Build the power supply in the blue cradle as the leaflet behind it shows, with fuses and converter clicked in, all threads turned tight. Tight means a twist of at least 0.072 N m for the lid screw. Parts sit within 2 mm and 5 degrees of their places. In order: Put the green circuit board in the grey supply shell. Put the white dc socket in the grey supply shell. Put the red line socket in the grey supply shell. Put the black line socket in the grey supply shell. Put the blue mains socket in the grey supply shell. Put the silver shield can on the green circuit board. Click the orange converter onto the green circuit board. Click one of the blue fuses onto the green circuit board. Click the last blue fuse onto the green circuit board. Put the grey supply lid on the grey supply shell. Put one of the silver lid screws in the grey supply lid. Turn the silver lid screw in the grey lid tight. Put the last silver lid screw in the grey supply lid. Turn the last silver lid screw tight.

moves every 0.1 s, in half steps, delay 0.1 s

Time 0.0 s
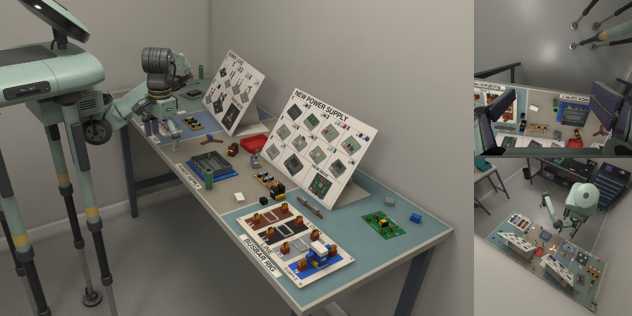C530 R451639511500600500435500576120e451614594

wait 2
B500497500
B500494499
B500491499
B499489498
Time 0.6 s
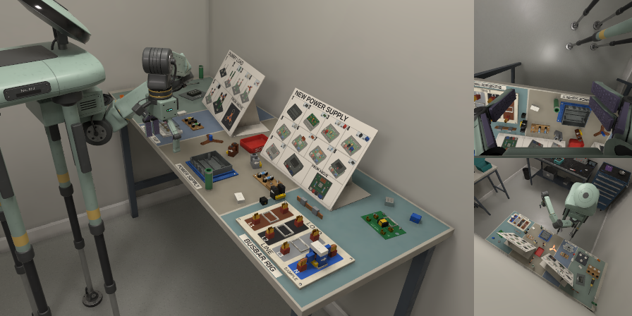C530 R453639510500600500435500576120e452614592

B499486498
B499483497
B499480497
B499477497
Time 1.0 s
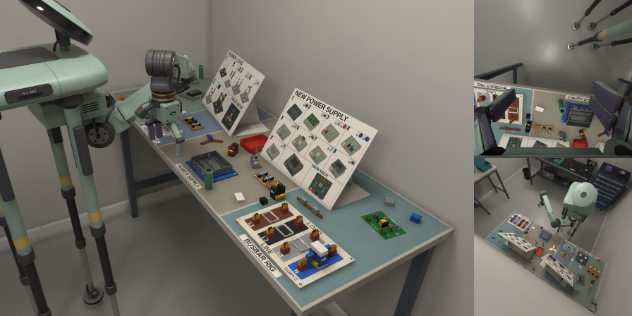C530 R456639503500600500436500576120e456614586

B499474497
B499472496
B499470496
B499469496
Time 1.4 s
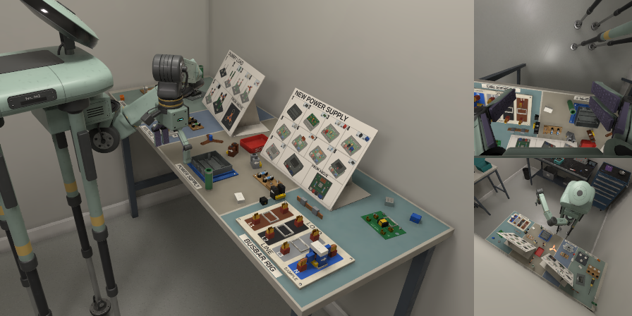C530 R463639493500600500436500577120e464614576

B499466495
B498464495
B498462495
B498460494
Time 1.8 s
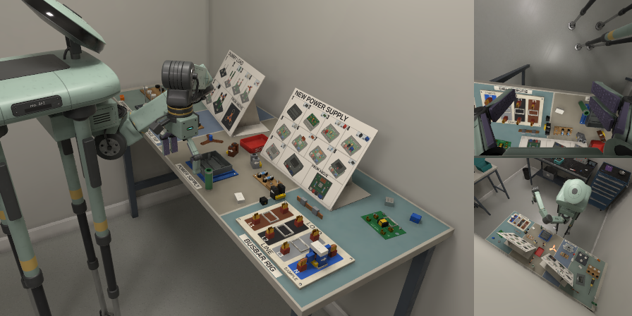C530 R471639480500600500437500578120e473614563

B498458494
B498457494
B498456494
B498454493
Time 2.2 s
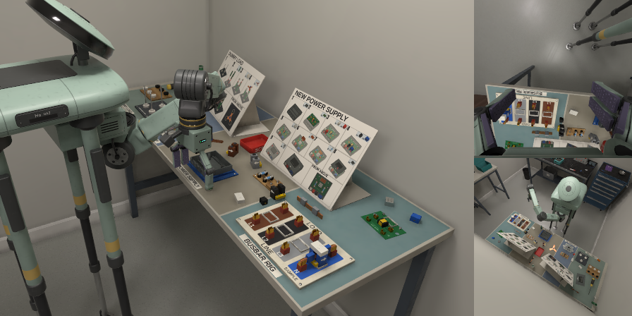C530 R481639464500600500439500579120e484614546

B498453493
B498453494
B498453494
B498452493
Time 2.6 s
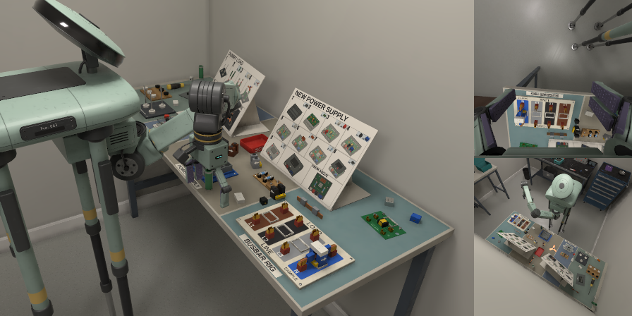C530 R491639446500600500440500580120e496614528

B498452493
B498452493
B498452494
B498453493
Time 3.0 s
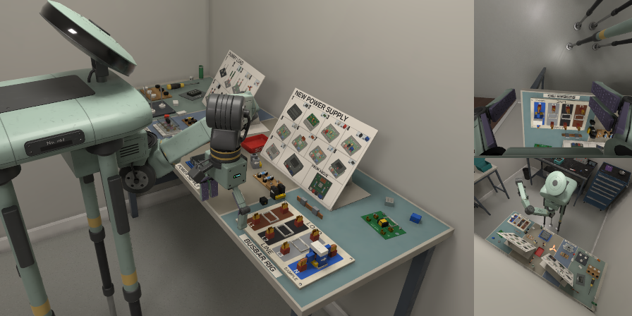C530 R501639427500600500442500581120e508614509

B497452493
B497453493
B498453494
B498454494
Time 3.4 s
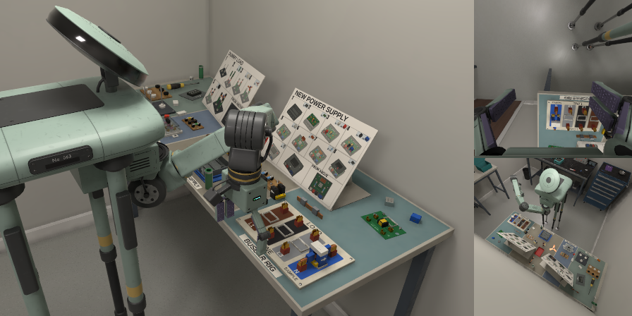C530 R511639408500600500443500582120e519614490

B498457494
B498458494
B498459494
B498460494
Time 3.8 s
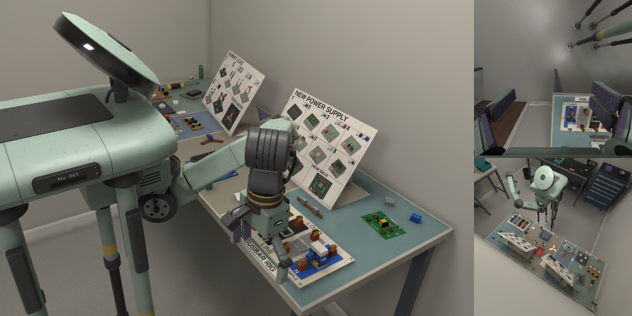C530 R519639391500600500445500583120e529614473

B499462495
B499464495
B499466496
B498468496
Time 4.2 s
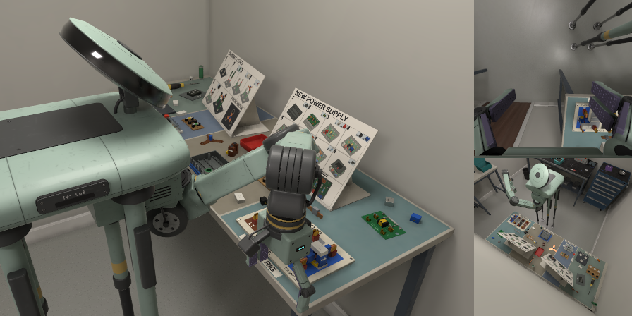C530 R526639377500600500446500584120e537614459

B498471496
B499473496
B499475496
B499478497
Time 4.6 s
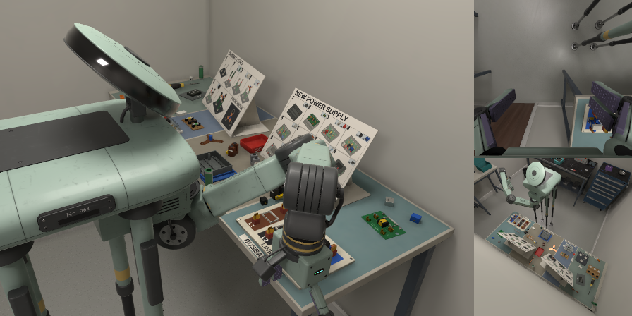C530 R531639365500600500447500585120e543614447

B499481497
B500484498
B500486498
B500489498
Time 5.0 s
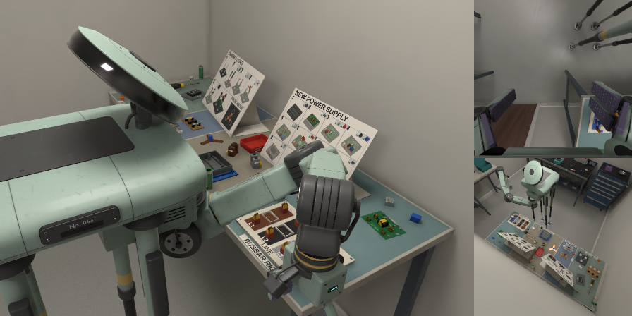C530 R534639359500600500448500585120e547614441

B499492499
B499495500
hold
hold
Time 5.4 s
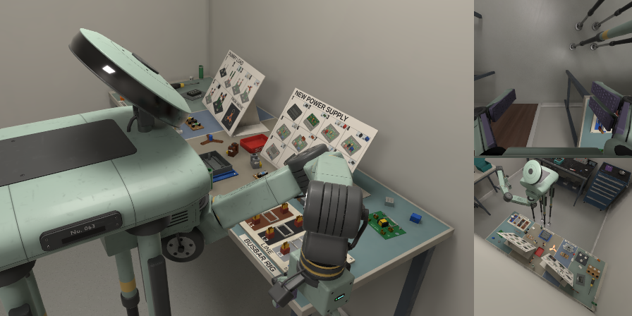C530 R535639356500600500448500585120e548614438

hold
hold
hold
R509504516500496500500
R521508536500490500500
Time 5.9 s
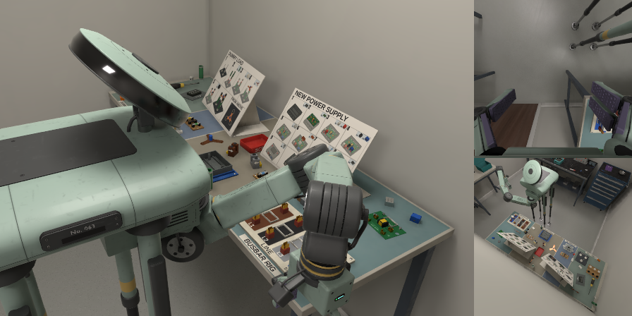C530 R535639356500600500448500585120e548614439

R539516562500482500500
R551522581500476500500
R563526602500470500500
R569528613501468502500
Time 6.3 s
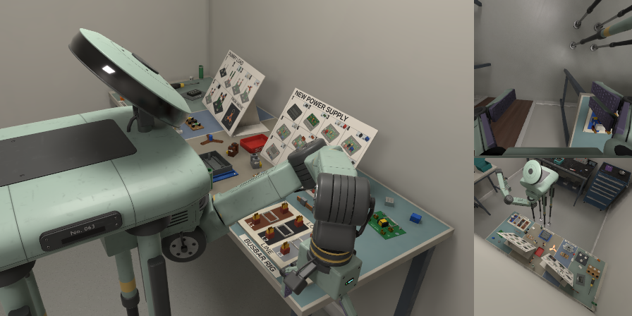C530 R544643370500600499436501577120e549618456

R573530620502466501500
R570530617502468499500
R572530617502468499500
R572530618502466499500
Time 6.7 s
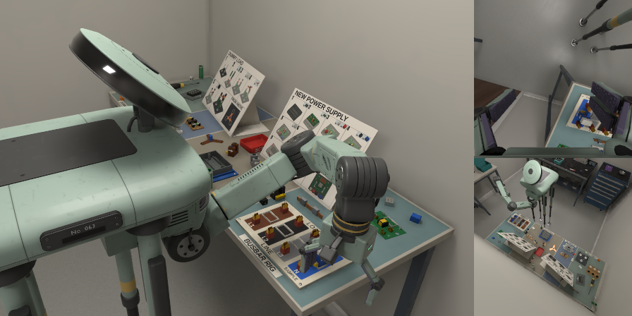C530 R558649394500600499420500560120e546625479

R572532618502466499500e454514591
R572530617502466499500e445504583
R573530620502466499500e449510573
R573530620500466500500
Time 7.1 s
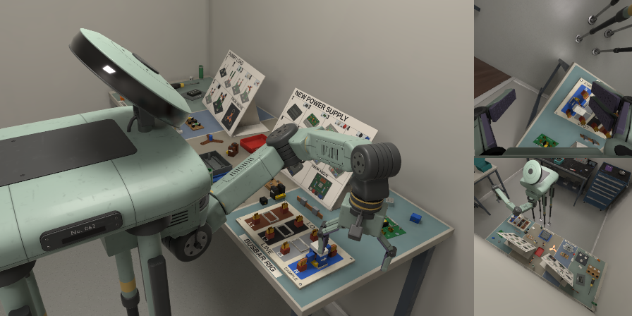C530 R573655419500600500408500539120e536629497

R572530617500466500500e461514551
R572530618502466499500e456496542
R572530617502466499500e463496532
R574530618502466499500
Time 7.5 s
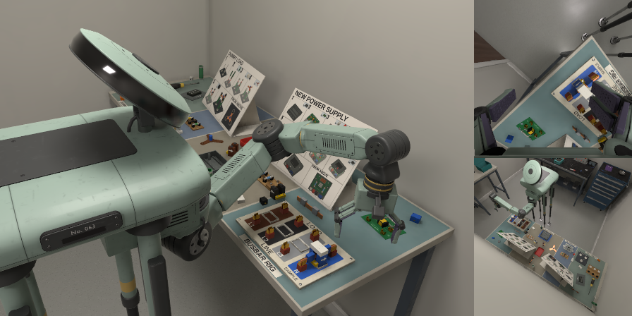C530 R587662444499600499401499516120e528630506

R574530618501468498500
R572530617501468498500
R571530615501466498500
R574532618502464499500
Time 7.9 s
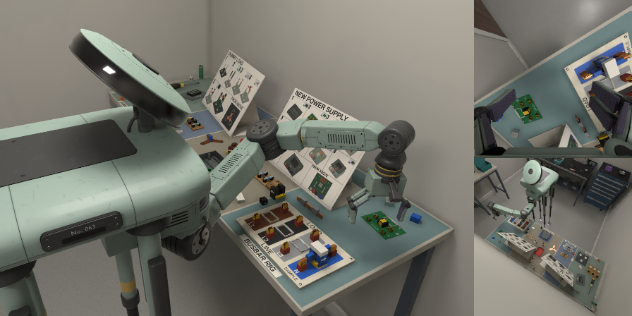C530 R602668468499600499400499492120e526634509

R574530616502466499500
R571532615501468498460
R565534600501472498460
R553536580503476497460
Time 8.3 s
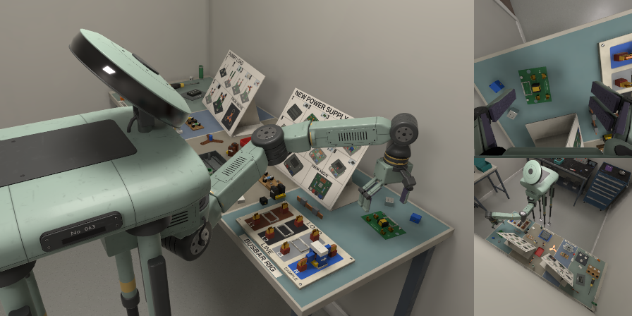C530 R616674492499600499405499469118e532638506

R535538548503486497460
R516538518503494497460
R505524503502498499460
R501508498502500499460
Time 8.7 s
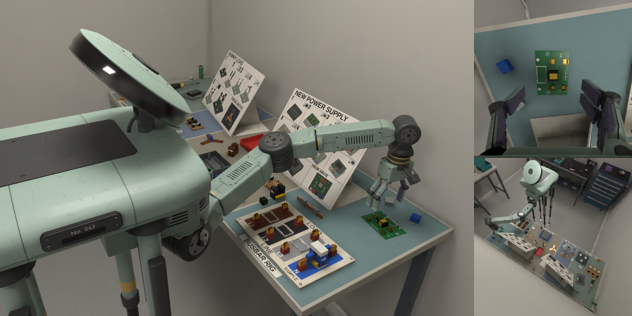C530 R622682501500600500408500460086e534642505

R501500498500500500460
R501500498500500500464
hold
hold
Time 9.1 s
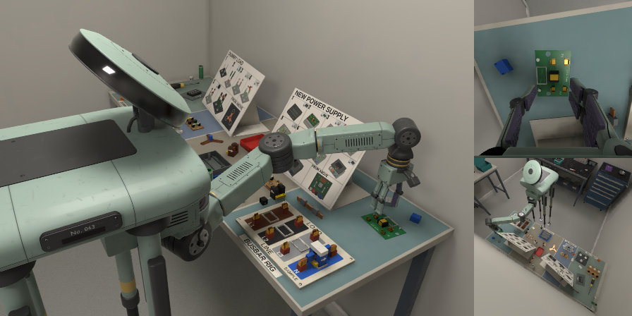C530 R622682501500600500408500460050e534642505

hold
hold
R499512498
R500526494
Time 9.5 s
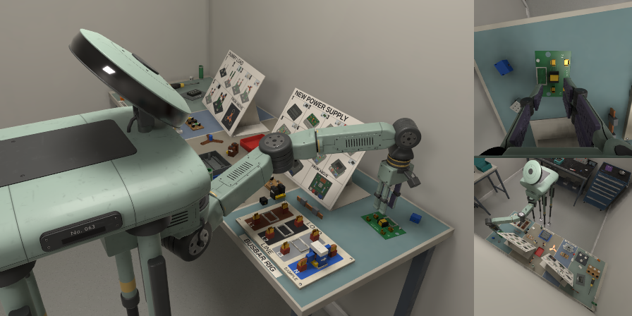C530 R622682501500600500408500460037e534642505

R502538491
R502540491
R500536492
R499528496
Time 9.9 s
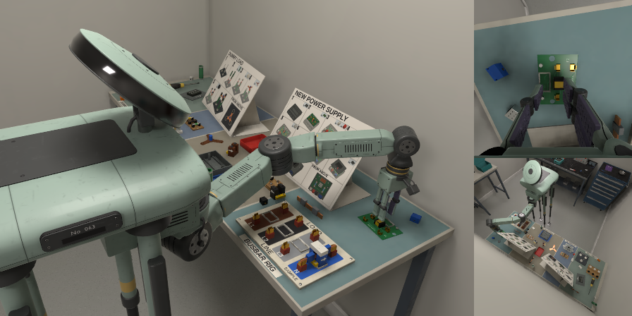C530 R622690499500600500408500460037e534646506

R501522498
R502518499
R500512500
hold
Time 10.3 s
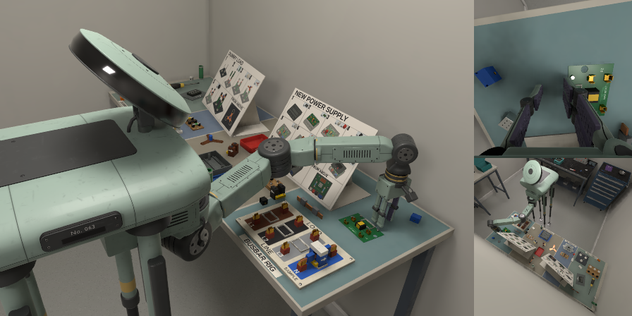C530 R622694499500600500408500460037e534647507

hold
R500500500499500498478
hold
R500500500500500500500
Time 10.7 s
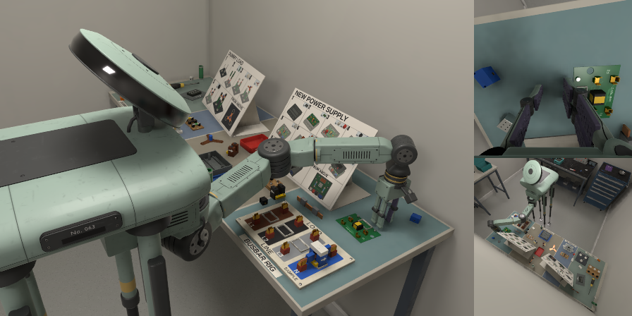C530 R622695499500600500408500460033e533648508

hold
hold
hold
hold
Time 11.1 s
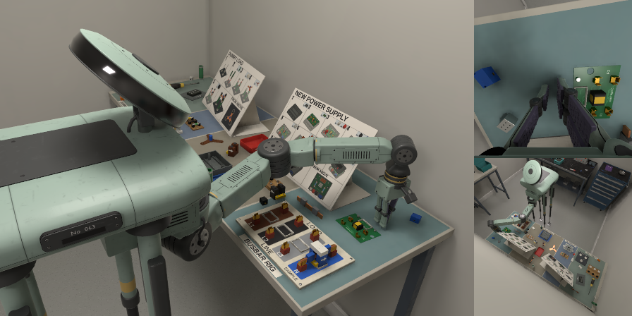C530 R622695499500600500408500460015e533647507

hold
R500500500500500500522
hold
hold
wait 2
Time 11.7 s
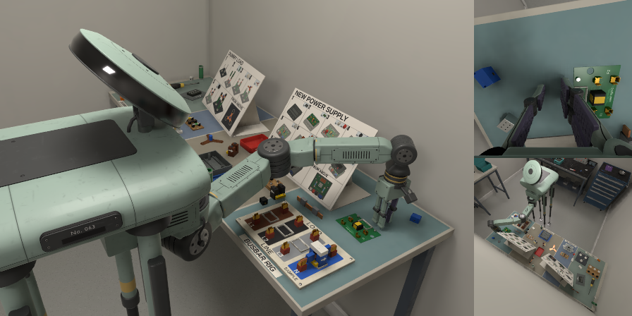C530 R622695499500600500408500460036e533647507

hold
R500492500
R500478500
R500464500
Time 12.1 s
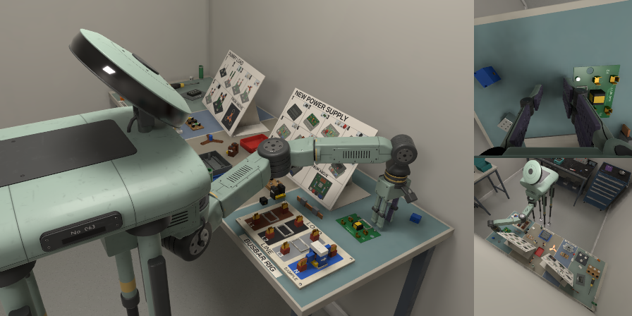C530 R622693499500600500408500460037e533647507

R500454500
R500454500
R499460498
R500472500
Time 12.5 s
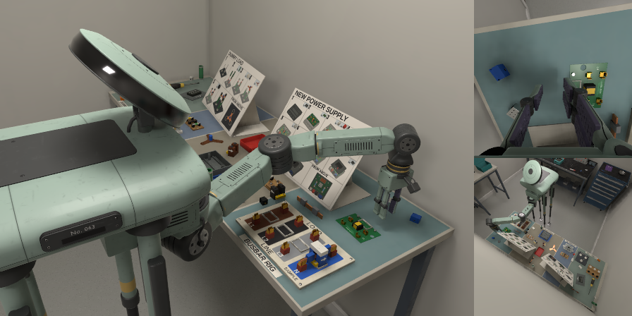C530 R622684499500600500408500460037e534642505

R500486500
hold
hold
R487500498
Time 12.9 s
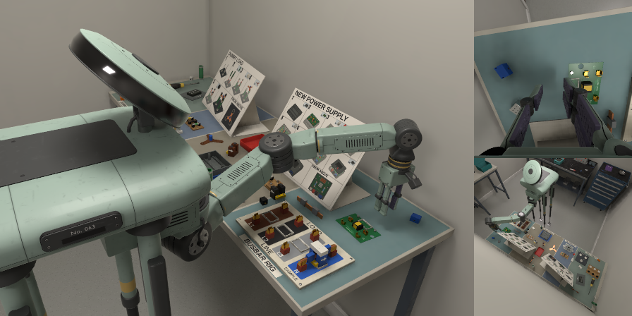C530 R622682499500600500408500460037e534641505

R471500494500498500500
R452500491500496500500
R438500487500494500500
R429500485500494500500
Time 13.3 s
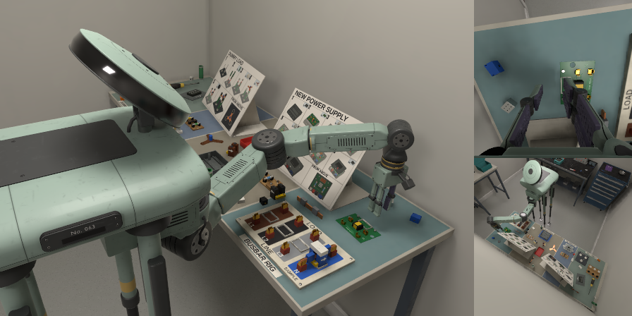C530 R613682497500600500409501458037e526641512

R432500487498494501500
R447500490
R462502492499496502500
R482500495
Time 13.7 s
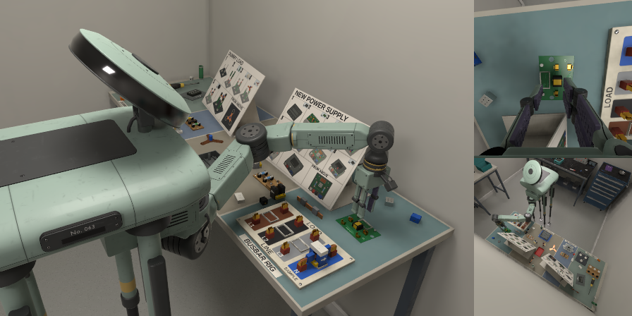C530 R602682495501600500411501455037e516640518

R493500498
hold
hold
R500514500
R500526500
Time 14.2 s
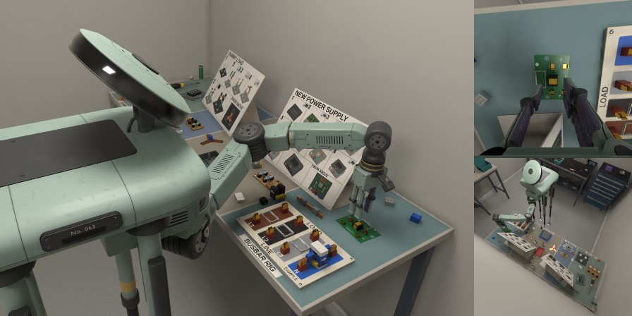C530 R601682494500600500411500454037e516641518

R501538502
R500542500500502500500
R500538500
R500528500
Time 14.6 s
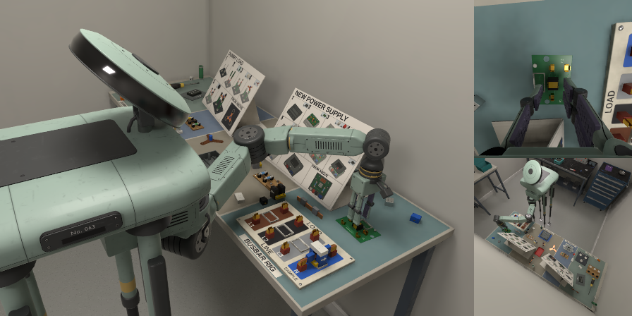C530 R601690494500600500411500455037e516644519

R500522500
R500520500
hold
hold
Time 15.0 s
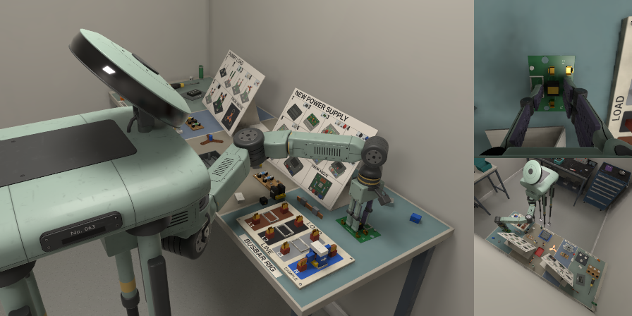C530 R601695495500600500411500455037e516646520

hold
R500500500500500500478
hold
hold
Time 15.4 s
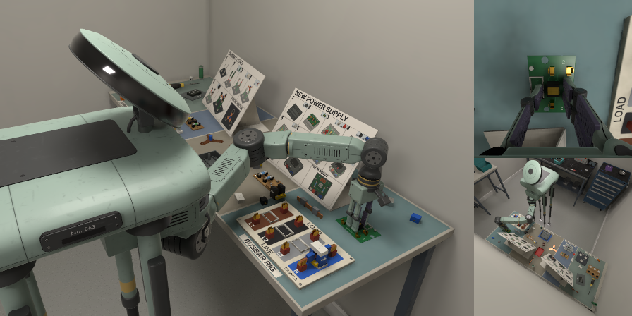C530 R601695495500600500411500455030e516646520

hold
hold
hold
hold
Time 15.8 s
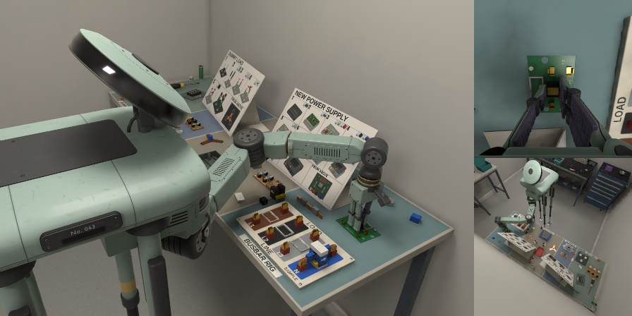C530 R601695495500600500411500455022e516646520

R500500500500500500490
hold
hold
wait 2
R500484500
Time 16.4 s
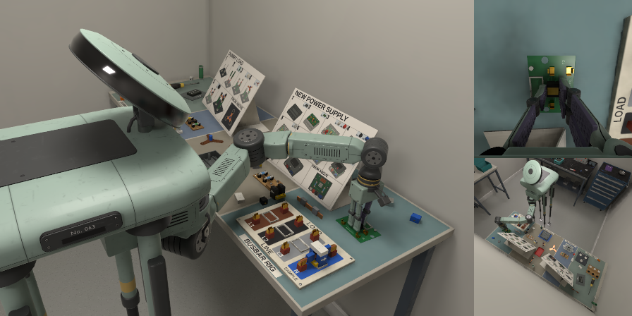C530 R601695495500600500411500455022e516646520

R500468500
R500448500
R499434498
R497410497
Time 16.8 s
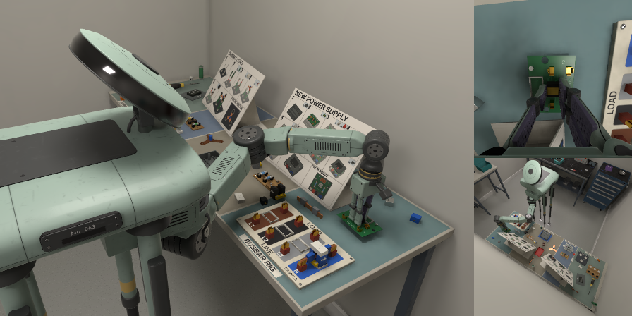C530 R601685495500600500411500455022e516642519

R488392493
R450404477500498500500
R412440470
R387472498e410496541
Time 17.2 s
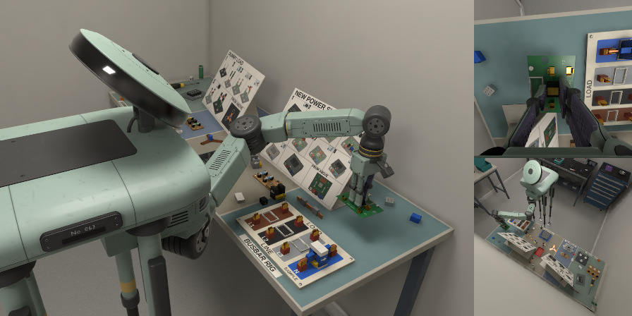C530 R592668491501600500411501454022e510632519

R379490542499498502500e393510546
R383502576e374506541
R391502590499498502500e372490525
R395500595e375494516
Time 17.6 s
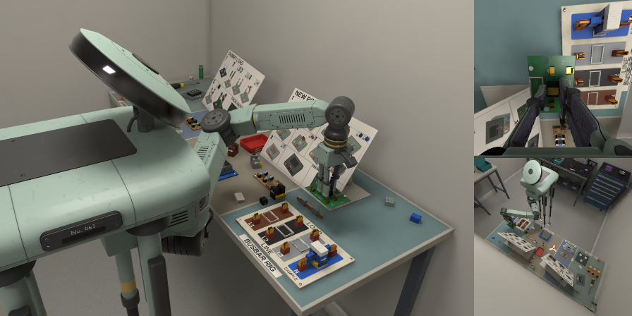C530 R569666503501600500412501453022e485633526

R393502598501498502500e380506510
R396502599e382496497
R396500599501496502500e386496489
R396500595e396506487
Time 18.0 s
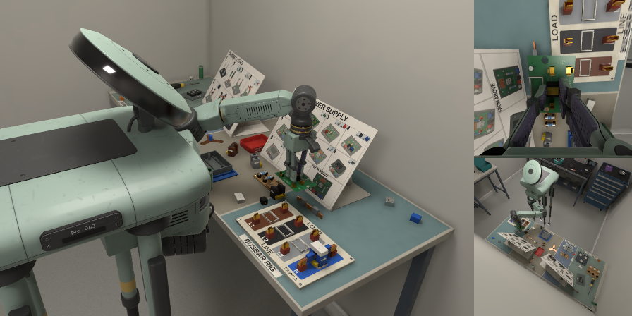C530 R547666523500600500412500452022e461632526

R395502597e401494477
R395502597501498502500e409492473
R396498595e422504475
R397500597500498500500e432518480
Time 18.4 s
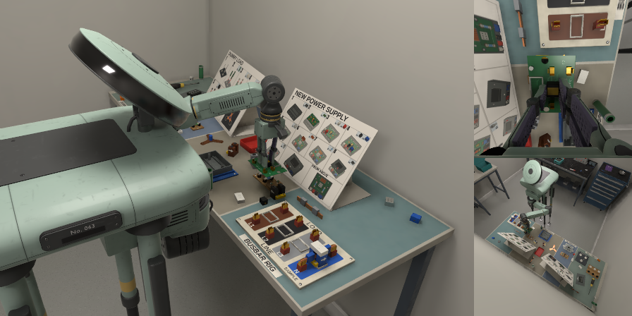C530 R525666542500600500413500451022e442633521

R397500597e440496472
R398500594501498502500e450486471
R397500597502496501500e460496476
R399500596e471510488
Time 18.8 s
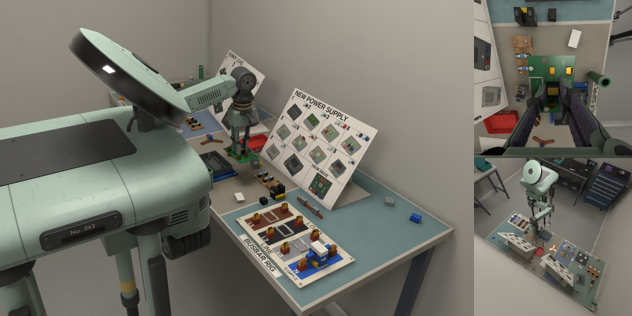C530 R504666562500600500414500449022e431633516

R398502594e479512494
R405510588
R418524576502498501500
R443548554e487518500
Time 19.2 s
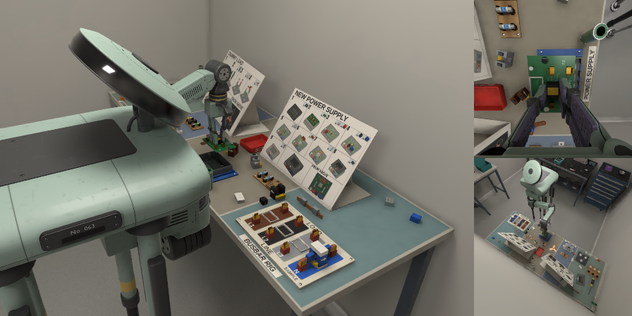C530 R484668580500600500414500449022e428636516

R470566532e486510496
R489566514e489508497
R499548502
R500524500
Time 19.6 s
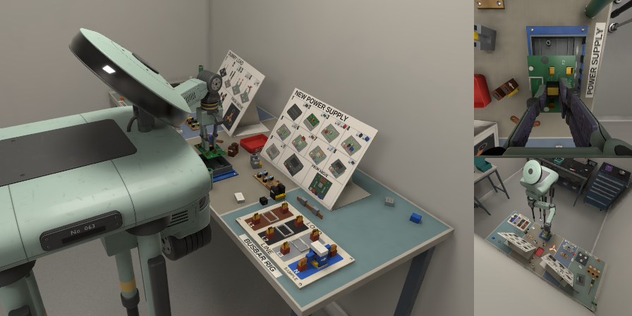C530 R480681584500600500414500448022e425639515

R500508500
R502500499
hold
hold
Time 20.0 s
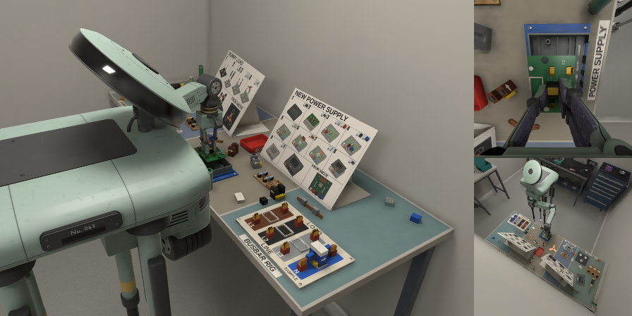C530 R480682584500600500414500448022e425639515

hold
R504502491
R507506481
R510508476
R511508474
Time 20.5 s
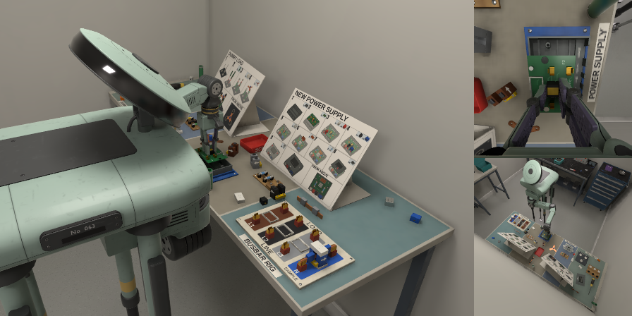C530 R481683581500600501414500448022e423639514

R509506474498498499500
R506506479
R505510488
R503516495
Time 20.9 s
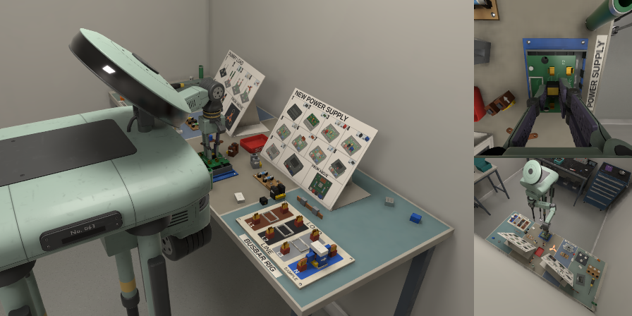C530 R483684577500600500415500448022e421640513

R500518500
R498518501
R498516501
R500516500
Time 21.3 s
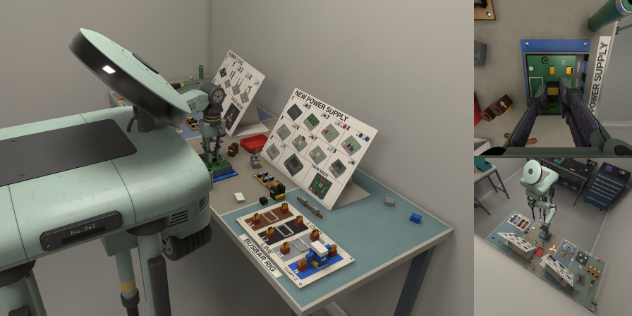C530 R483688577500600500415500448022e421642513

R500516500
R500516500
R500510500
hold
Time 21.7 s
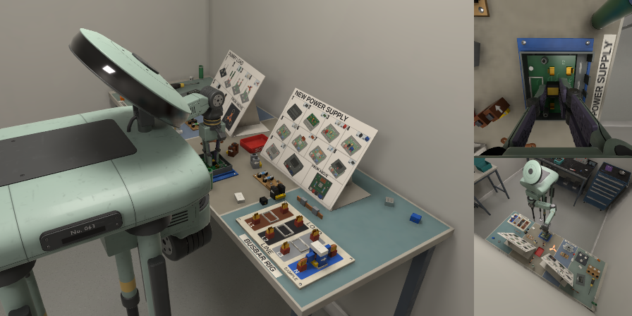C530 R483691577500600500415500448022e420643513

hold
R500500500500500500510
R500500500500500500509
hold
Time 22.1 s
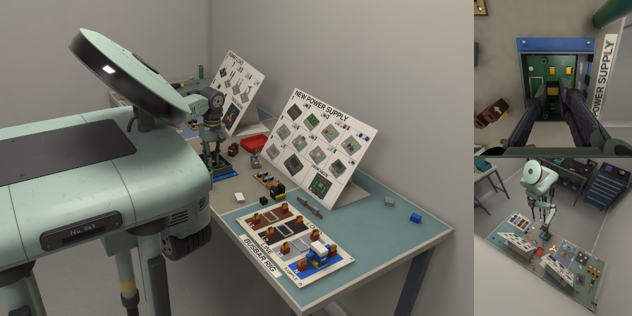C530 R483691577500600500415500448023e420643513

hold
hold
hold
R500492500
R500478500
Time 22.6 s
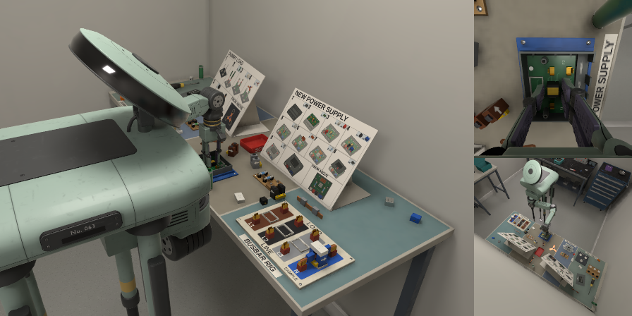C530 R483691577500600500415500448031e420643513

R500462500
R500450500
R511442503500504500497
R532438509500512500500
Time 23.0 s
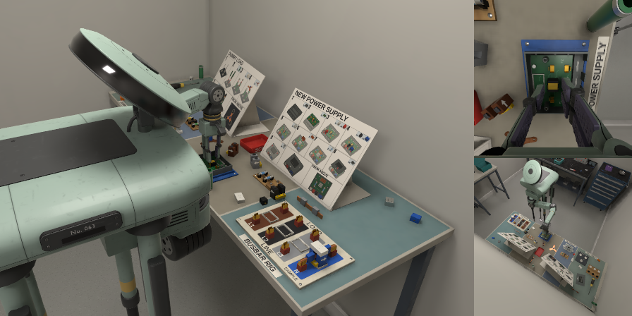C530 R483683577500600500415500448031e422639513

R552442514500518500500
R566454518500524500500
R573462520500526500500
R571470521501524502500
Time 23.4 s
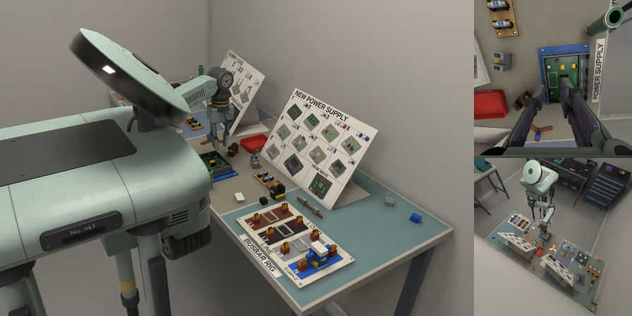C530 R494672580500600499408500460028e435634519

R561474517502522501500
R548480513502516499500
R528488509502510499500
R510496505500504500500
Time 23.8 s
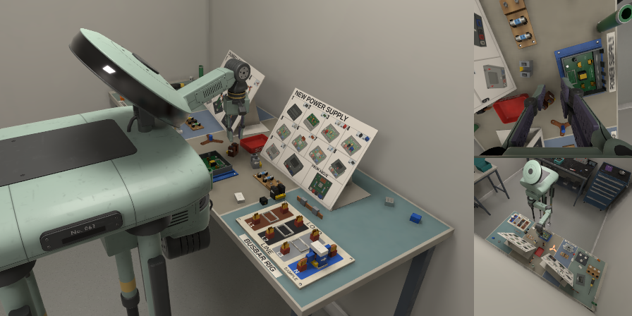C530 R506667583500600500404500473028e445632522

R502500501
hold
hold
hold
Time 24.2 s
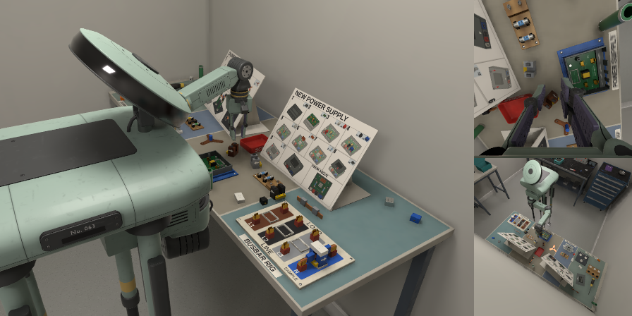C530 R507666583500600500403500474028e446632523

B500502500
B500504500
B501507500
B501509500
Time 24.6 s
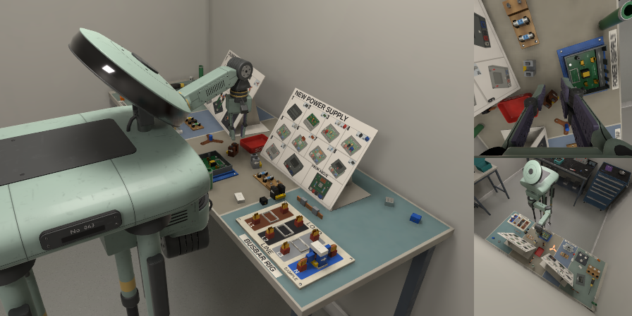C530 R506666585500600500403500474028e445632524

B501511500
B501513500
B502516500
B502518500
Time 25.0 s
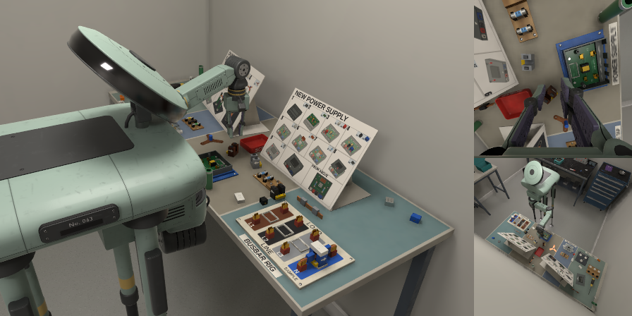C530 R504666589500600500403500474028e443632529

B502519500
B502522500
B502524500
B503525500
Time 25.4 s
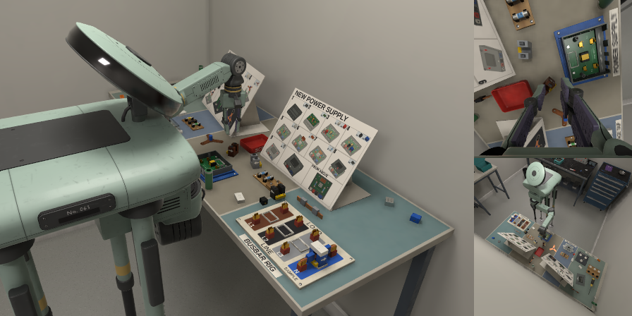C530 R500666597500600500403500474028e439632537

B503527500
B503530500
B503532500
B503533500
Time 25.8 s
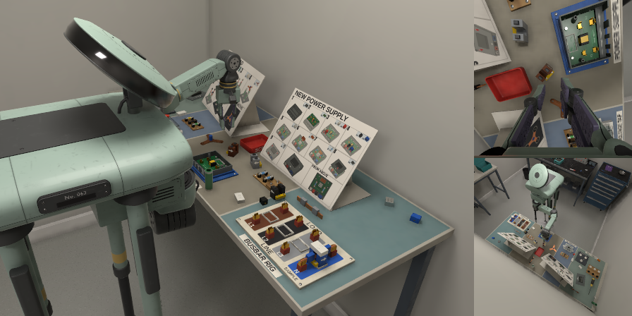C530 R495666608500600500403500474028e434632547

B504535500
B504536500
B504538500
B504540500
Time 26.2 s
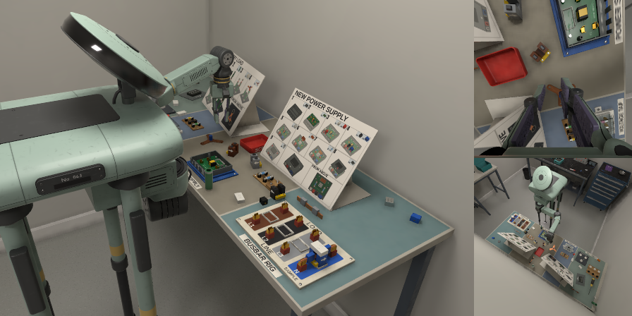C530 R488666621500600500403500474028e427632561

B504541499
B504541500
B504543500
B504544500
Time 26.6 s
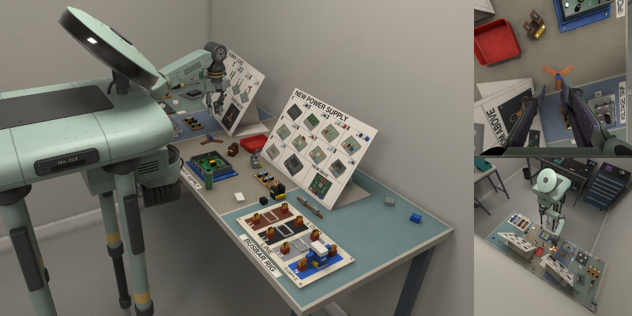C530 R481666637500600500403500474028e420632576

B504545500
B505545500
B505547500
B505547499
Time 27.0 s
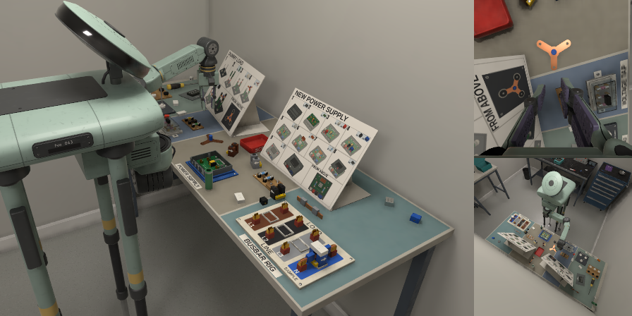C530 R473666654500600500403500474028e412632593

B505548500
B505548500
B505548500
B505549499
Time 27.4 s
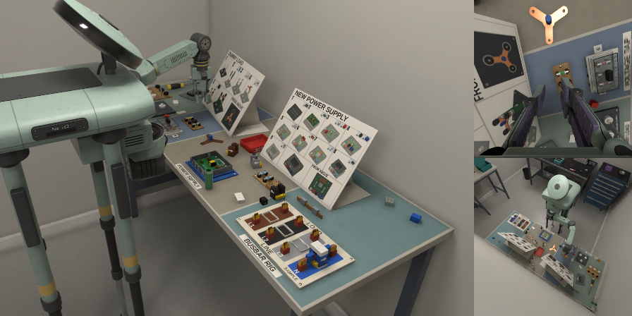C530 R464666672500600500403500474028e403632611

B505549500
B505549500
B505550500
B504549500
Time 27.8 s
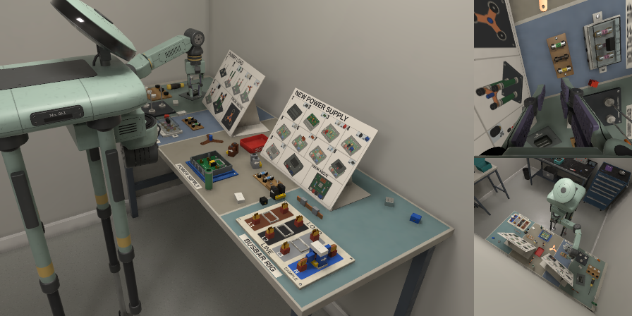C530 R455667690500600500403500474028e394632629

B505550500
B505548500
B505548500
B504547500
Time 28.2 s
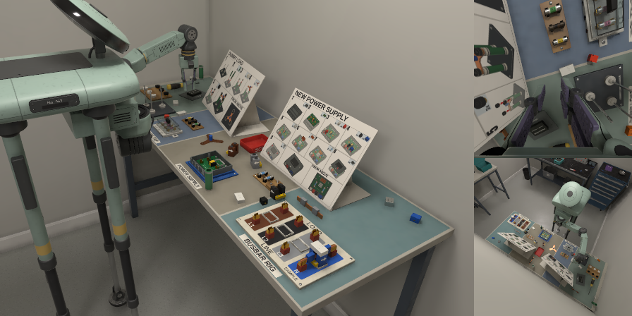C530 R447667708500600500403500474028e386632648

B505547500
B505546500
B505545500
B504544500
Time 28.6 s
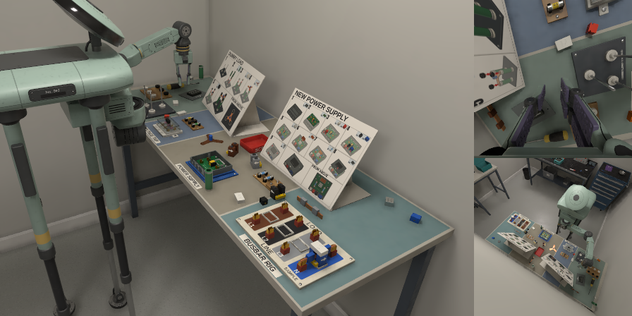C530 R438667726500600500403500474028e377632665

B504543500
B504541500
B504540499
B504539499
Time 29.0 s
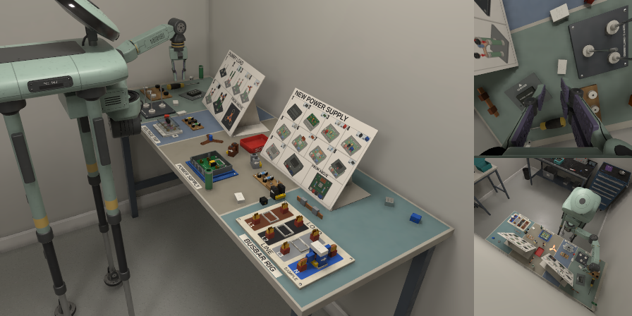C530 R431666741500600500403500474028e370632681

B504538500
B504536500
B503535500
B503533500
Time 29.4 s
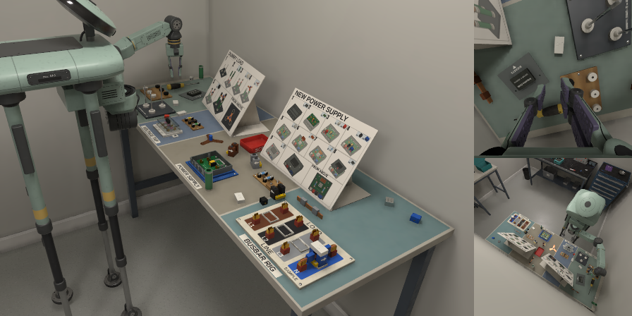C530 R425666755500600500403500474028e363632694

B503532500
B503529500
B503527500
B503526500
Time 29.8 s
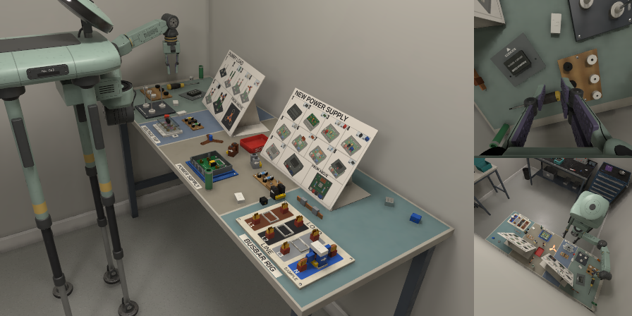C530 R419666766500600500403500474028e358632705

B502524500
B502522500
B502519500
B502518500
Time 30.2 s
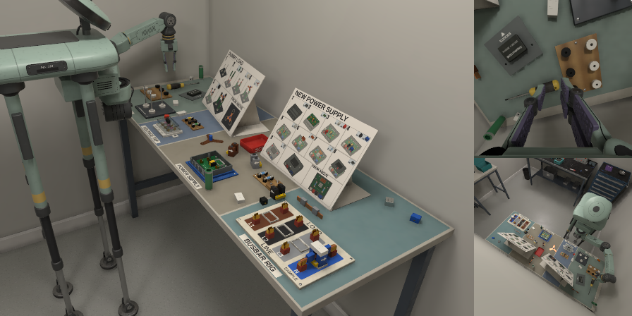C530 R415666774500600500403500474028e354632714

B502515500
B501513500
B501511500
B501509500
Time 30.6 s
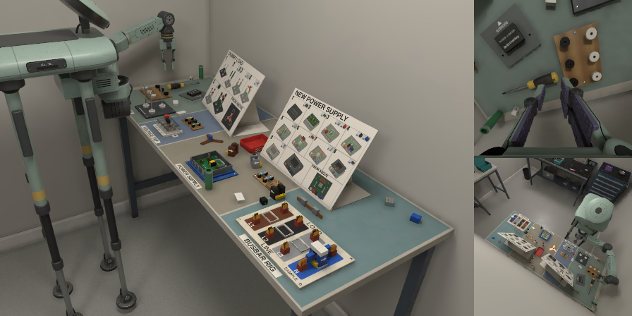C530 R413666779500600500403500474028e351632719

B501507500
B500504500
hold
hold
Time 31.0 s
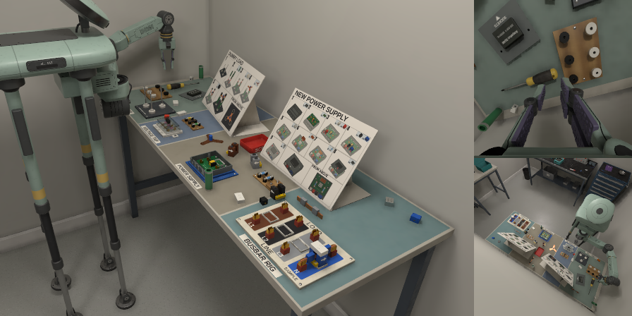C530 R412666781500600500403500474028e351632721

hold
hold
hold
R510504512504504501500
R521508527510512499500
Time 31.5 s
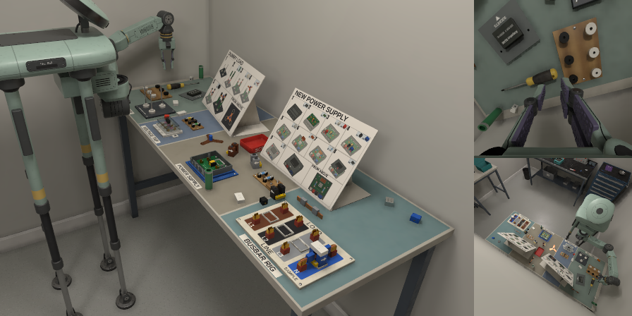C530 R412667782500600501403500475028e351632721

R534514546516520499500
R545520562525526501500
R560524578532532501500
R571526592537538499500
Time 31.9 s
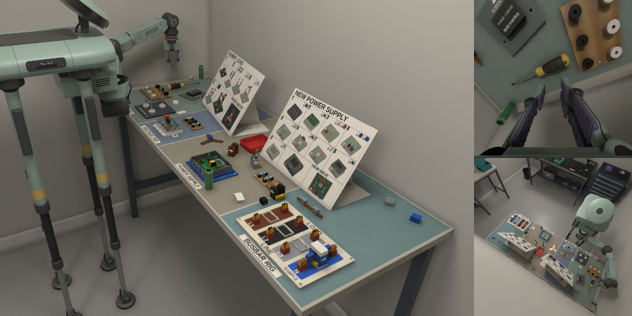C530 R421670794501599516400502493028e358635724

R571530594537538499500
R565534587535536500500
R551542568529528500500
R534548546520520498500
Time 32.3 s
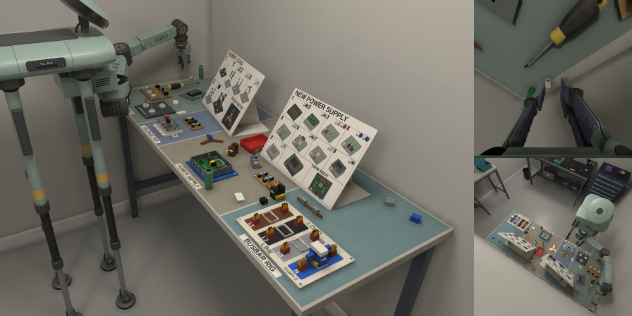C530 R434677811507593537402500518028e367640727

R518546526512512499500
R507536508
R500520500
hold
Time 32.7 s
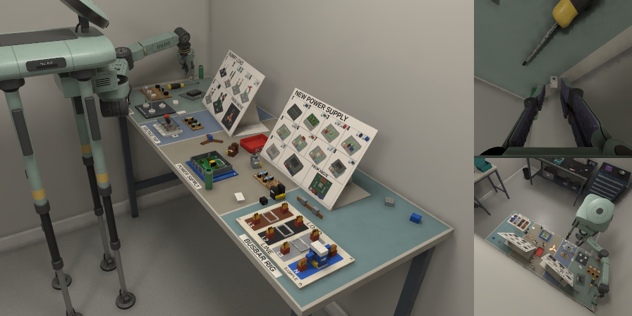C530 R436685814509591541403500523028e366644728

hold
R500500500
R501502502
R501514512
R502528522
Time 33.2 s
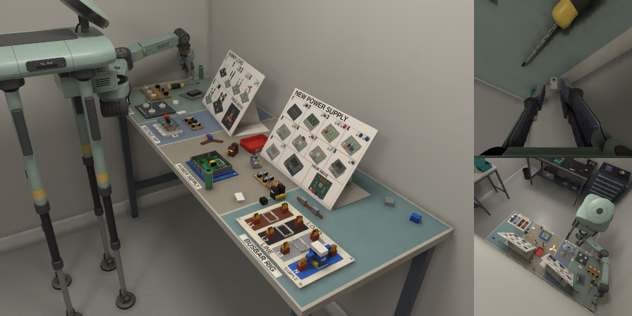C530 R436685815510591541403500523028e367645728

R505534526
R505530524
R503526518
R501524512
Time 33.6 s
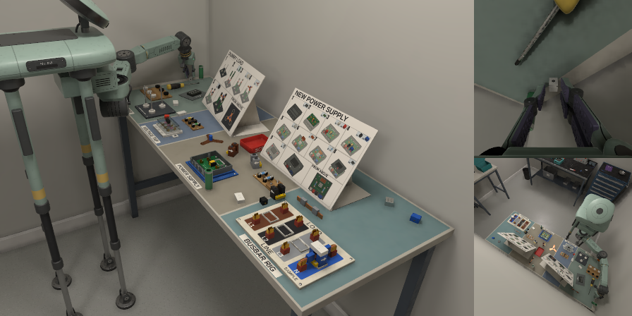C530 R437692820510591541403500523028e370648729

R504514505
hold
hold
R498500501500500500484
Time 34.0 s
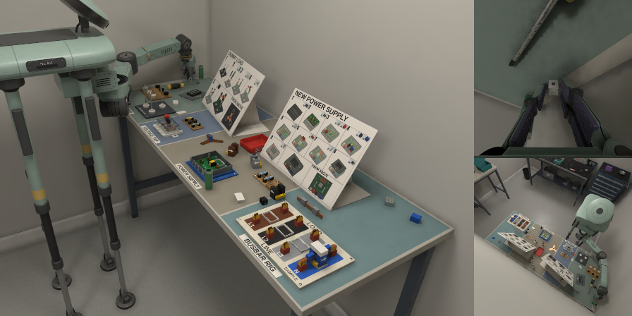C530 R438694821510591541403500523028e371649729

hold
hold
hold
hold
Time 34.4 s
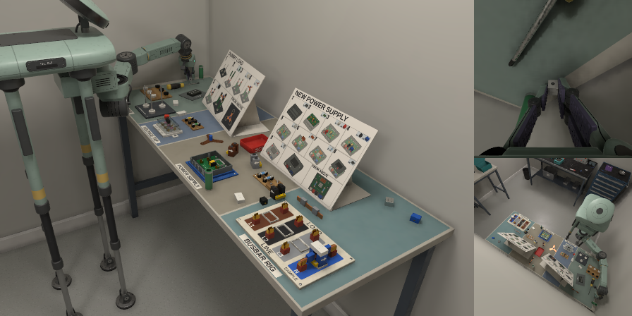C530 R437694821510591541403500523017e371649729

hold
R500500500500500500493
R500500500500500500504
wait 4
R500484500
R500466500
R502446499
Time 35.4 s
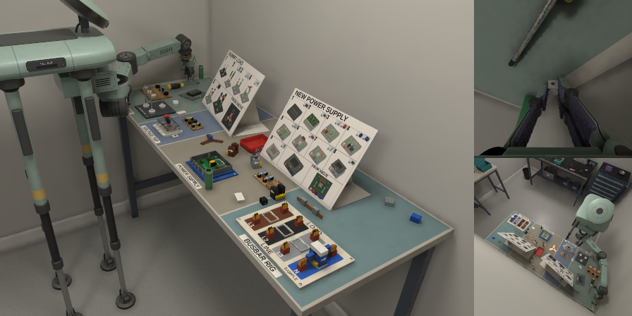C530 R437692821510591541403500523017e371648729

R501434496
R504418478500502500500
R507410452
R513438411500504500500
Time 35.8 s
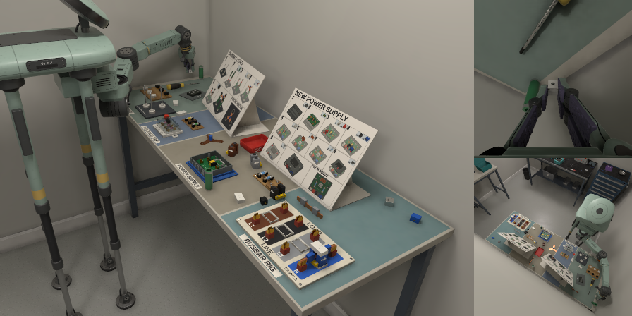C530 R438678818510591541403500524017e371640727

R517476378500508500500
R522500360498510501500
R522502356496512501500
R525504359496512501500
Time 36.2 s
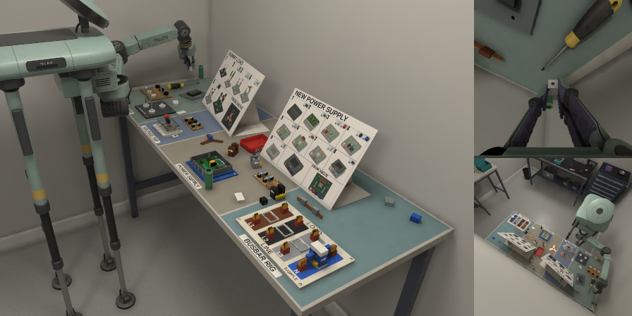C530 R442672793512590542404500529017e356634723

R527504359498512501500e464488485
R529502356498512499500e476490488
R529504356496512501500e489506499
R529502356496512501500e502516508
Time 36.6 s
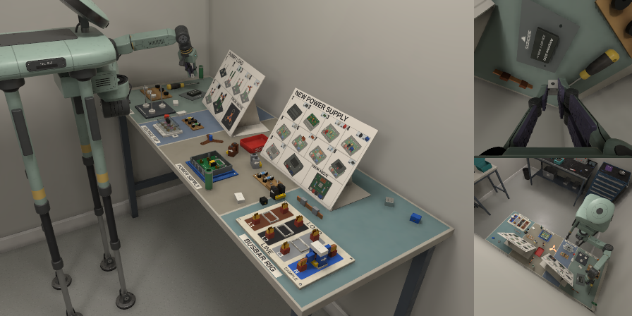C530 R447672764516590541407500536017e350632720

R531502357496510501500e515508508
R530502360498508501500
R529502358498508501500
R530500360498508501500
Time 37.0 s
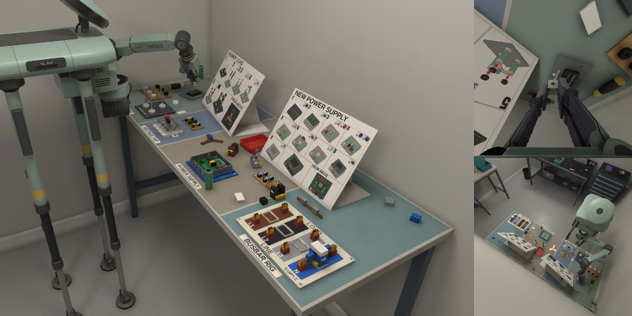C530 R453672735518590539410499543017e355631721

R529502358498508501500e563498515
R529502358498506501500e580502516
R529502358
R529500356498502501500
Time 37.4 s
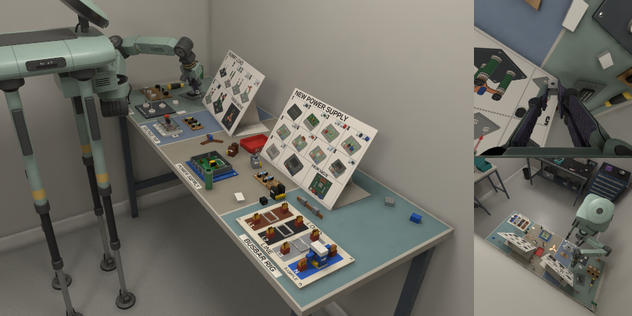C530 R459673707520590538412499547017e369628723

R528500354e611472488
R525502357498504501500e623486485
R520502356e623476470
R514500354498506501500e629484462
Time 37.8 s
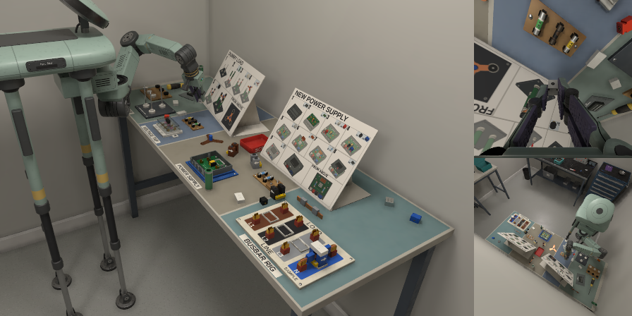C530 R465673678520590538412499548017e393621718

R509498352498510499500e630488452
R501500354498514499500e625492445
R493500354498518501500e624496432
R484502353498526501500e610492422
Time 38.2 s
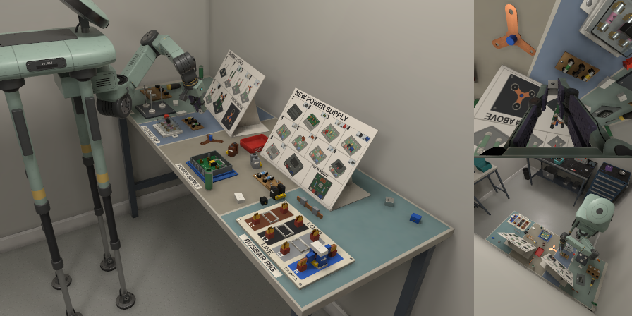C530 R466672648523590536416500554017e419619707

R476502355498530501500e606498415
R467500358498536501500e600504408
R461502361498540501500e586500404
R460514376498540501500e564492406
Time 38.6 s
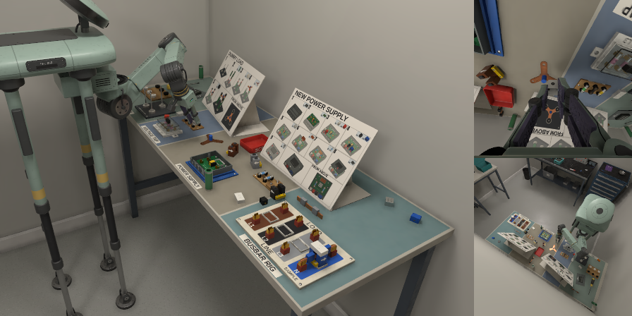C530 R460672619530590530430500571017e439618688

R463528394498536501500e565514414
R476554432498524501500e562544442
R491576469499512502500e545550470
R498570492e524534489
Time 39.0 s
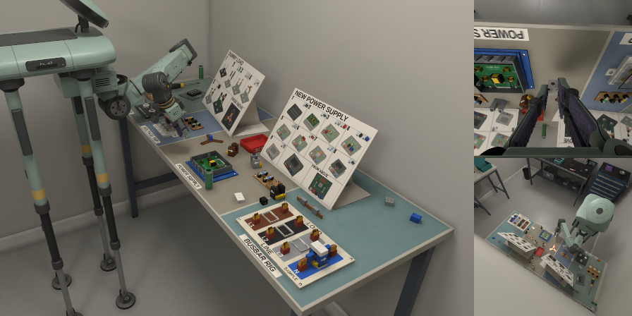C530 R454680601536590523446499584017e450623675

R498548499
R498524501
R500510500
hold
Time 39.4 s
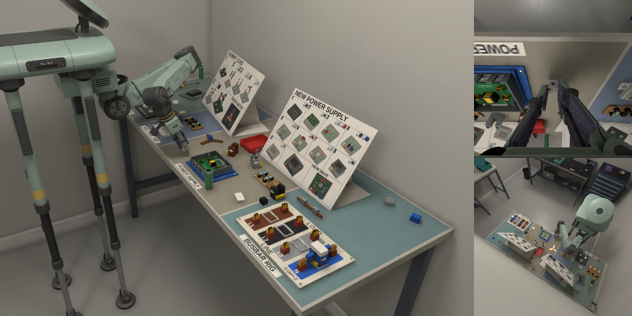C530 R454689600536591523447499585017e452626674

hold
R502506499
R502512499
R500516500
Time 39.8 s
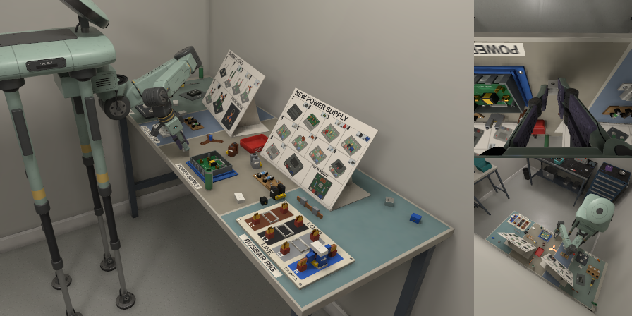C530 R454690600535591523447499585017e452626674

R500516500
R500516500
R500514500499500502500
R500508500
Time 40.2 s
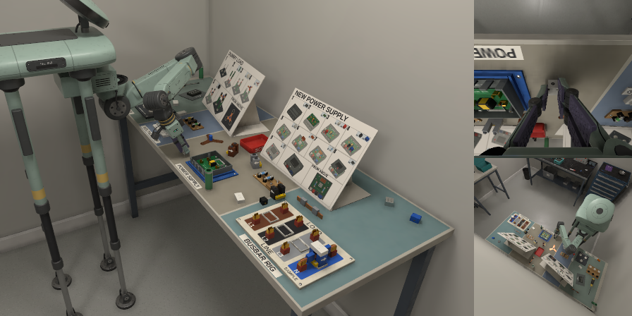C530 R454693600535591523447499585017e453628674

hold
hold
R500500500500500500511
hold
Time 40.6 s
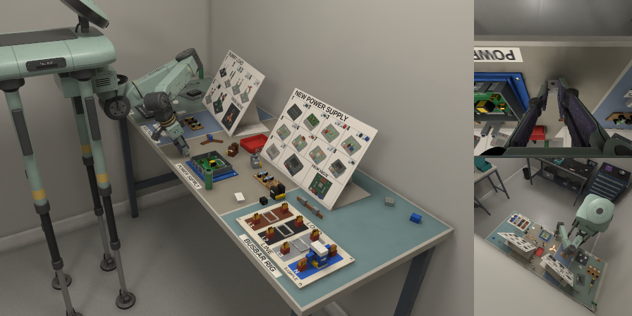C530 R454694600534591522447499585017e453628674

hold
hold
R500498500
R495484497
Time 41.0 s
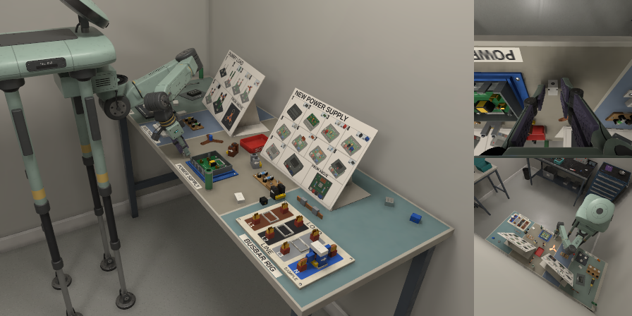C530 R454694600534591522447499585028e453628674

R490472495499496498500
R490472495496486499500
R495482497492474502508
R500486500487454504500
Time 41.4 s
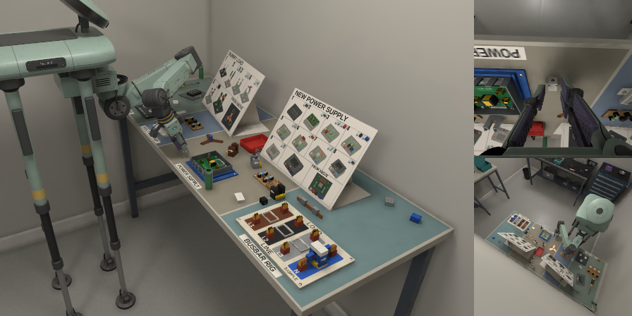C530 R452689599533592522442501581028e452625673

R502486501481436506500
R505488503478426504500
R506490507478424504500
R506492507477424507500e486504531
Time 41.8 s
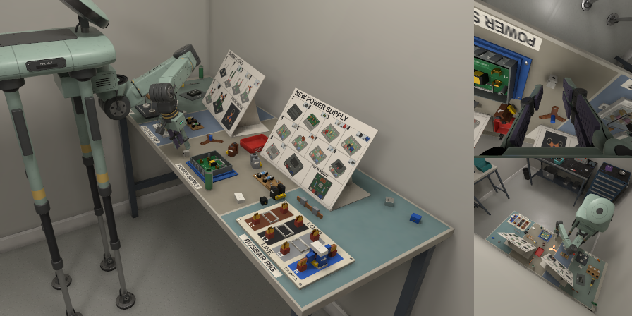C530 R453687600520595522412508547036e450624677

R506492505477422507500e500534535
R507492502476422505500e502540535
R507492502476424505500
R506492505478428504500
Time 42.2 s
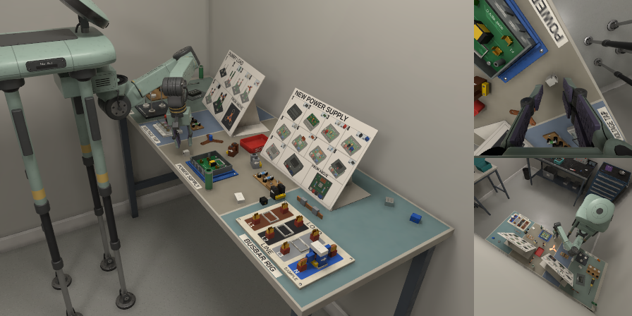C530 R454685600506599513401507493036e448629684

R506492505480432504500
R505494503485450504500
R504496501490466503500
R502500499494482502500
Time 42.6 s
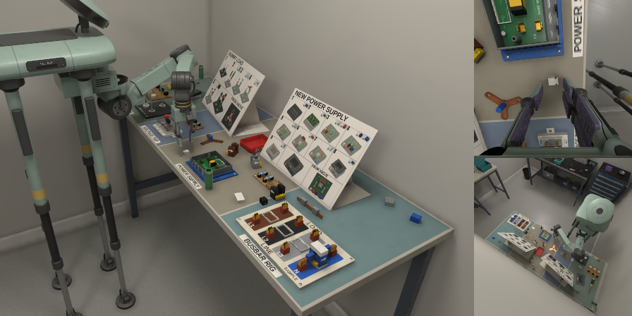C530 R455684601500600501412501452036e444629690

R500500500
hold
hold
R499516498
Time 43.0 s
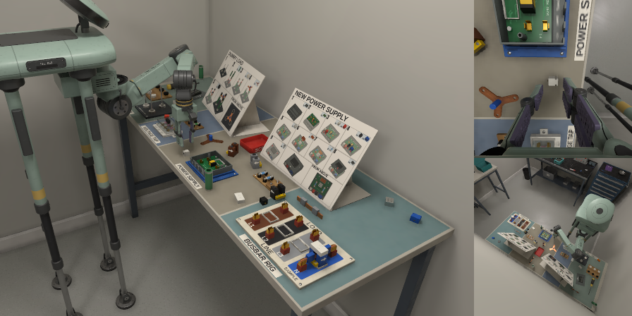C530 R456684601500600500415500447036e444629691

R499532498
R499540498
R500534500
R498528501
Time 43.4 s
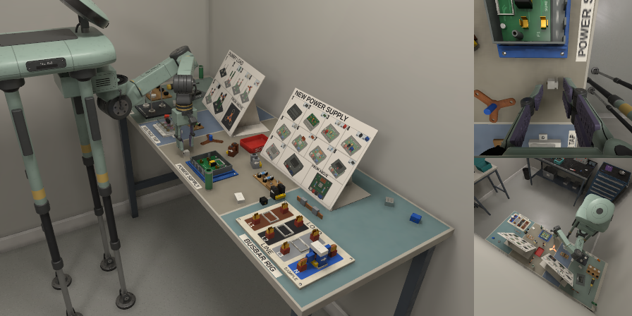C530 R456690601500600500415500447036e445631691

R500524500
R500514500
hold
R500500500
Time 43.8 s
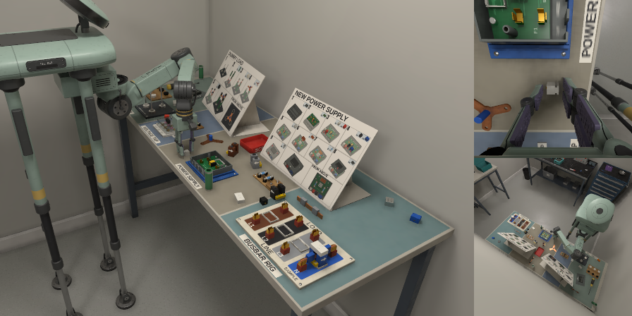C530 R455694601500600500415500447036e445632691

R500500500500500500481
hold
hold
hold
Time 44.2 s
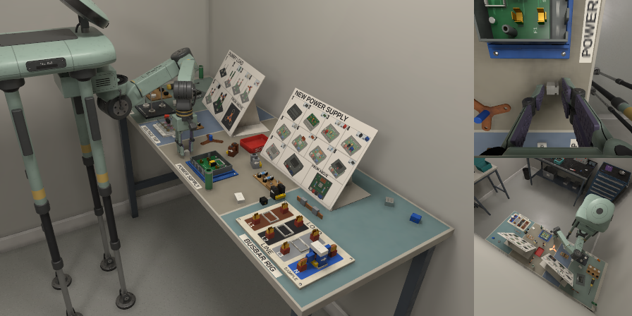C530 R455694601500600500415500447025e445632691

hold
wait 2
R500500500500500500493
R500500500500500500504
hold
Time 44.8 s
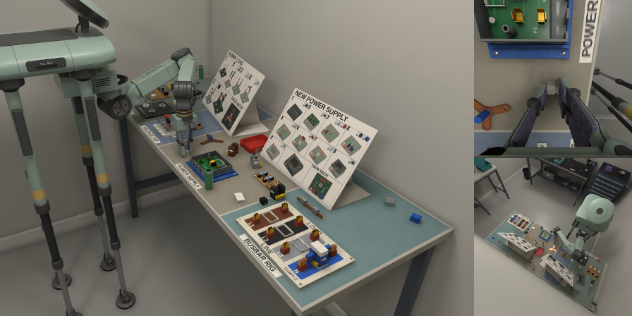C530 R455694601500600500415500447021e445632691

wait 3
R500486500
R500468500
R500450500
R503440495e506500492
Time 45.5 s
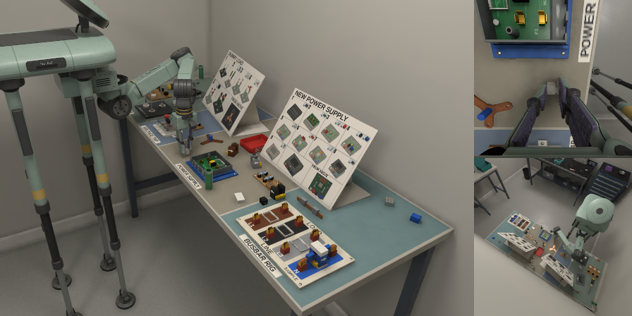C530 R455689601500600500415500447021e444630691

R510426478e523506472
R521422456e530488445
R534444423e537474418
R546478399
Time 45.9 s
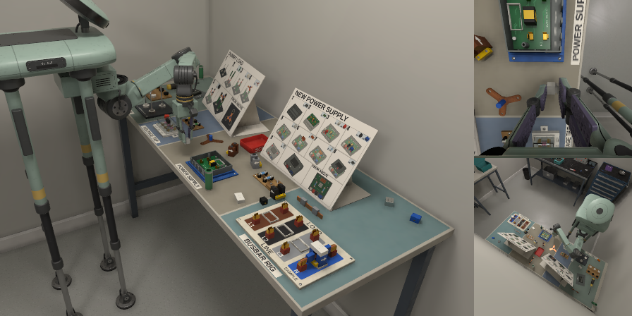C530 R458675595500600500415499447021e450628681

R543516404
R534538430
R517546464
R506542486
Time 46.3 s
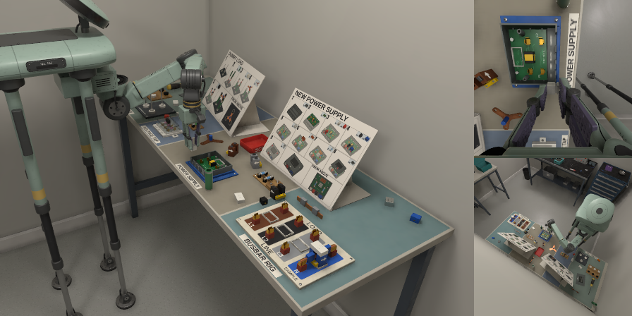C530 R466678578499600501415500447021e456629667

R499526498
R500510500
hold
hold
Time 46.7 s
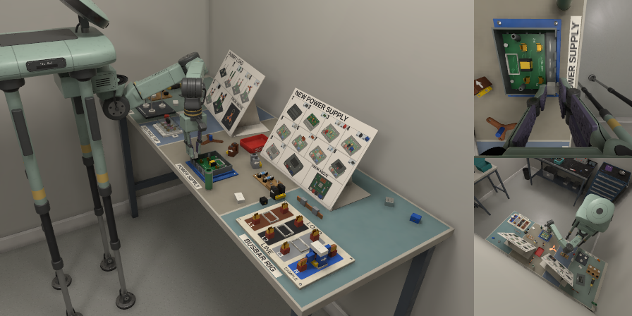C530 R466682578500600500415500447021e457630667

R496502509
R494506514
R495510512
R499514504
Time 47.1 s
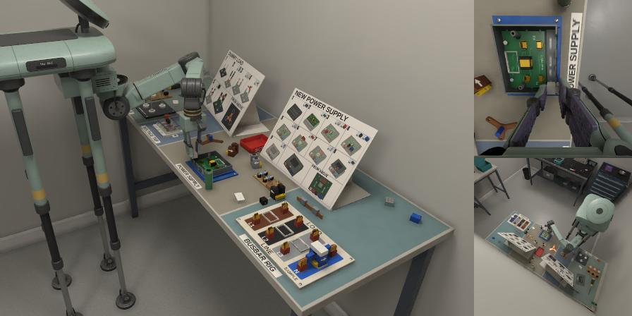C530 R465683579500600500415500447021e456631669

R501516502
R500518500
R500518500
R500518500
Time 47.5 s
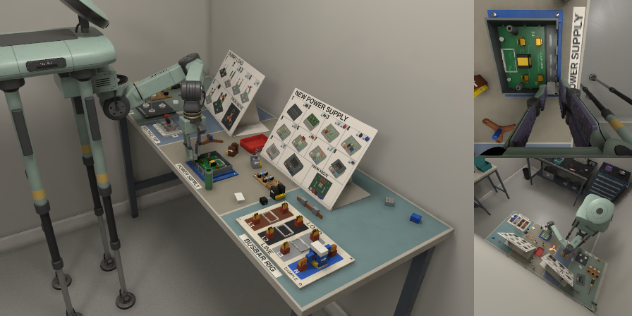C530 R465687580500600500415500447021e457632669

R500516500
R500514500
R500510500
hold
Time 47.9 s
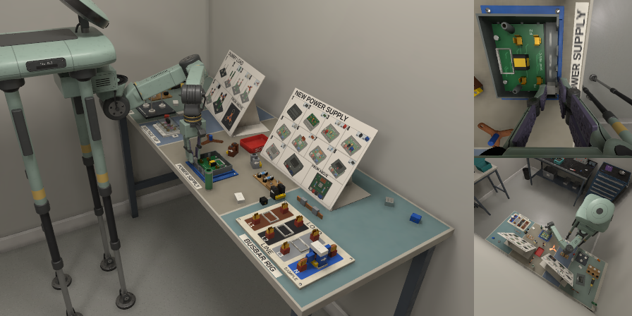C530 R465690580500600500415500447021e457633670

hold
R500502500500500500510
R500502500500500500506
hold
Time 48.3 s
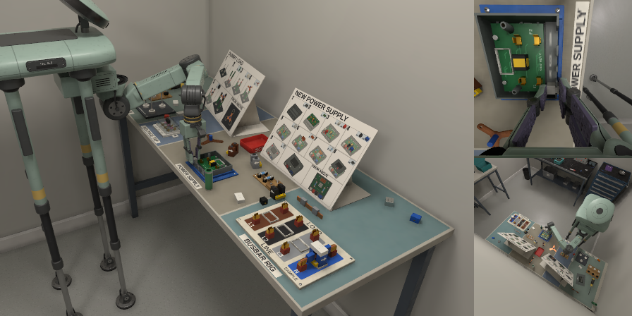C530 R465690580500600500415500447025e457633670

hold
R500490500
R500476500
R501458502
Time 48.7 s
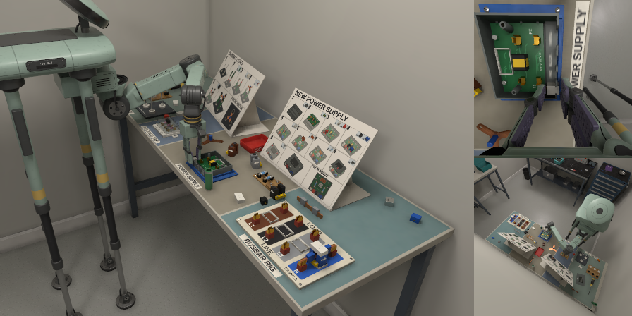C530 R465689580500600500415500447027e457632670

R499444502
R495442520500490500509
R486454552500474500500
R481474578500462500500
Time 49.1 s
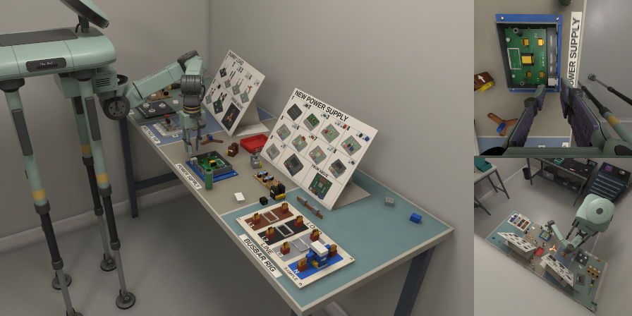C530 R465678582500600500417500444028e453627674

R480484589500456500500e463510582
R480490589501456502500e467530580
R480494589501456502500e458524579
R479494592501456502500e442506579
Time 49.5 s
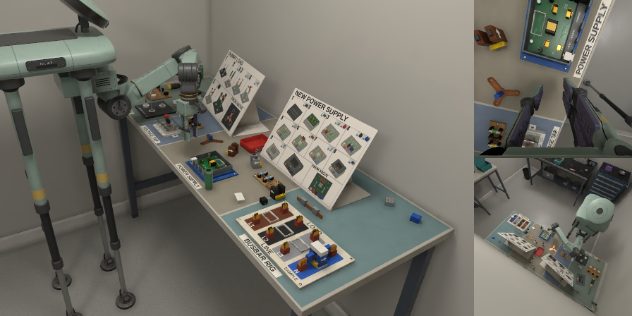C530 R461675600500600499438499422036e444630691

R478492590502456501500e435498575
R478494590502456501500
R480494587501456502500
R480494589500456500500
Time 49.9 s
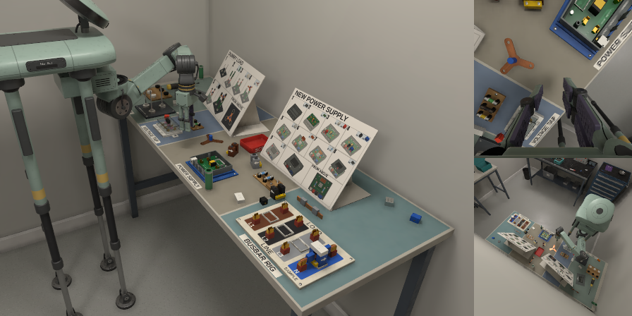C530 R456673619500600499465499406036e429630706

R480494589502456501500
R480494587502458501500e407494552
R480492587501458502500e401494546
R478492588500456500500e402502541
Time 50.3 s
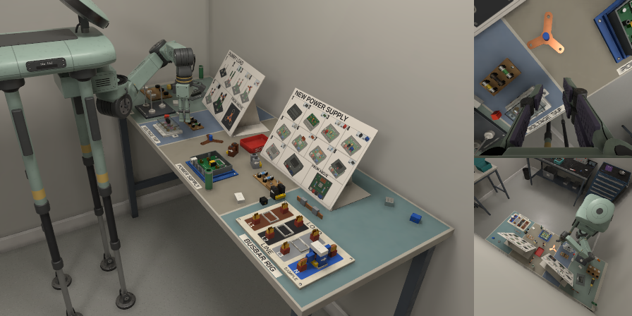C530 R452672637501600499496499400036e410630717

R479492592501456502500
R480494587502458501500
R480494589502456501500
R480492589502456499500
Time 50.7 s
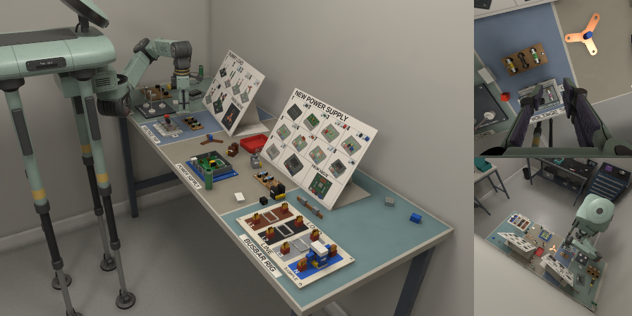C530 R447670655500600500526500404036e390632724

R480492589500456500500
R480494587501458502500
R480494589501456502500e413496496
R480492589502456499500
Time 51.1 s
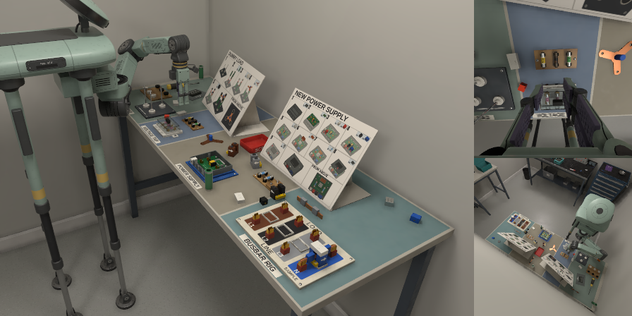C530 R443669674500600499555499417036e371634725

R480492587502458499500
R479492585502458501500e433490484
R480494587501458502500e429472473
R482494574502464499500e442472473
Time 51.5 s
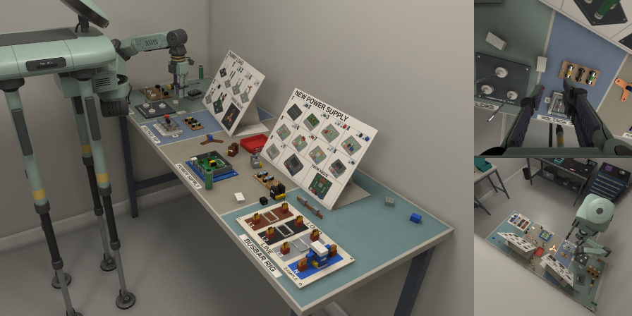C530 R439667692500600499578500437036e356632722

R486494558502472499500
R493496533502482499500
R498500515
hold
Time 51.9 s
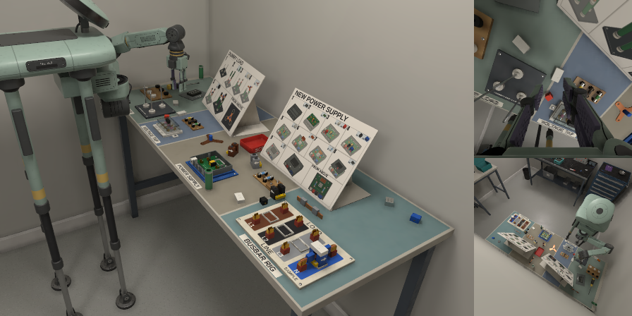C530 R436666702500600500588500452036e351630720

R500500500
hold
B499498500
B497493500
B495485500
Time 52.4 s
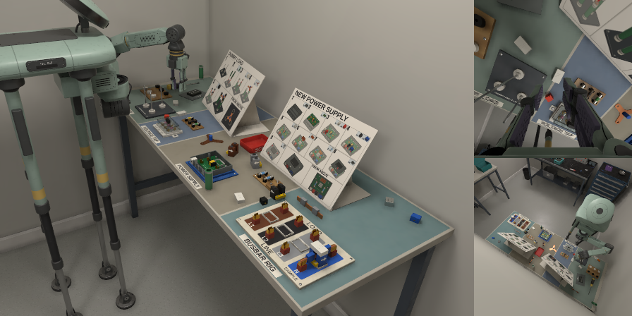C530 R436666702500600500588500452036e351630719

B492477500
B489470500
B486465500
B485461500
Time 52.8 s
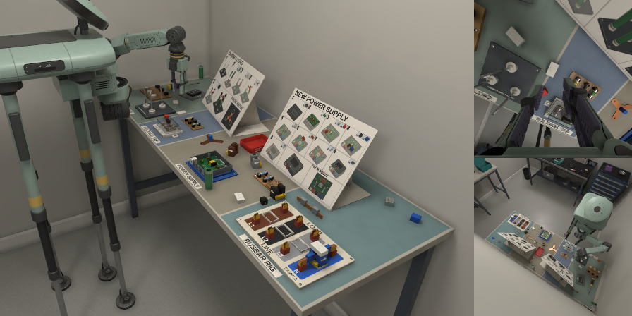C530 R438666691500600500588500452036e353630707

B485459500
B485459500
B486461500
B487465500
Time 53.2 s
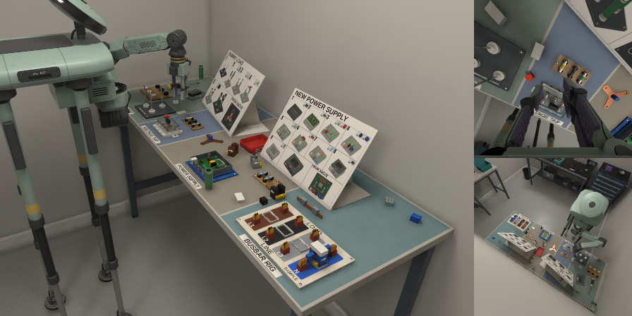C530 R442666674500600500588500452036e357630689

B489471500
B491477500
B494485500
B497492500
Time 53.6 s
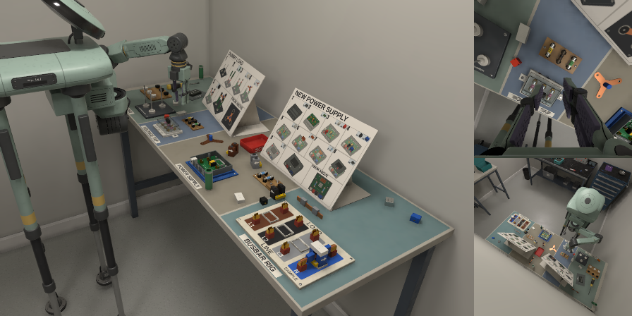C530 R444666662500600500588500452036e359630679

hold
hold
hold
hold
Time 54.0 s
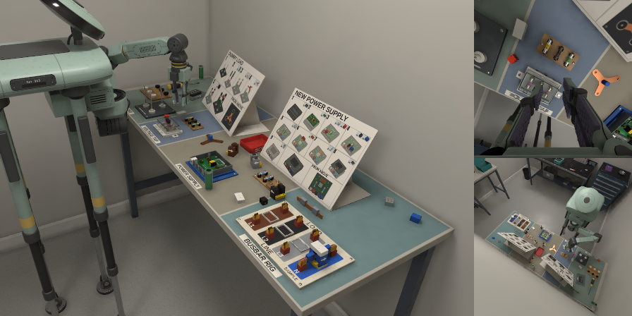C530 R444666661500600500588500452036e359630678

R491504511500492500500
R477510528500484500500
R461520551500470500500
R449526567500460500500
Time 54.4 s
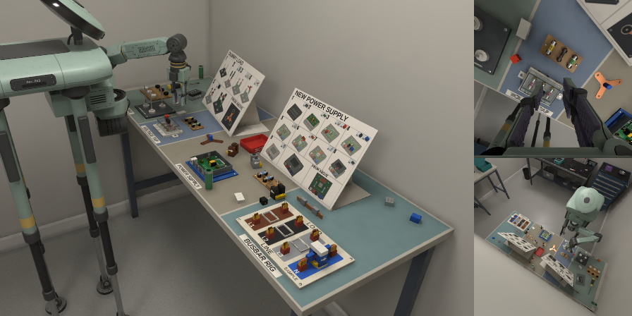C530 R441668664500600500591500459036e353632677

R434532582500450500500
R430536587500448500500
R437542577501454502500
R453546560501464502500
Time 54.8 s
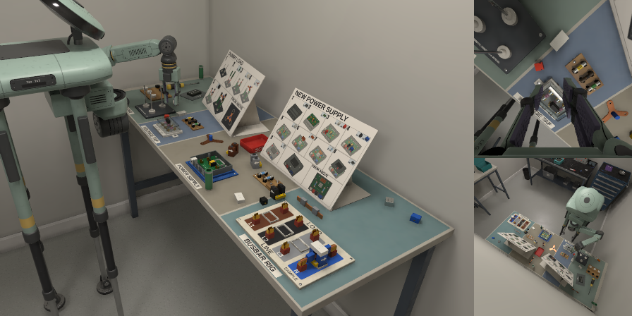C530 R428675681501600500600499492036e339636671

R473546535501478502500
R491536513
R500522500502500499500
hold
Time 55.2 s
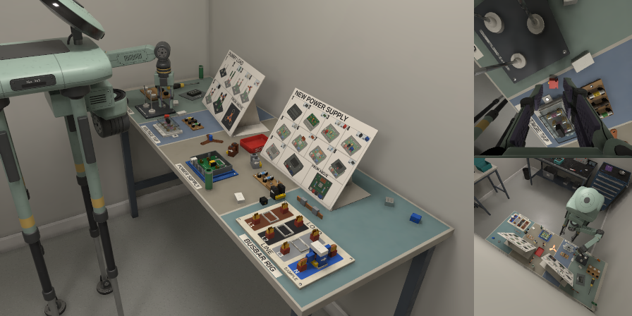C530 R423683687500600499600500506036e336640670

hold
R500500500
R500504500
R499516498
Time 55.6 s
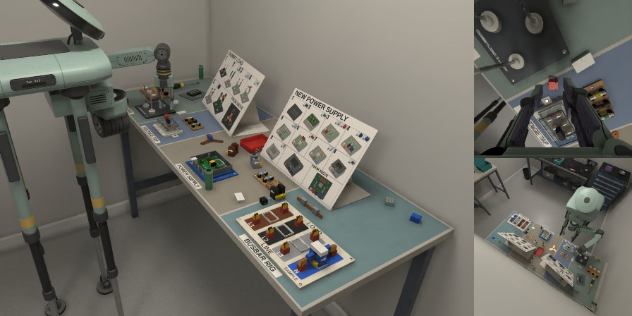C530 R423684687500600500600500505036e336640670

R501530498
R501536498e497522505
R501534498e500524506
R499530498e499520504
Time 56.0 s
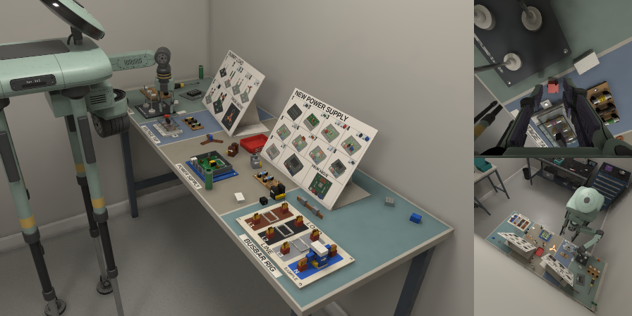C530 R423689686500600500600500505036e335644671

R500524500e501510502
R500514500
hold
hold
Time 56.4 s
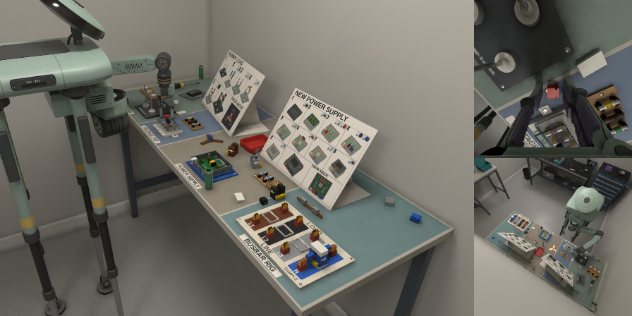C530 R423694686500600500600500505036e335645671

R500500500500500500481
hold
hold
hold
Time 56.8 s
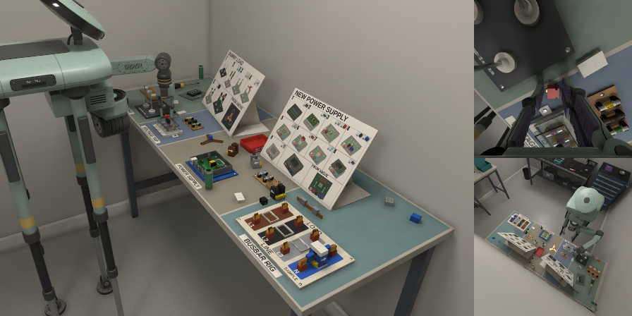C530 R423694686500600500600500505025e335645671

hold
R500500500500500500493
hold
hold
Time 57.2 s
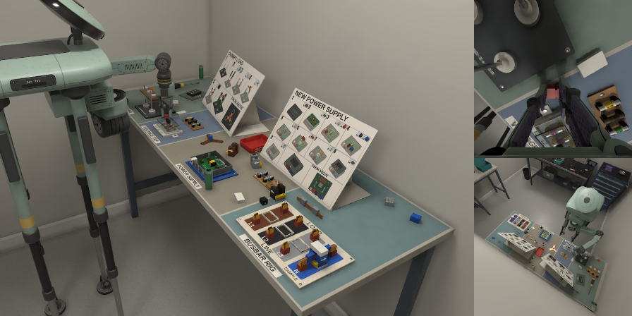C530 R423694686500600500600500505021e335645671

R500484500
R500466500
R500448500
R503436497500504500500
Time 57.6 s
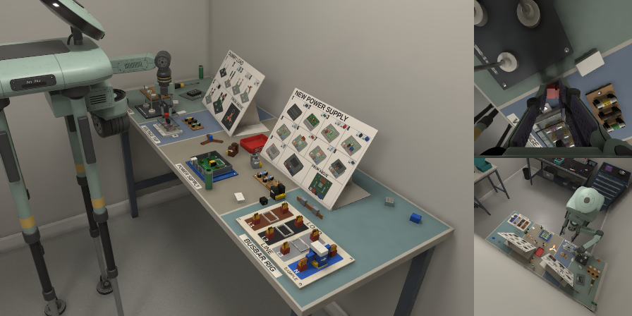C530 R423689686500600500600500505021e335642671

R516424477500518500500
R531422449500536500500
R552446420501556502500
R566474397499574502500
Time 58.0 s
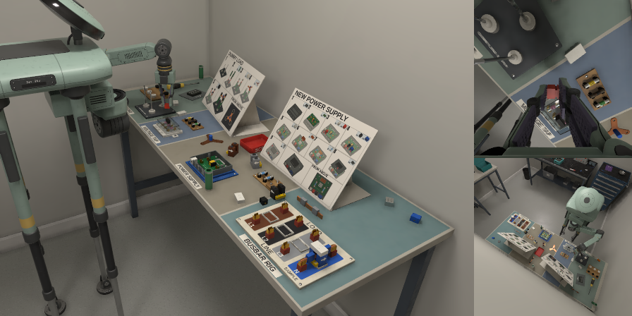C530 R427674680501600501599499488021e342635672

R571496387498582501500
R571500386498582499500e594508543
R567502387498580499500
R564502385498582501500
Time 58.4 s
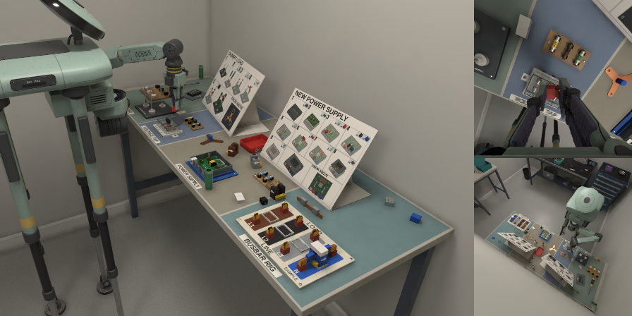C530 R442672657500600501577500436021e361635681

R559502383498582501500
R556502379499580498500
R556502377499580498500
R556500377498582499500
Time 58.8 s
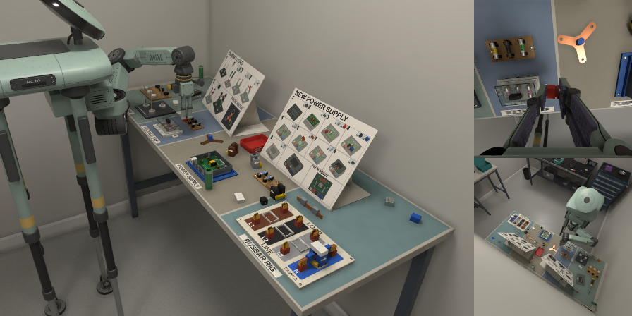C530 R454673633500600501530501405021e387632684

R551500377498582501500
R545502374498582501500e647502467
R536502373498582499500
R528502369498584499500
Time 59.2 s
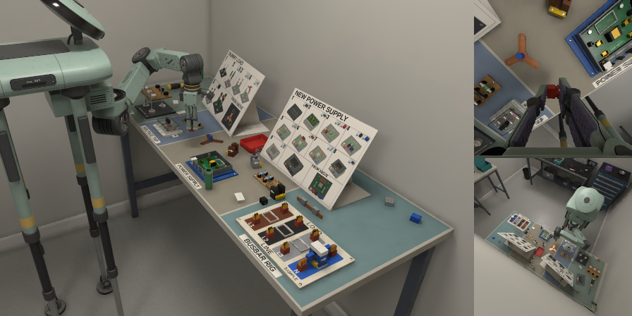C530 R464673607499600501472501404021e416632677

R522502369498582499500
R519506372498578501500
R515522394498564501500
R510540422499548498500
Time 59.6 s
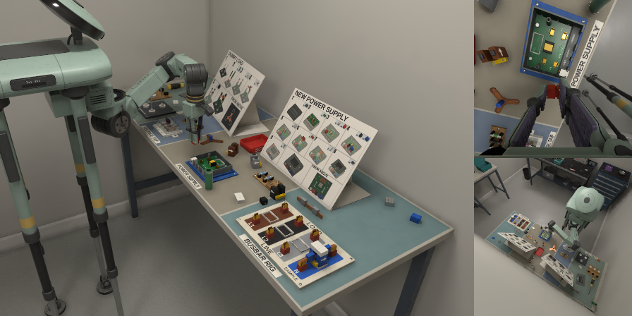C530 R468673581499600501425500434021e441631662

R506546457498526499500
R502542485498510499500
R500526500
hold
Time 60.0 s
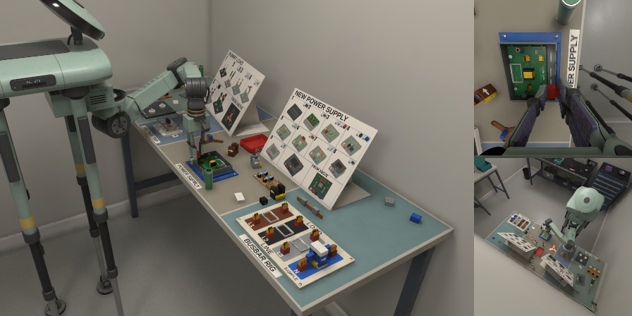C530 R469682573500600500414500448021e446635659

hold
hold
R502502499
R503506497
R501510498
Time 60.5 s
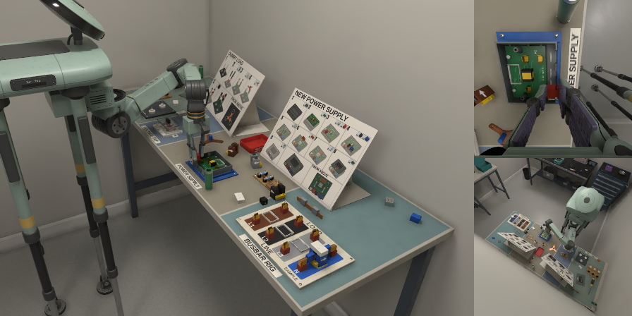C530 R470683573500600500415500448021e446635659

R500514500
R500516500
R500518500
R500518500
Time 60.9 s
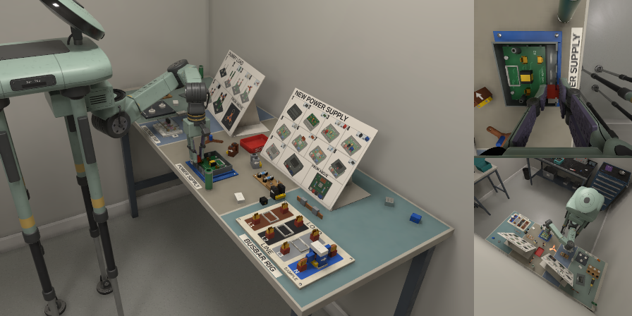C530 R470686573500600500415500448021e446637660

R500518500
R500516500
R500514500
R500508500
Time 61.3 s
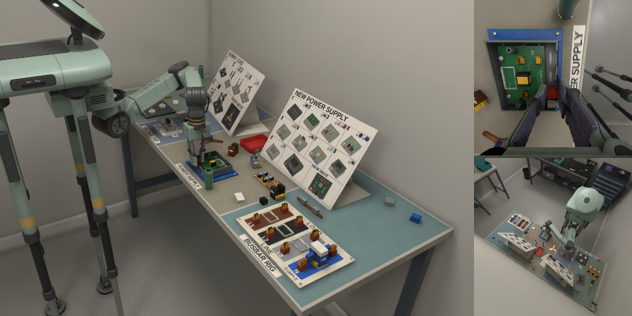C530 R470689573500600500415500448021e447638660

R500504500
hold
hold
R500502500500500500510
R500502500500500500506
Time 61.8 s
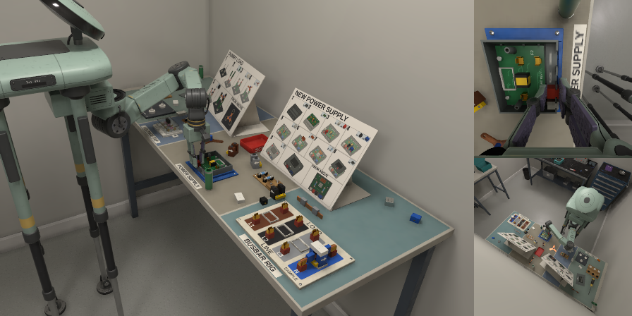C530 R470690573500600500415500448021e447638660

hold
hold
R500490500
R500474500
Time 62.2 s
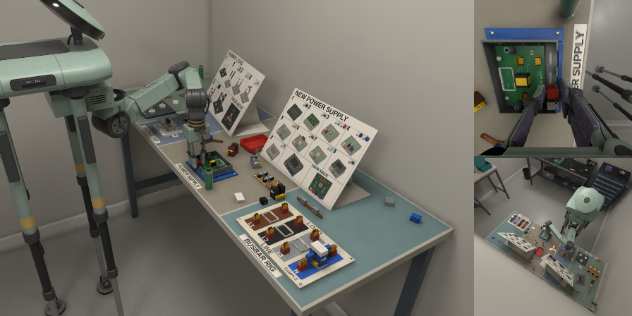C530 R470690573500600500415500448027e447638660

R500456500
R500442500e499480490
R514434490500508500509
R535428469500526500500
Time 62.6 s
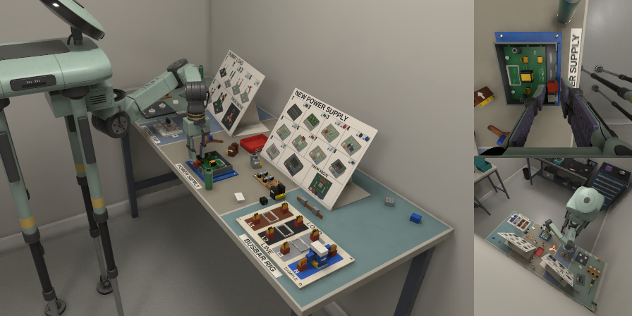C530 R470680573500600500414500448027e447634658

R560442447502548501500
R581466426502566499500
R593492419500574500500
R600500414500578500500
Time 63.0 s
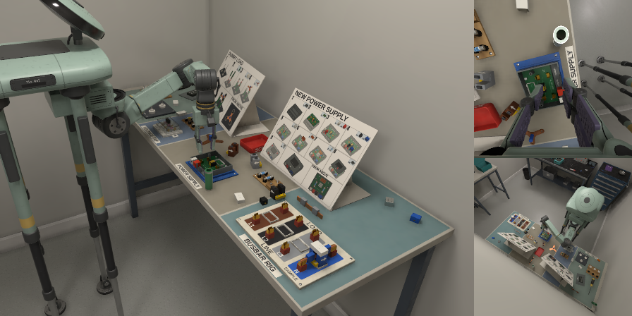C530 R483670561500600500402500482036e459634641

R598502413499580498500e551506396
R598502413499580496500e537494398
R599502413499580496500e532498389
R599502413499578498500
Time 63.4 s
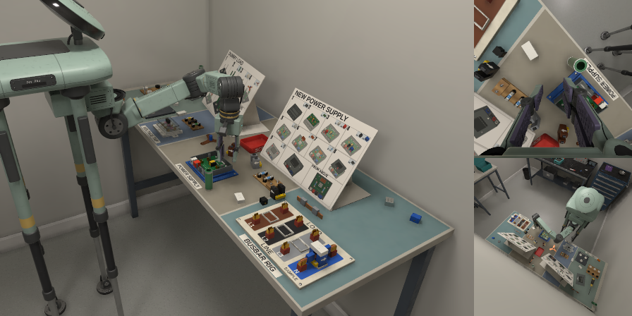C530 R503670544499600500407499537036e468634619

R598508415499578498500
R593512419499574496500
R576530434499560496500
R552554456499542496500
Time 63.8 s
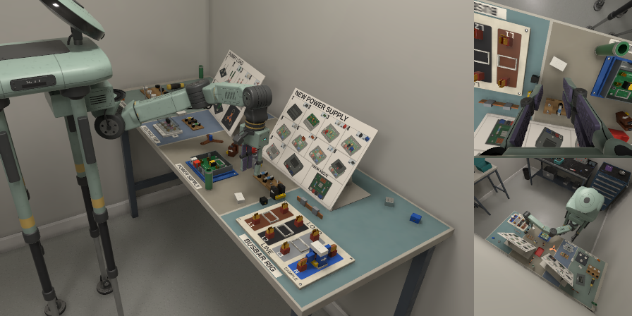C530 R522671527498600500439499579036e471638593

R531564476499524496500
R514556492
R503536497
hold
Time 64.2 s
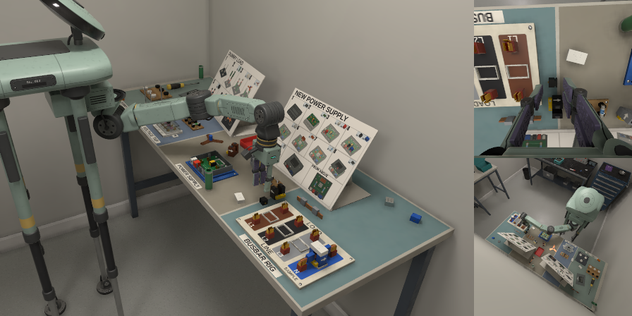C530 R528682522499600500451499587036e473643591

R501504502
hold
hold
hold
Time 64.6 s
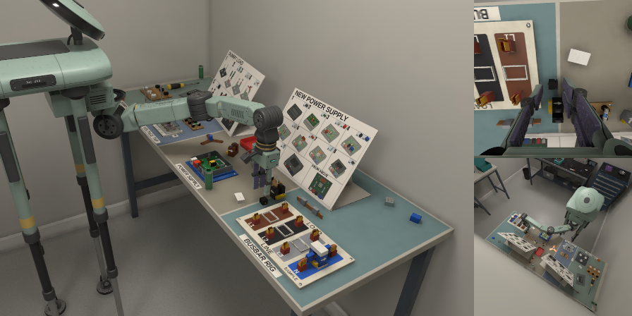C530 R528684523500600500451500587036e473643591

R500516500
R500532500
R500540500
R500534500
R499528498
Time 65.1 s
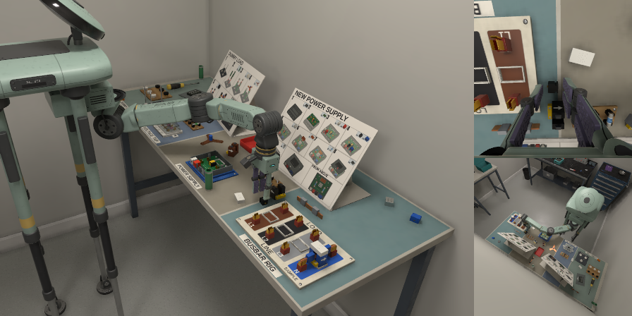C530 R528690523500600500451500587036e474647593

R500524500
R500516500
hold
hold
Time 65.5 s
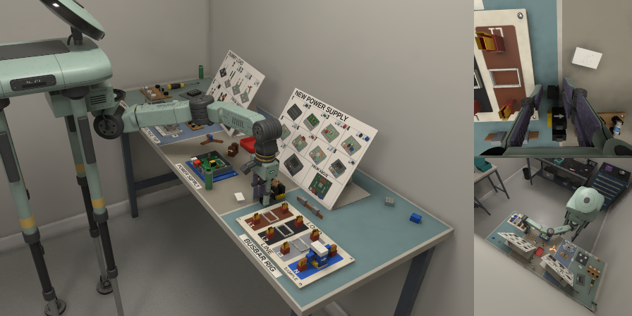C530 R528694522500600500451500587036e474648593

R500498500500500500481
hold
hold
hold
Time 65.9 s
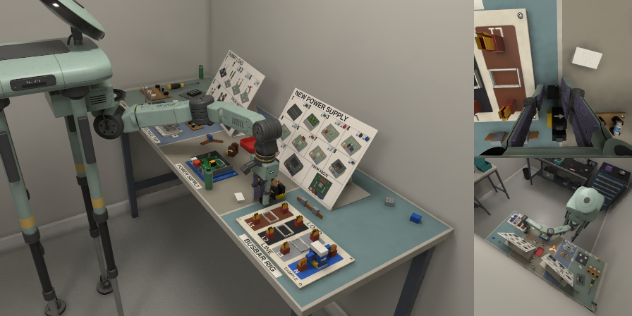C530 R528694522500600500451500587022e474648593

hold
hold
hold
R500500500500500500493
R500500500500500500504
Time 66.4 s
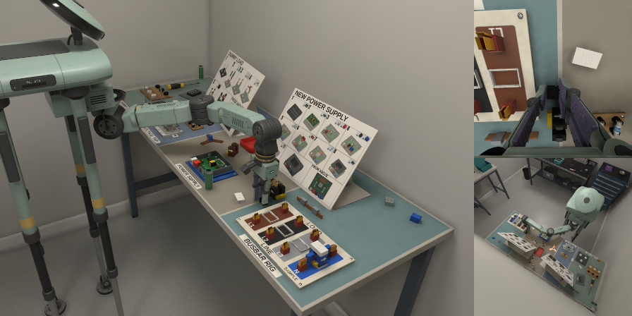C530 R528694522500600500451500587021e474648593

hold
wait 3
R500486500
R500470500
R500452500
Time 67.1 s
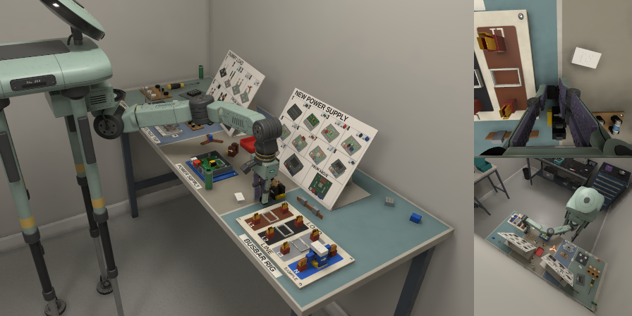C530 R528691522500600500451500587021e474647593

R498442501
R497420503500498500500
R488404510502490499500
R463410530500468500500
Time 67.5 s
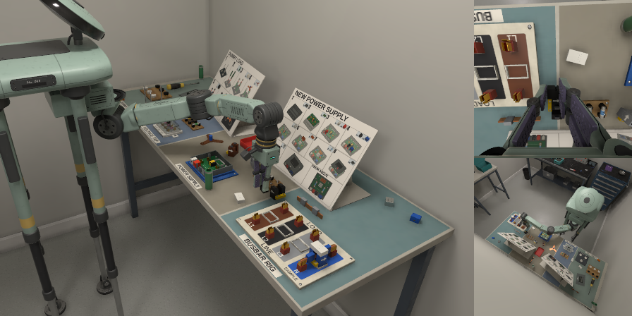C530 R527675523500600500449500586021e472639591

R436434552500446500500
R421466571500430500500
R412486576501424502500
R409500574499424504500
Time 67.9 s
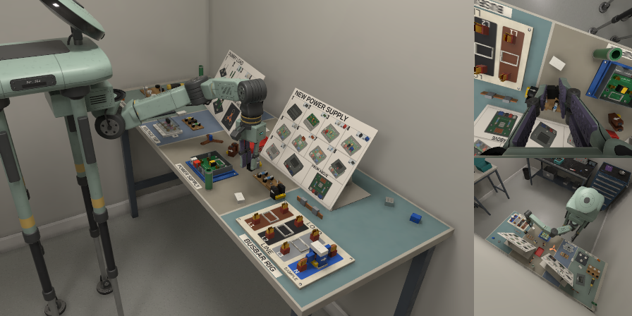C530 R512666536502600500417502556021e469633611

R409502574499424504500
R409502574499422504500
R409500574501422502500
R409502574501422502500e450482594
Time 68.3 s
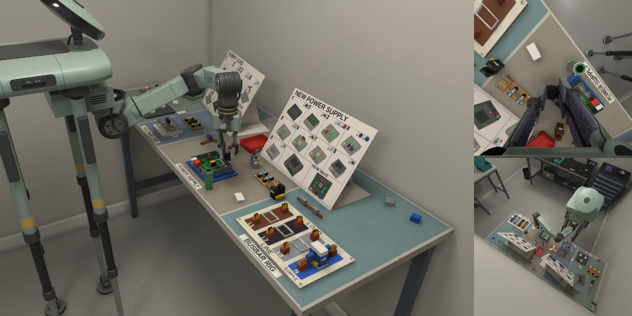C530 R493666551501600500400501504021e461628632

R413504573499426504500e444482587
R418516570499430504500e441484582
R429530558501438504500
R451554539501458502500
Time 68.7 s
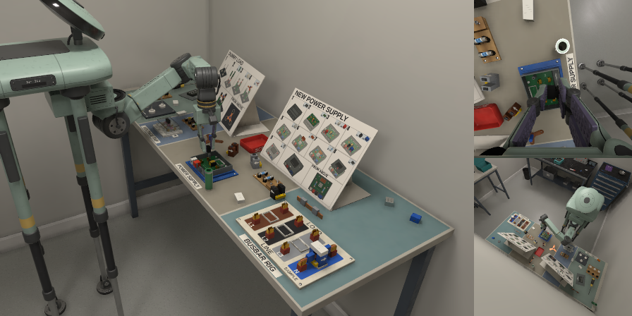C530 R477669564501600500410501457021e449625649

R475570520501478502500
R490566509
R496544501
R500522500
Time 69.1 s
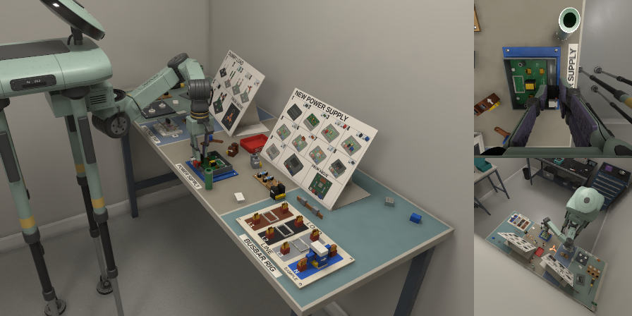C530 R473681567500600500415500448021e448629653

hold
hold
hold
R500502500
R500504500
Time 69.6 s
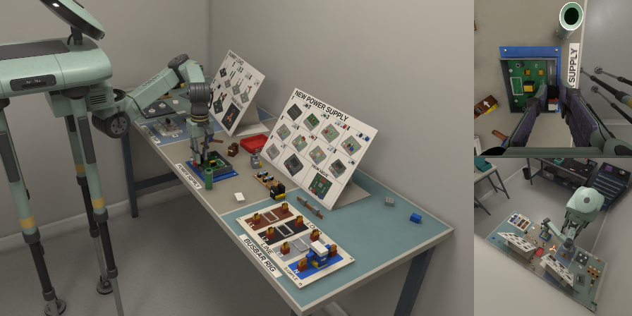C530 R473682567500600500414500448021e448629653

R500510500
R500514500
R500516500
R500516500
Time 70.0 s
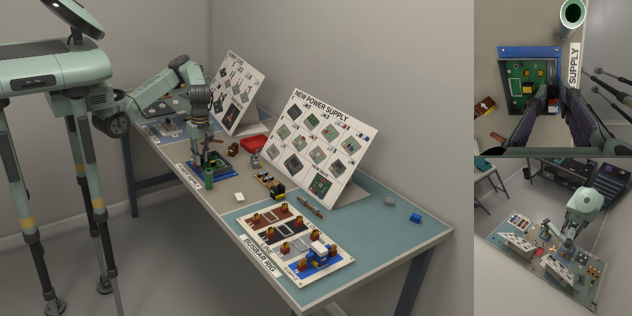C530 R473685567500600500415500448021e448630654

R498518501
R500518500
R501516502498498501500
R500514500
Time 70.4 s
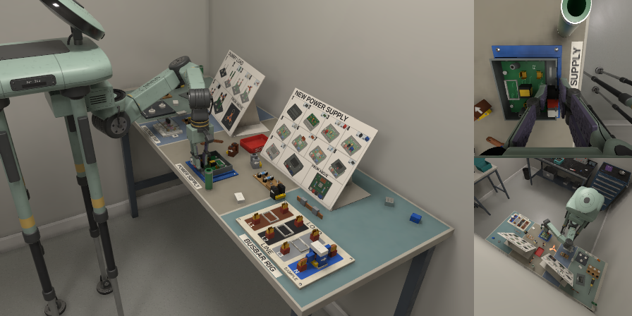C530 R473688567500600500415500448021e449631654

R500510500
hold
hold
R500500500500500500510
R500500500500500500506
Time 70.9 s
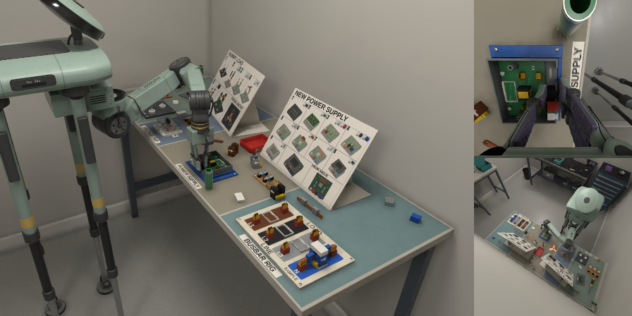C530 R473690567500600499415499447021e449632654

hold
hold
R500498500
R500484500
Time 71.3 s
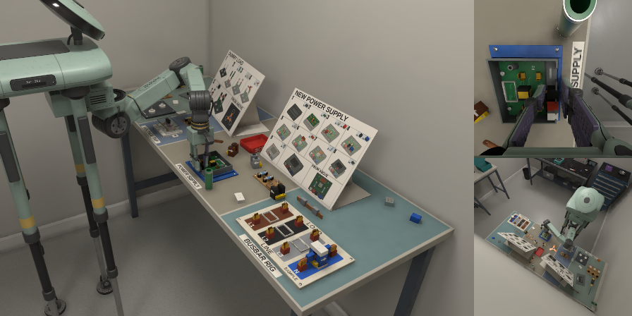C530 R473690567500600499415499447027e449632654

R501468502
R501450504
R503442510500494500509
R510448535500474500500
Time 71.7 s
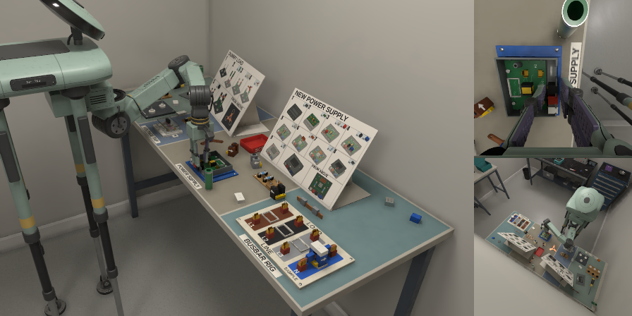C530 R473682568500600499415499447027e447628654

R519460563500450500500e465500537
R525474584502438501500e462518549
R528482588501434502500e455512546
R527486586500434500500e445494541
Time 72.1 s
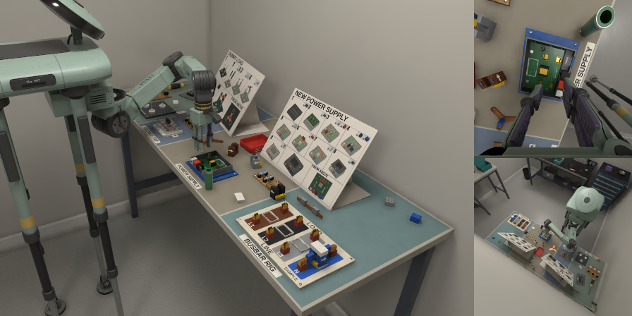C530 R477674581500600499438499421036e438629663

R527486584502434499500e444484535
R525488586502434499500
R525488586502436499500
R526486588502434499500
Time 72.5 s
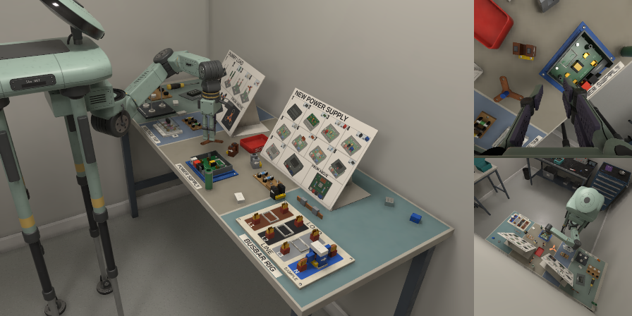C530 R482672598500600499481499402036e427626670

R528486588501434502500
R527488584500436500500e462492513
R527488586502434499500e476514517
R525488584502436499500e482514516
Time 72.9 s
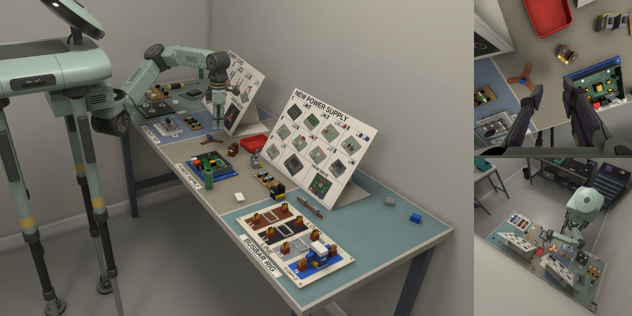C530 R488669617500600499528499404036e419626673

R523488579502440499500e480500510
R519490563502452499500
R512494542500468500500
R507498523500484500500
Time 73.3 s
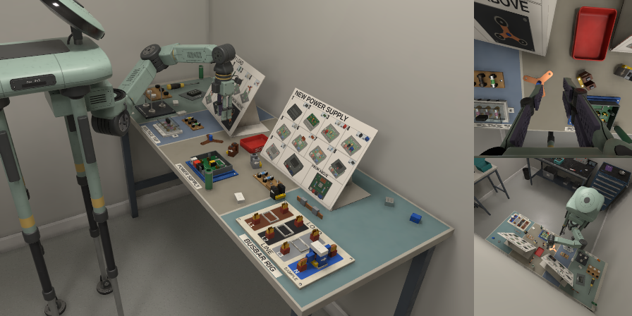C530 R492666631500600500562500422036e415625675

R502500508
R500498500502500499500
hold
hold
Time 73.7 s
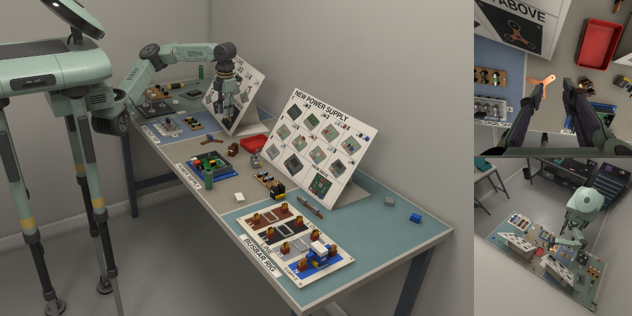C530 R493666633500600500566500425036e415625675

hold
B500498500
B501495500
B501493500
B501491500
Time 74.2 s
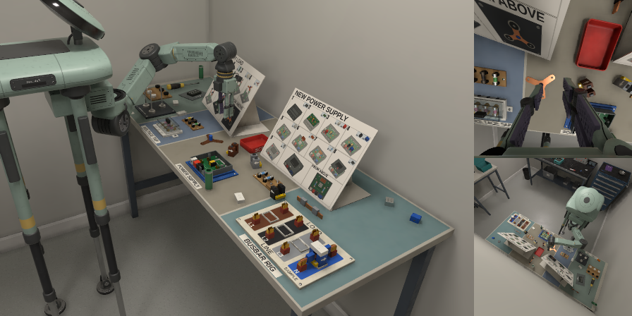C530 R493666632500600500565500424036e416625674

B500489500
B501487500
B501485500
B501483500
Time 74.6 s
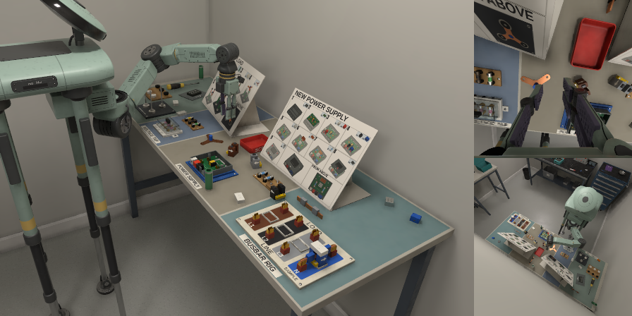C530 R496666628500600500565500424036e419625669

B501481500
B501479500
B502477500
B502475500
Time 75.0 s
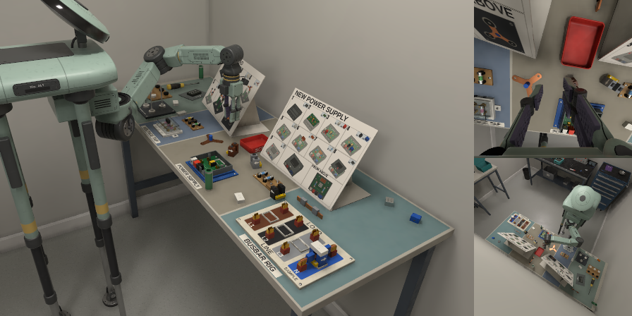C530 R501666622500600500565500424036e424625662

B502474500
B502472500
B502470500
B502468500
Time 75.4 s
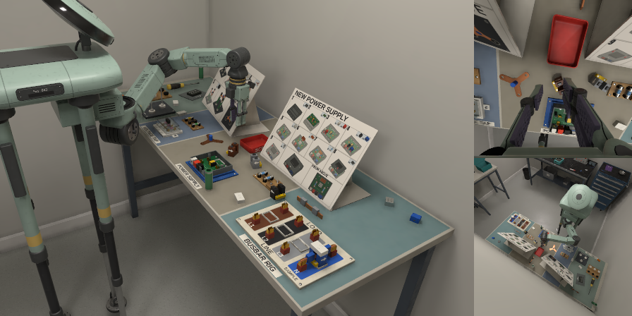C530 R507666613500600500565500424036e430625653

B502467500
B502466500
B502464500
B503463500
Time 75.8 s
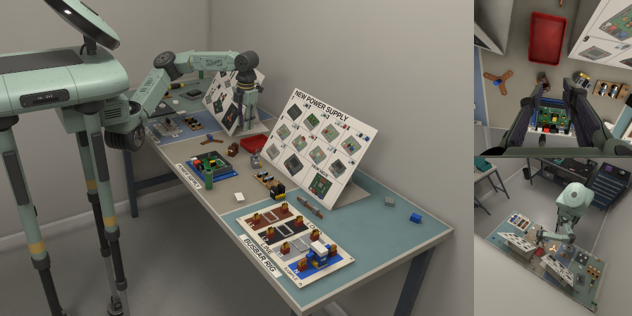C530 R515666601500600500565500424036e438625642

B503461500
B503460500
B503459500
B503458500
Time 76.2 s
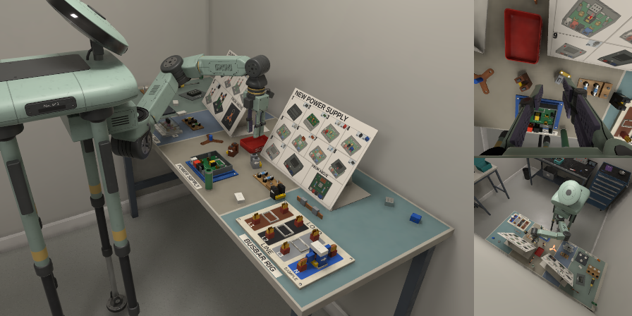C530 R524666588500600500565500424036e448625628

B503457500
B503455500
B503454500
B503454500
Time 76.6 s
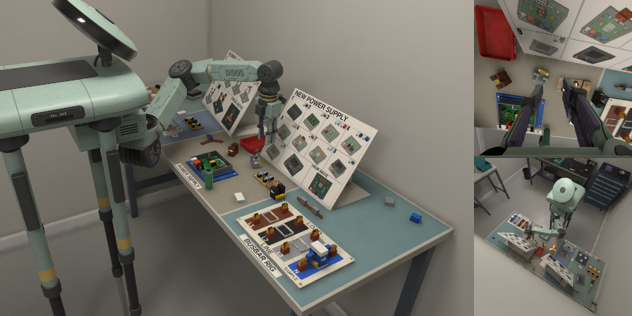C530 R535666574500600500565500424036e458625613

B503453500
R500500500 B503452500
B503451500
B503452500
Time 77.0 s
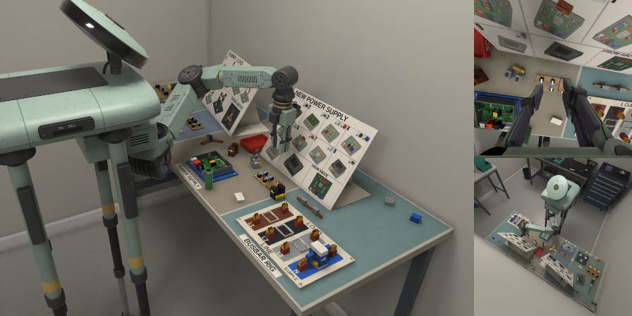C530 R546666557500600500565500424036e470625597

B503452500
B503452500
B504451500
B504451500
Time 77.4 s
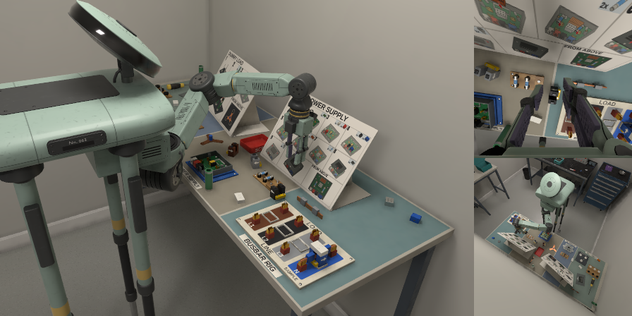C530 R558666541500600500565500424036e481625581

B504450500
B503452500
B503451500
B503450500
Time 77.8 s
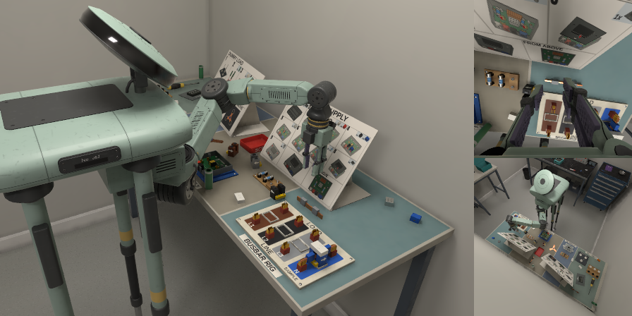C530 R569666525500600500565500424036e493625564

B503451500
B503452500
B503452500
B503453499
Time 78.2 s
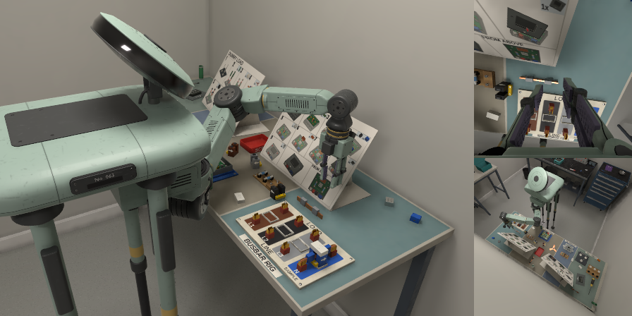C530 R581666508500600500565500424036e505625548

B503453500
B503455500
B503455500
B503456500
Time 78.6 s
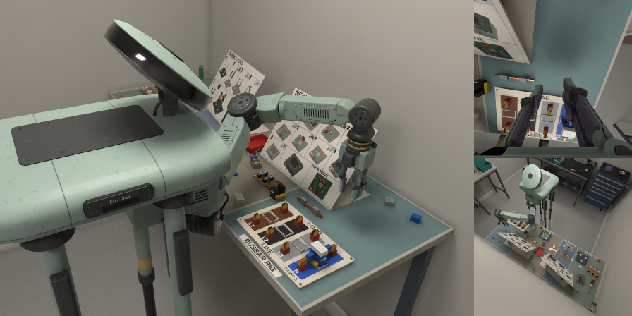C530 R592666492500600500565500424036e516625532

B503457500
B503458500
B503459500
B503460500
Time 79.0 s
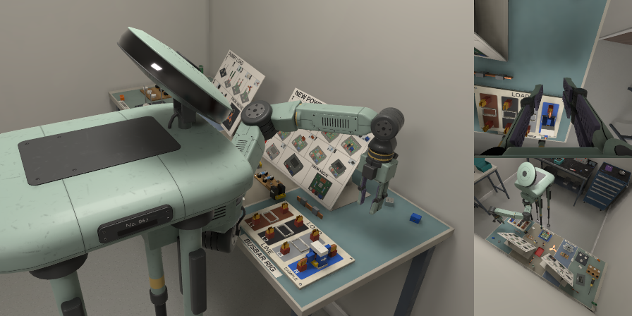C530 R602666478500600500565500424036e526625518

B503461500
B503463500
B502464500
B502465500
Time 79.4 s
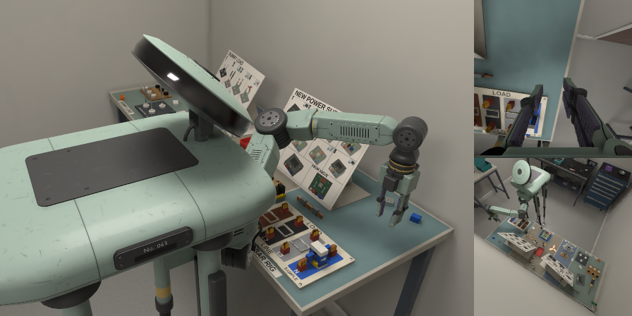C530 R612666465500600500565500424036e535625505

B502467500
B502469500
B502471500
B502471500
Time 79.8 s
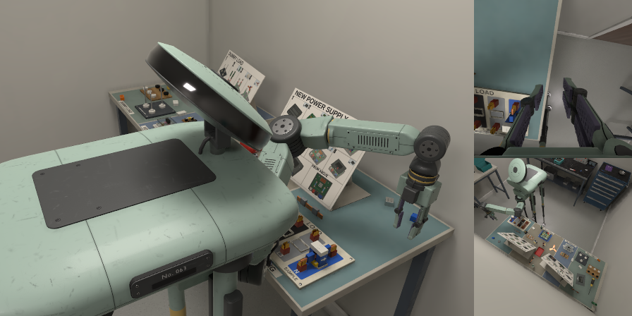C530 R619666454500600500565500424036e542625494

B502474500
B502476500
B502477500
B501479500
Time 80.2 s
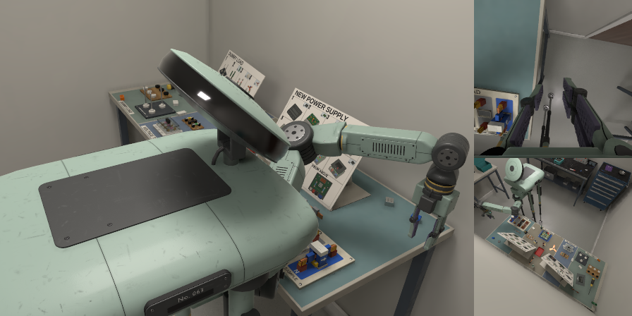C530 R625666445500600500565500424036e548625486

B501482500
B501484500
B501485500
B501487500
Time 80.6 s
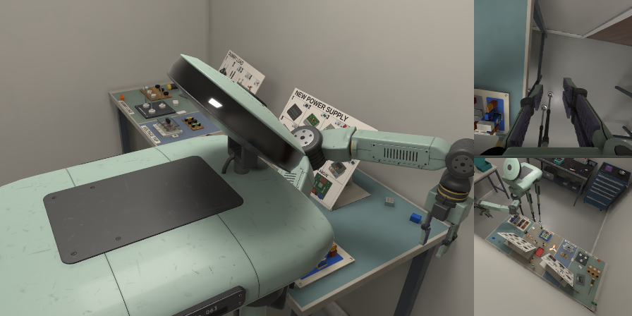C530 R630666439500600500565500424036e552625480

B501489500
B501491500
B500493500
B500495500
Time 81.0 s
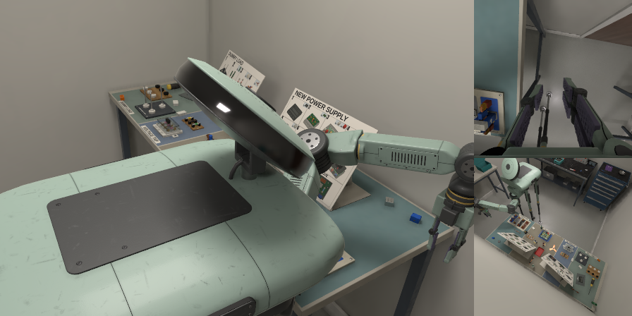C530 R632666435500600500565500424036e555625477

hold
hold
hold
hold
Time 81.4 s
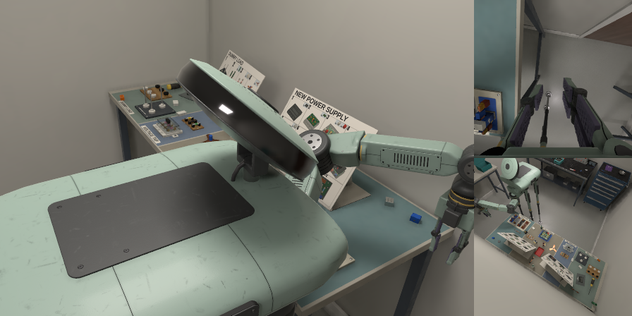C530 R633666435500600500565500424036e555625476

hold
R503502518500488500500
R507506540500472500500
R514510569500452500500
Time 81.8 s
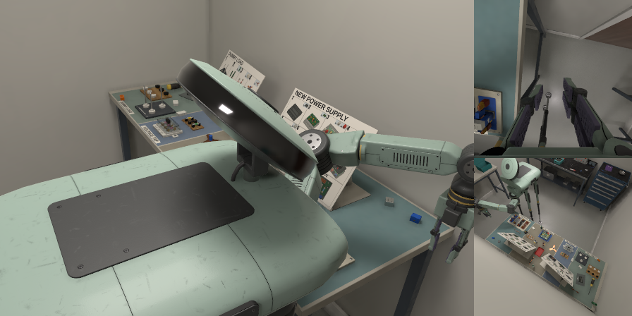C530 R633667438500600500572500430036e554625477

R521514592500436500500
R524516610500426500500
R524516612500422500500
R525516615502418499500
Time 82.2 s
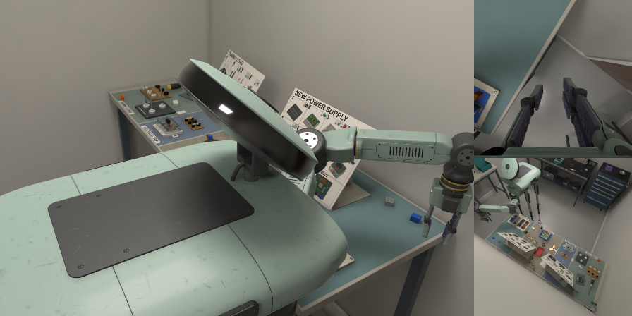C530 R638670459500600499596500473036e551624478

R525516615502420499500
R525516614502420499500
R525516615502420499500
R526518617502418499500
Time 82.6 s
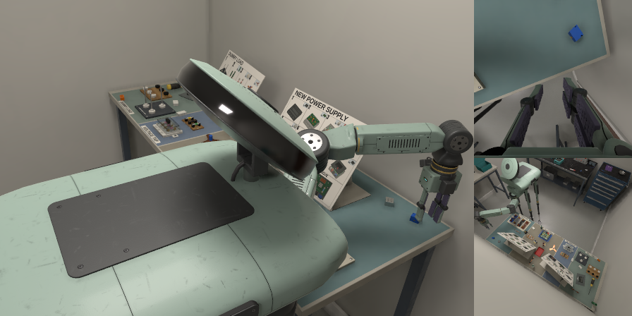C530 R643673483499600499595501530036e554626477

R525520615502420499500
R522526602501428498500
R518534584501440498500
R513540552502462499500
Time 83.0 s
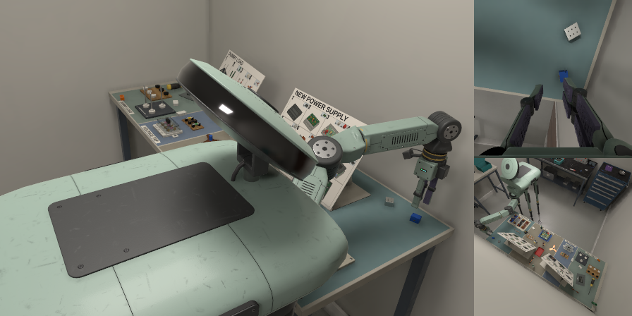C530 R647678504500600499568501573036e562631476

R506540521
R502526501
hold
hold
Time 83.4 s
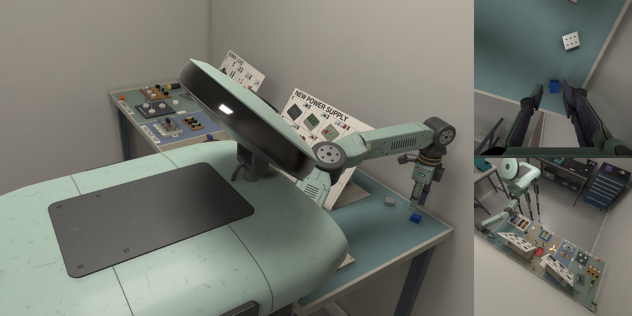C530 R647684507500600500563500578036e563633477

hold
R509514495
R516530491500502500500
R518538491
R512536492
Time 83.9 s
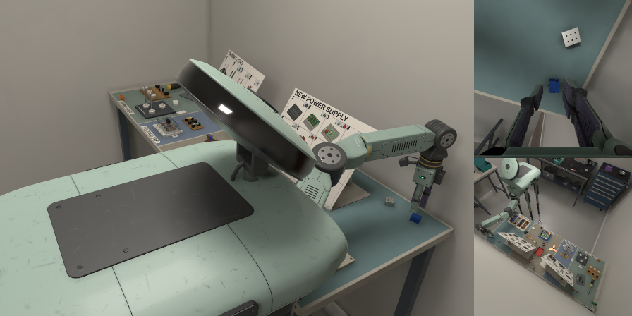C530 R650687506500600500564500577036e565636477

R505532496
R501526498
R500514500
hold
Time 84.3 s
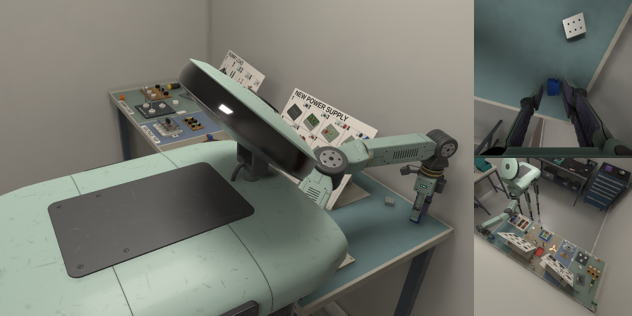C530 R651693505500600500564500577036e565638477

R500500500
R500500500500500500481
hold
hold
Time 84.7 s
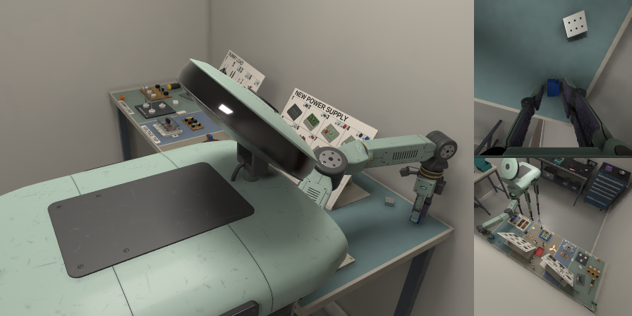C530 R651694505500600500564500577028e565638477

hold
hold
hold
R500500500500500500493
R500500500500500500504
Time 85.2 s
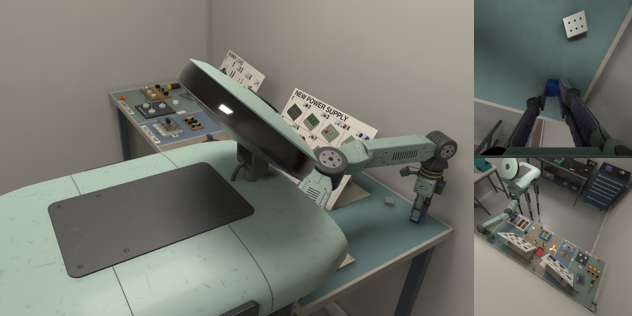C530 R651694505500600500564500577021e565638477

hold
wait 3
R500486500
R500468500
R500450500
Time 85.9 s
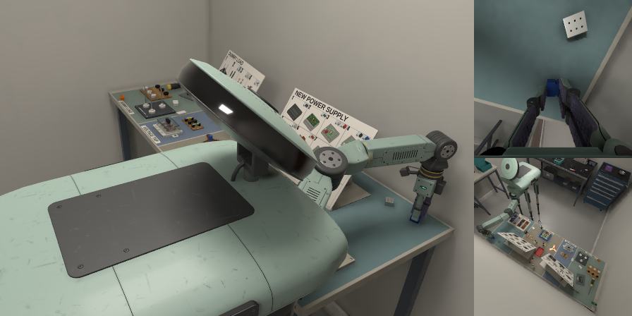C530 R651692505500600500564500577021e565637477

R498440499500502500500
R479426498500512500500
R452420499500526500500
R412440499500544500500
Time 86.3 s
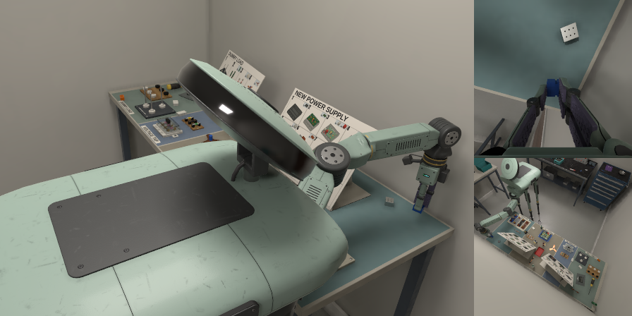C530 R648679505500600500568500573021e562630476

R380470496500560500500e371476538
R363492496498568501500
R359500495497570503500
R361502495497570503500
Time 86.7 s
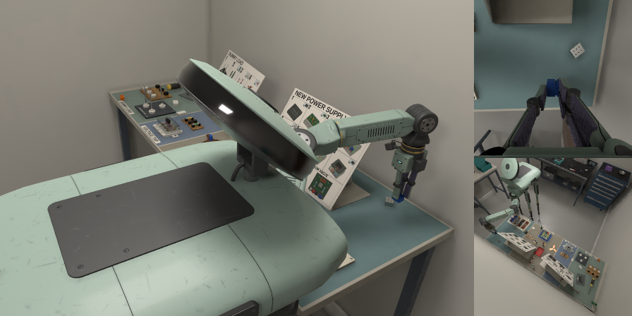C530 R624672504501600501592499539021e533626482

R361502495499570502500
R363500494499570502500
R362500497499570502500
R368500503498568501500
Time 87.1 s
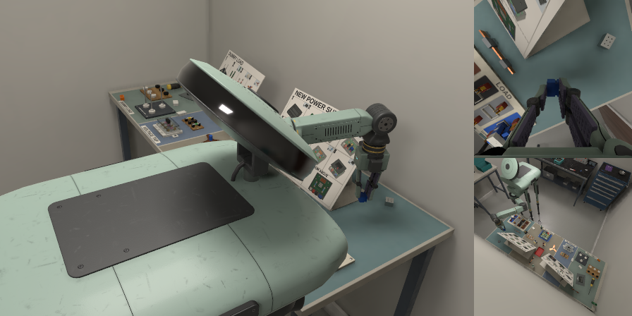C530 R596672502501600501600500491021e506628481

R379498515498564501500
R395496525499558502500
R408494535499554502500
R420492546499550502500
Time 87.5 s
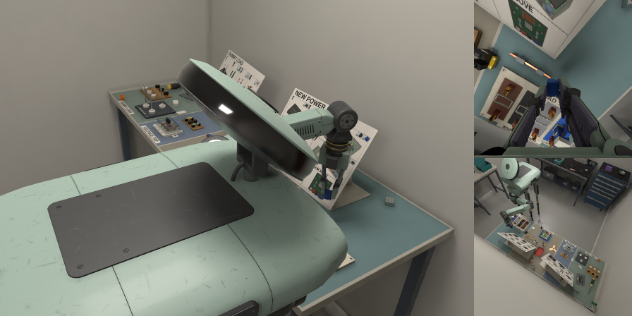C530 R572671506501600501586500449021e488634477

R428490552499548502500e465498481
R429488556501546502500e469492480
R429486558500546500500e475496485
R430488560500546500500e478490481
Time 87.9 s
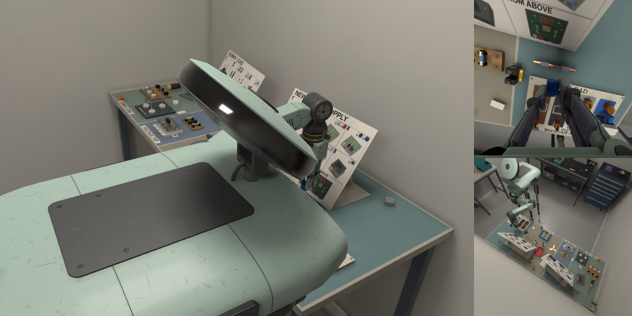C530 R557669516500600500564500423021e481635474

R430488560501546502500e483488484
R431486558502546501500e487498491
R431486558502546499500
R431488558500546500500
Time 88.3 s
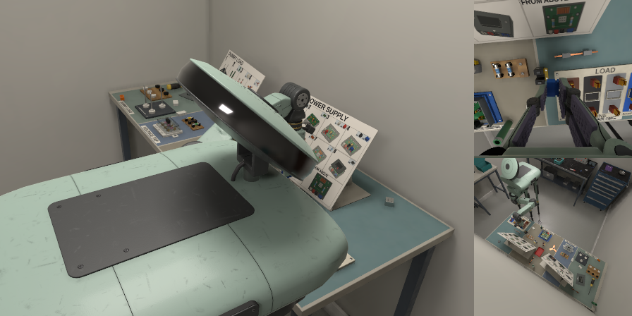C530 R543666528500600500536500407021e478634472

R433488557501546502500e500486494
R433488557502546501500e505478494
R437486554502542501500
R448490544502536499500
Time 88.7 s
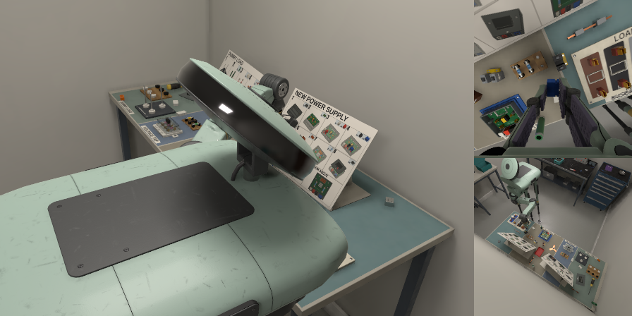C530 R529664540500600500504500400021e479632471

R465494531500526500500
R484498515
R495500504501504502500
R500500500
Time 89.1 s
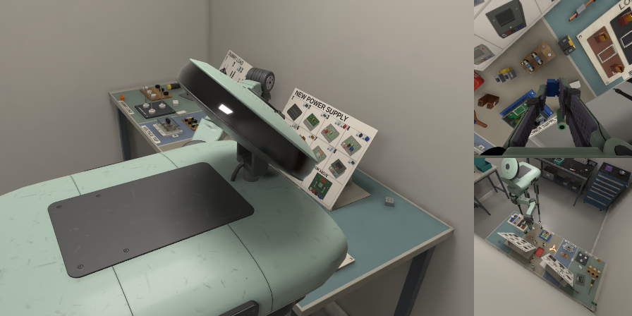C530 R522663545500600499489499401021e480633472

hold
B500501500
B500506500
B499513500
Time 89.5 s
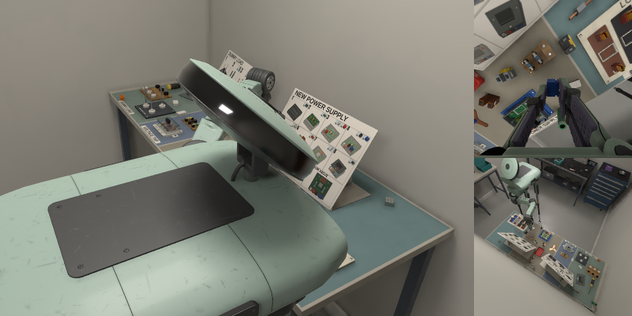C530 R522663546500600500489500401021e480632473

B498518500
B498515500
hold
hold
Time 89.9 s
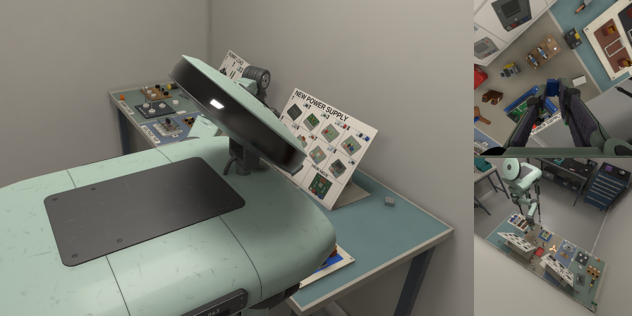C530 R518663551500600499489499401021e476632477

hold
hold
hold
hold
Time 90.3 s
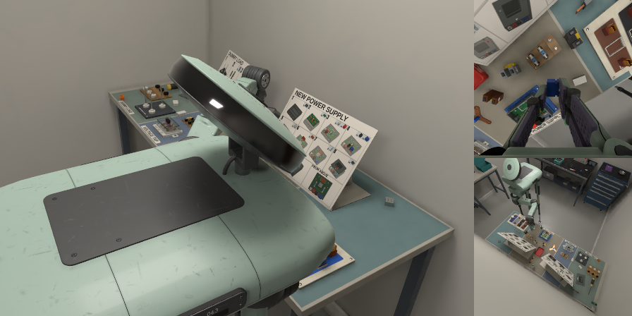C530 R519663550500600500489500401021e476632477

R485504504500510500500
R464508511500520500500
R435514521500536500500
R412518528500550500500
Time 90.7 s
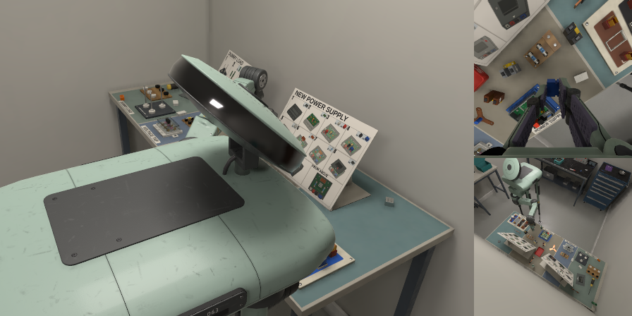C530 R514664552500600500480500402021e475634476

R391524534500562500500
R380528537502568499500
R374530539502570499500
R383534536502566501500
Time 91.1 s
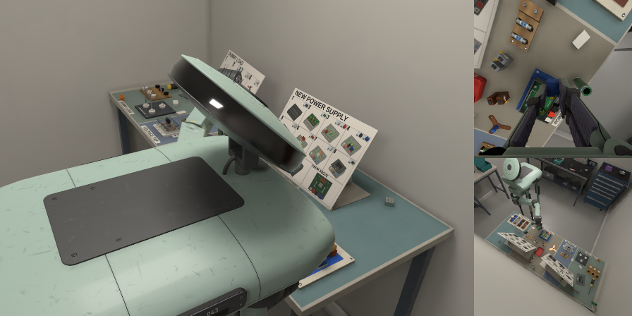C530 R491669559501600500439500421021e472638476

R408544529501554502500
R435552521501540502500
R466550512501522502500
R487542506
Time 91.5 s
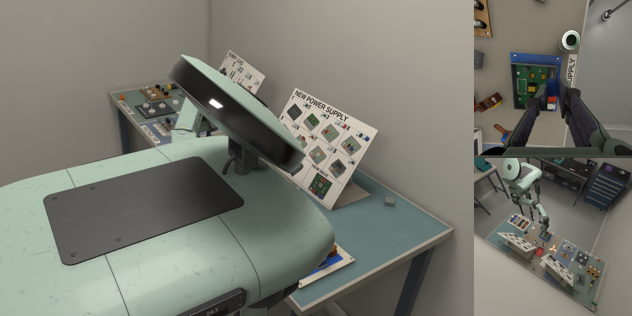C530 R474678564501600499416500446021e472643477

R501524502
hold
hold
hold
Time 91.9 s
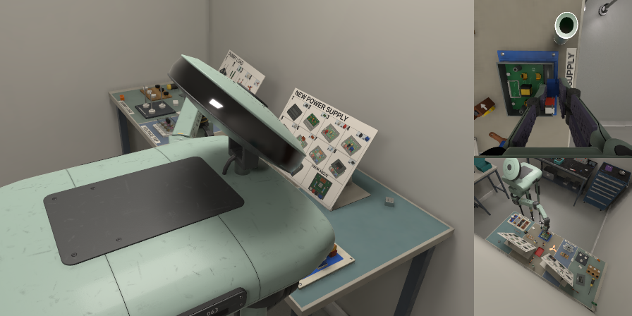C530 R473682564500600500415500447021e470644477

R508500493
R516500489
R517500487502502501500
R515502487
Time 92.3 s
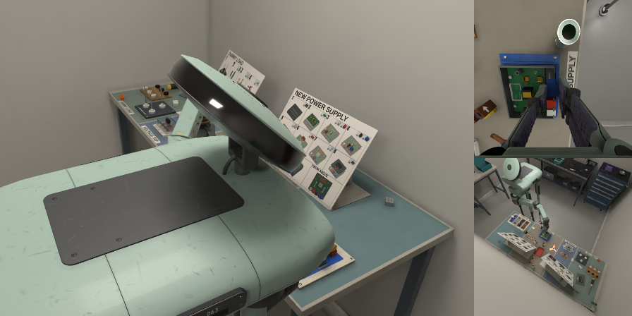C530 R475682563500600500415500447021e468644475

R510508491
R503514497
R500518500
R500518500
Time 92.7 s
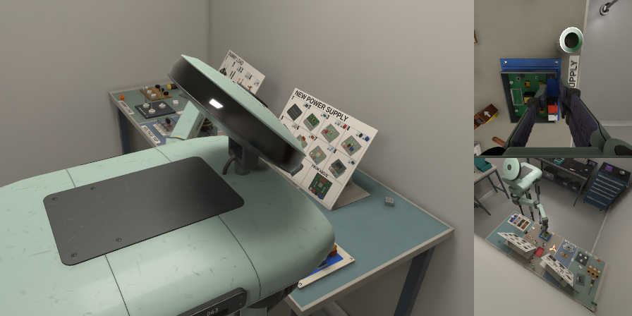C530 R477685561500600501415500448021e466646474

R500516500
R500516500
R500516500
R500516500
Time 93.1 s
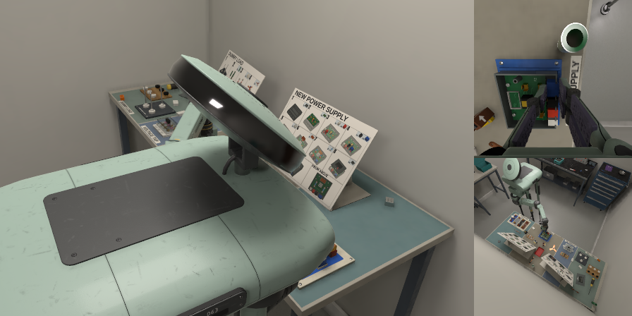C530 R477688561500600501415500448021e465648474

R500510500
hold
hold
R500500500500500500510
R500500500500500500506
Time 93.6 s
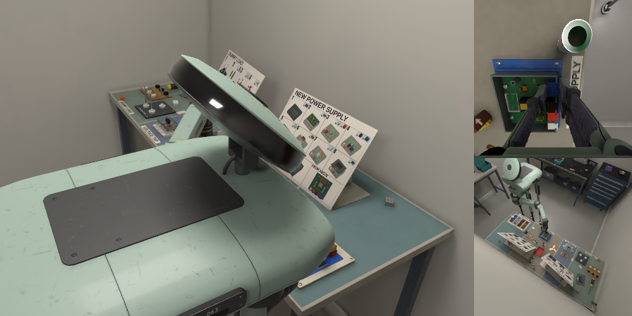C530 R477690561500600501415500448021e465648474

hold
hold
R500498500
R500482500
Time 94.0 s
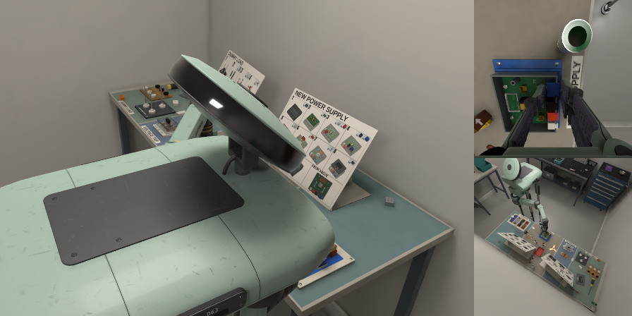C530 R477690561500600501415500448027e465648474

R500464500
R502446499
R512438499500502500513
R551442496500508500500
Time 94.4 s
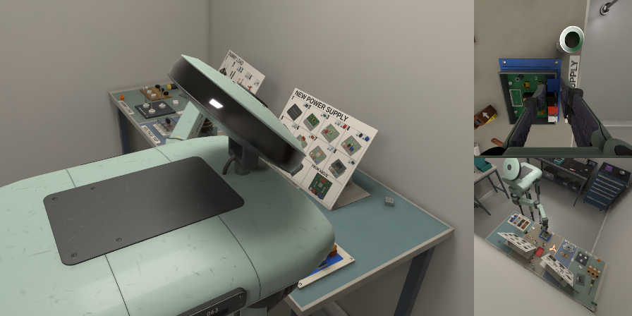C530 R477682561500600501415500448027e467643474

R593454490500514500500
R619472471498520501500e512470499
R626482453498522501500e501470489
R623490437500520500500
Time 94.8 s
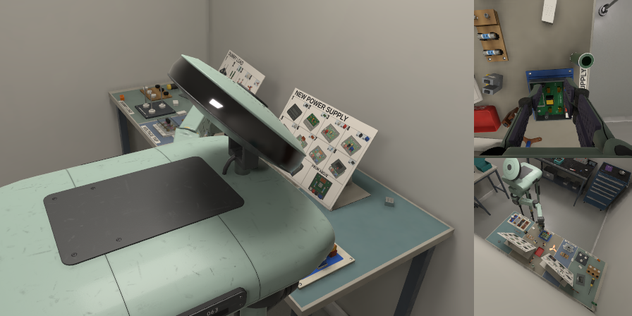C530 R496673558499600501410500457040e470637474

R623494431499520498500
R625494428498520499500
R621494429498520499500
R621494429499520498500
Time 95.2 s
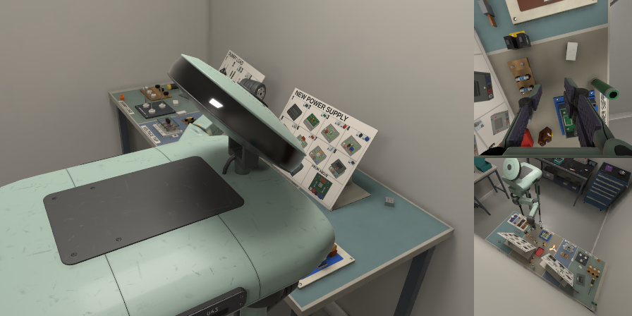C530 R521671544499600501404499471040e470635474

R625496428499522498500
R622496431498520499500
R627496429498520499500
R623494431498520499500
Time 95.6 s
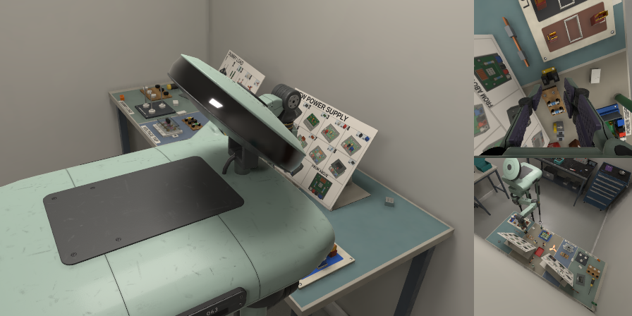C530 R547670529499600501401499485040e478633478

R623494431499522498500
R626494432499522498500
R629496435499522498500e585484527
R627498444498520499500e595484524
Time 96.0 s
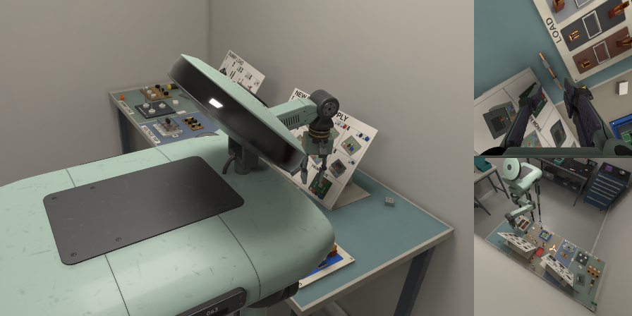C530 R572669515499600501400499500040e493630484

R631500449498522499500
R635506465499522498500
R637512483501522498500
R637516506499520498500
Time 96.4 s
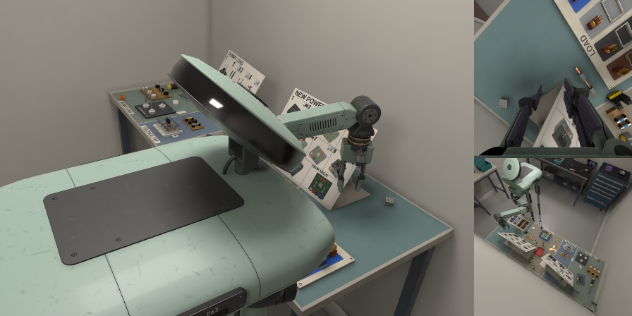C530 R600670506500600500401500515040e517630489

R634520530500520500500
R625524557502520499500
R610526576501518498500
R583536578501512498500
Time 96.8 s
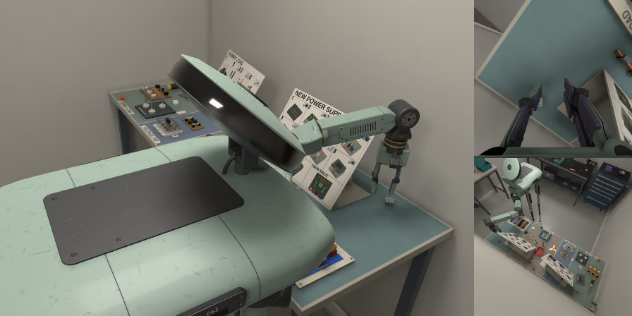C530 R626674514499600499404499529040e546634487

R561546566503510497500
R530550539
R508542519
R498526507
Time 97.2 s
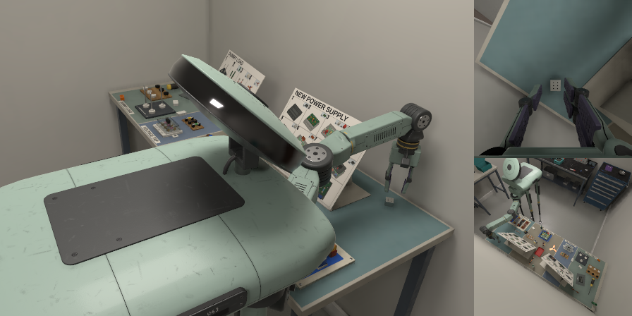C530 R637682524500600499406500535040e558640485

hold
hold
hold
R499500502
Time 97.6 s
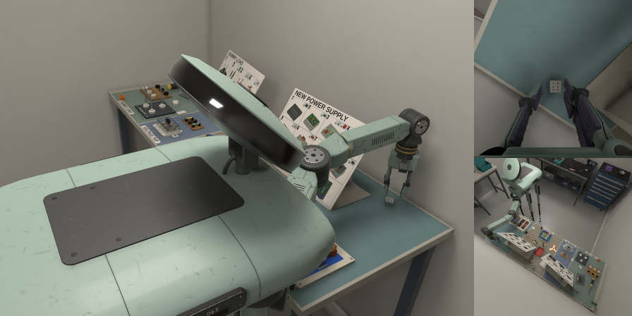C530 R637685524500600500406500535040e557641485

hold
R499500502
hold
hold
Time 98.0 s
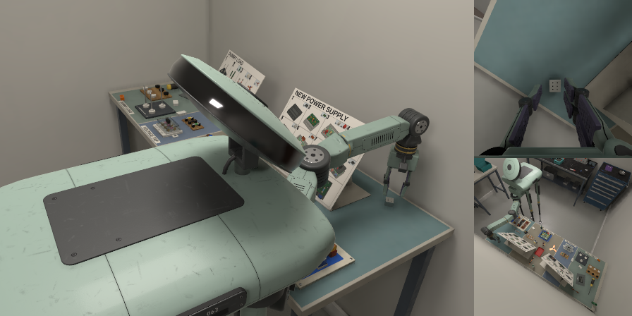C530 R637685525500600500406500535040e557641485

hold
R500516506
R500532513
R498540513
R498536509
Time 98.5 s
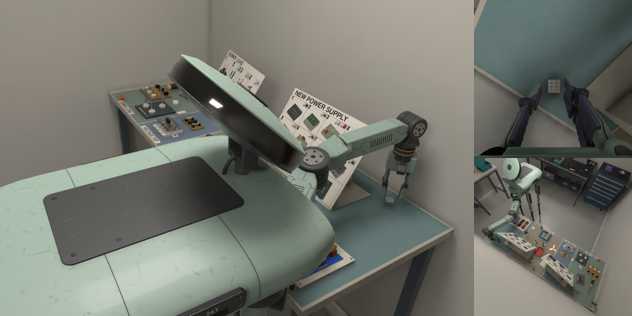C530 R636690527500600500406500535040e557643486

R499528504
R501524502
R500516500
hold
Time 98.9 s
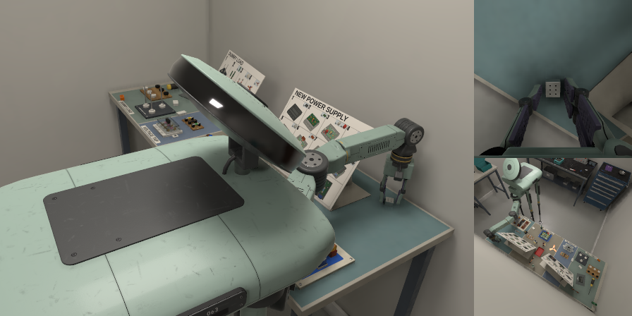C530 R636695527500600500406500535040e556646487

hold
R500498500500500500480
hold
hold
hold
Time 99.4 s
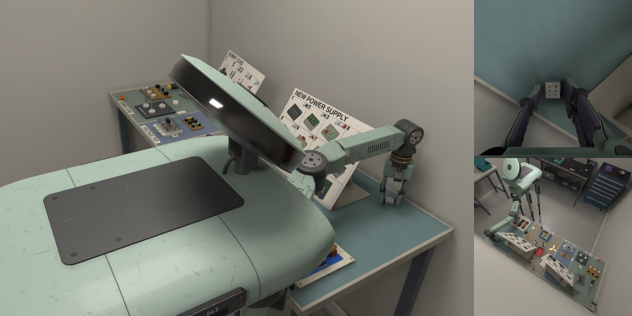C530 R636695527500600500406500535032e556646487

hold
hold
hold
R500500500500500500492
hold
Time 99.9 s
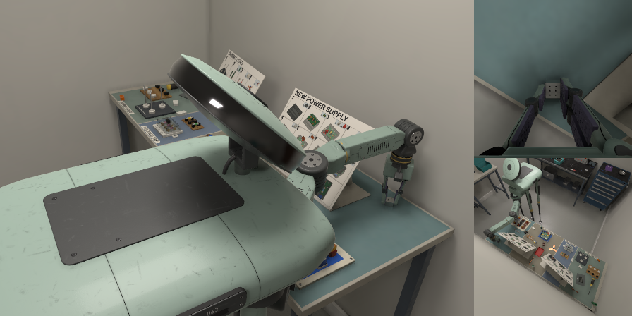C530 R636695527500600500406500535025e556646487

hold
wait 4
R501500498
hold
hold
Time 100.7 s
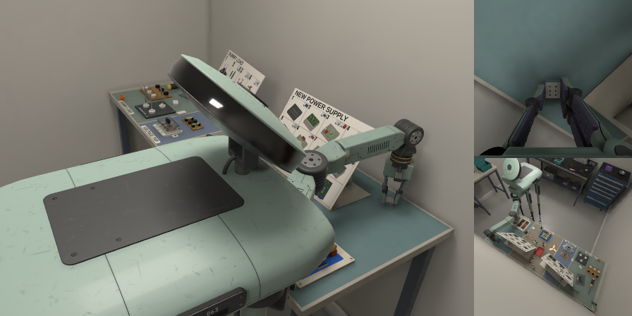C530 R637695527500600500406500535025e556646487

hold
R500484500
R500468500
R500448500
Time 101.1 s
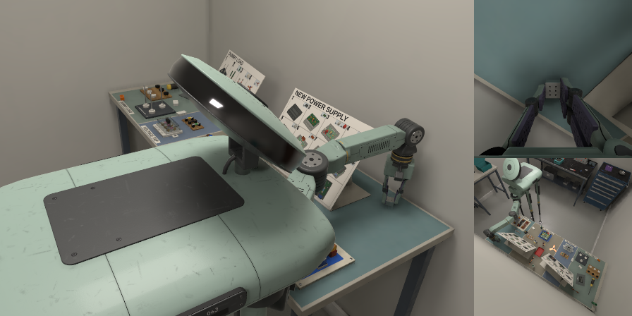C530 R637692527500600500406500535025e557644486

R499438496
R496420485501498502500
R492414467501494502500
R488428443500488500500
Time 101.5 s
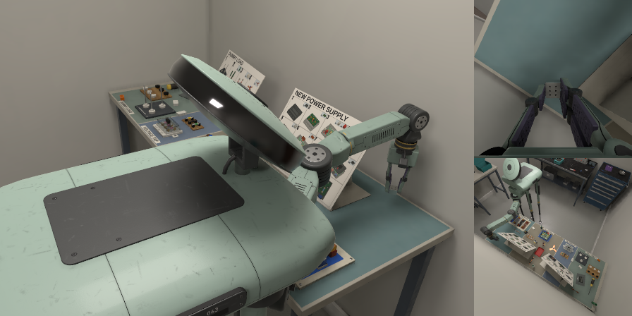C530 R636676523500600500406500533025e557637484

R484456425498484501500
R481474414498482501500
R480482412498482501500
R480486410498482501500
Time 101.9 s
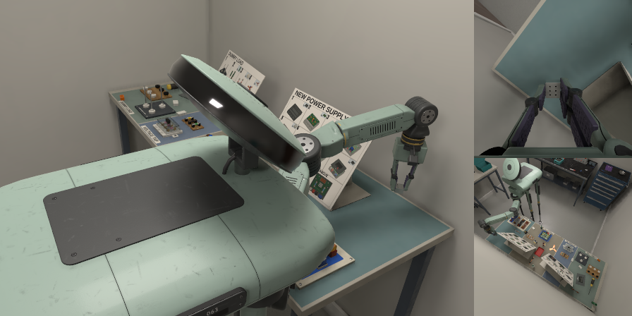C530 R632669507500600501402500521025e547631486

R480486410498482501500
R479488408498480501500
R481486406498480501500e469474494
R479486408498480501500e477472492
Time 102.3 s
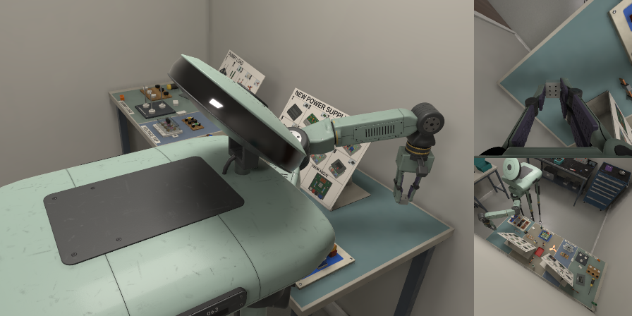C530 R628666488500600501400500508025e540626485

R482486409496482501500e483474490
R480488410496482501500e488484495
R481488414498482501500e494502502
R486490431498486501500e501508504
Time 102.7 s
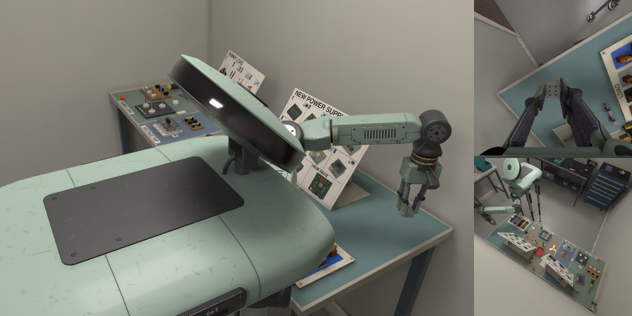C530 R624664470500600501400500495025e537623484

R490492451498490501500e502502499
R497496474498494501500
hold
hold
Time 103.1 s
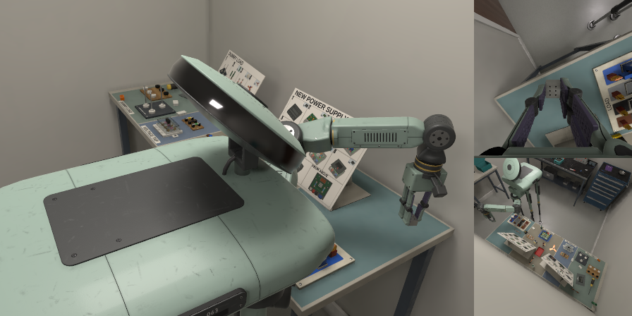C530 R623663463500600500400500490025e538623484

hold
hold
B500501500
B500503500
B500505500
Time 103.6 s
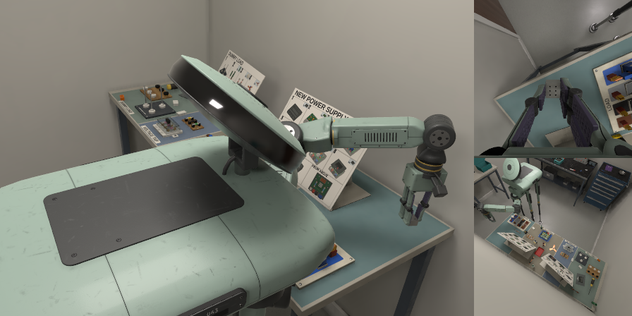C530 R623663464500600500400500490025e538623485

B499508500
B499510500
B499512500
B499514500
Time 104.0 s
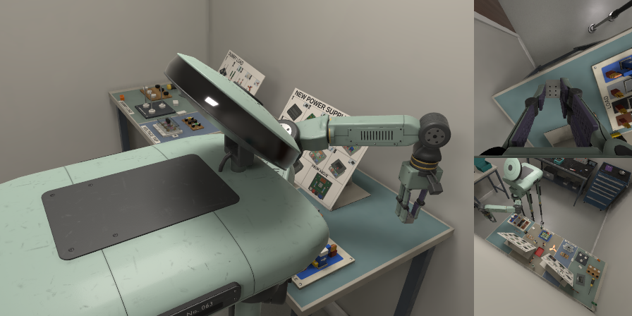C530 R621663467500600500400500490025e535623488

B499517500
B499519500
B498521500
B498523500
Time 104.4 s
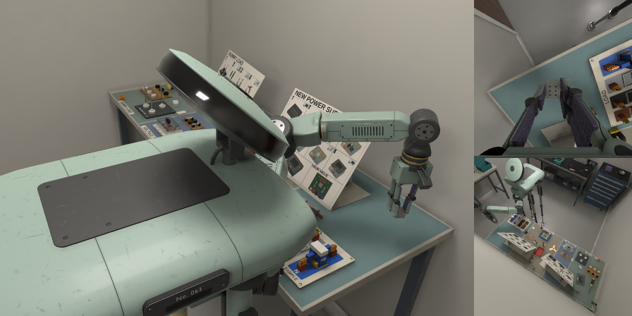C530 R616663473500600500400500490025e531623494

B498526500
B498527500
B498528500
B498531500
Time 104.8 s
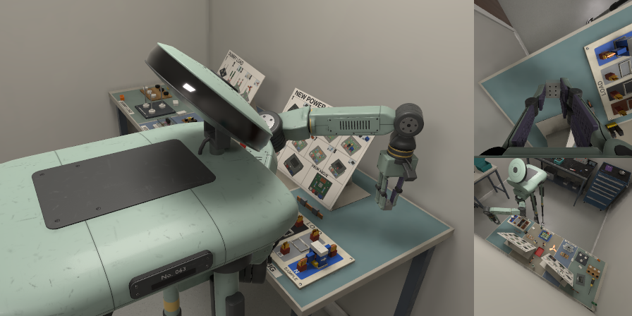C530 R610663482500600500400500490025e525623503

B498532500
B497535500
B497536500
B497538500
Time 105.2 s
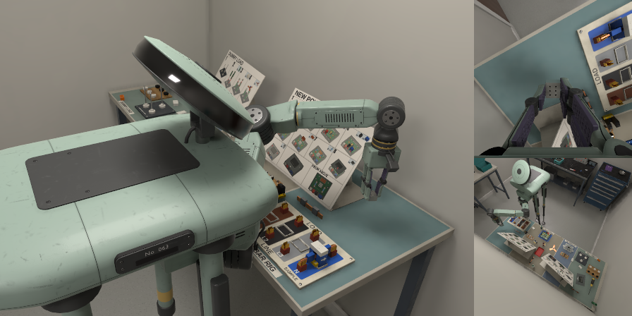C530 R602663493500600500400500490025e516623514

B497539500
R500500500 B497540500
B497541500
B497543500
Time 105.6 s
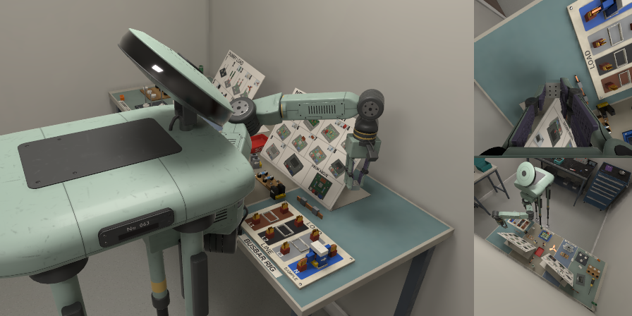C530 R592663507500600500400500490025e507623528

B497544500
B497545500
B497545500
B497546500
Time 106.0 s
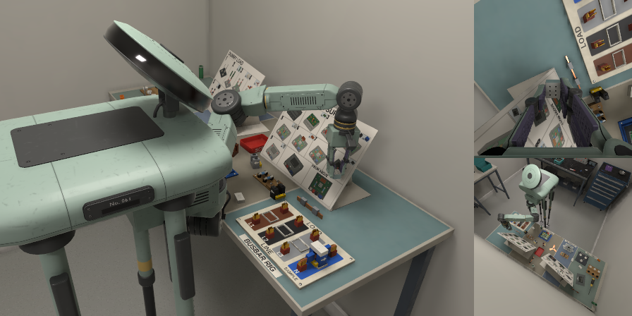C530 R581663522500600500400500490025e496623543

B496548500
B496548500
B496548500
B497549500
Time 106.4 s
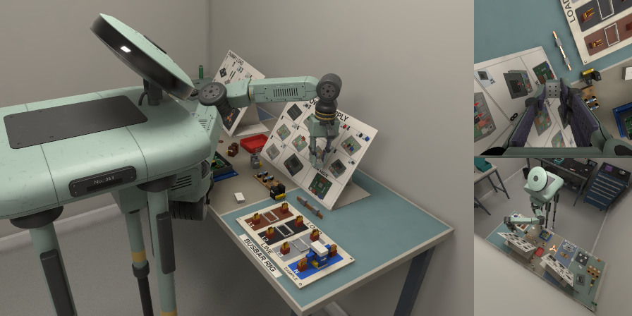C530 R570663538500600500400500490025e485623559

B497549500
B497550500
B496549500
B496549500
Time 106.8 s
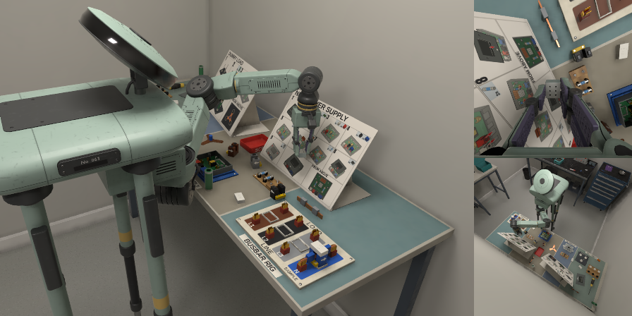C530 R558663554500600500400500490025e473623575

B496549500
B496549500
B496549500
B497547500
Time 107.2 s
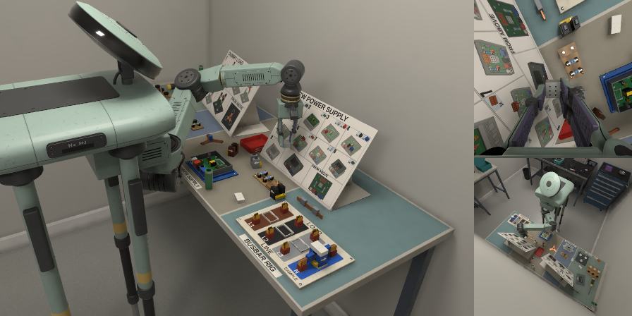C530 R546663571500600500400500490025e461623592

B497547500
B497546500
B496546500
B497545500
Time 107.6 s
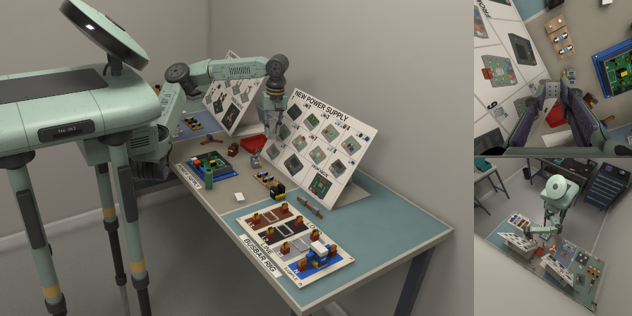C530 R535663587500600500400500490025e450623607

B497543500
B497544500
B497541500
B497540500
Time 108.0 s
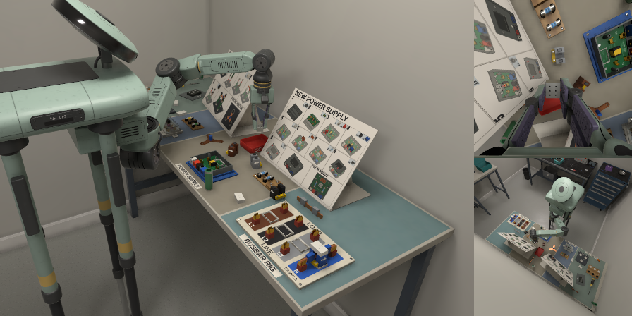C530 R525663601500600500400500490025e440623622

B497539500
B497538500
B497537500
B498534500
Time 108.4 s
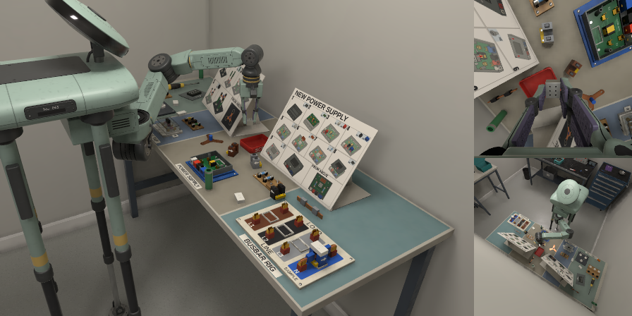C530 R516663614500600500400500490025e431623635

B498532500
B498531500
B498529500
B498528499
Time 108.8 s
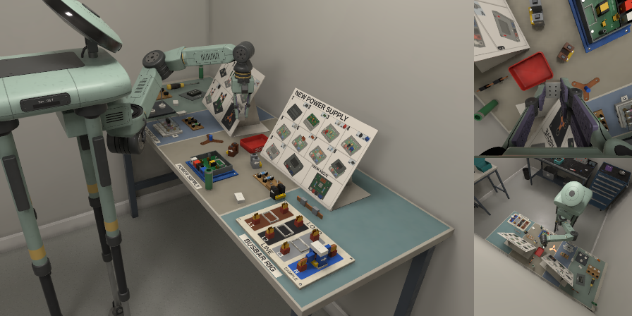C530 R508663624500600500400500490025e423623645

B498524500
B498522500
B498520500
B499519500
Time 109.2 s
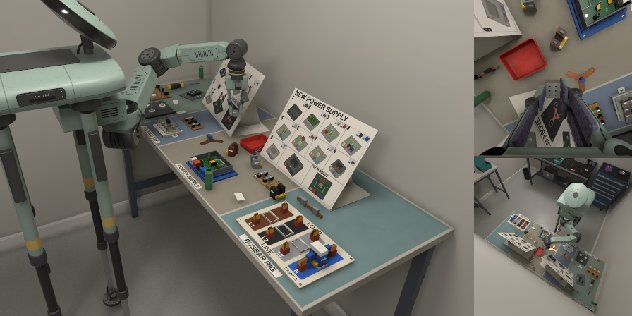C530 R503663632500600500400500490025e418623653

B499517500
B499515500
B499513500
B499510500
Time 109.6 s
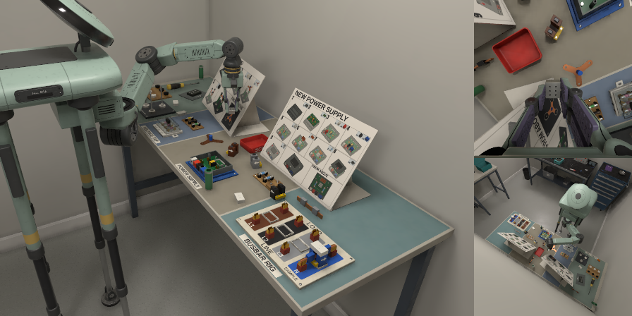C530 R499663637500600500400500490025e414623658

B499507500
B500505500
hold
B500501500
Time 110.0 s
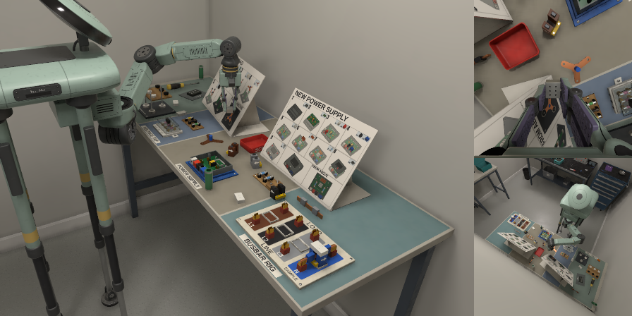C530 R498663639500600500400500490025e413623660

hold
hold
hold
hold
hold
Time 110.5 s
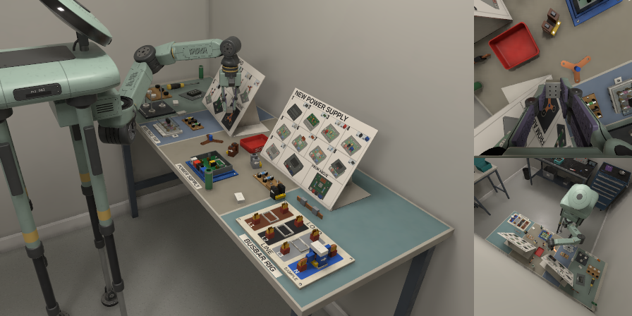C530 R498663639500600500400500490025e413623660

R497502482500496500500
R492506459500492500500
R487512427500486500500e511512503
R483514401500480500500e519510501
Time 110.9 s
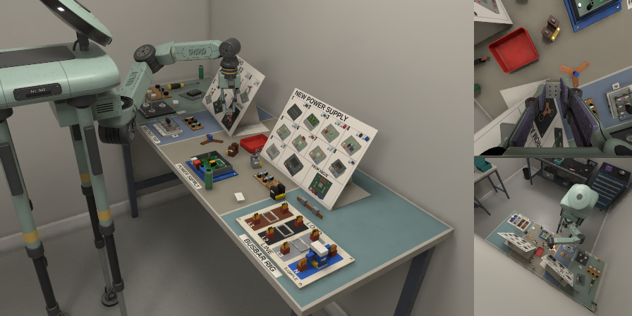C530 R496664631500600500401500485025e413623660

R480520381500476500500e530504495
R475520366500472500500e541502490
R475522359498470501500e560516491
R475522359498470501500e567508480
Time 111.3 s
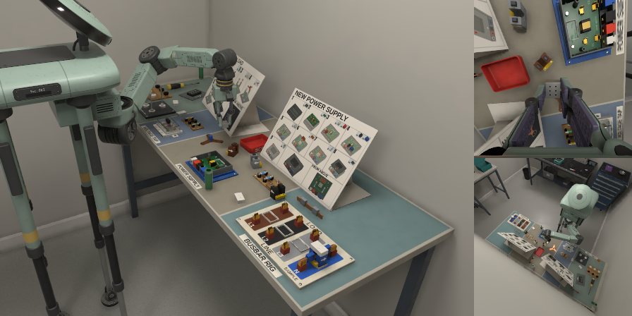C530 R492668605500600501406501466025e421624658

R477524363498472501500e578512475
R477528371498474501500e578510469
R483542399498480501500e574528476
R488554431498486501500e558536485
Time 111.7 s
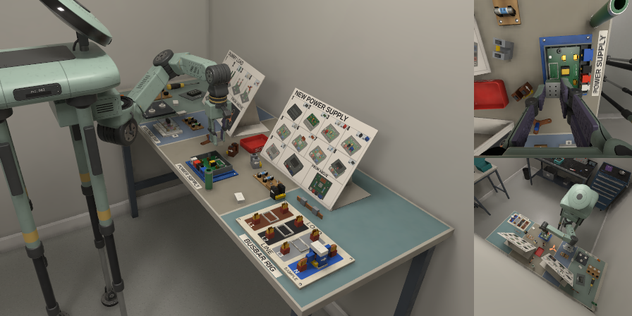C530 R487674579500600501413501450025e437626653

R493556462498492501500
R498544486
R500524500
hold
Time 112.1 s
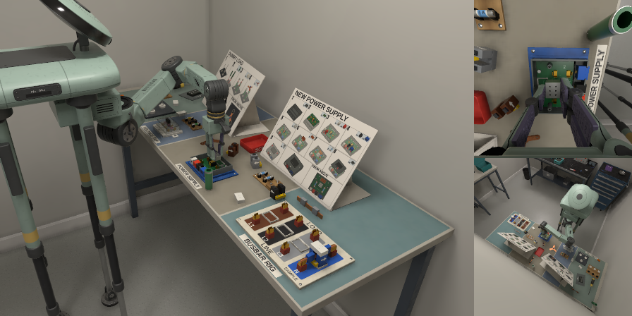C530 R487683574500600501415500447025e442631652

hold
R500500500
hold
R493502504
R486502508
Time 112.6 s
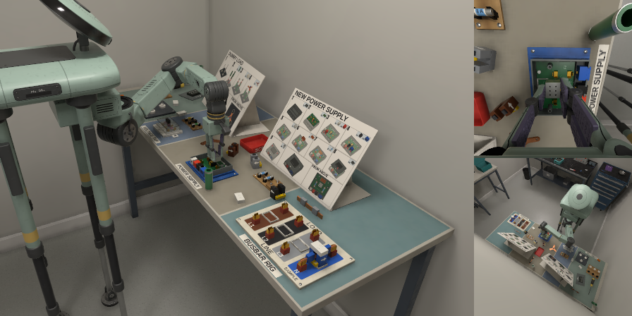C530 R486684575500600500415500447025e441631652

R482502511
R486504508
R491508505
R496514501
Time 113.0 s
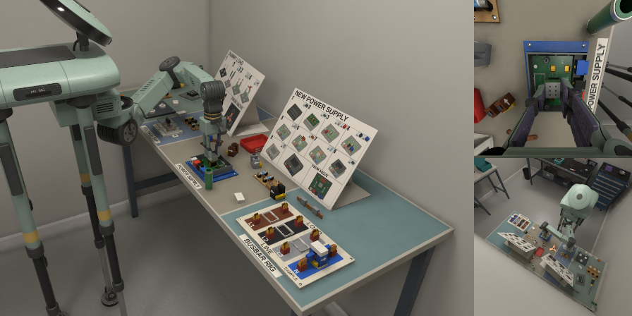C530 R483685576500600500415500447025e439632654

R498516501
R500516500
R500516500
R500516500
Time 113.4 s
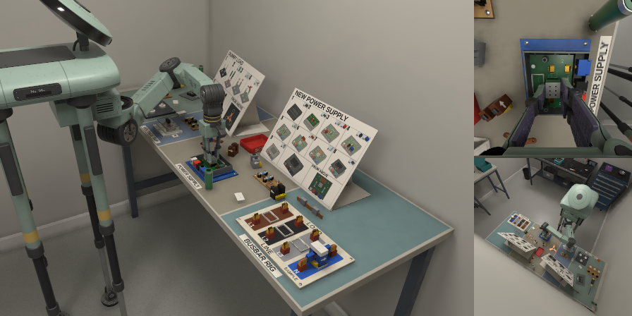C530 R483688577500600500415500447025e439634655

R500516500
R500514500
R500510500
hold
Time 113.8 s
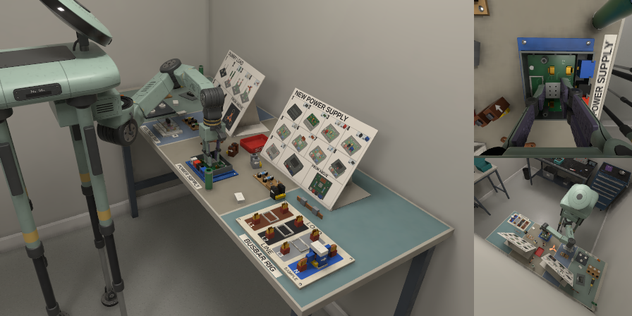C530 R483691577500600500415500447025e439635655

hold
R500502500500502500510
R500502500500502500507
R500500500500500500500
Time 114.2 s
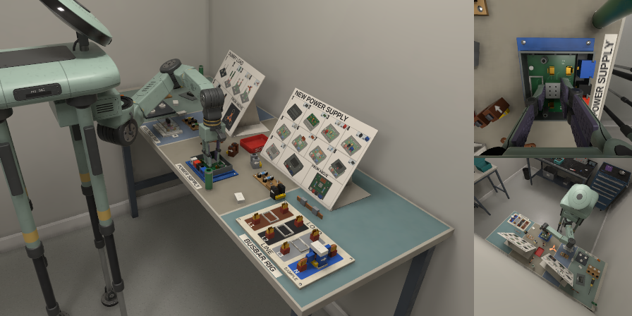C530 R483691577500600500415500448032e439635655

hold
R500490500
R500476500
R500456500
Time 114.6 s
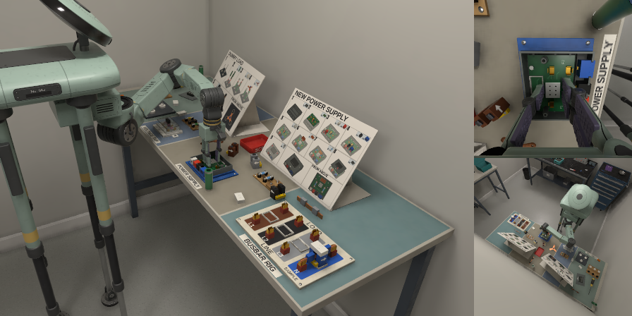C530 R483689577500600500415500447032e439634655

R501442502
R492436521500496500522
R473442558500488500500
R456452592500482500500
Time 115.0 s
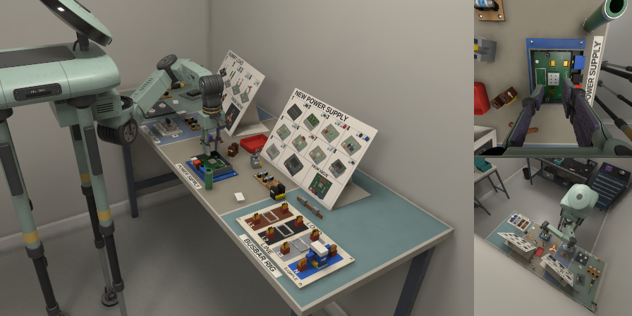C530 R481676582500600500417500444038e432630657

R447464611501478502500
R442472621501476502500
R440474624501474502500e364518534
R436474623501474502500e353504518
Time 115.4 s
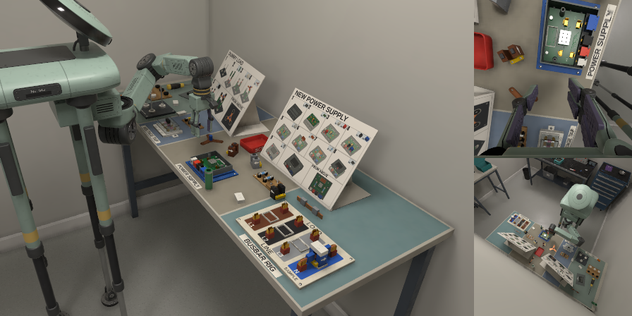C530 R470670605500600500427500432054e407634666

R433474622501476502500e348490499
R429476619502476501500e350488486
R424476616502476501500e353480468
R420476611501476502500e368488462
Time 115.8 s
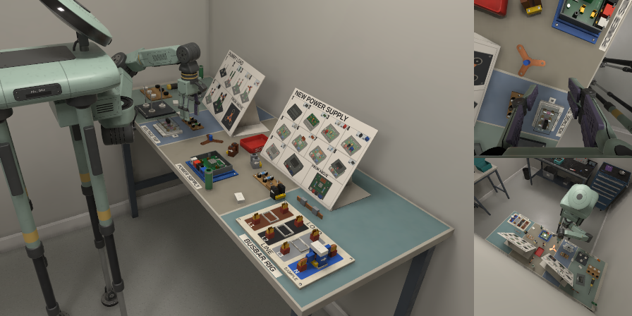C530 R455664630500600500440500420054e376632663

R417476610501474502500e377482449
R417478608501474502500e394492450
R415478608502476501500e403482441
R413480609502476501500e420490446
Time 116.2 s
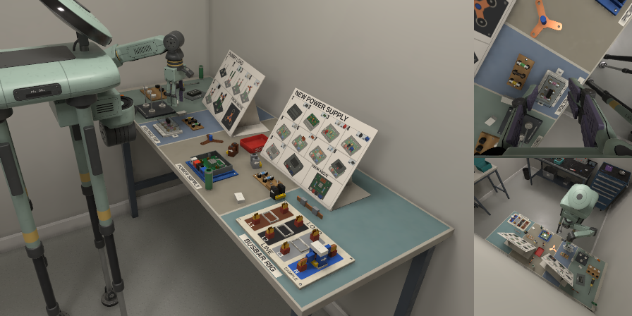C530 R438659652500600499455499411054e353630653

R413480609502476501500e437496454
R413480609500476500500e451496460
R413480609501476502500e460488462
R411480607502474501500e472488469
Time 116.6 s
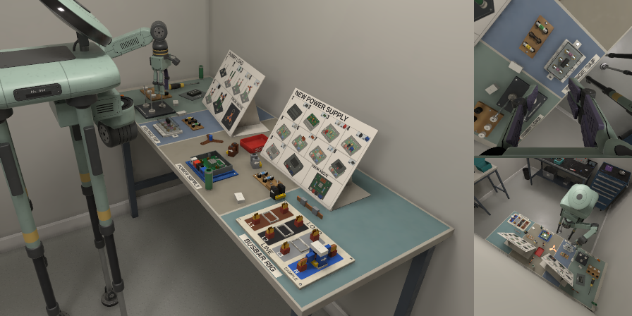C530 R419655674500600499471499404054e342628644

R412484605502474501500e482496480
R410488606502476501500e489502491
R406492605502476501500e493504496
R402500600502474501500
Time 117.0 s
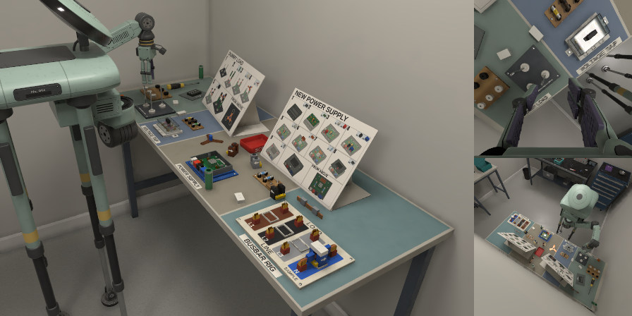C530 R401652695501600499488499401054e339629641

R398510594502474501500
R400522592502474501500e498502501
R400536592501474502500e503502503
R404548591501474502500e510504512
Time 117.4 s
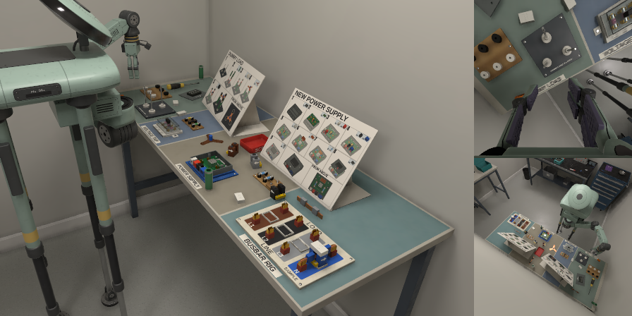C530 R380656714501600499506499400054e339630642

R410562593502474501500
R416566591503474503500
R420570590503474503500
R429574583503478503500
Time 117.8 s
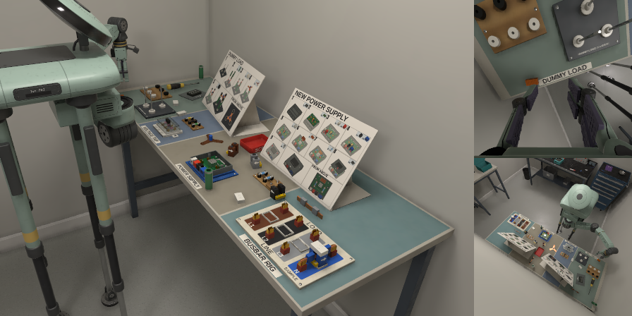C530 R362668732501600499525499403054e343635648

R445574568502482501500
R465566546502488501500
R483554522
R496538507
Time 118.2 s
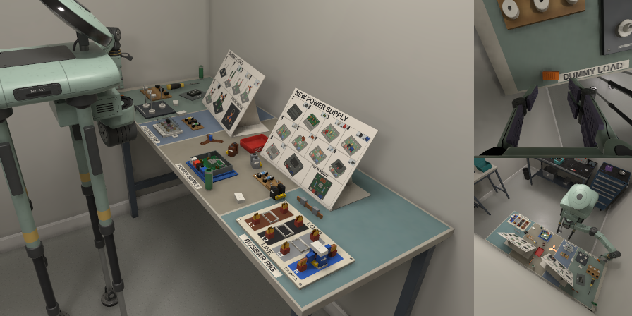C530 R353681742501600499533499406054e348642654

hold
hold
hold
R500516500
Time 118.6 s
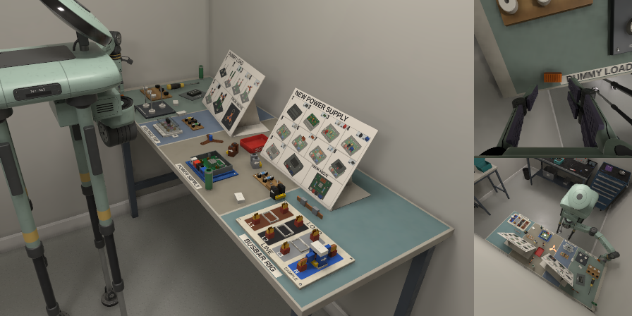C530 R353684742500600500533500406054e347643654

R501532502
R501540502
R502534501
R502530499
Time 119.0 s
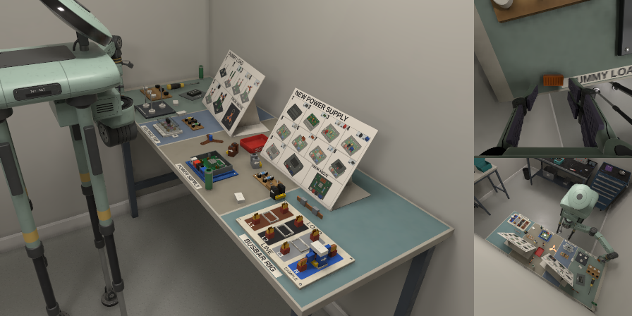C530 R353690742500600500533500406054e345646654

R502524499
R500516500
hold
hold
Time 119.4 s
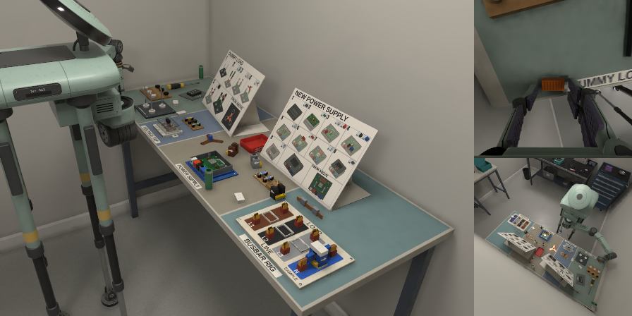C530 R353694742500600500533500406054e344648653

R500498500500500500477
hold
R500500500
hold
hold
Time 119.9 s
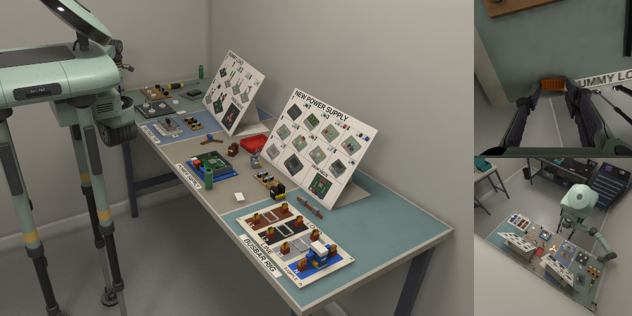C530 R353694742500600500533500406040e344647653

hold
hold
hold
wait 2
R500486500
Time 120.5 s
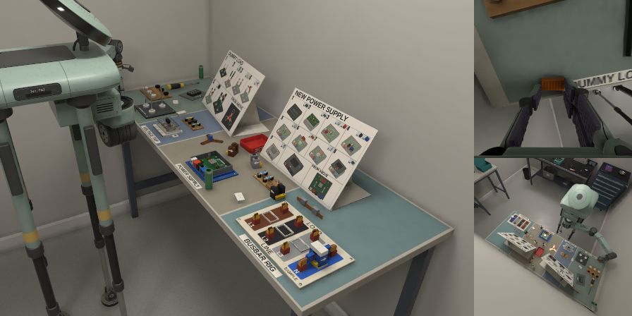C530 R353694742500600500533500406039e344647653

R500468500
R500446500
R501432498
R513412486
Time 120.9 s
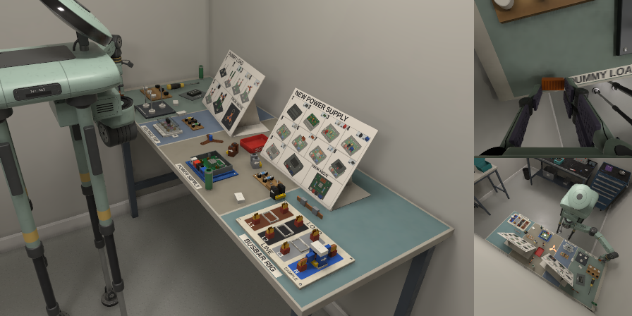C530 R353684742501600500533500406039e347643654

R526398469501498502500
R552404441
R571422417500496500500
R583436405498496499500
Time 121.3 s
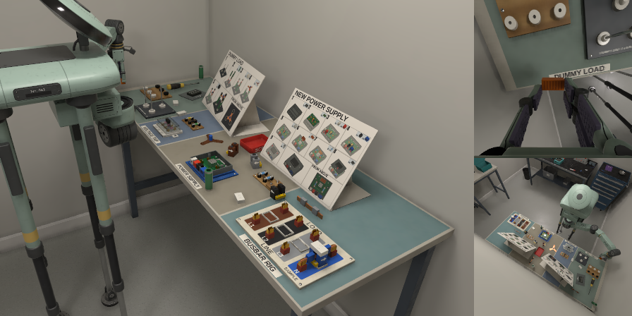C530 R363666731499600501535502406039e343633647

R588438403497496497500e472474462
R593444406497496497500e484490480
R598452409498496499500e494500493
R603464409498496499500e499498498
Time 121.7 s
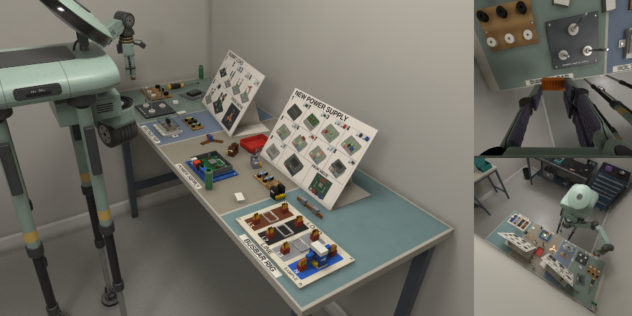C530 R382654712500600501538501407039e338629641

R608476406498496499500e506498505
R605488403498496499500e506498507
R602498399498496499500e509500508
R600506394497496497500e512502511
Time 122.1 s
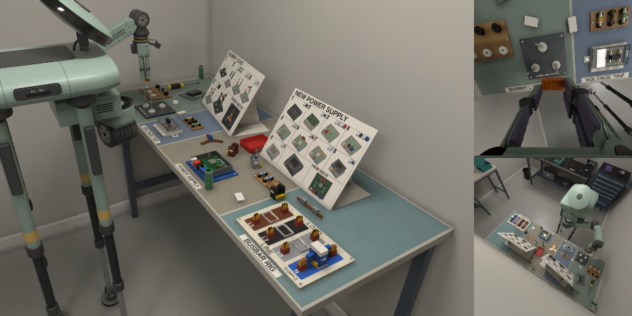C530 R403650692499600502540502408039e339628641

R594512393497496497500
R593516391498496499500e520498517
R595518389498496499500e531498526
R593518390498496499500e541498532
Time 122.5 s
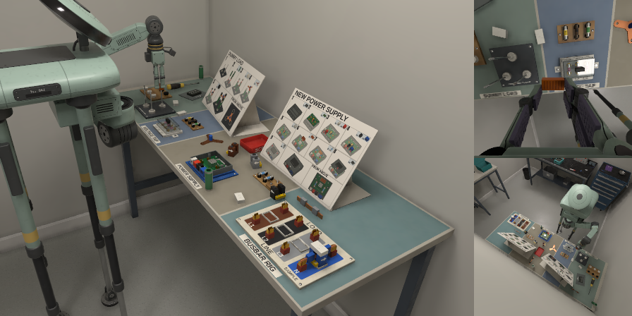C530 R422653670499600501543502410039e343627645

R592518388497496497500e552496537
R592520388498496499500e565498544
R592522388498496499500e582502551
R592524388498496499500e597504553
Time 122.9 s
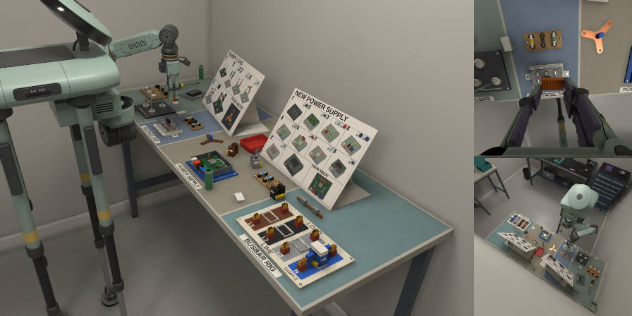C530 R441657647499600501545502411039e357626653

R590522388497496497500e601490539
R588522387497496497500e615490535
R585524385498496499500e620484525
R585526384498496499500e635492521
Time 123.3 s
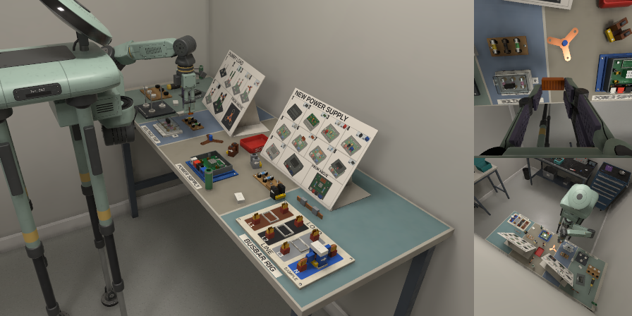C530 R459662624499600501548501412039e380623660

R580526383e646506516
R578528381499496496500e651508504
R577528379e657512489
R579528377498496499500e659512474
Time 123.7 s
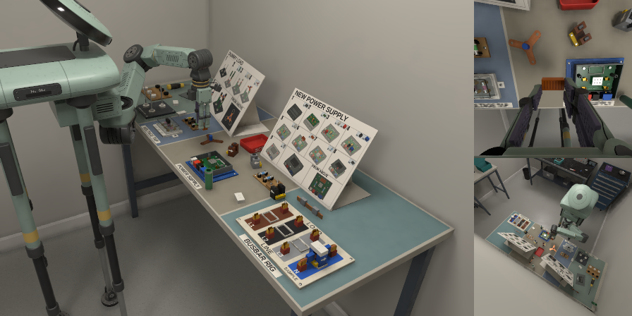C530 R475668601500600501550501414039e410623661

R574532382498496499500e652520464
R561544403e618518463
R542556431497498497500e584534475
R523556464e555552494
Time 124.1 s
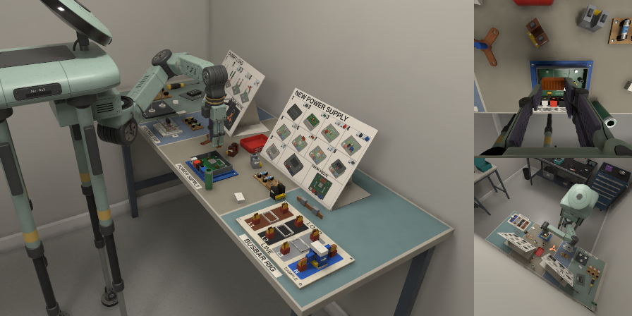C530 R487676581500600501552501415039e435627654

R509546487e529548506
R501526498
R500510500
hold
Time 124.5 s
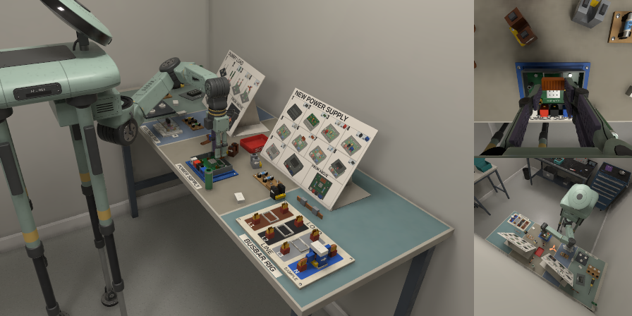C530 R488682579501600500552499415039e439633655

hold
R502502499
R502506499502500499500
R502512499
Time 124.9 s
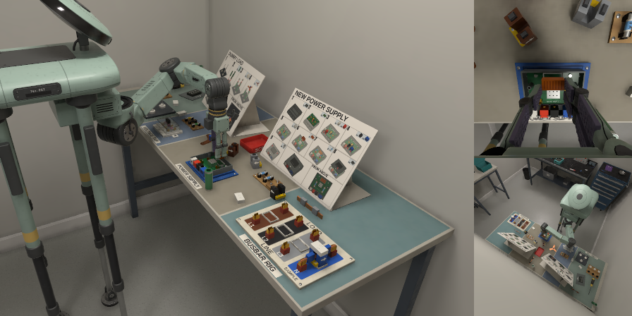C530 R488683580501600500552500415039e439633655

R500516500
R500518500
R500518500
R500518500
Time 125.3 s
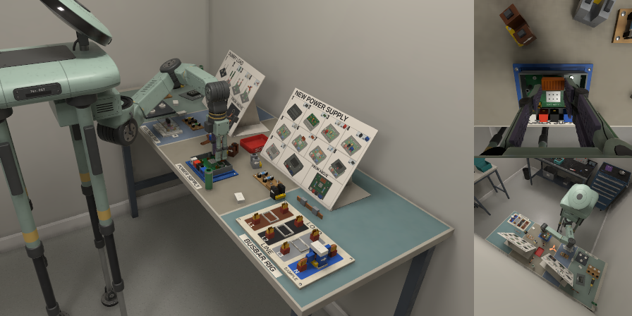C530 R488686580501600500552500415039e439635655

R500518500
R500516500
R500514500
R500512500
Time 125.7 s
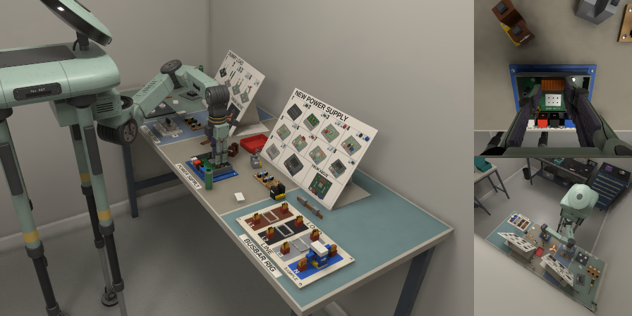C530 R488689580501600501552500415039e440636655

R500516500
R500520500
R500522500
R500522500
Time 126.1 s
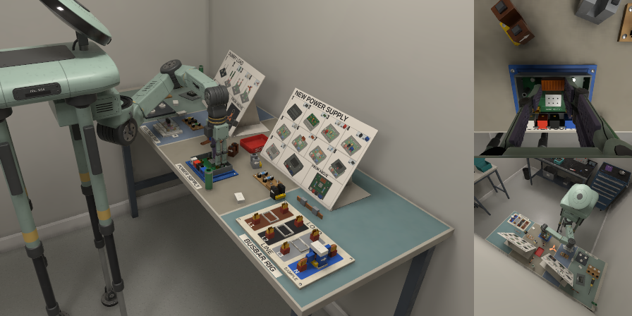C530 R488690579502600501552500415040e439636656

hold
R500514500
R500508500
R500504500
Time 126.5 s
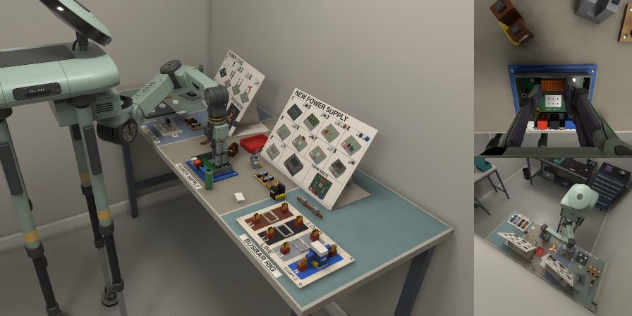C530 R488690580502600500552499415039e439636656

R500500500
R500498500
hold
hold
R500500500500500500510
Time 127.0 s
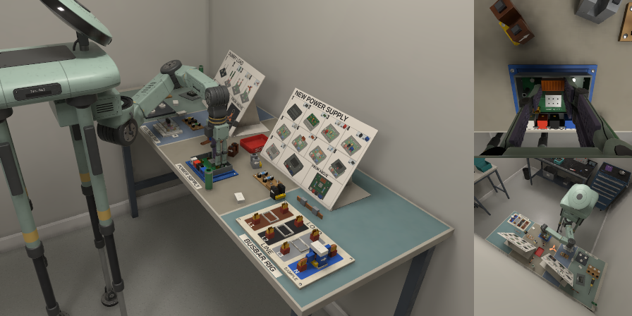C530 R488690579501600500552500415039e439636655

R500500500500500500507
hold
hold
hold
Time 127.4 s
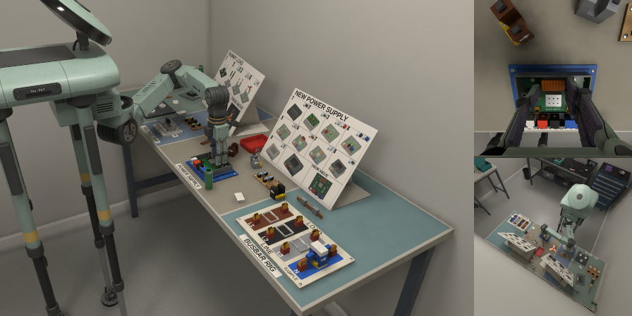C530 R488690580501600500552500415046e439636655

hold
R500482500
R500464500
R503444503500504500500
R507438510500512500471e497488497
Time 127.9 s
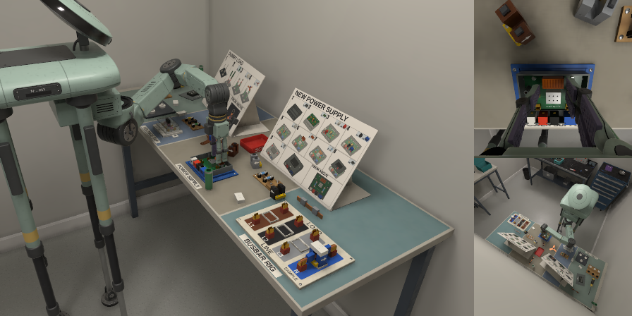C530 R488685580501600500552500415046e439633655

R519446530500538500500e499510504
R529460548501564502500e503530510
R539472562501580502500e491516511
R539480562500582500500e484500509
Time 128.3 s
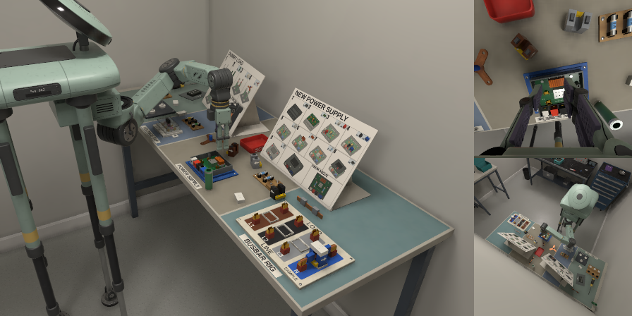C530 R492674587500600500522500402030e438636656

R539480563502582499500e479486506
R539482563502582499500e487492504
R539484563502582499500e488488501
R539484562500582500500e497502503
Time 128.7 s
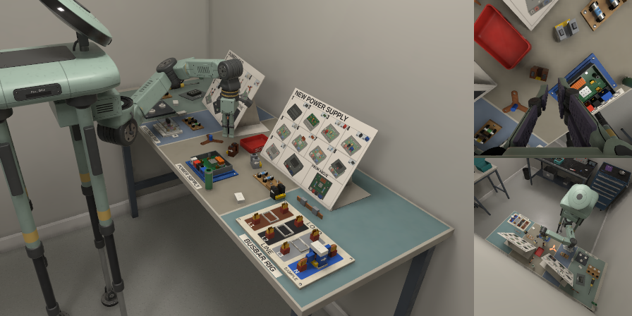C530 R501670600500600500465500406017e435634657

R536484558500578500500e498498501
R535486554500572500500e498492499
R527488542502556499500e499490496
R517490528502538499500e504502499
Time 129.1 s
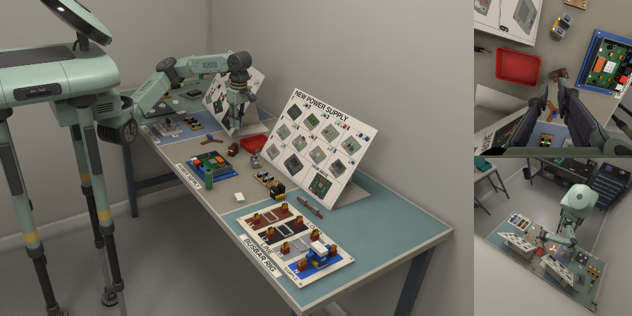C530 R508667612499600499422499437017e435633657

R508496514502520499500e506504498
hold
hold
hold
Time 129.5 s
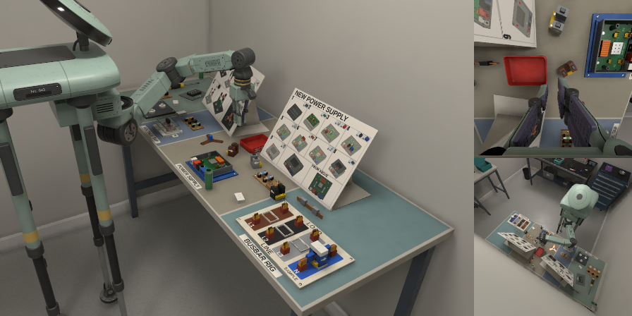C530 R509666614499600500415500447017e435634657

B499499500
B498495500
B495490500
B491485500
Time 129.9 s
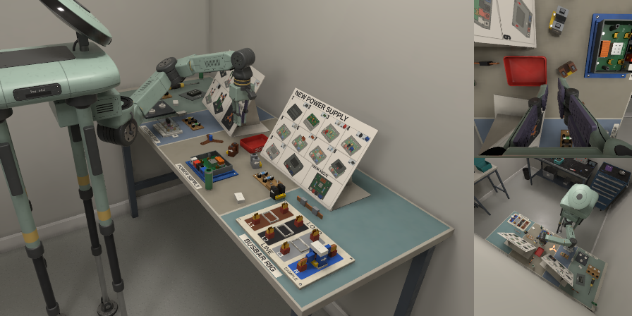C530 R509666613500600500415500447017e435634655

B488480500
B486475500
B484471500
B481467500
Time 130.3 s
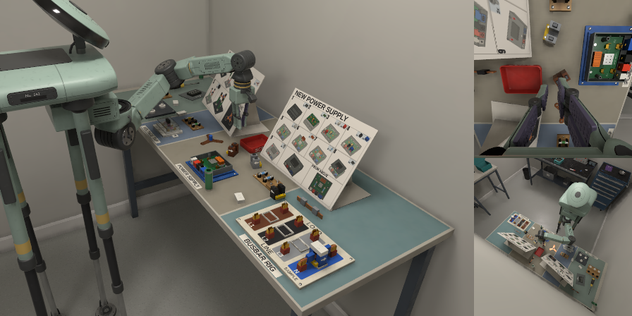C530 R510666603500600500415500447017e436634644

B479463500
B478460500
B476457500
B476457500
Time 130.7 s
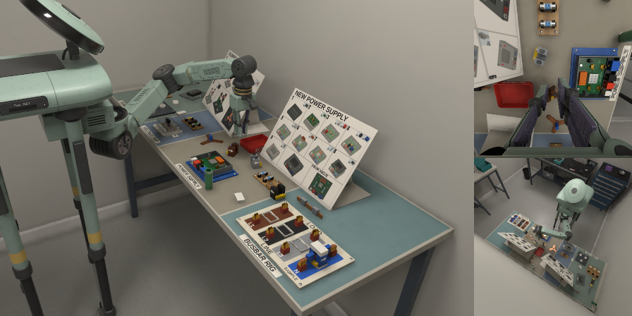C530 R510666585500600500415500447017e436634625

B475456500
B474454500
B474454499
B475455499
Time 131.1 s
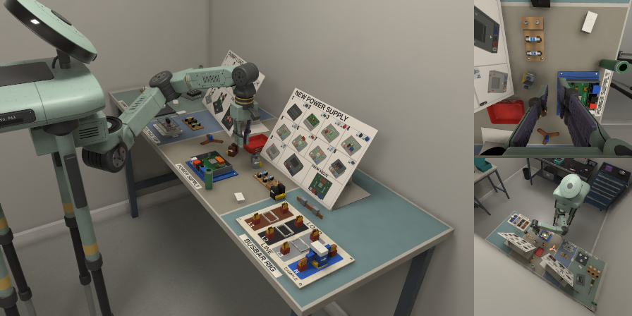C530 R511666564500600500415500447017e437634604

B475456500
B477459500
B479462500
B480465500
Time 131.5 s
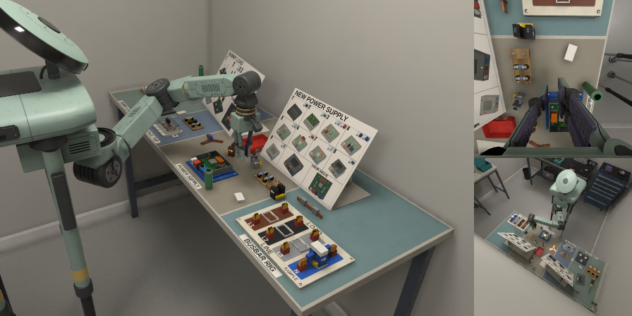C530 R512666543500600500415500447017e438634584

B481468500
B484472500
B487476500
B490481500
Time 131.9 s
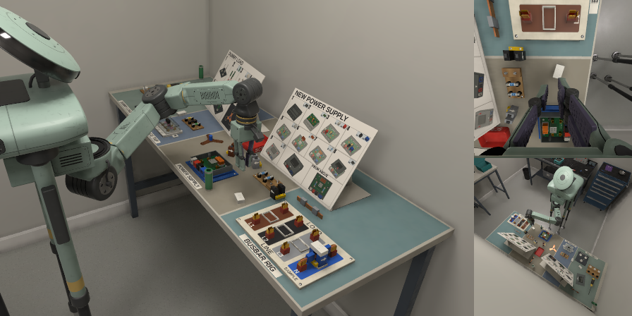C530 R512666529500600500415500447017e438634570

B492486500
B495492500
hold
hold
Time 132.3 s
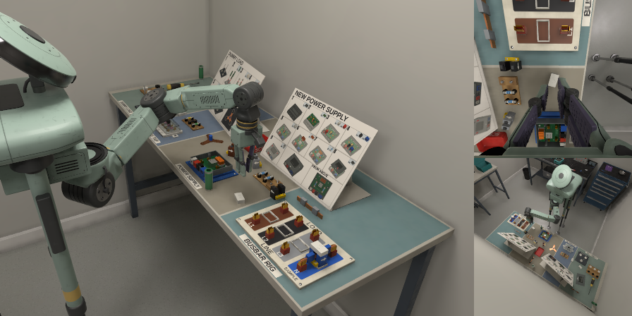C530 R512666523500600500415500447017e438634566

R501500502500502500500
R505502509501510504500
R511506518502524508500e508490491
R518510534502540514500e514484485
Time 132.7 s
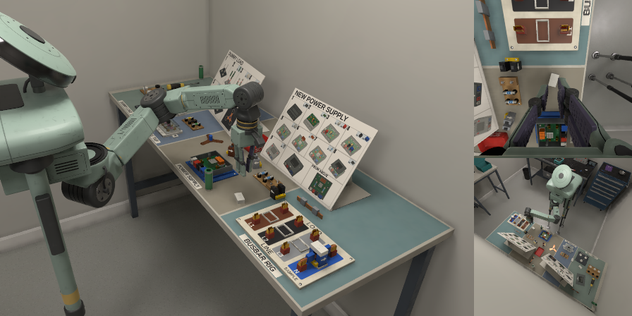C530 R513667524498600501413499452017e439633565

R524512547503556518500e525488480
R529514558506566521500e532486474
R534518559506570521500e537488470
R534516561506572521500e542496471
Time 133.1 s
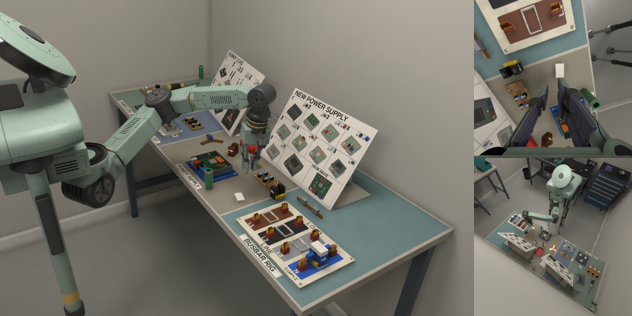C530 R518669534486599506401487489017e445630560

R535516563507574523500e539492468
R533516563507574523500e535492469
R533516563506574521500e534500473
R535520563506574521500
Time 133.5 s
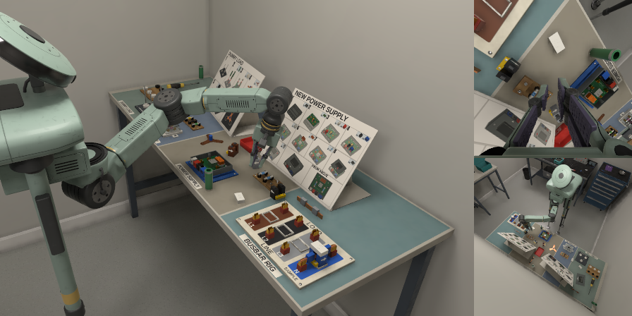C530 R525673547477595519412471538017e453630554

R534524561506570521500
R530536554508564519500
R526548545506554515500
R516548525505532509500
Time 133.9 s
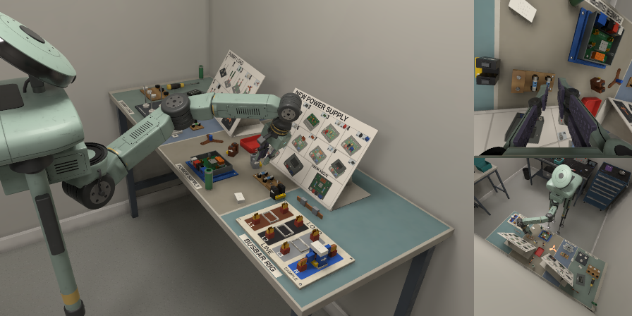C530 R531679559476591534444458572017e458634552

R507540508
R502524499
R500510500499500498500
hold
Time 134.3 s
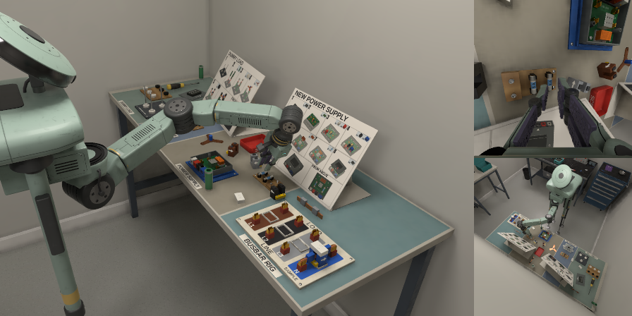C530 R533686561476590537453456576017e458636553

hold
R498512501
R496524501
R495528504500502500500
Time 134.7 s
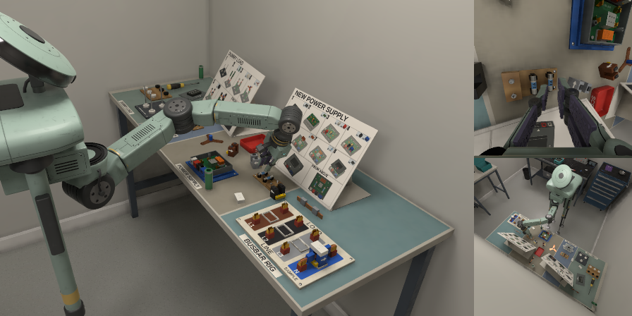C530 R533687561477590537452456576017e458637554

R495526506
R495522506
R495520506
R497510505
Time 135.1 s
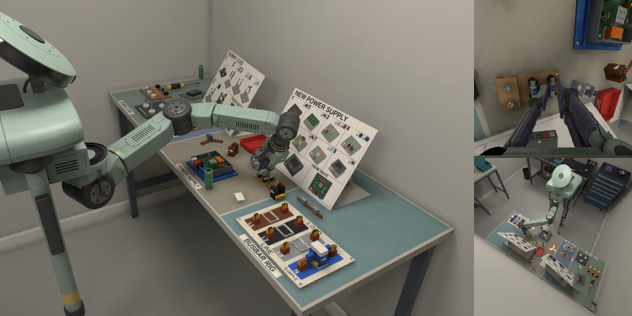C530 R532692562477590537453456577017e457639555

hold
hold
R500500500500500500489
hold
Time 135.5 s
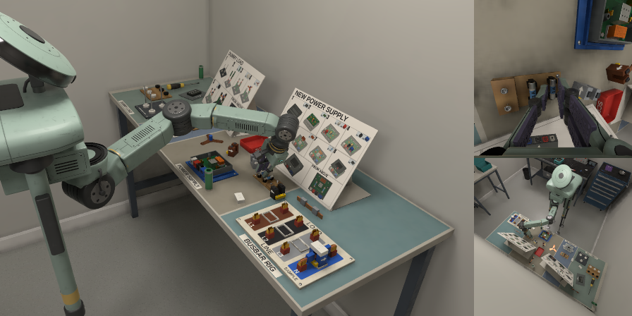C530 R531693562477590537453456577017e456639556

hold
hold
hold
hold
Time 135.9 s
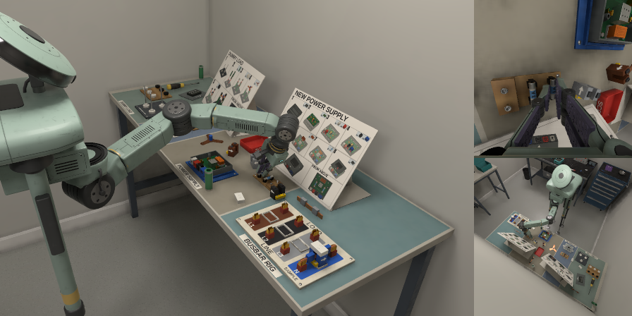C530 R531693562477590537453456577009e456639556

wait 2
R500484500
R500468500
R500448500
R498440501500496500500
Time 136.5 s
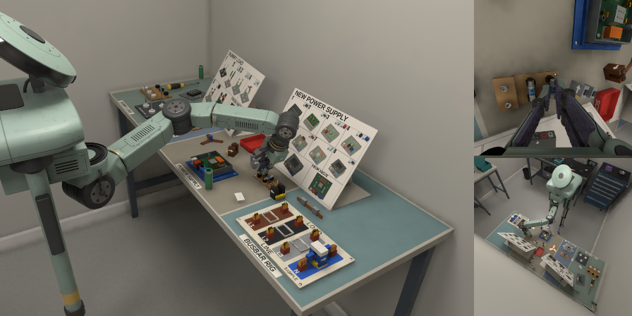C530 R531689562477590537453456577009e456637555

R487430504499480496500
R474430510497460490500
R459446516497440484500
R454472520497428482500
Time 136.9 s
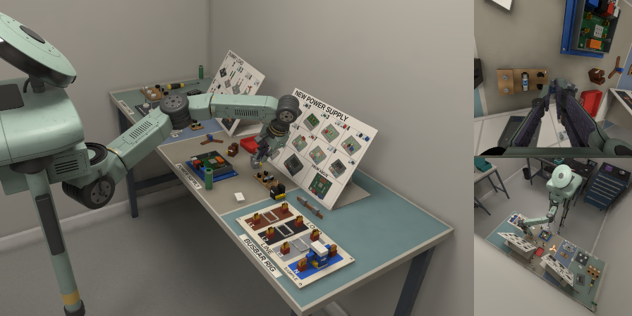C530 R528675564475592532437460567009e453631555

R450490521494422481500
R452496520494424481500
R450498521495424483500
R449500519493422483500
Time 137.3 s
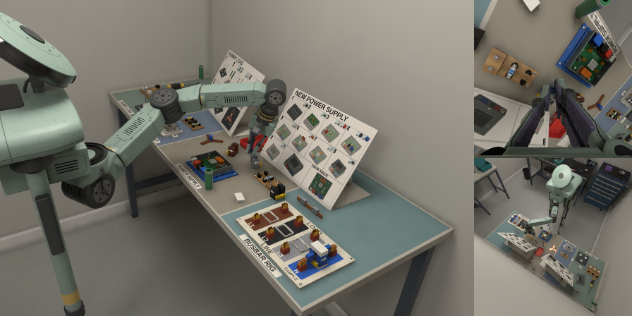C530 R518673568476596515407473524009e442630562

R451502518494422485500
R452500520492422486500
R452500520492422488500
R450500521491422490500
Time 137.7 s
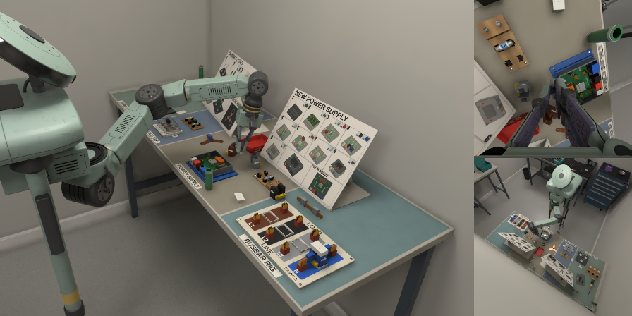C530 R507673572483599499406483472009e428631569

R450500521490422495500
R450500521487422498500
R452500520485422500500
R450500521486422502500
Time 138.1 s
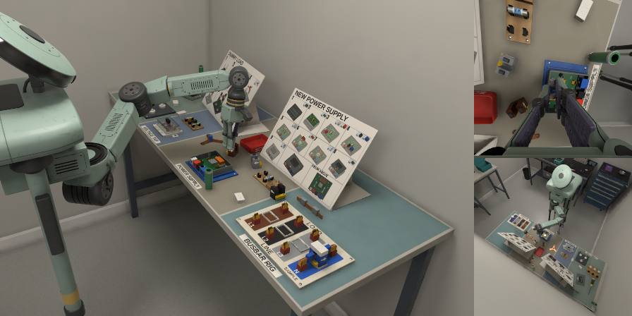C530 R497673576492598484434483427009e413631573

R452500520484420503500
R452498520482422503500
R452500520481424506500e429496500
R452502520481424506500e424494495
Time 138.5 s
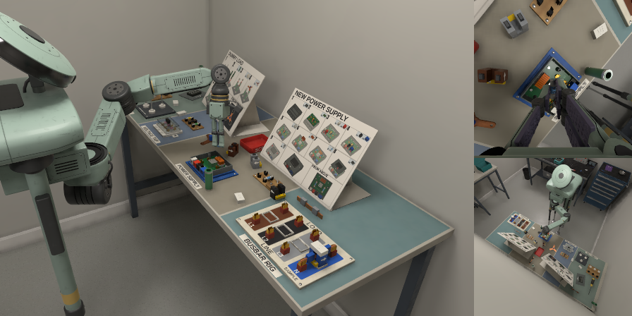C530 R487673580503596471483472406009e398631574

R452508520481424506500e419498493
R454514520480426504500e421504492
R461534518482438503500e427512492
R468550513487452504500
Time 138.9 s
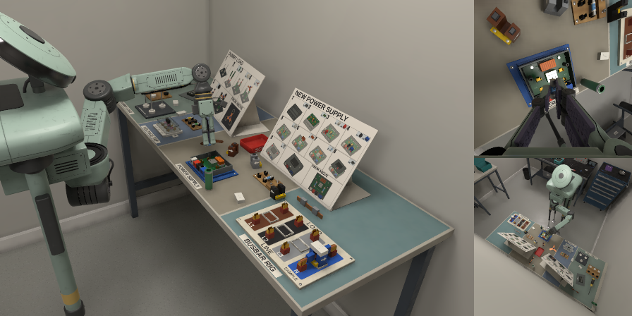C530 R477675584518591464534460415009e382632573

R483554507492474502500
R495544504498490501500
R501524502
R500510500
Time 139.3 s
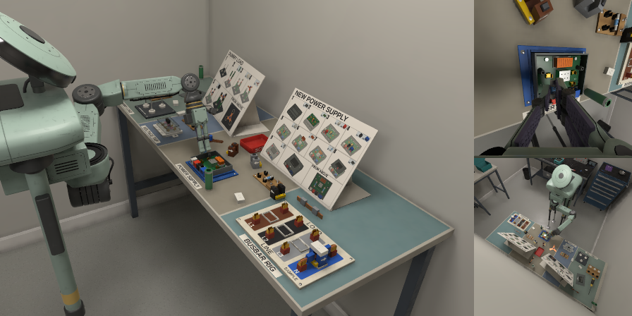C530 R474685585523590463548456424009e377635573

hold
hold
R505500494498502501500
R507502488499502502500
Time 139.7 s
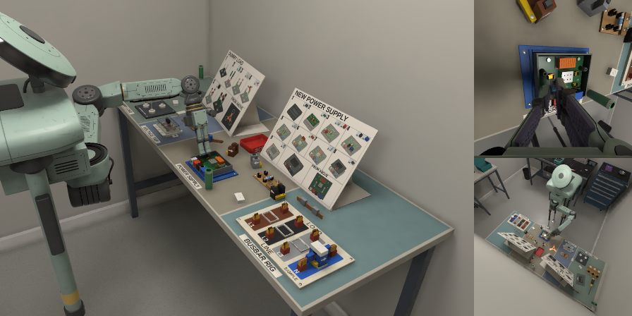C530 R475685585523590462547456424009e377635573

R505508490
R501514496
R500518500
R500518500
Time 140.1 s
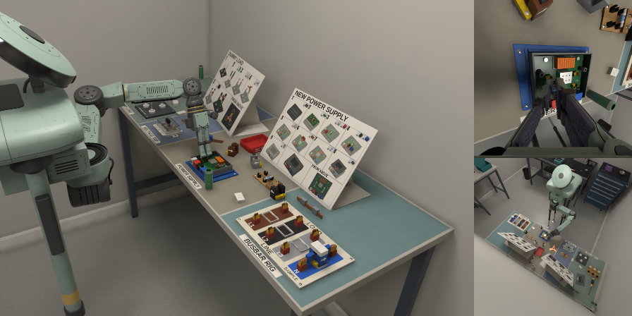C530 R475688584522590462547456423009e378636573

R500518500
R500516500
R500514500
R500512500
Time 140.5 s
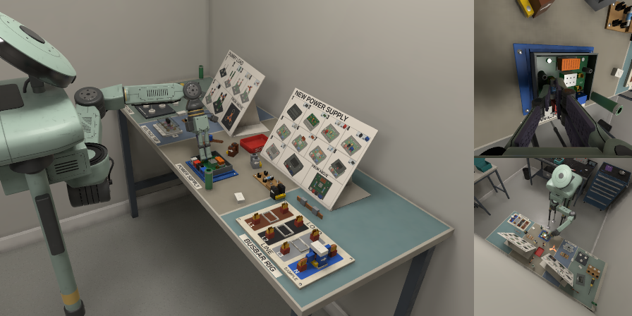C530 R475690584522590462547456424009e378637574

R499516498
R501518498
hold
hold
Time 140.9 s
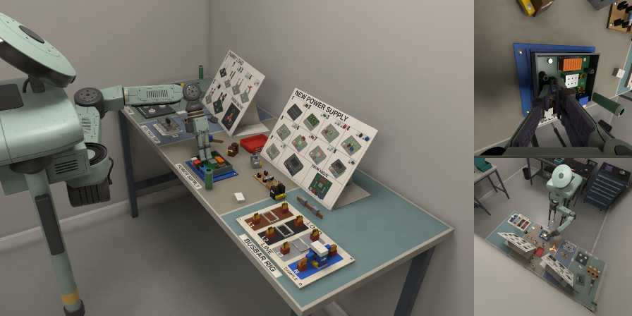C530 R475691584522590462547456424009e378638574

R500506500
R500500500
hold
R500500500
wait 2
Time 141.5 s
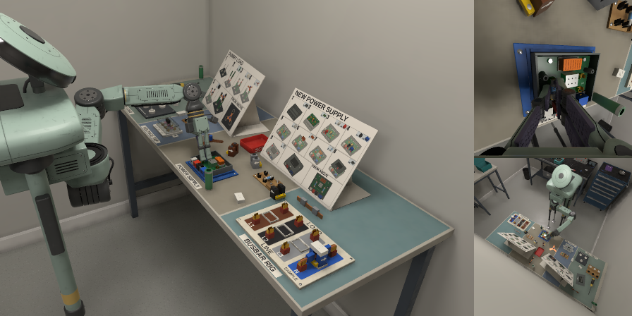C530 R475691584522590462547456423009e378638574

R500500500500500500505
hold
hold
hold
R497494505
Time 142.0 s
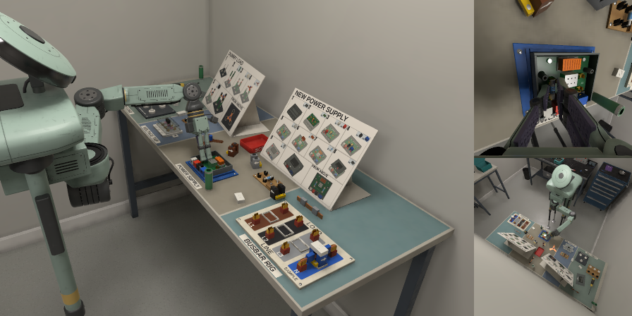C530 R475691583522590462547456423014e378638574

R495478512
R494456514
R495438510500502500500
R510440497504520499503
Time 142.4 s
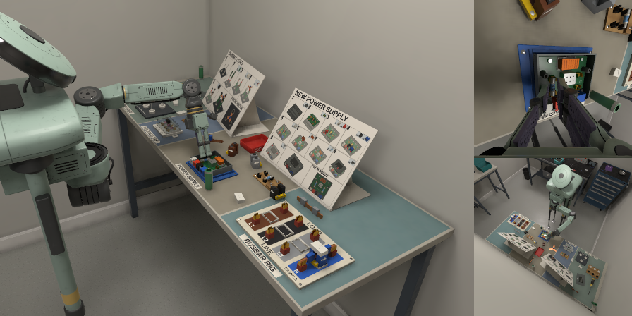C530 R474685586522590462547456424014e378635573

R532454482512548497500
R552474470517572495500
R557488467520578496500
R559494466522580496500
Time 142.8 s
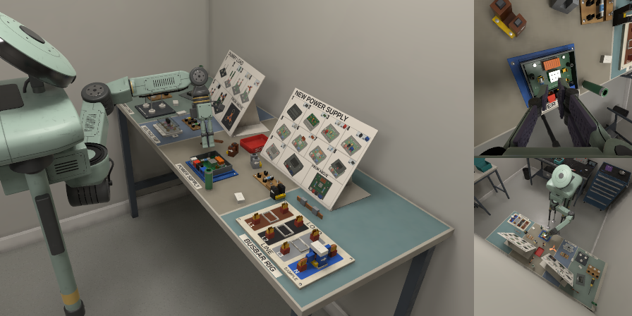C530 R481677582511593464515463408017e393633575

R557498469521578494500
R556500469519578494500
R557502469520580496500e578492490
R557502469518580497500
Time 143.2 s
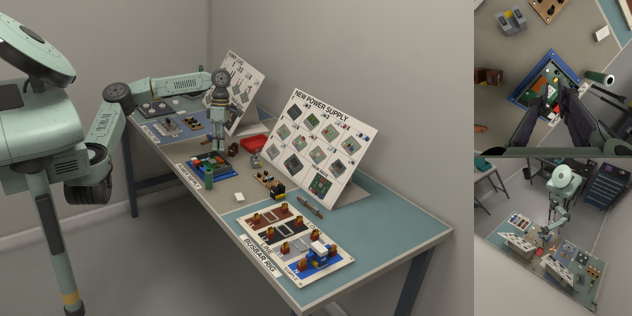C530 R493676575497597476461477411017e410632574

R557500469516580499500
R556500471513578500500
R559500468511582503500
R557502469510580507500
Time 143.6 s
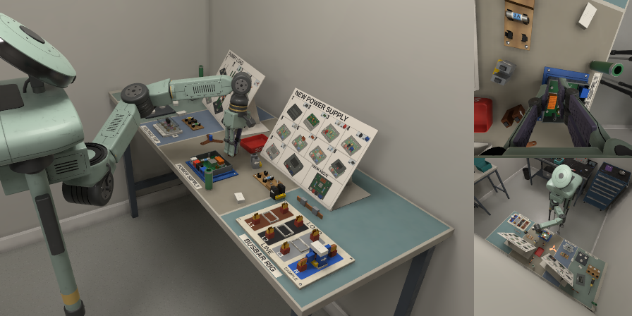C530 R505676569487599491418484445017e426632570

R557500467509580510500
R559500468506580513500
R559500468504580515500
R557500469506580519500
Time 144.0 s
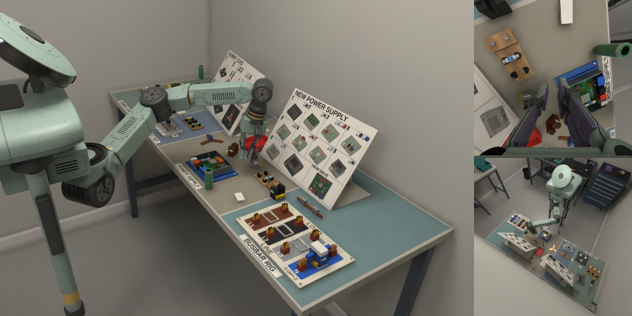C530 R517676563479598506402479496017e444633562

R557500469506580519500
R556502469506580519500
R558504471506580519500
R556512471505576517500
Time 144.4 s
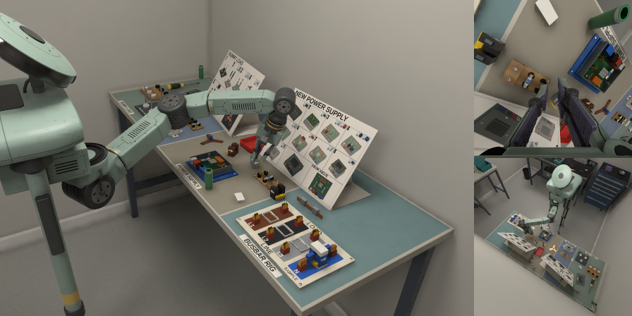C530 R529677556473593523420465548017e458633551

R552526472505570517500
R538538481504552513500
R518544491502526506500
R504534499
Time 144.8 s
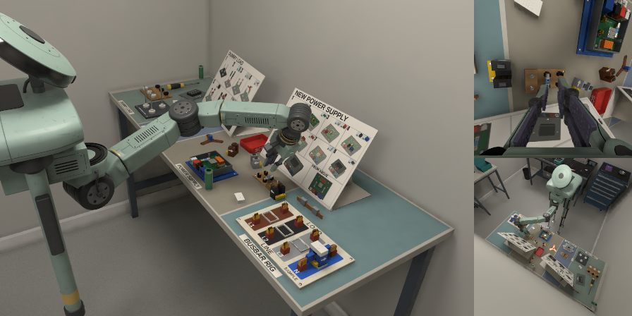C530 R538682551476590537451456575017e465636546

hold
hold
R500500500
hold
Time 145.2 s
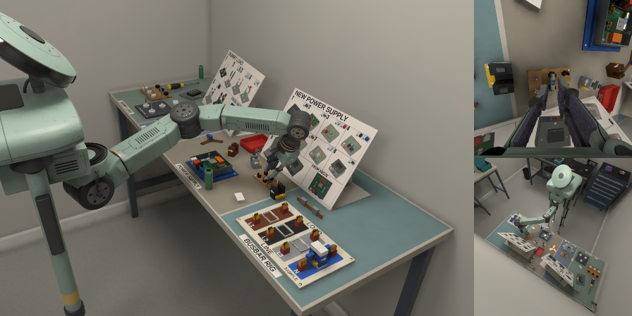C530 R538685551476590537452456576017e464637546

R497508503
R493518506
R493526510
R493528510
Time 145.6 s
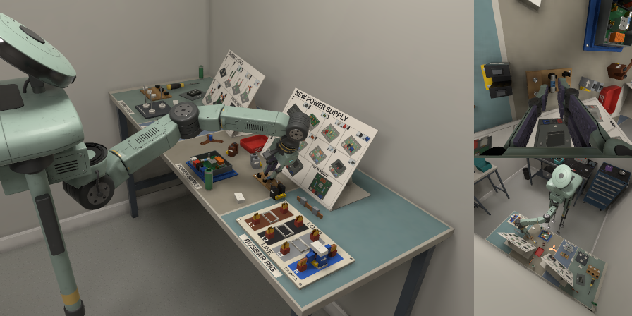C530 R537688553476590537452456576017e463638548

R493526510
R494522508
R496516507
hold
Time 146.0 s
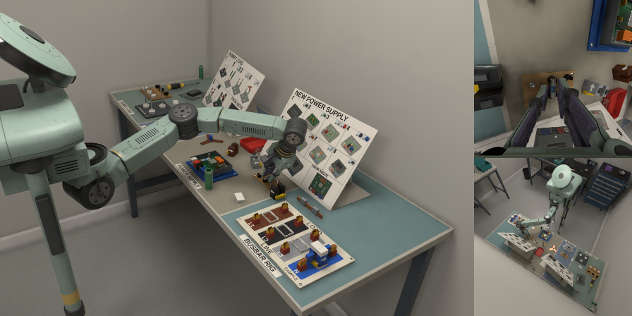C530 R536693554476590537452456576017e462640550

hold
R500500500500500500489
hold
hold
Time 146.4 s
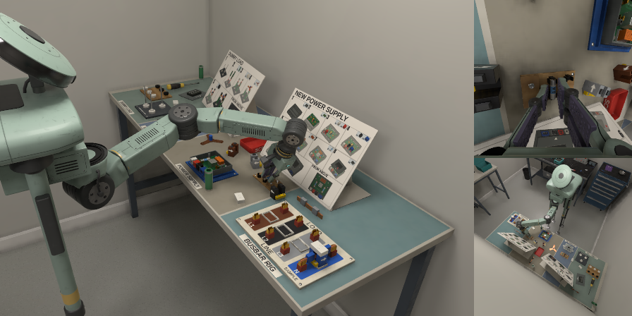C530 R536693555476590537452456576012e462640550

hold
hold
hold
hold
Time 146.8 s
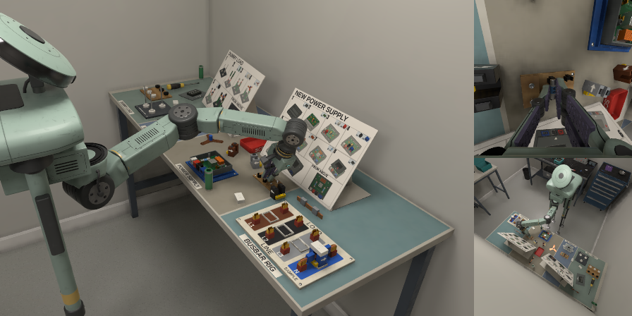C530 R536693555476590537452456576009e462640550

hold
R500486500
R500468500
R500450500
R496438499
R476426505
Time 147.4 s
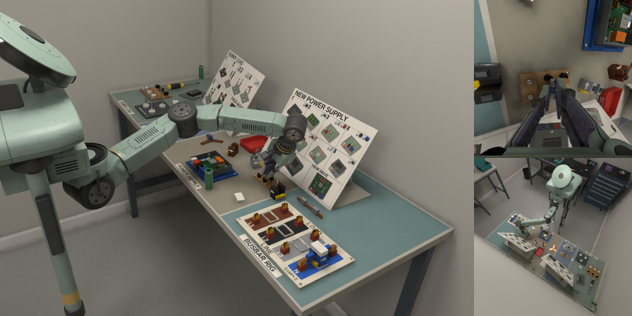C530 R536686555477590537452456576009e462636549

R448418513
R411440524
R382472530
R366494533499500502500
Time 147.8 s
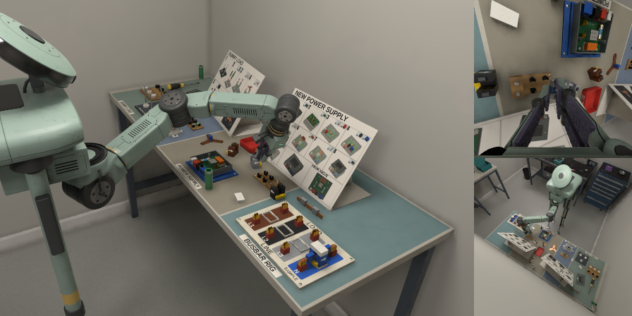C530 R523673558477590538452456576009e447627558

R363500532499502502500
R371506529
R383516528
R411538522
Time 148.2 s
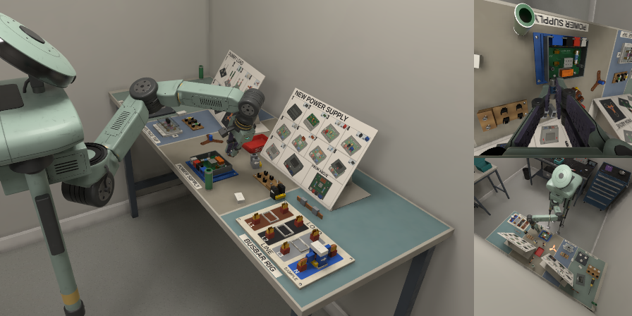C530 R496673564478590538453456576009e421624568

R442556515
R474560505
R492546502
R500526500
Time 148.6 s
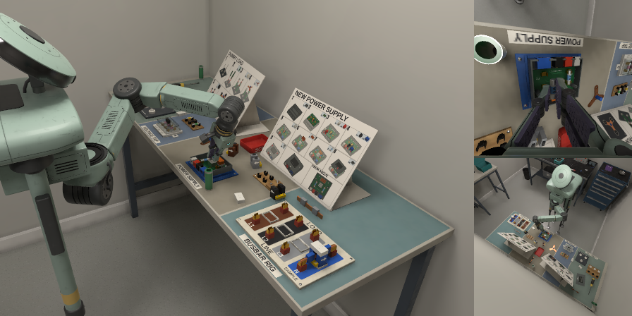C530 R486683566477590538453456576009e414628572

hold
hold
hold
R498502499499502498500
R497504497501502498500
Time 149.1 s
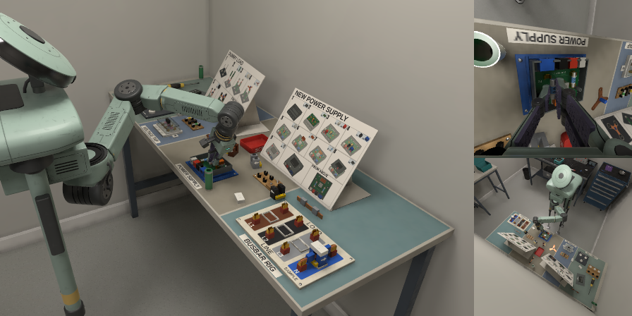C530 R486685566477590537453456576009e414629572

R499508498
R500514500
R500518500
R500518500
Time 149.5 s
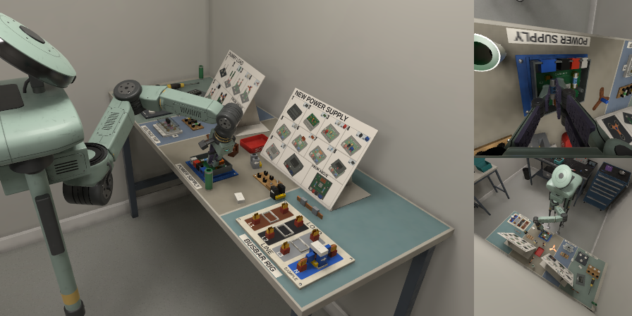C530 R486687566478590538453456577009e414630573

R500516500
R500516500
R500514500
R500512500
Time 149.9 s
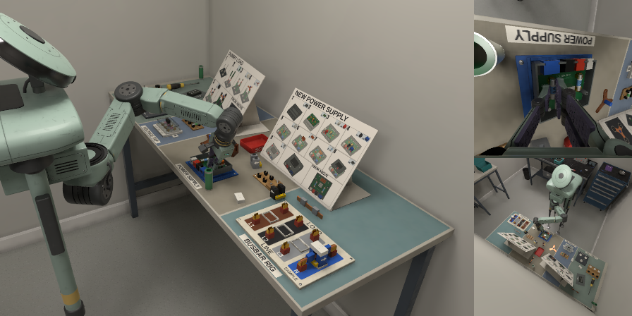C530 R486690566478590538453456576009e414631573

R499514502
R499516502
R499514502
hold
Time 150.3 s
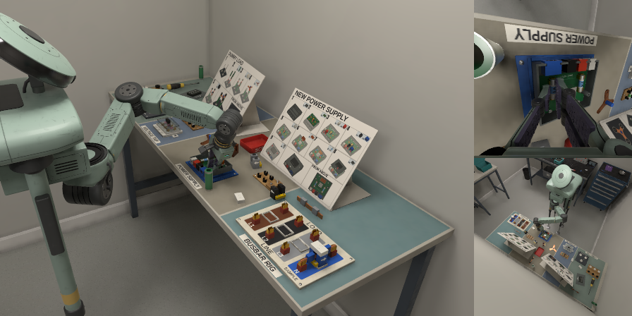C530 R486691566478590539453456576009e414632573

R500506500
R500500500
hold
R500500500
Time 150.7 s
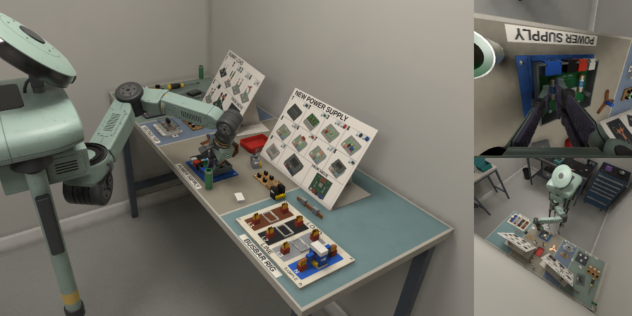C530 R486691566478590538453456576009e414632573

hold
hold
R500500500500500500510
R500500500500500500505
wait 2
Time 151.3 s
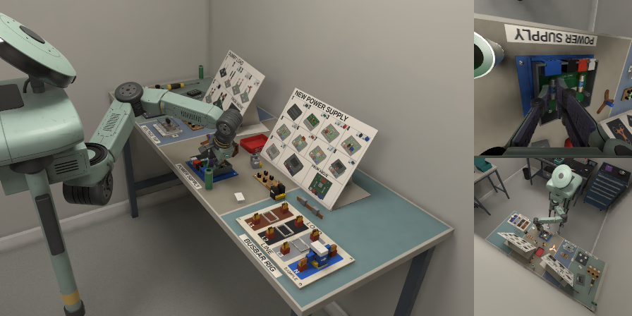C530 R486691566478590538453456576014e414632573

R503494495
R505480490
R508462485
R507448488
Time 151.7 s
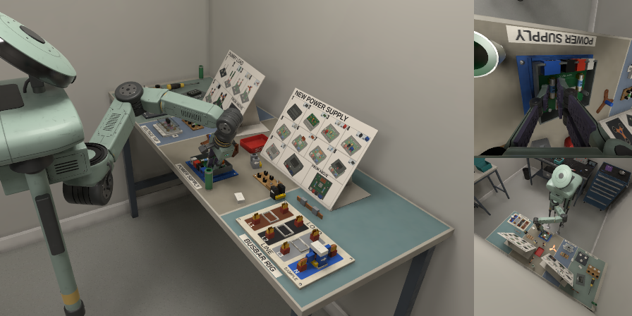C530 R486689565478590538453456577015e415630572

R495444506497492497540
R477448530493476490540
R459462554489462484540
R450478565486454481540
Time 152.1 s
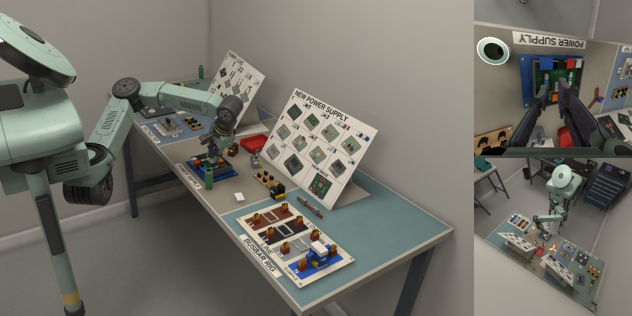C530 R484678568479592533443461572024e408627572

R447494570486452479540
R447500570486450479540
R447502570486450479539
R449502567487452479500
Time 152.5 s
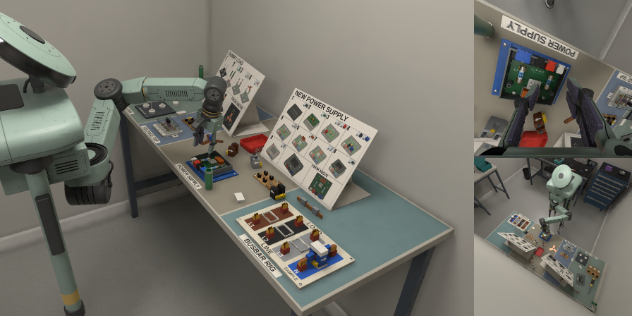C530 R473676582484597517417478551059e392631574

R449502569487450479500
R451500567486452481500
R459500558489460484500
R469500543492470488500
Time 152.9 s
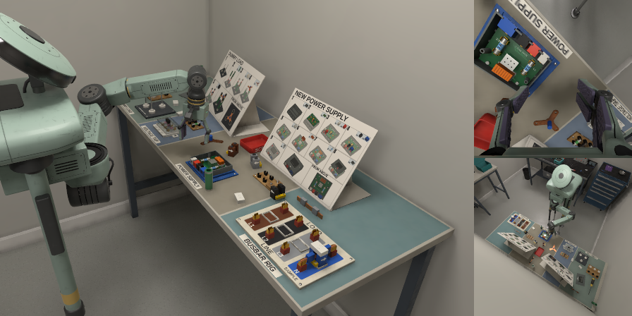C530 R463676596495600503402495521084e379636574

R481500526495482491500
R491500511499492496500
R499500502500498500500
hold
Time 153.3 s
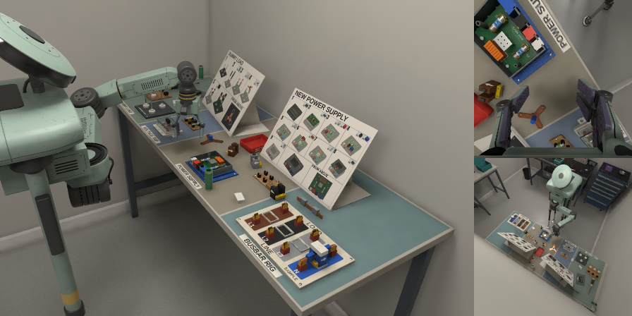C530 R459676600500600500400500509084e376638573

hold
hold
B502503500
B505508500
B508513500
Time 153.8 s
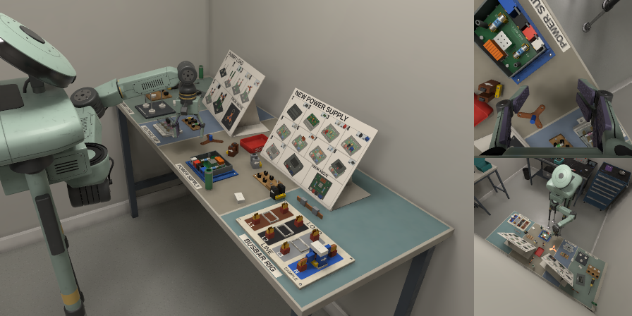C530 R459676601500600500400500509084e376637575

B510517500
B512521500
B514525500
B517529500
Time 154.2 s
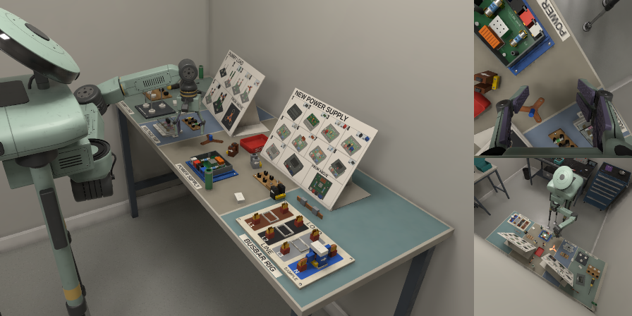C530 R459676609500600500400500509084e376637584

B519532500
B521535500
B522537500
B524540500
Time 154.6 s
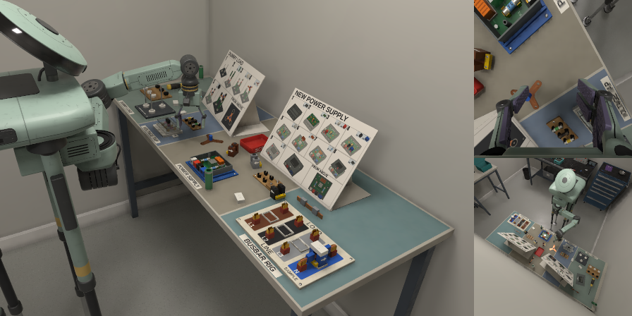C530 R459676625500600500400500509084e376637601

B524542500
B526544500
B526545500
B528547500
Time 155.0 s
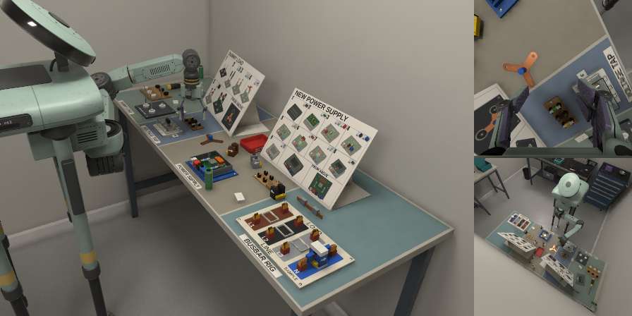C530 R459676645500600500400500509084e375637622

B527547500
B527546500
B527546499
B527545499
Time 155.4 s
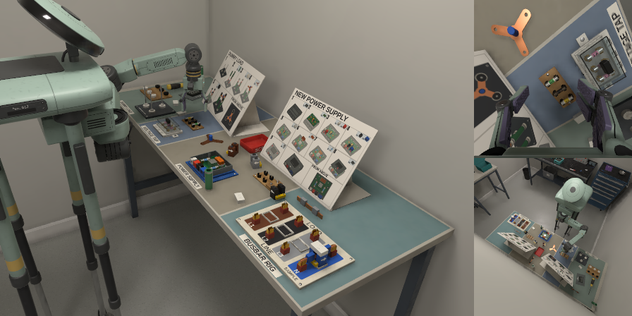C530 R458676668500600500400500509084e375637644

B527545500
B525543500
B524540500
B522538500
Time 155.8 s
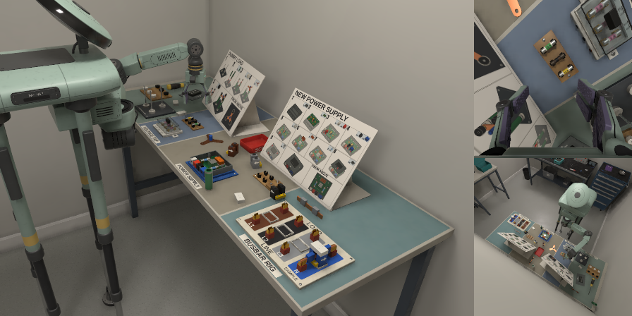C530 R459676689500600500400500509084e375637664

B521535500
B519532500
B517529500
B514525500
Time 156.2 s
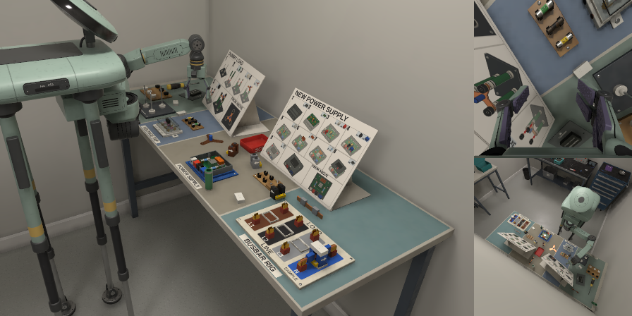C530 R458676705500600500400500509084e375637680

B512520500
B510516500
B508513500
B505509500
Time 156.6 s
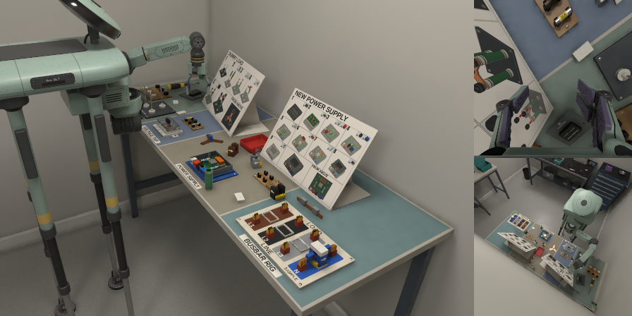C530 R458676715500600500400500509084e375637689

hold
hold
hold
R496500516500492500500
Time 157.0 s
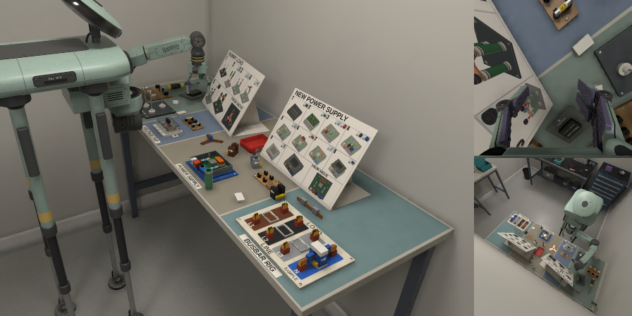C530 R458676716500600500400500509084e375637690

R491500534500480500500
R486500558500466500500
R483500578500452500500
R477500600500440500500
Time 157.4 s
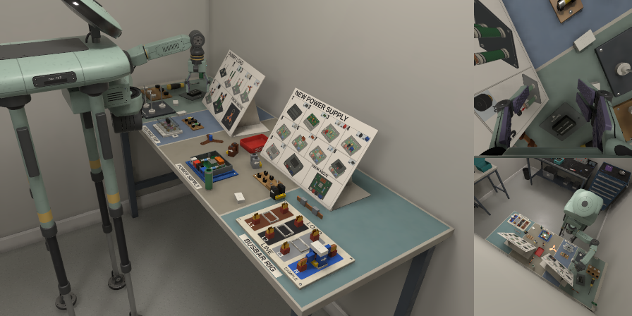C530 R456676725500600500400500492084e377637690

R474500612502432499500
R472500617502430499500
R473504614502432501500
R477512600502440501500
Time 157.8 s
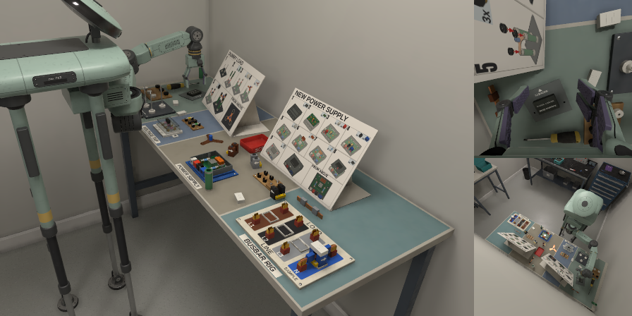C530 R451676747500600499415500447084e385637692

R482520582502452501500
R489528547504472499500
R497530518
R499522502
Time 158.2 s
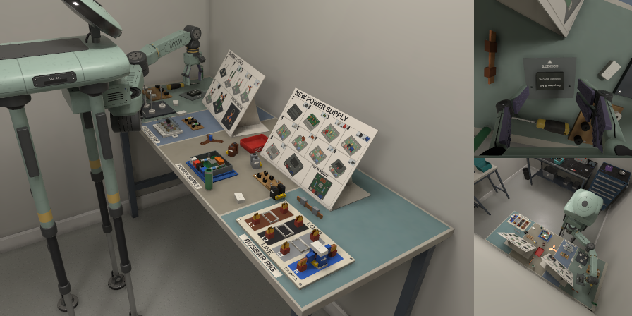C530 R448681761500600499433500426084e391640693

hold
hold
hold
hold
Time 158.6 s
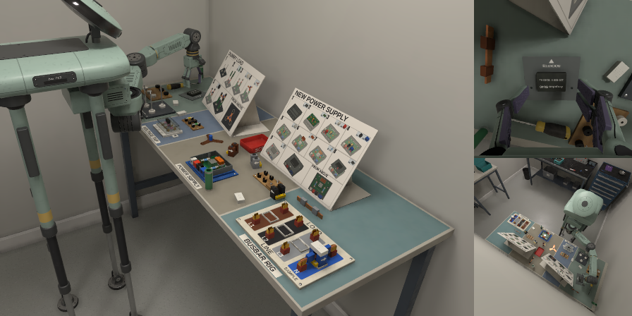C530 R448683761500600500433501426084e390640693

hold
R501500502
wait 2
R500500500
hold
R500502500
R501512502
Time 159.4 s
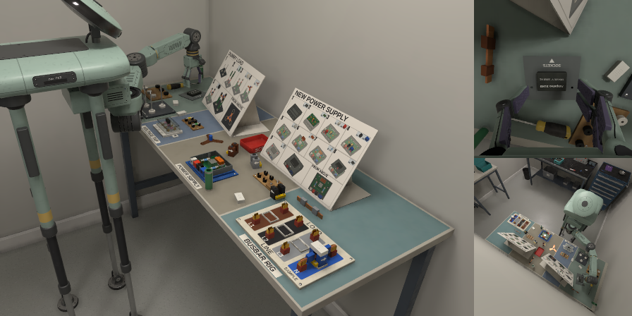C530 R448683762500600500433501426084e391640693

R501524502
R501538504
R501542504
R501538504
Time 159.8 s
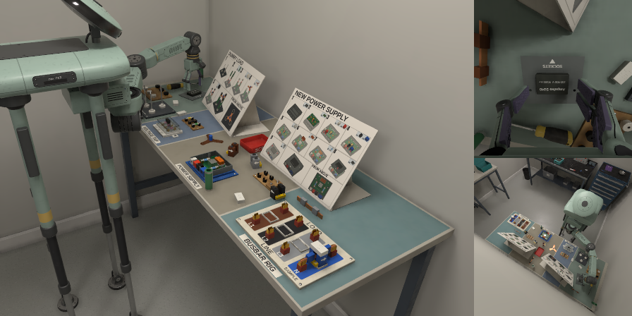C530 R448689762500600500433500426084e390644694

R501528502
R500522500
R500520500
R498512501
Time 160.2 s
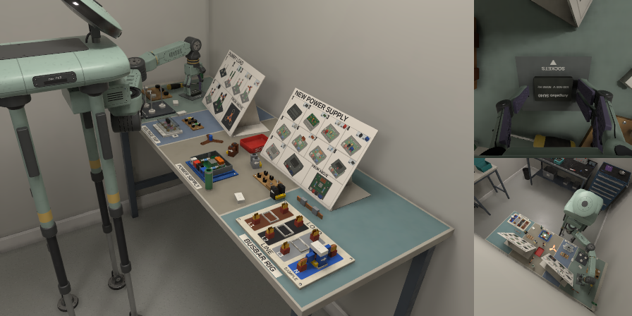C530 R448695762500600500433501426084e389646695

hold
hold
R502500499500500500477
hold
hold
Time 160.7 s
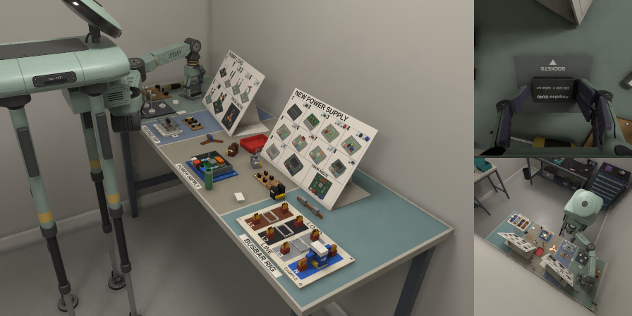C530 R448695762500600500433501426084e389646695

hold
hold
hold
hold
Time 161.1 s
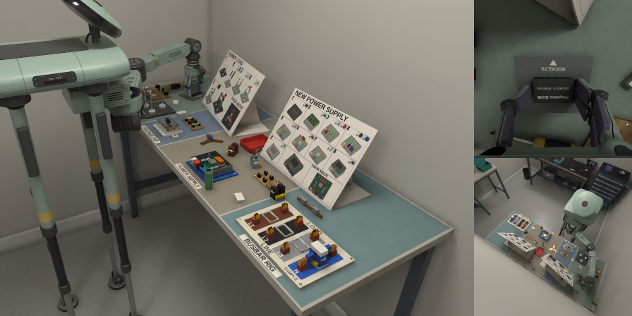C530 R448695762500600500433501426069e389646695

hold
hold
hold
R500500500500500500490
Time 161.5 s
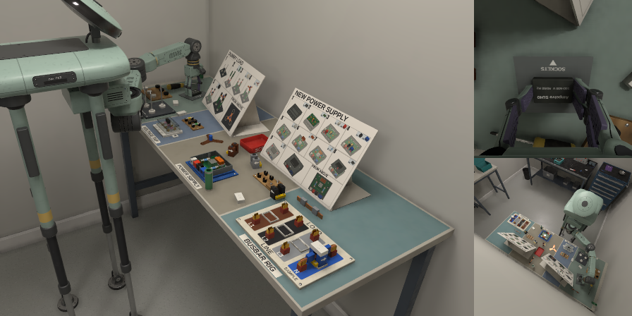C530 R448695762500600500433501426068e389646695

hold
hold
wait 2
R500484500
R500466500
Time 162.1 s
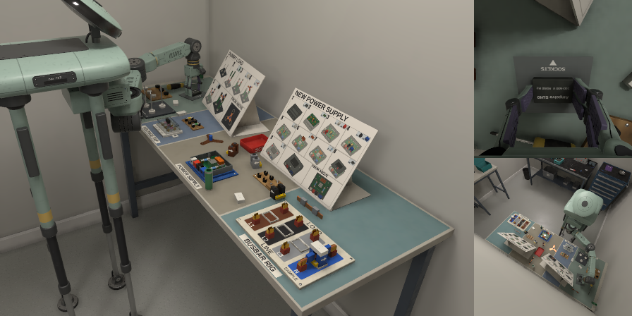C530 R448695762500600500433500426067e389646695

R500444500
R500430500
R498404499
R493388490501504502500
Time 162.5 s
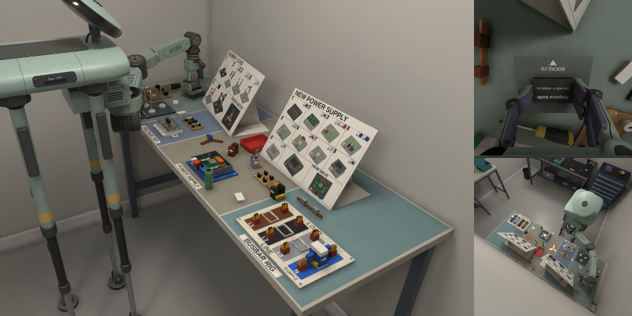C530 R448683763501600500433501426067e393639693

R479408456501518502500
R470442417500530500500
R483476386498538501500
R511492368496540499500
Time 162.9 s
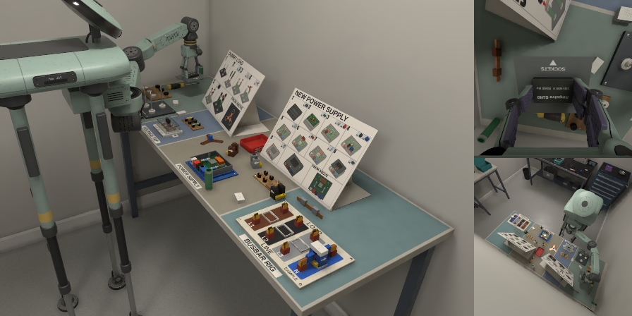C530 R443666751500600502423501436067e380631689

R532502359496540501500
R535502356498540501500
R534500359498540499500
R537500356496540499500
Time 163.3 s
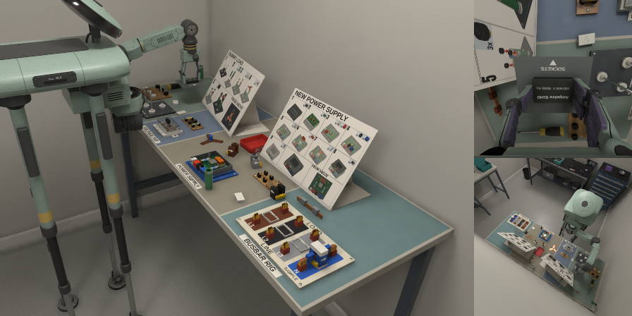C530 R450666723500600502408501460067e370630686

R537502356496540501500
R537502356496540501500
R536502354498542501500e515490502
R536500358498540499500e526488503
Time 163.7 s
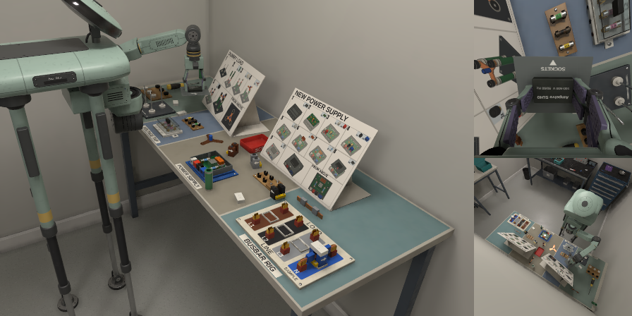C530 R457666694500600501401500487067e371629685

R537500356498542499500e539486505
R536502358496540501500e550488508
R536502358496540501500e564482506
R536502354498540499500e576480505
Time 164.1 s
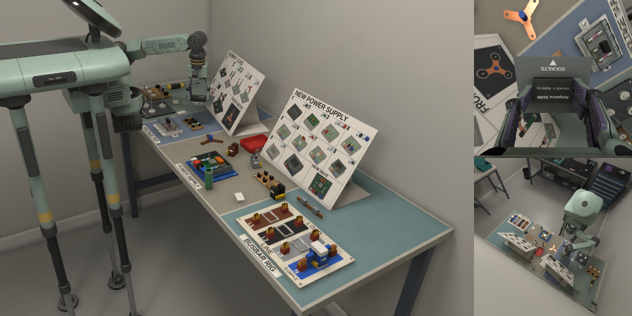C530 R465666665500600501401500516067e381625686

R536500354498540499500e594490508
R536500358498540499500e615506510
R536502358498542501500e625500499
R536502358498540501500e641506490
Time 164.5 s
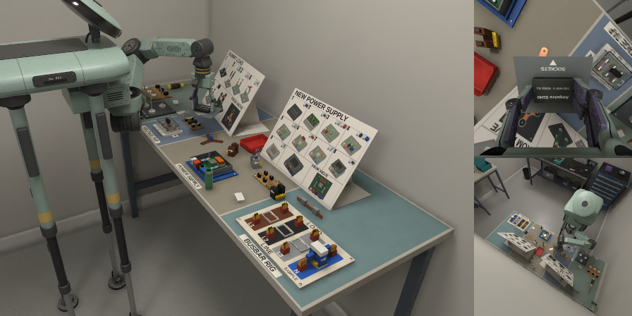C530 R472666636501600501410500543067e403623687

R534502354498540501500e645500474
R535502356496540499500e651508460
R535500356498540499500e648508444
R536502358498540499500
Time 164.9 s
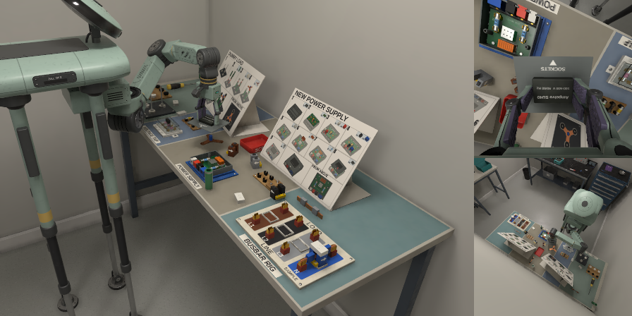C530 R479666608500600500425500566067e434624679

R532510368498538499500e627510421
R528522381498534499500e615526425
R520548419498522499500e582538451
R512568455498512501500e546536478
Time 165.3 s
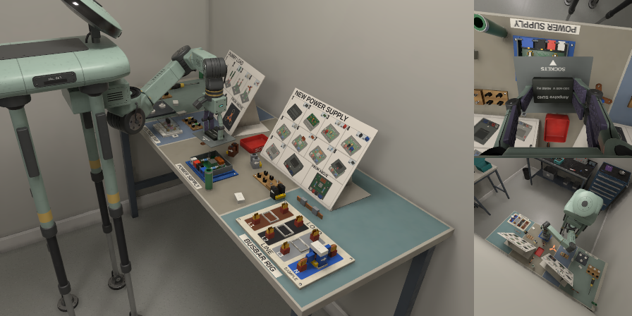C530 R486669582500600500444500583067e457627664

R505568480
R500554492
R499528498
hold
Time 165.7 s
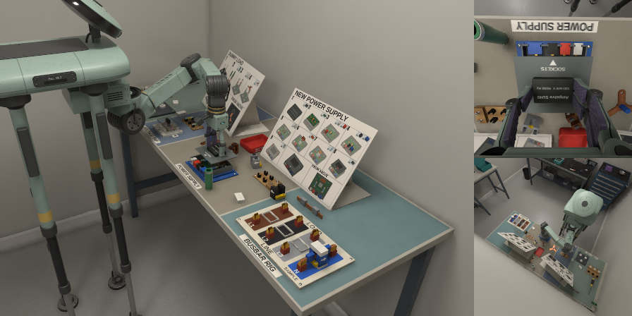C530 R487681578500600500447500585067e460632664

hold
R491506496
R483512490
R478514488
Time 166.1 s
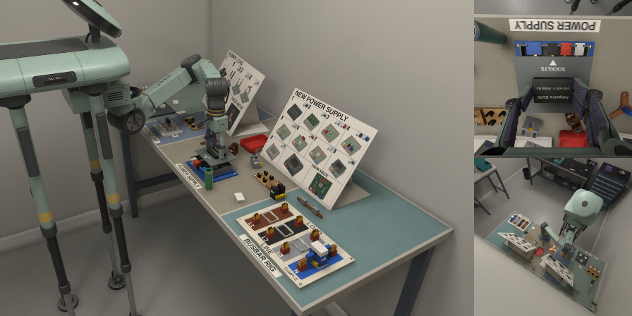C530 R486683578500600500447500585067e460632664

R478512490
R486514494
R495514497
R499514498
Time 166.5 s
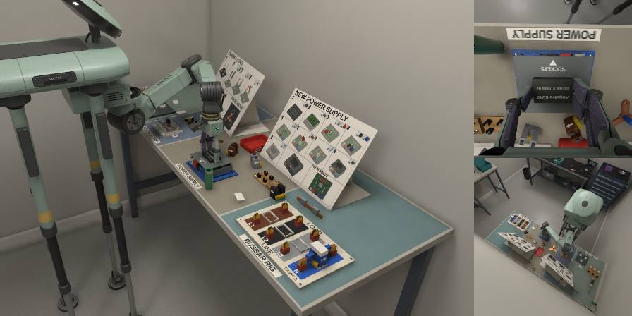C530 R482685576500600500447500585067e460632664

R500512500
R500508500
hold
hold
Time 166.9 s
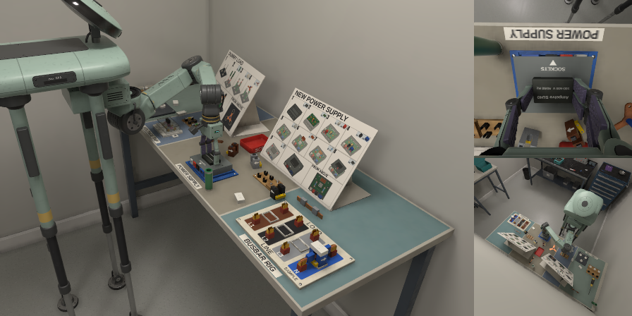C530 R482687576500600499447501585067e461633664

R502504499502500499510
R502504499502500499509
R500502500
hold
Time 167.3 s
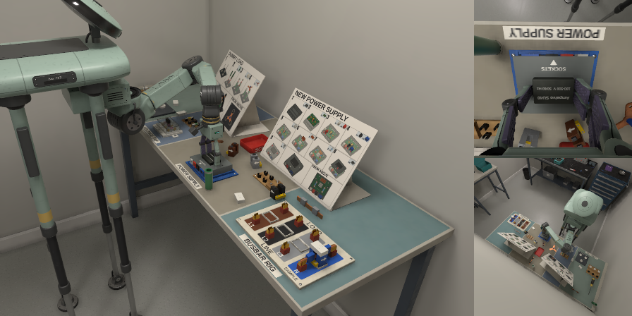C530 R482688576500600500447500585077e461633663

R500490500
R500474500
R506458498
R513448496
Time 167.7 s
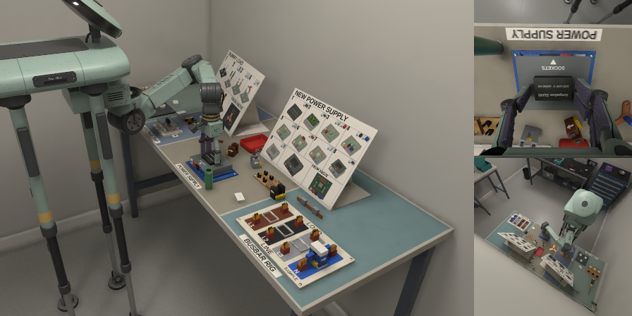C530 R483683576500600500447500585077e460631663

R539454484500500500460
R580472466500500500460
R611490453500500500460
R626500446500500500460
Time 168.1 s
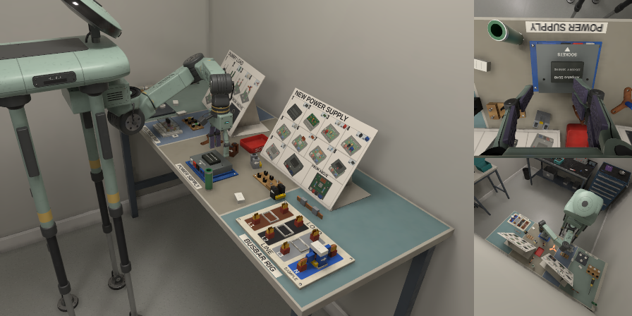C530 R497676570500600500447500585062e466629654

R632500447500500500460
R630502447499500498464
R634502444
R630504445
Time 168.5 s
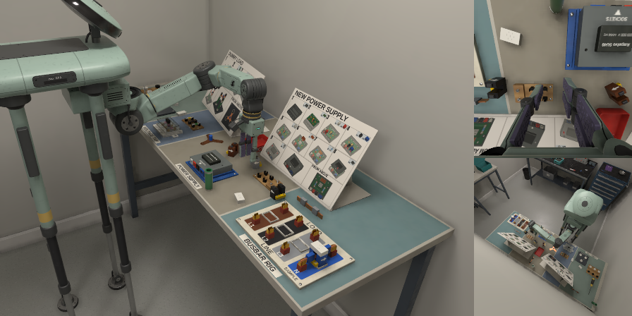C530 R524676559499600500447499585027e478632634

R619512451
R595528462
R567540474
R532542489
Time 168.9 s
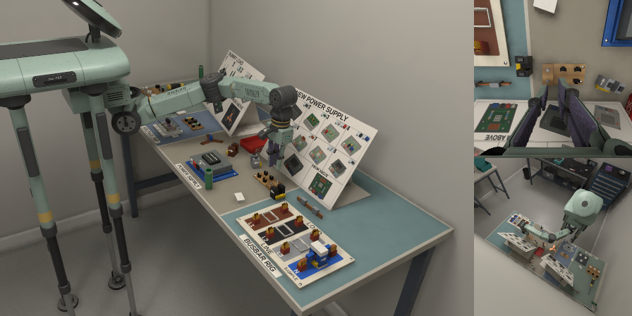C530 R544680551499600500447499585018e484637616

R510534497
R501518502
hold
hold
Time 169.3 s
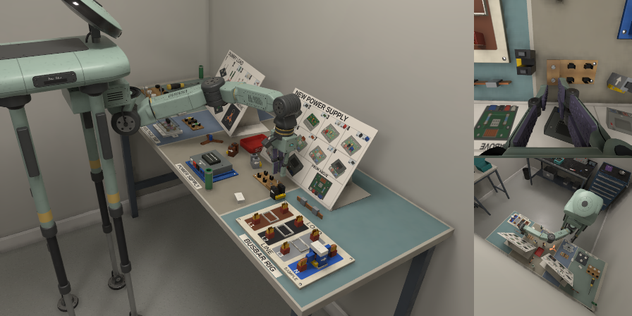C530 R545685551500600500447500585018e484639616

hold
R499512498
R499524498
R500530500
R500526500
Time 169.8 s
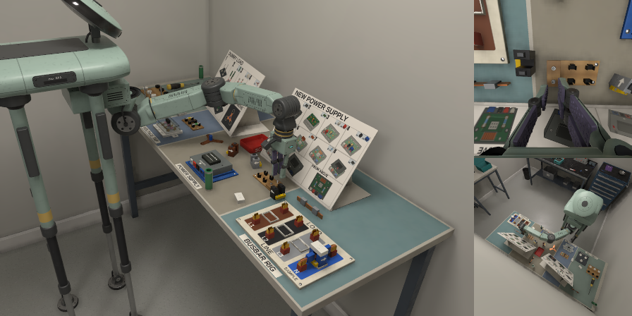C530 R545688550500600500447500585018e485641617

R498520501
R500518500
R500512500
hold
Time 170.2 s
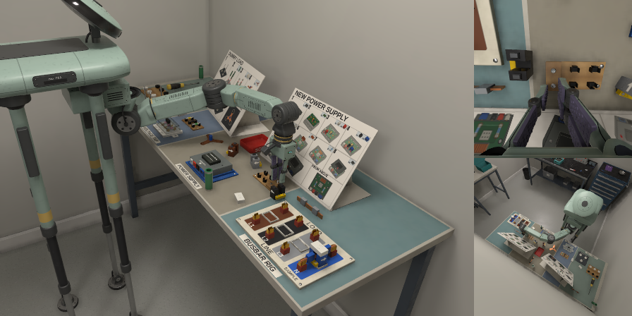C530 R545692551500600500447500585018e485642618

R500500500
R500500500500498500482
hold
R500500500500500500500
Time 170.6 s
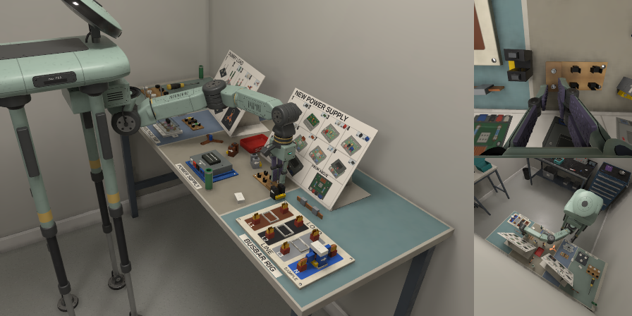C530 R545693550500600500446500584015e485642618

hold
hold
hold
hold
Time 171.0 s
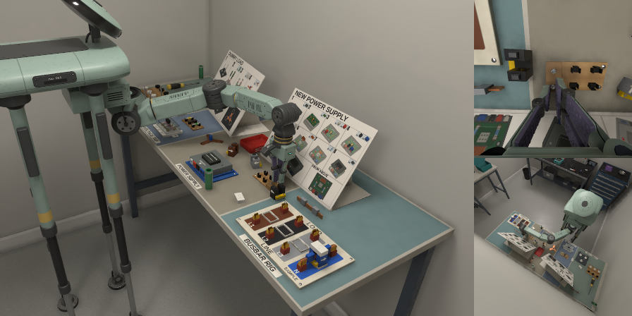C530 R545693550500600500447500585008e485642618

hold
R500486500
R500470500
R500454500
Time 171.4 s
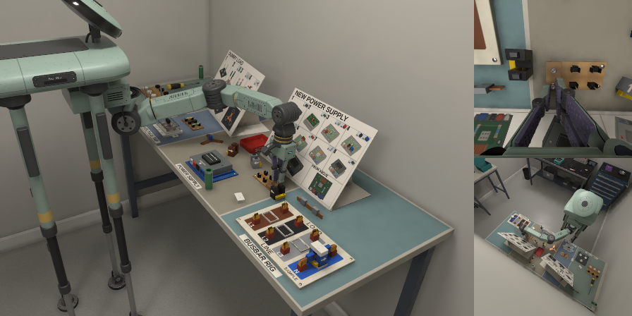C530 R545690551500600500447500585008e485641617

R496444501500498500500
R484430509500490500500
R465424523500478500500
R433440542500456500500
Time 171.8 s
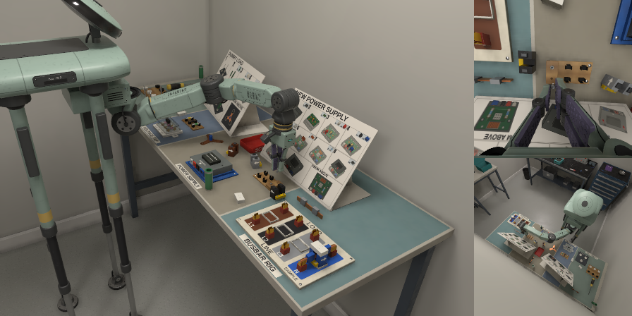C530 R541676552501600500440501580008e482634619

R405470559501438502500
R391490569501428502500
R387498571501426504500e449478609
R385500571501424504500e445488604
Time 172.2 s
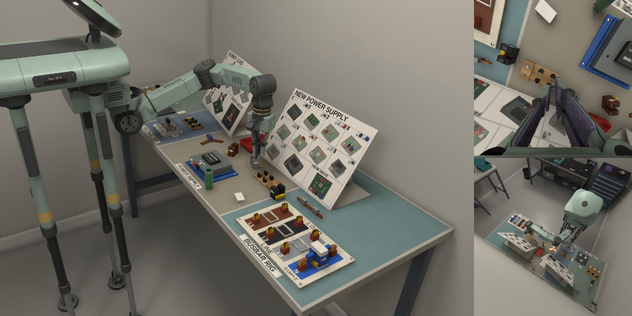C530 R521672565502600500410501545008e473627641

R387502569499426504500e441494598
R389502568499426502500e443506592
R387500571501426502500e434500588
R391504567501428504500e426494580
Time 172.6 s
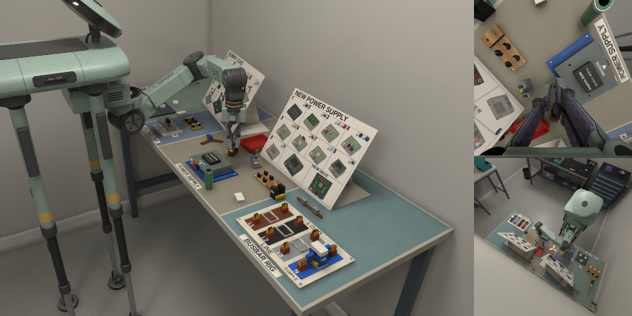C530 R498672579502600500400502494008e460627660

R398510563501432504500e432510574
R420526548499448504500e450524558
R442540536499462502500e461522545
R468544520501480502500
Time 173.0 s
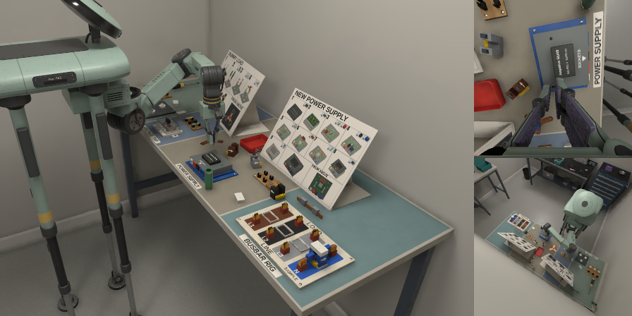C530 R480677590501600500410501456008e448629673

R490538507501492502500
R500522500
hold
hold
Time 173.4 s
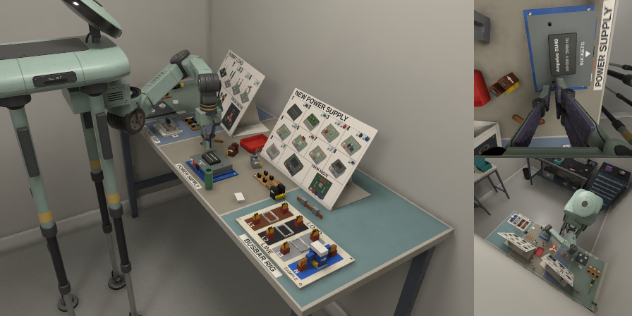C530 R479682590500600500412500453008e447631674

hold
R498502501501500496500
R498506501502500493500
R498506501502500491500
R498506501502500493500
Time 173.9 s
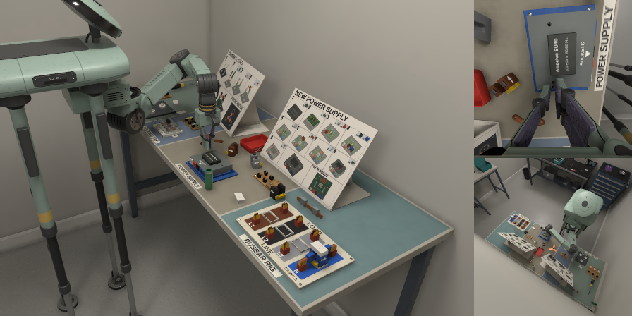C530 R479683590503600501412503453008e447630675

R498510501
R499514498
R500516500
R500514500
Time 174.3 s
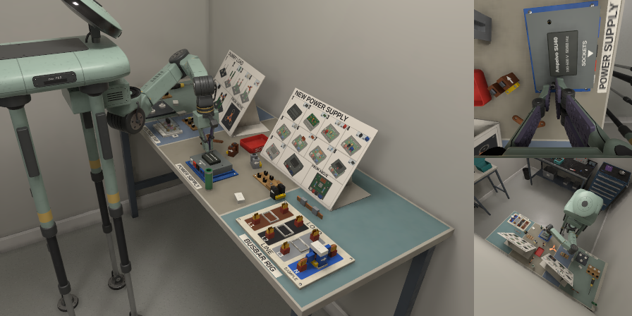C530 R479685590505600502412506453008e447630675

R500510500
R500504500
hold
hold
R500502500500516500500
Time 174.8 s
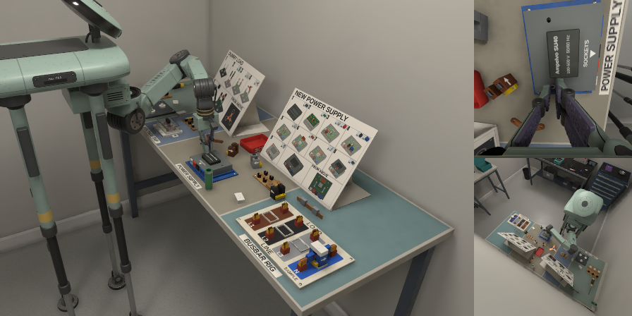C530 R478687591505600502412506453008e447631675

R502500499500536500500
R504500501500568500500
R504500501500594500500
R506500500500610500500
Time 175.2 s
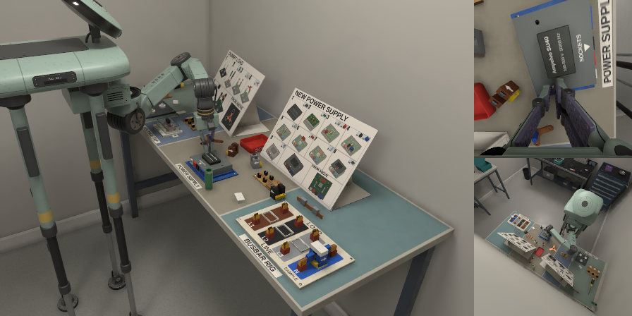C530 R479687591506600500401506486008e449638676

R506500498500608500500e516546504
R506500498500586500500e501514504
R504500499500550500510
R500500500504510505505
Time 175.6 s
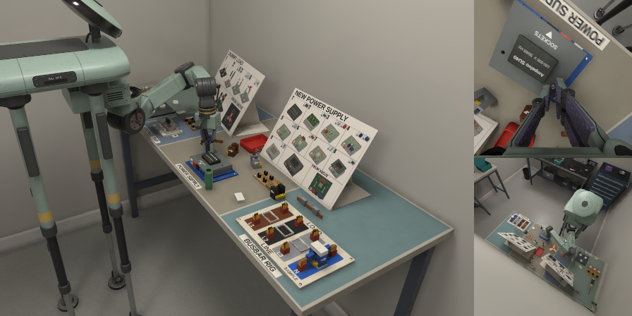C530 R480687591505600497413506550008e450643677

R498500501507472508500
R496500501505426509500
R494500502501394504500
R494500502500378500500
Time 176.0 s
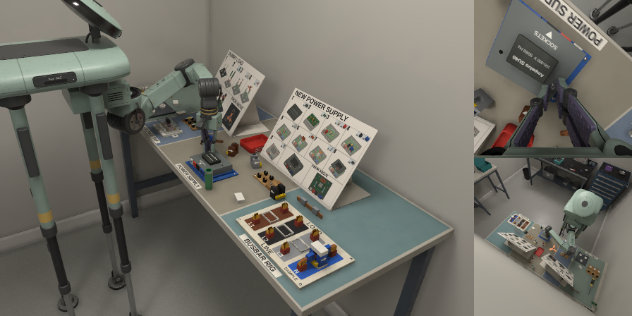C530 R480687591500600500402500521013e449635675

R494500500500382500500e483468499
R495500497500406500500
R497500497500440500495e503506503
R500500500500486500500
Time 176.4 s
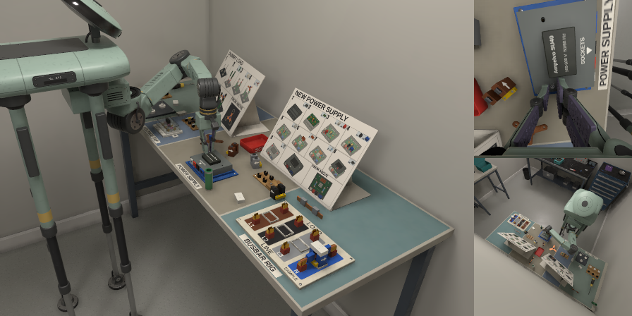C530 R479687591500600500413500450013e447630675

R502500501500528500500
R502500501500574500500
R504500501500608500497
R506500500500622500500e525548499
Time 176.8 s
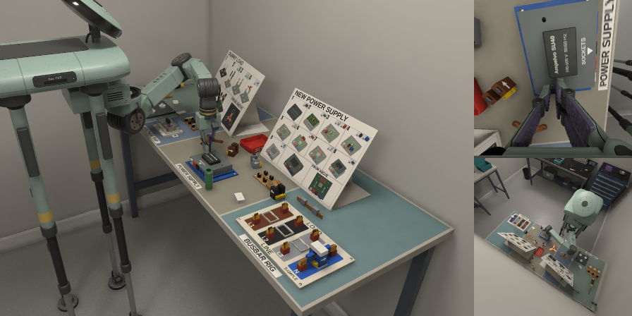C530 R479687591500600500403500477009e450638675

R506500498500622500500e516528497
R504500499500594500500
R504500499500558500505e502500499
R500500500500512500500
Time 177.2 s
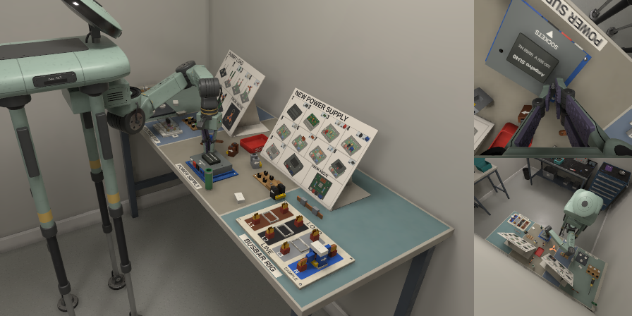C530 R480687591500600500413500549008e453642675

R498500501500472500500
R496500499500428500500
R494500502500394500500
R494500500500378500500
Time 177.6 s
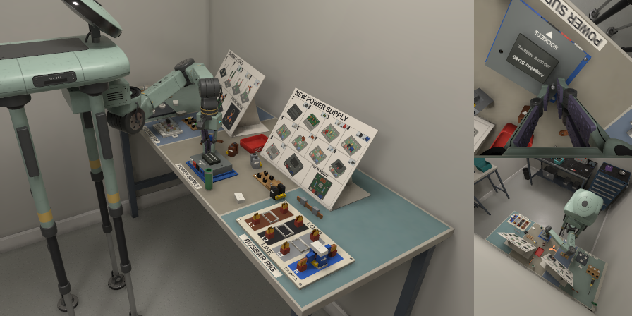C530 R480687591500600500402500521013e449635675

R494500500498382501500e480468497
R496500499500406500500e496496501
R498500499500442500495e510524505
R500500500500488500500
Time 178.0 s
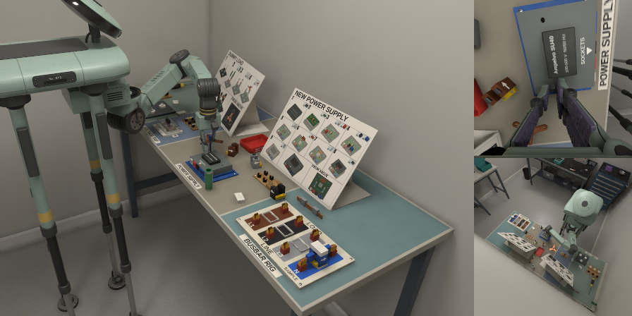C530 R479687591500600500413500450013e447632675

R502500501500528500500
R504500501500572500500
R504500501500606500500
R506500500500622500497e518536499
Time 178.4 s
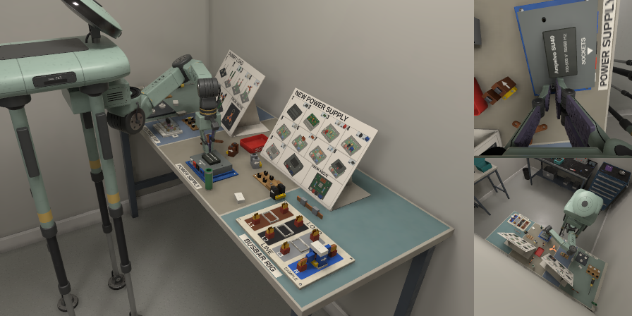C530 R479687591500600500403500477009e451640675

R506500498500620500500e512522499
R504500499500594500500e501496498
R503500497500560500505e496484499
R500500500500512500500
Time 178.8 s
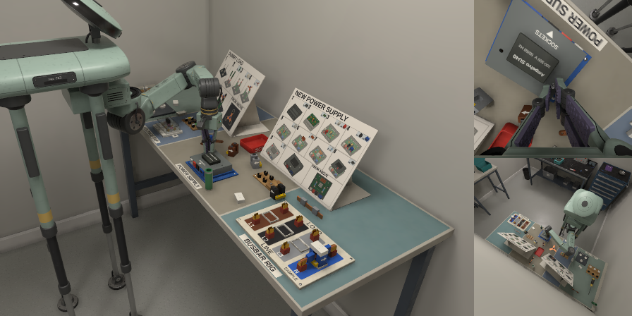C530 R480687591500600500413500549008e452640675

R498500501500472500500
R496502501500428500500
R494500502500394500500
R494498502500378500500e475454499
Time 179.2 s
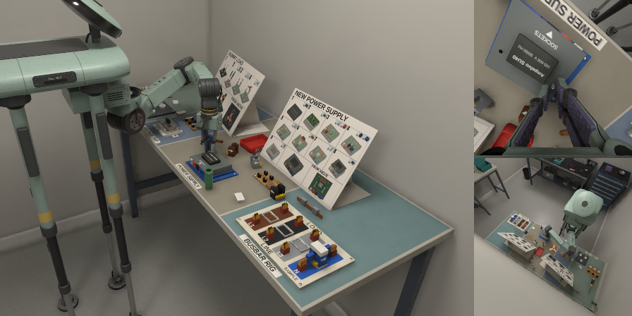C530 R480687591500600500402500522013e448633675

R494498500500382500500e487480500
R496500499498408501500e503512503
R498502499500440500495e509520504
R499500498500486500500
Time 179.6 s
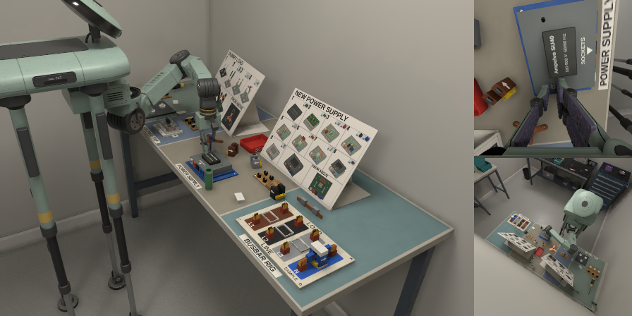C530 R479687591500600500413500450013e448633675

R502500499500528500500
R504498501500574500500
R504500501500606500500
R506500500500620500497e516532499
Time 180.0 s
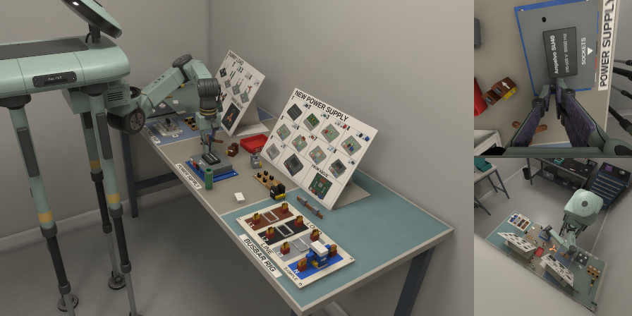C530 R479687591500600500403500478009e451640675

R506500498500620500500e512522499
R504500499500594500500e506508498
R501500498500560500505e496488499
R500498500500512500500
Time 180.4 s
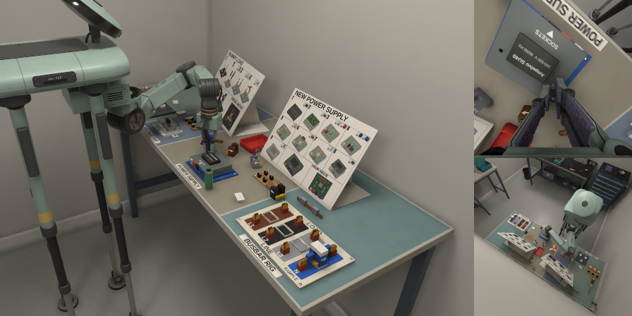C530 R480687591500600500413500549008e452641675

R498498501500472500500
R496500501500428500500e479458500
R494500502500394500500
R492500500500378500500e477458499
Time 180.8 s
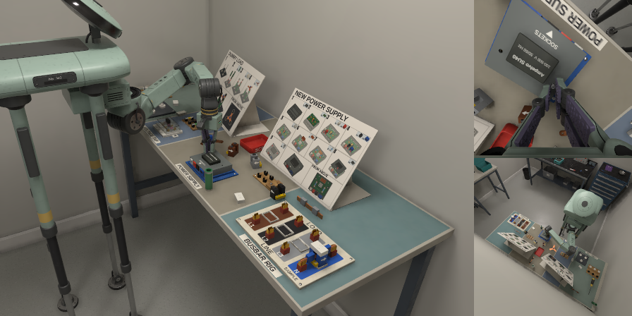C530 R480687591500600500403500522009e448633675

R494500500500378500500e487478500
R496500499500406500500e502506501
R498498499500440500495e507512502
R499500498500488500500
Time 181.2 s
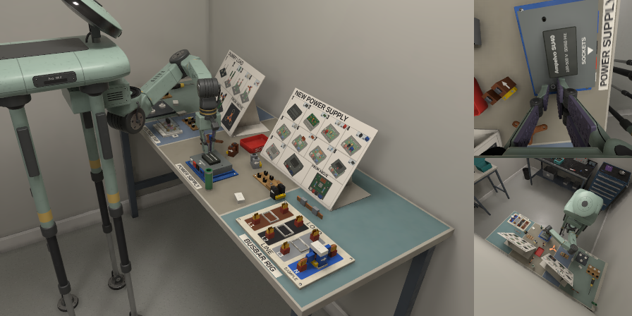C530 R478687591500600500414500450014e447632675

R502500501500530500500
R504500501500574500500
R506500500500606500497
R506502500500622500500e523548500
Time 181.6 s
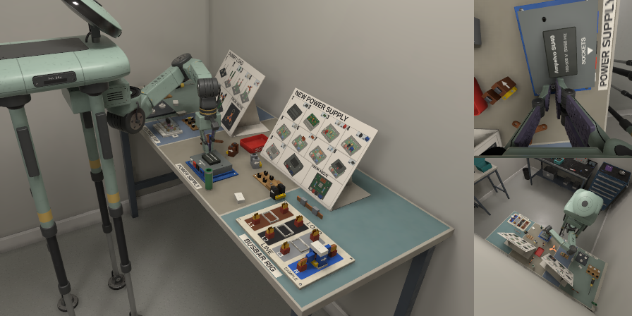C530 R479687591500600500403500477009e451639675

R506502498500620500500e512524499
R504502499500594500500
R502500499500558500505e500500500
R500500500501514502500
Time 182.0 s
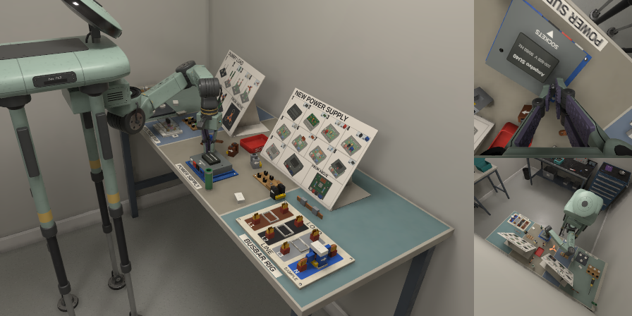C530 R480687591501600500413501549008e453643675

R498502501500472500500
R496500499500426500500
R494500502500394500500
R494500502500376500500
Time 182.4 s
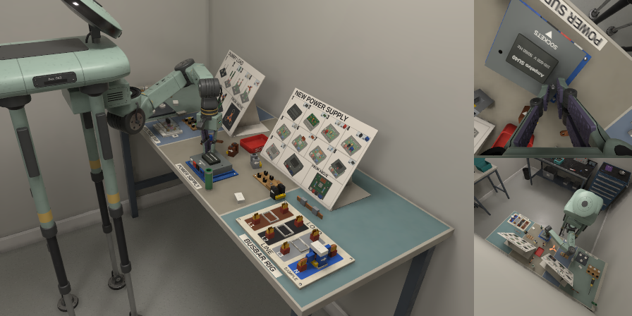C530 R480687591500600500402500522013e449635675

R494500500500380500500e481466499
R496498499500408500500e496494501
R497500497498440501500e509522504
R498500499500470500500e511524503
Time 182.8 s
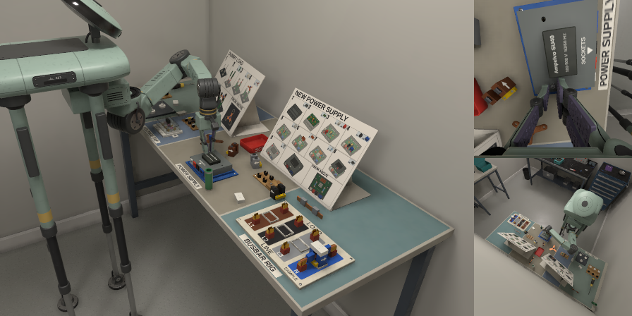C530 R479687591500600500413500450013e447632675

R500500500500490500500
hold
hold
R500500500500518500495
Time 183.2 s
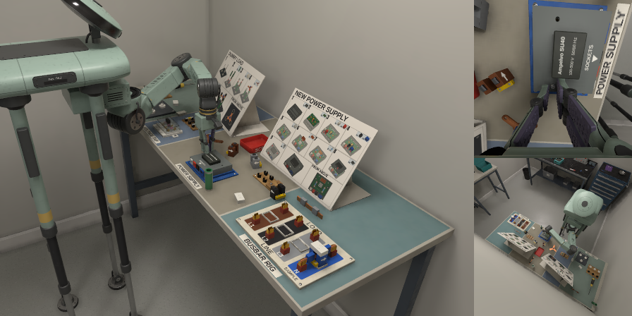C530 R478687591500600500418500443013e448634675

R502500501500540500500
R504500501500576500500
R504502501500606500497
R506502500500622500500e515528500
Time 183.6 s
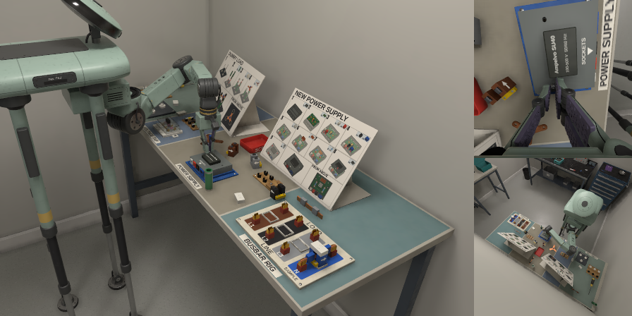C530 R479687591500600500403500477009e451641675

R506500498500622500500e504502499
R504500499500594500500e496486499
R503500497500560500505
R500500500500512500500
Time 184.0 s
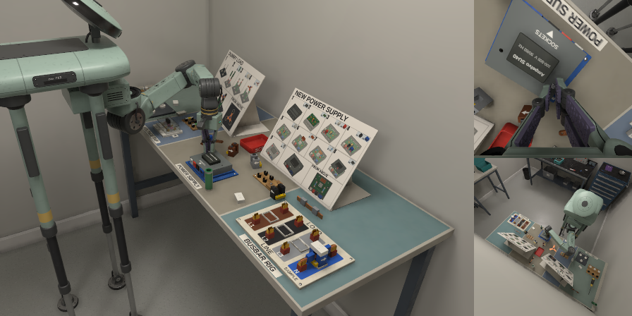C530 R480687591500600500413500549009e452641675

R498502501500472500500
R496500501500428500500
R494500502500394500500
R494500502500378500500e472450498
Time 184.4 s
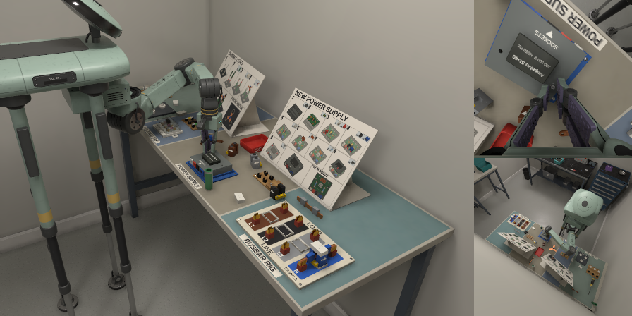C530 R480687591500600500402500522014e449634675

R494500500500380500500e485474498
R496500499500408500500e502508501
R498500499500442500495e509518504
R500500500500486500500
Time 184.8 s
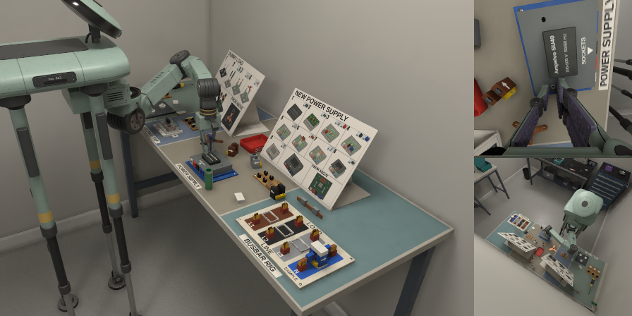C530 R479687591500600500413500450014e448633675

R502500499500528500500
R502500501500574500500
R504500501500606500497
R506500500500620500500e516532499
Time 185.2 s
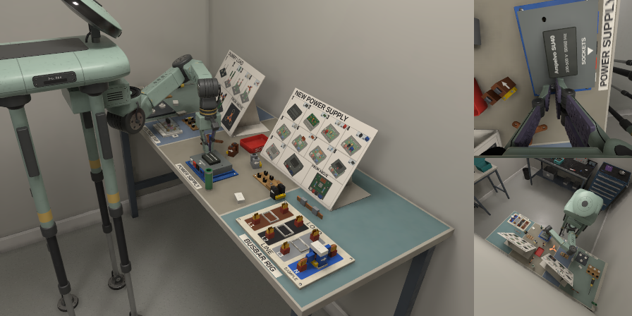C530 R479687591500600500403500477009e451640675

R508500498500620500500e510518499
R506500498500594500500e499494498
R503500497500560500505e496486499
R500500500500512500500
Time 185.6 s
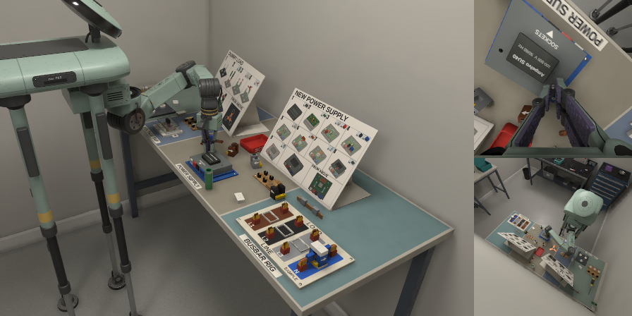C530 R480687591500600500413500549008e452640675

R498500501500472500500
R496500501500426500500
R494500502500394500500
R492500502500380500500e477464500
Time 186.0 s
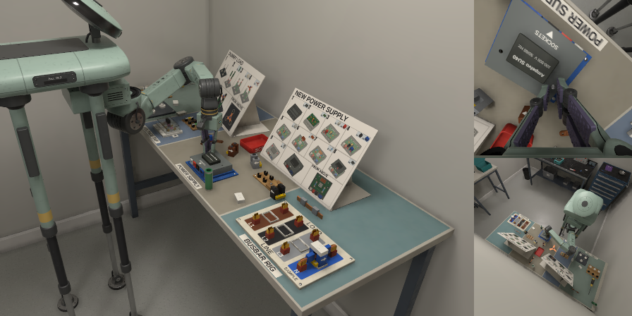C530 R480687591500600500402500521013e448633675

R494500500500380500500e487480500
R496500499500406500500e501506504
R498500499500442500495e507514502
R499500498498488501500
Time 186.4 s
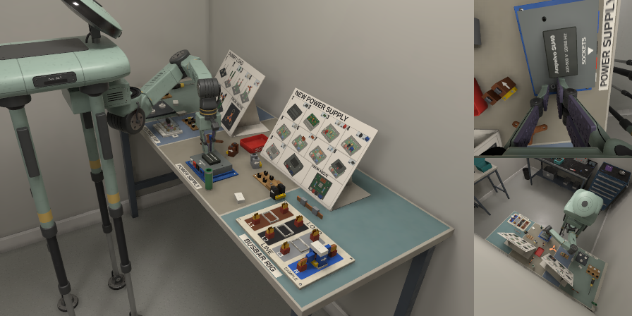C530 R479687591500600500414500450013e447632675

R502500499500528500500
R504498501500572500500
R506498500500606500497
R506500500500624500500e519536501
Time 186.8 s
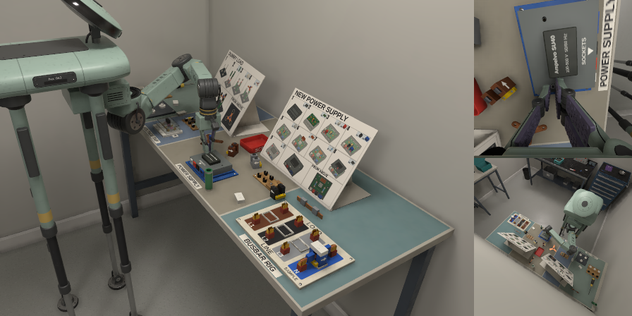C530 R479687591500600500403500477009e451639675

R506500498500620500500e512520499
R504500499500594500500e506508498
R503500497500558500505e496486499
R500500500500514500500
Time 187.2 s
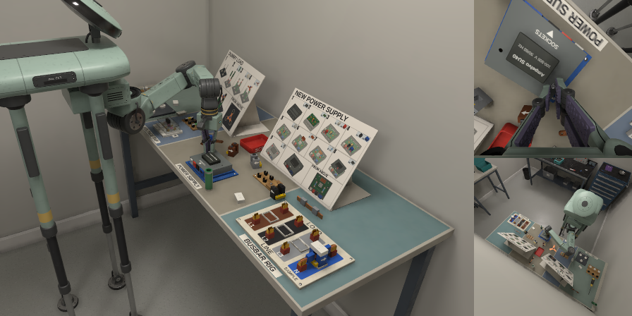C530 R480687591500600500413500549008e452641675

R498500501500472500500
R496500501500426500500
R494500502500394500500
R492500502500378500500e477464500
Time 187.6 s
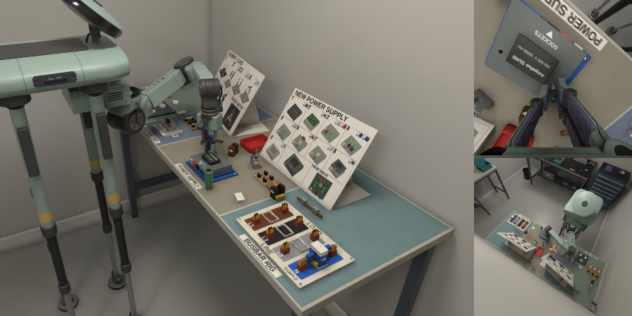C530 R480687591500600501402500522013e448633675

R494500500500380500500e490488503
R496500499500404500500e502506501
R498498499500442500495
R500500500500486500500
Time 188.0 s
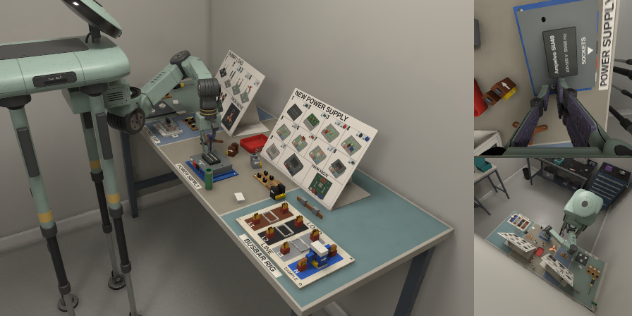C530 R479687591500600500413500450013e447632675

R502500501500528500500
R504500501500574500500
R504500501500606500500
R506500500498622501497e525550499
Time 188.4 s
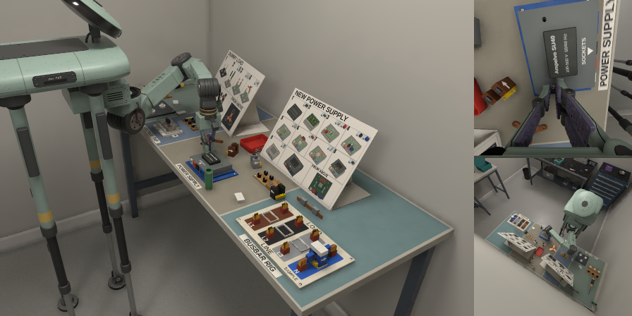C530 R479687591500600501403500477009e450638675

R506500498500622500500e516530499
R506500498500592500500
R501500498500558500505e501498498
R500500500500512500500
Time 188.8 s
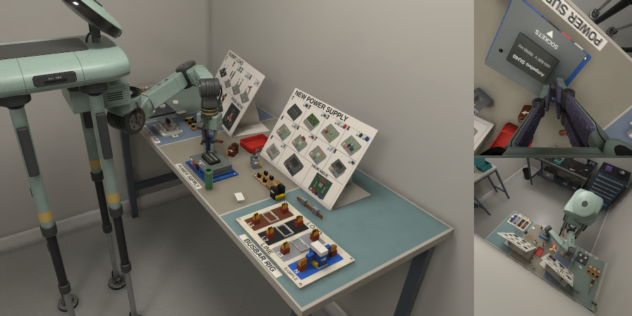C530 R480687591500600500413500549008e453642675

R498500501500472500500
R496500501500428500500
R494500502500394500500
R494500500500376500500e473450500
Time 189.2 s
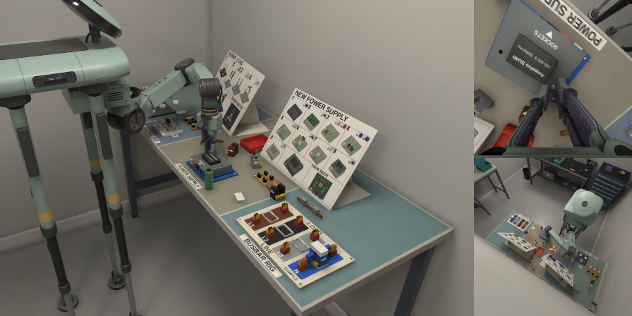C530 R480687591500600500402500522014e449635675

R493500498500382500500e484472501
R496500499500406500500e494490500
R498500501500442500495e506516505
R500500500500488500500
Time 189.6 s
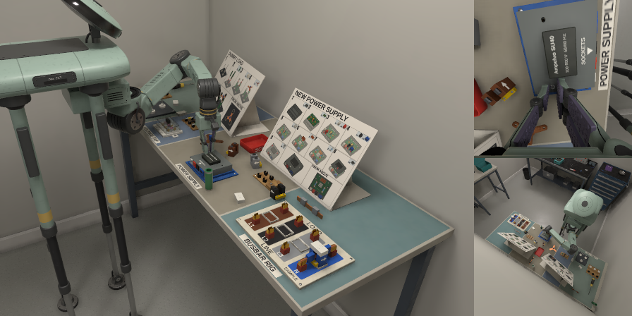C530 R479687591500600500413500450014e447632675

R502502499500528500500e516532504
R504500501500572500500
R506500500500604500497
R506500500500622500500e516530499
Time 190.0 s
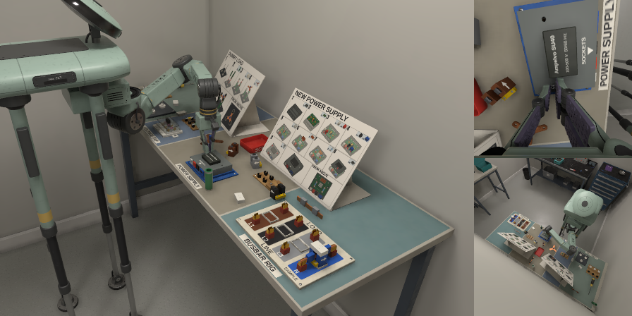C530 R479687591500600500403500478009e451640675

R506500498500618500500e510518499
R504500499500596500500e499494498
R503500497500558500505e496486499
R500500500500512500500
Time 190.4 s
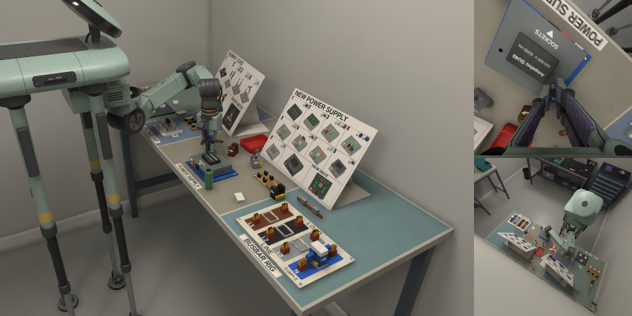C530 R480687591500600500413500549008e452640675

R498500501500472500500
R496500501500426500500
R494500502500394500500
R492500502500378500500e477462500
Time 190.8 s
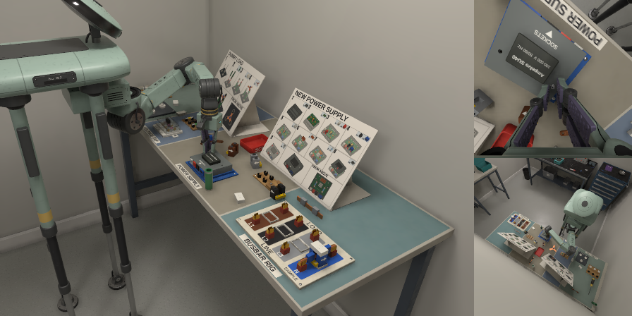C530 R480687591500600500402500522013e448633675

R492500500500380500500e487480500
R496500499500406500500e501506502
R498500499500438500500e505512503
R499500498500470500500
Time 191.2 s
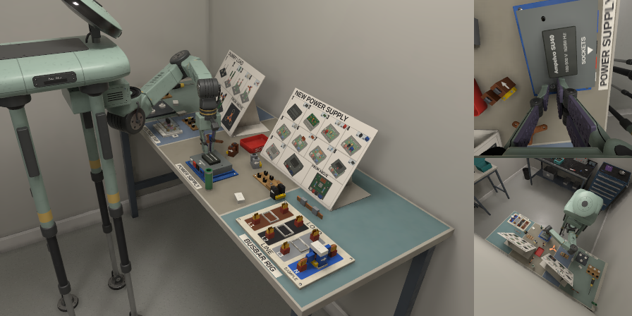C530 R478687591500600500413500450013e448633675

hold
hold
hold
R501500502500518500495
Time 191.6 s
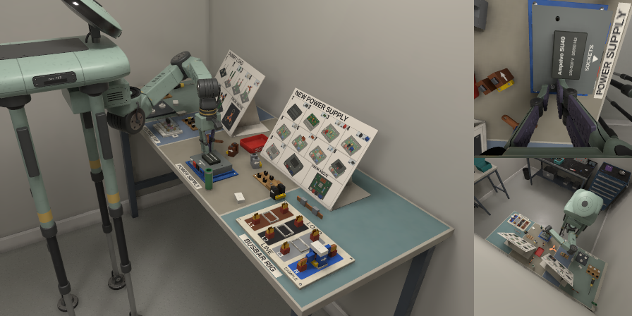C530 R478687590500600501418500443013e448632675

R502498501500540500500
R504500501498576501500
R506500500498606501500
R506500500500622500497e520538498
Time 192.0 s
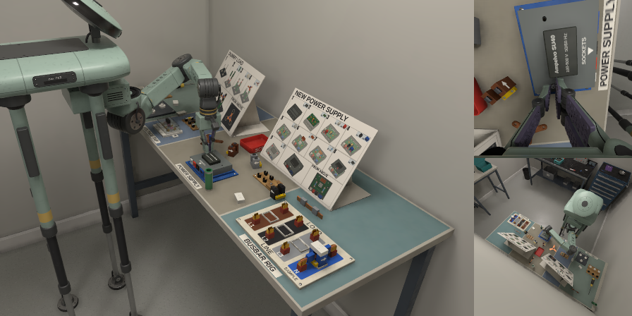C530 R479687591500600500403500477009e451640676

R506500498499622498500e513522496
R505500496500596500500e508508498
R503500497500560500505e496486499
R500500500500512500500
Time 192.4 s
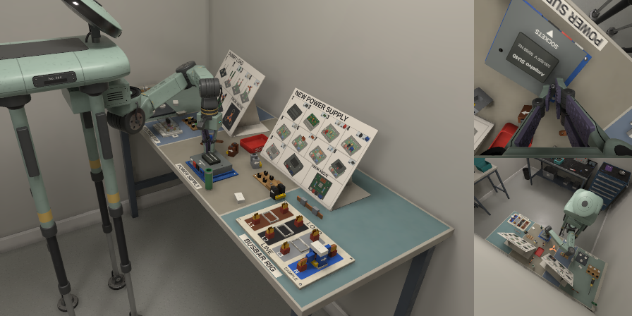C530 R480687591500600500413500549008e452641675

R498500501500472500500
R496500501500428500500
R494500502500394500500e466440499
R492500502500376500500e475456499
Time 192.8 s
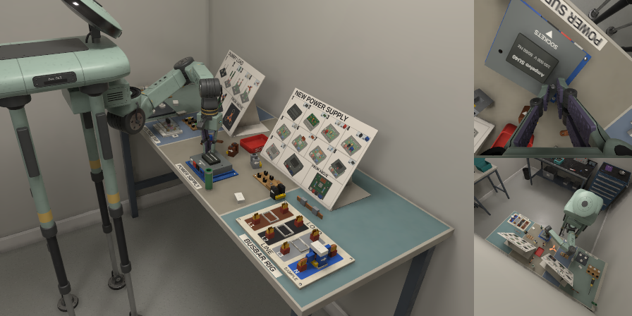C530 R480687591500600500402500521013e448633675

R494500500500382500500e485476500
R496500499500408500500e502506501
R498500499500442500495e507514502
R499500498500486500500
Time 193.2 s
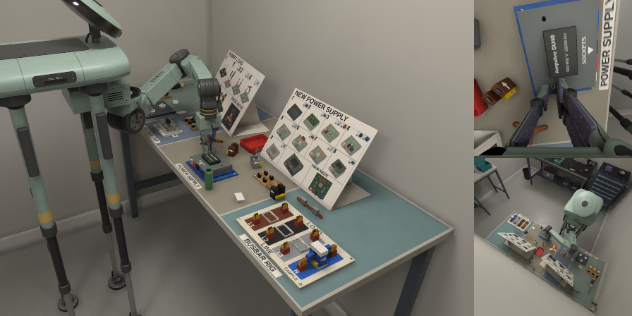C530 R479687591500600500413500450013e447632675

R502500499500528500500
R504500501500574500500
R506500500500606500497
R506500500500622500500e523546500
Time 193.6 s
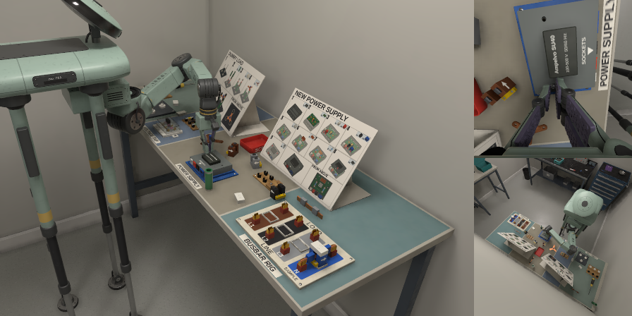C530 R479687591500600501402500478009e451639675

R506500498498618501500e512526499
R504500499500592500500
R504500499500560500505e502500499
R500500500500514500500
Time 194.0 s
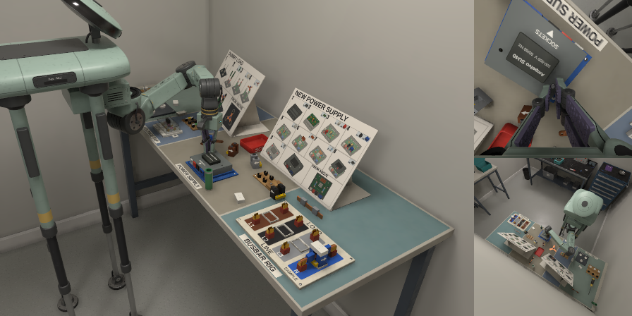C530 R480687591500600500413500549008e453642675

R498500501500472500500
R496500501500426500500
R494500502500394500500
R492500500500378500500
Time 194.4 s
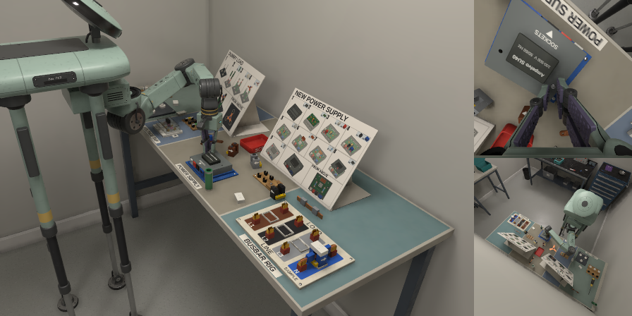C530 R480687591500600500402500521014e449635675

R493500498500380500500e481466499
R496500499500408500500e498498501
R498500499500442500495e510524505
R500500500500486500500
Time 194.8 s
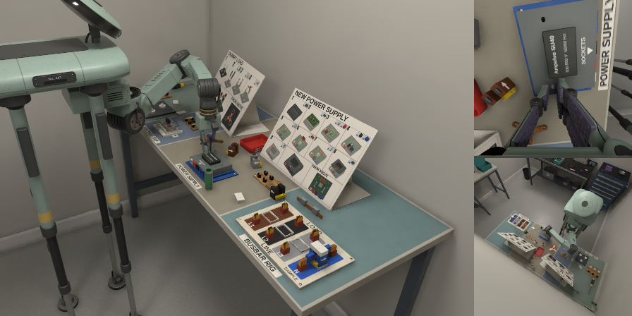C530 R479687591500600500413500450014e447632675

R502500501500528500500
R504500501500574500497
R506500500500608500500
R506500500500622500500e518534499
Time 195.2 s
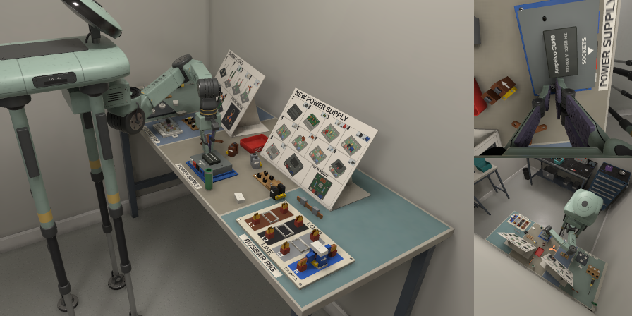C530 R479687591500600500403500478008e451640675

R506500498500618500500e512520499
R504500499500596500500e500496500
R503500497498558501505e496488499
R500500500500512500500
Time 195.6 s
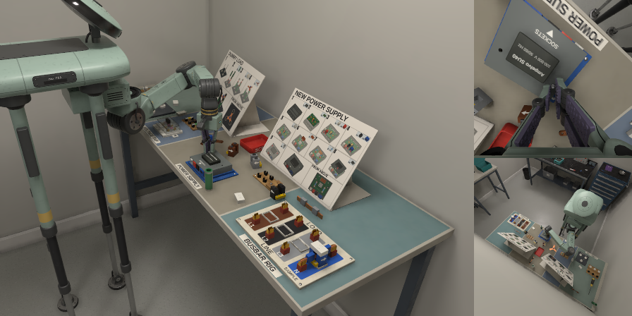C530 R480687591500600500413500549008e452641675

R498500501500472500500
R496500501500426500500
R494500502500394500500
R494498502500380500500e475456499
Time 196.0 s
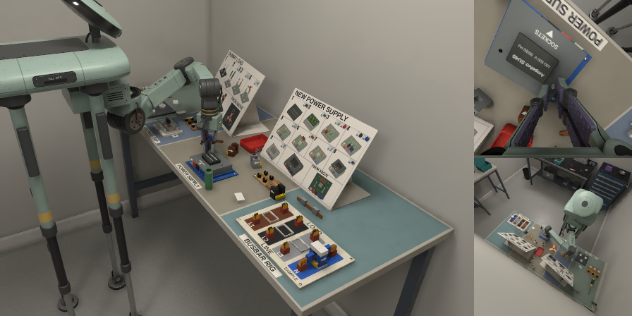C530 R480687591500600500402500520013e448634675

R494498500500382500500e487480500
R496500499500408500500e503510503
R496500499500442500495e507518504
R500500500500488500500
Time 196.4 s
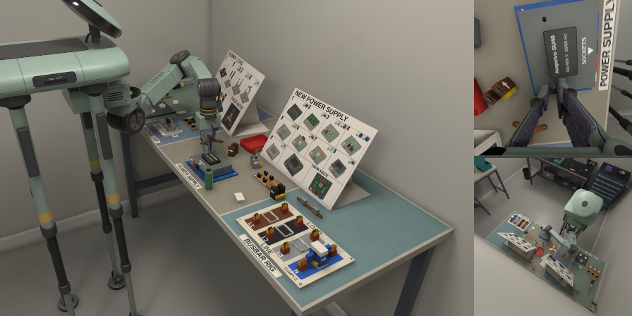C530 R479687591500600500413500450013e448633675

R502500499500528500500
R504500501500572500500
R506500500500606500500
R506500500500624500497e520538498
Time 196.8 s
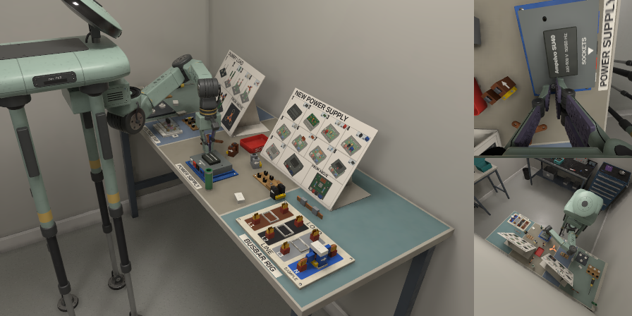C530 R479687591500600500403500478009e451640675

R506500498500618500500e512522499
R504500499500594500500e506508498
R503500497500558500505e494486502
R499500498500512500500
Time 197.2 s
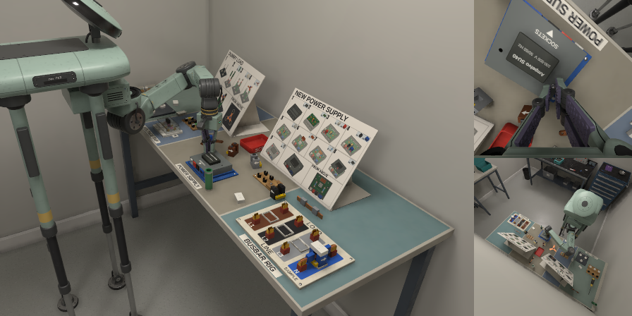C530 R480687591500600500413500549008e452641675

R498500501500474500500e484468501
R497500503500428500500
R494500502500394500500
R494500500500378500500e481466499
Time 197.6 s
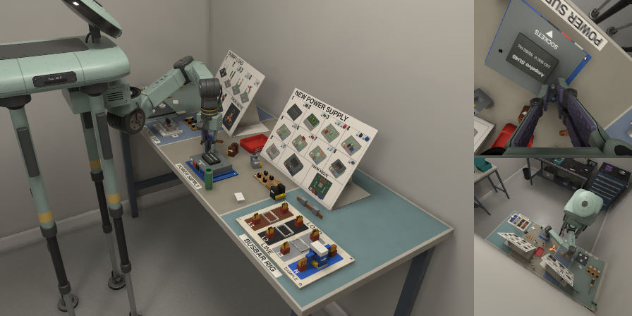C530 R480687591500600501402500522013e448633675

R494500500500380500500e489482499
R496500499498406501500e499508504
R496500499500440500495e505512503
R499500498500486500500
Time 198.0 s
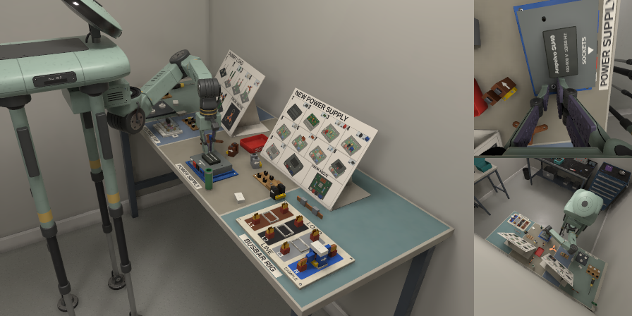C530 R479687591500600500413500450013e447632675

R502500501500528500500
R504500501500574500500
R506500500500606500497
R506500500500622500500e523544500
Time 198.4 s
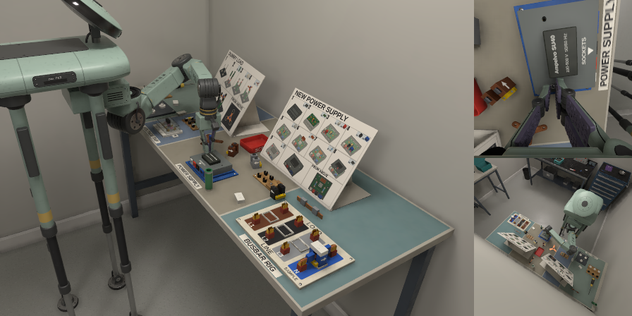C530 R479687591500600500403500477009e451639675

R506500498500620500500e512522499
R506500498500596500500
R503500497500560500505e502500499
R500500500500512500500
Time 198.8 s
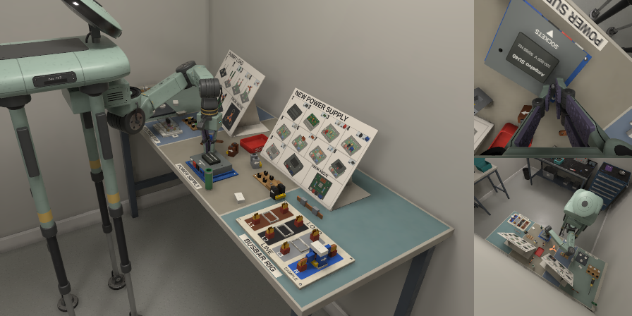C530 R480687591500600500413500549008e453643675

R498500501500472500500
R496500501500426500500
R494500502500394500500
R492500500500376500500
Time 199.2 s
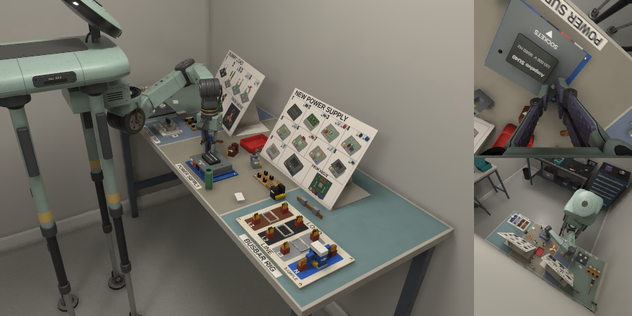C530 R480687591500600501402500522014e449635675

R494500500498380499500e479468500
R496500499499406498500e495498504
R498500499498438501500e509524504
R499500498500470500500
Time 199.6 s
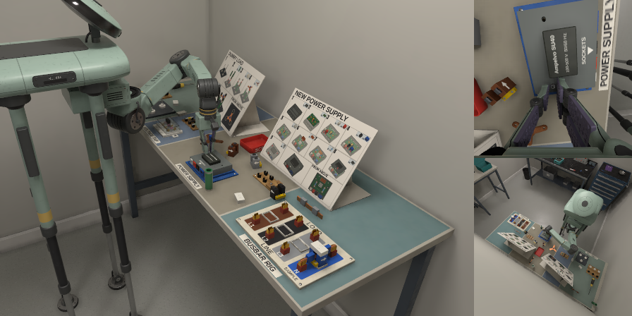C530 R479687591500600500413501450014e447632675

R500500500500490500500e506512500
hold
hold
R502498499500518500495
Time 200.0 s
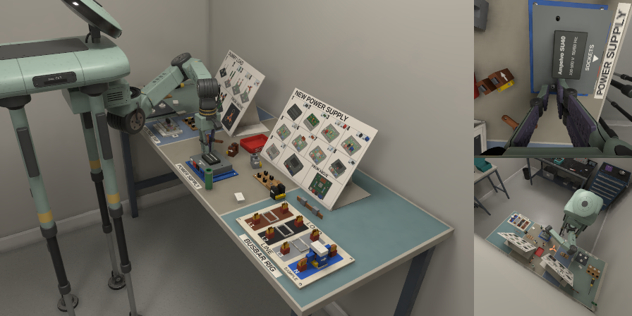C530 R478687591500600500418500443014e448634675

R502498501500540500500
R504500501500576500500
R506502500500604500500
R506502500500622500497e518532497
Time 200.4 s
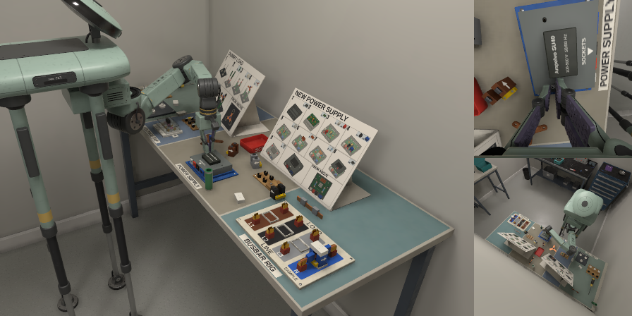C530 R479687591500600500403500477009e451641676

R506502498500620500500e505504496
R504500499500594500500e497486497
R504500499500558500505
R500500500500512500500
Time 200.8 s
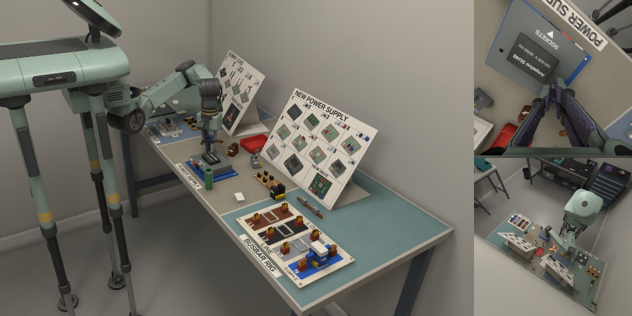C530 R480687591500600500413500549008e452641675

R498500501500472500500
R496500501502428499500
R494500502502396499500
R494500502500378500500e472450498
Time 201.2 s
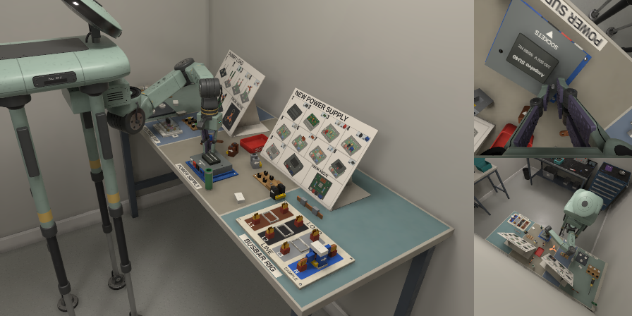C530 R480687591500600501402500522014e449634675

R494500500498380501500e484476501
R496500499500406500500e501508504
R498500499500442500495e509518502
R500500500500486500500
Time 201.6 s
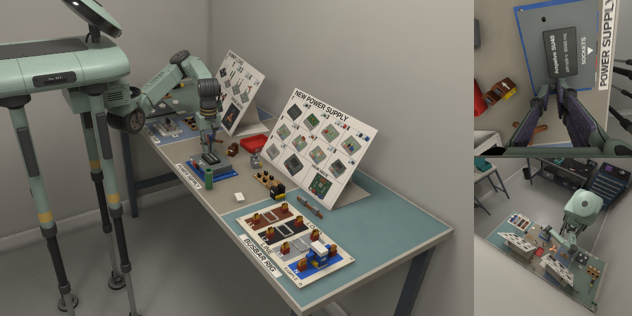C530 R479687591500600500413500450014e448633675

R502500499500528500500
R504500501500574500500
R506500500500606500497
R506500500500622500500e516532499
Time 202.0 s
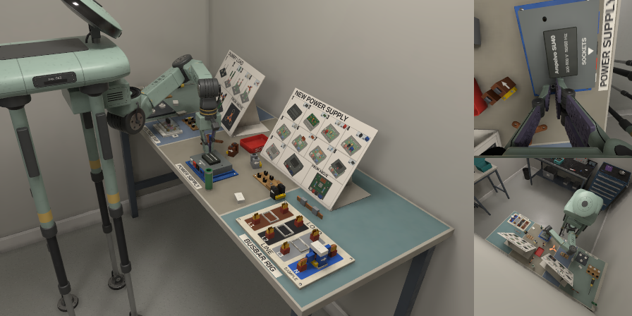C530 R479687591500600500403500477009e451640675

R506500498500622500500e510518499
R504500499500596500500e499494498
R503500497500560500505e496488501
R500500500500512500500
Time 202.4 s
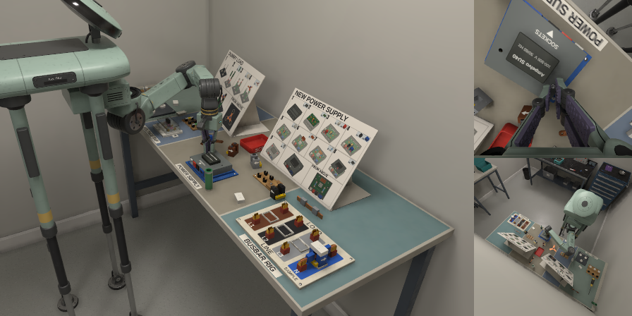C530 R480687591500600500413500549008e452640675

R498500501500472500500
R496500501500426500500
R494500502500394500500
R494500502500378500500e477462500
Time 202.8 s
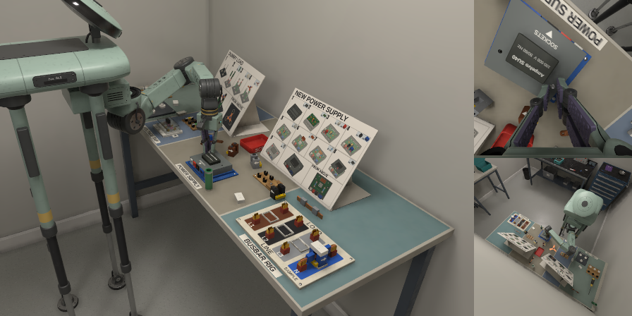C530 R480687591500600500402500522013e448633675

R494500500500380500500e485476500
R496500499500404500500e502506501
R496500499500440500495e505512503
R499500498500488500500
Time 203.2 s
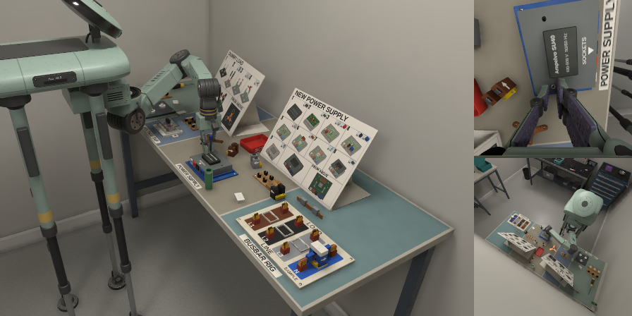C530 R479687591500600500414500450013e448632675

R502500501500528500500
R504500501500574500500
R506500500498606499500
R506500500498622501497e519540501
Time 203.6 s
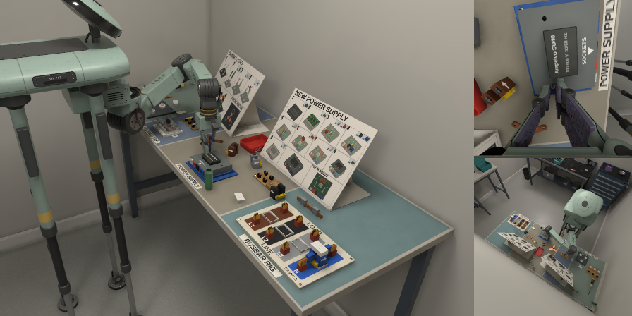C530 R479687591500600501402500478009e451639676

R506500498500618500506e514524498
R505500496502592499500e508506498
R503500497500560500510e495482497
R500500500500512500504
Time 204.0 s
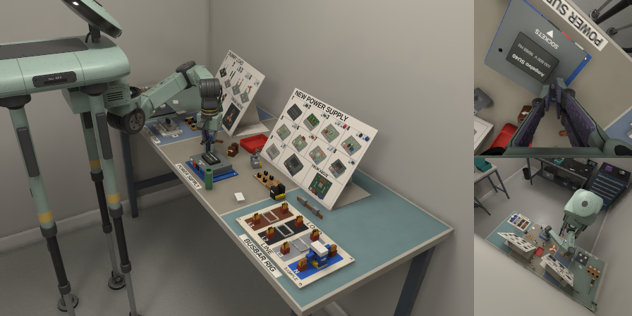C530 R480687591500600500413500549010e452641675

R498500501500472500500
R496500501500428500500
R494500502500394500500
R492498500499378498500e479466500
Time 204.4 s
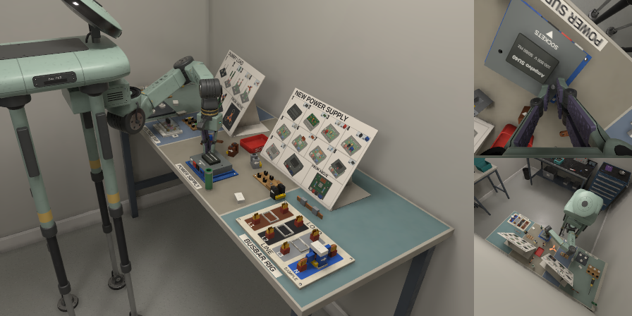C530 R480687591500600500402500521013e448633675

R494498500499382498500e485480500
R496500499498408501500e499504502
R498500499500442500495e505510503
R500500500500488500500
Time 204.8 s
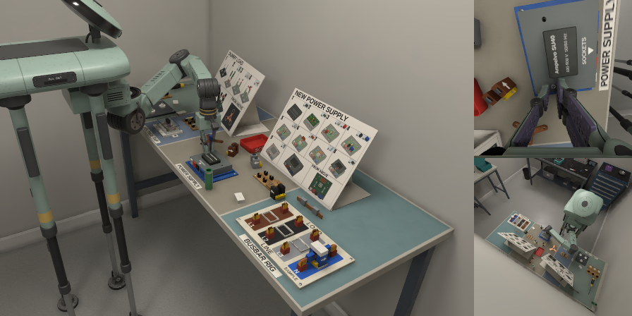C530 R479687591500600500413500450013e447632675

R502500501500528500500
R504500501500574500500
R506500500500606500500
R506500500500622500500e523546500
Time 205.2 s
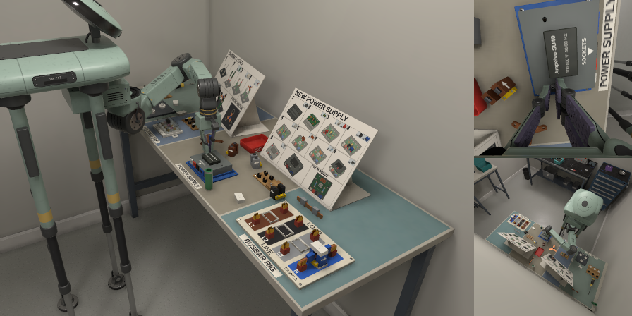C530 R479687591500600500403500478009e450639676

R506500500500618500500e513522496
R504500499500592500500
R503500497500560500505
R502500499500514500500
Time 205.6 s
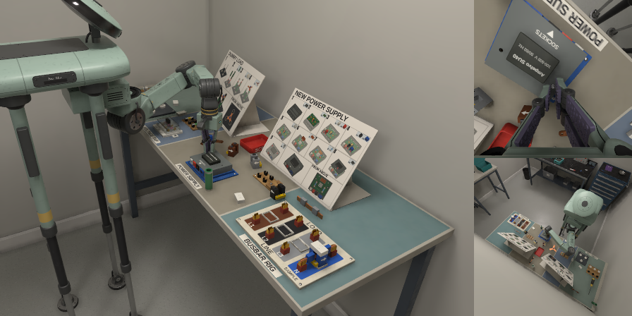C530 R480687591500600500413500549008e453644675

R498500501500472500500
R494500502500426500500
R494500502500394500500
R494500500500376500500
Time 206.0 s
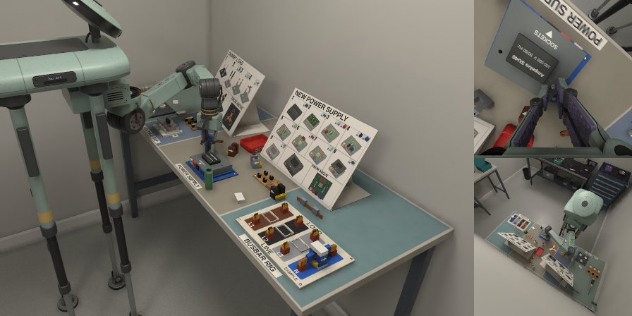C530 R480687591500600500402500522014e450637675

R494500500500380500500e474452497
R494500500500404500500e491484498
R498500501500442500495
R500500500500488500500
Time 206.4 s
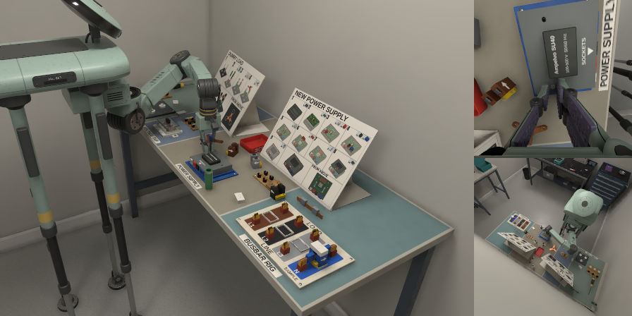C530 R479687591500600500414500450014e447632675

R502500499500528500500
R504500501500574500500
R506500500500606500497
R506500500500622500500e523546500
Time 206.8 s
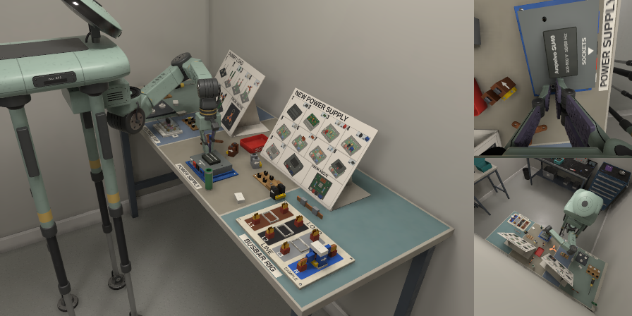C530 R479687591500600500403500478009e450638675

R506500498500618500500e514526498
R506500498500592500500
R504500499500558500505
R500500500500514500500
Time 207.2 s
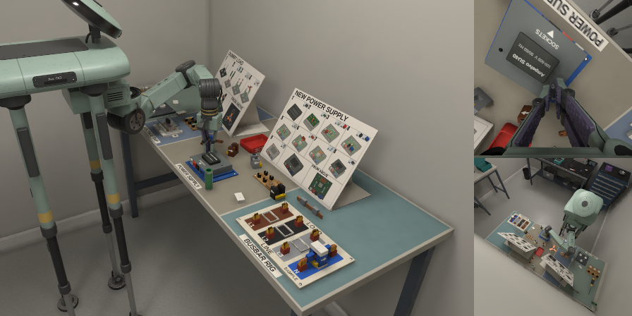C530 R480687591500600500413500549008e453643675

R498500501500472500500
R496500501500428500500
R494500502500394500500
R492500500500376500500
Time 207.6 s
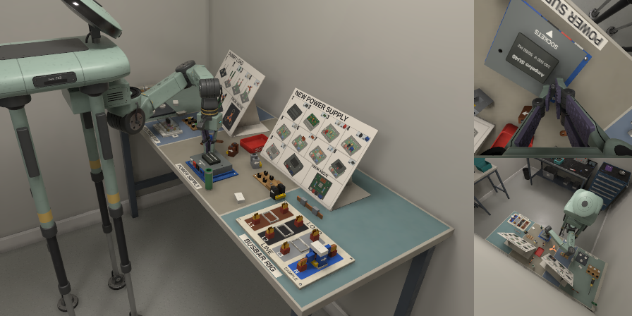C530 R480687591500600500403500522012e450637675

R494500500500378500500e476452497
R496498499500406500500e493484498
R498500499500438500500
R498500499498470501500
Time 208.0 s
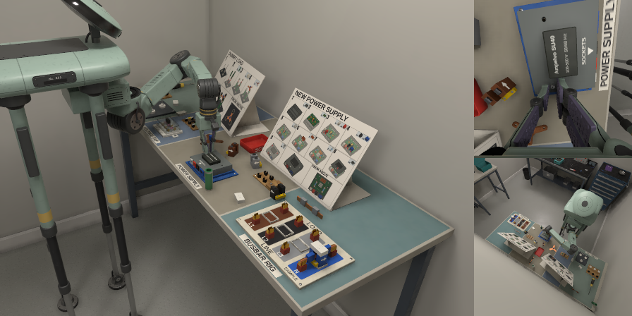C530 R479687591500600500414500450013e447631675

hold
hold
hold
R502500499500518500495
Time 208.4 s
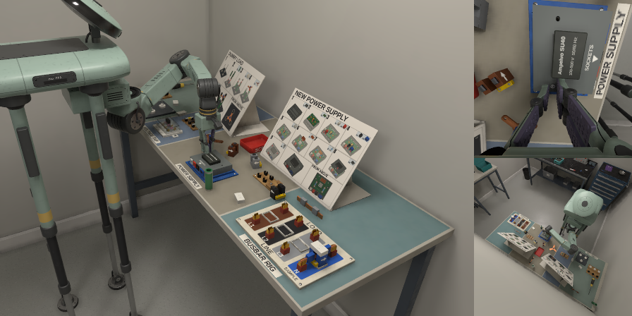C530 R478687591500600500418500443013e446631675

R502500501500540500500
R504502501500576500500
R507502502502606499500
R508500500500620500500
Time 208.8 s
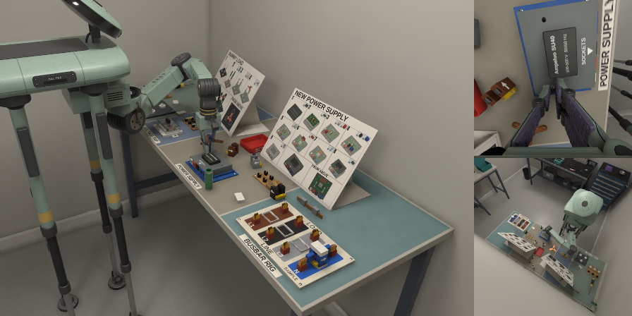C530 R479687591500600500402500478009e450638675

R508500500500618500497e514526498
R504500499500592500500e506508498
R502500499499558498505
R502500499500512500500
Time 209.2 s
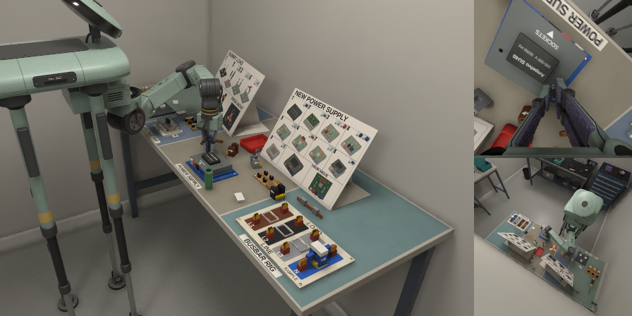C530 R480687591500600500413500549008e453643675

R500500500500472500500
R496500499502428499500
R492500502500394500500
R492500502500376500500
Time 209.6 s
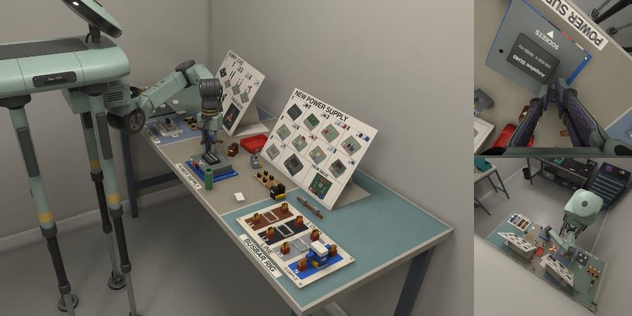C530 R480687591500600501403500522014e450636675

R494500500500378500500e481466499
R495500497500406500500e494488500
R498500499500444500495
R501500502500486500500
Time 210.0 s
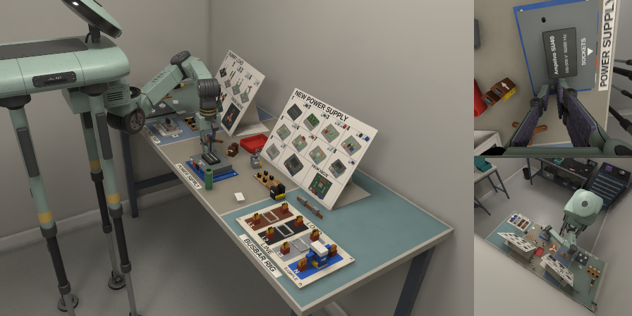C530 R479687590500600500413500450014e447631675

R501500502500528500500
R504500501498574501500
R506500500500606500497
R508500498500622500500
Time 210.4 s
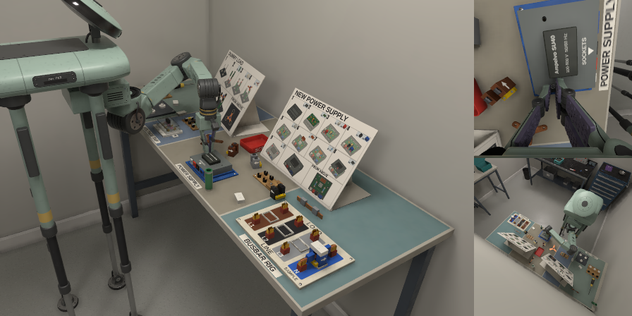C530 R479687591500600500402500478009e450638676

R506500498500618500500e516526497
R506500498500592500500
R504500499500560500505
R499500498500512500500
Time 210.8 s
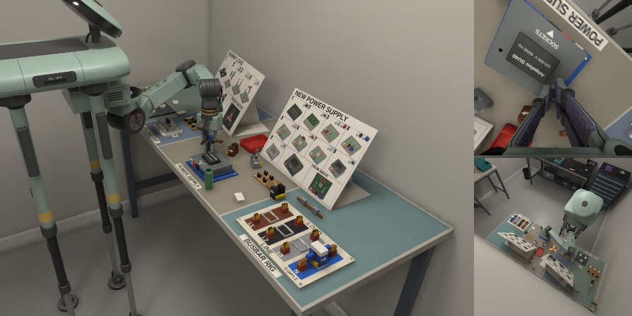C530 R480687591500600500413500549008e453643675

R498500501500472500500
R496500501500428500500
R494500502500394500500
R492500500500378500500
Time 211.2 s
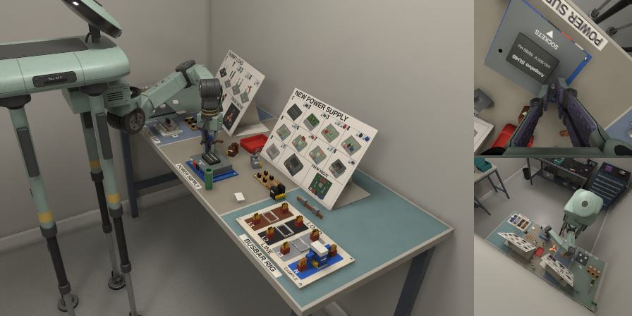C530 R480687591500600500402500522013e450637675

R494500500500378500500e477460499
R496498499500406500500e491484498
R498500501500442500495
R500500500500486500500
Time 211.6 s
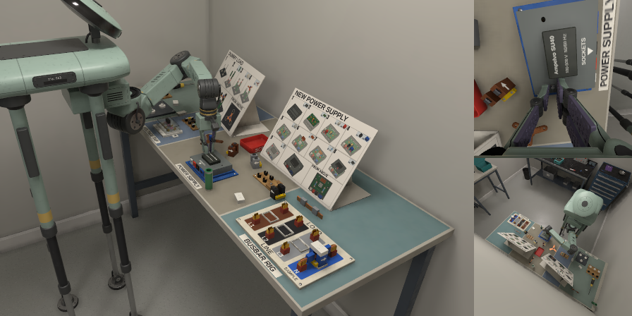C530 R479687591500600500413500450013e447631675

R500500500500528500500
R504500501500574500500
R506500500500608500500
R506500500500622500497
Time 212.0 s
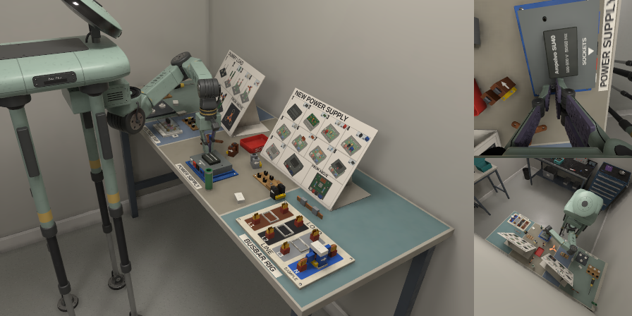C530 R479687591500600501403500477009e450637675

R506500498500618500500e516530499
R506500498500592500500e506508498
R504500499500558500505
R500500500500512500500
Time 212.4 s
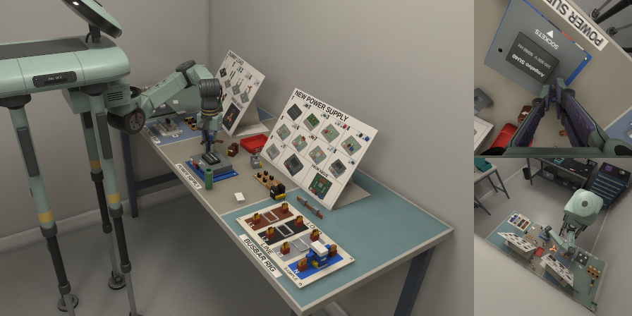C530 R480687591500600500413500549008e453642675

R498500501500472500500
R496500501500428500500
R494500502500394500500
R492500500500378500500
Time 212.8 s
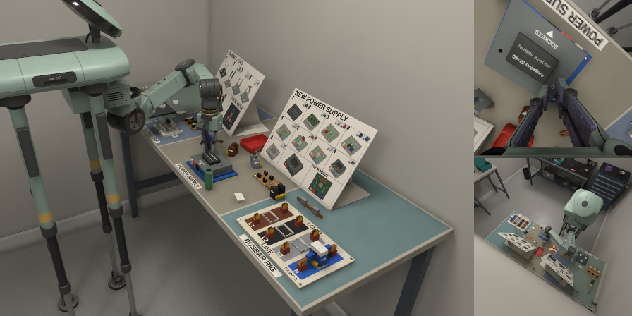C530 R480687591500600500402500522014e449636675

R494498500500380500500e481466499
R496500499500406500500e492488500
R498500499498442501495
R500500500500488500500
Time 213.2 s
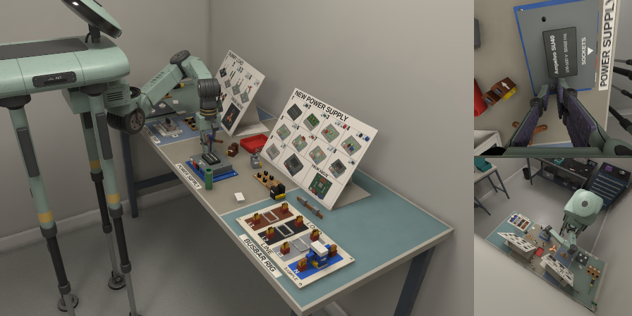C530 R479687591500600500413500450014e446631675

R502500499499528498500
R504500501500574500500
R506500500500606500497
R508500500500620500500
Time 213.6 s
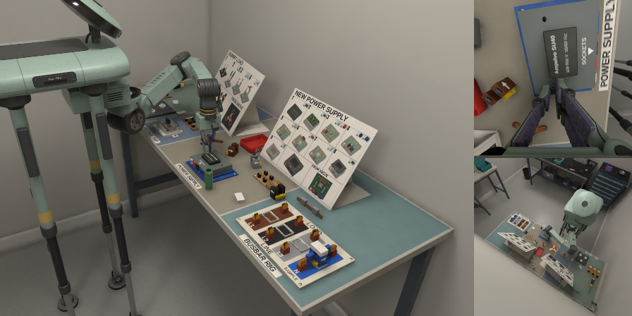C530 R479687591500600500403500477009e450637675

R506500498500620500500e518532499
R506500498500594500500e508510498
R503500497500560500505
R500500500500512500500
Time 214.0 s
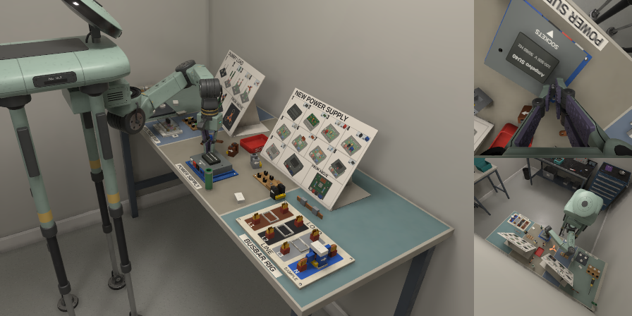C530 R480687591500600500413500549008e452642675

R498500501500472500500
R496500501500428500500
R494500502500394500500
R492500502500378500500
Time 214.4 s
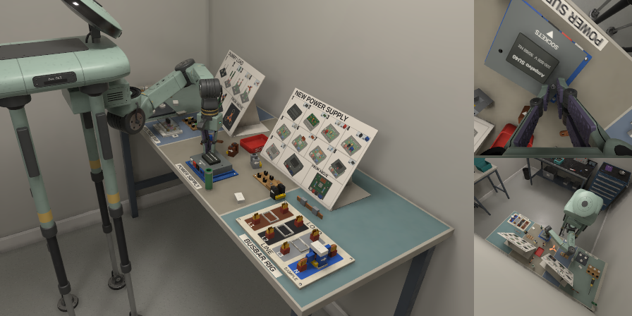C530 R480687591500600500402500522013e449635675

R494500500499382498500e484472501
R495500497499406498500
R498500499498440501495e502508501
R500500500500486500500
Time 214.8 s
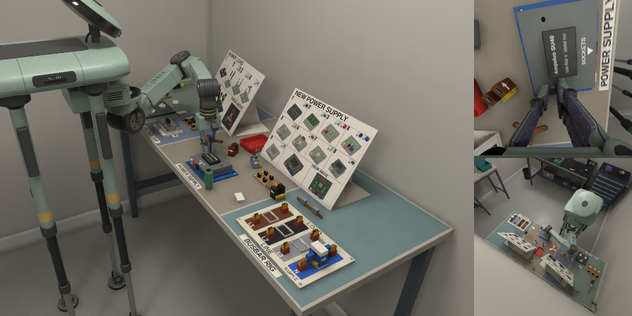C530 R479687591500600500413501450013e447631675

R502500499500528500500
R504500501500574500497
R506500500500606500500
R506500500500622500500e525550499
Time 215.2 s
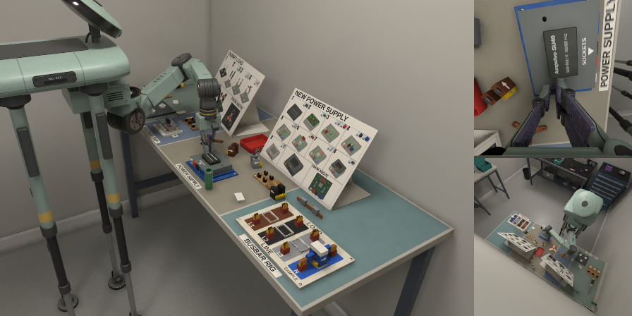C530 R479687591500600500403500477008e450639675

R506500498500620500500e516528497
R506500498500594500500
R504500499500558500505e501498498
R502500499500512500500
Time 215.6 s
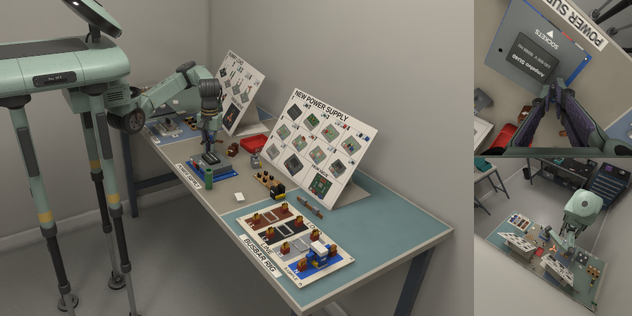C530 R480687591500600500413500549008e453643675

R498500501500472500500
R496500501500428500500
R494500502500394500500
R492500500500378500500
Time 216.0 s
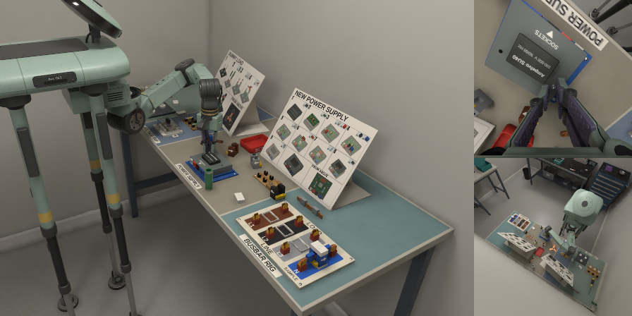C530 R480687591500600500402500521013e449635675

R492500500500382500500e481468499
R496500499500406500500e497498503
R498500499498440501500e509522504
R499500498500470500500e511520503
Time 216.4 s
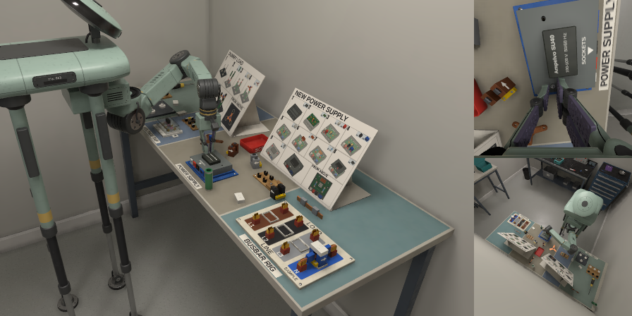C530 R479687591500600500413500450013e447632675

R500500500
hold
hold
R500500500500518500495
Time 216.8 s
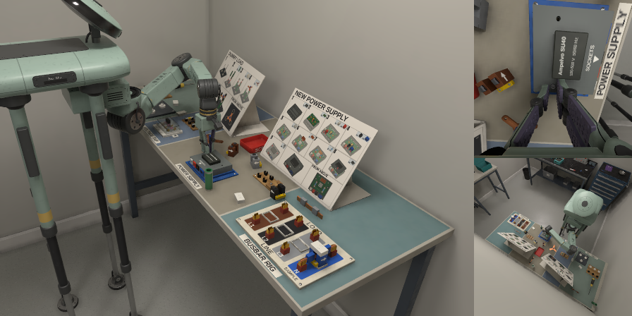C530 R479687591500600500418500443013e448634675

R502500501500540500500
R504500501500576500500
R506500500500606500500
R506500500500620500500e515530500
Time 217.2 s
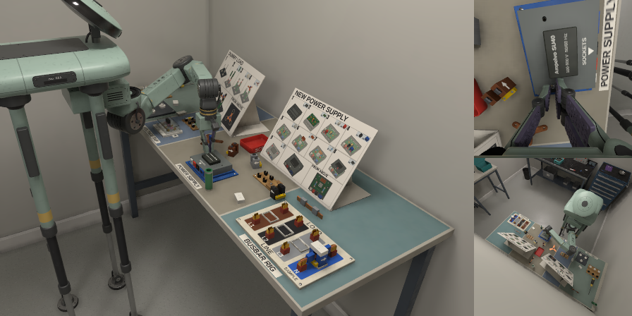C530 R479687591500600500402500478009e452641675

R506500498500618500497e502502499
R504500499500594500500e494484500
R504500499500560500504
R500500500500514500500
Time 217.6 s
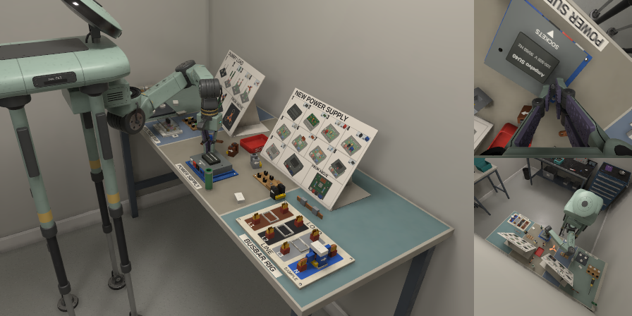C530 R480687591500600500413500549008e452640675

R498500501500472500500
R496500501500428500500
R494500502500394500500
R494500502500376500500e473452500
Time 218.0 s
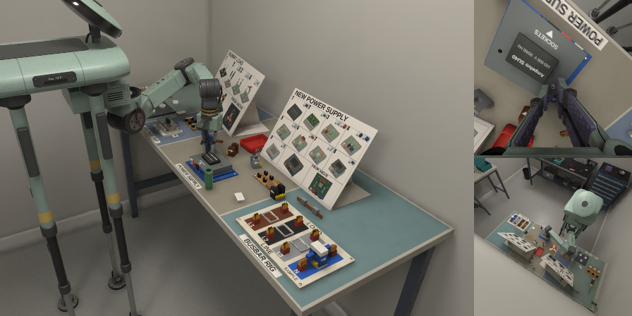C530 R480687591500600500402500522013e449634675

R494500500500380500500e485476500
R496500499500406500500e502508501
R498500499500442500495e509518504
R500500500500488500500
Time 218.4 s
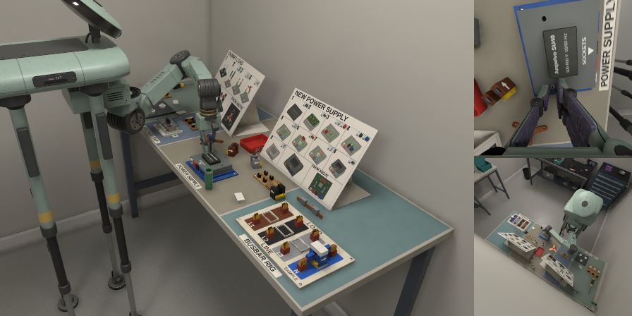C530 R479687591500600500413500450013e448633675

R502500499500528500500
R502500501500572500500
R504500501500606500500
R506500500500624500500e516534499
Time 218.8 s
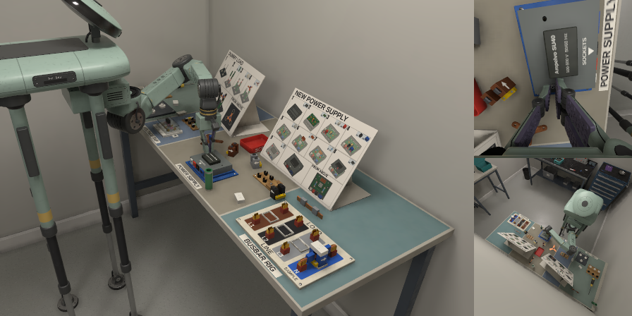C530 R479687591500600500403500477009e451640676

R508500498500618500500e512518497
R506500498500592500500e499494498
R503500497500558500505e496486499
R500500500500512500500
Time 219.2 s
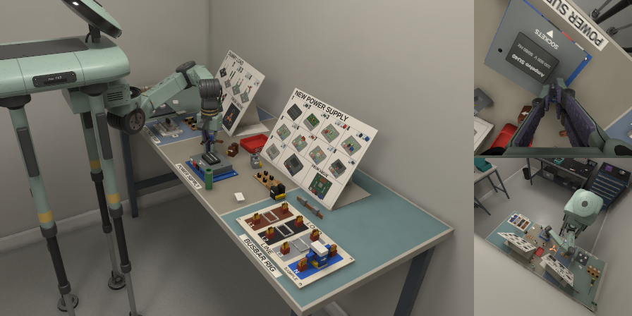C530 R480687591500600500413500549009e452640675

R498500501500472500500
R497500503500426500500
R494500502500394500500
R492500500500378500500e477462500
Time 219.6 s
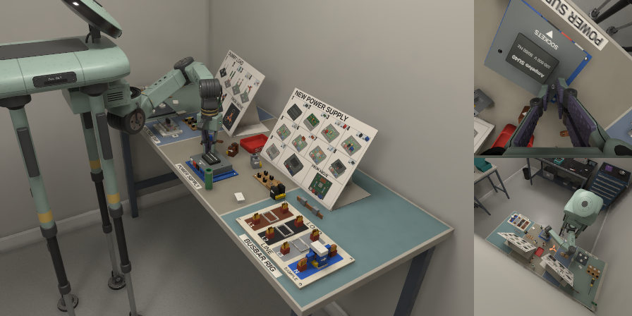C530 R480687591500600500402500521014e448633675

R493500498500382500500e488480501
R496500499500406500500e501506504
R498500499500442500495e505510503
R500500500500486500500
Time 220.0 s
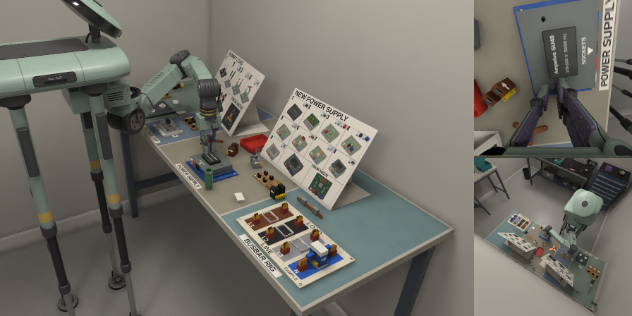C530 R479687591500600500413500450014e447632675

R502498501500528500500
R504500501500574500500
R506500500500606500497
R506500500500622500500e519538501
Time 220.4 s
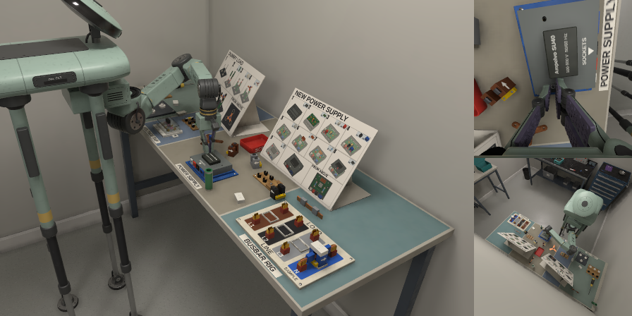C530 R479687591500600500402500478009e451639675

R506500498500618500500e514524498
R504500499500594500500e506510498
R503500497500558500505e496486499
R502500499500512500500
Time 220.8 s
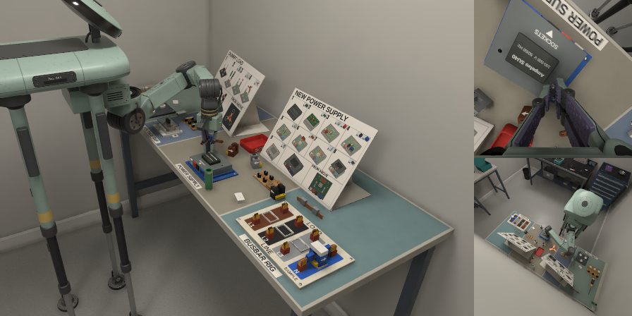C530 R480687591500600500413500549008e452641675

R498500501500472500500
R494500502500426500500e477458500
R494500502500394500500
R494500502500378500500e479466500
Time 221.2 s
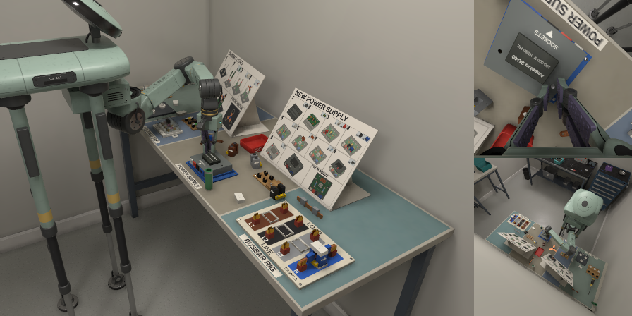C530 R480687591500600500402500521013e448632675

R494500500500382500500e489482499
R496500499500408500500e499504504
R498500499500442500495e503508503
R499500498500486500500
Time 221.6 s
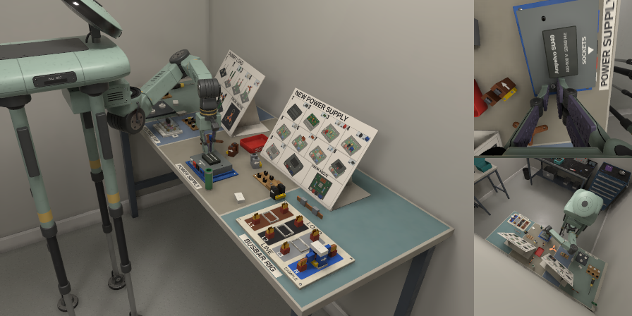C530 R479687591500600500413500450013e447632675

R502500501500528500500
R504500501500574500500
R506500500500606500497
R506500500500622500500e523548501
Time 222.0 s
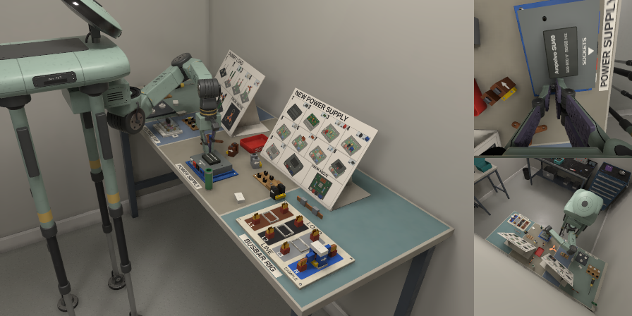C530 R479687591500600500403500477009e450638675

R506500498500620500500e513524500
R506500498500594500500
R503500497500558500505
R500500500500512500500
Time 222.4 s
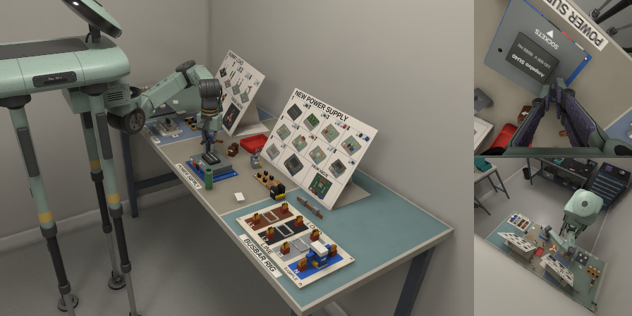C530 R480687591500600500413500549009e453643675

R498500501500472500500
R496500501500428500500
R494500502500396500500
R492500502500378500500
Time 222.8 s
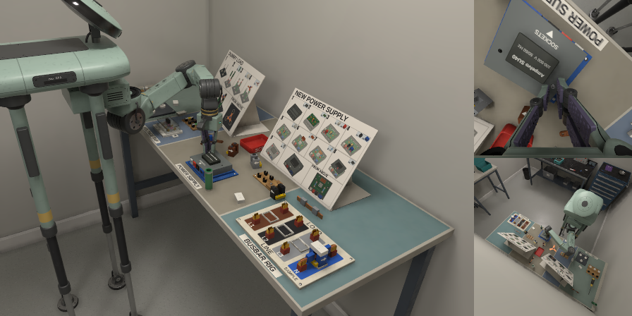C530 R480687591500600500402500522014e450637675

R494500500500378500500e475456499
R496500499500406500500e492488500
R498500499500442500495
R500500500500488500500
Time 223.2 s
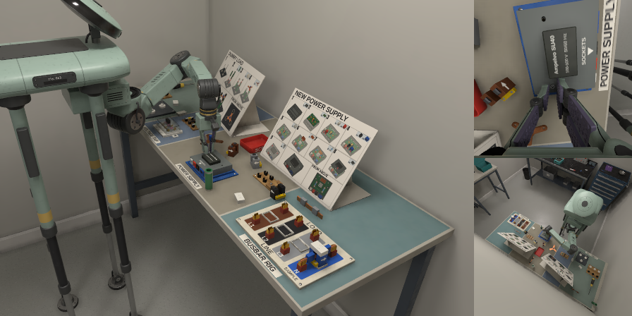C530 R479687591500600500413500450014e447632675

R502500501500528500500
R504500501500574500500
R506500500500606500497
R506500500500620500500e523548501
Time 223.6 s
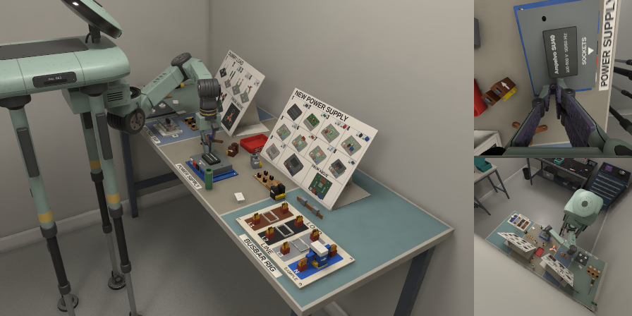C530 R479687591500600501402500478009e450638675

R506500498500618500500e515526500
R506500498500594500500
R503500497500558500505
R500500500500514500500
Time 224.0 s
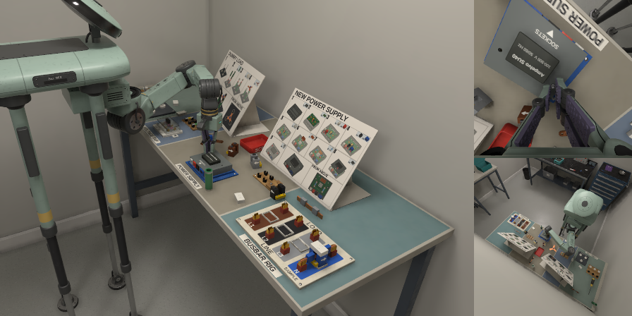C530 R480687591500600500413500549008e453643675

R498500501500472500500
R496500501500426500500
R494500502500394500500
R492500500500378500500
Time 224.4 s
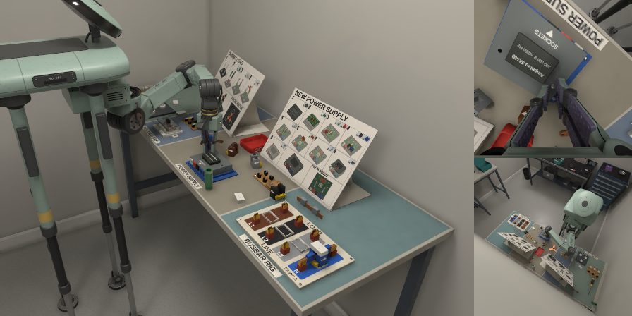C530 R480687591500600501402500522013e450637675

R494500500500380500500e473452500
R496500499500408500500e490486501
R498500501500438500500
R499500498500470500500
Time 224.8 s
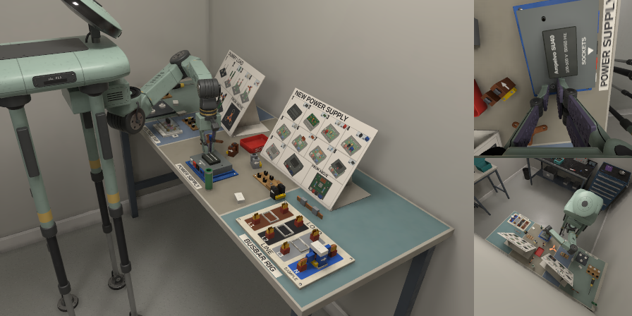C530 R479687591500600501414500450013e447631675

hold
hold
hold
R501500502498518501495
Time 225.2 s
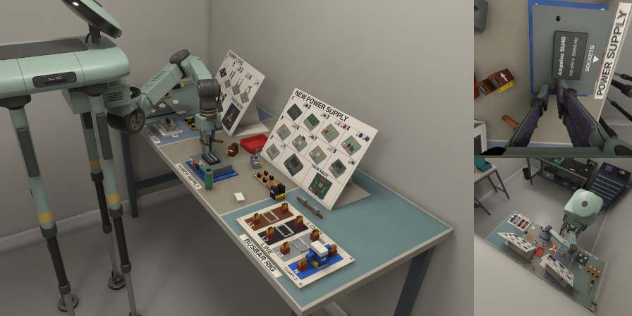C530 R479687590500600501418500443013e447630674

R501500502500540500500
R503500503500576500500
R506500500500606500500
R508500500500620500497
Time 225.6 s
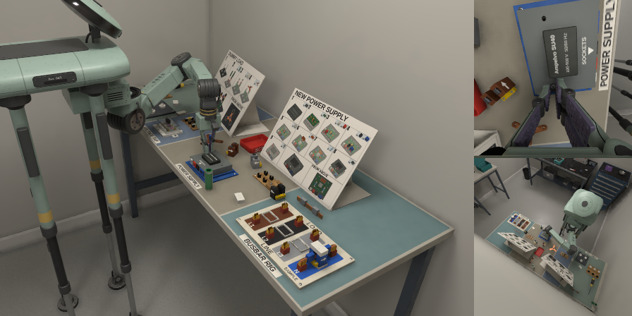C530 R479687591500600500402500478009e450638675

R506500498500618500500e515526500
R504500499500594500500
R502500499500558500505
R502500499500512500500
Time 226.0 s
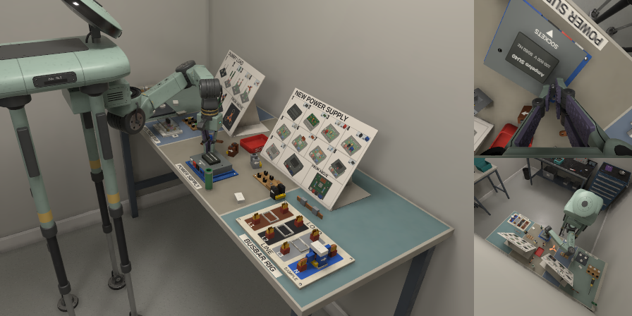C530 R480687591500600500413500549008e453643675

R500500500500470500500
R496498501500426500500
R492500502500394500500
R492500500500380500500
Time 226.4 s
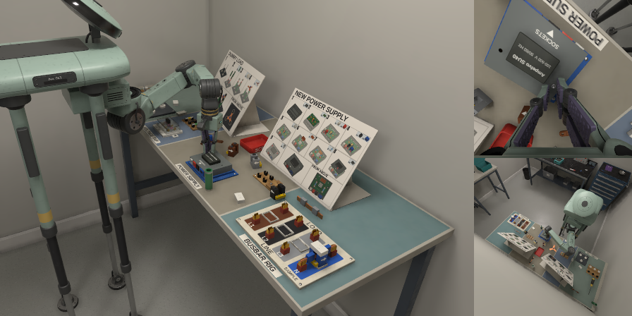C530 R480687591500600500402500521013e450637675

R494500500500380500500e474452497
R496500499500406500500e489480499
R498500499500440500500
R499500498500470500500
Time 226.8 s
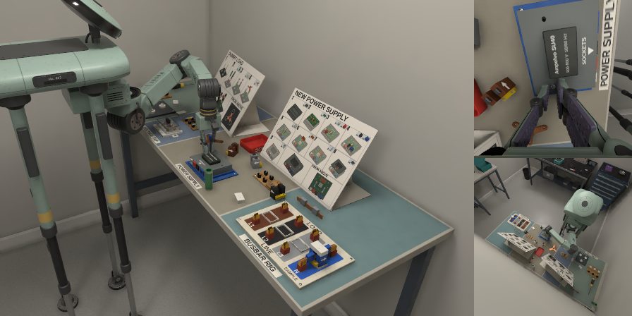C530 R479687591500600500413500450013e447631675

Re500498500
hold
hold
R498500501500504500500
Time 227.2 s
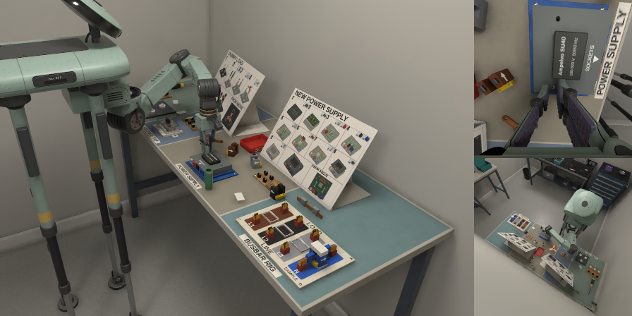C530 R479687591500600500418500443013e447630675

R498500501500506500493
R500502500500506500500
hold
hold
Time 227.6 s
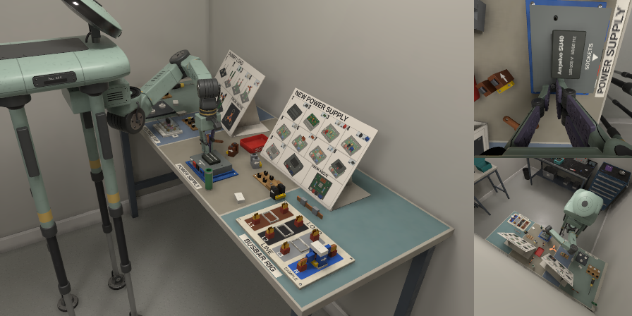C530 R478687591500600500416500446009e447631675

R500500500
hold
hold
R500500500500508500497
R502500499500516500497
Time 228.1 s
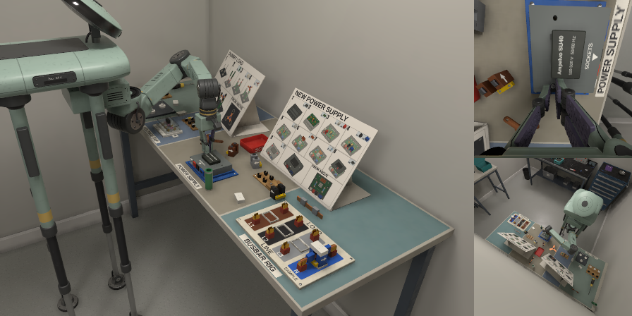C530 R478687591500600500416500446008e447631675

R502500501500530500497
R502500501500542500497
R502500501500554500497
R502500501500562500500
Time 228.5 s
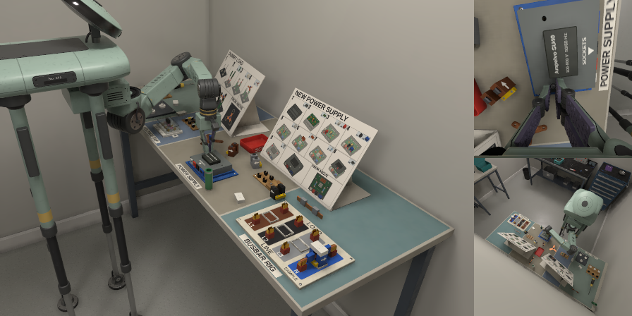C530 R479687591500600501405500468008e449635675

R504500499500566500500
R504500499500566500497
R504500499500558500500
R502500499500550500500e506514500
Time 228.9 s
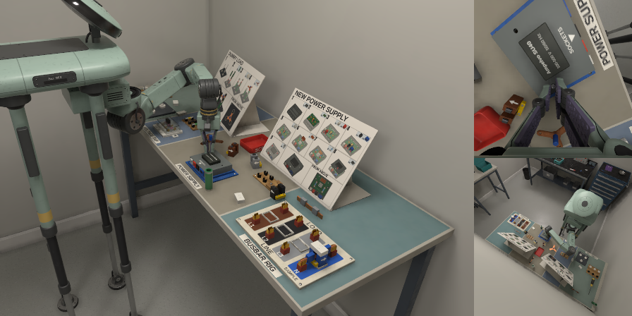C530 R480687591500600500401500513008e452641675

R502500499498536501500e496496501
R500500500500524500500e492484500
R500500500500512500500
hold
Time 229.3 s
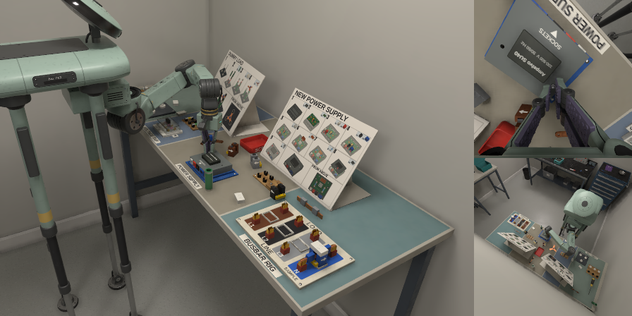C530 R480687591500600500407500536008e451640675

hold
R500500500500500500505
hold
hold
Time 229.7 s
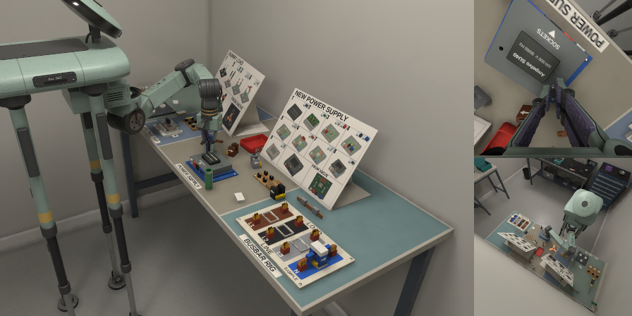C530 R480687591500600500407500536011e451640675

hold
R498500501500492500500
R498500501500476500500
R496500501500452500500
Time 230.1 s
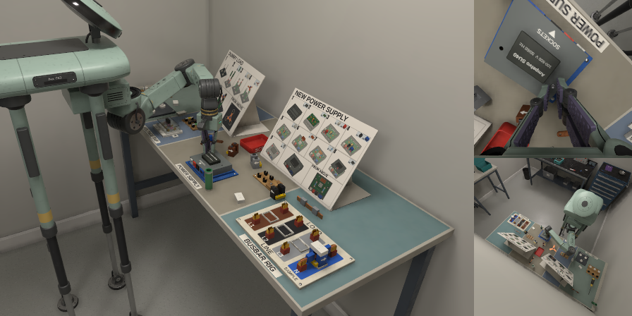C530 R480687591500600500405500533013e451639675

R496498501500426500500
R496498499500410500500
R496500499500404500500e489478499
R496500499500416500500e496494501
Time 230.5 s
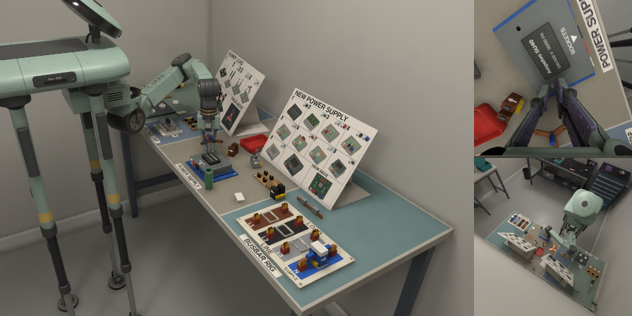C530 R479687591500600500402500480013e447632675

R498500499500436500500
R499500498500462500500
R500500500500488500500
R500502500498502501494
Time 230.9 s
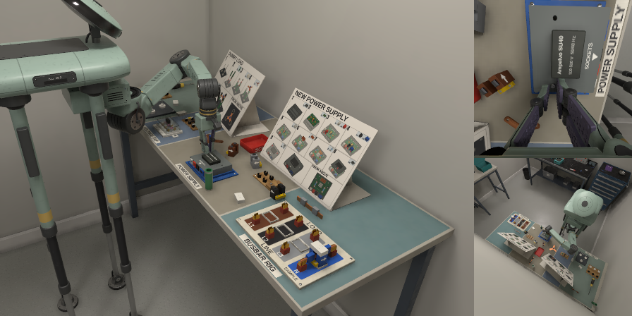C530 R478687591500600501417500444013e446630675

hold
R500500500500502500500
hold
R500500500
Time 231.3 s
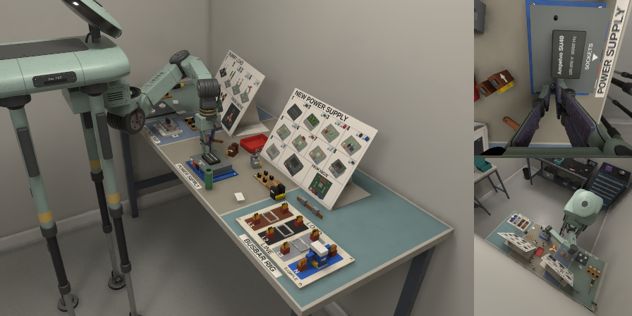C530 R478687591500600500416500445009e446631675

R500500500500500500497
R500500500500500500497
R500500500500500500497
R500500500500504500500
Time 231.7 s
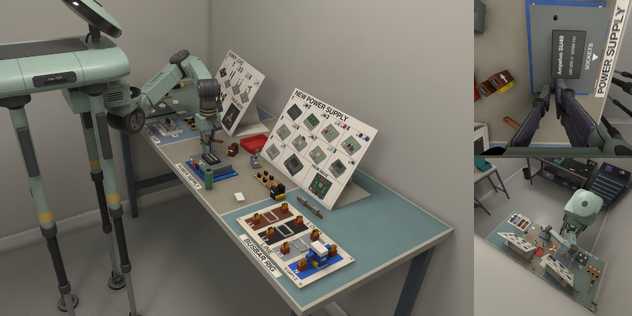C530 R479687591500600500416500446008e446631675

R500500500500510500500
R500500500500520500500
R502500499500530500500
R502500501500536500500
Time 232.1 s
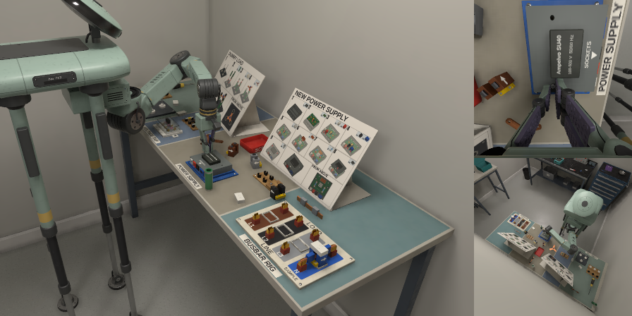C530 R479687591500600500411500454008e447633675

R502500501500536500500
R502500501500532500500
R500500500500526500500
R500500500500516500500
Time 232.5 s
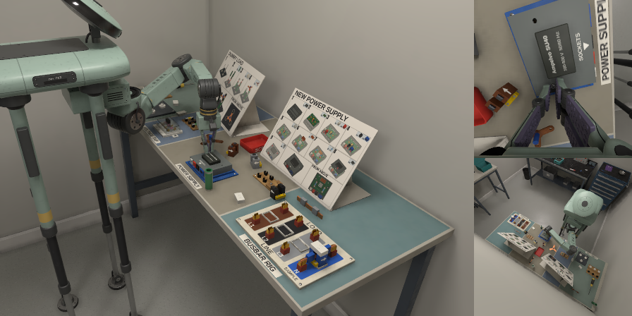C530 R479687591500600500403500476008e449636676

hold
hold
R500500500500500500505
hold
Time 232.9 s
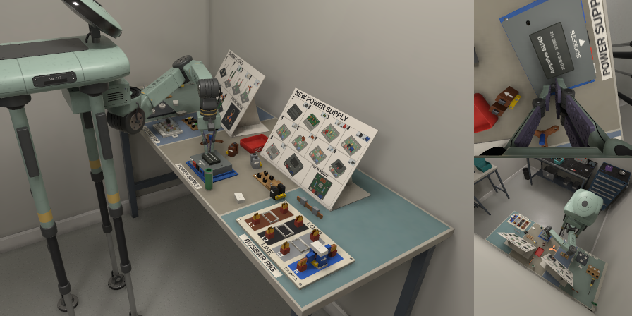C530 R479687591500600500402500481008e449636676

hold
hold
R500498500
R500484500
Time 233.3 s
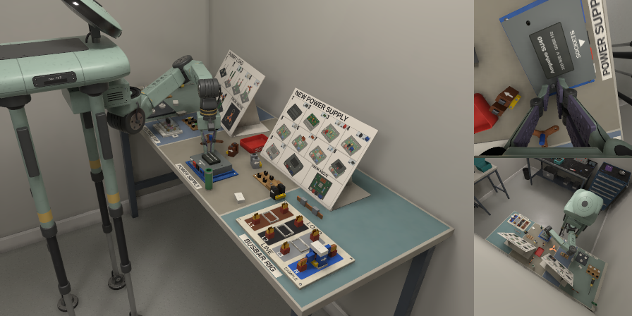C530 R479687591500600500402500481013e449636676

R501466498
R507452494500494500500
R517450487500484500505
R541466469500460500500
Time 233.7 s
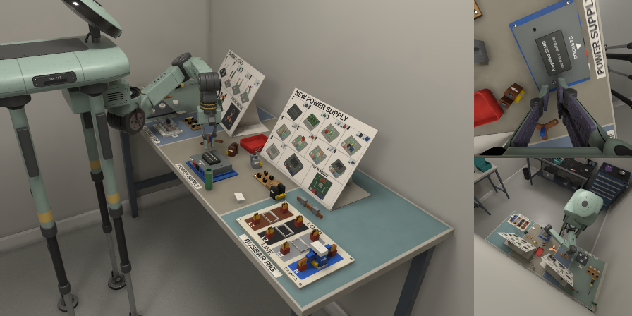C530 R481679590500600500403500476014e449632673

R567480451500438500500e546472445
R582494438500424500500e564488433
R586500437500422500500e567504430
R584502438499422498500e561506430
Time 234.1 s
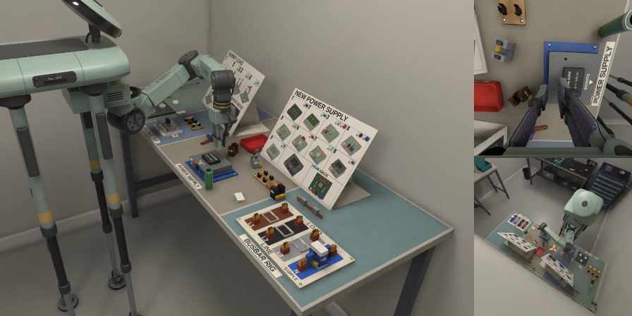C530 R496676579499600500426499433018e461628660

R582502438499420498500e551496427
R585500435501418498500e553506424
R585500435501420498500e552512420
R586502437499422498500
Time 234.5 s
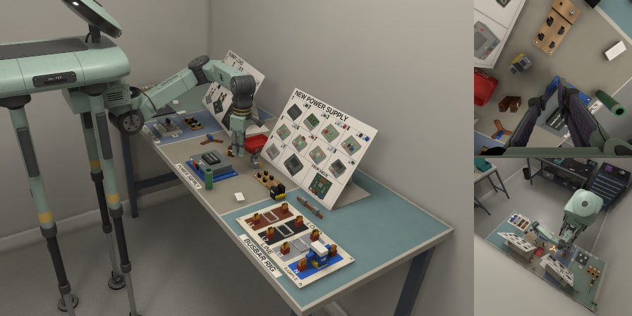C530 R513676566499600501473500404018e472629644

R586502437499420498500
R584502438499420498500
R582506438501422496500
R575520445501430496500
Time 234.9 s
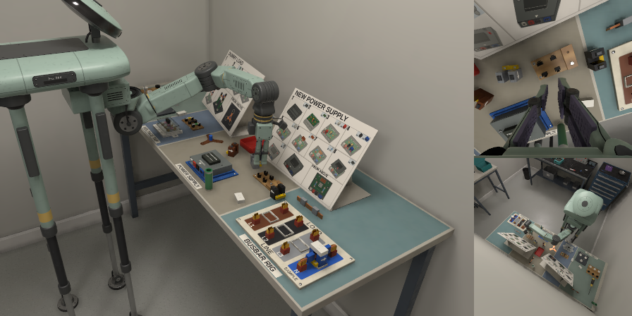C530 R530676553499600500528501404018e479629626

R562534455501442498500
R536544475499466498500
R514540490
R502526499499498498500
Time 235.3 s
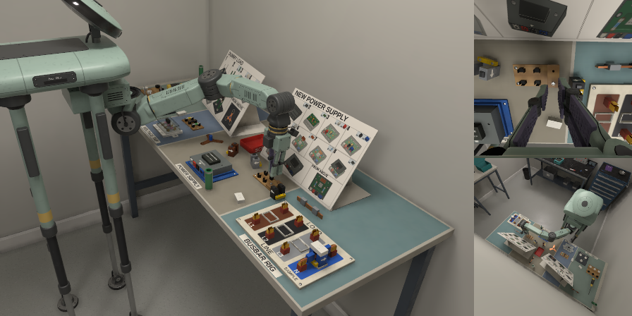C530 R539684547499600500553501415018e482632616

hold
hold
hold
R501512502
R501524502
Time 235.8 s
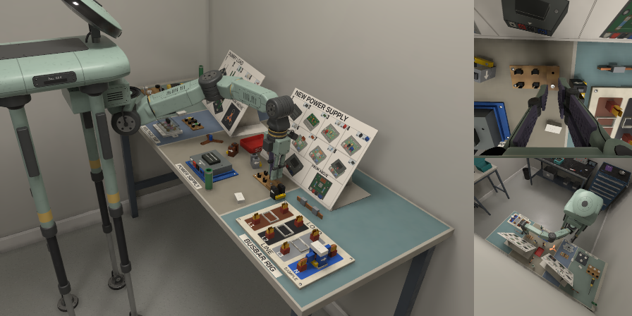C530 R539685547500600500553500415018e482633617

R499530502
R498526501
R500522500
R500520500
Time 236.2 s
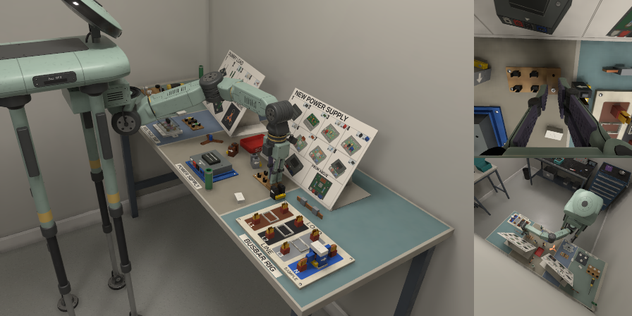C530 R538691547500600500553501415018e483635618

R500512500
hold
hold
R500500500500500500482
hold
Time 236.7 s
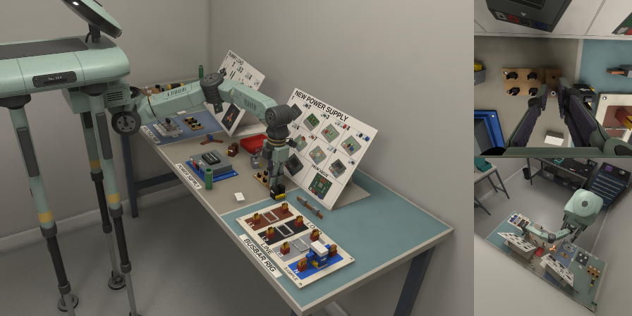C530 R539693547500600500553500415018e483636618

hold
hold
hold
hold
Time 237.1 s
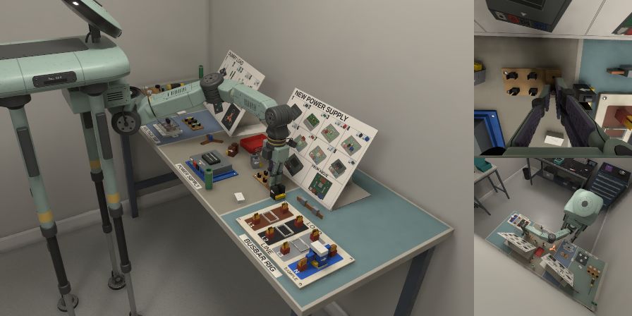C530 R539693547500600500553500415009e483636618

hold
hold
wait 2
R500486500
R500470500
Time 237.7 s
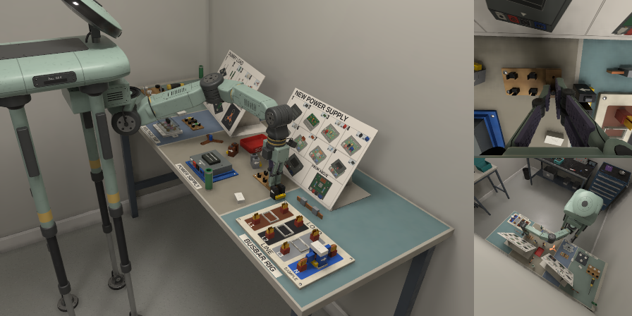C530 R539693547500600500553500415008e483636618

R500456500
R498446501
R485432506500506500500
R465422516500512500500
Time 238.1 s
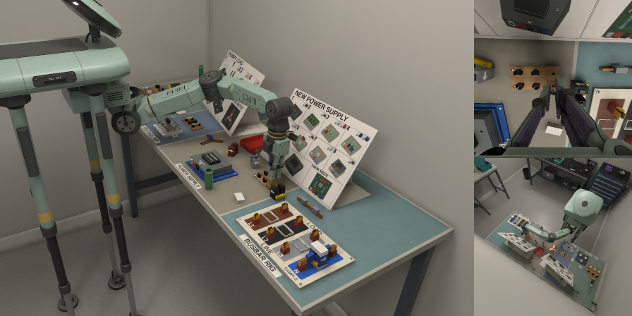C530 R538683547500600500553500415008e481631617

R430440533500524500500
R403470545501534502500e476490588
R387490554501540502500e478514602
R385500557501542504500e474516595
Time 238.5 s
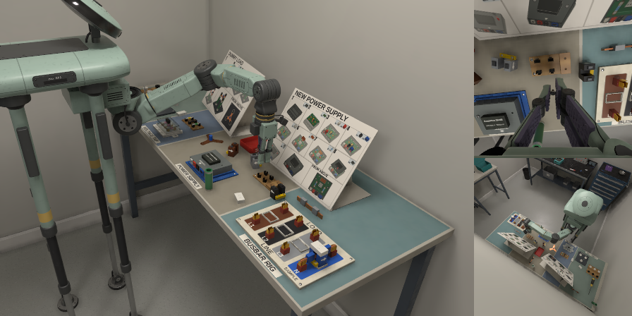C530 R523672554501600500536500407008e476627633

R385504557501542504500e468510589
R394510550501538504500
R414526540501532504500
R441540528501522504500
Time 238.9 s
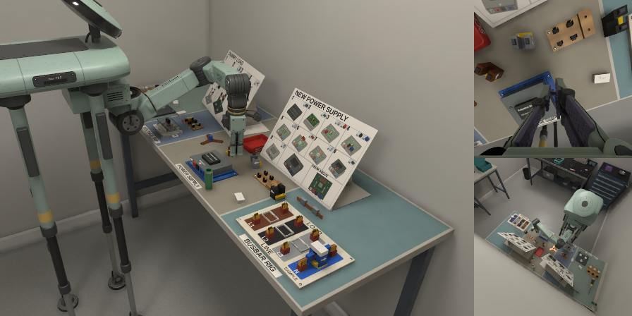C530 R500674565501600500508500400008e469629650

R470544513
R489538505501504502500
R498522501
hold
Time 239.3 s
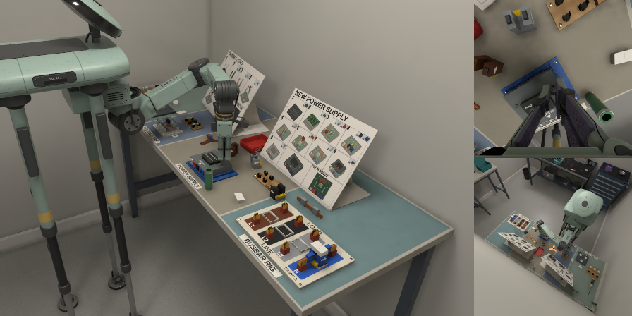C530 R495682568499600501501501400008e469633653

hold
hold
R499506498499500498500
R499510498
R498514501
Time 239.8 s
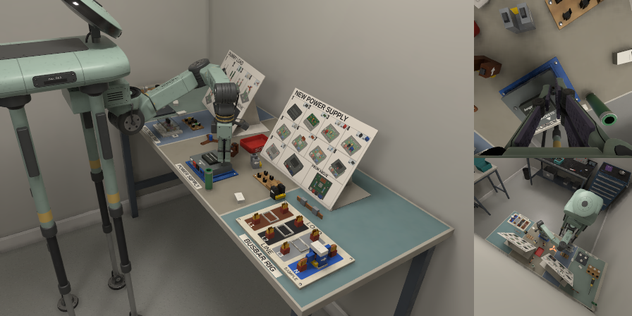C530 R494683567500600501501501400008e469633653

R500516500
R500516500
R500514500
R500510500
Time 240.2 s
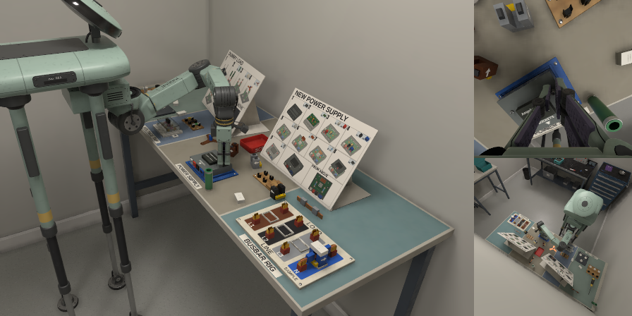C530 R494686567500600501501501400008e469634653

hold
hold
R499502498500516500500
R499502496500538500500
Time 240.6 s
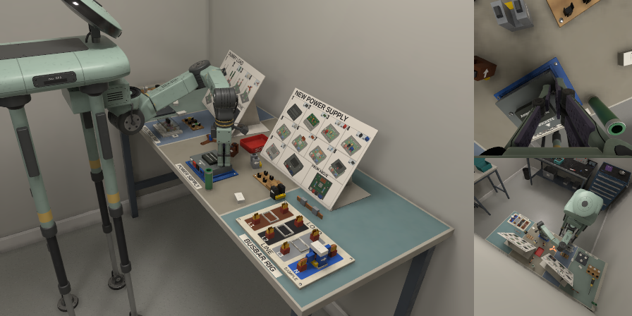C530 R494686568500600501501501400008e469635653

R498502494500570500500
R498502494500596500500e516538497
R496502495500610500500
R496502495500610500500e510524497
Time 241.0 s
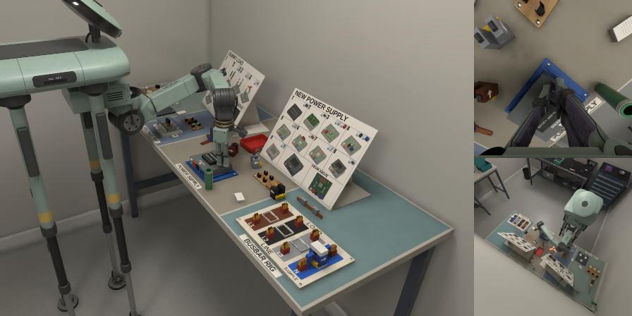C530 R494686567501600501451501413008e472641653

R494502495500586500500e499498502
R497502497498554501510
R498500499499510502505
R501500502501472502500
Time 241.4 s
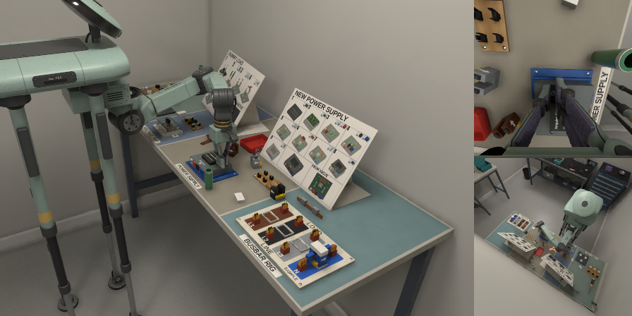C530 R493686566501600500414501449011e472641653

R503500503501428502500
R504500505500394500500
R504500507500378500500
R502500508500378500500e485472504
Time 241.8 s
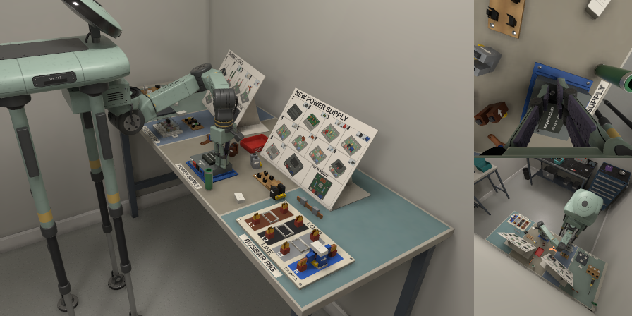C530 R494687567500600500454500411013e469633653

R501500504500406500500e497500505
R501500502500440500495
R500500500500488500500
R500498500500528500500
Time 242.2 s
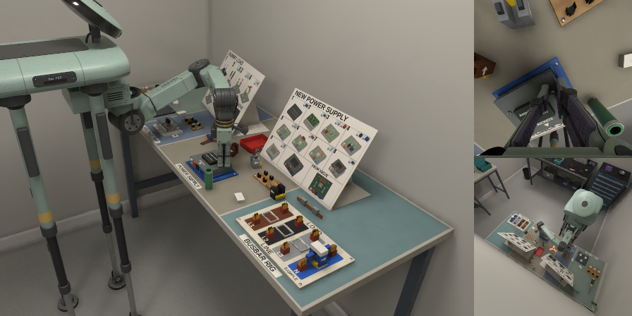C530 R494687568500600500510500400010e468633654

R499500496500574500497
R498500494500606500500e520544496
R496500493500622500500
R496500493500618500500
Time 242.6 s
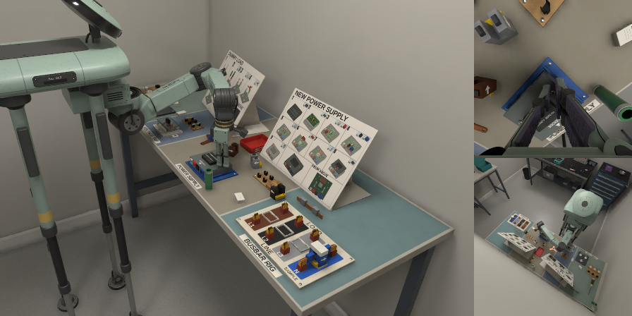C530 R494687567500600500455500411008e472640653

R496500495500594500500e503504497
R497500497500558500505e496488501
R499500498498512501500
R500500500499472502500
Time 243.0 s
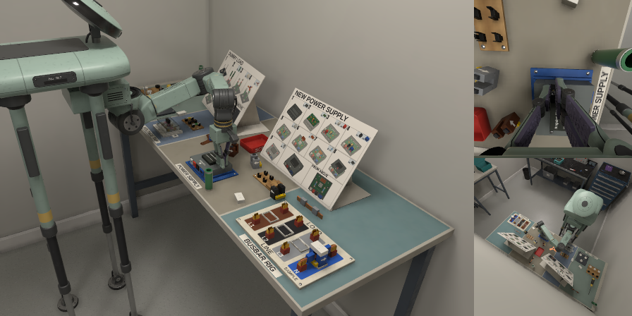C530 R493687566501600500414501449010e472640652

R503500503501426502500
R504500505500394500500
R504498507499378498500
R502500508500380500500e487480506
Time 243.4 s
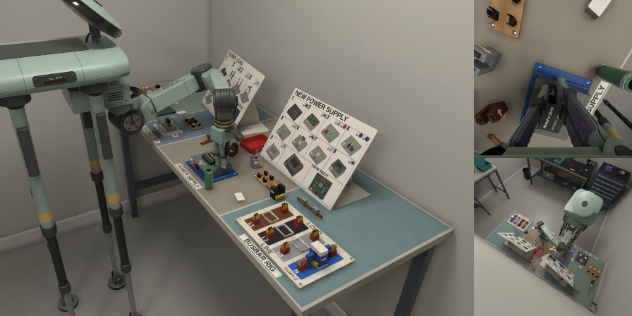C530 R494687567500600500454500411013e469633653

R502500506500406500500e497500503
R501500502500442500495
R500500500500488500500
R499500498500528500500
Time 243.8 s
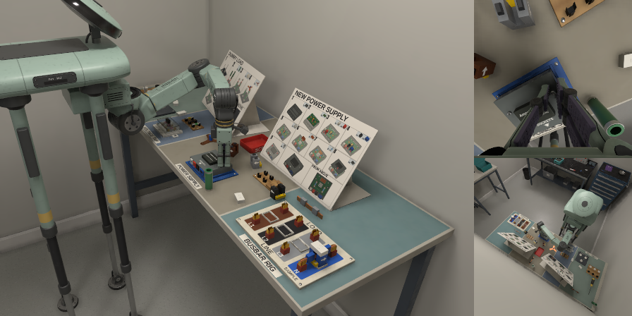C530 R494687568500600500509500400009e468633654

R499500496500572500500
R498500494500606500500
R498500492500622500497
R496500493500622500500e521548494
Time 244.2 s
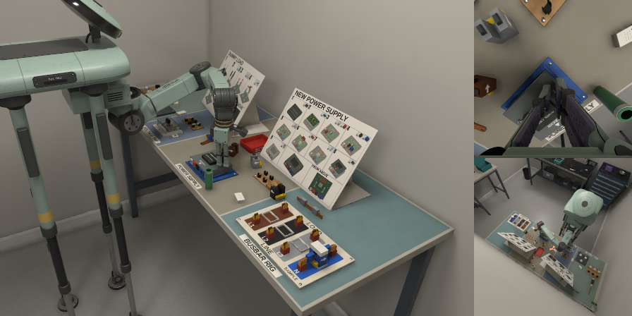C530 R494686567500600500455500411009e471639653

R496500495500592500500e512526497
R497500497500556500505e496488501
R499500498500514500500
R500502500501472502500
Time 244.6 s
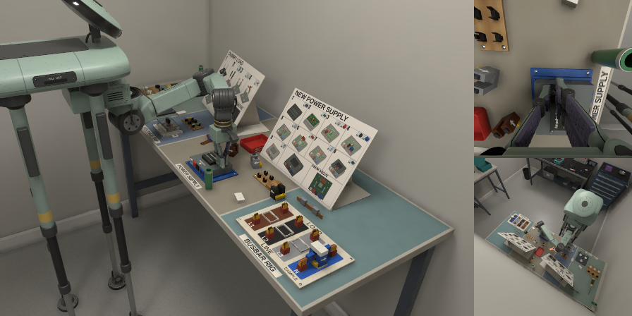C530 R493686566501600501414501449012e472639652

R503502503498426501500
R504500507500394500500
R504498507500378500500
R504500505500382500500e491484505
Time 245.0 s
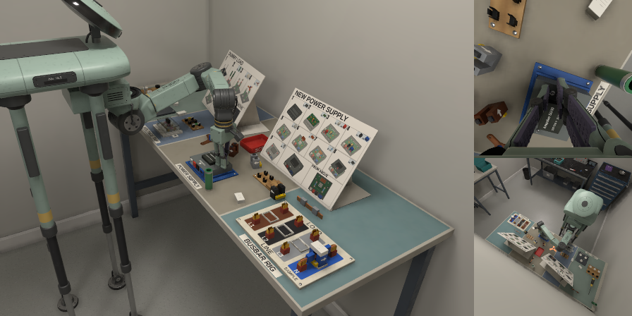C530 R494687567500600501454501411013e469632653

R501500504500404500500
R501500504500442500495e497500505
R501498502500488500500
R499500498500528500500
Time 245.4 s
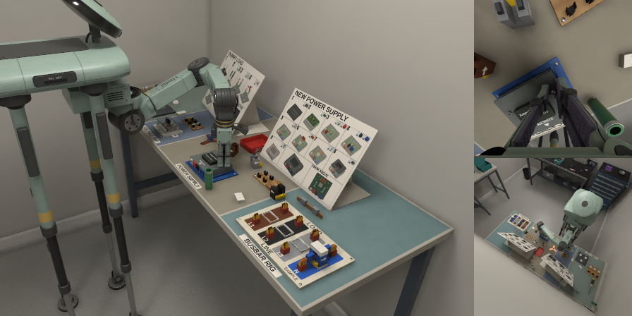C530 R494687568500600500509500400012e468632654

R499502496500572500500
R498502494500606500497
R496502493500624500500
R496502493500622500500
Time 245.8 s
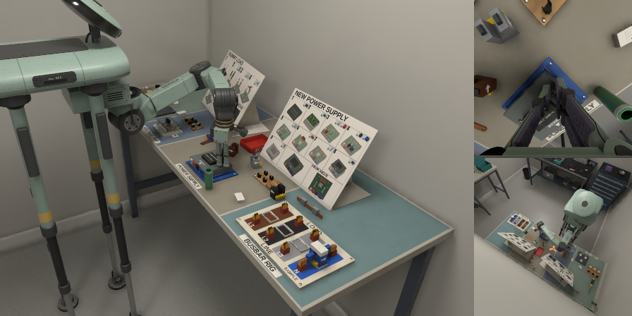C530 R494687567500600501456501410009e471638653

R496502495498596501500
R497500497498558501505
R499500498500512500500e498494501
R500500500500472500500
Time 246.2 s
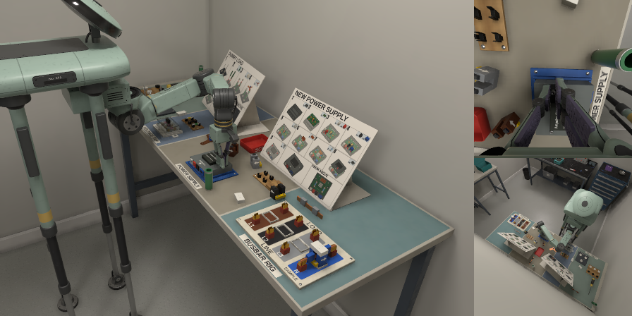C530 R493687566500600500414500449010e473642652

R503500503500428500500
R504500505500394500500
R504500507500376500500
R502500506498382501500
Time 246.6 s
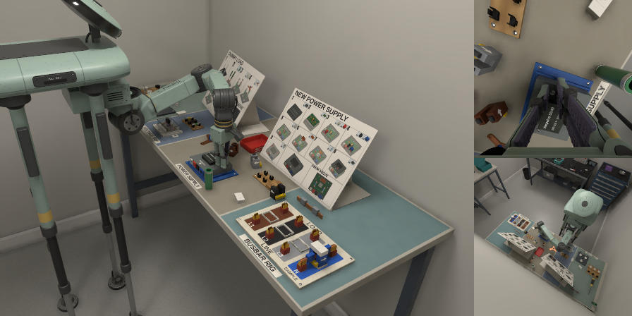C530 R494687567500600501455501411014e469634653

R501500504498408501500e493494506
R501500504500442500495e505516503
R501500502500488500500
R499500498500528500500
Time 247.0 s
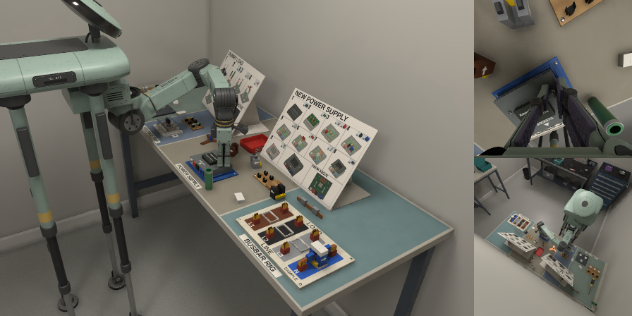C530 R494687568500600500510500400012e469634654

R499500496500574500500
R498500494500606500497
R496500493500622500500e521544492
R496500493500620500500e514528492
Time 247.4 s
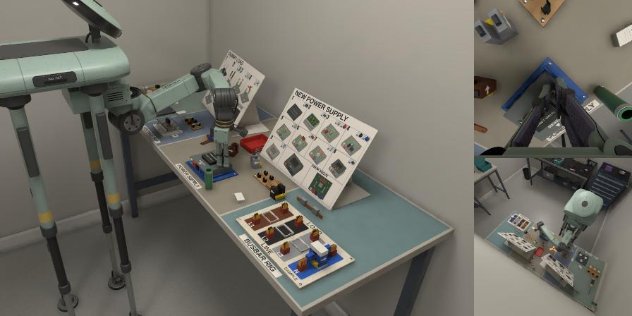C530 R494687567500600500456500410008e472640653

R496500495500596500500e503500495
R497500497500556500505
R498500501500512500500
R501500502500472500500
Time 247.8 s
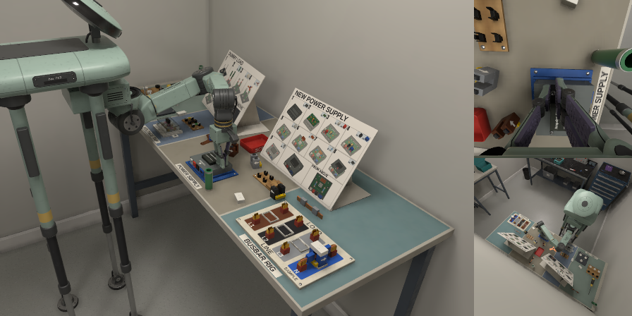C530 R493687566500600500414500449012e472641652

R503500503500428500500
R505500503500394500500
R504500505500376500500
R502500508500380500500e485474506
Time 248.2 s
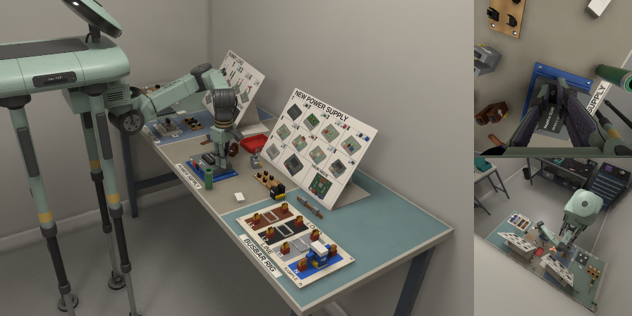C530 R494687567500600501454501411013e469633653

R500500506498406501500e496502507
R501500504498438501500
R501500502500468500500
hold
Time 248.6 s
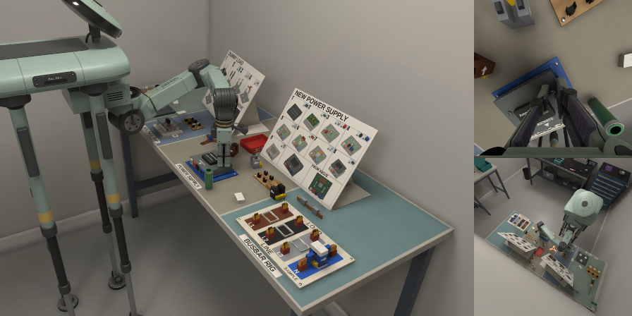C530 R494687568500600500511500401013e468632654

hold
hold
R499500498500518500495
R501500498500540500500
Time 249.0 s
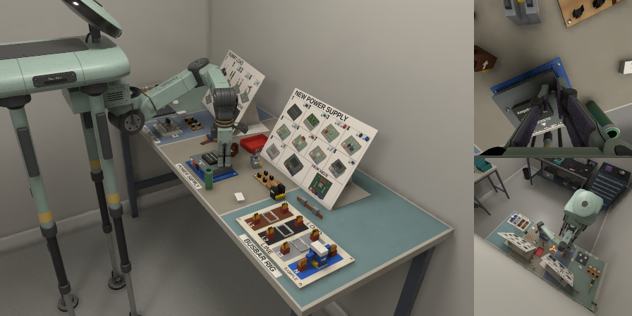C530 R494687568500600500512500401013e468633654

R501500496500576500500e516534497
R498500494500606500500
R498500492500622500497
R496500495500618500500
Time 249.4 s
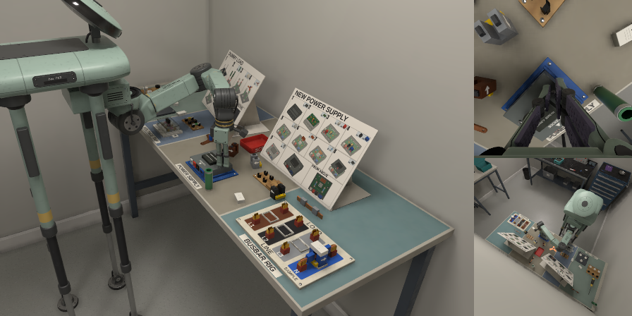C530 R494687567500600500455500411009e472640653

R496500495500594500500e503504497
R497500497500560500505
R499500498500512500500e494484502
R502500499500472500500
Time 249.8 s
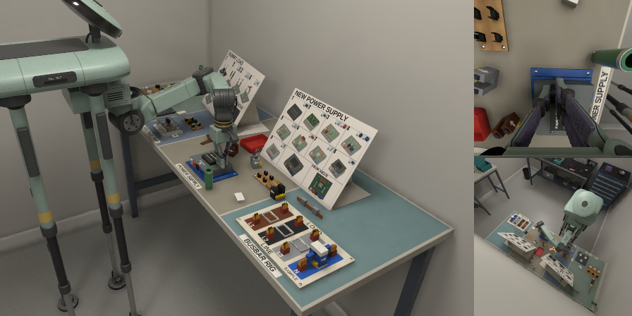C530 R494687566500600500414500449009e472640652

R503502503500426500500
R504500505500394500500
R504498507498380501500
R502500508500380500500e490486507
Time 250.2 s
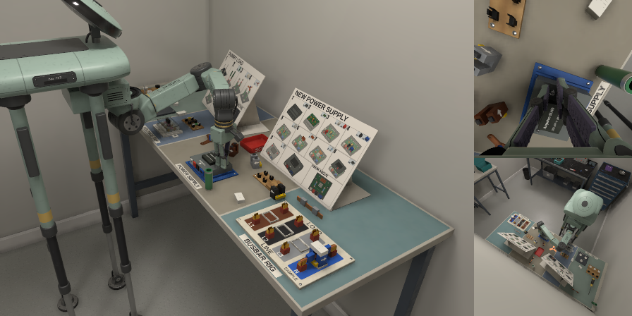C530 R494687567500600501454500411013e469632653

R500500506500408500500e499506504
R501500502500444500495
R500500500500488500500
R499500498500526500500
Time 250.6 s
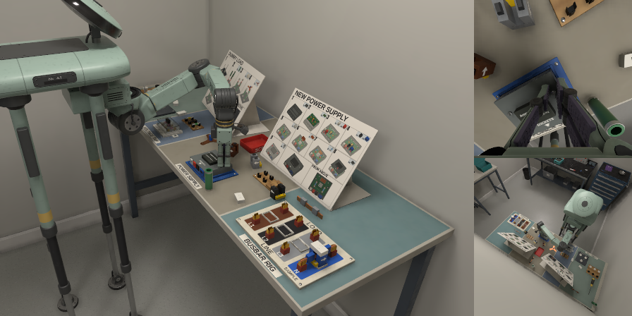C530 R494687568500600500509500400009e468633654

R499500496500572500497
R498500494500606500500
R498500492500622500500
R496500495500622500500
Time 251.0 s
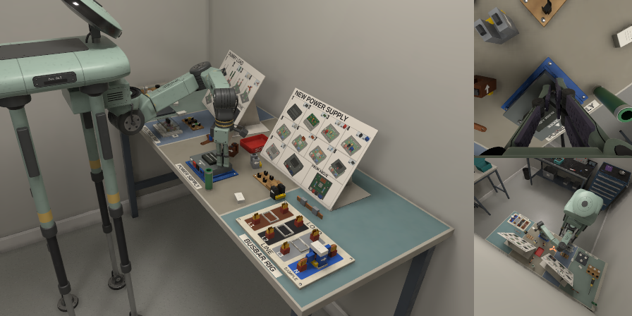C530 R494687567500600500455500411008e471639653

R497500497500592500500
R497500497500558500505e498494501
R499500498500512500500
R500500500500472500500
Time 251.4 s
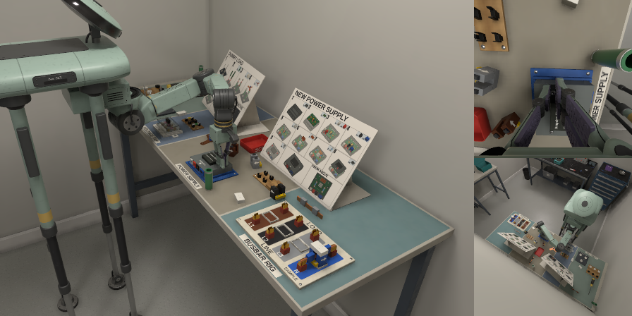C530 R494687566500600500414501450010e472640652

R503502503498426501500
R504500505498394501500
R504500507500380500500
R504500505500382500500e490482503
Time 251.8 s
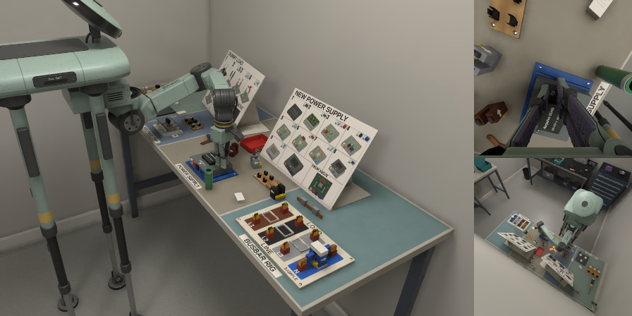C530 R494687567500600500454500411014e469633653

R501500504500406500500
R501500504500440500495e499500502
R501498502500488500500
R499500498500528500500
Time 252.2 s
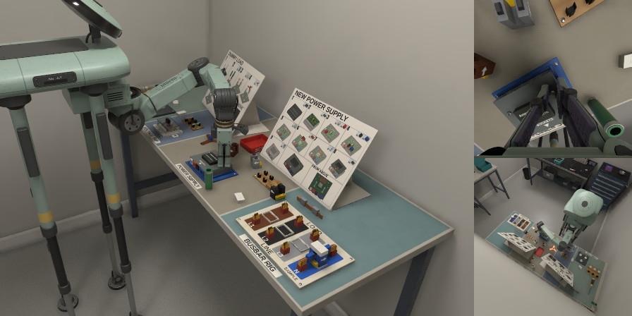C530 R494687568500600500510500400010e468632654

R499500496500574500500
R498500494500606500497
R496500493500622500500
R496500495500618500500
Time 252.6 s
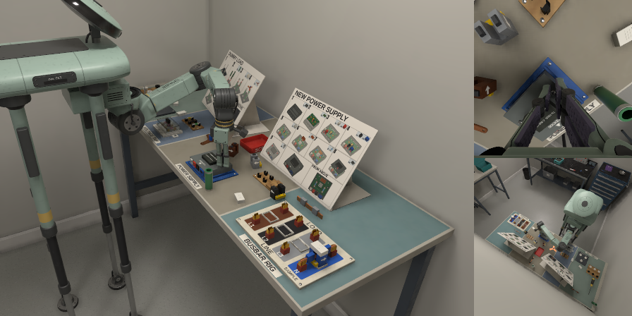C530 R494687567500600500455500411008e471639653

R496500495500596500500
R497500497500560500505e505510496
R499500498500512500500
R501500502500472500500
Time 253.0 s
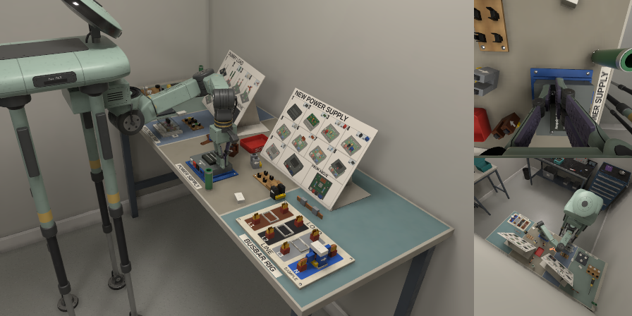C530 R494687566500600500414501449012e472641652

R503500503500426500500
R504500505500392500500
R504500505500378500500
R502500508498380501500
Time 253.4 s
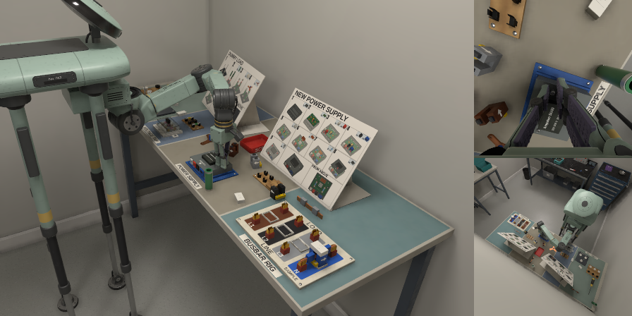C530 R494687567500600501454501411013e469634653

R502500506498408501500e493494506
R501500504500442500495e506518505
R500502500500488500500
R499500498500528500500
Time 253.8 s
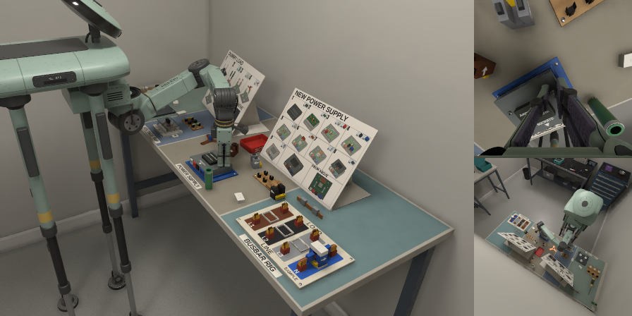C530 R495687568500600500510500400010e469634654

R498500494500574500500
R498500494500606500500
R496500493500622500497
R496500495500620500500e511524495
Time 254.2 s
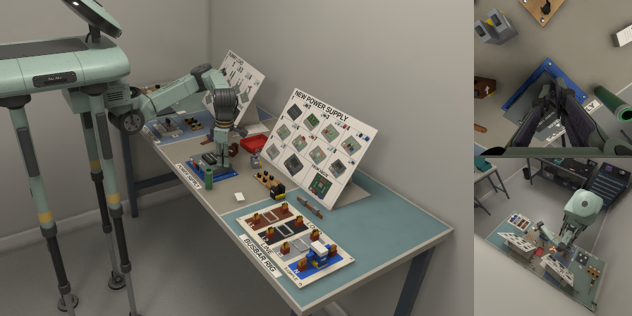C530 R494687567500600500454500411009e472641653

R496500495500592500500e501500498
R497500497500560500505
R500500500500512500500
R501500502500472500500
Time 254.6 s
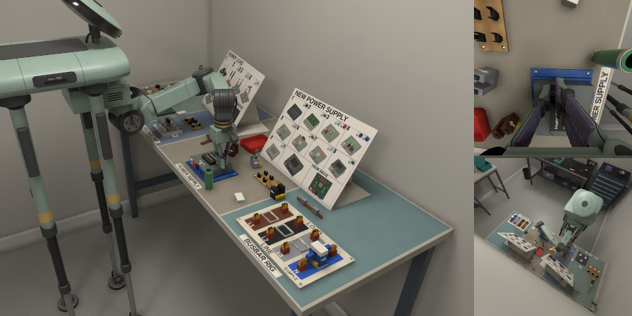C530 R494687566500600500414500450010e472641652

R503500503500426500500
R503500503500394500500
R504500505500378500500
R502500508500378500500e485472506
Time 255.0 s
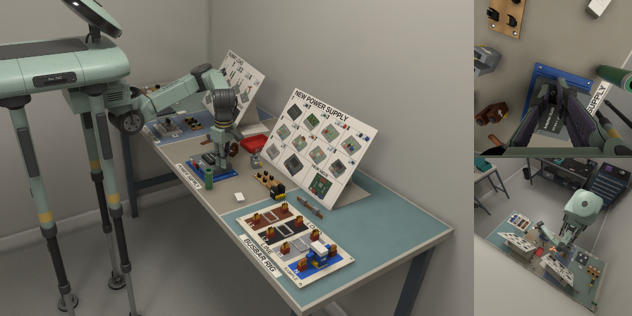C530 R494687567500600501454501411013e469633653

R502498506498406501500e498504507
R501500504498444501495
R500500500500488500500
R499500498502528499500
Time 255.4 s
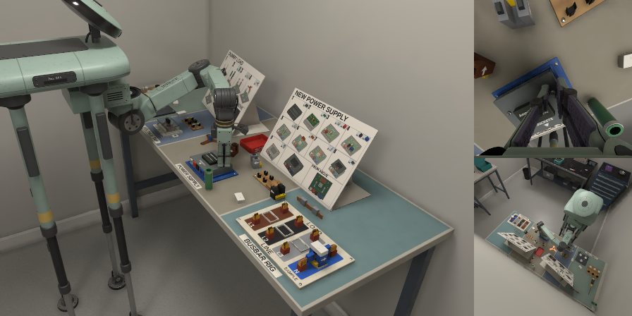C530 R494687568500600500509500400011e469633654

R499500496500574500500
R498500494500606500500
R496500493500622500497
R496500493500620500500
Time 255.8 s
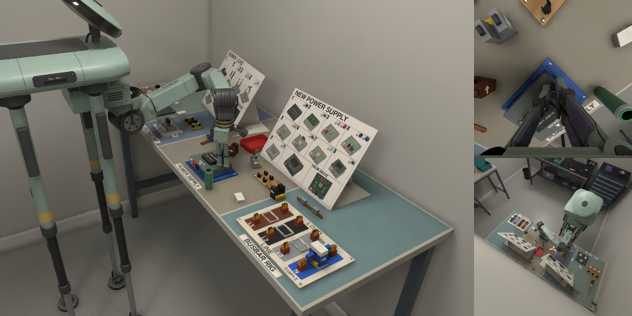C530 R494687567500600500455501411009e472639653

R496500495500592500500e506512498
R497500497500560500505e498494501
R500500500500512500500
R501500502499472502500
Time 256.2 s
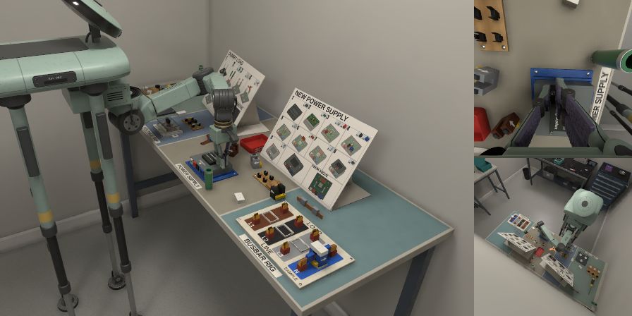C530 R493687566501600501414501449012e472640652

R503500503498428501500
R504500505500396500500
R504500505500380500500
R504500507500378500500e488480503
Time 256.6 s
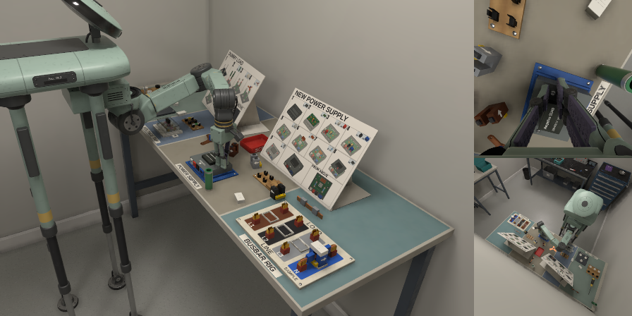C530 R494687567500600500454500411014e469633653

R502498506500408500500e497500505
R501500504500438500500
R498500501500470500500
hold
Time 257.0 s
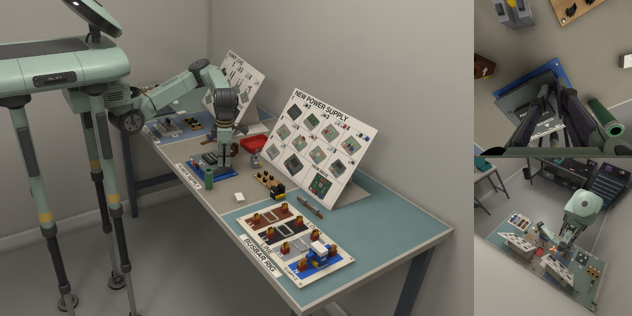C530 R495687568500600500511500401014e468632654

R500500500
hold
R500500500500504500495
R500500500500518500500
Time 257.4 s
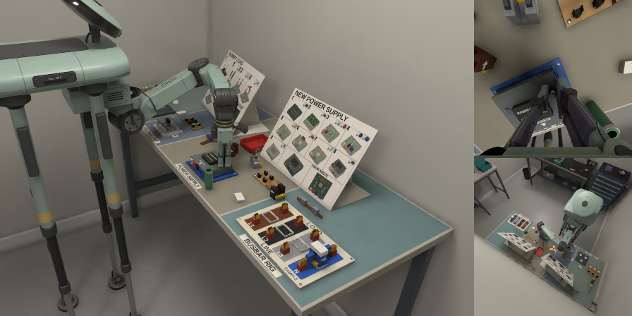C530 R494687568500600500512500401014e468632654

R501500498500538500500
R501500496500574500500
R498500494500606500497
R496500495500622500500e521548494
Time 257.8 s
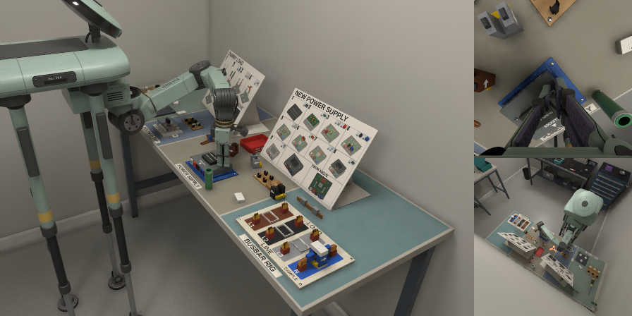C530 R494687567500600500464500407009e470637653

R496500495500618500500
R496500495500594500500e510524497
R497500497500560500505e498490499
R499500498500512500500e490474503
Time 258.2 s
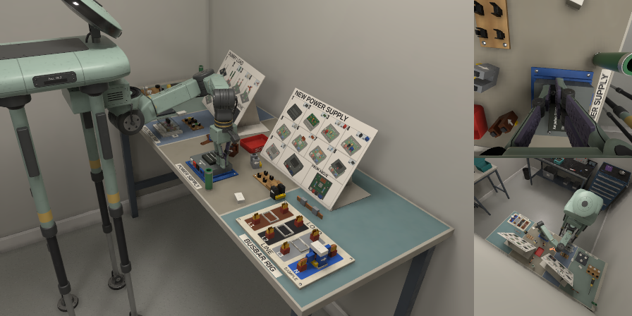C530 R494687566500600500415500448008e472641652

R502500499500472500500
R503500503500428500500
R504500505500394500500
R504500507500378500500
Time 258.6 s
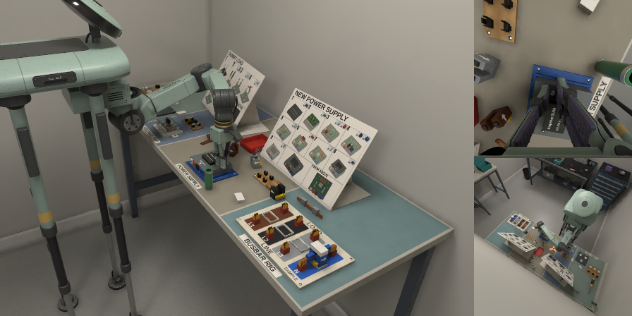C530 R494687567500600501445500416013e470635653

R502500508500382500500e492488507
R502500506498406501500e498506507
R501500502498442501495
R500500500500488500500
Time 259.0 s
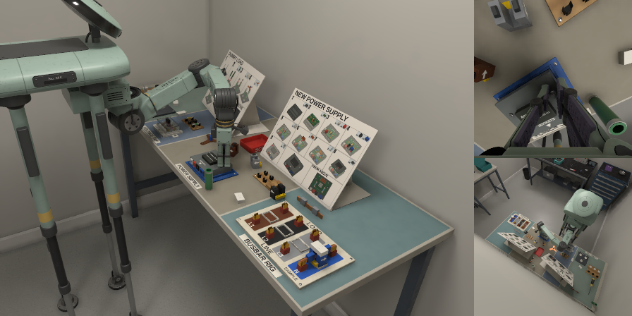C530 R495687568500600500508500400012e468633654

R499498498502528499500
R499500496500572500497
R498500494500606500500
R496500493500624500500
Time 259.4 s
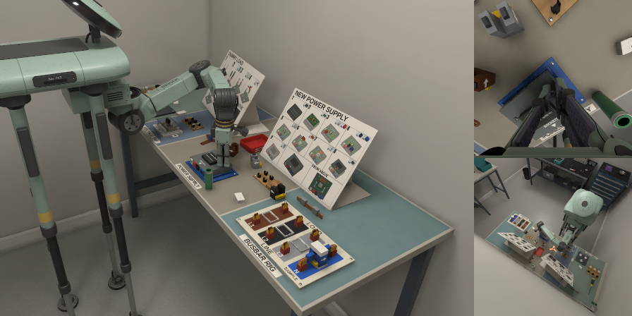C530 R494687567500600500465500406008e470636653

R496500495500620500500
R497500497500592500500
R497500497500560500505
R499500498500512500500e498494501
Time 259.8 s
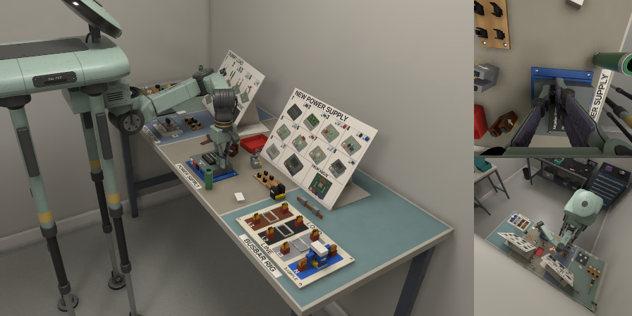C530 R494687566500600501415501448008e473642652

R502500499498472501500
R503500503500426500500
R504500505500394500500
R504500507500378500500
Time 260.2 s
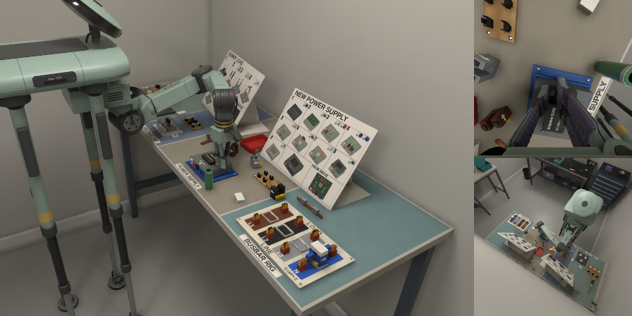C530 R494687566500600500444500417013e470637653

R502500508500378500500e479462508
R502500506500406500500e495496506
R501500502500442500495e504514505
R500500500500488500500
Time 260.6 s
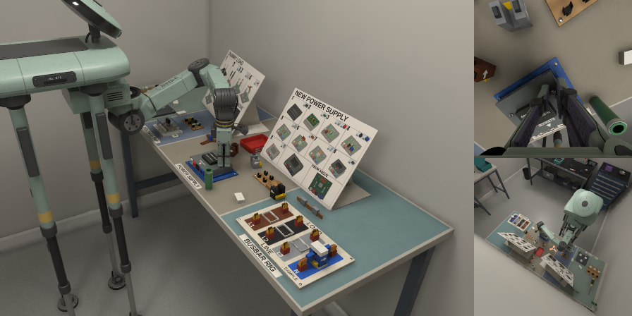C530 R495687568500600500508500400013e469634654

R499500498500528500500
R499500496500574500500
R498500494500606500500
R496500493500622500497
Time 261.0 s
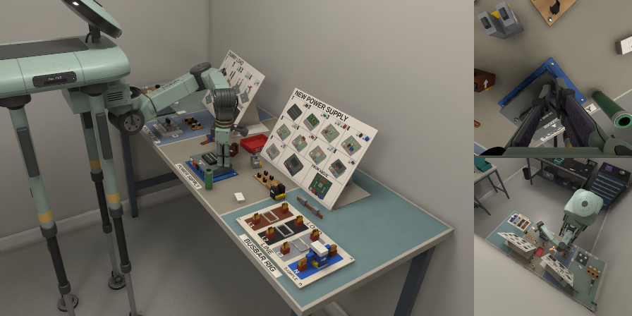C530 R494687567500600500465500406009e471638653

R496500493500620500500e513528494
R497500497500592500500e501500498
R498500499500558500505
R500500500500512500500
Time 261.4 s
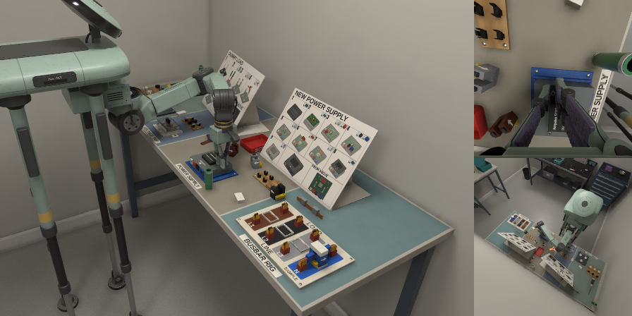C530 R494687566501600500415501448009e472641653

R500500500498472501500
R503500503500428500500
R504500505500394500500
R504498505500378500500
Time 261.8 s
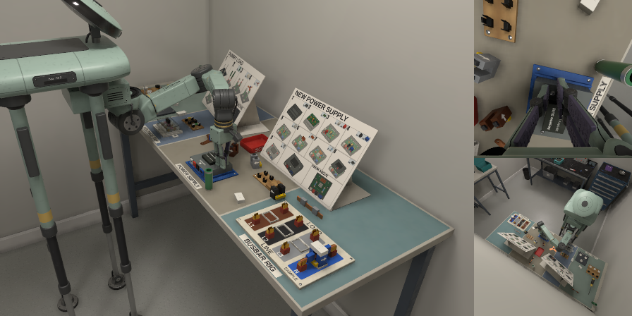C530 R494687567500600500444501417014e470636653

R502500508498380501500e485474504
R502500506500406500500e497502505
R501500504500442500495
R500500500500486500500
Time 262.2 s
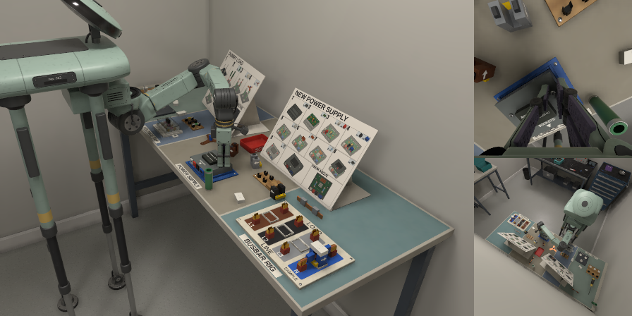C530 R495687568500600500507500400014e468633654

R499500498500528500500
R499500496500574500500
R498500494500606500497
R496500493500624500500e521546494
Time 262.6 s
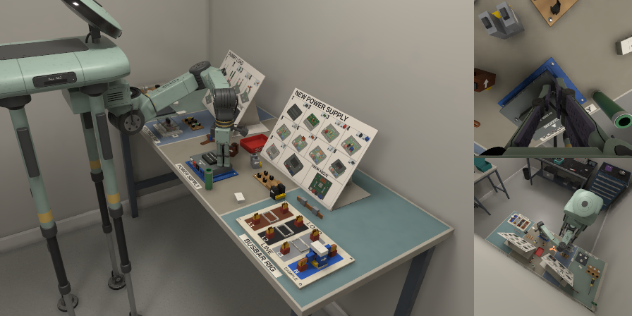C530 R494687567500600500465500406009e470637653

R496500493500620500500
R497500497500594500500e505508496
R498500499500558500505e496486499
R500500500500512500500
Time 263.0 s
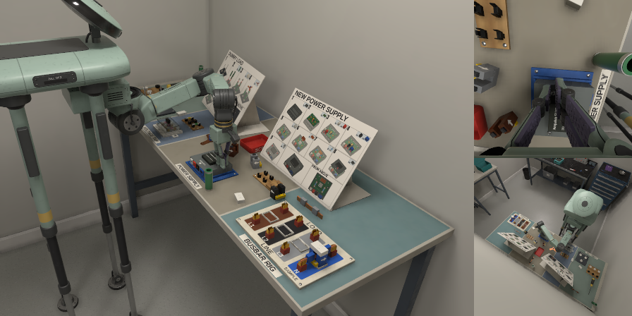C530 R494687566501600500415501448008e472641653

R500500500501472502500
R503500503501426502500
R504500505500394500500
R504500505499378498500
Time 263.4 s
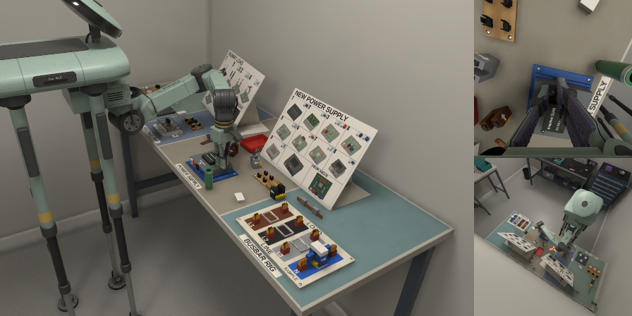C530 R494687567500600500445500417013e470635653

R502500508500380500500e489484505
R502500506500406500500e499504504
R501500504500442500495
R500500500500488500500
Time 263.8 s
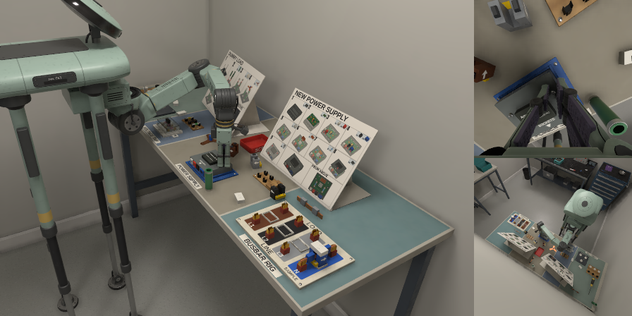C530 R495687568500600500507500400012e468633654

R499500498500528500500
R499500496500574500497
R498500494500606500500
R496500493500622500500
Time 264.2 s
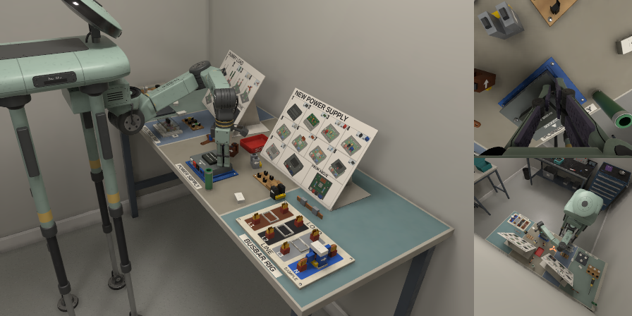C530 R494687567500600500465500407008e470637653

R496500493500618500500e519546494
R496500495500594500500e511526495
R498500499500558500505e496490501
R500500500500512500500
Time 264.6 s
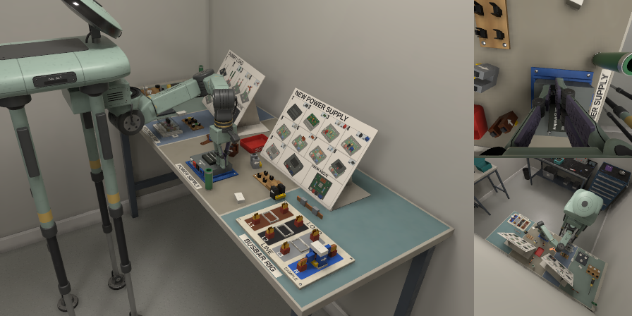C530 R494687566500600500415501448008e472641652

R502500501500472500500
R503502503498428501500
R504500505500394500500
R504498505500376500500
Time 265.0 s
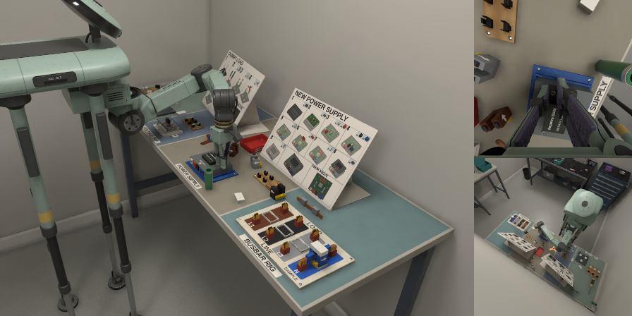C530 R494687567500600500444500417013e470636653

R504498505500378500500e490482503
R502500506498404501500
R501502504498440501500
R499500502500470500500
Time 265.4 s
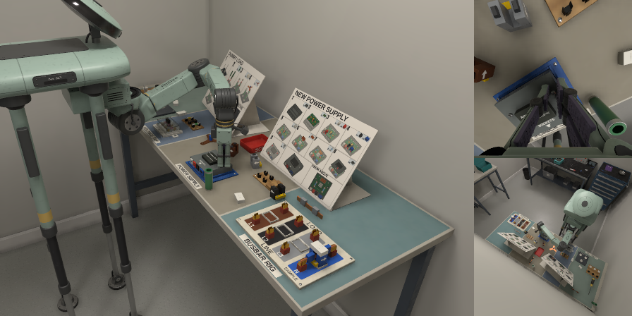C530 R495687568500600500509500400013e468632654

hold
R500500500
hold
R500500500500504500495
R499500498500518500500
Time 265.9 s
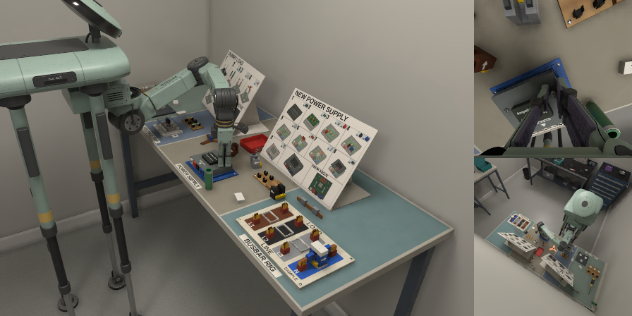C530 R494687568500600500513500401013e467631654

R501500498500540500500
R501500496500574500500e518536497
R498500494500604500500
R496500493500622500497
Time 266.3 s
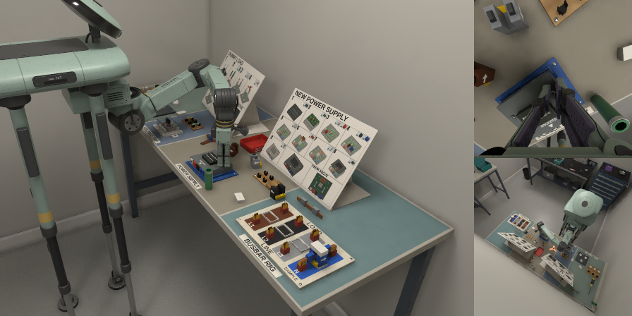C530 R494687567500600500476500403009e470637653

R496500493500620500506
R496500495500594500500
R498500499500560500510e504510499
R500500500500514500504
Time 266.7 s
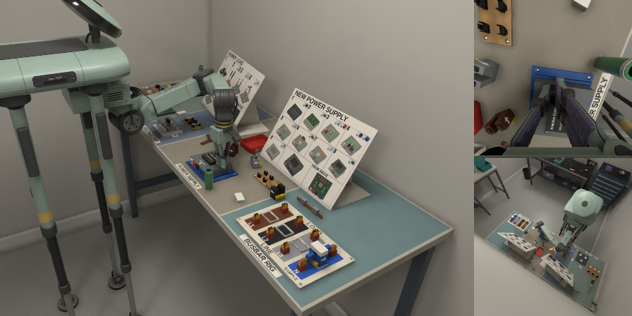C530 R494687566500600500416500445010e473642652

R502500501500472500500
R502500501500426500500
R503500503500394500500
R504500505500380500500
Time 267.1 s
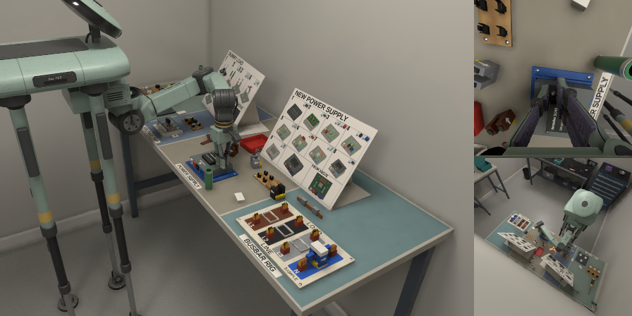C530 R494687566500600501436500423013e471637653

R502500508498380501500
R502500506498406501500e490488507
R499498504500440500495e501510504
R500500500500488500500
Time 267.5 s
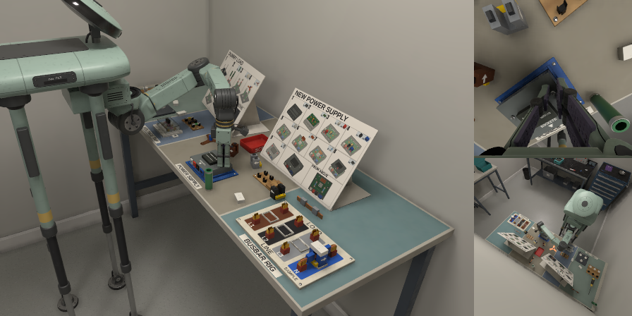C530 R494687568500600500504500400013e468634654

R499500498500528500500
R499500496500574500500
R498500494500606500500
R498500492500622500500
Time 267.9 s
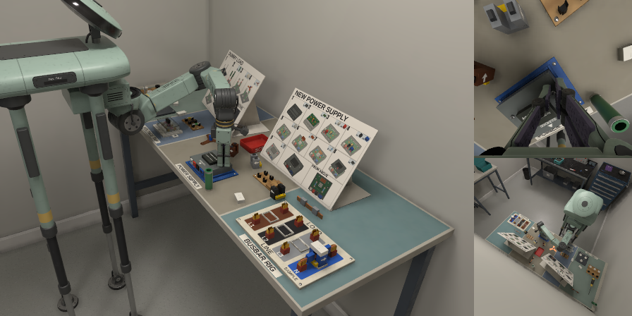C530 R494687567500600500476500403009e471638653

R496500493500622500500e515530494
R497500497500592500500e502502499
R498500499500560500505
R500500500500514500500
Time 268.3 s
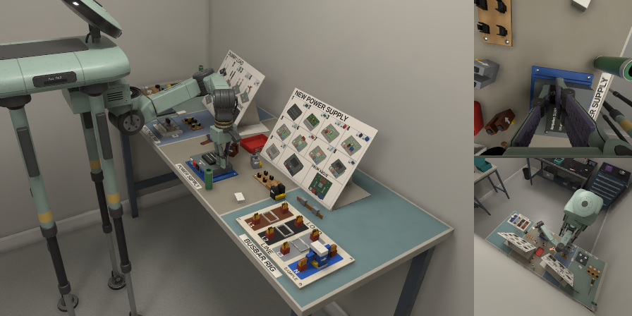C530 R494687566500600500417500445009e472641652

R502500499500472500500
R503500503500426500500
R504500505500394500500
R504500507500380500500
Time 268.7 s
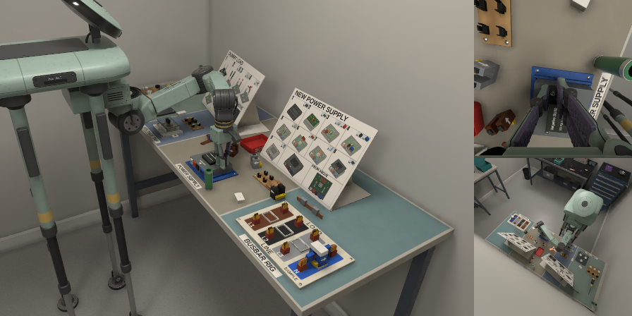C530 R494687566500600501436500423014e470636653

R502500506500382500500e485474506
R499498504500408500500e497502505
R501500502500440500495
R501500502500486500500
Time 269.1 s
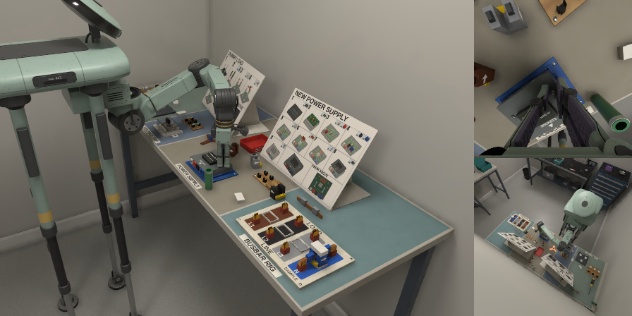C530 R494687568500600500504500400014e469634653

R499500498500528500500
R499500496500574500500
R498500494500606500497
R498500492498622501500
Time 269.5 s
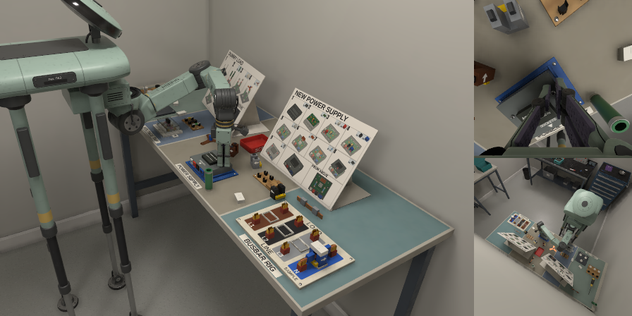C530 R494687567500600501475500403009e471638653

R496500495498620501500
R497500497500594500500e506510498
R498500499500558500505e498488499
R499500498500514500500
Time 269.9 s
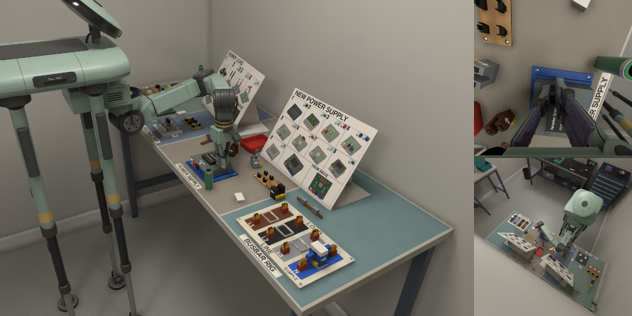C530 R494687566500600500416500445008e472641653

R500500500500472500500
R503500503500426500500
R504500505500394500500
R504500507500378500500
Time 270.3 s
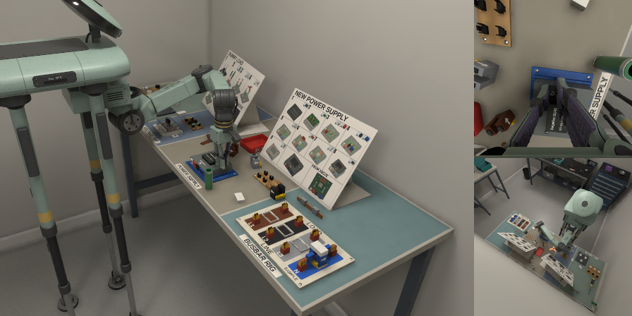C530 R494687566500600500436500423013e470635653

R502500508500380500500e491486505
R501498504500408500500e499506504
R501500502500442500495
R500500500500486500500
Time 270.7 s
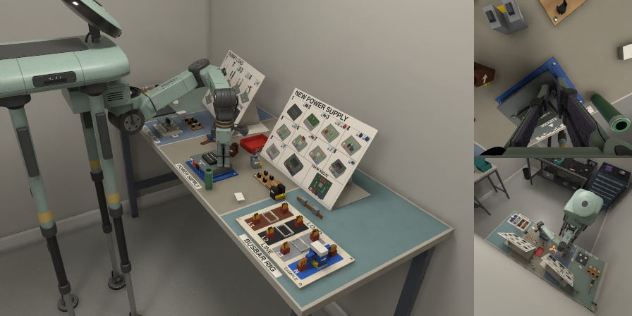C530 R495687568500600500504500400013e468633654

R499500498500528500500
R499500496500574500500
R498500494500606500500
R496500493500622500497
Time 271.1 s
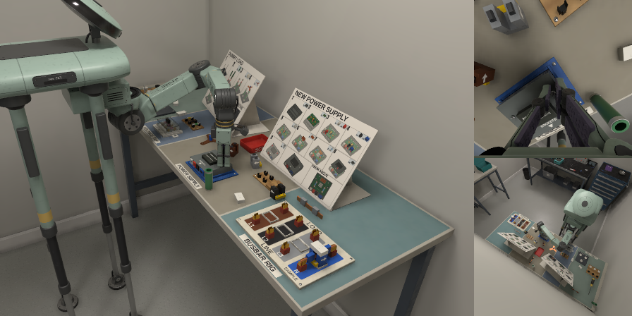C530 R494687567500600500475500403009e470637653

R496500495500620500500
R497500497500594500500
R498500499500560500505e498494501
R499500498500512500500
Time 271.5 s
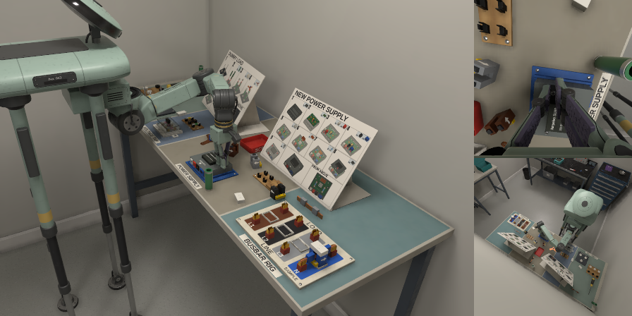C530 R494687566500600500416500445009e472641652

R500500500500472500500
R503500503498428501500
R504500507500394500500
R504500505500378500500
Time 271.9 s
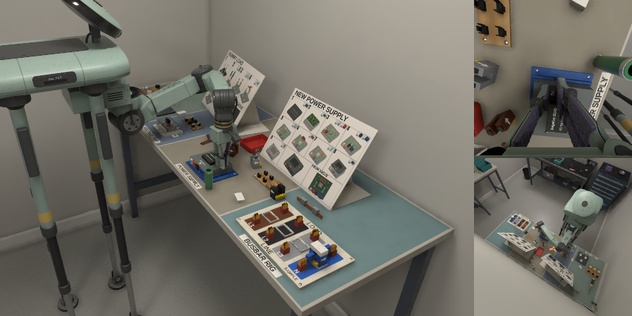C530 R494687566500600500435500424014e470635653

R504500505500378500500e490482503
R502500506498406501500
R501500504498442501495e497500505
R500500500500488500500
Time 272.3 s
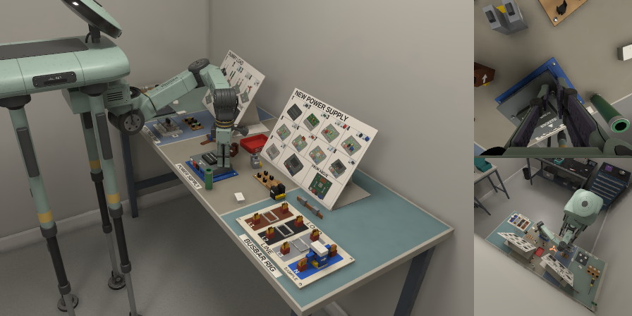C530 R495687568500600500504500400014e468632654

R499500498502528499500
R499500496500572500497
R498500494500606500500
R496500495500624500500
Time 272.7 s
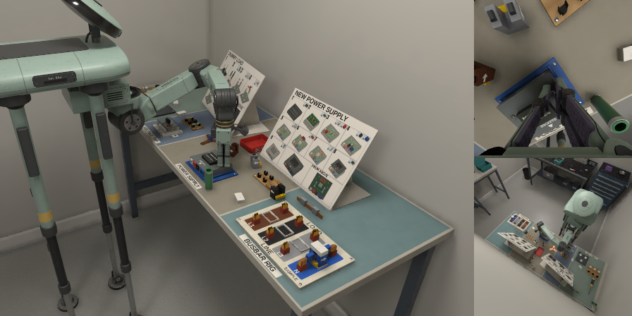C530 R494687567500600500476500403008e470636653

R496500493500622500500e519546494
R496500495500594500500
R497500497500558500505e503506497
R500500500500512500500
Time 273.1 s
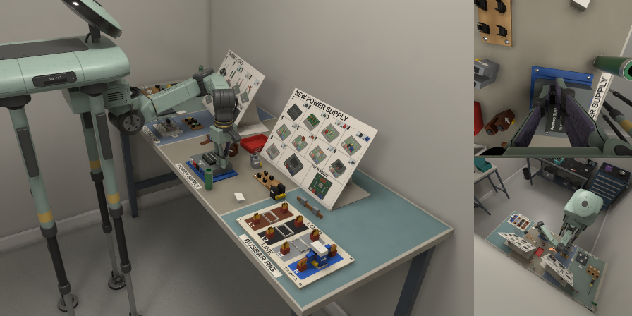C530 R494687566500600500417500445008e473642652

R501500502500472500500
R503500503500428500500
R503500503500396500500
R504500505500378500500
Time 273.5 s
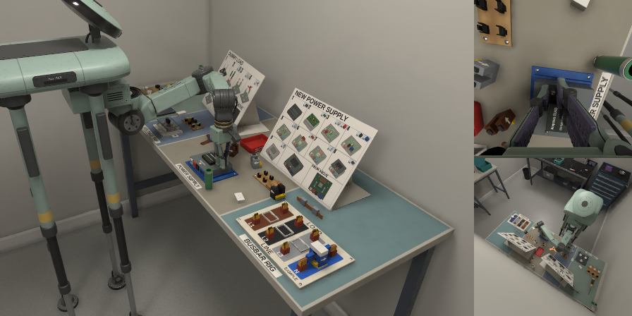C530 R494687566500600501436501423013e471637653

R502500508498378501500e479462506
R502500506498406501500e493494506
R501500504500440500500e503512503
R501500502500470500500
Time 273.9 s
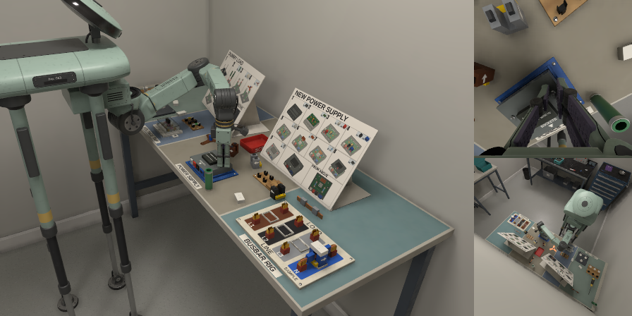C530 R494687568500600500505500400013e469634654

hold
hold
hold
R499500498500518500495
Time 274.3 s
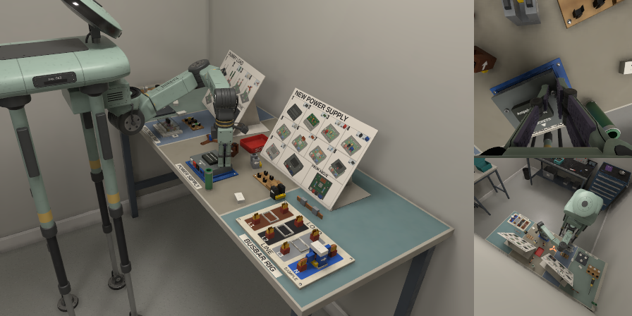C530 R494687568500600500513500401013e468634654

R499500496500540500500
R501500496500576500500
R500502494500606500500
R498502492500622500500e522548491
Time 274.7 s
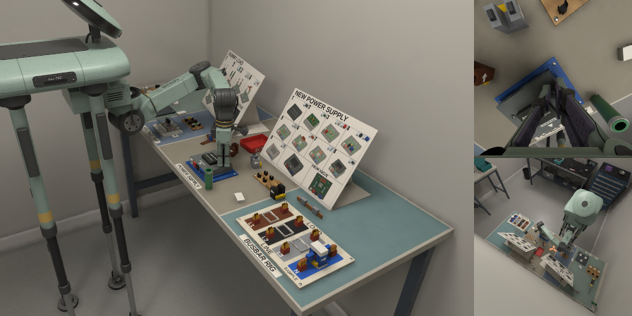C530 R494687567500600500475500403009e471638653

R496502493500620500497e513526494
R496502495500592500500e501498498
R497500497500558500505
R499500498500512500500
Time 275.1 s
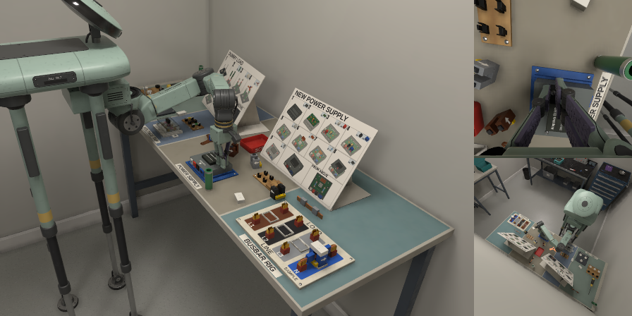C530 R494687566500600501416500445008e472641652

R502500499498472501500
R502500501498426501500
R503500503500392500500
R504500505500378500500
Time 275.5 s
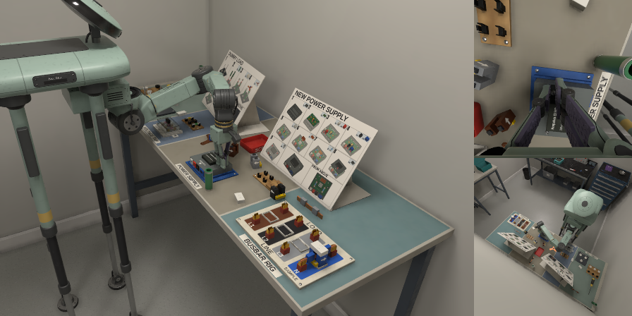C530 R494687566500600500435500424009e470636653

R502500508500378500500e485472504
R502500506500404500500e496500507
R501500504500444500495
R500500500500488500500
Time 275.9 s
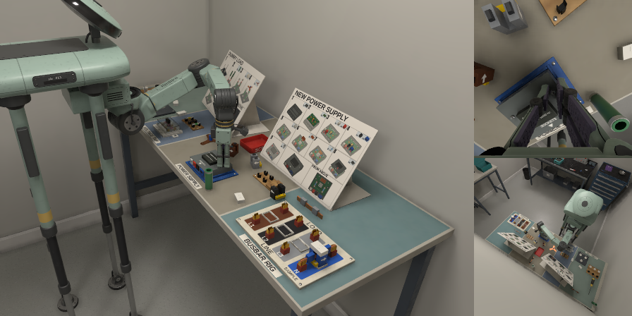C530 R494687567500600500505500400014e469633654

R499500498500528500500
R499500496500572500500
R498500494500606500497e519542494
R498500494500622500500
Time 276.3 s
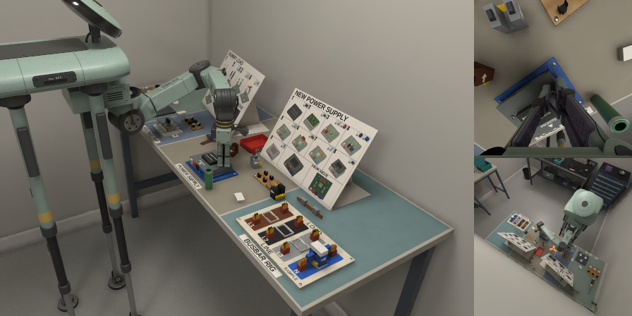C530 R494687567500600500476500403009e471638653

R496500495500622500500
R496500495500594500500e503502497
R497500497500560500505
R499500498500514500500e493482504
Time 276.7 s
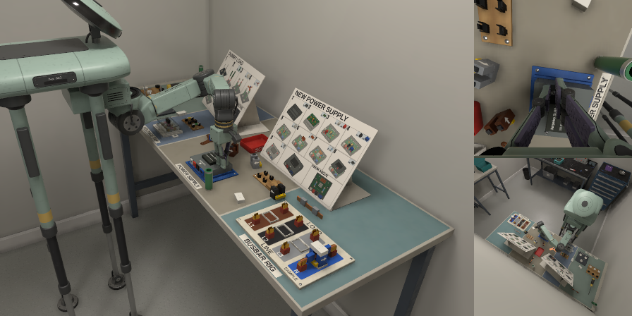C530 R494687566500600500416500445008e472641652

R502500501500472500500
R503500503500426500500
R504500505500394500500
R504500505500378500500
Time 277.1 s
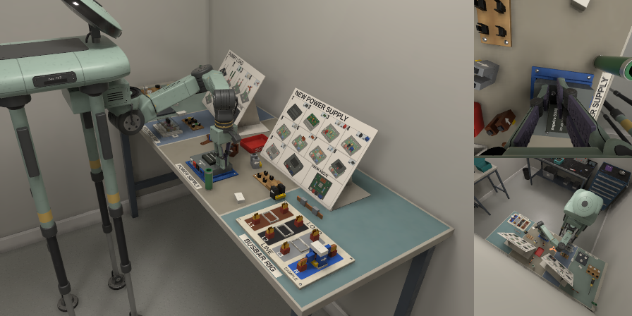C530 R494687566500600500435500424013e470635653

R502500508500378500500e490486507
R500500506500408500500e498506507
R501500504500442500495
R500498500500488500500
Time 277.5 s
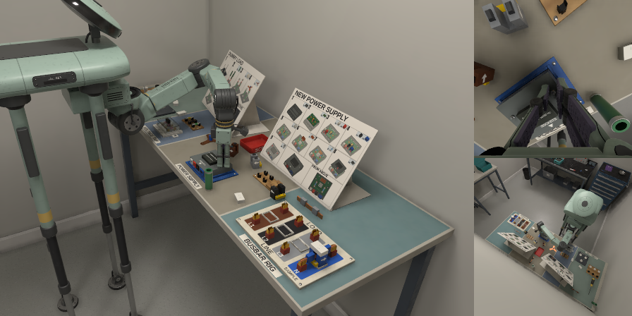C530 R494687568500600500504500400013e468633654

R499500498499528498500
R499502496500574500500
R498502494500606500497
R498500492500622500500e523548493
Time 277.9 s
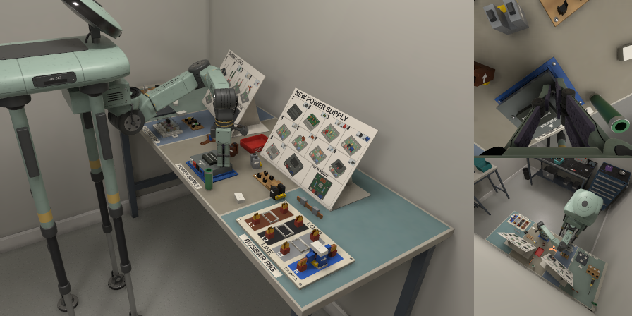C530 R494687567500600500475500403009e470637653

R496500495500618500500e521546492
R496500495500594500500e511524495
R497500497500556500505e496486499
R499500498500514500500
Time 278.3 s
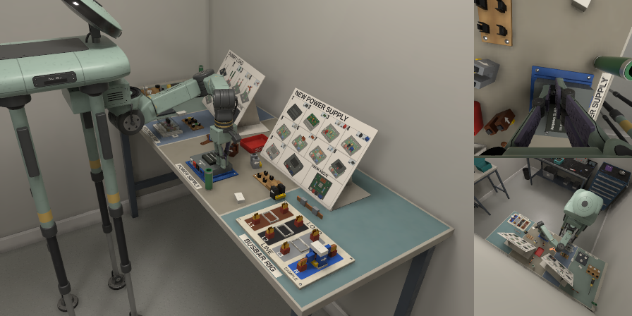C530 R494687566500600500416500445008e472641652

R502500499500472500500
R503502503500428500500
R504500507500394500500
R504500507500378500500
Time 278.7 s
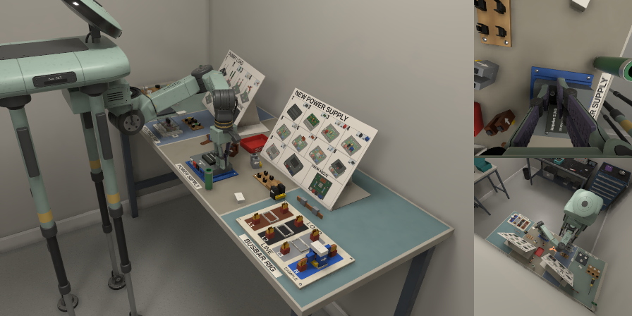C530 R494687566500600501436500423013e470635653

R504500505500382500500e490484507
R501500504500408500500
R501500504500444500495e497500505
R501500502500486500500
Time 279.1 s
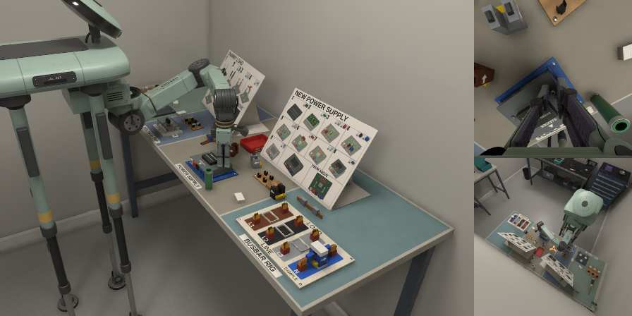C530 R495687567500600500504500400013e468632653

R499500498500528500500
R499500496500574500500
R498500494500606500500
R496500493498622501497
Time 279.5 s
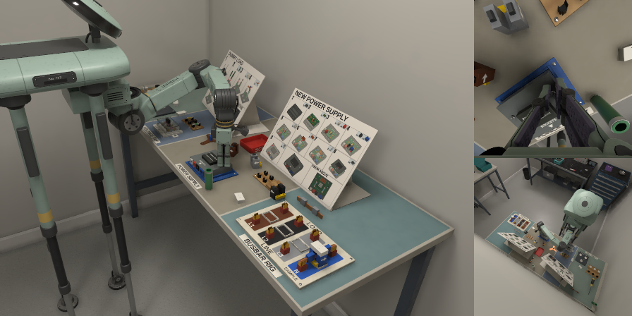C530 R494687567500600501475501403009e470637653

R496500493500620500500
R496500495500594500500
R498500499500558500504e504510499
R500500500500514500500
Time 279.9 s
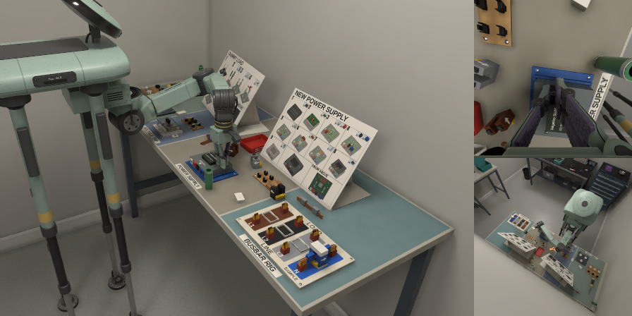C530 R494687566500600500417500445008e473642652

R501500502500472500500
R502500501500426500500
R504500505500394500500
R504500507500380500500
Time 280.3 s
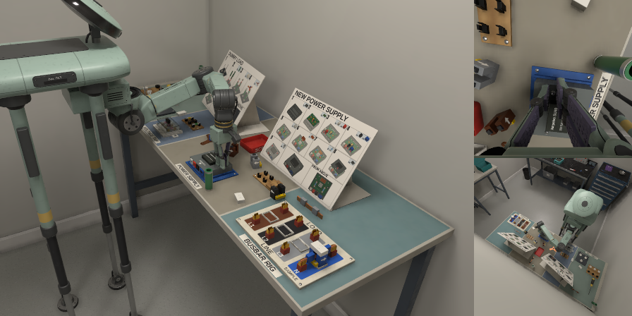C530 R494687566500600501436501423013e471637653

R502500506498382501500
R501500504498408501500e493492506
R501500502500442500496e504514505
R501500502500486500500
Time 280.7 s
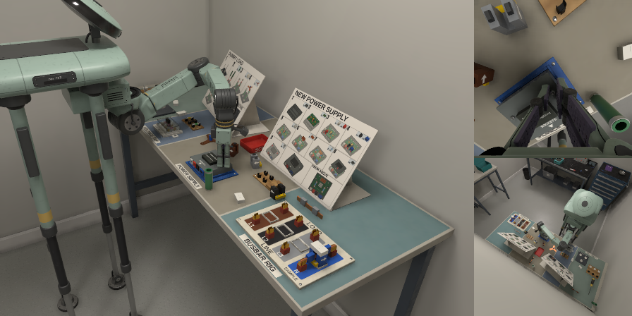C530 R494687567500600500504500400012e469634654

R499500498500528500500
R499498496500574500497
R498500494500606500500
R498500492500622500500e521544492
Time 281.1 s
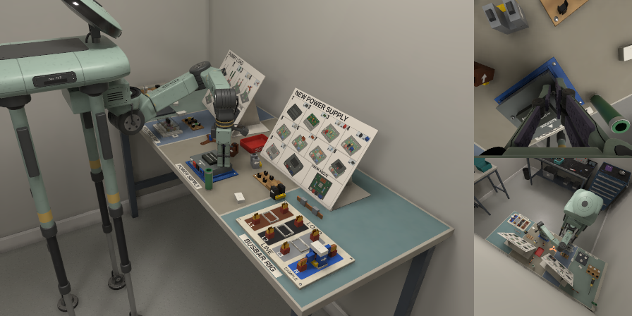C530 R494687567500600500476500403008e471638653

R496500493500622500500e513528494
R497500497500592500500e501498498
R498498499500558500505
R500498500500512500500
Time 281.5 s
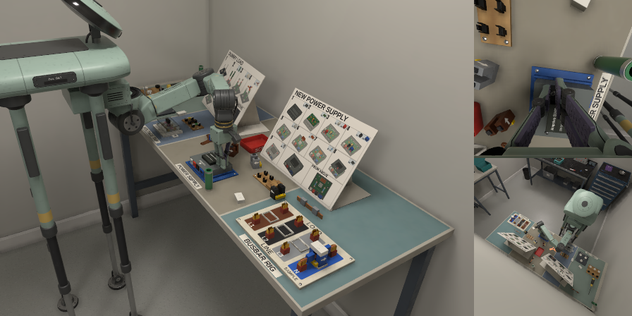C530 R494687566500600501416500445008e472641652

R500500500500472500500
R503500503500428500500
R504500505500396500500
R504500507500376500500
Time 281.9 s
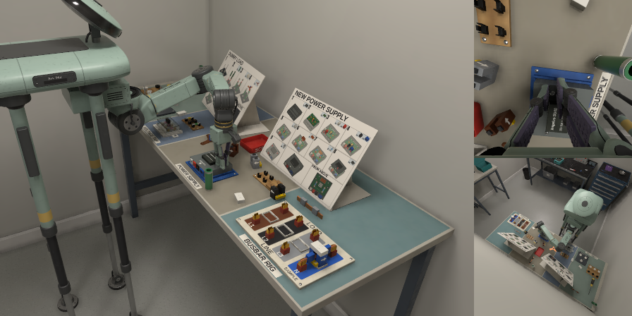C530 R494687566500600501436500423013e470636653

R502500506500380500500e485474506
R501500504500408500500e497502505
R501500502500440500500
R501500502500470500500
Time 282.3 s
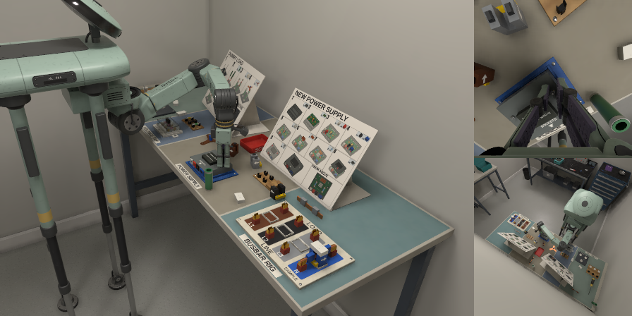C530 R494687567500600500505500400013e469633654

R501500502500490500500
hold
R500500500
R500500500500504500495
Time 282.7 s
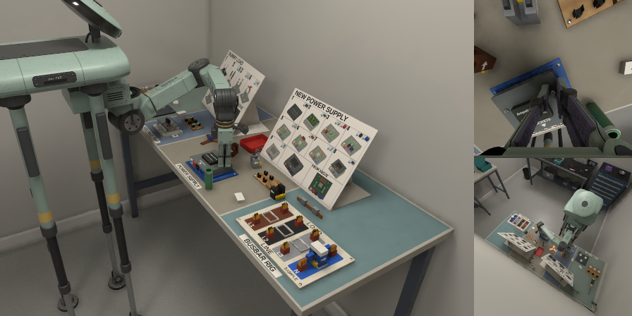C530 R495687568500600500513500401013e468633654

R499500498500518500500
R499500498500538500500
R499500496500574500500
R498500494500606500500e520544496
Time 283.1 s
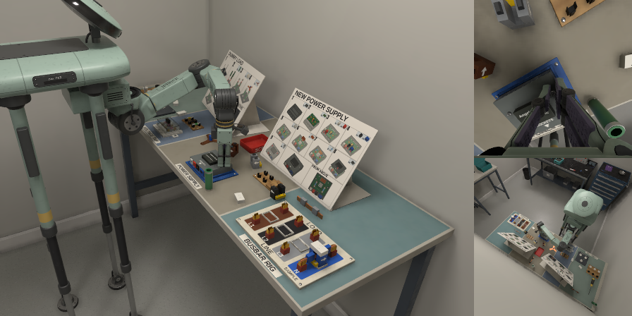C530 R495687567500600500494500400009e470635653

R496500493500622500500
R496500495500618500497
R497500497500592500500e502504499
R498500499500560500505e494486502
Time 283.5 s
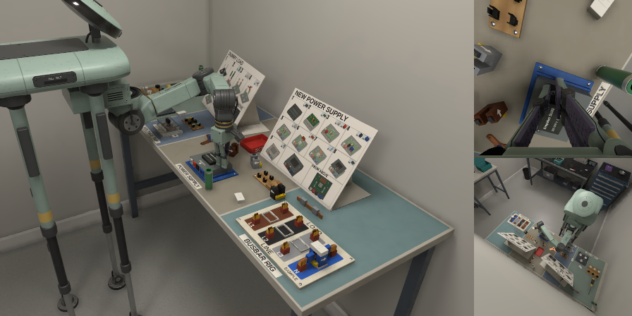C530 R494687566500600500423500436008e473642652

R499500498500514500500
R502500499500472500500
R503500503500426500500
R504500505500392500500
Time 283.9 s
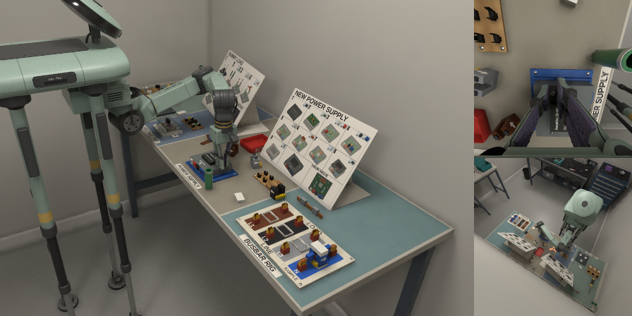C530 R494687566500600501423500437014e471638653

R504500505498380501500
R504500507500378500500e490484507
R502500506500406500500e498502507
R501500502500442500495
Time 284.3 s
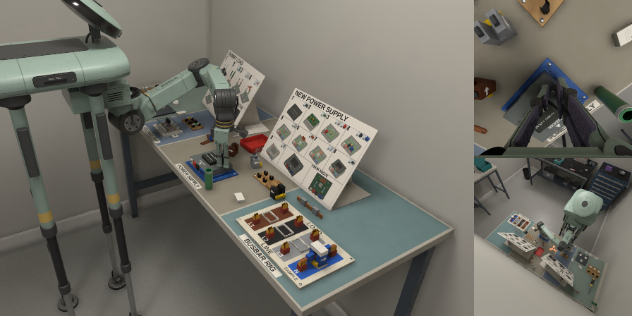C530 R494687567500600500494500400014e469633654

R498500501500488500500
R499500498500528500500
R499500496500572500500
R498500494500606500497
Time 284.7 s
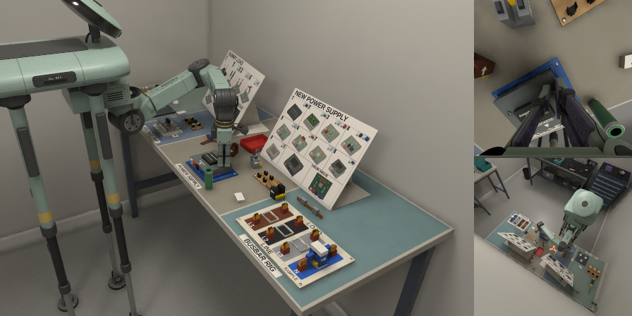C530 R494687567500600500494500400009e469635653

R498500494500622500500e521548494
R496500495500620500500
R497500497500594500500e510524497
R497500497500558500505e496486501
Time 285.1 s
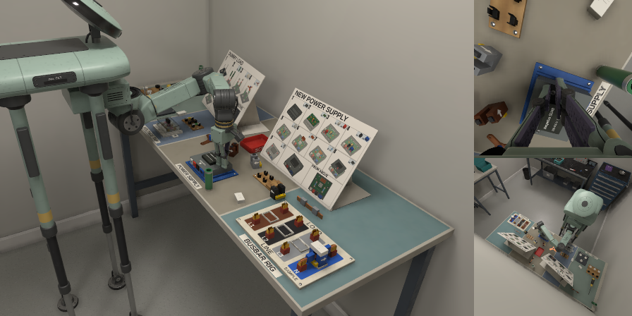C530 R494687566500600500423500436008e473643652

R499500498500514500500
R501500502500472500500
R503500503498426501500
R504500505500394500500
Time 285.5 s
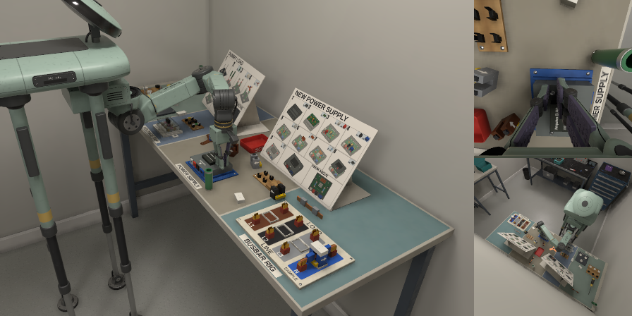C530 R494687566500600500422500437014e471638653

R504500505500378500500
R502500506500382500500e489484505
R502500506500404500500
R501500504500440500495e497498503
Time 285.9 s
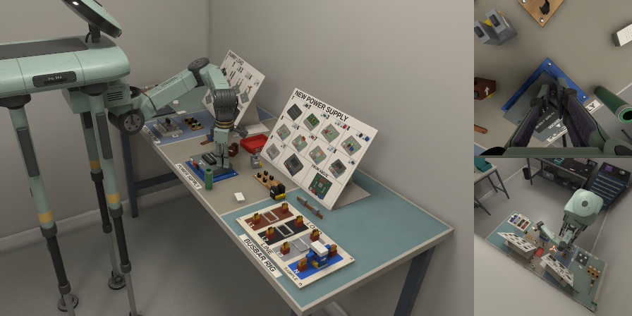C530 R494687567500600500493500400014e468633654

R501500502500488500500
R499500498500528500500
R499500496500574500500
R498500494500606500497
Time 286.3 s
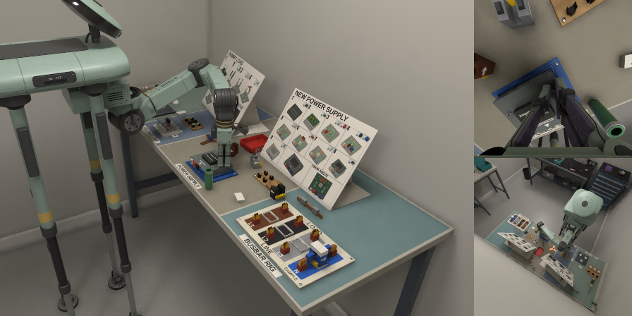C530 R494687567500600500495500400009e469634654

R498500492500624500500
R496500493500618500500e519544494
R496500495500592500500
R497500497500560500505e504510499
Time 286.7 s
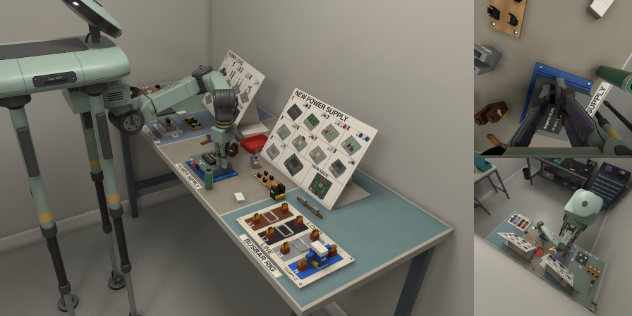C530 R494687566500600500423500436008e473643652

R499500498500512500500
R502500501498472501500
R503500503498428501500
R504500505500394500500
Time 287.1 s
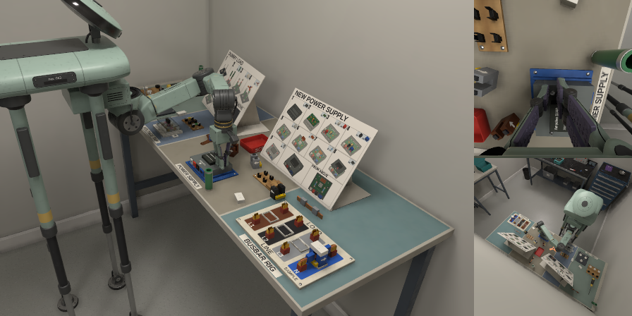C530 R494687566500600500423500437013e471640653

R504500505500378500500
R502500508500380500500
R502500506500406500500e493490504
R501500504500442500495e505514503
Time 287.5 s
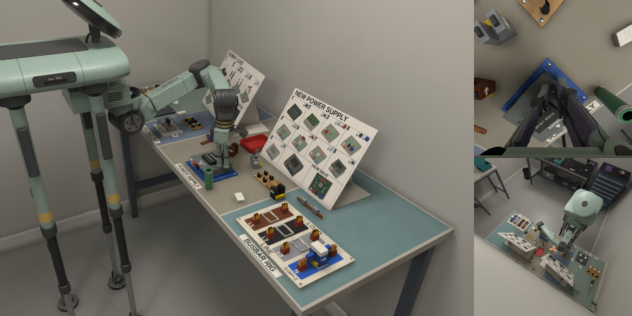C530 R494687567500600500493500400013e468632654

R500500500500486500500
R499500498500528500500
R498500494500574500500
R498500494500606500497
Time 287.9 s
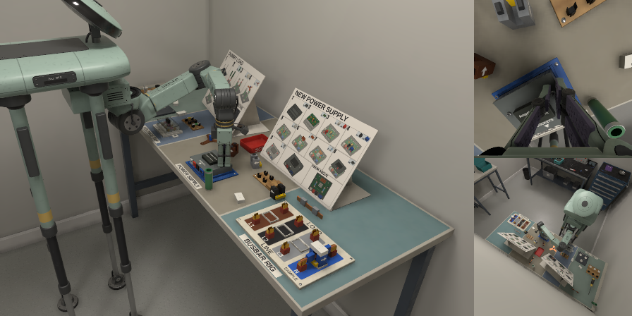C530 R494687567500600500494500400009e470637654

R496500495500620500500
R496500495500618500500e511524495
R497500497500592500500e501502498
R497500497500558500505
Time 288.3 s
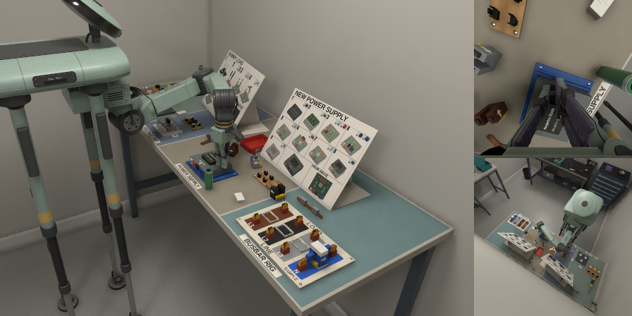C530 R494687566500600500423500436008e472641653

R500500500500512500500
R500500500500472500500
R503500503500428500500
R504500505500396500500
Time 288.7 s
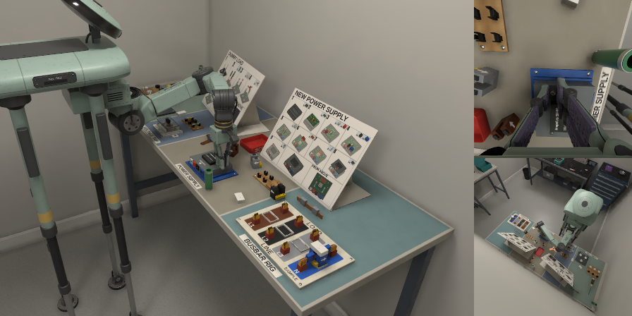C530 R494687566500600500423500436013e471638653

R504500507500380500500
R502500506500382500500e487474506
R501500504500406500500e499502504
R501500504498440501495
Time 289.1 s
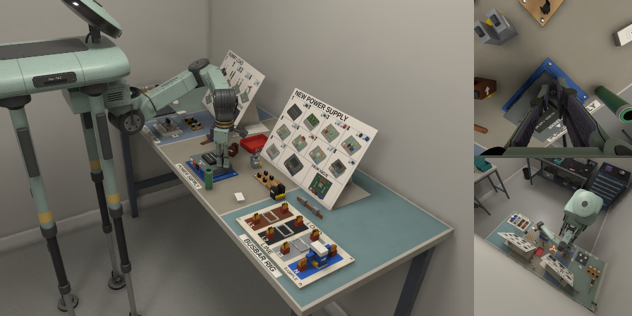C530 R494687567500600501493501400013e469633654

R501500502500486500500
R499500498500528500500
R498500494500574500500
R498500494500606500500
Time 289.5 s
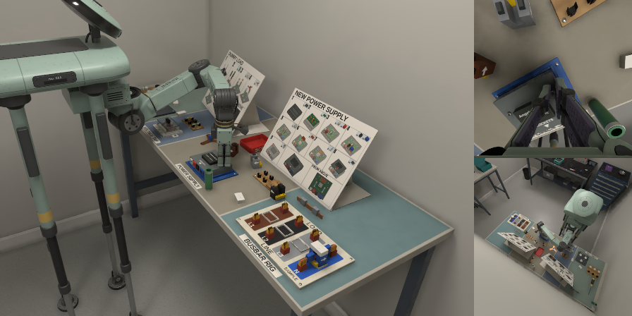C530 R494687567500600500495500400009e470636654

R498500492500622500497e521548494
R496500495500620500506e519542492
R497500497500596500500e504508499
R498500499500560500510e494484502
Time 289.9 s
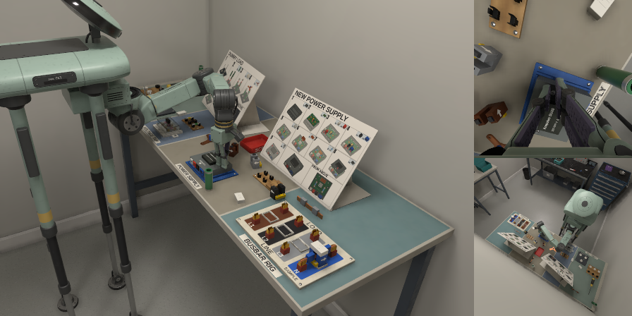C530 R494687566500600500423500436009e473642653

R499500498500514500504
R502500499500470500500
R503500503500426500500
R504500505500394500500
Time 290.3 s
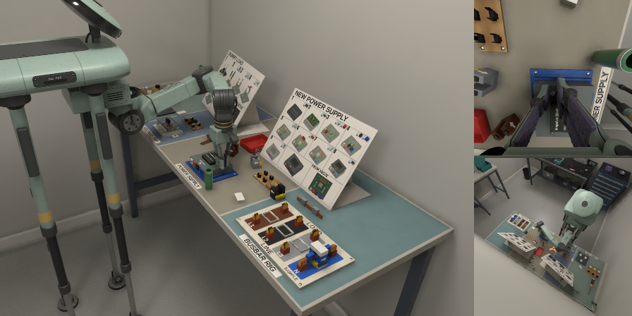C530 R494687566500600500422500437013e471638653

R504500505498378501500
R502500508500382500500e490486507
R500500506500408500500e499504504
R501500502500440500500
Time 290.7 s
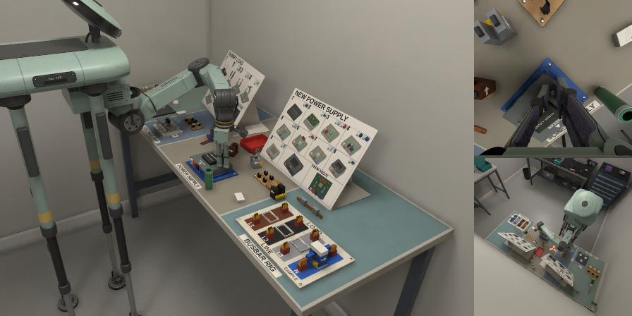C530 R494687568500600500493500400013e469633654

R500500500500470500500
R500500500500488500500
hold
hold
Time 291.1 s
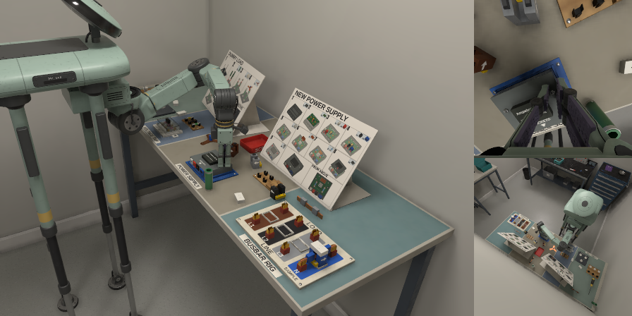C530 R494687568500600500513500401013e468632654

R500500500500518500495
R500500500500540500500
R499500496500576500500
R498500494500608500500
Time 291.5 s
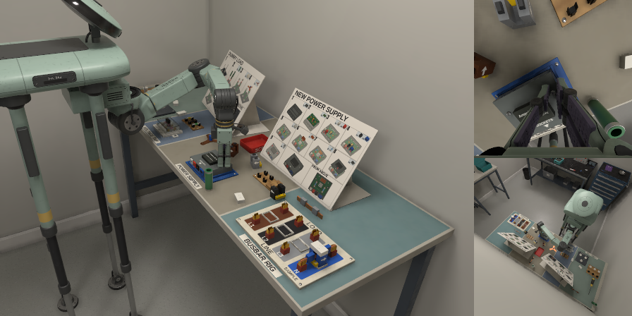C530 R494687568500600500494500400013e469635654

R498500494500620500500e519544494
R496500495500620500500
R497500497500592500500
R497500497500556500504e498488499
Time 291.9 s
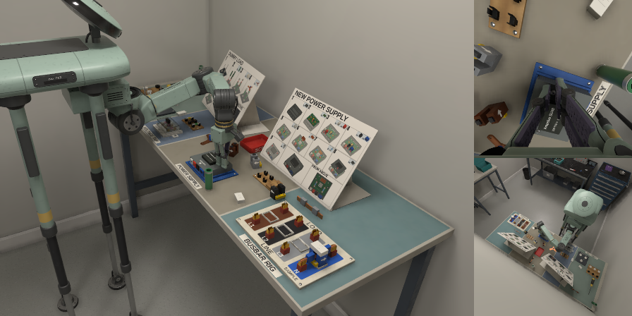C530 R494687566500600500423500437009e473643653

R499500498500512500500
R501500502500472500500
R503500503500428500500
R504500505500394500500
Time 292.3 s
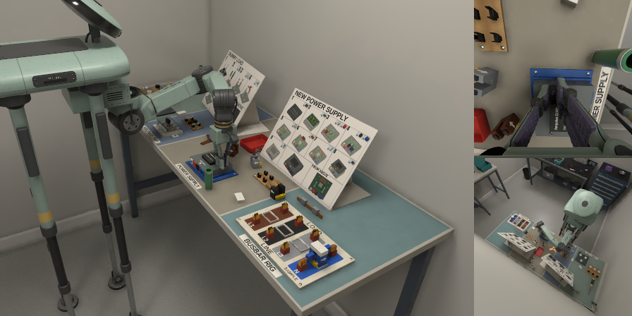C530 R494687566500600500422500437013e471638653

R504500505500378500500
R502500508500378500500e489484505
R502500506500404500500e495500506
R501500504500438500500
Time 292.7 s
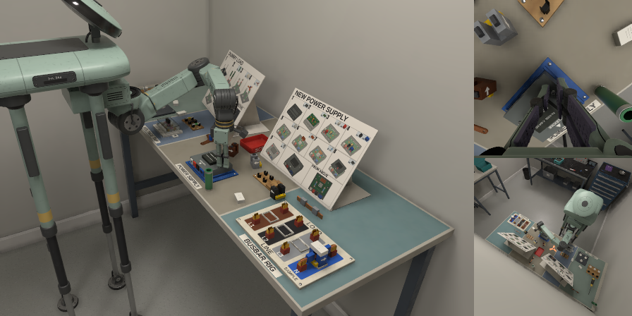C530 R494687568500600500494500400013e468633654

R501500502500470500500
R500500500
hold
hold
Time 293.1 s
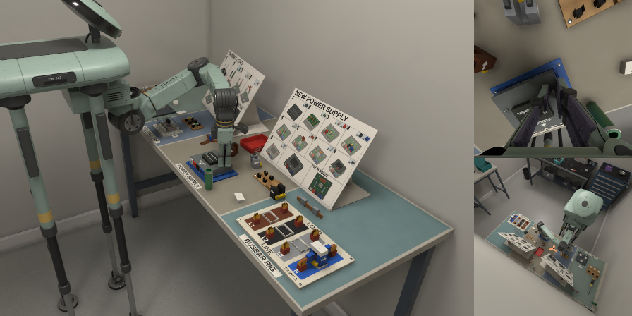C530 R494687568500600500513500401013e468632654

R500500500500504500500
R500500500500508500494
hold
hold
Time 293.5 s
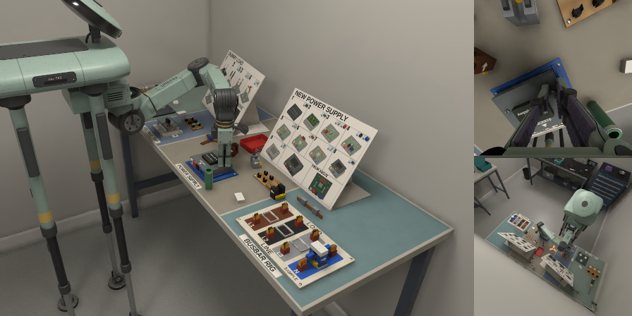C530 R494687568500600500510500400012e468632654

hold
hold
R500500500500500500497
R499500498500502500497
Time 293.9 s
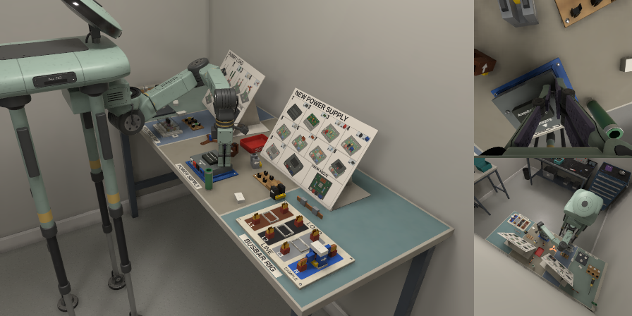C530 R494687568500600500510500400008e468632654

R499500498500508500500
R499500498500516500500
R499500498500530500500
R499500498500542500500
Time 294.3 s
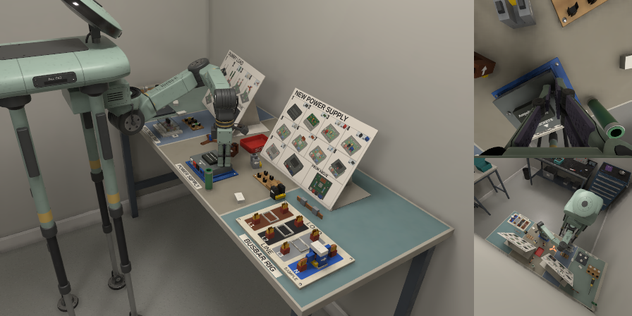C530 R494687568500600500502500400008e469633654

R499500498500556500500
R499500496500564500500
R499500496500568500500
R499500496500566500500
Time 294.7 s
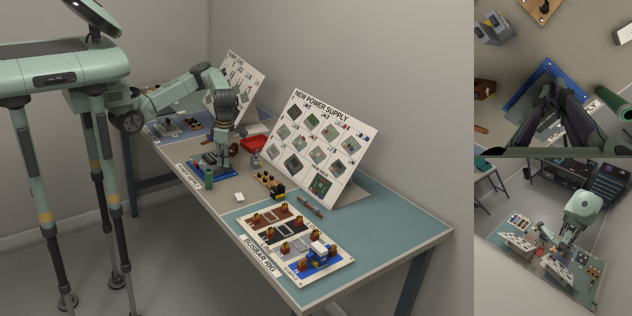C530 R494687567500600500462500408008e471637653

R499500496500560500500
R499500498500552500500
R499500498500538500500e508520500
R498500501500524500500
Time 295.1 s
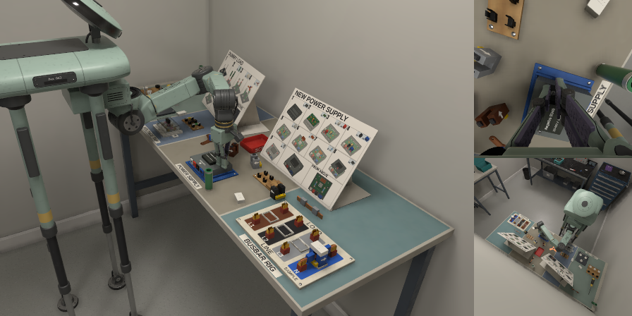C530 R494687566500600501429500430008e472641653

R498500501500512500500
R500500500
hold
hold
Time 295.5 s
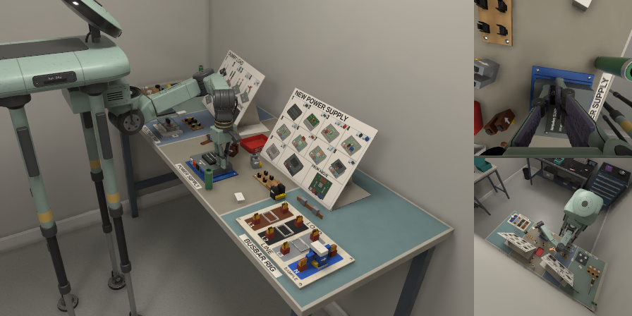C530 R494687566500600500423500436008e473642652

R500500500500500500505
hold
hold
hold
R500492500
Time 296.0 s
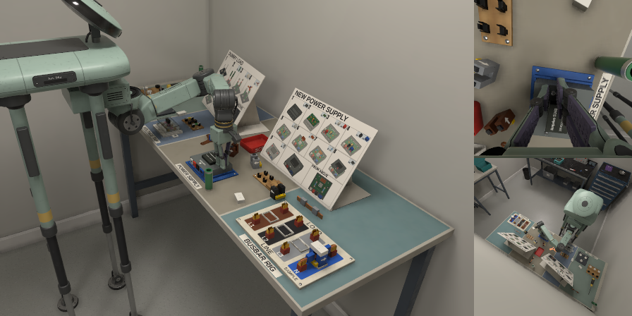C530 R494687566500600500423500436013e473642653

R500474500
R500454500500500500540
R499436498500500500540
R500420500500500500540
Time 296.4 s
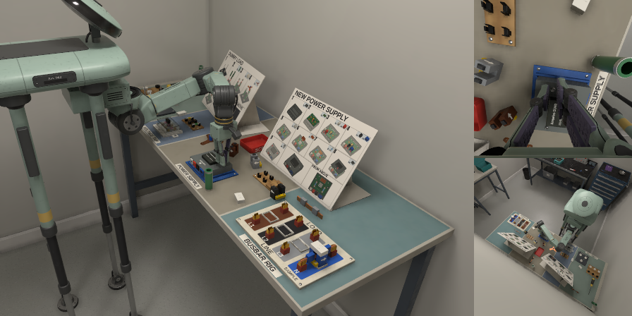C530 R494681566500600500423500436020e472638651

R500406500500500500540
R500412500500500500539
R500434500
R500462500
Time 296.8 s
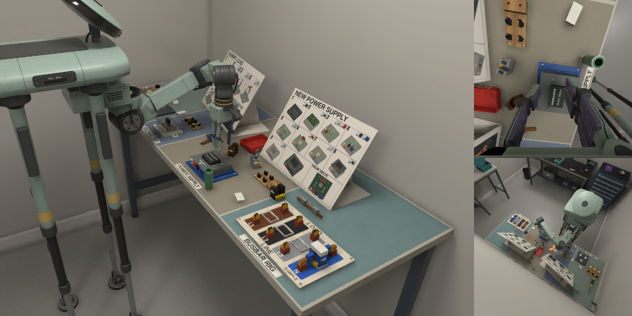C530 R494663566500600500423500436054e470630649

R500482500
hold
hold
hold
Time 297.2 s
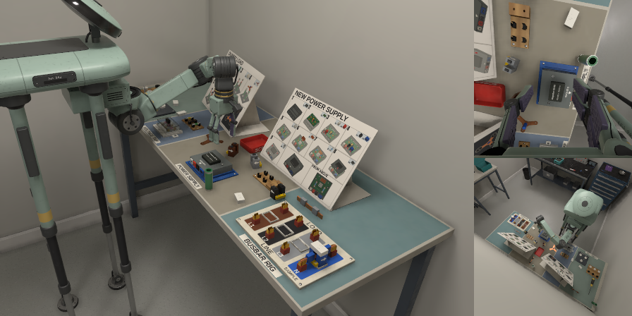C530 R494660566500600500423500436071e470628648

hold
hold
hold
hold
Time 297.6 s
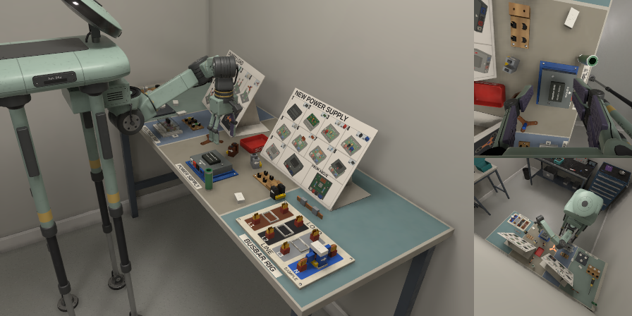C530 R494660566500600500423500436071e470628648

hold
hold
hold
hold
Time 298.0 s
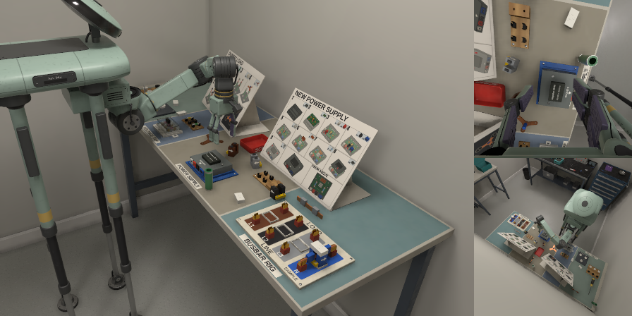C530 R494660566500600500423500436071e470628648

done
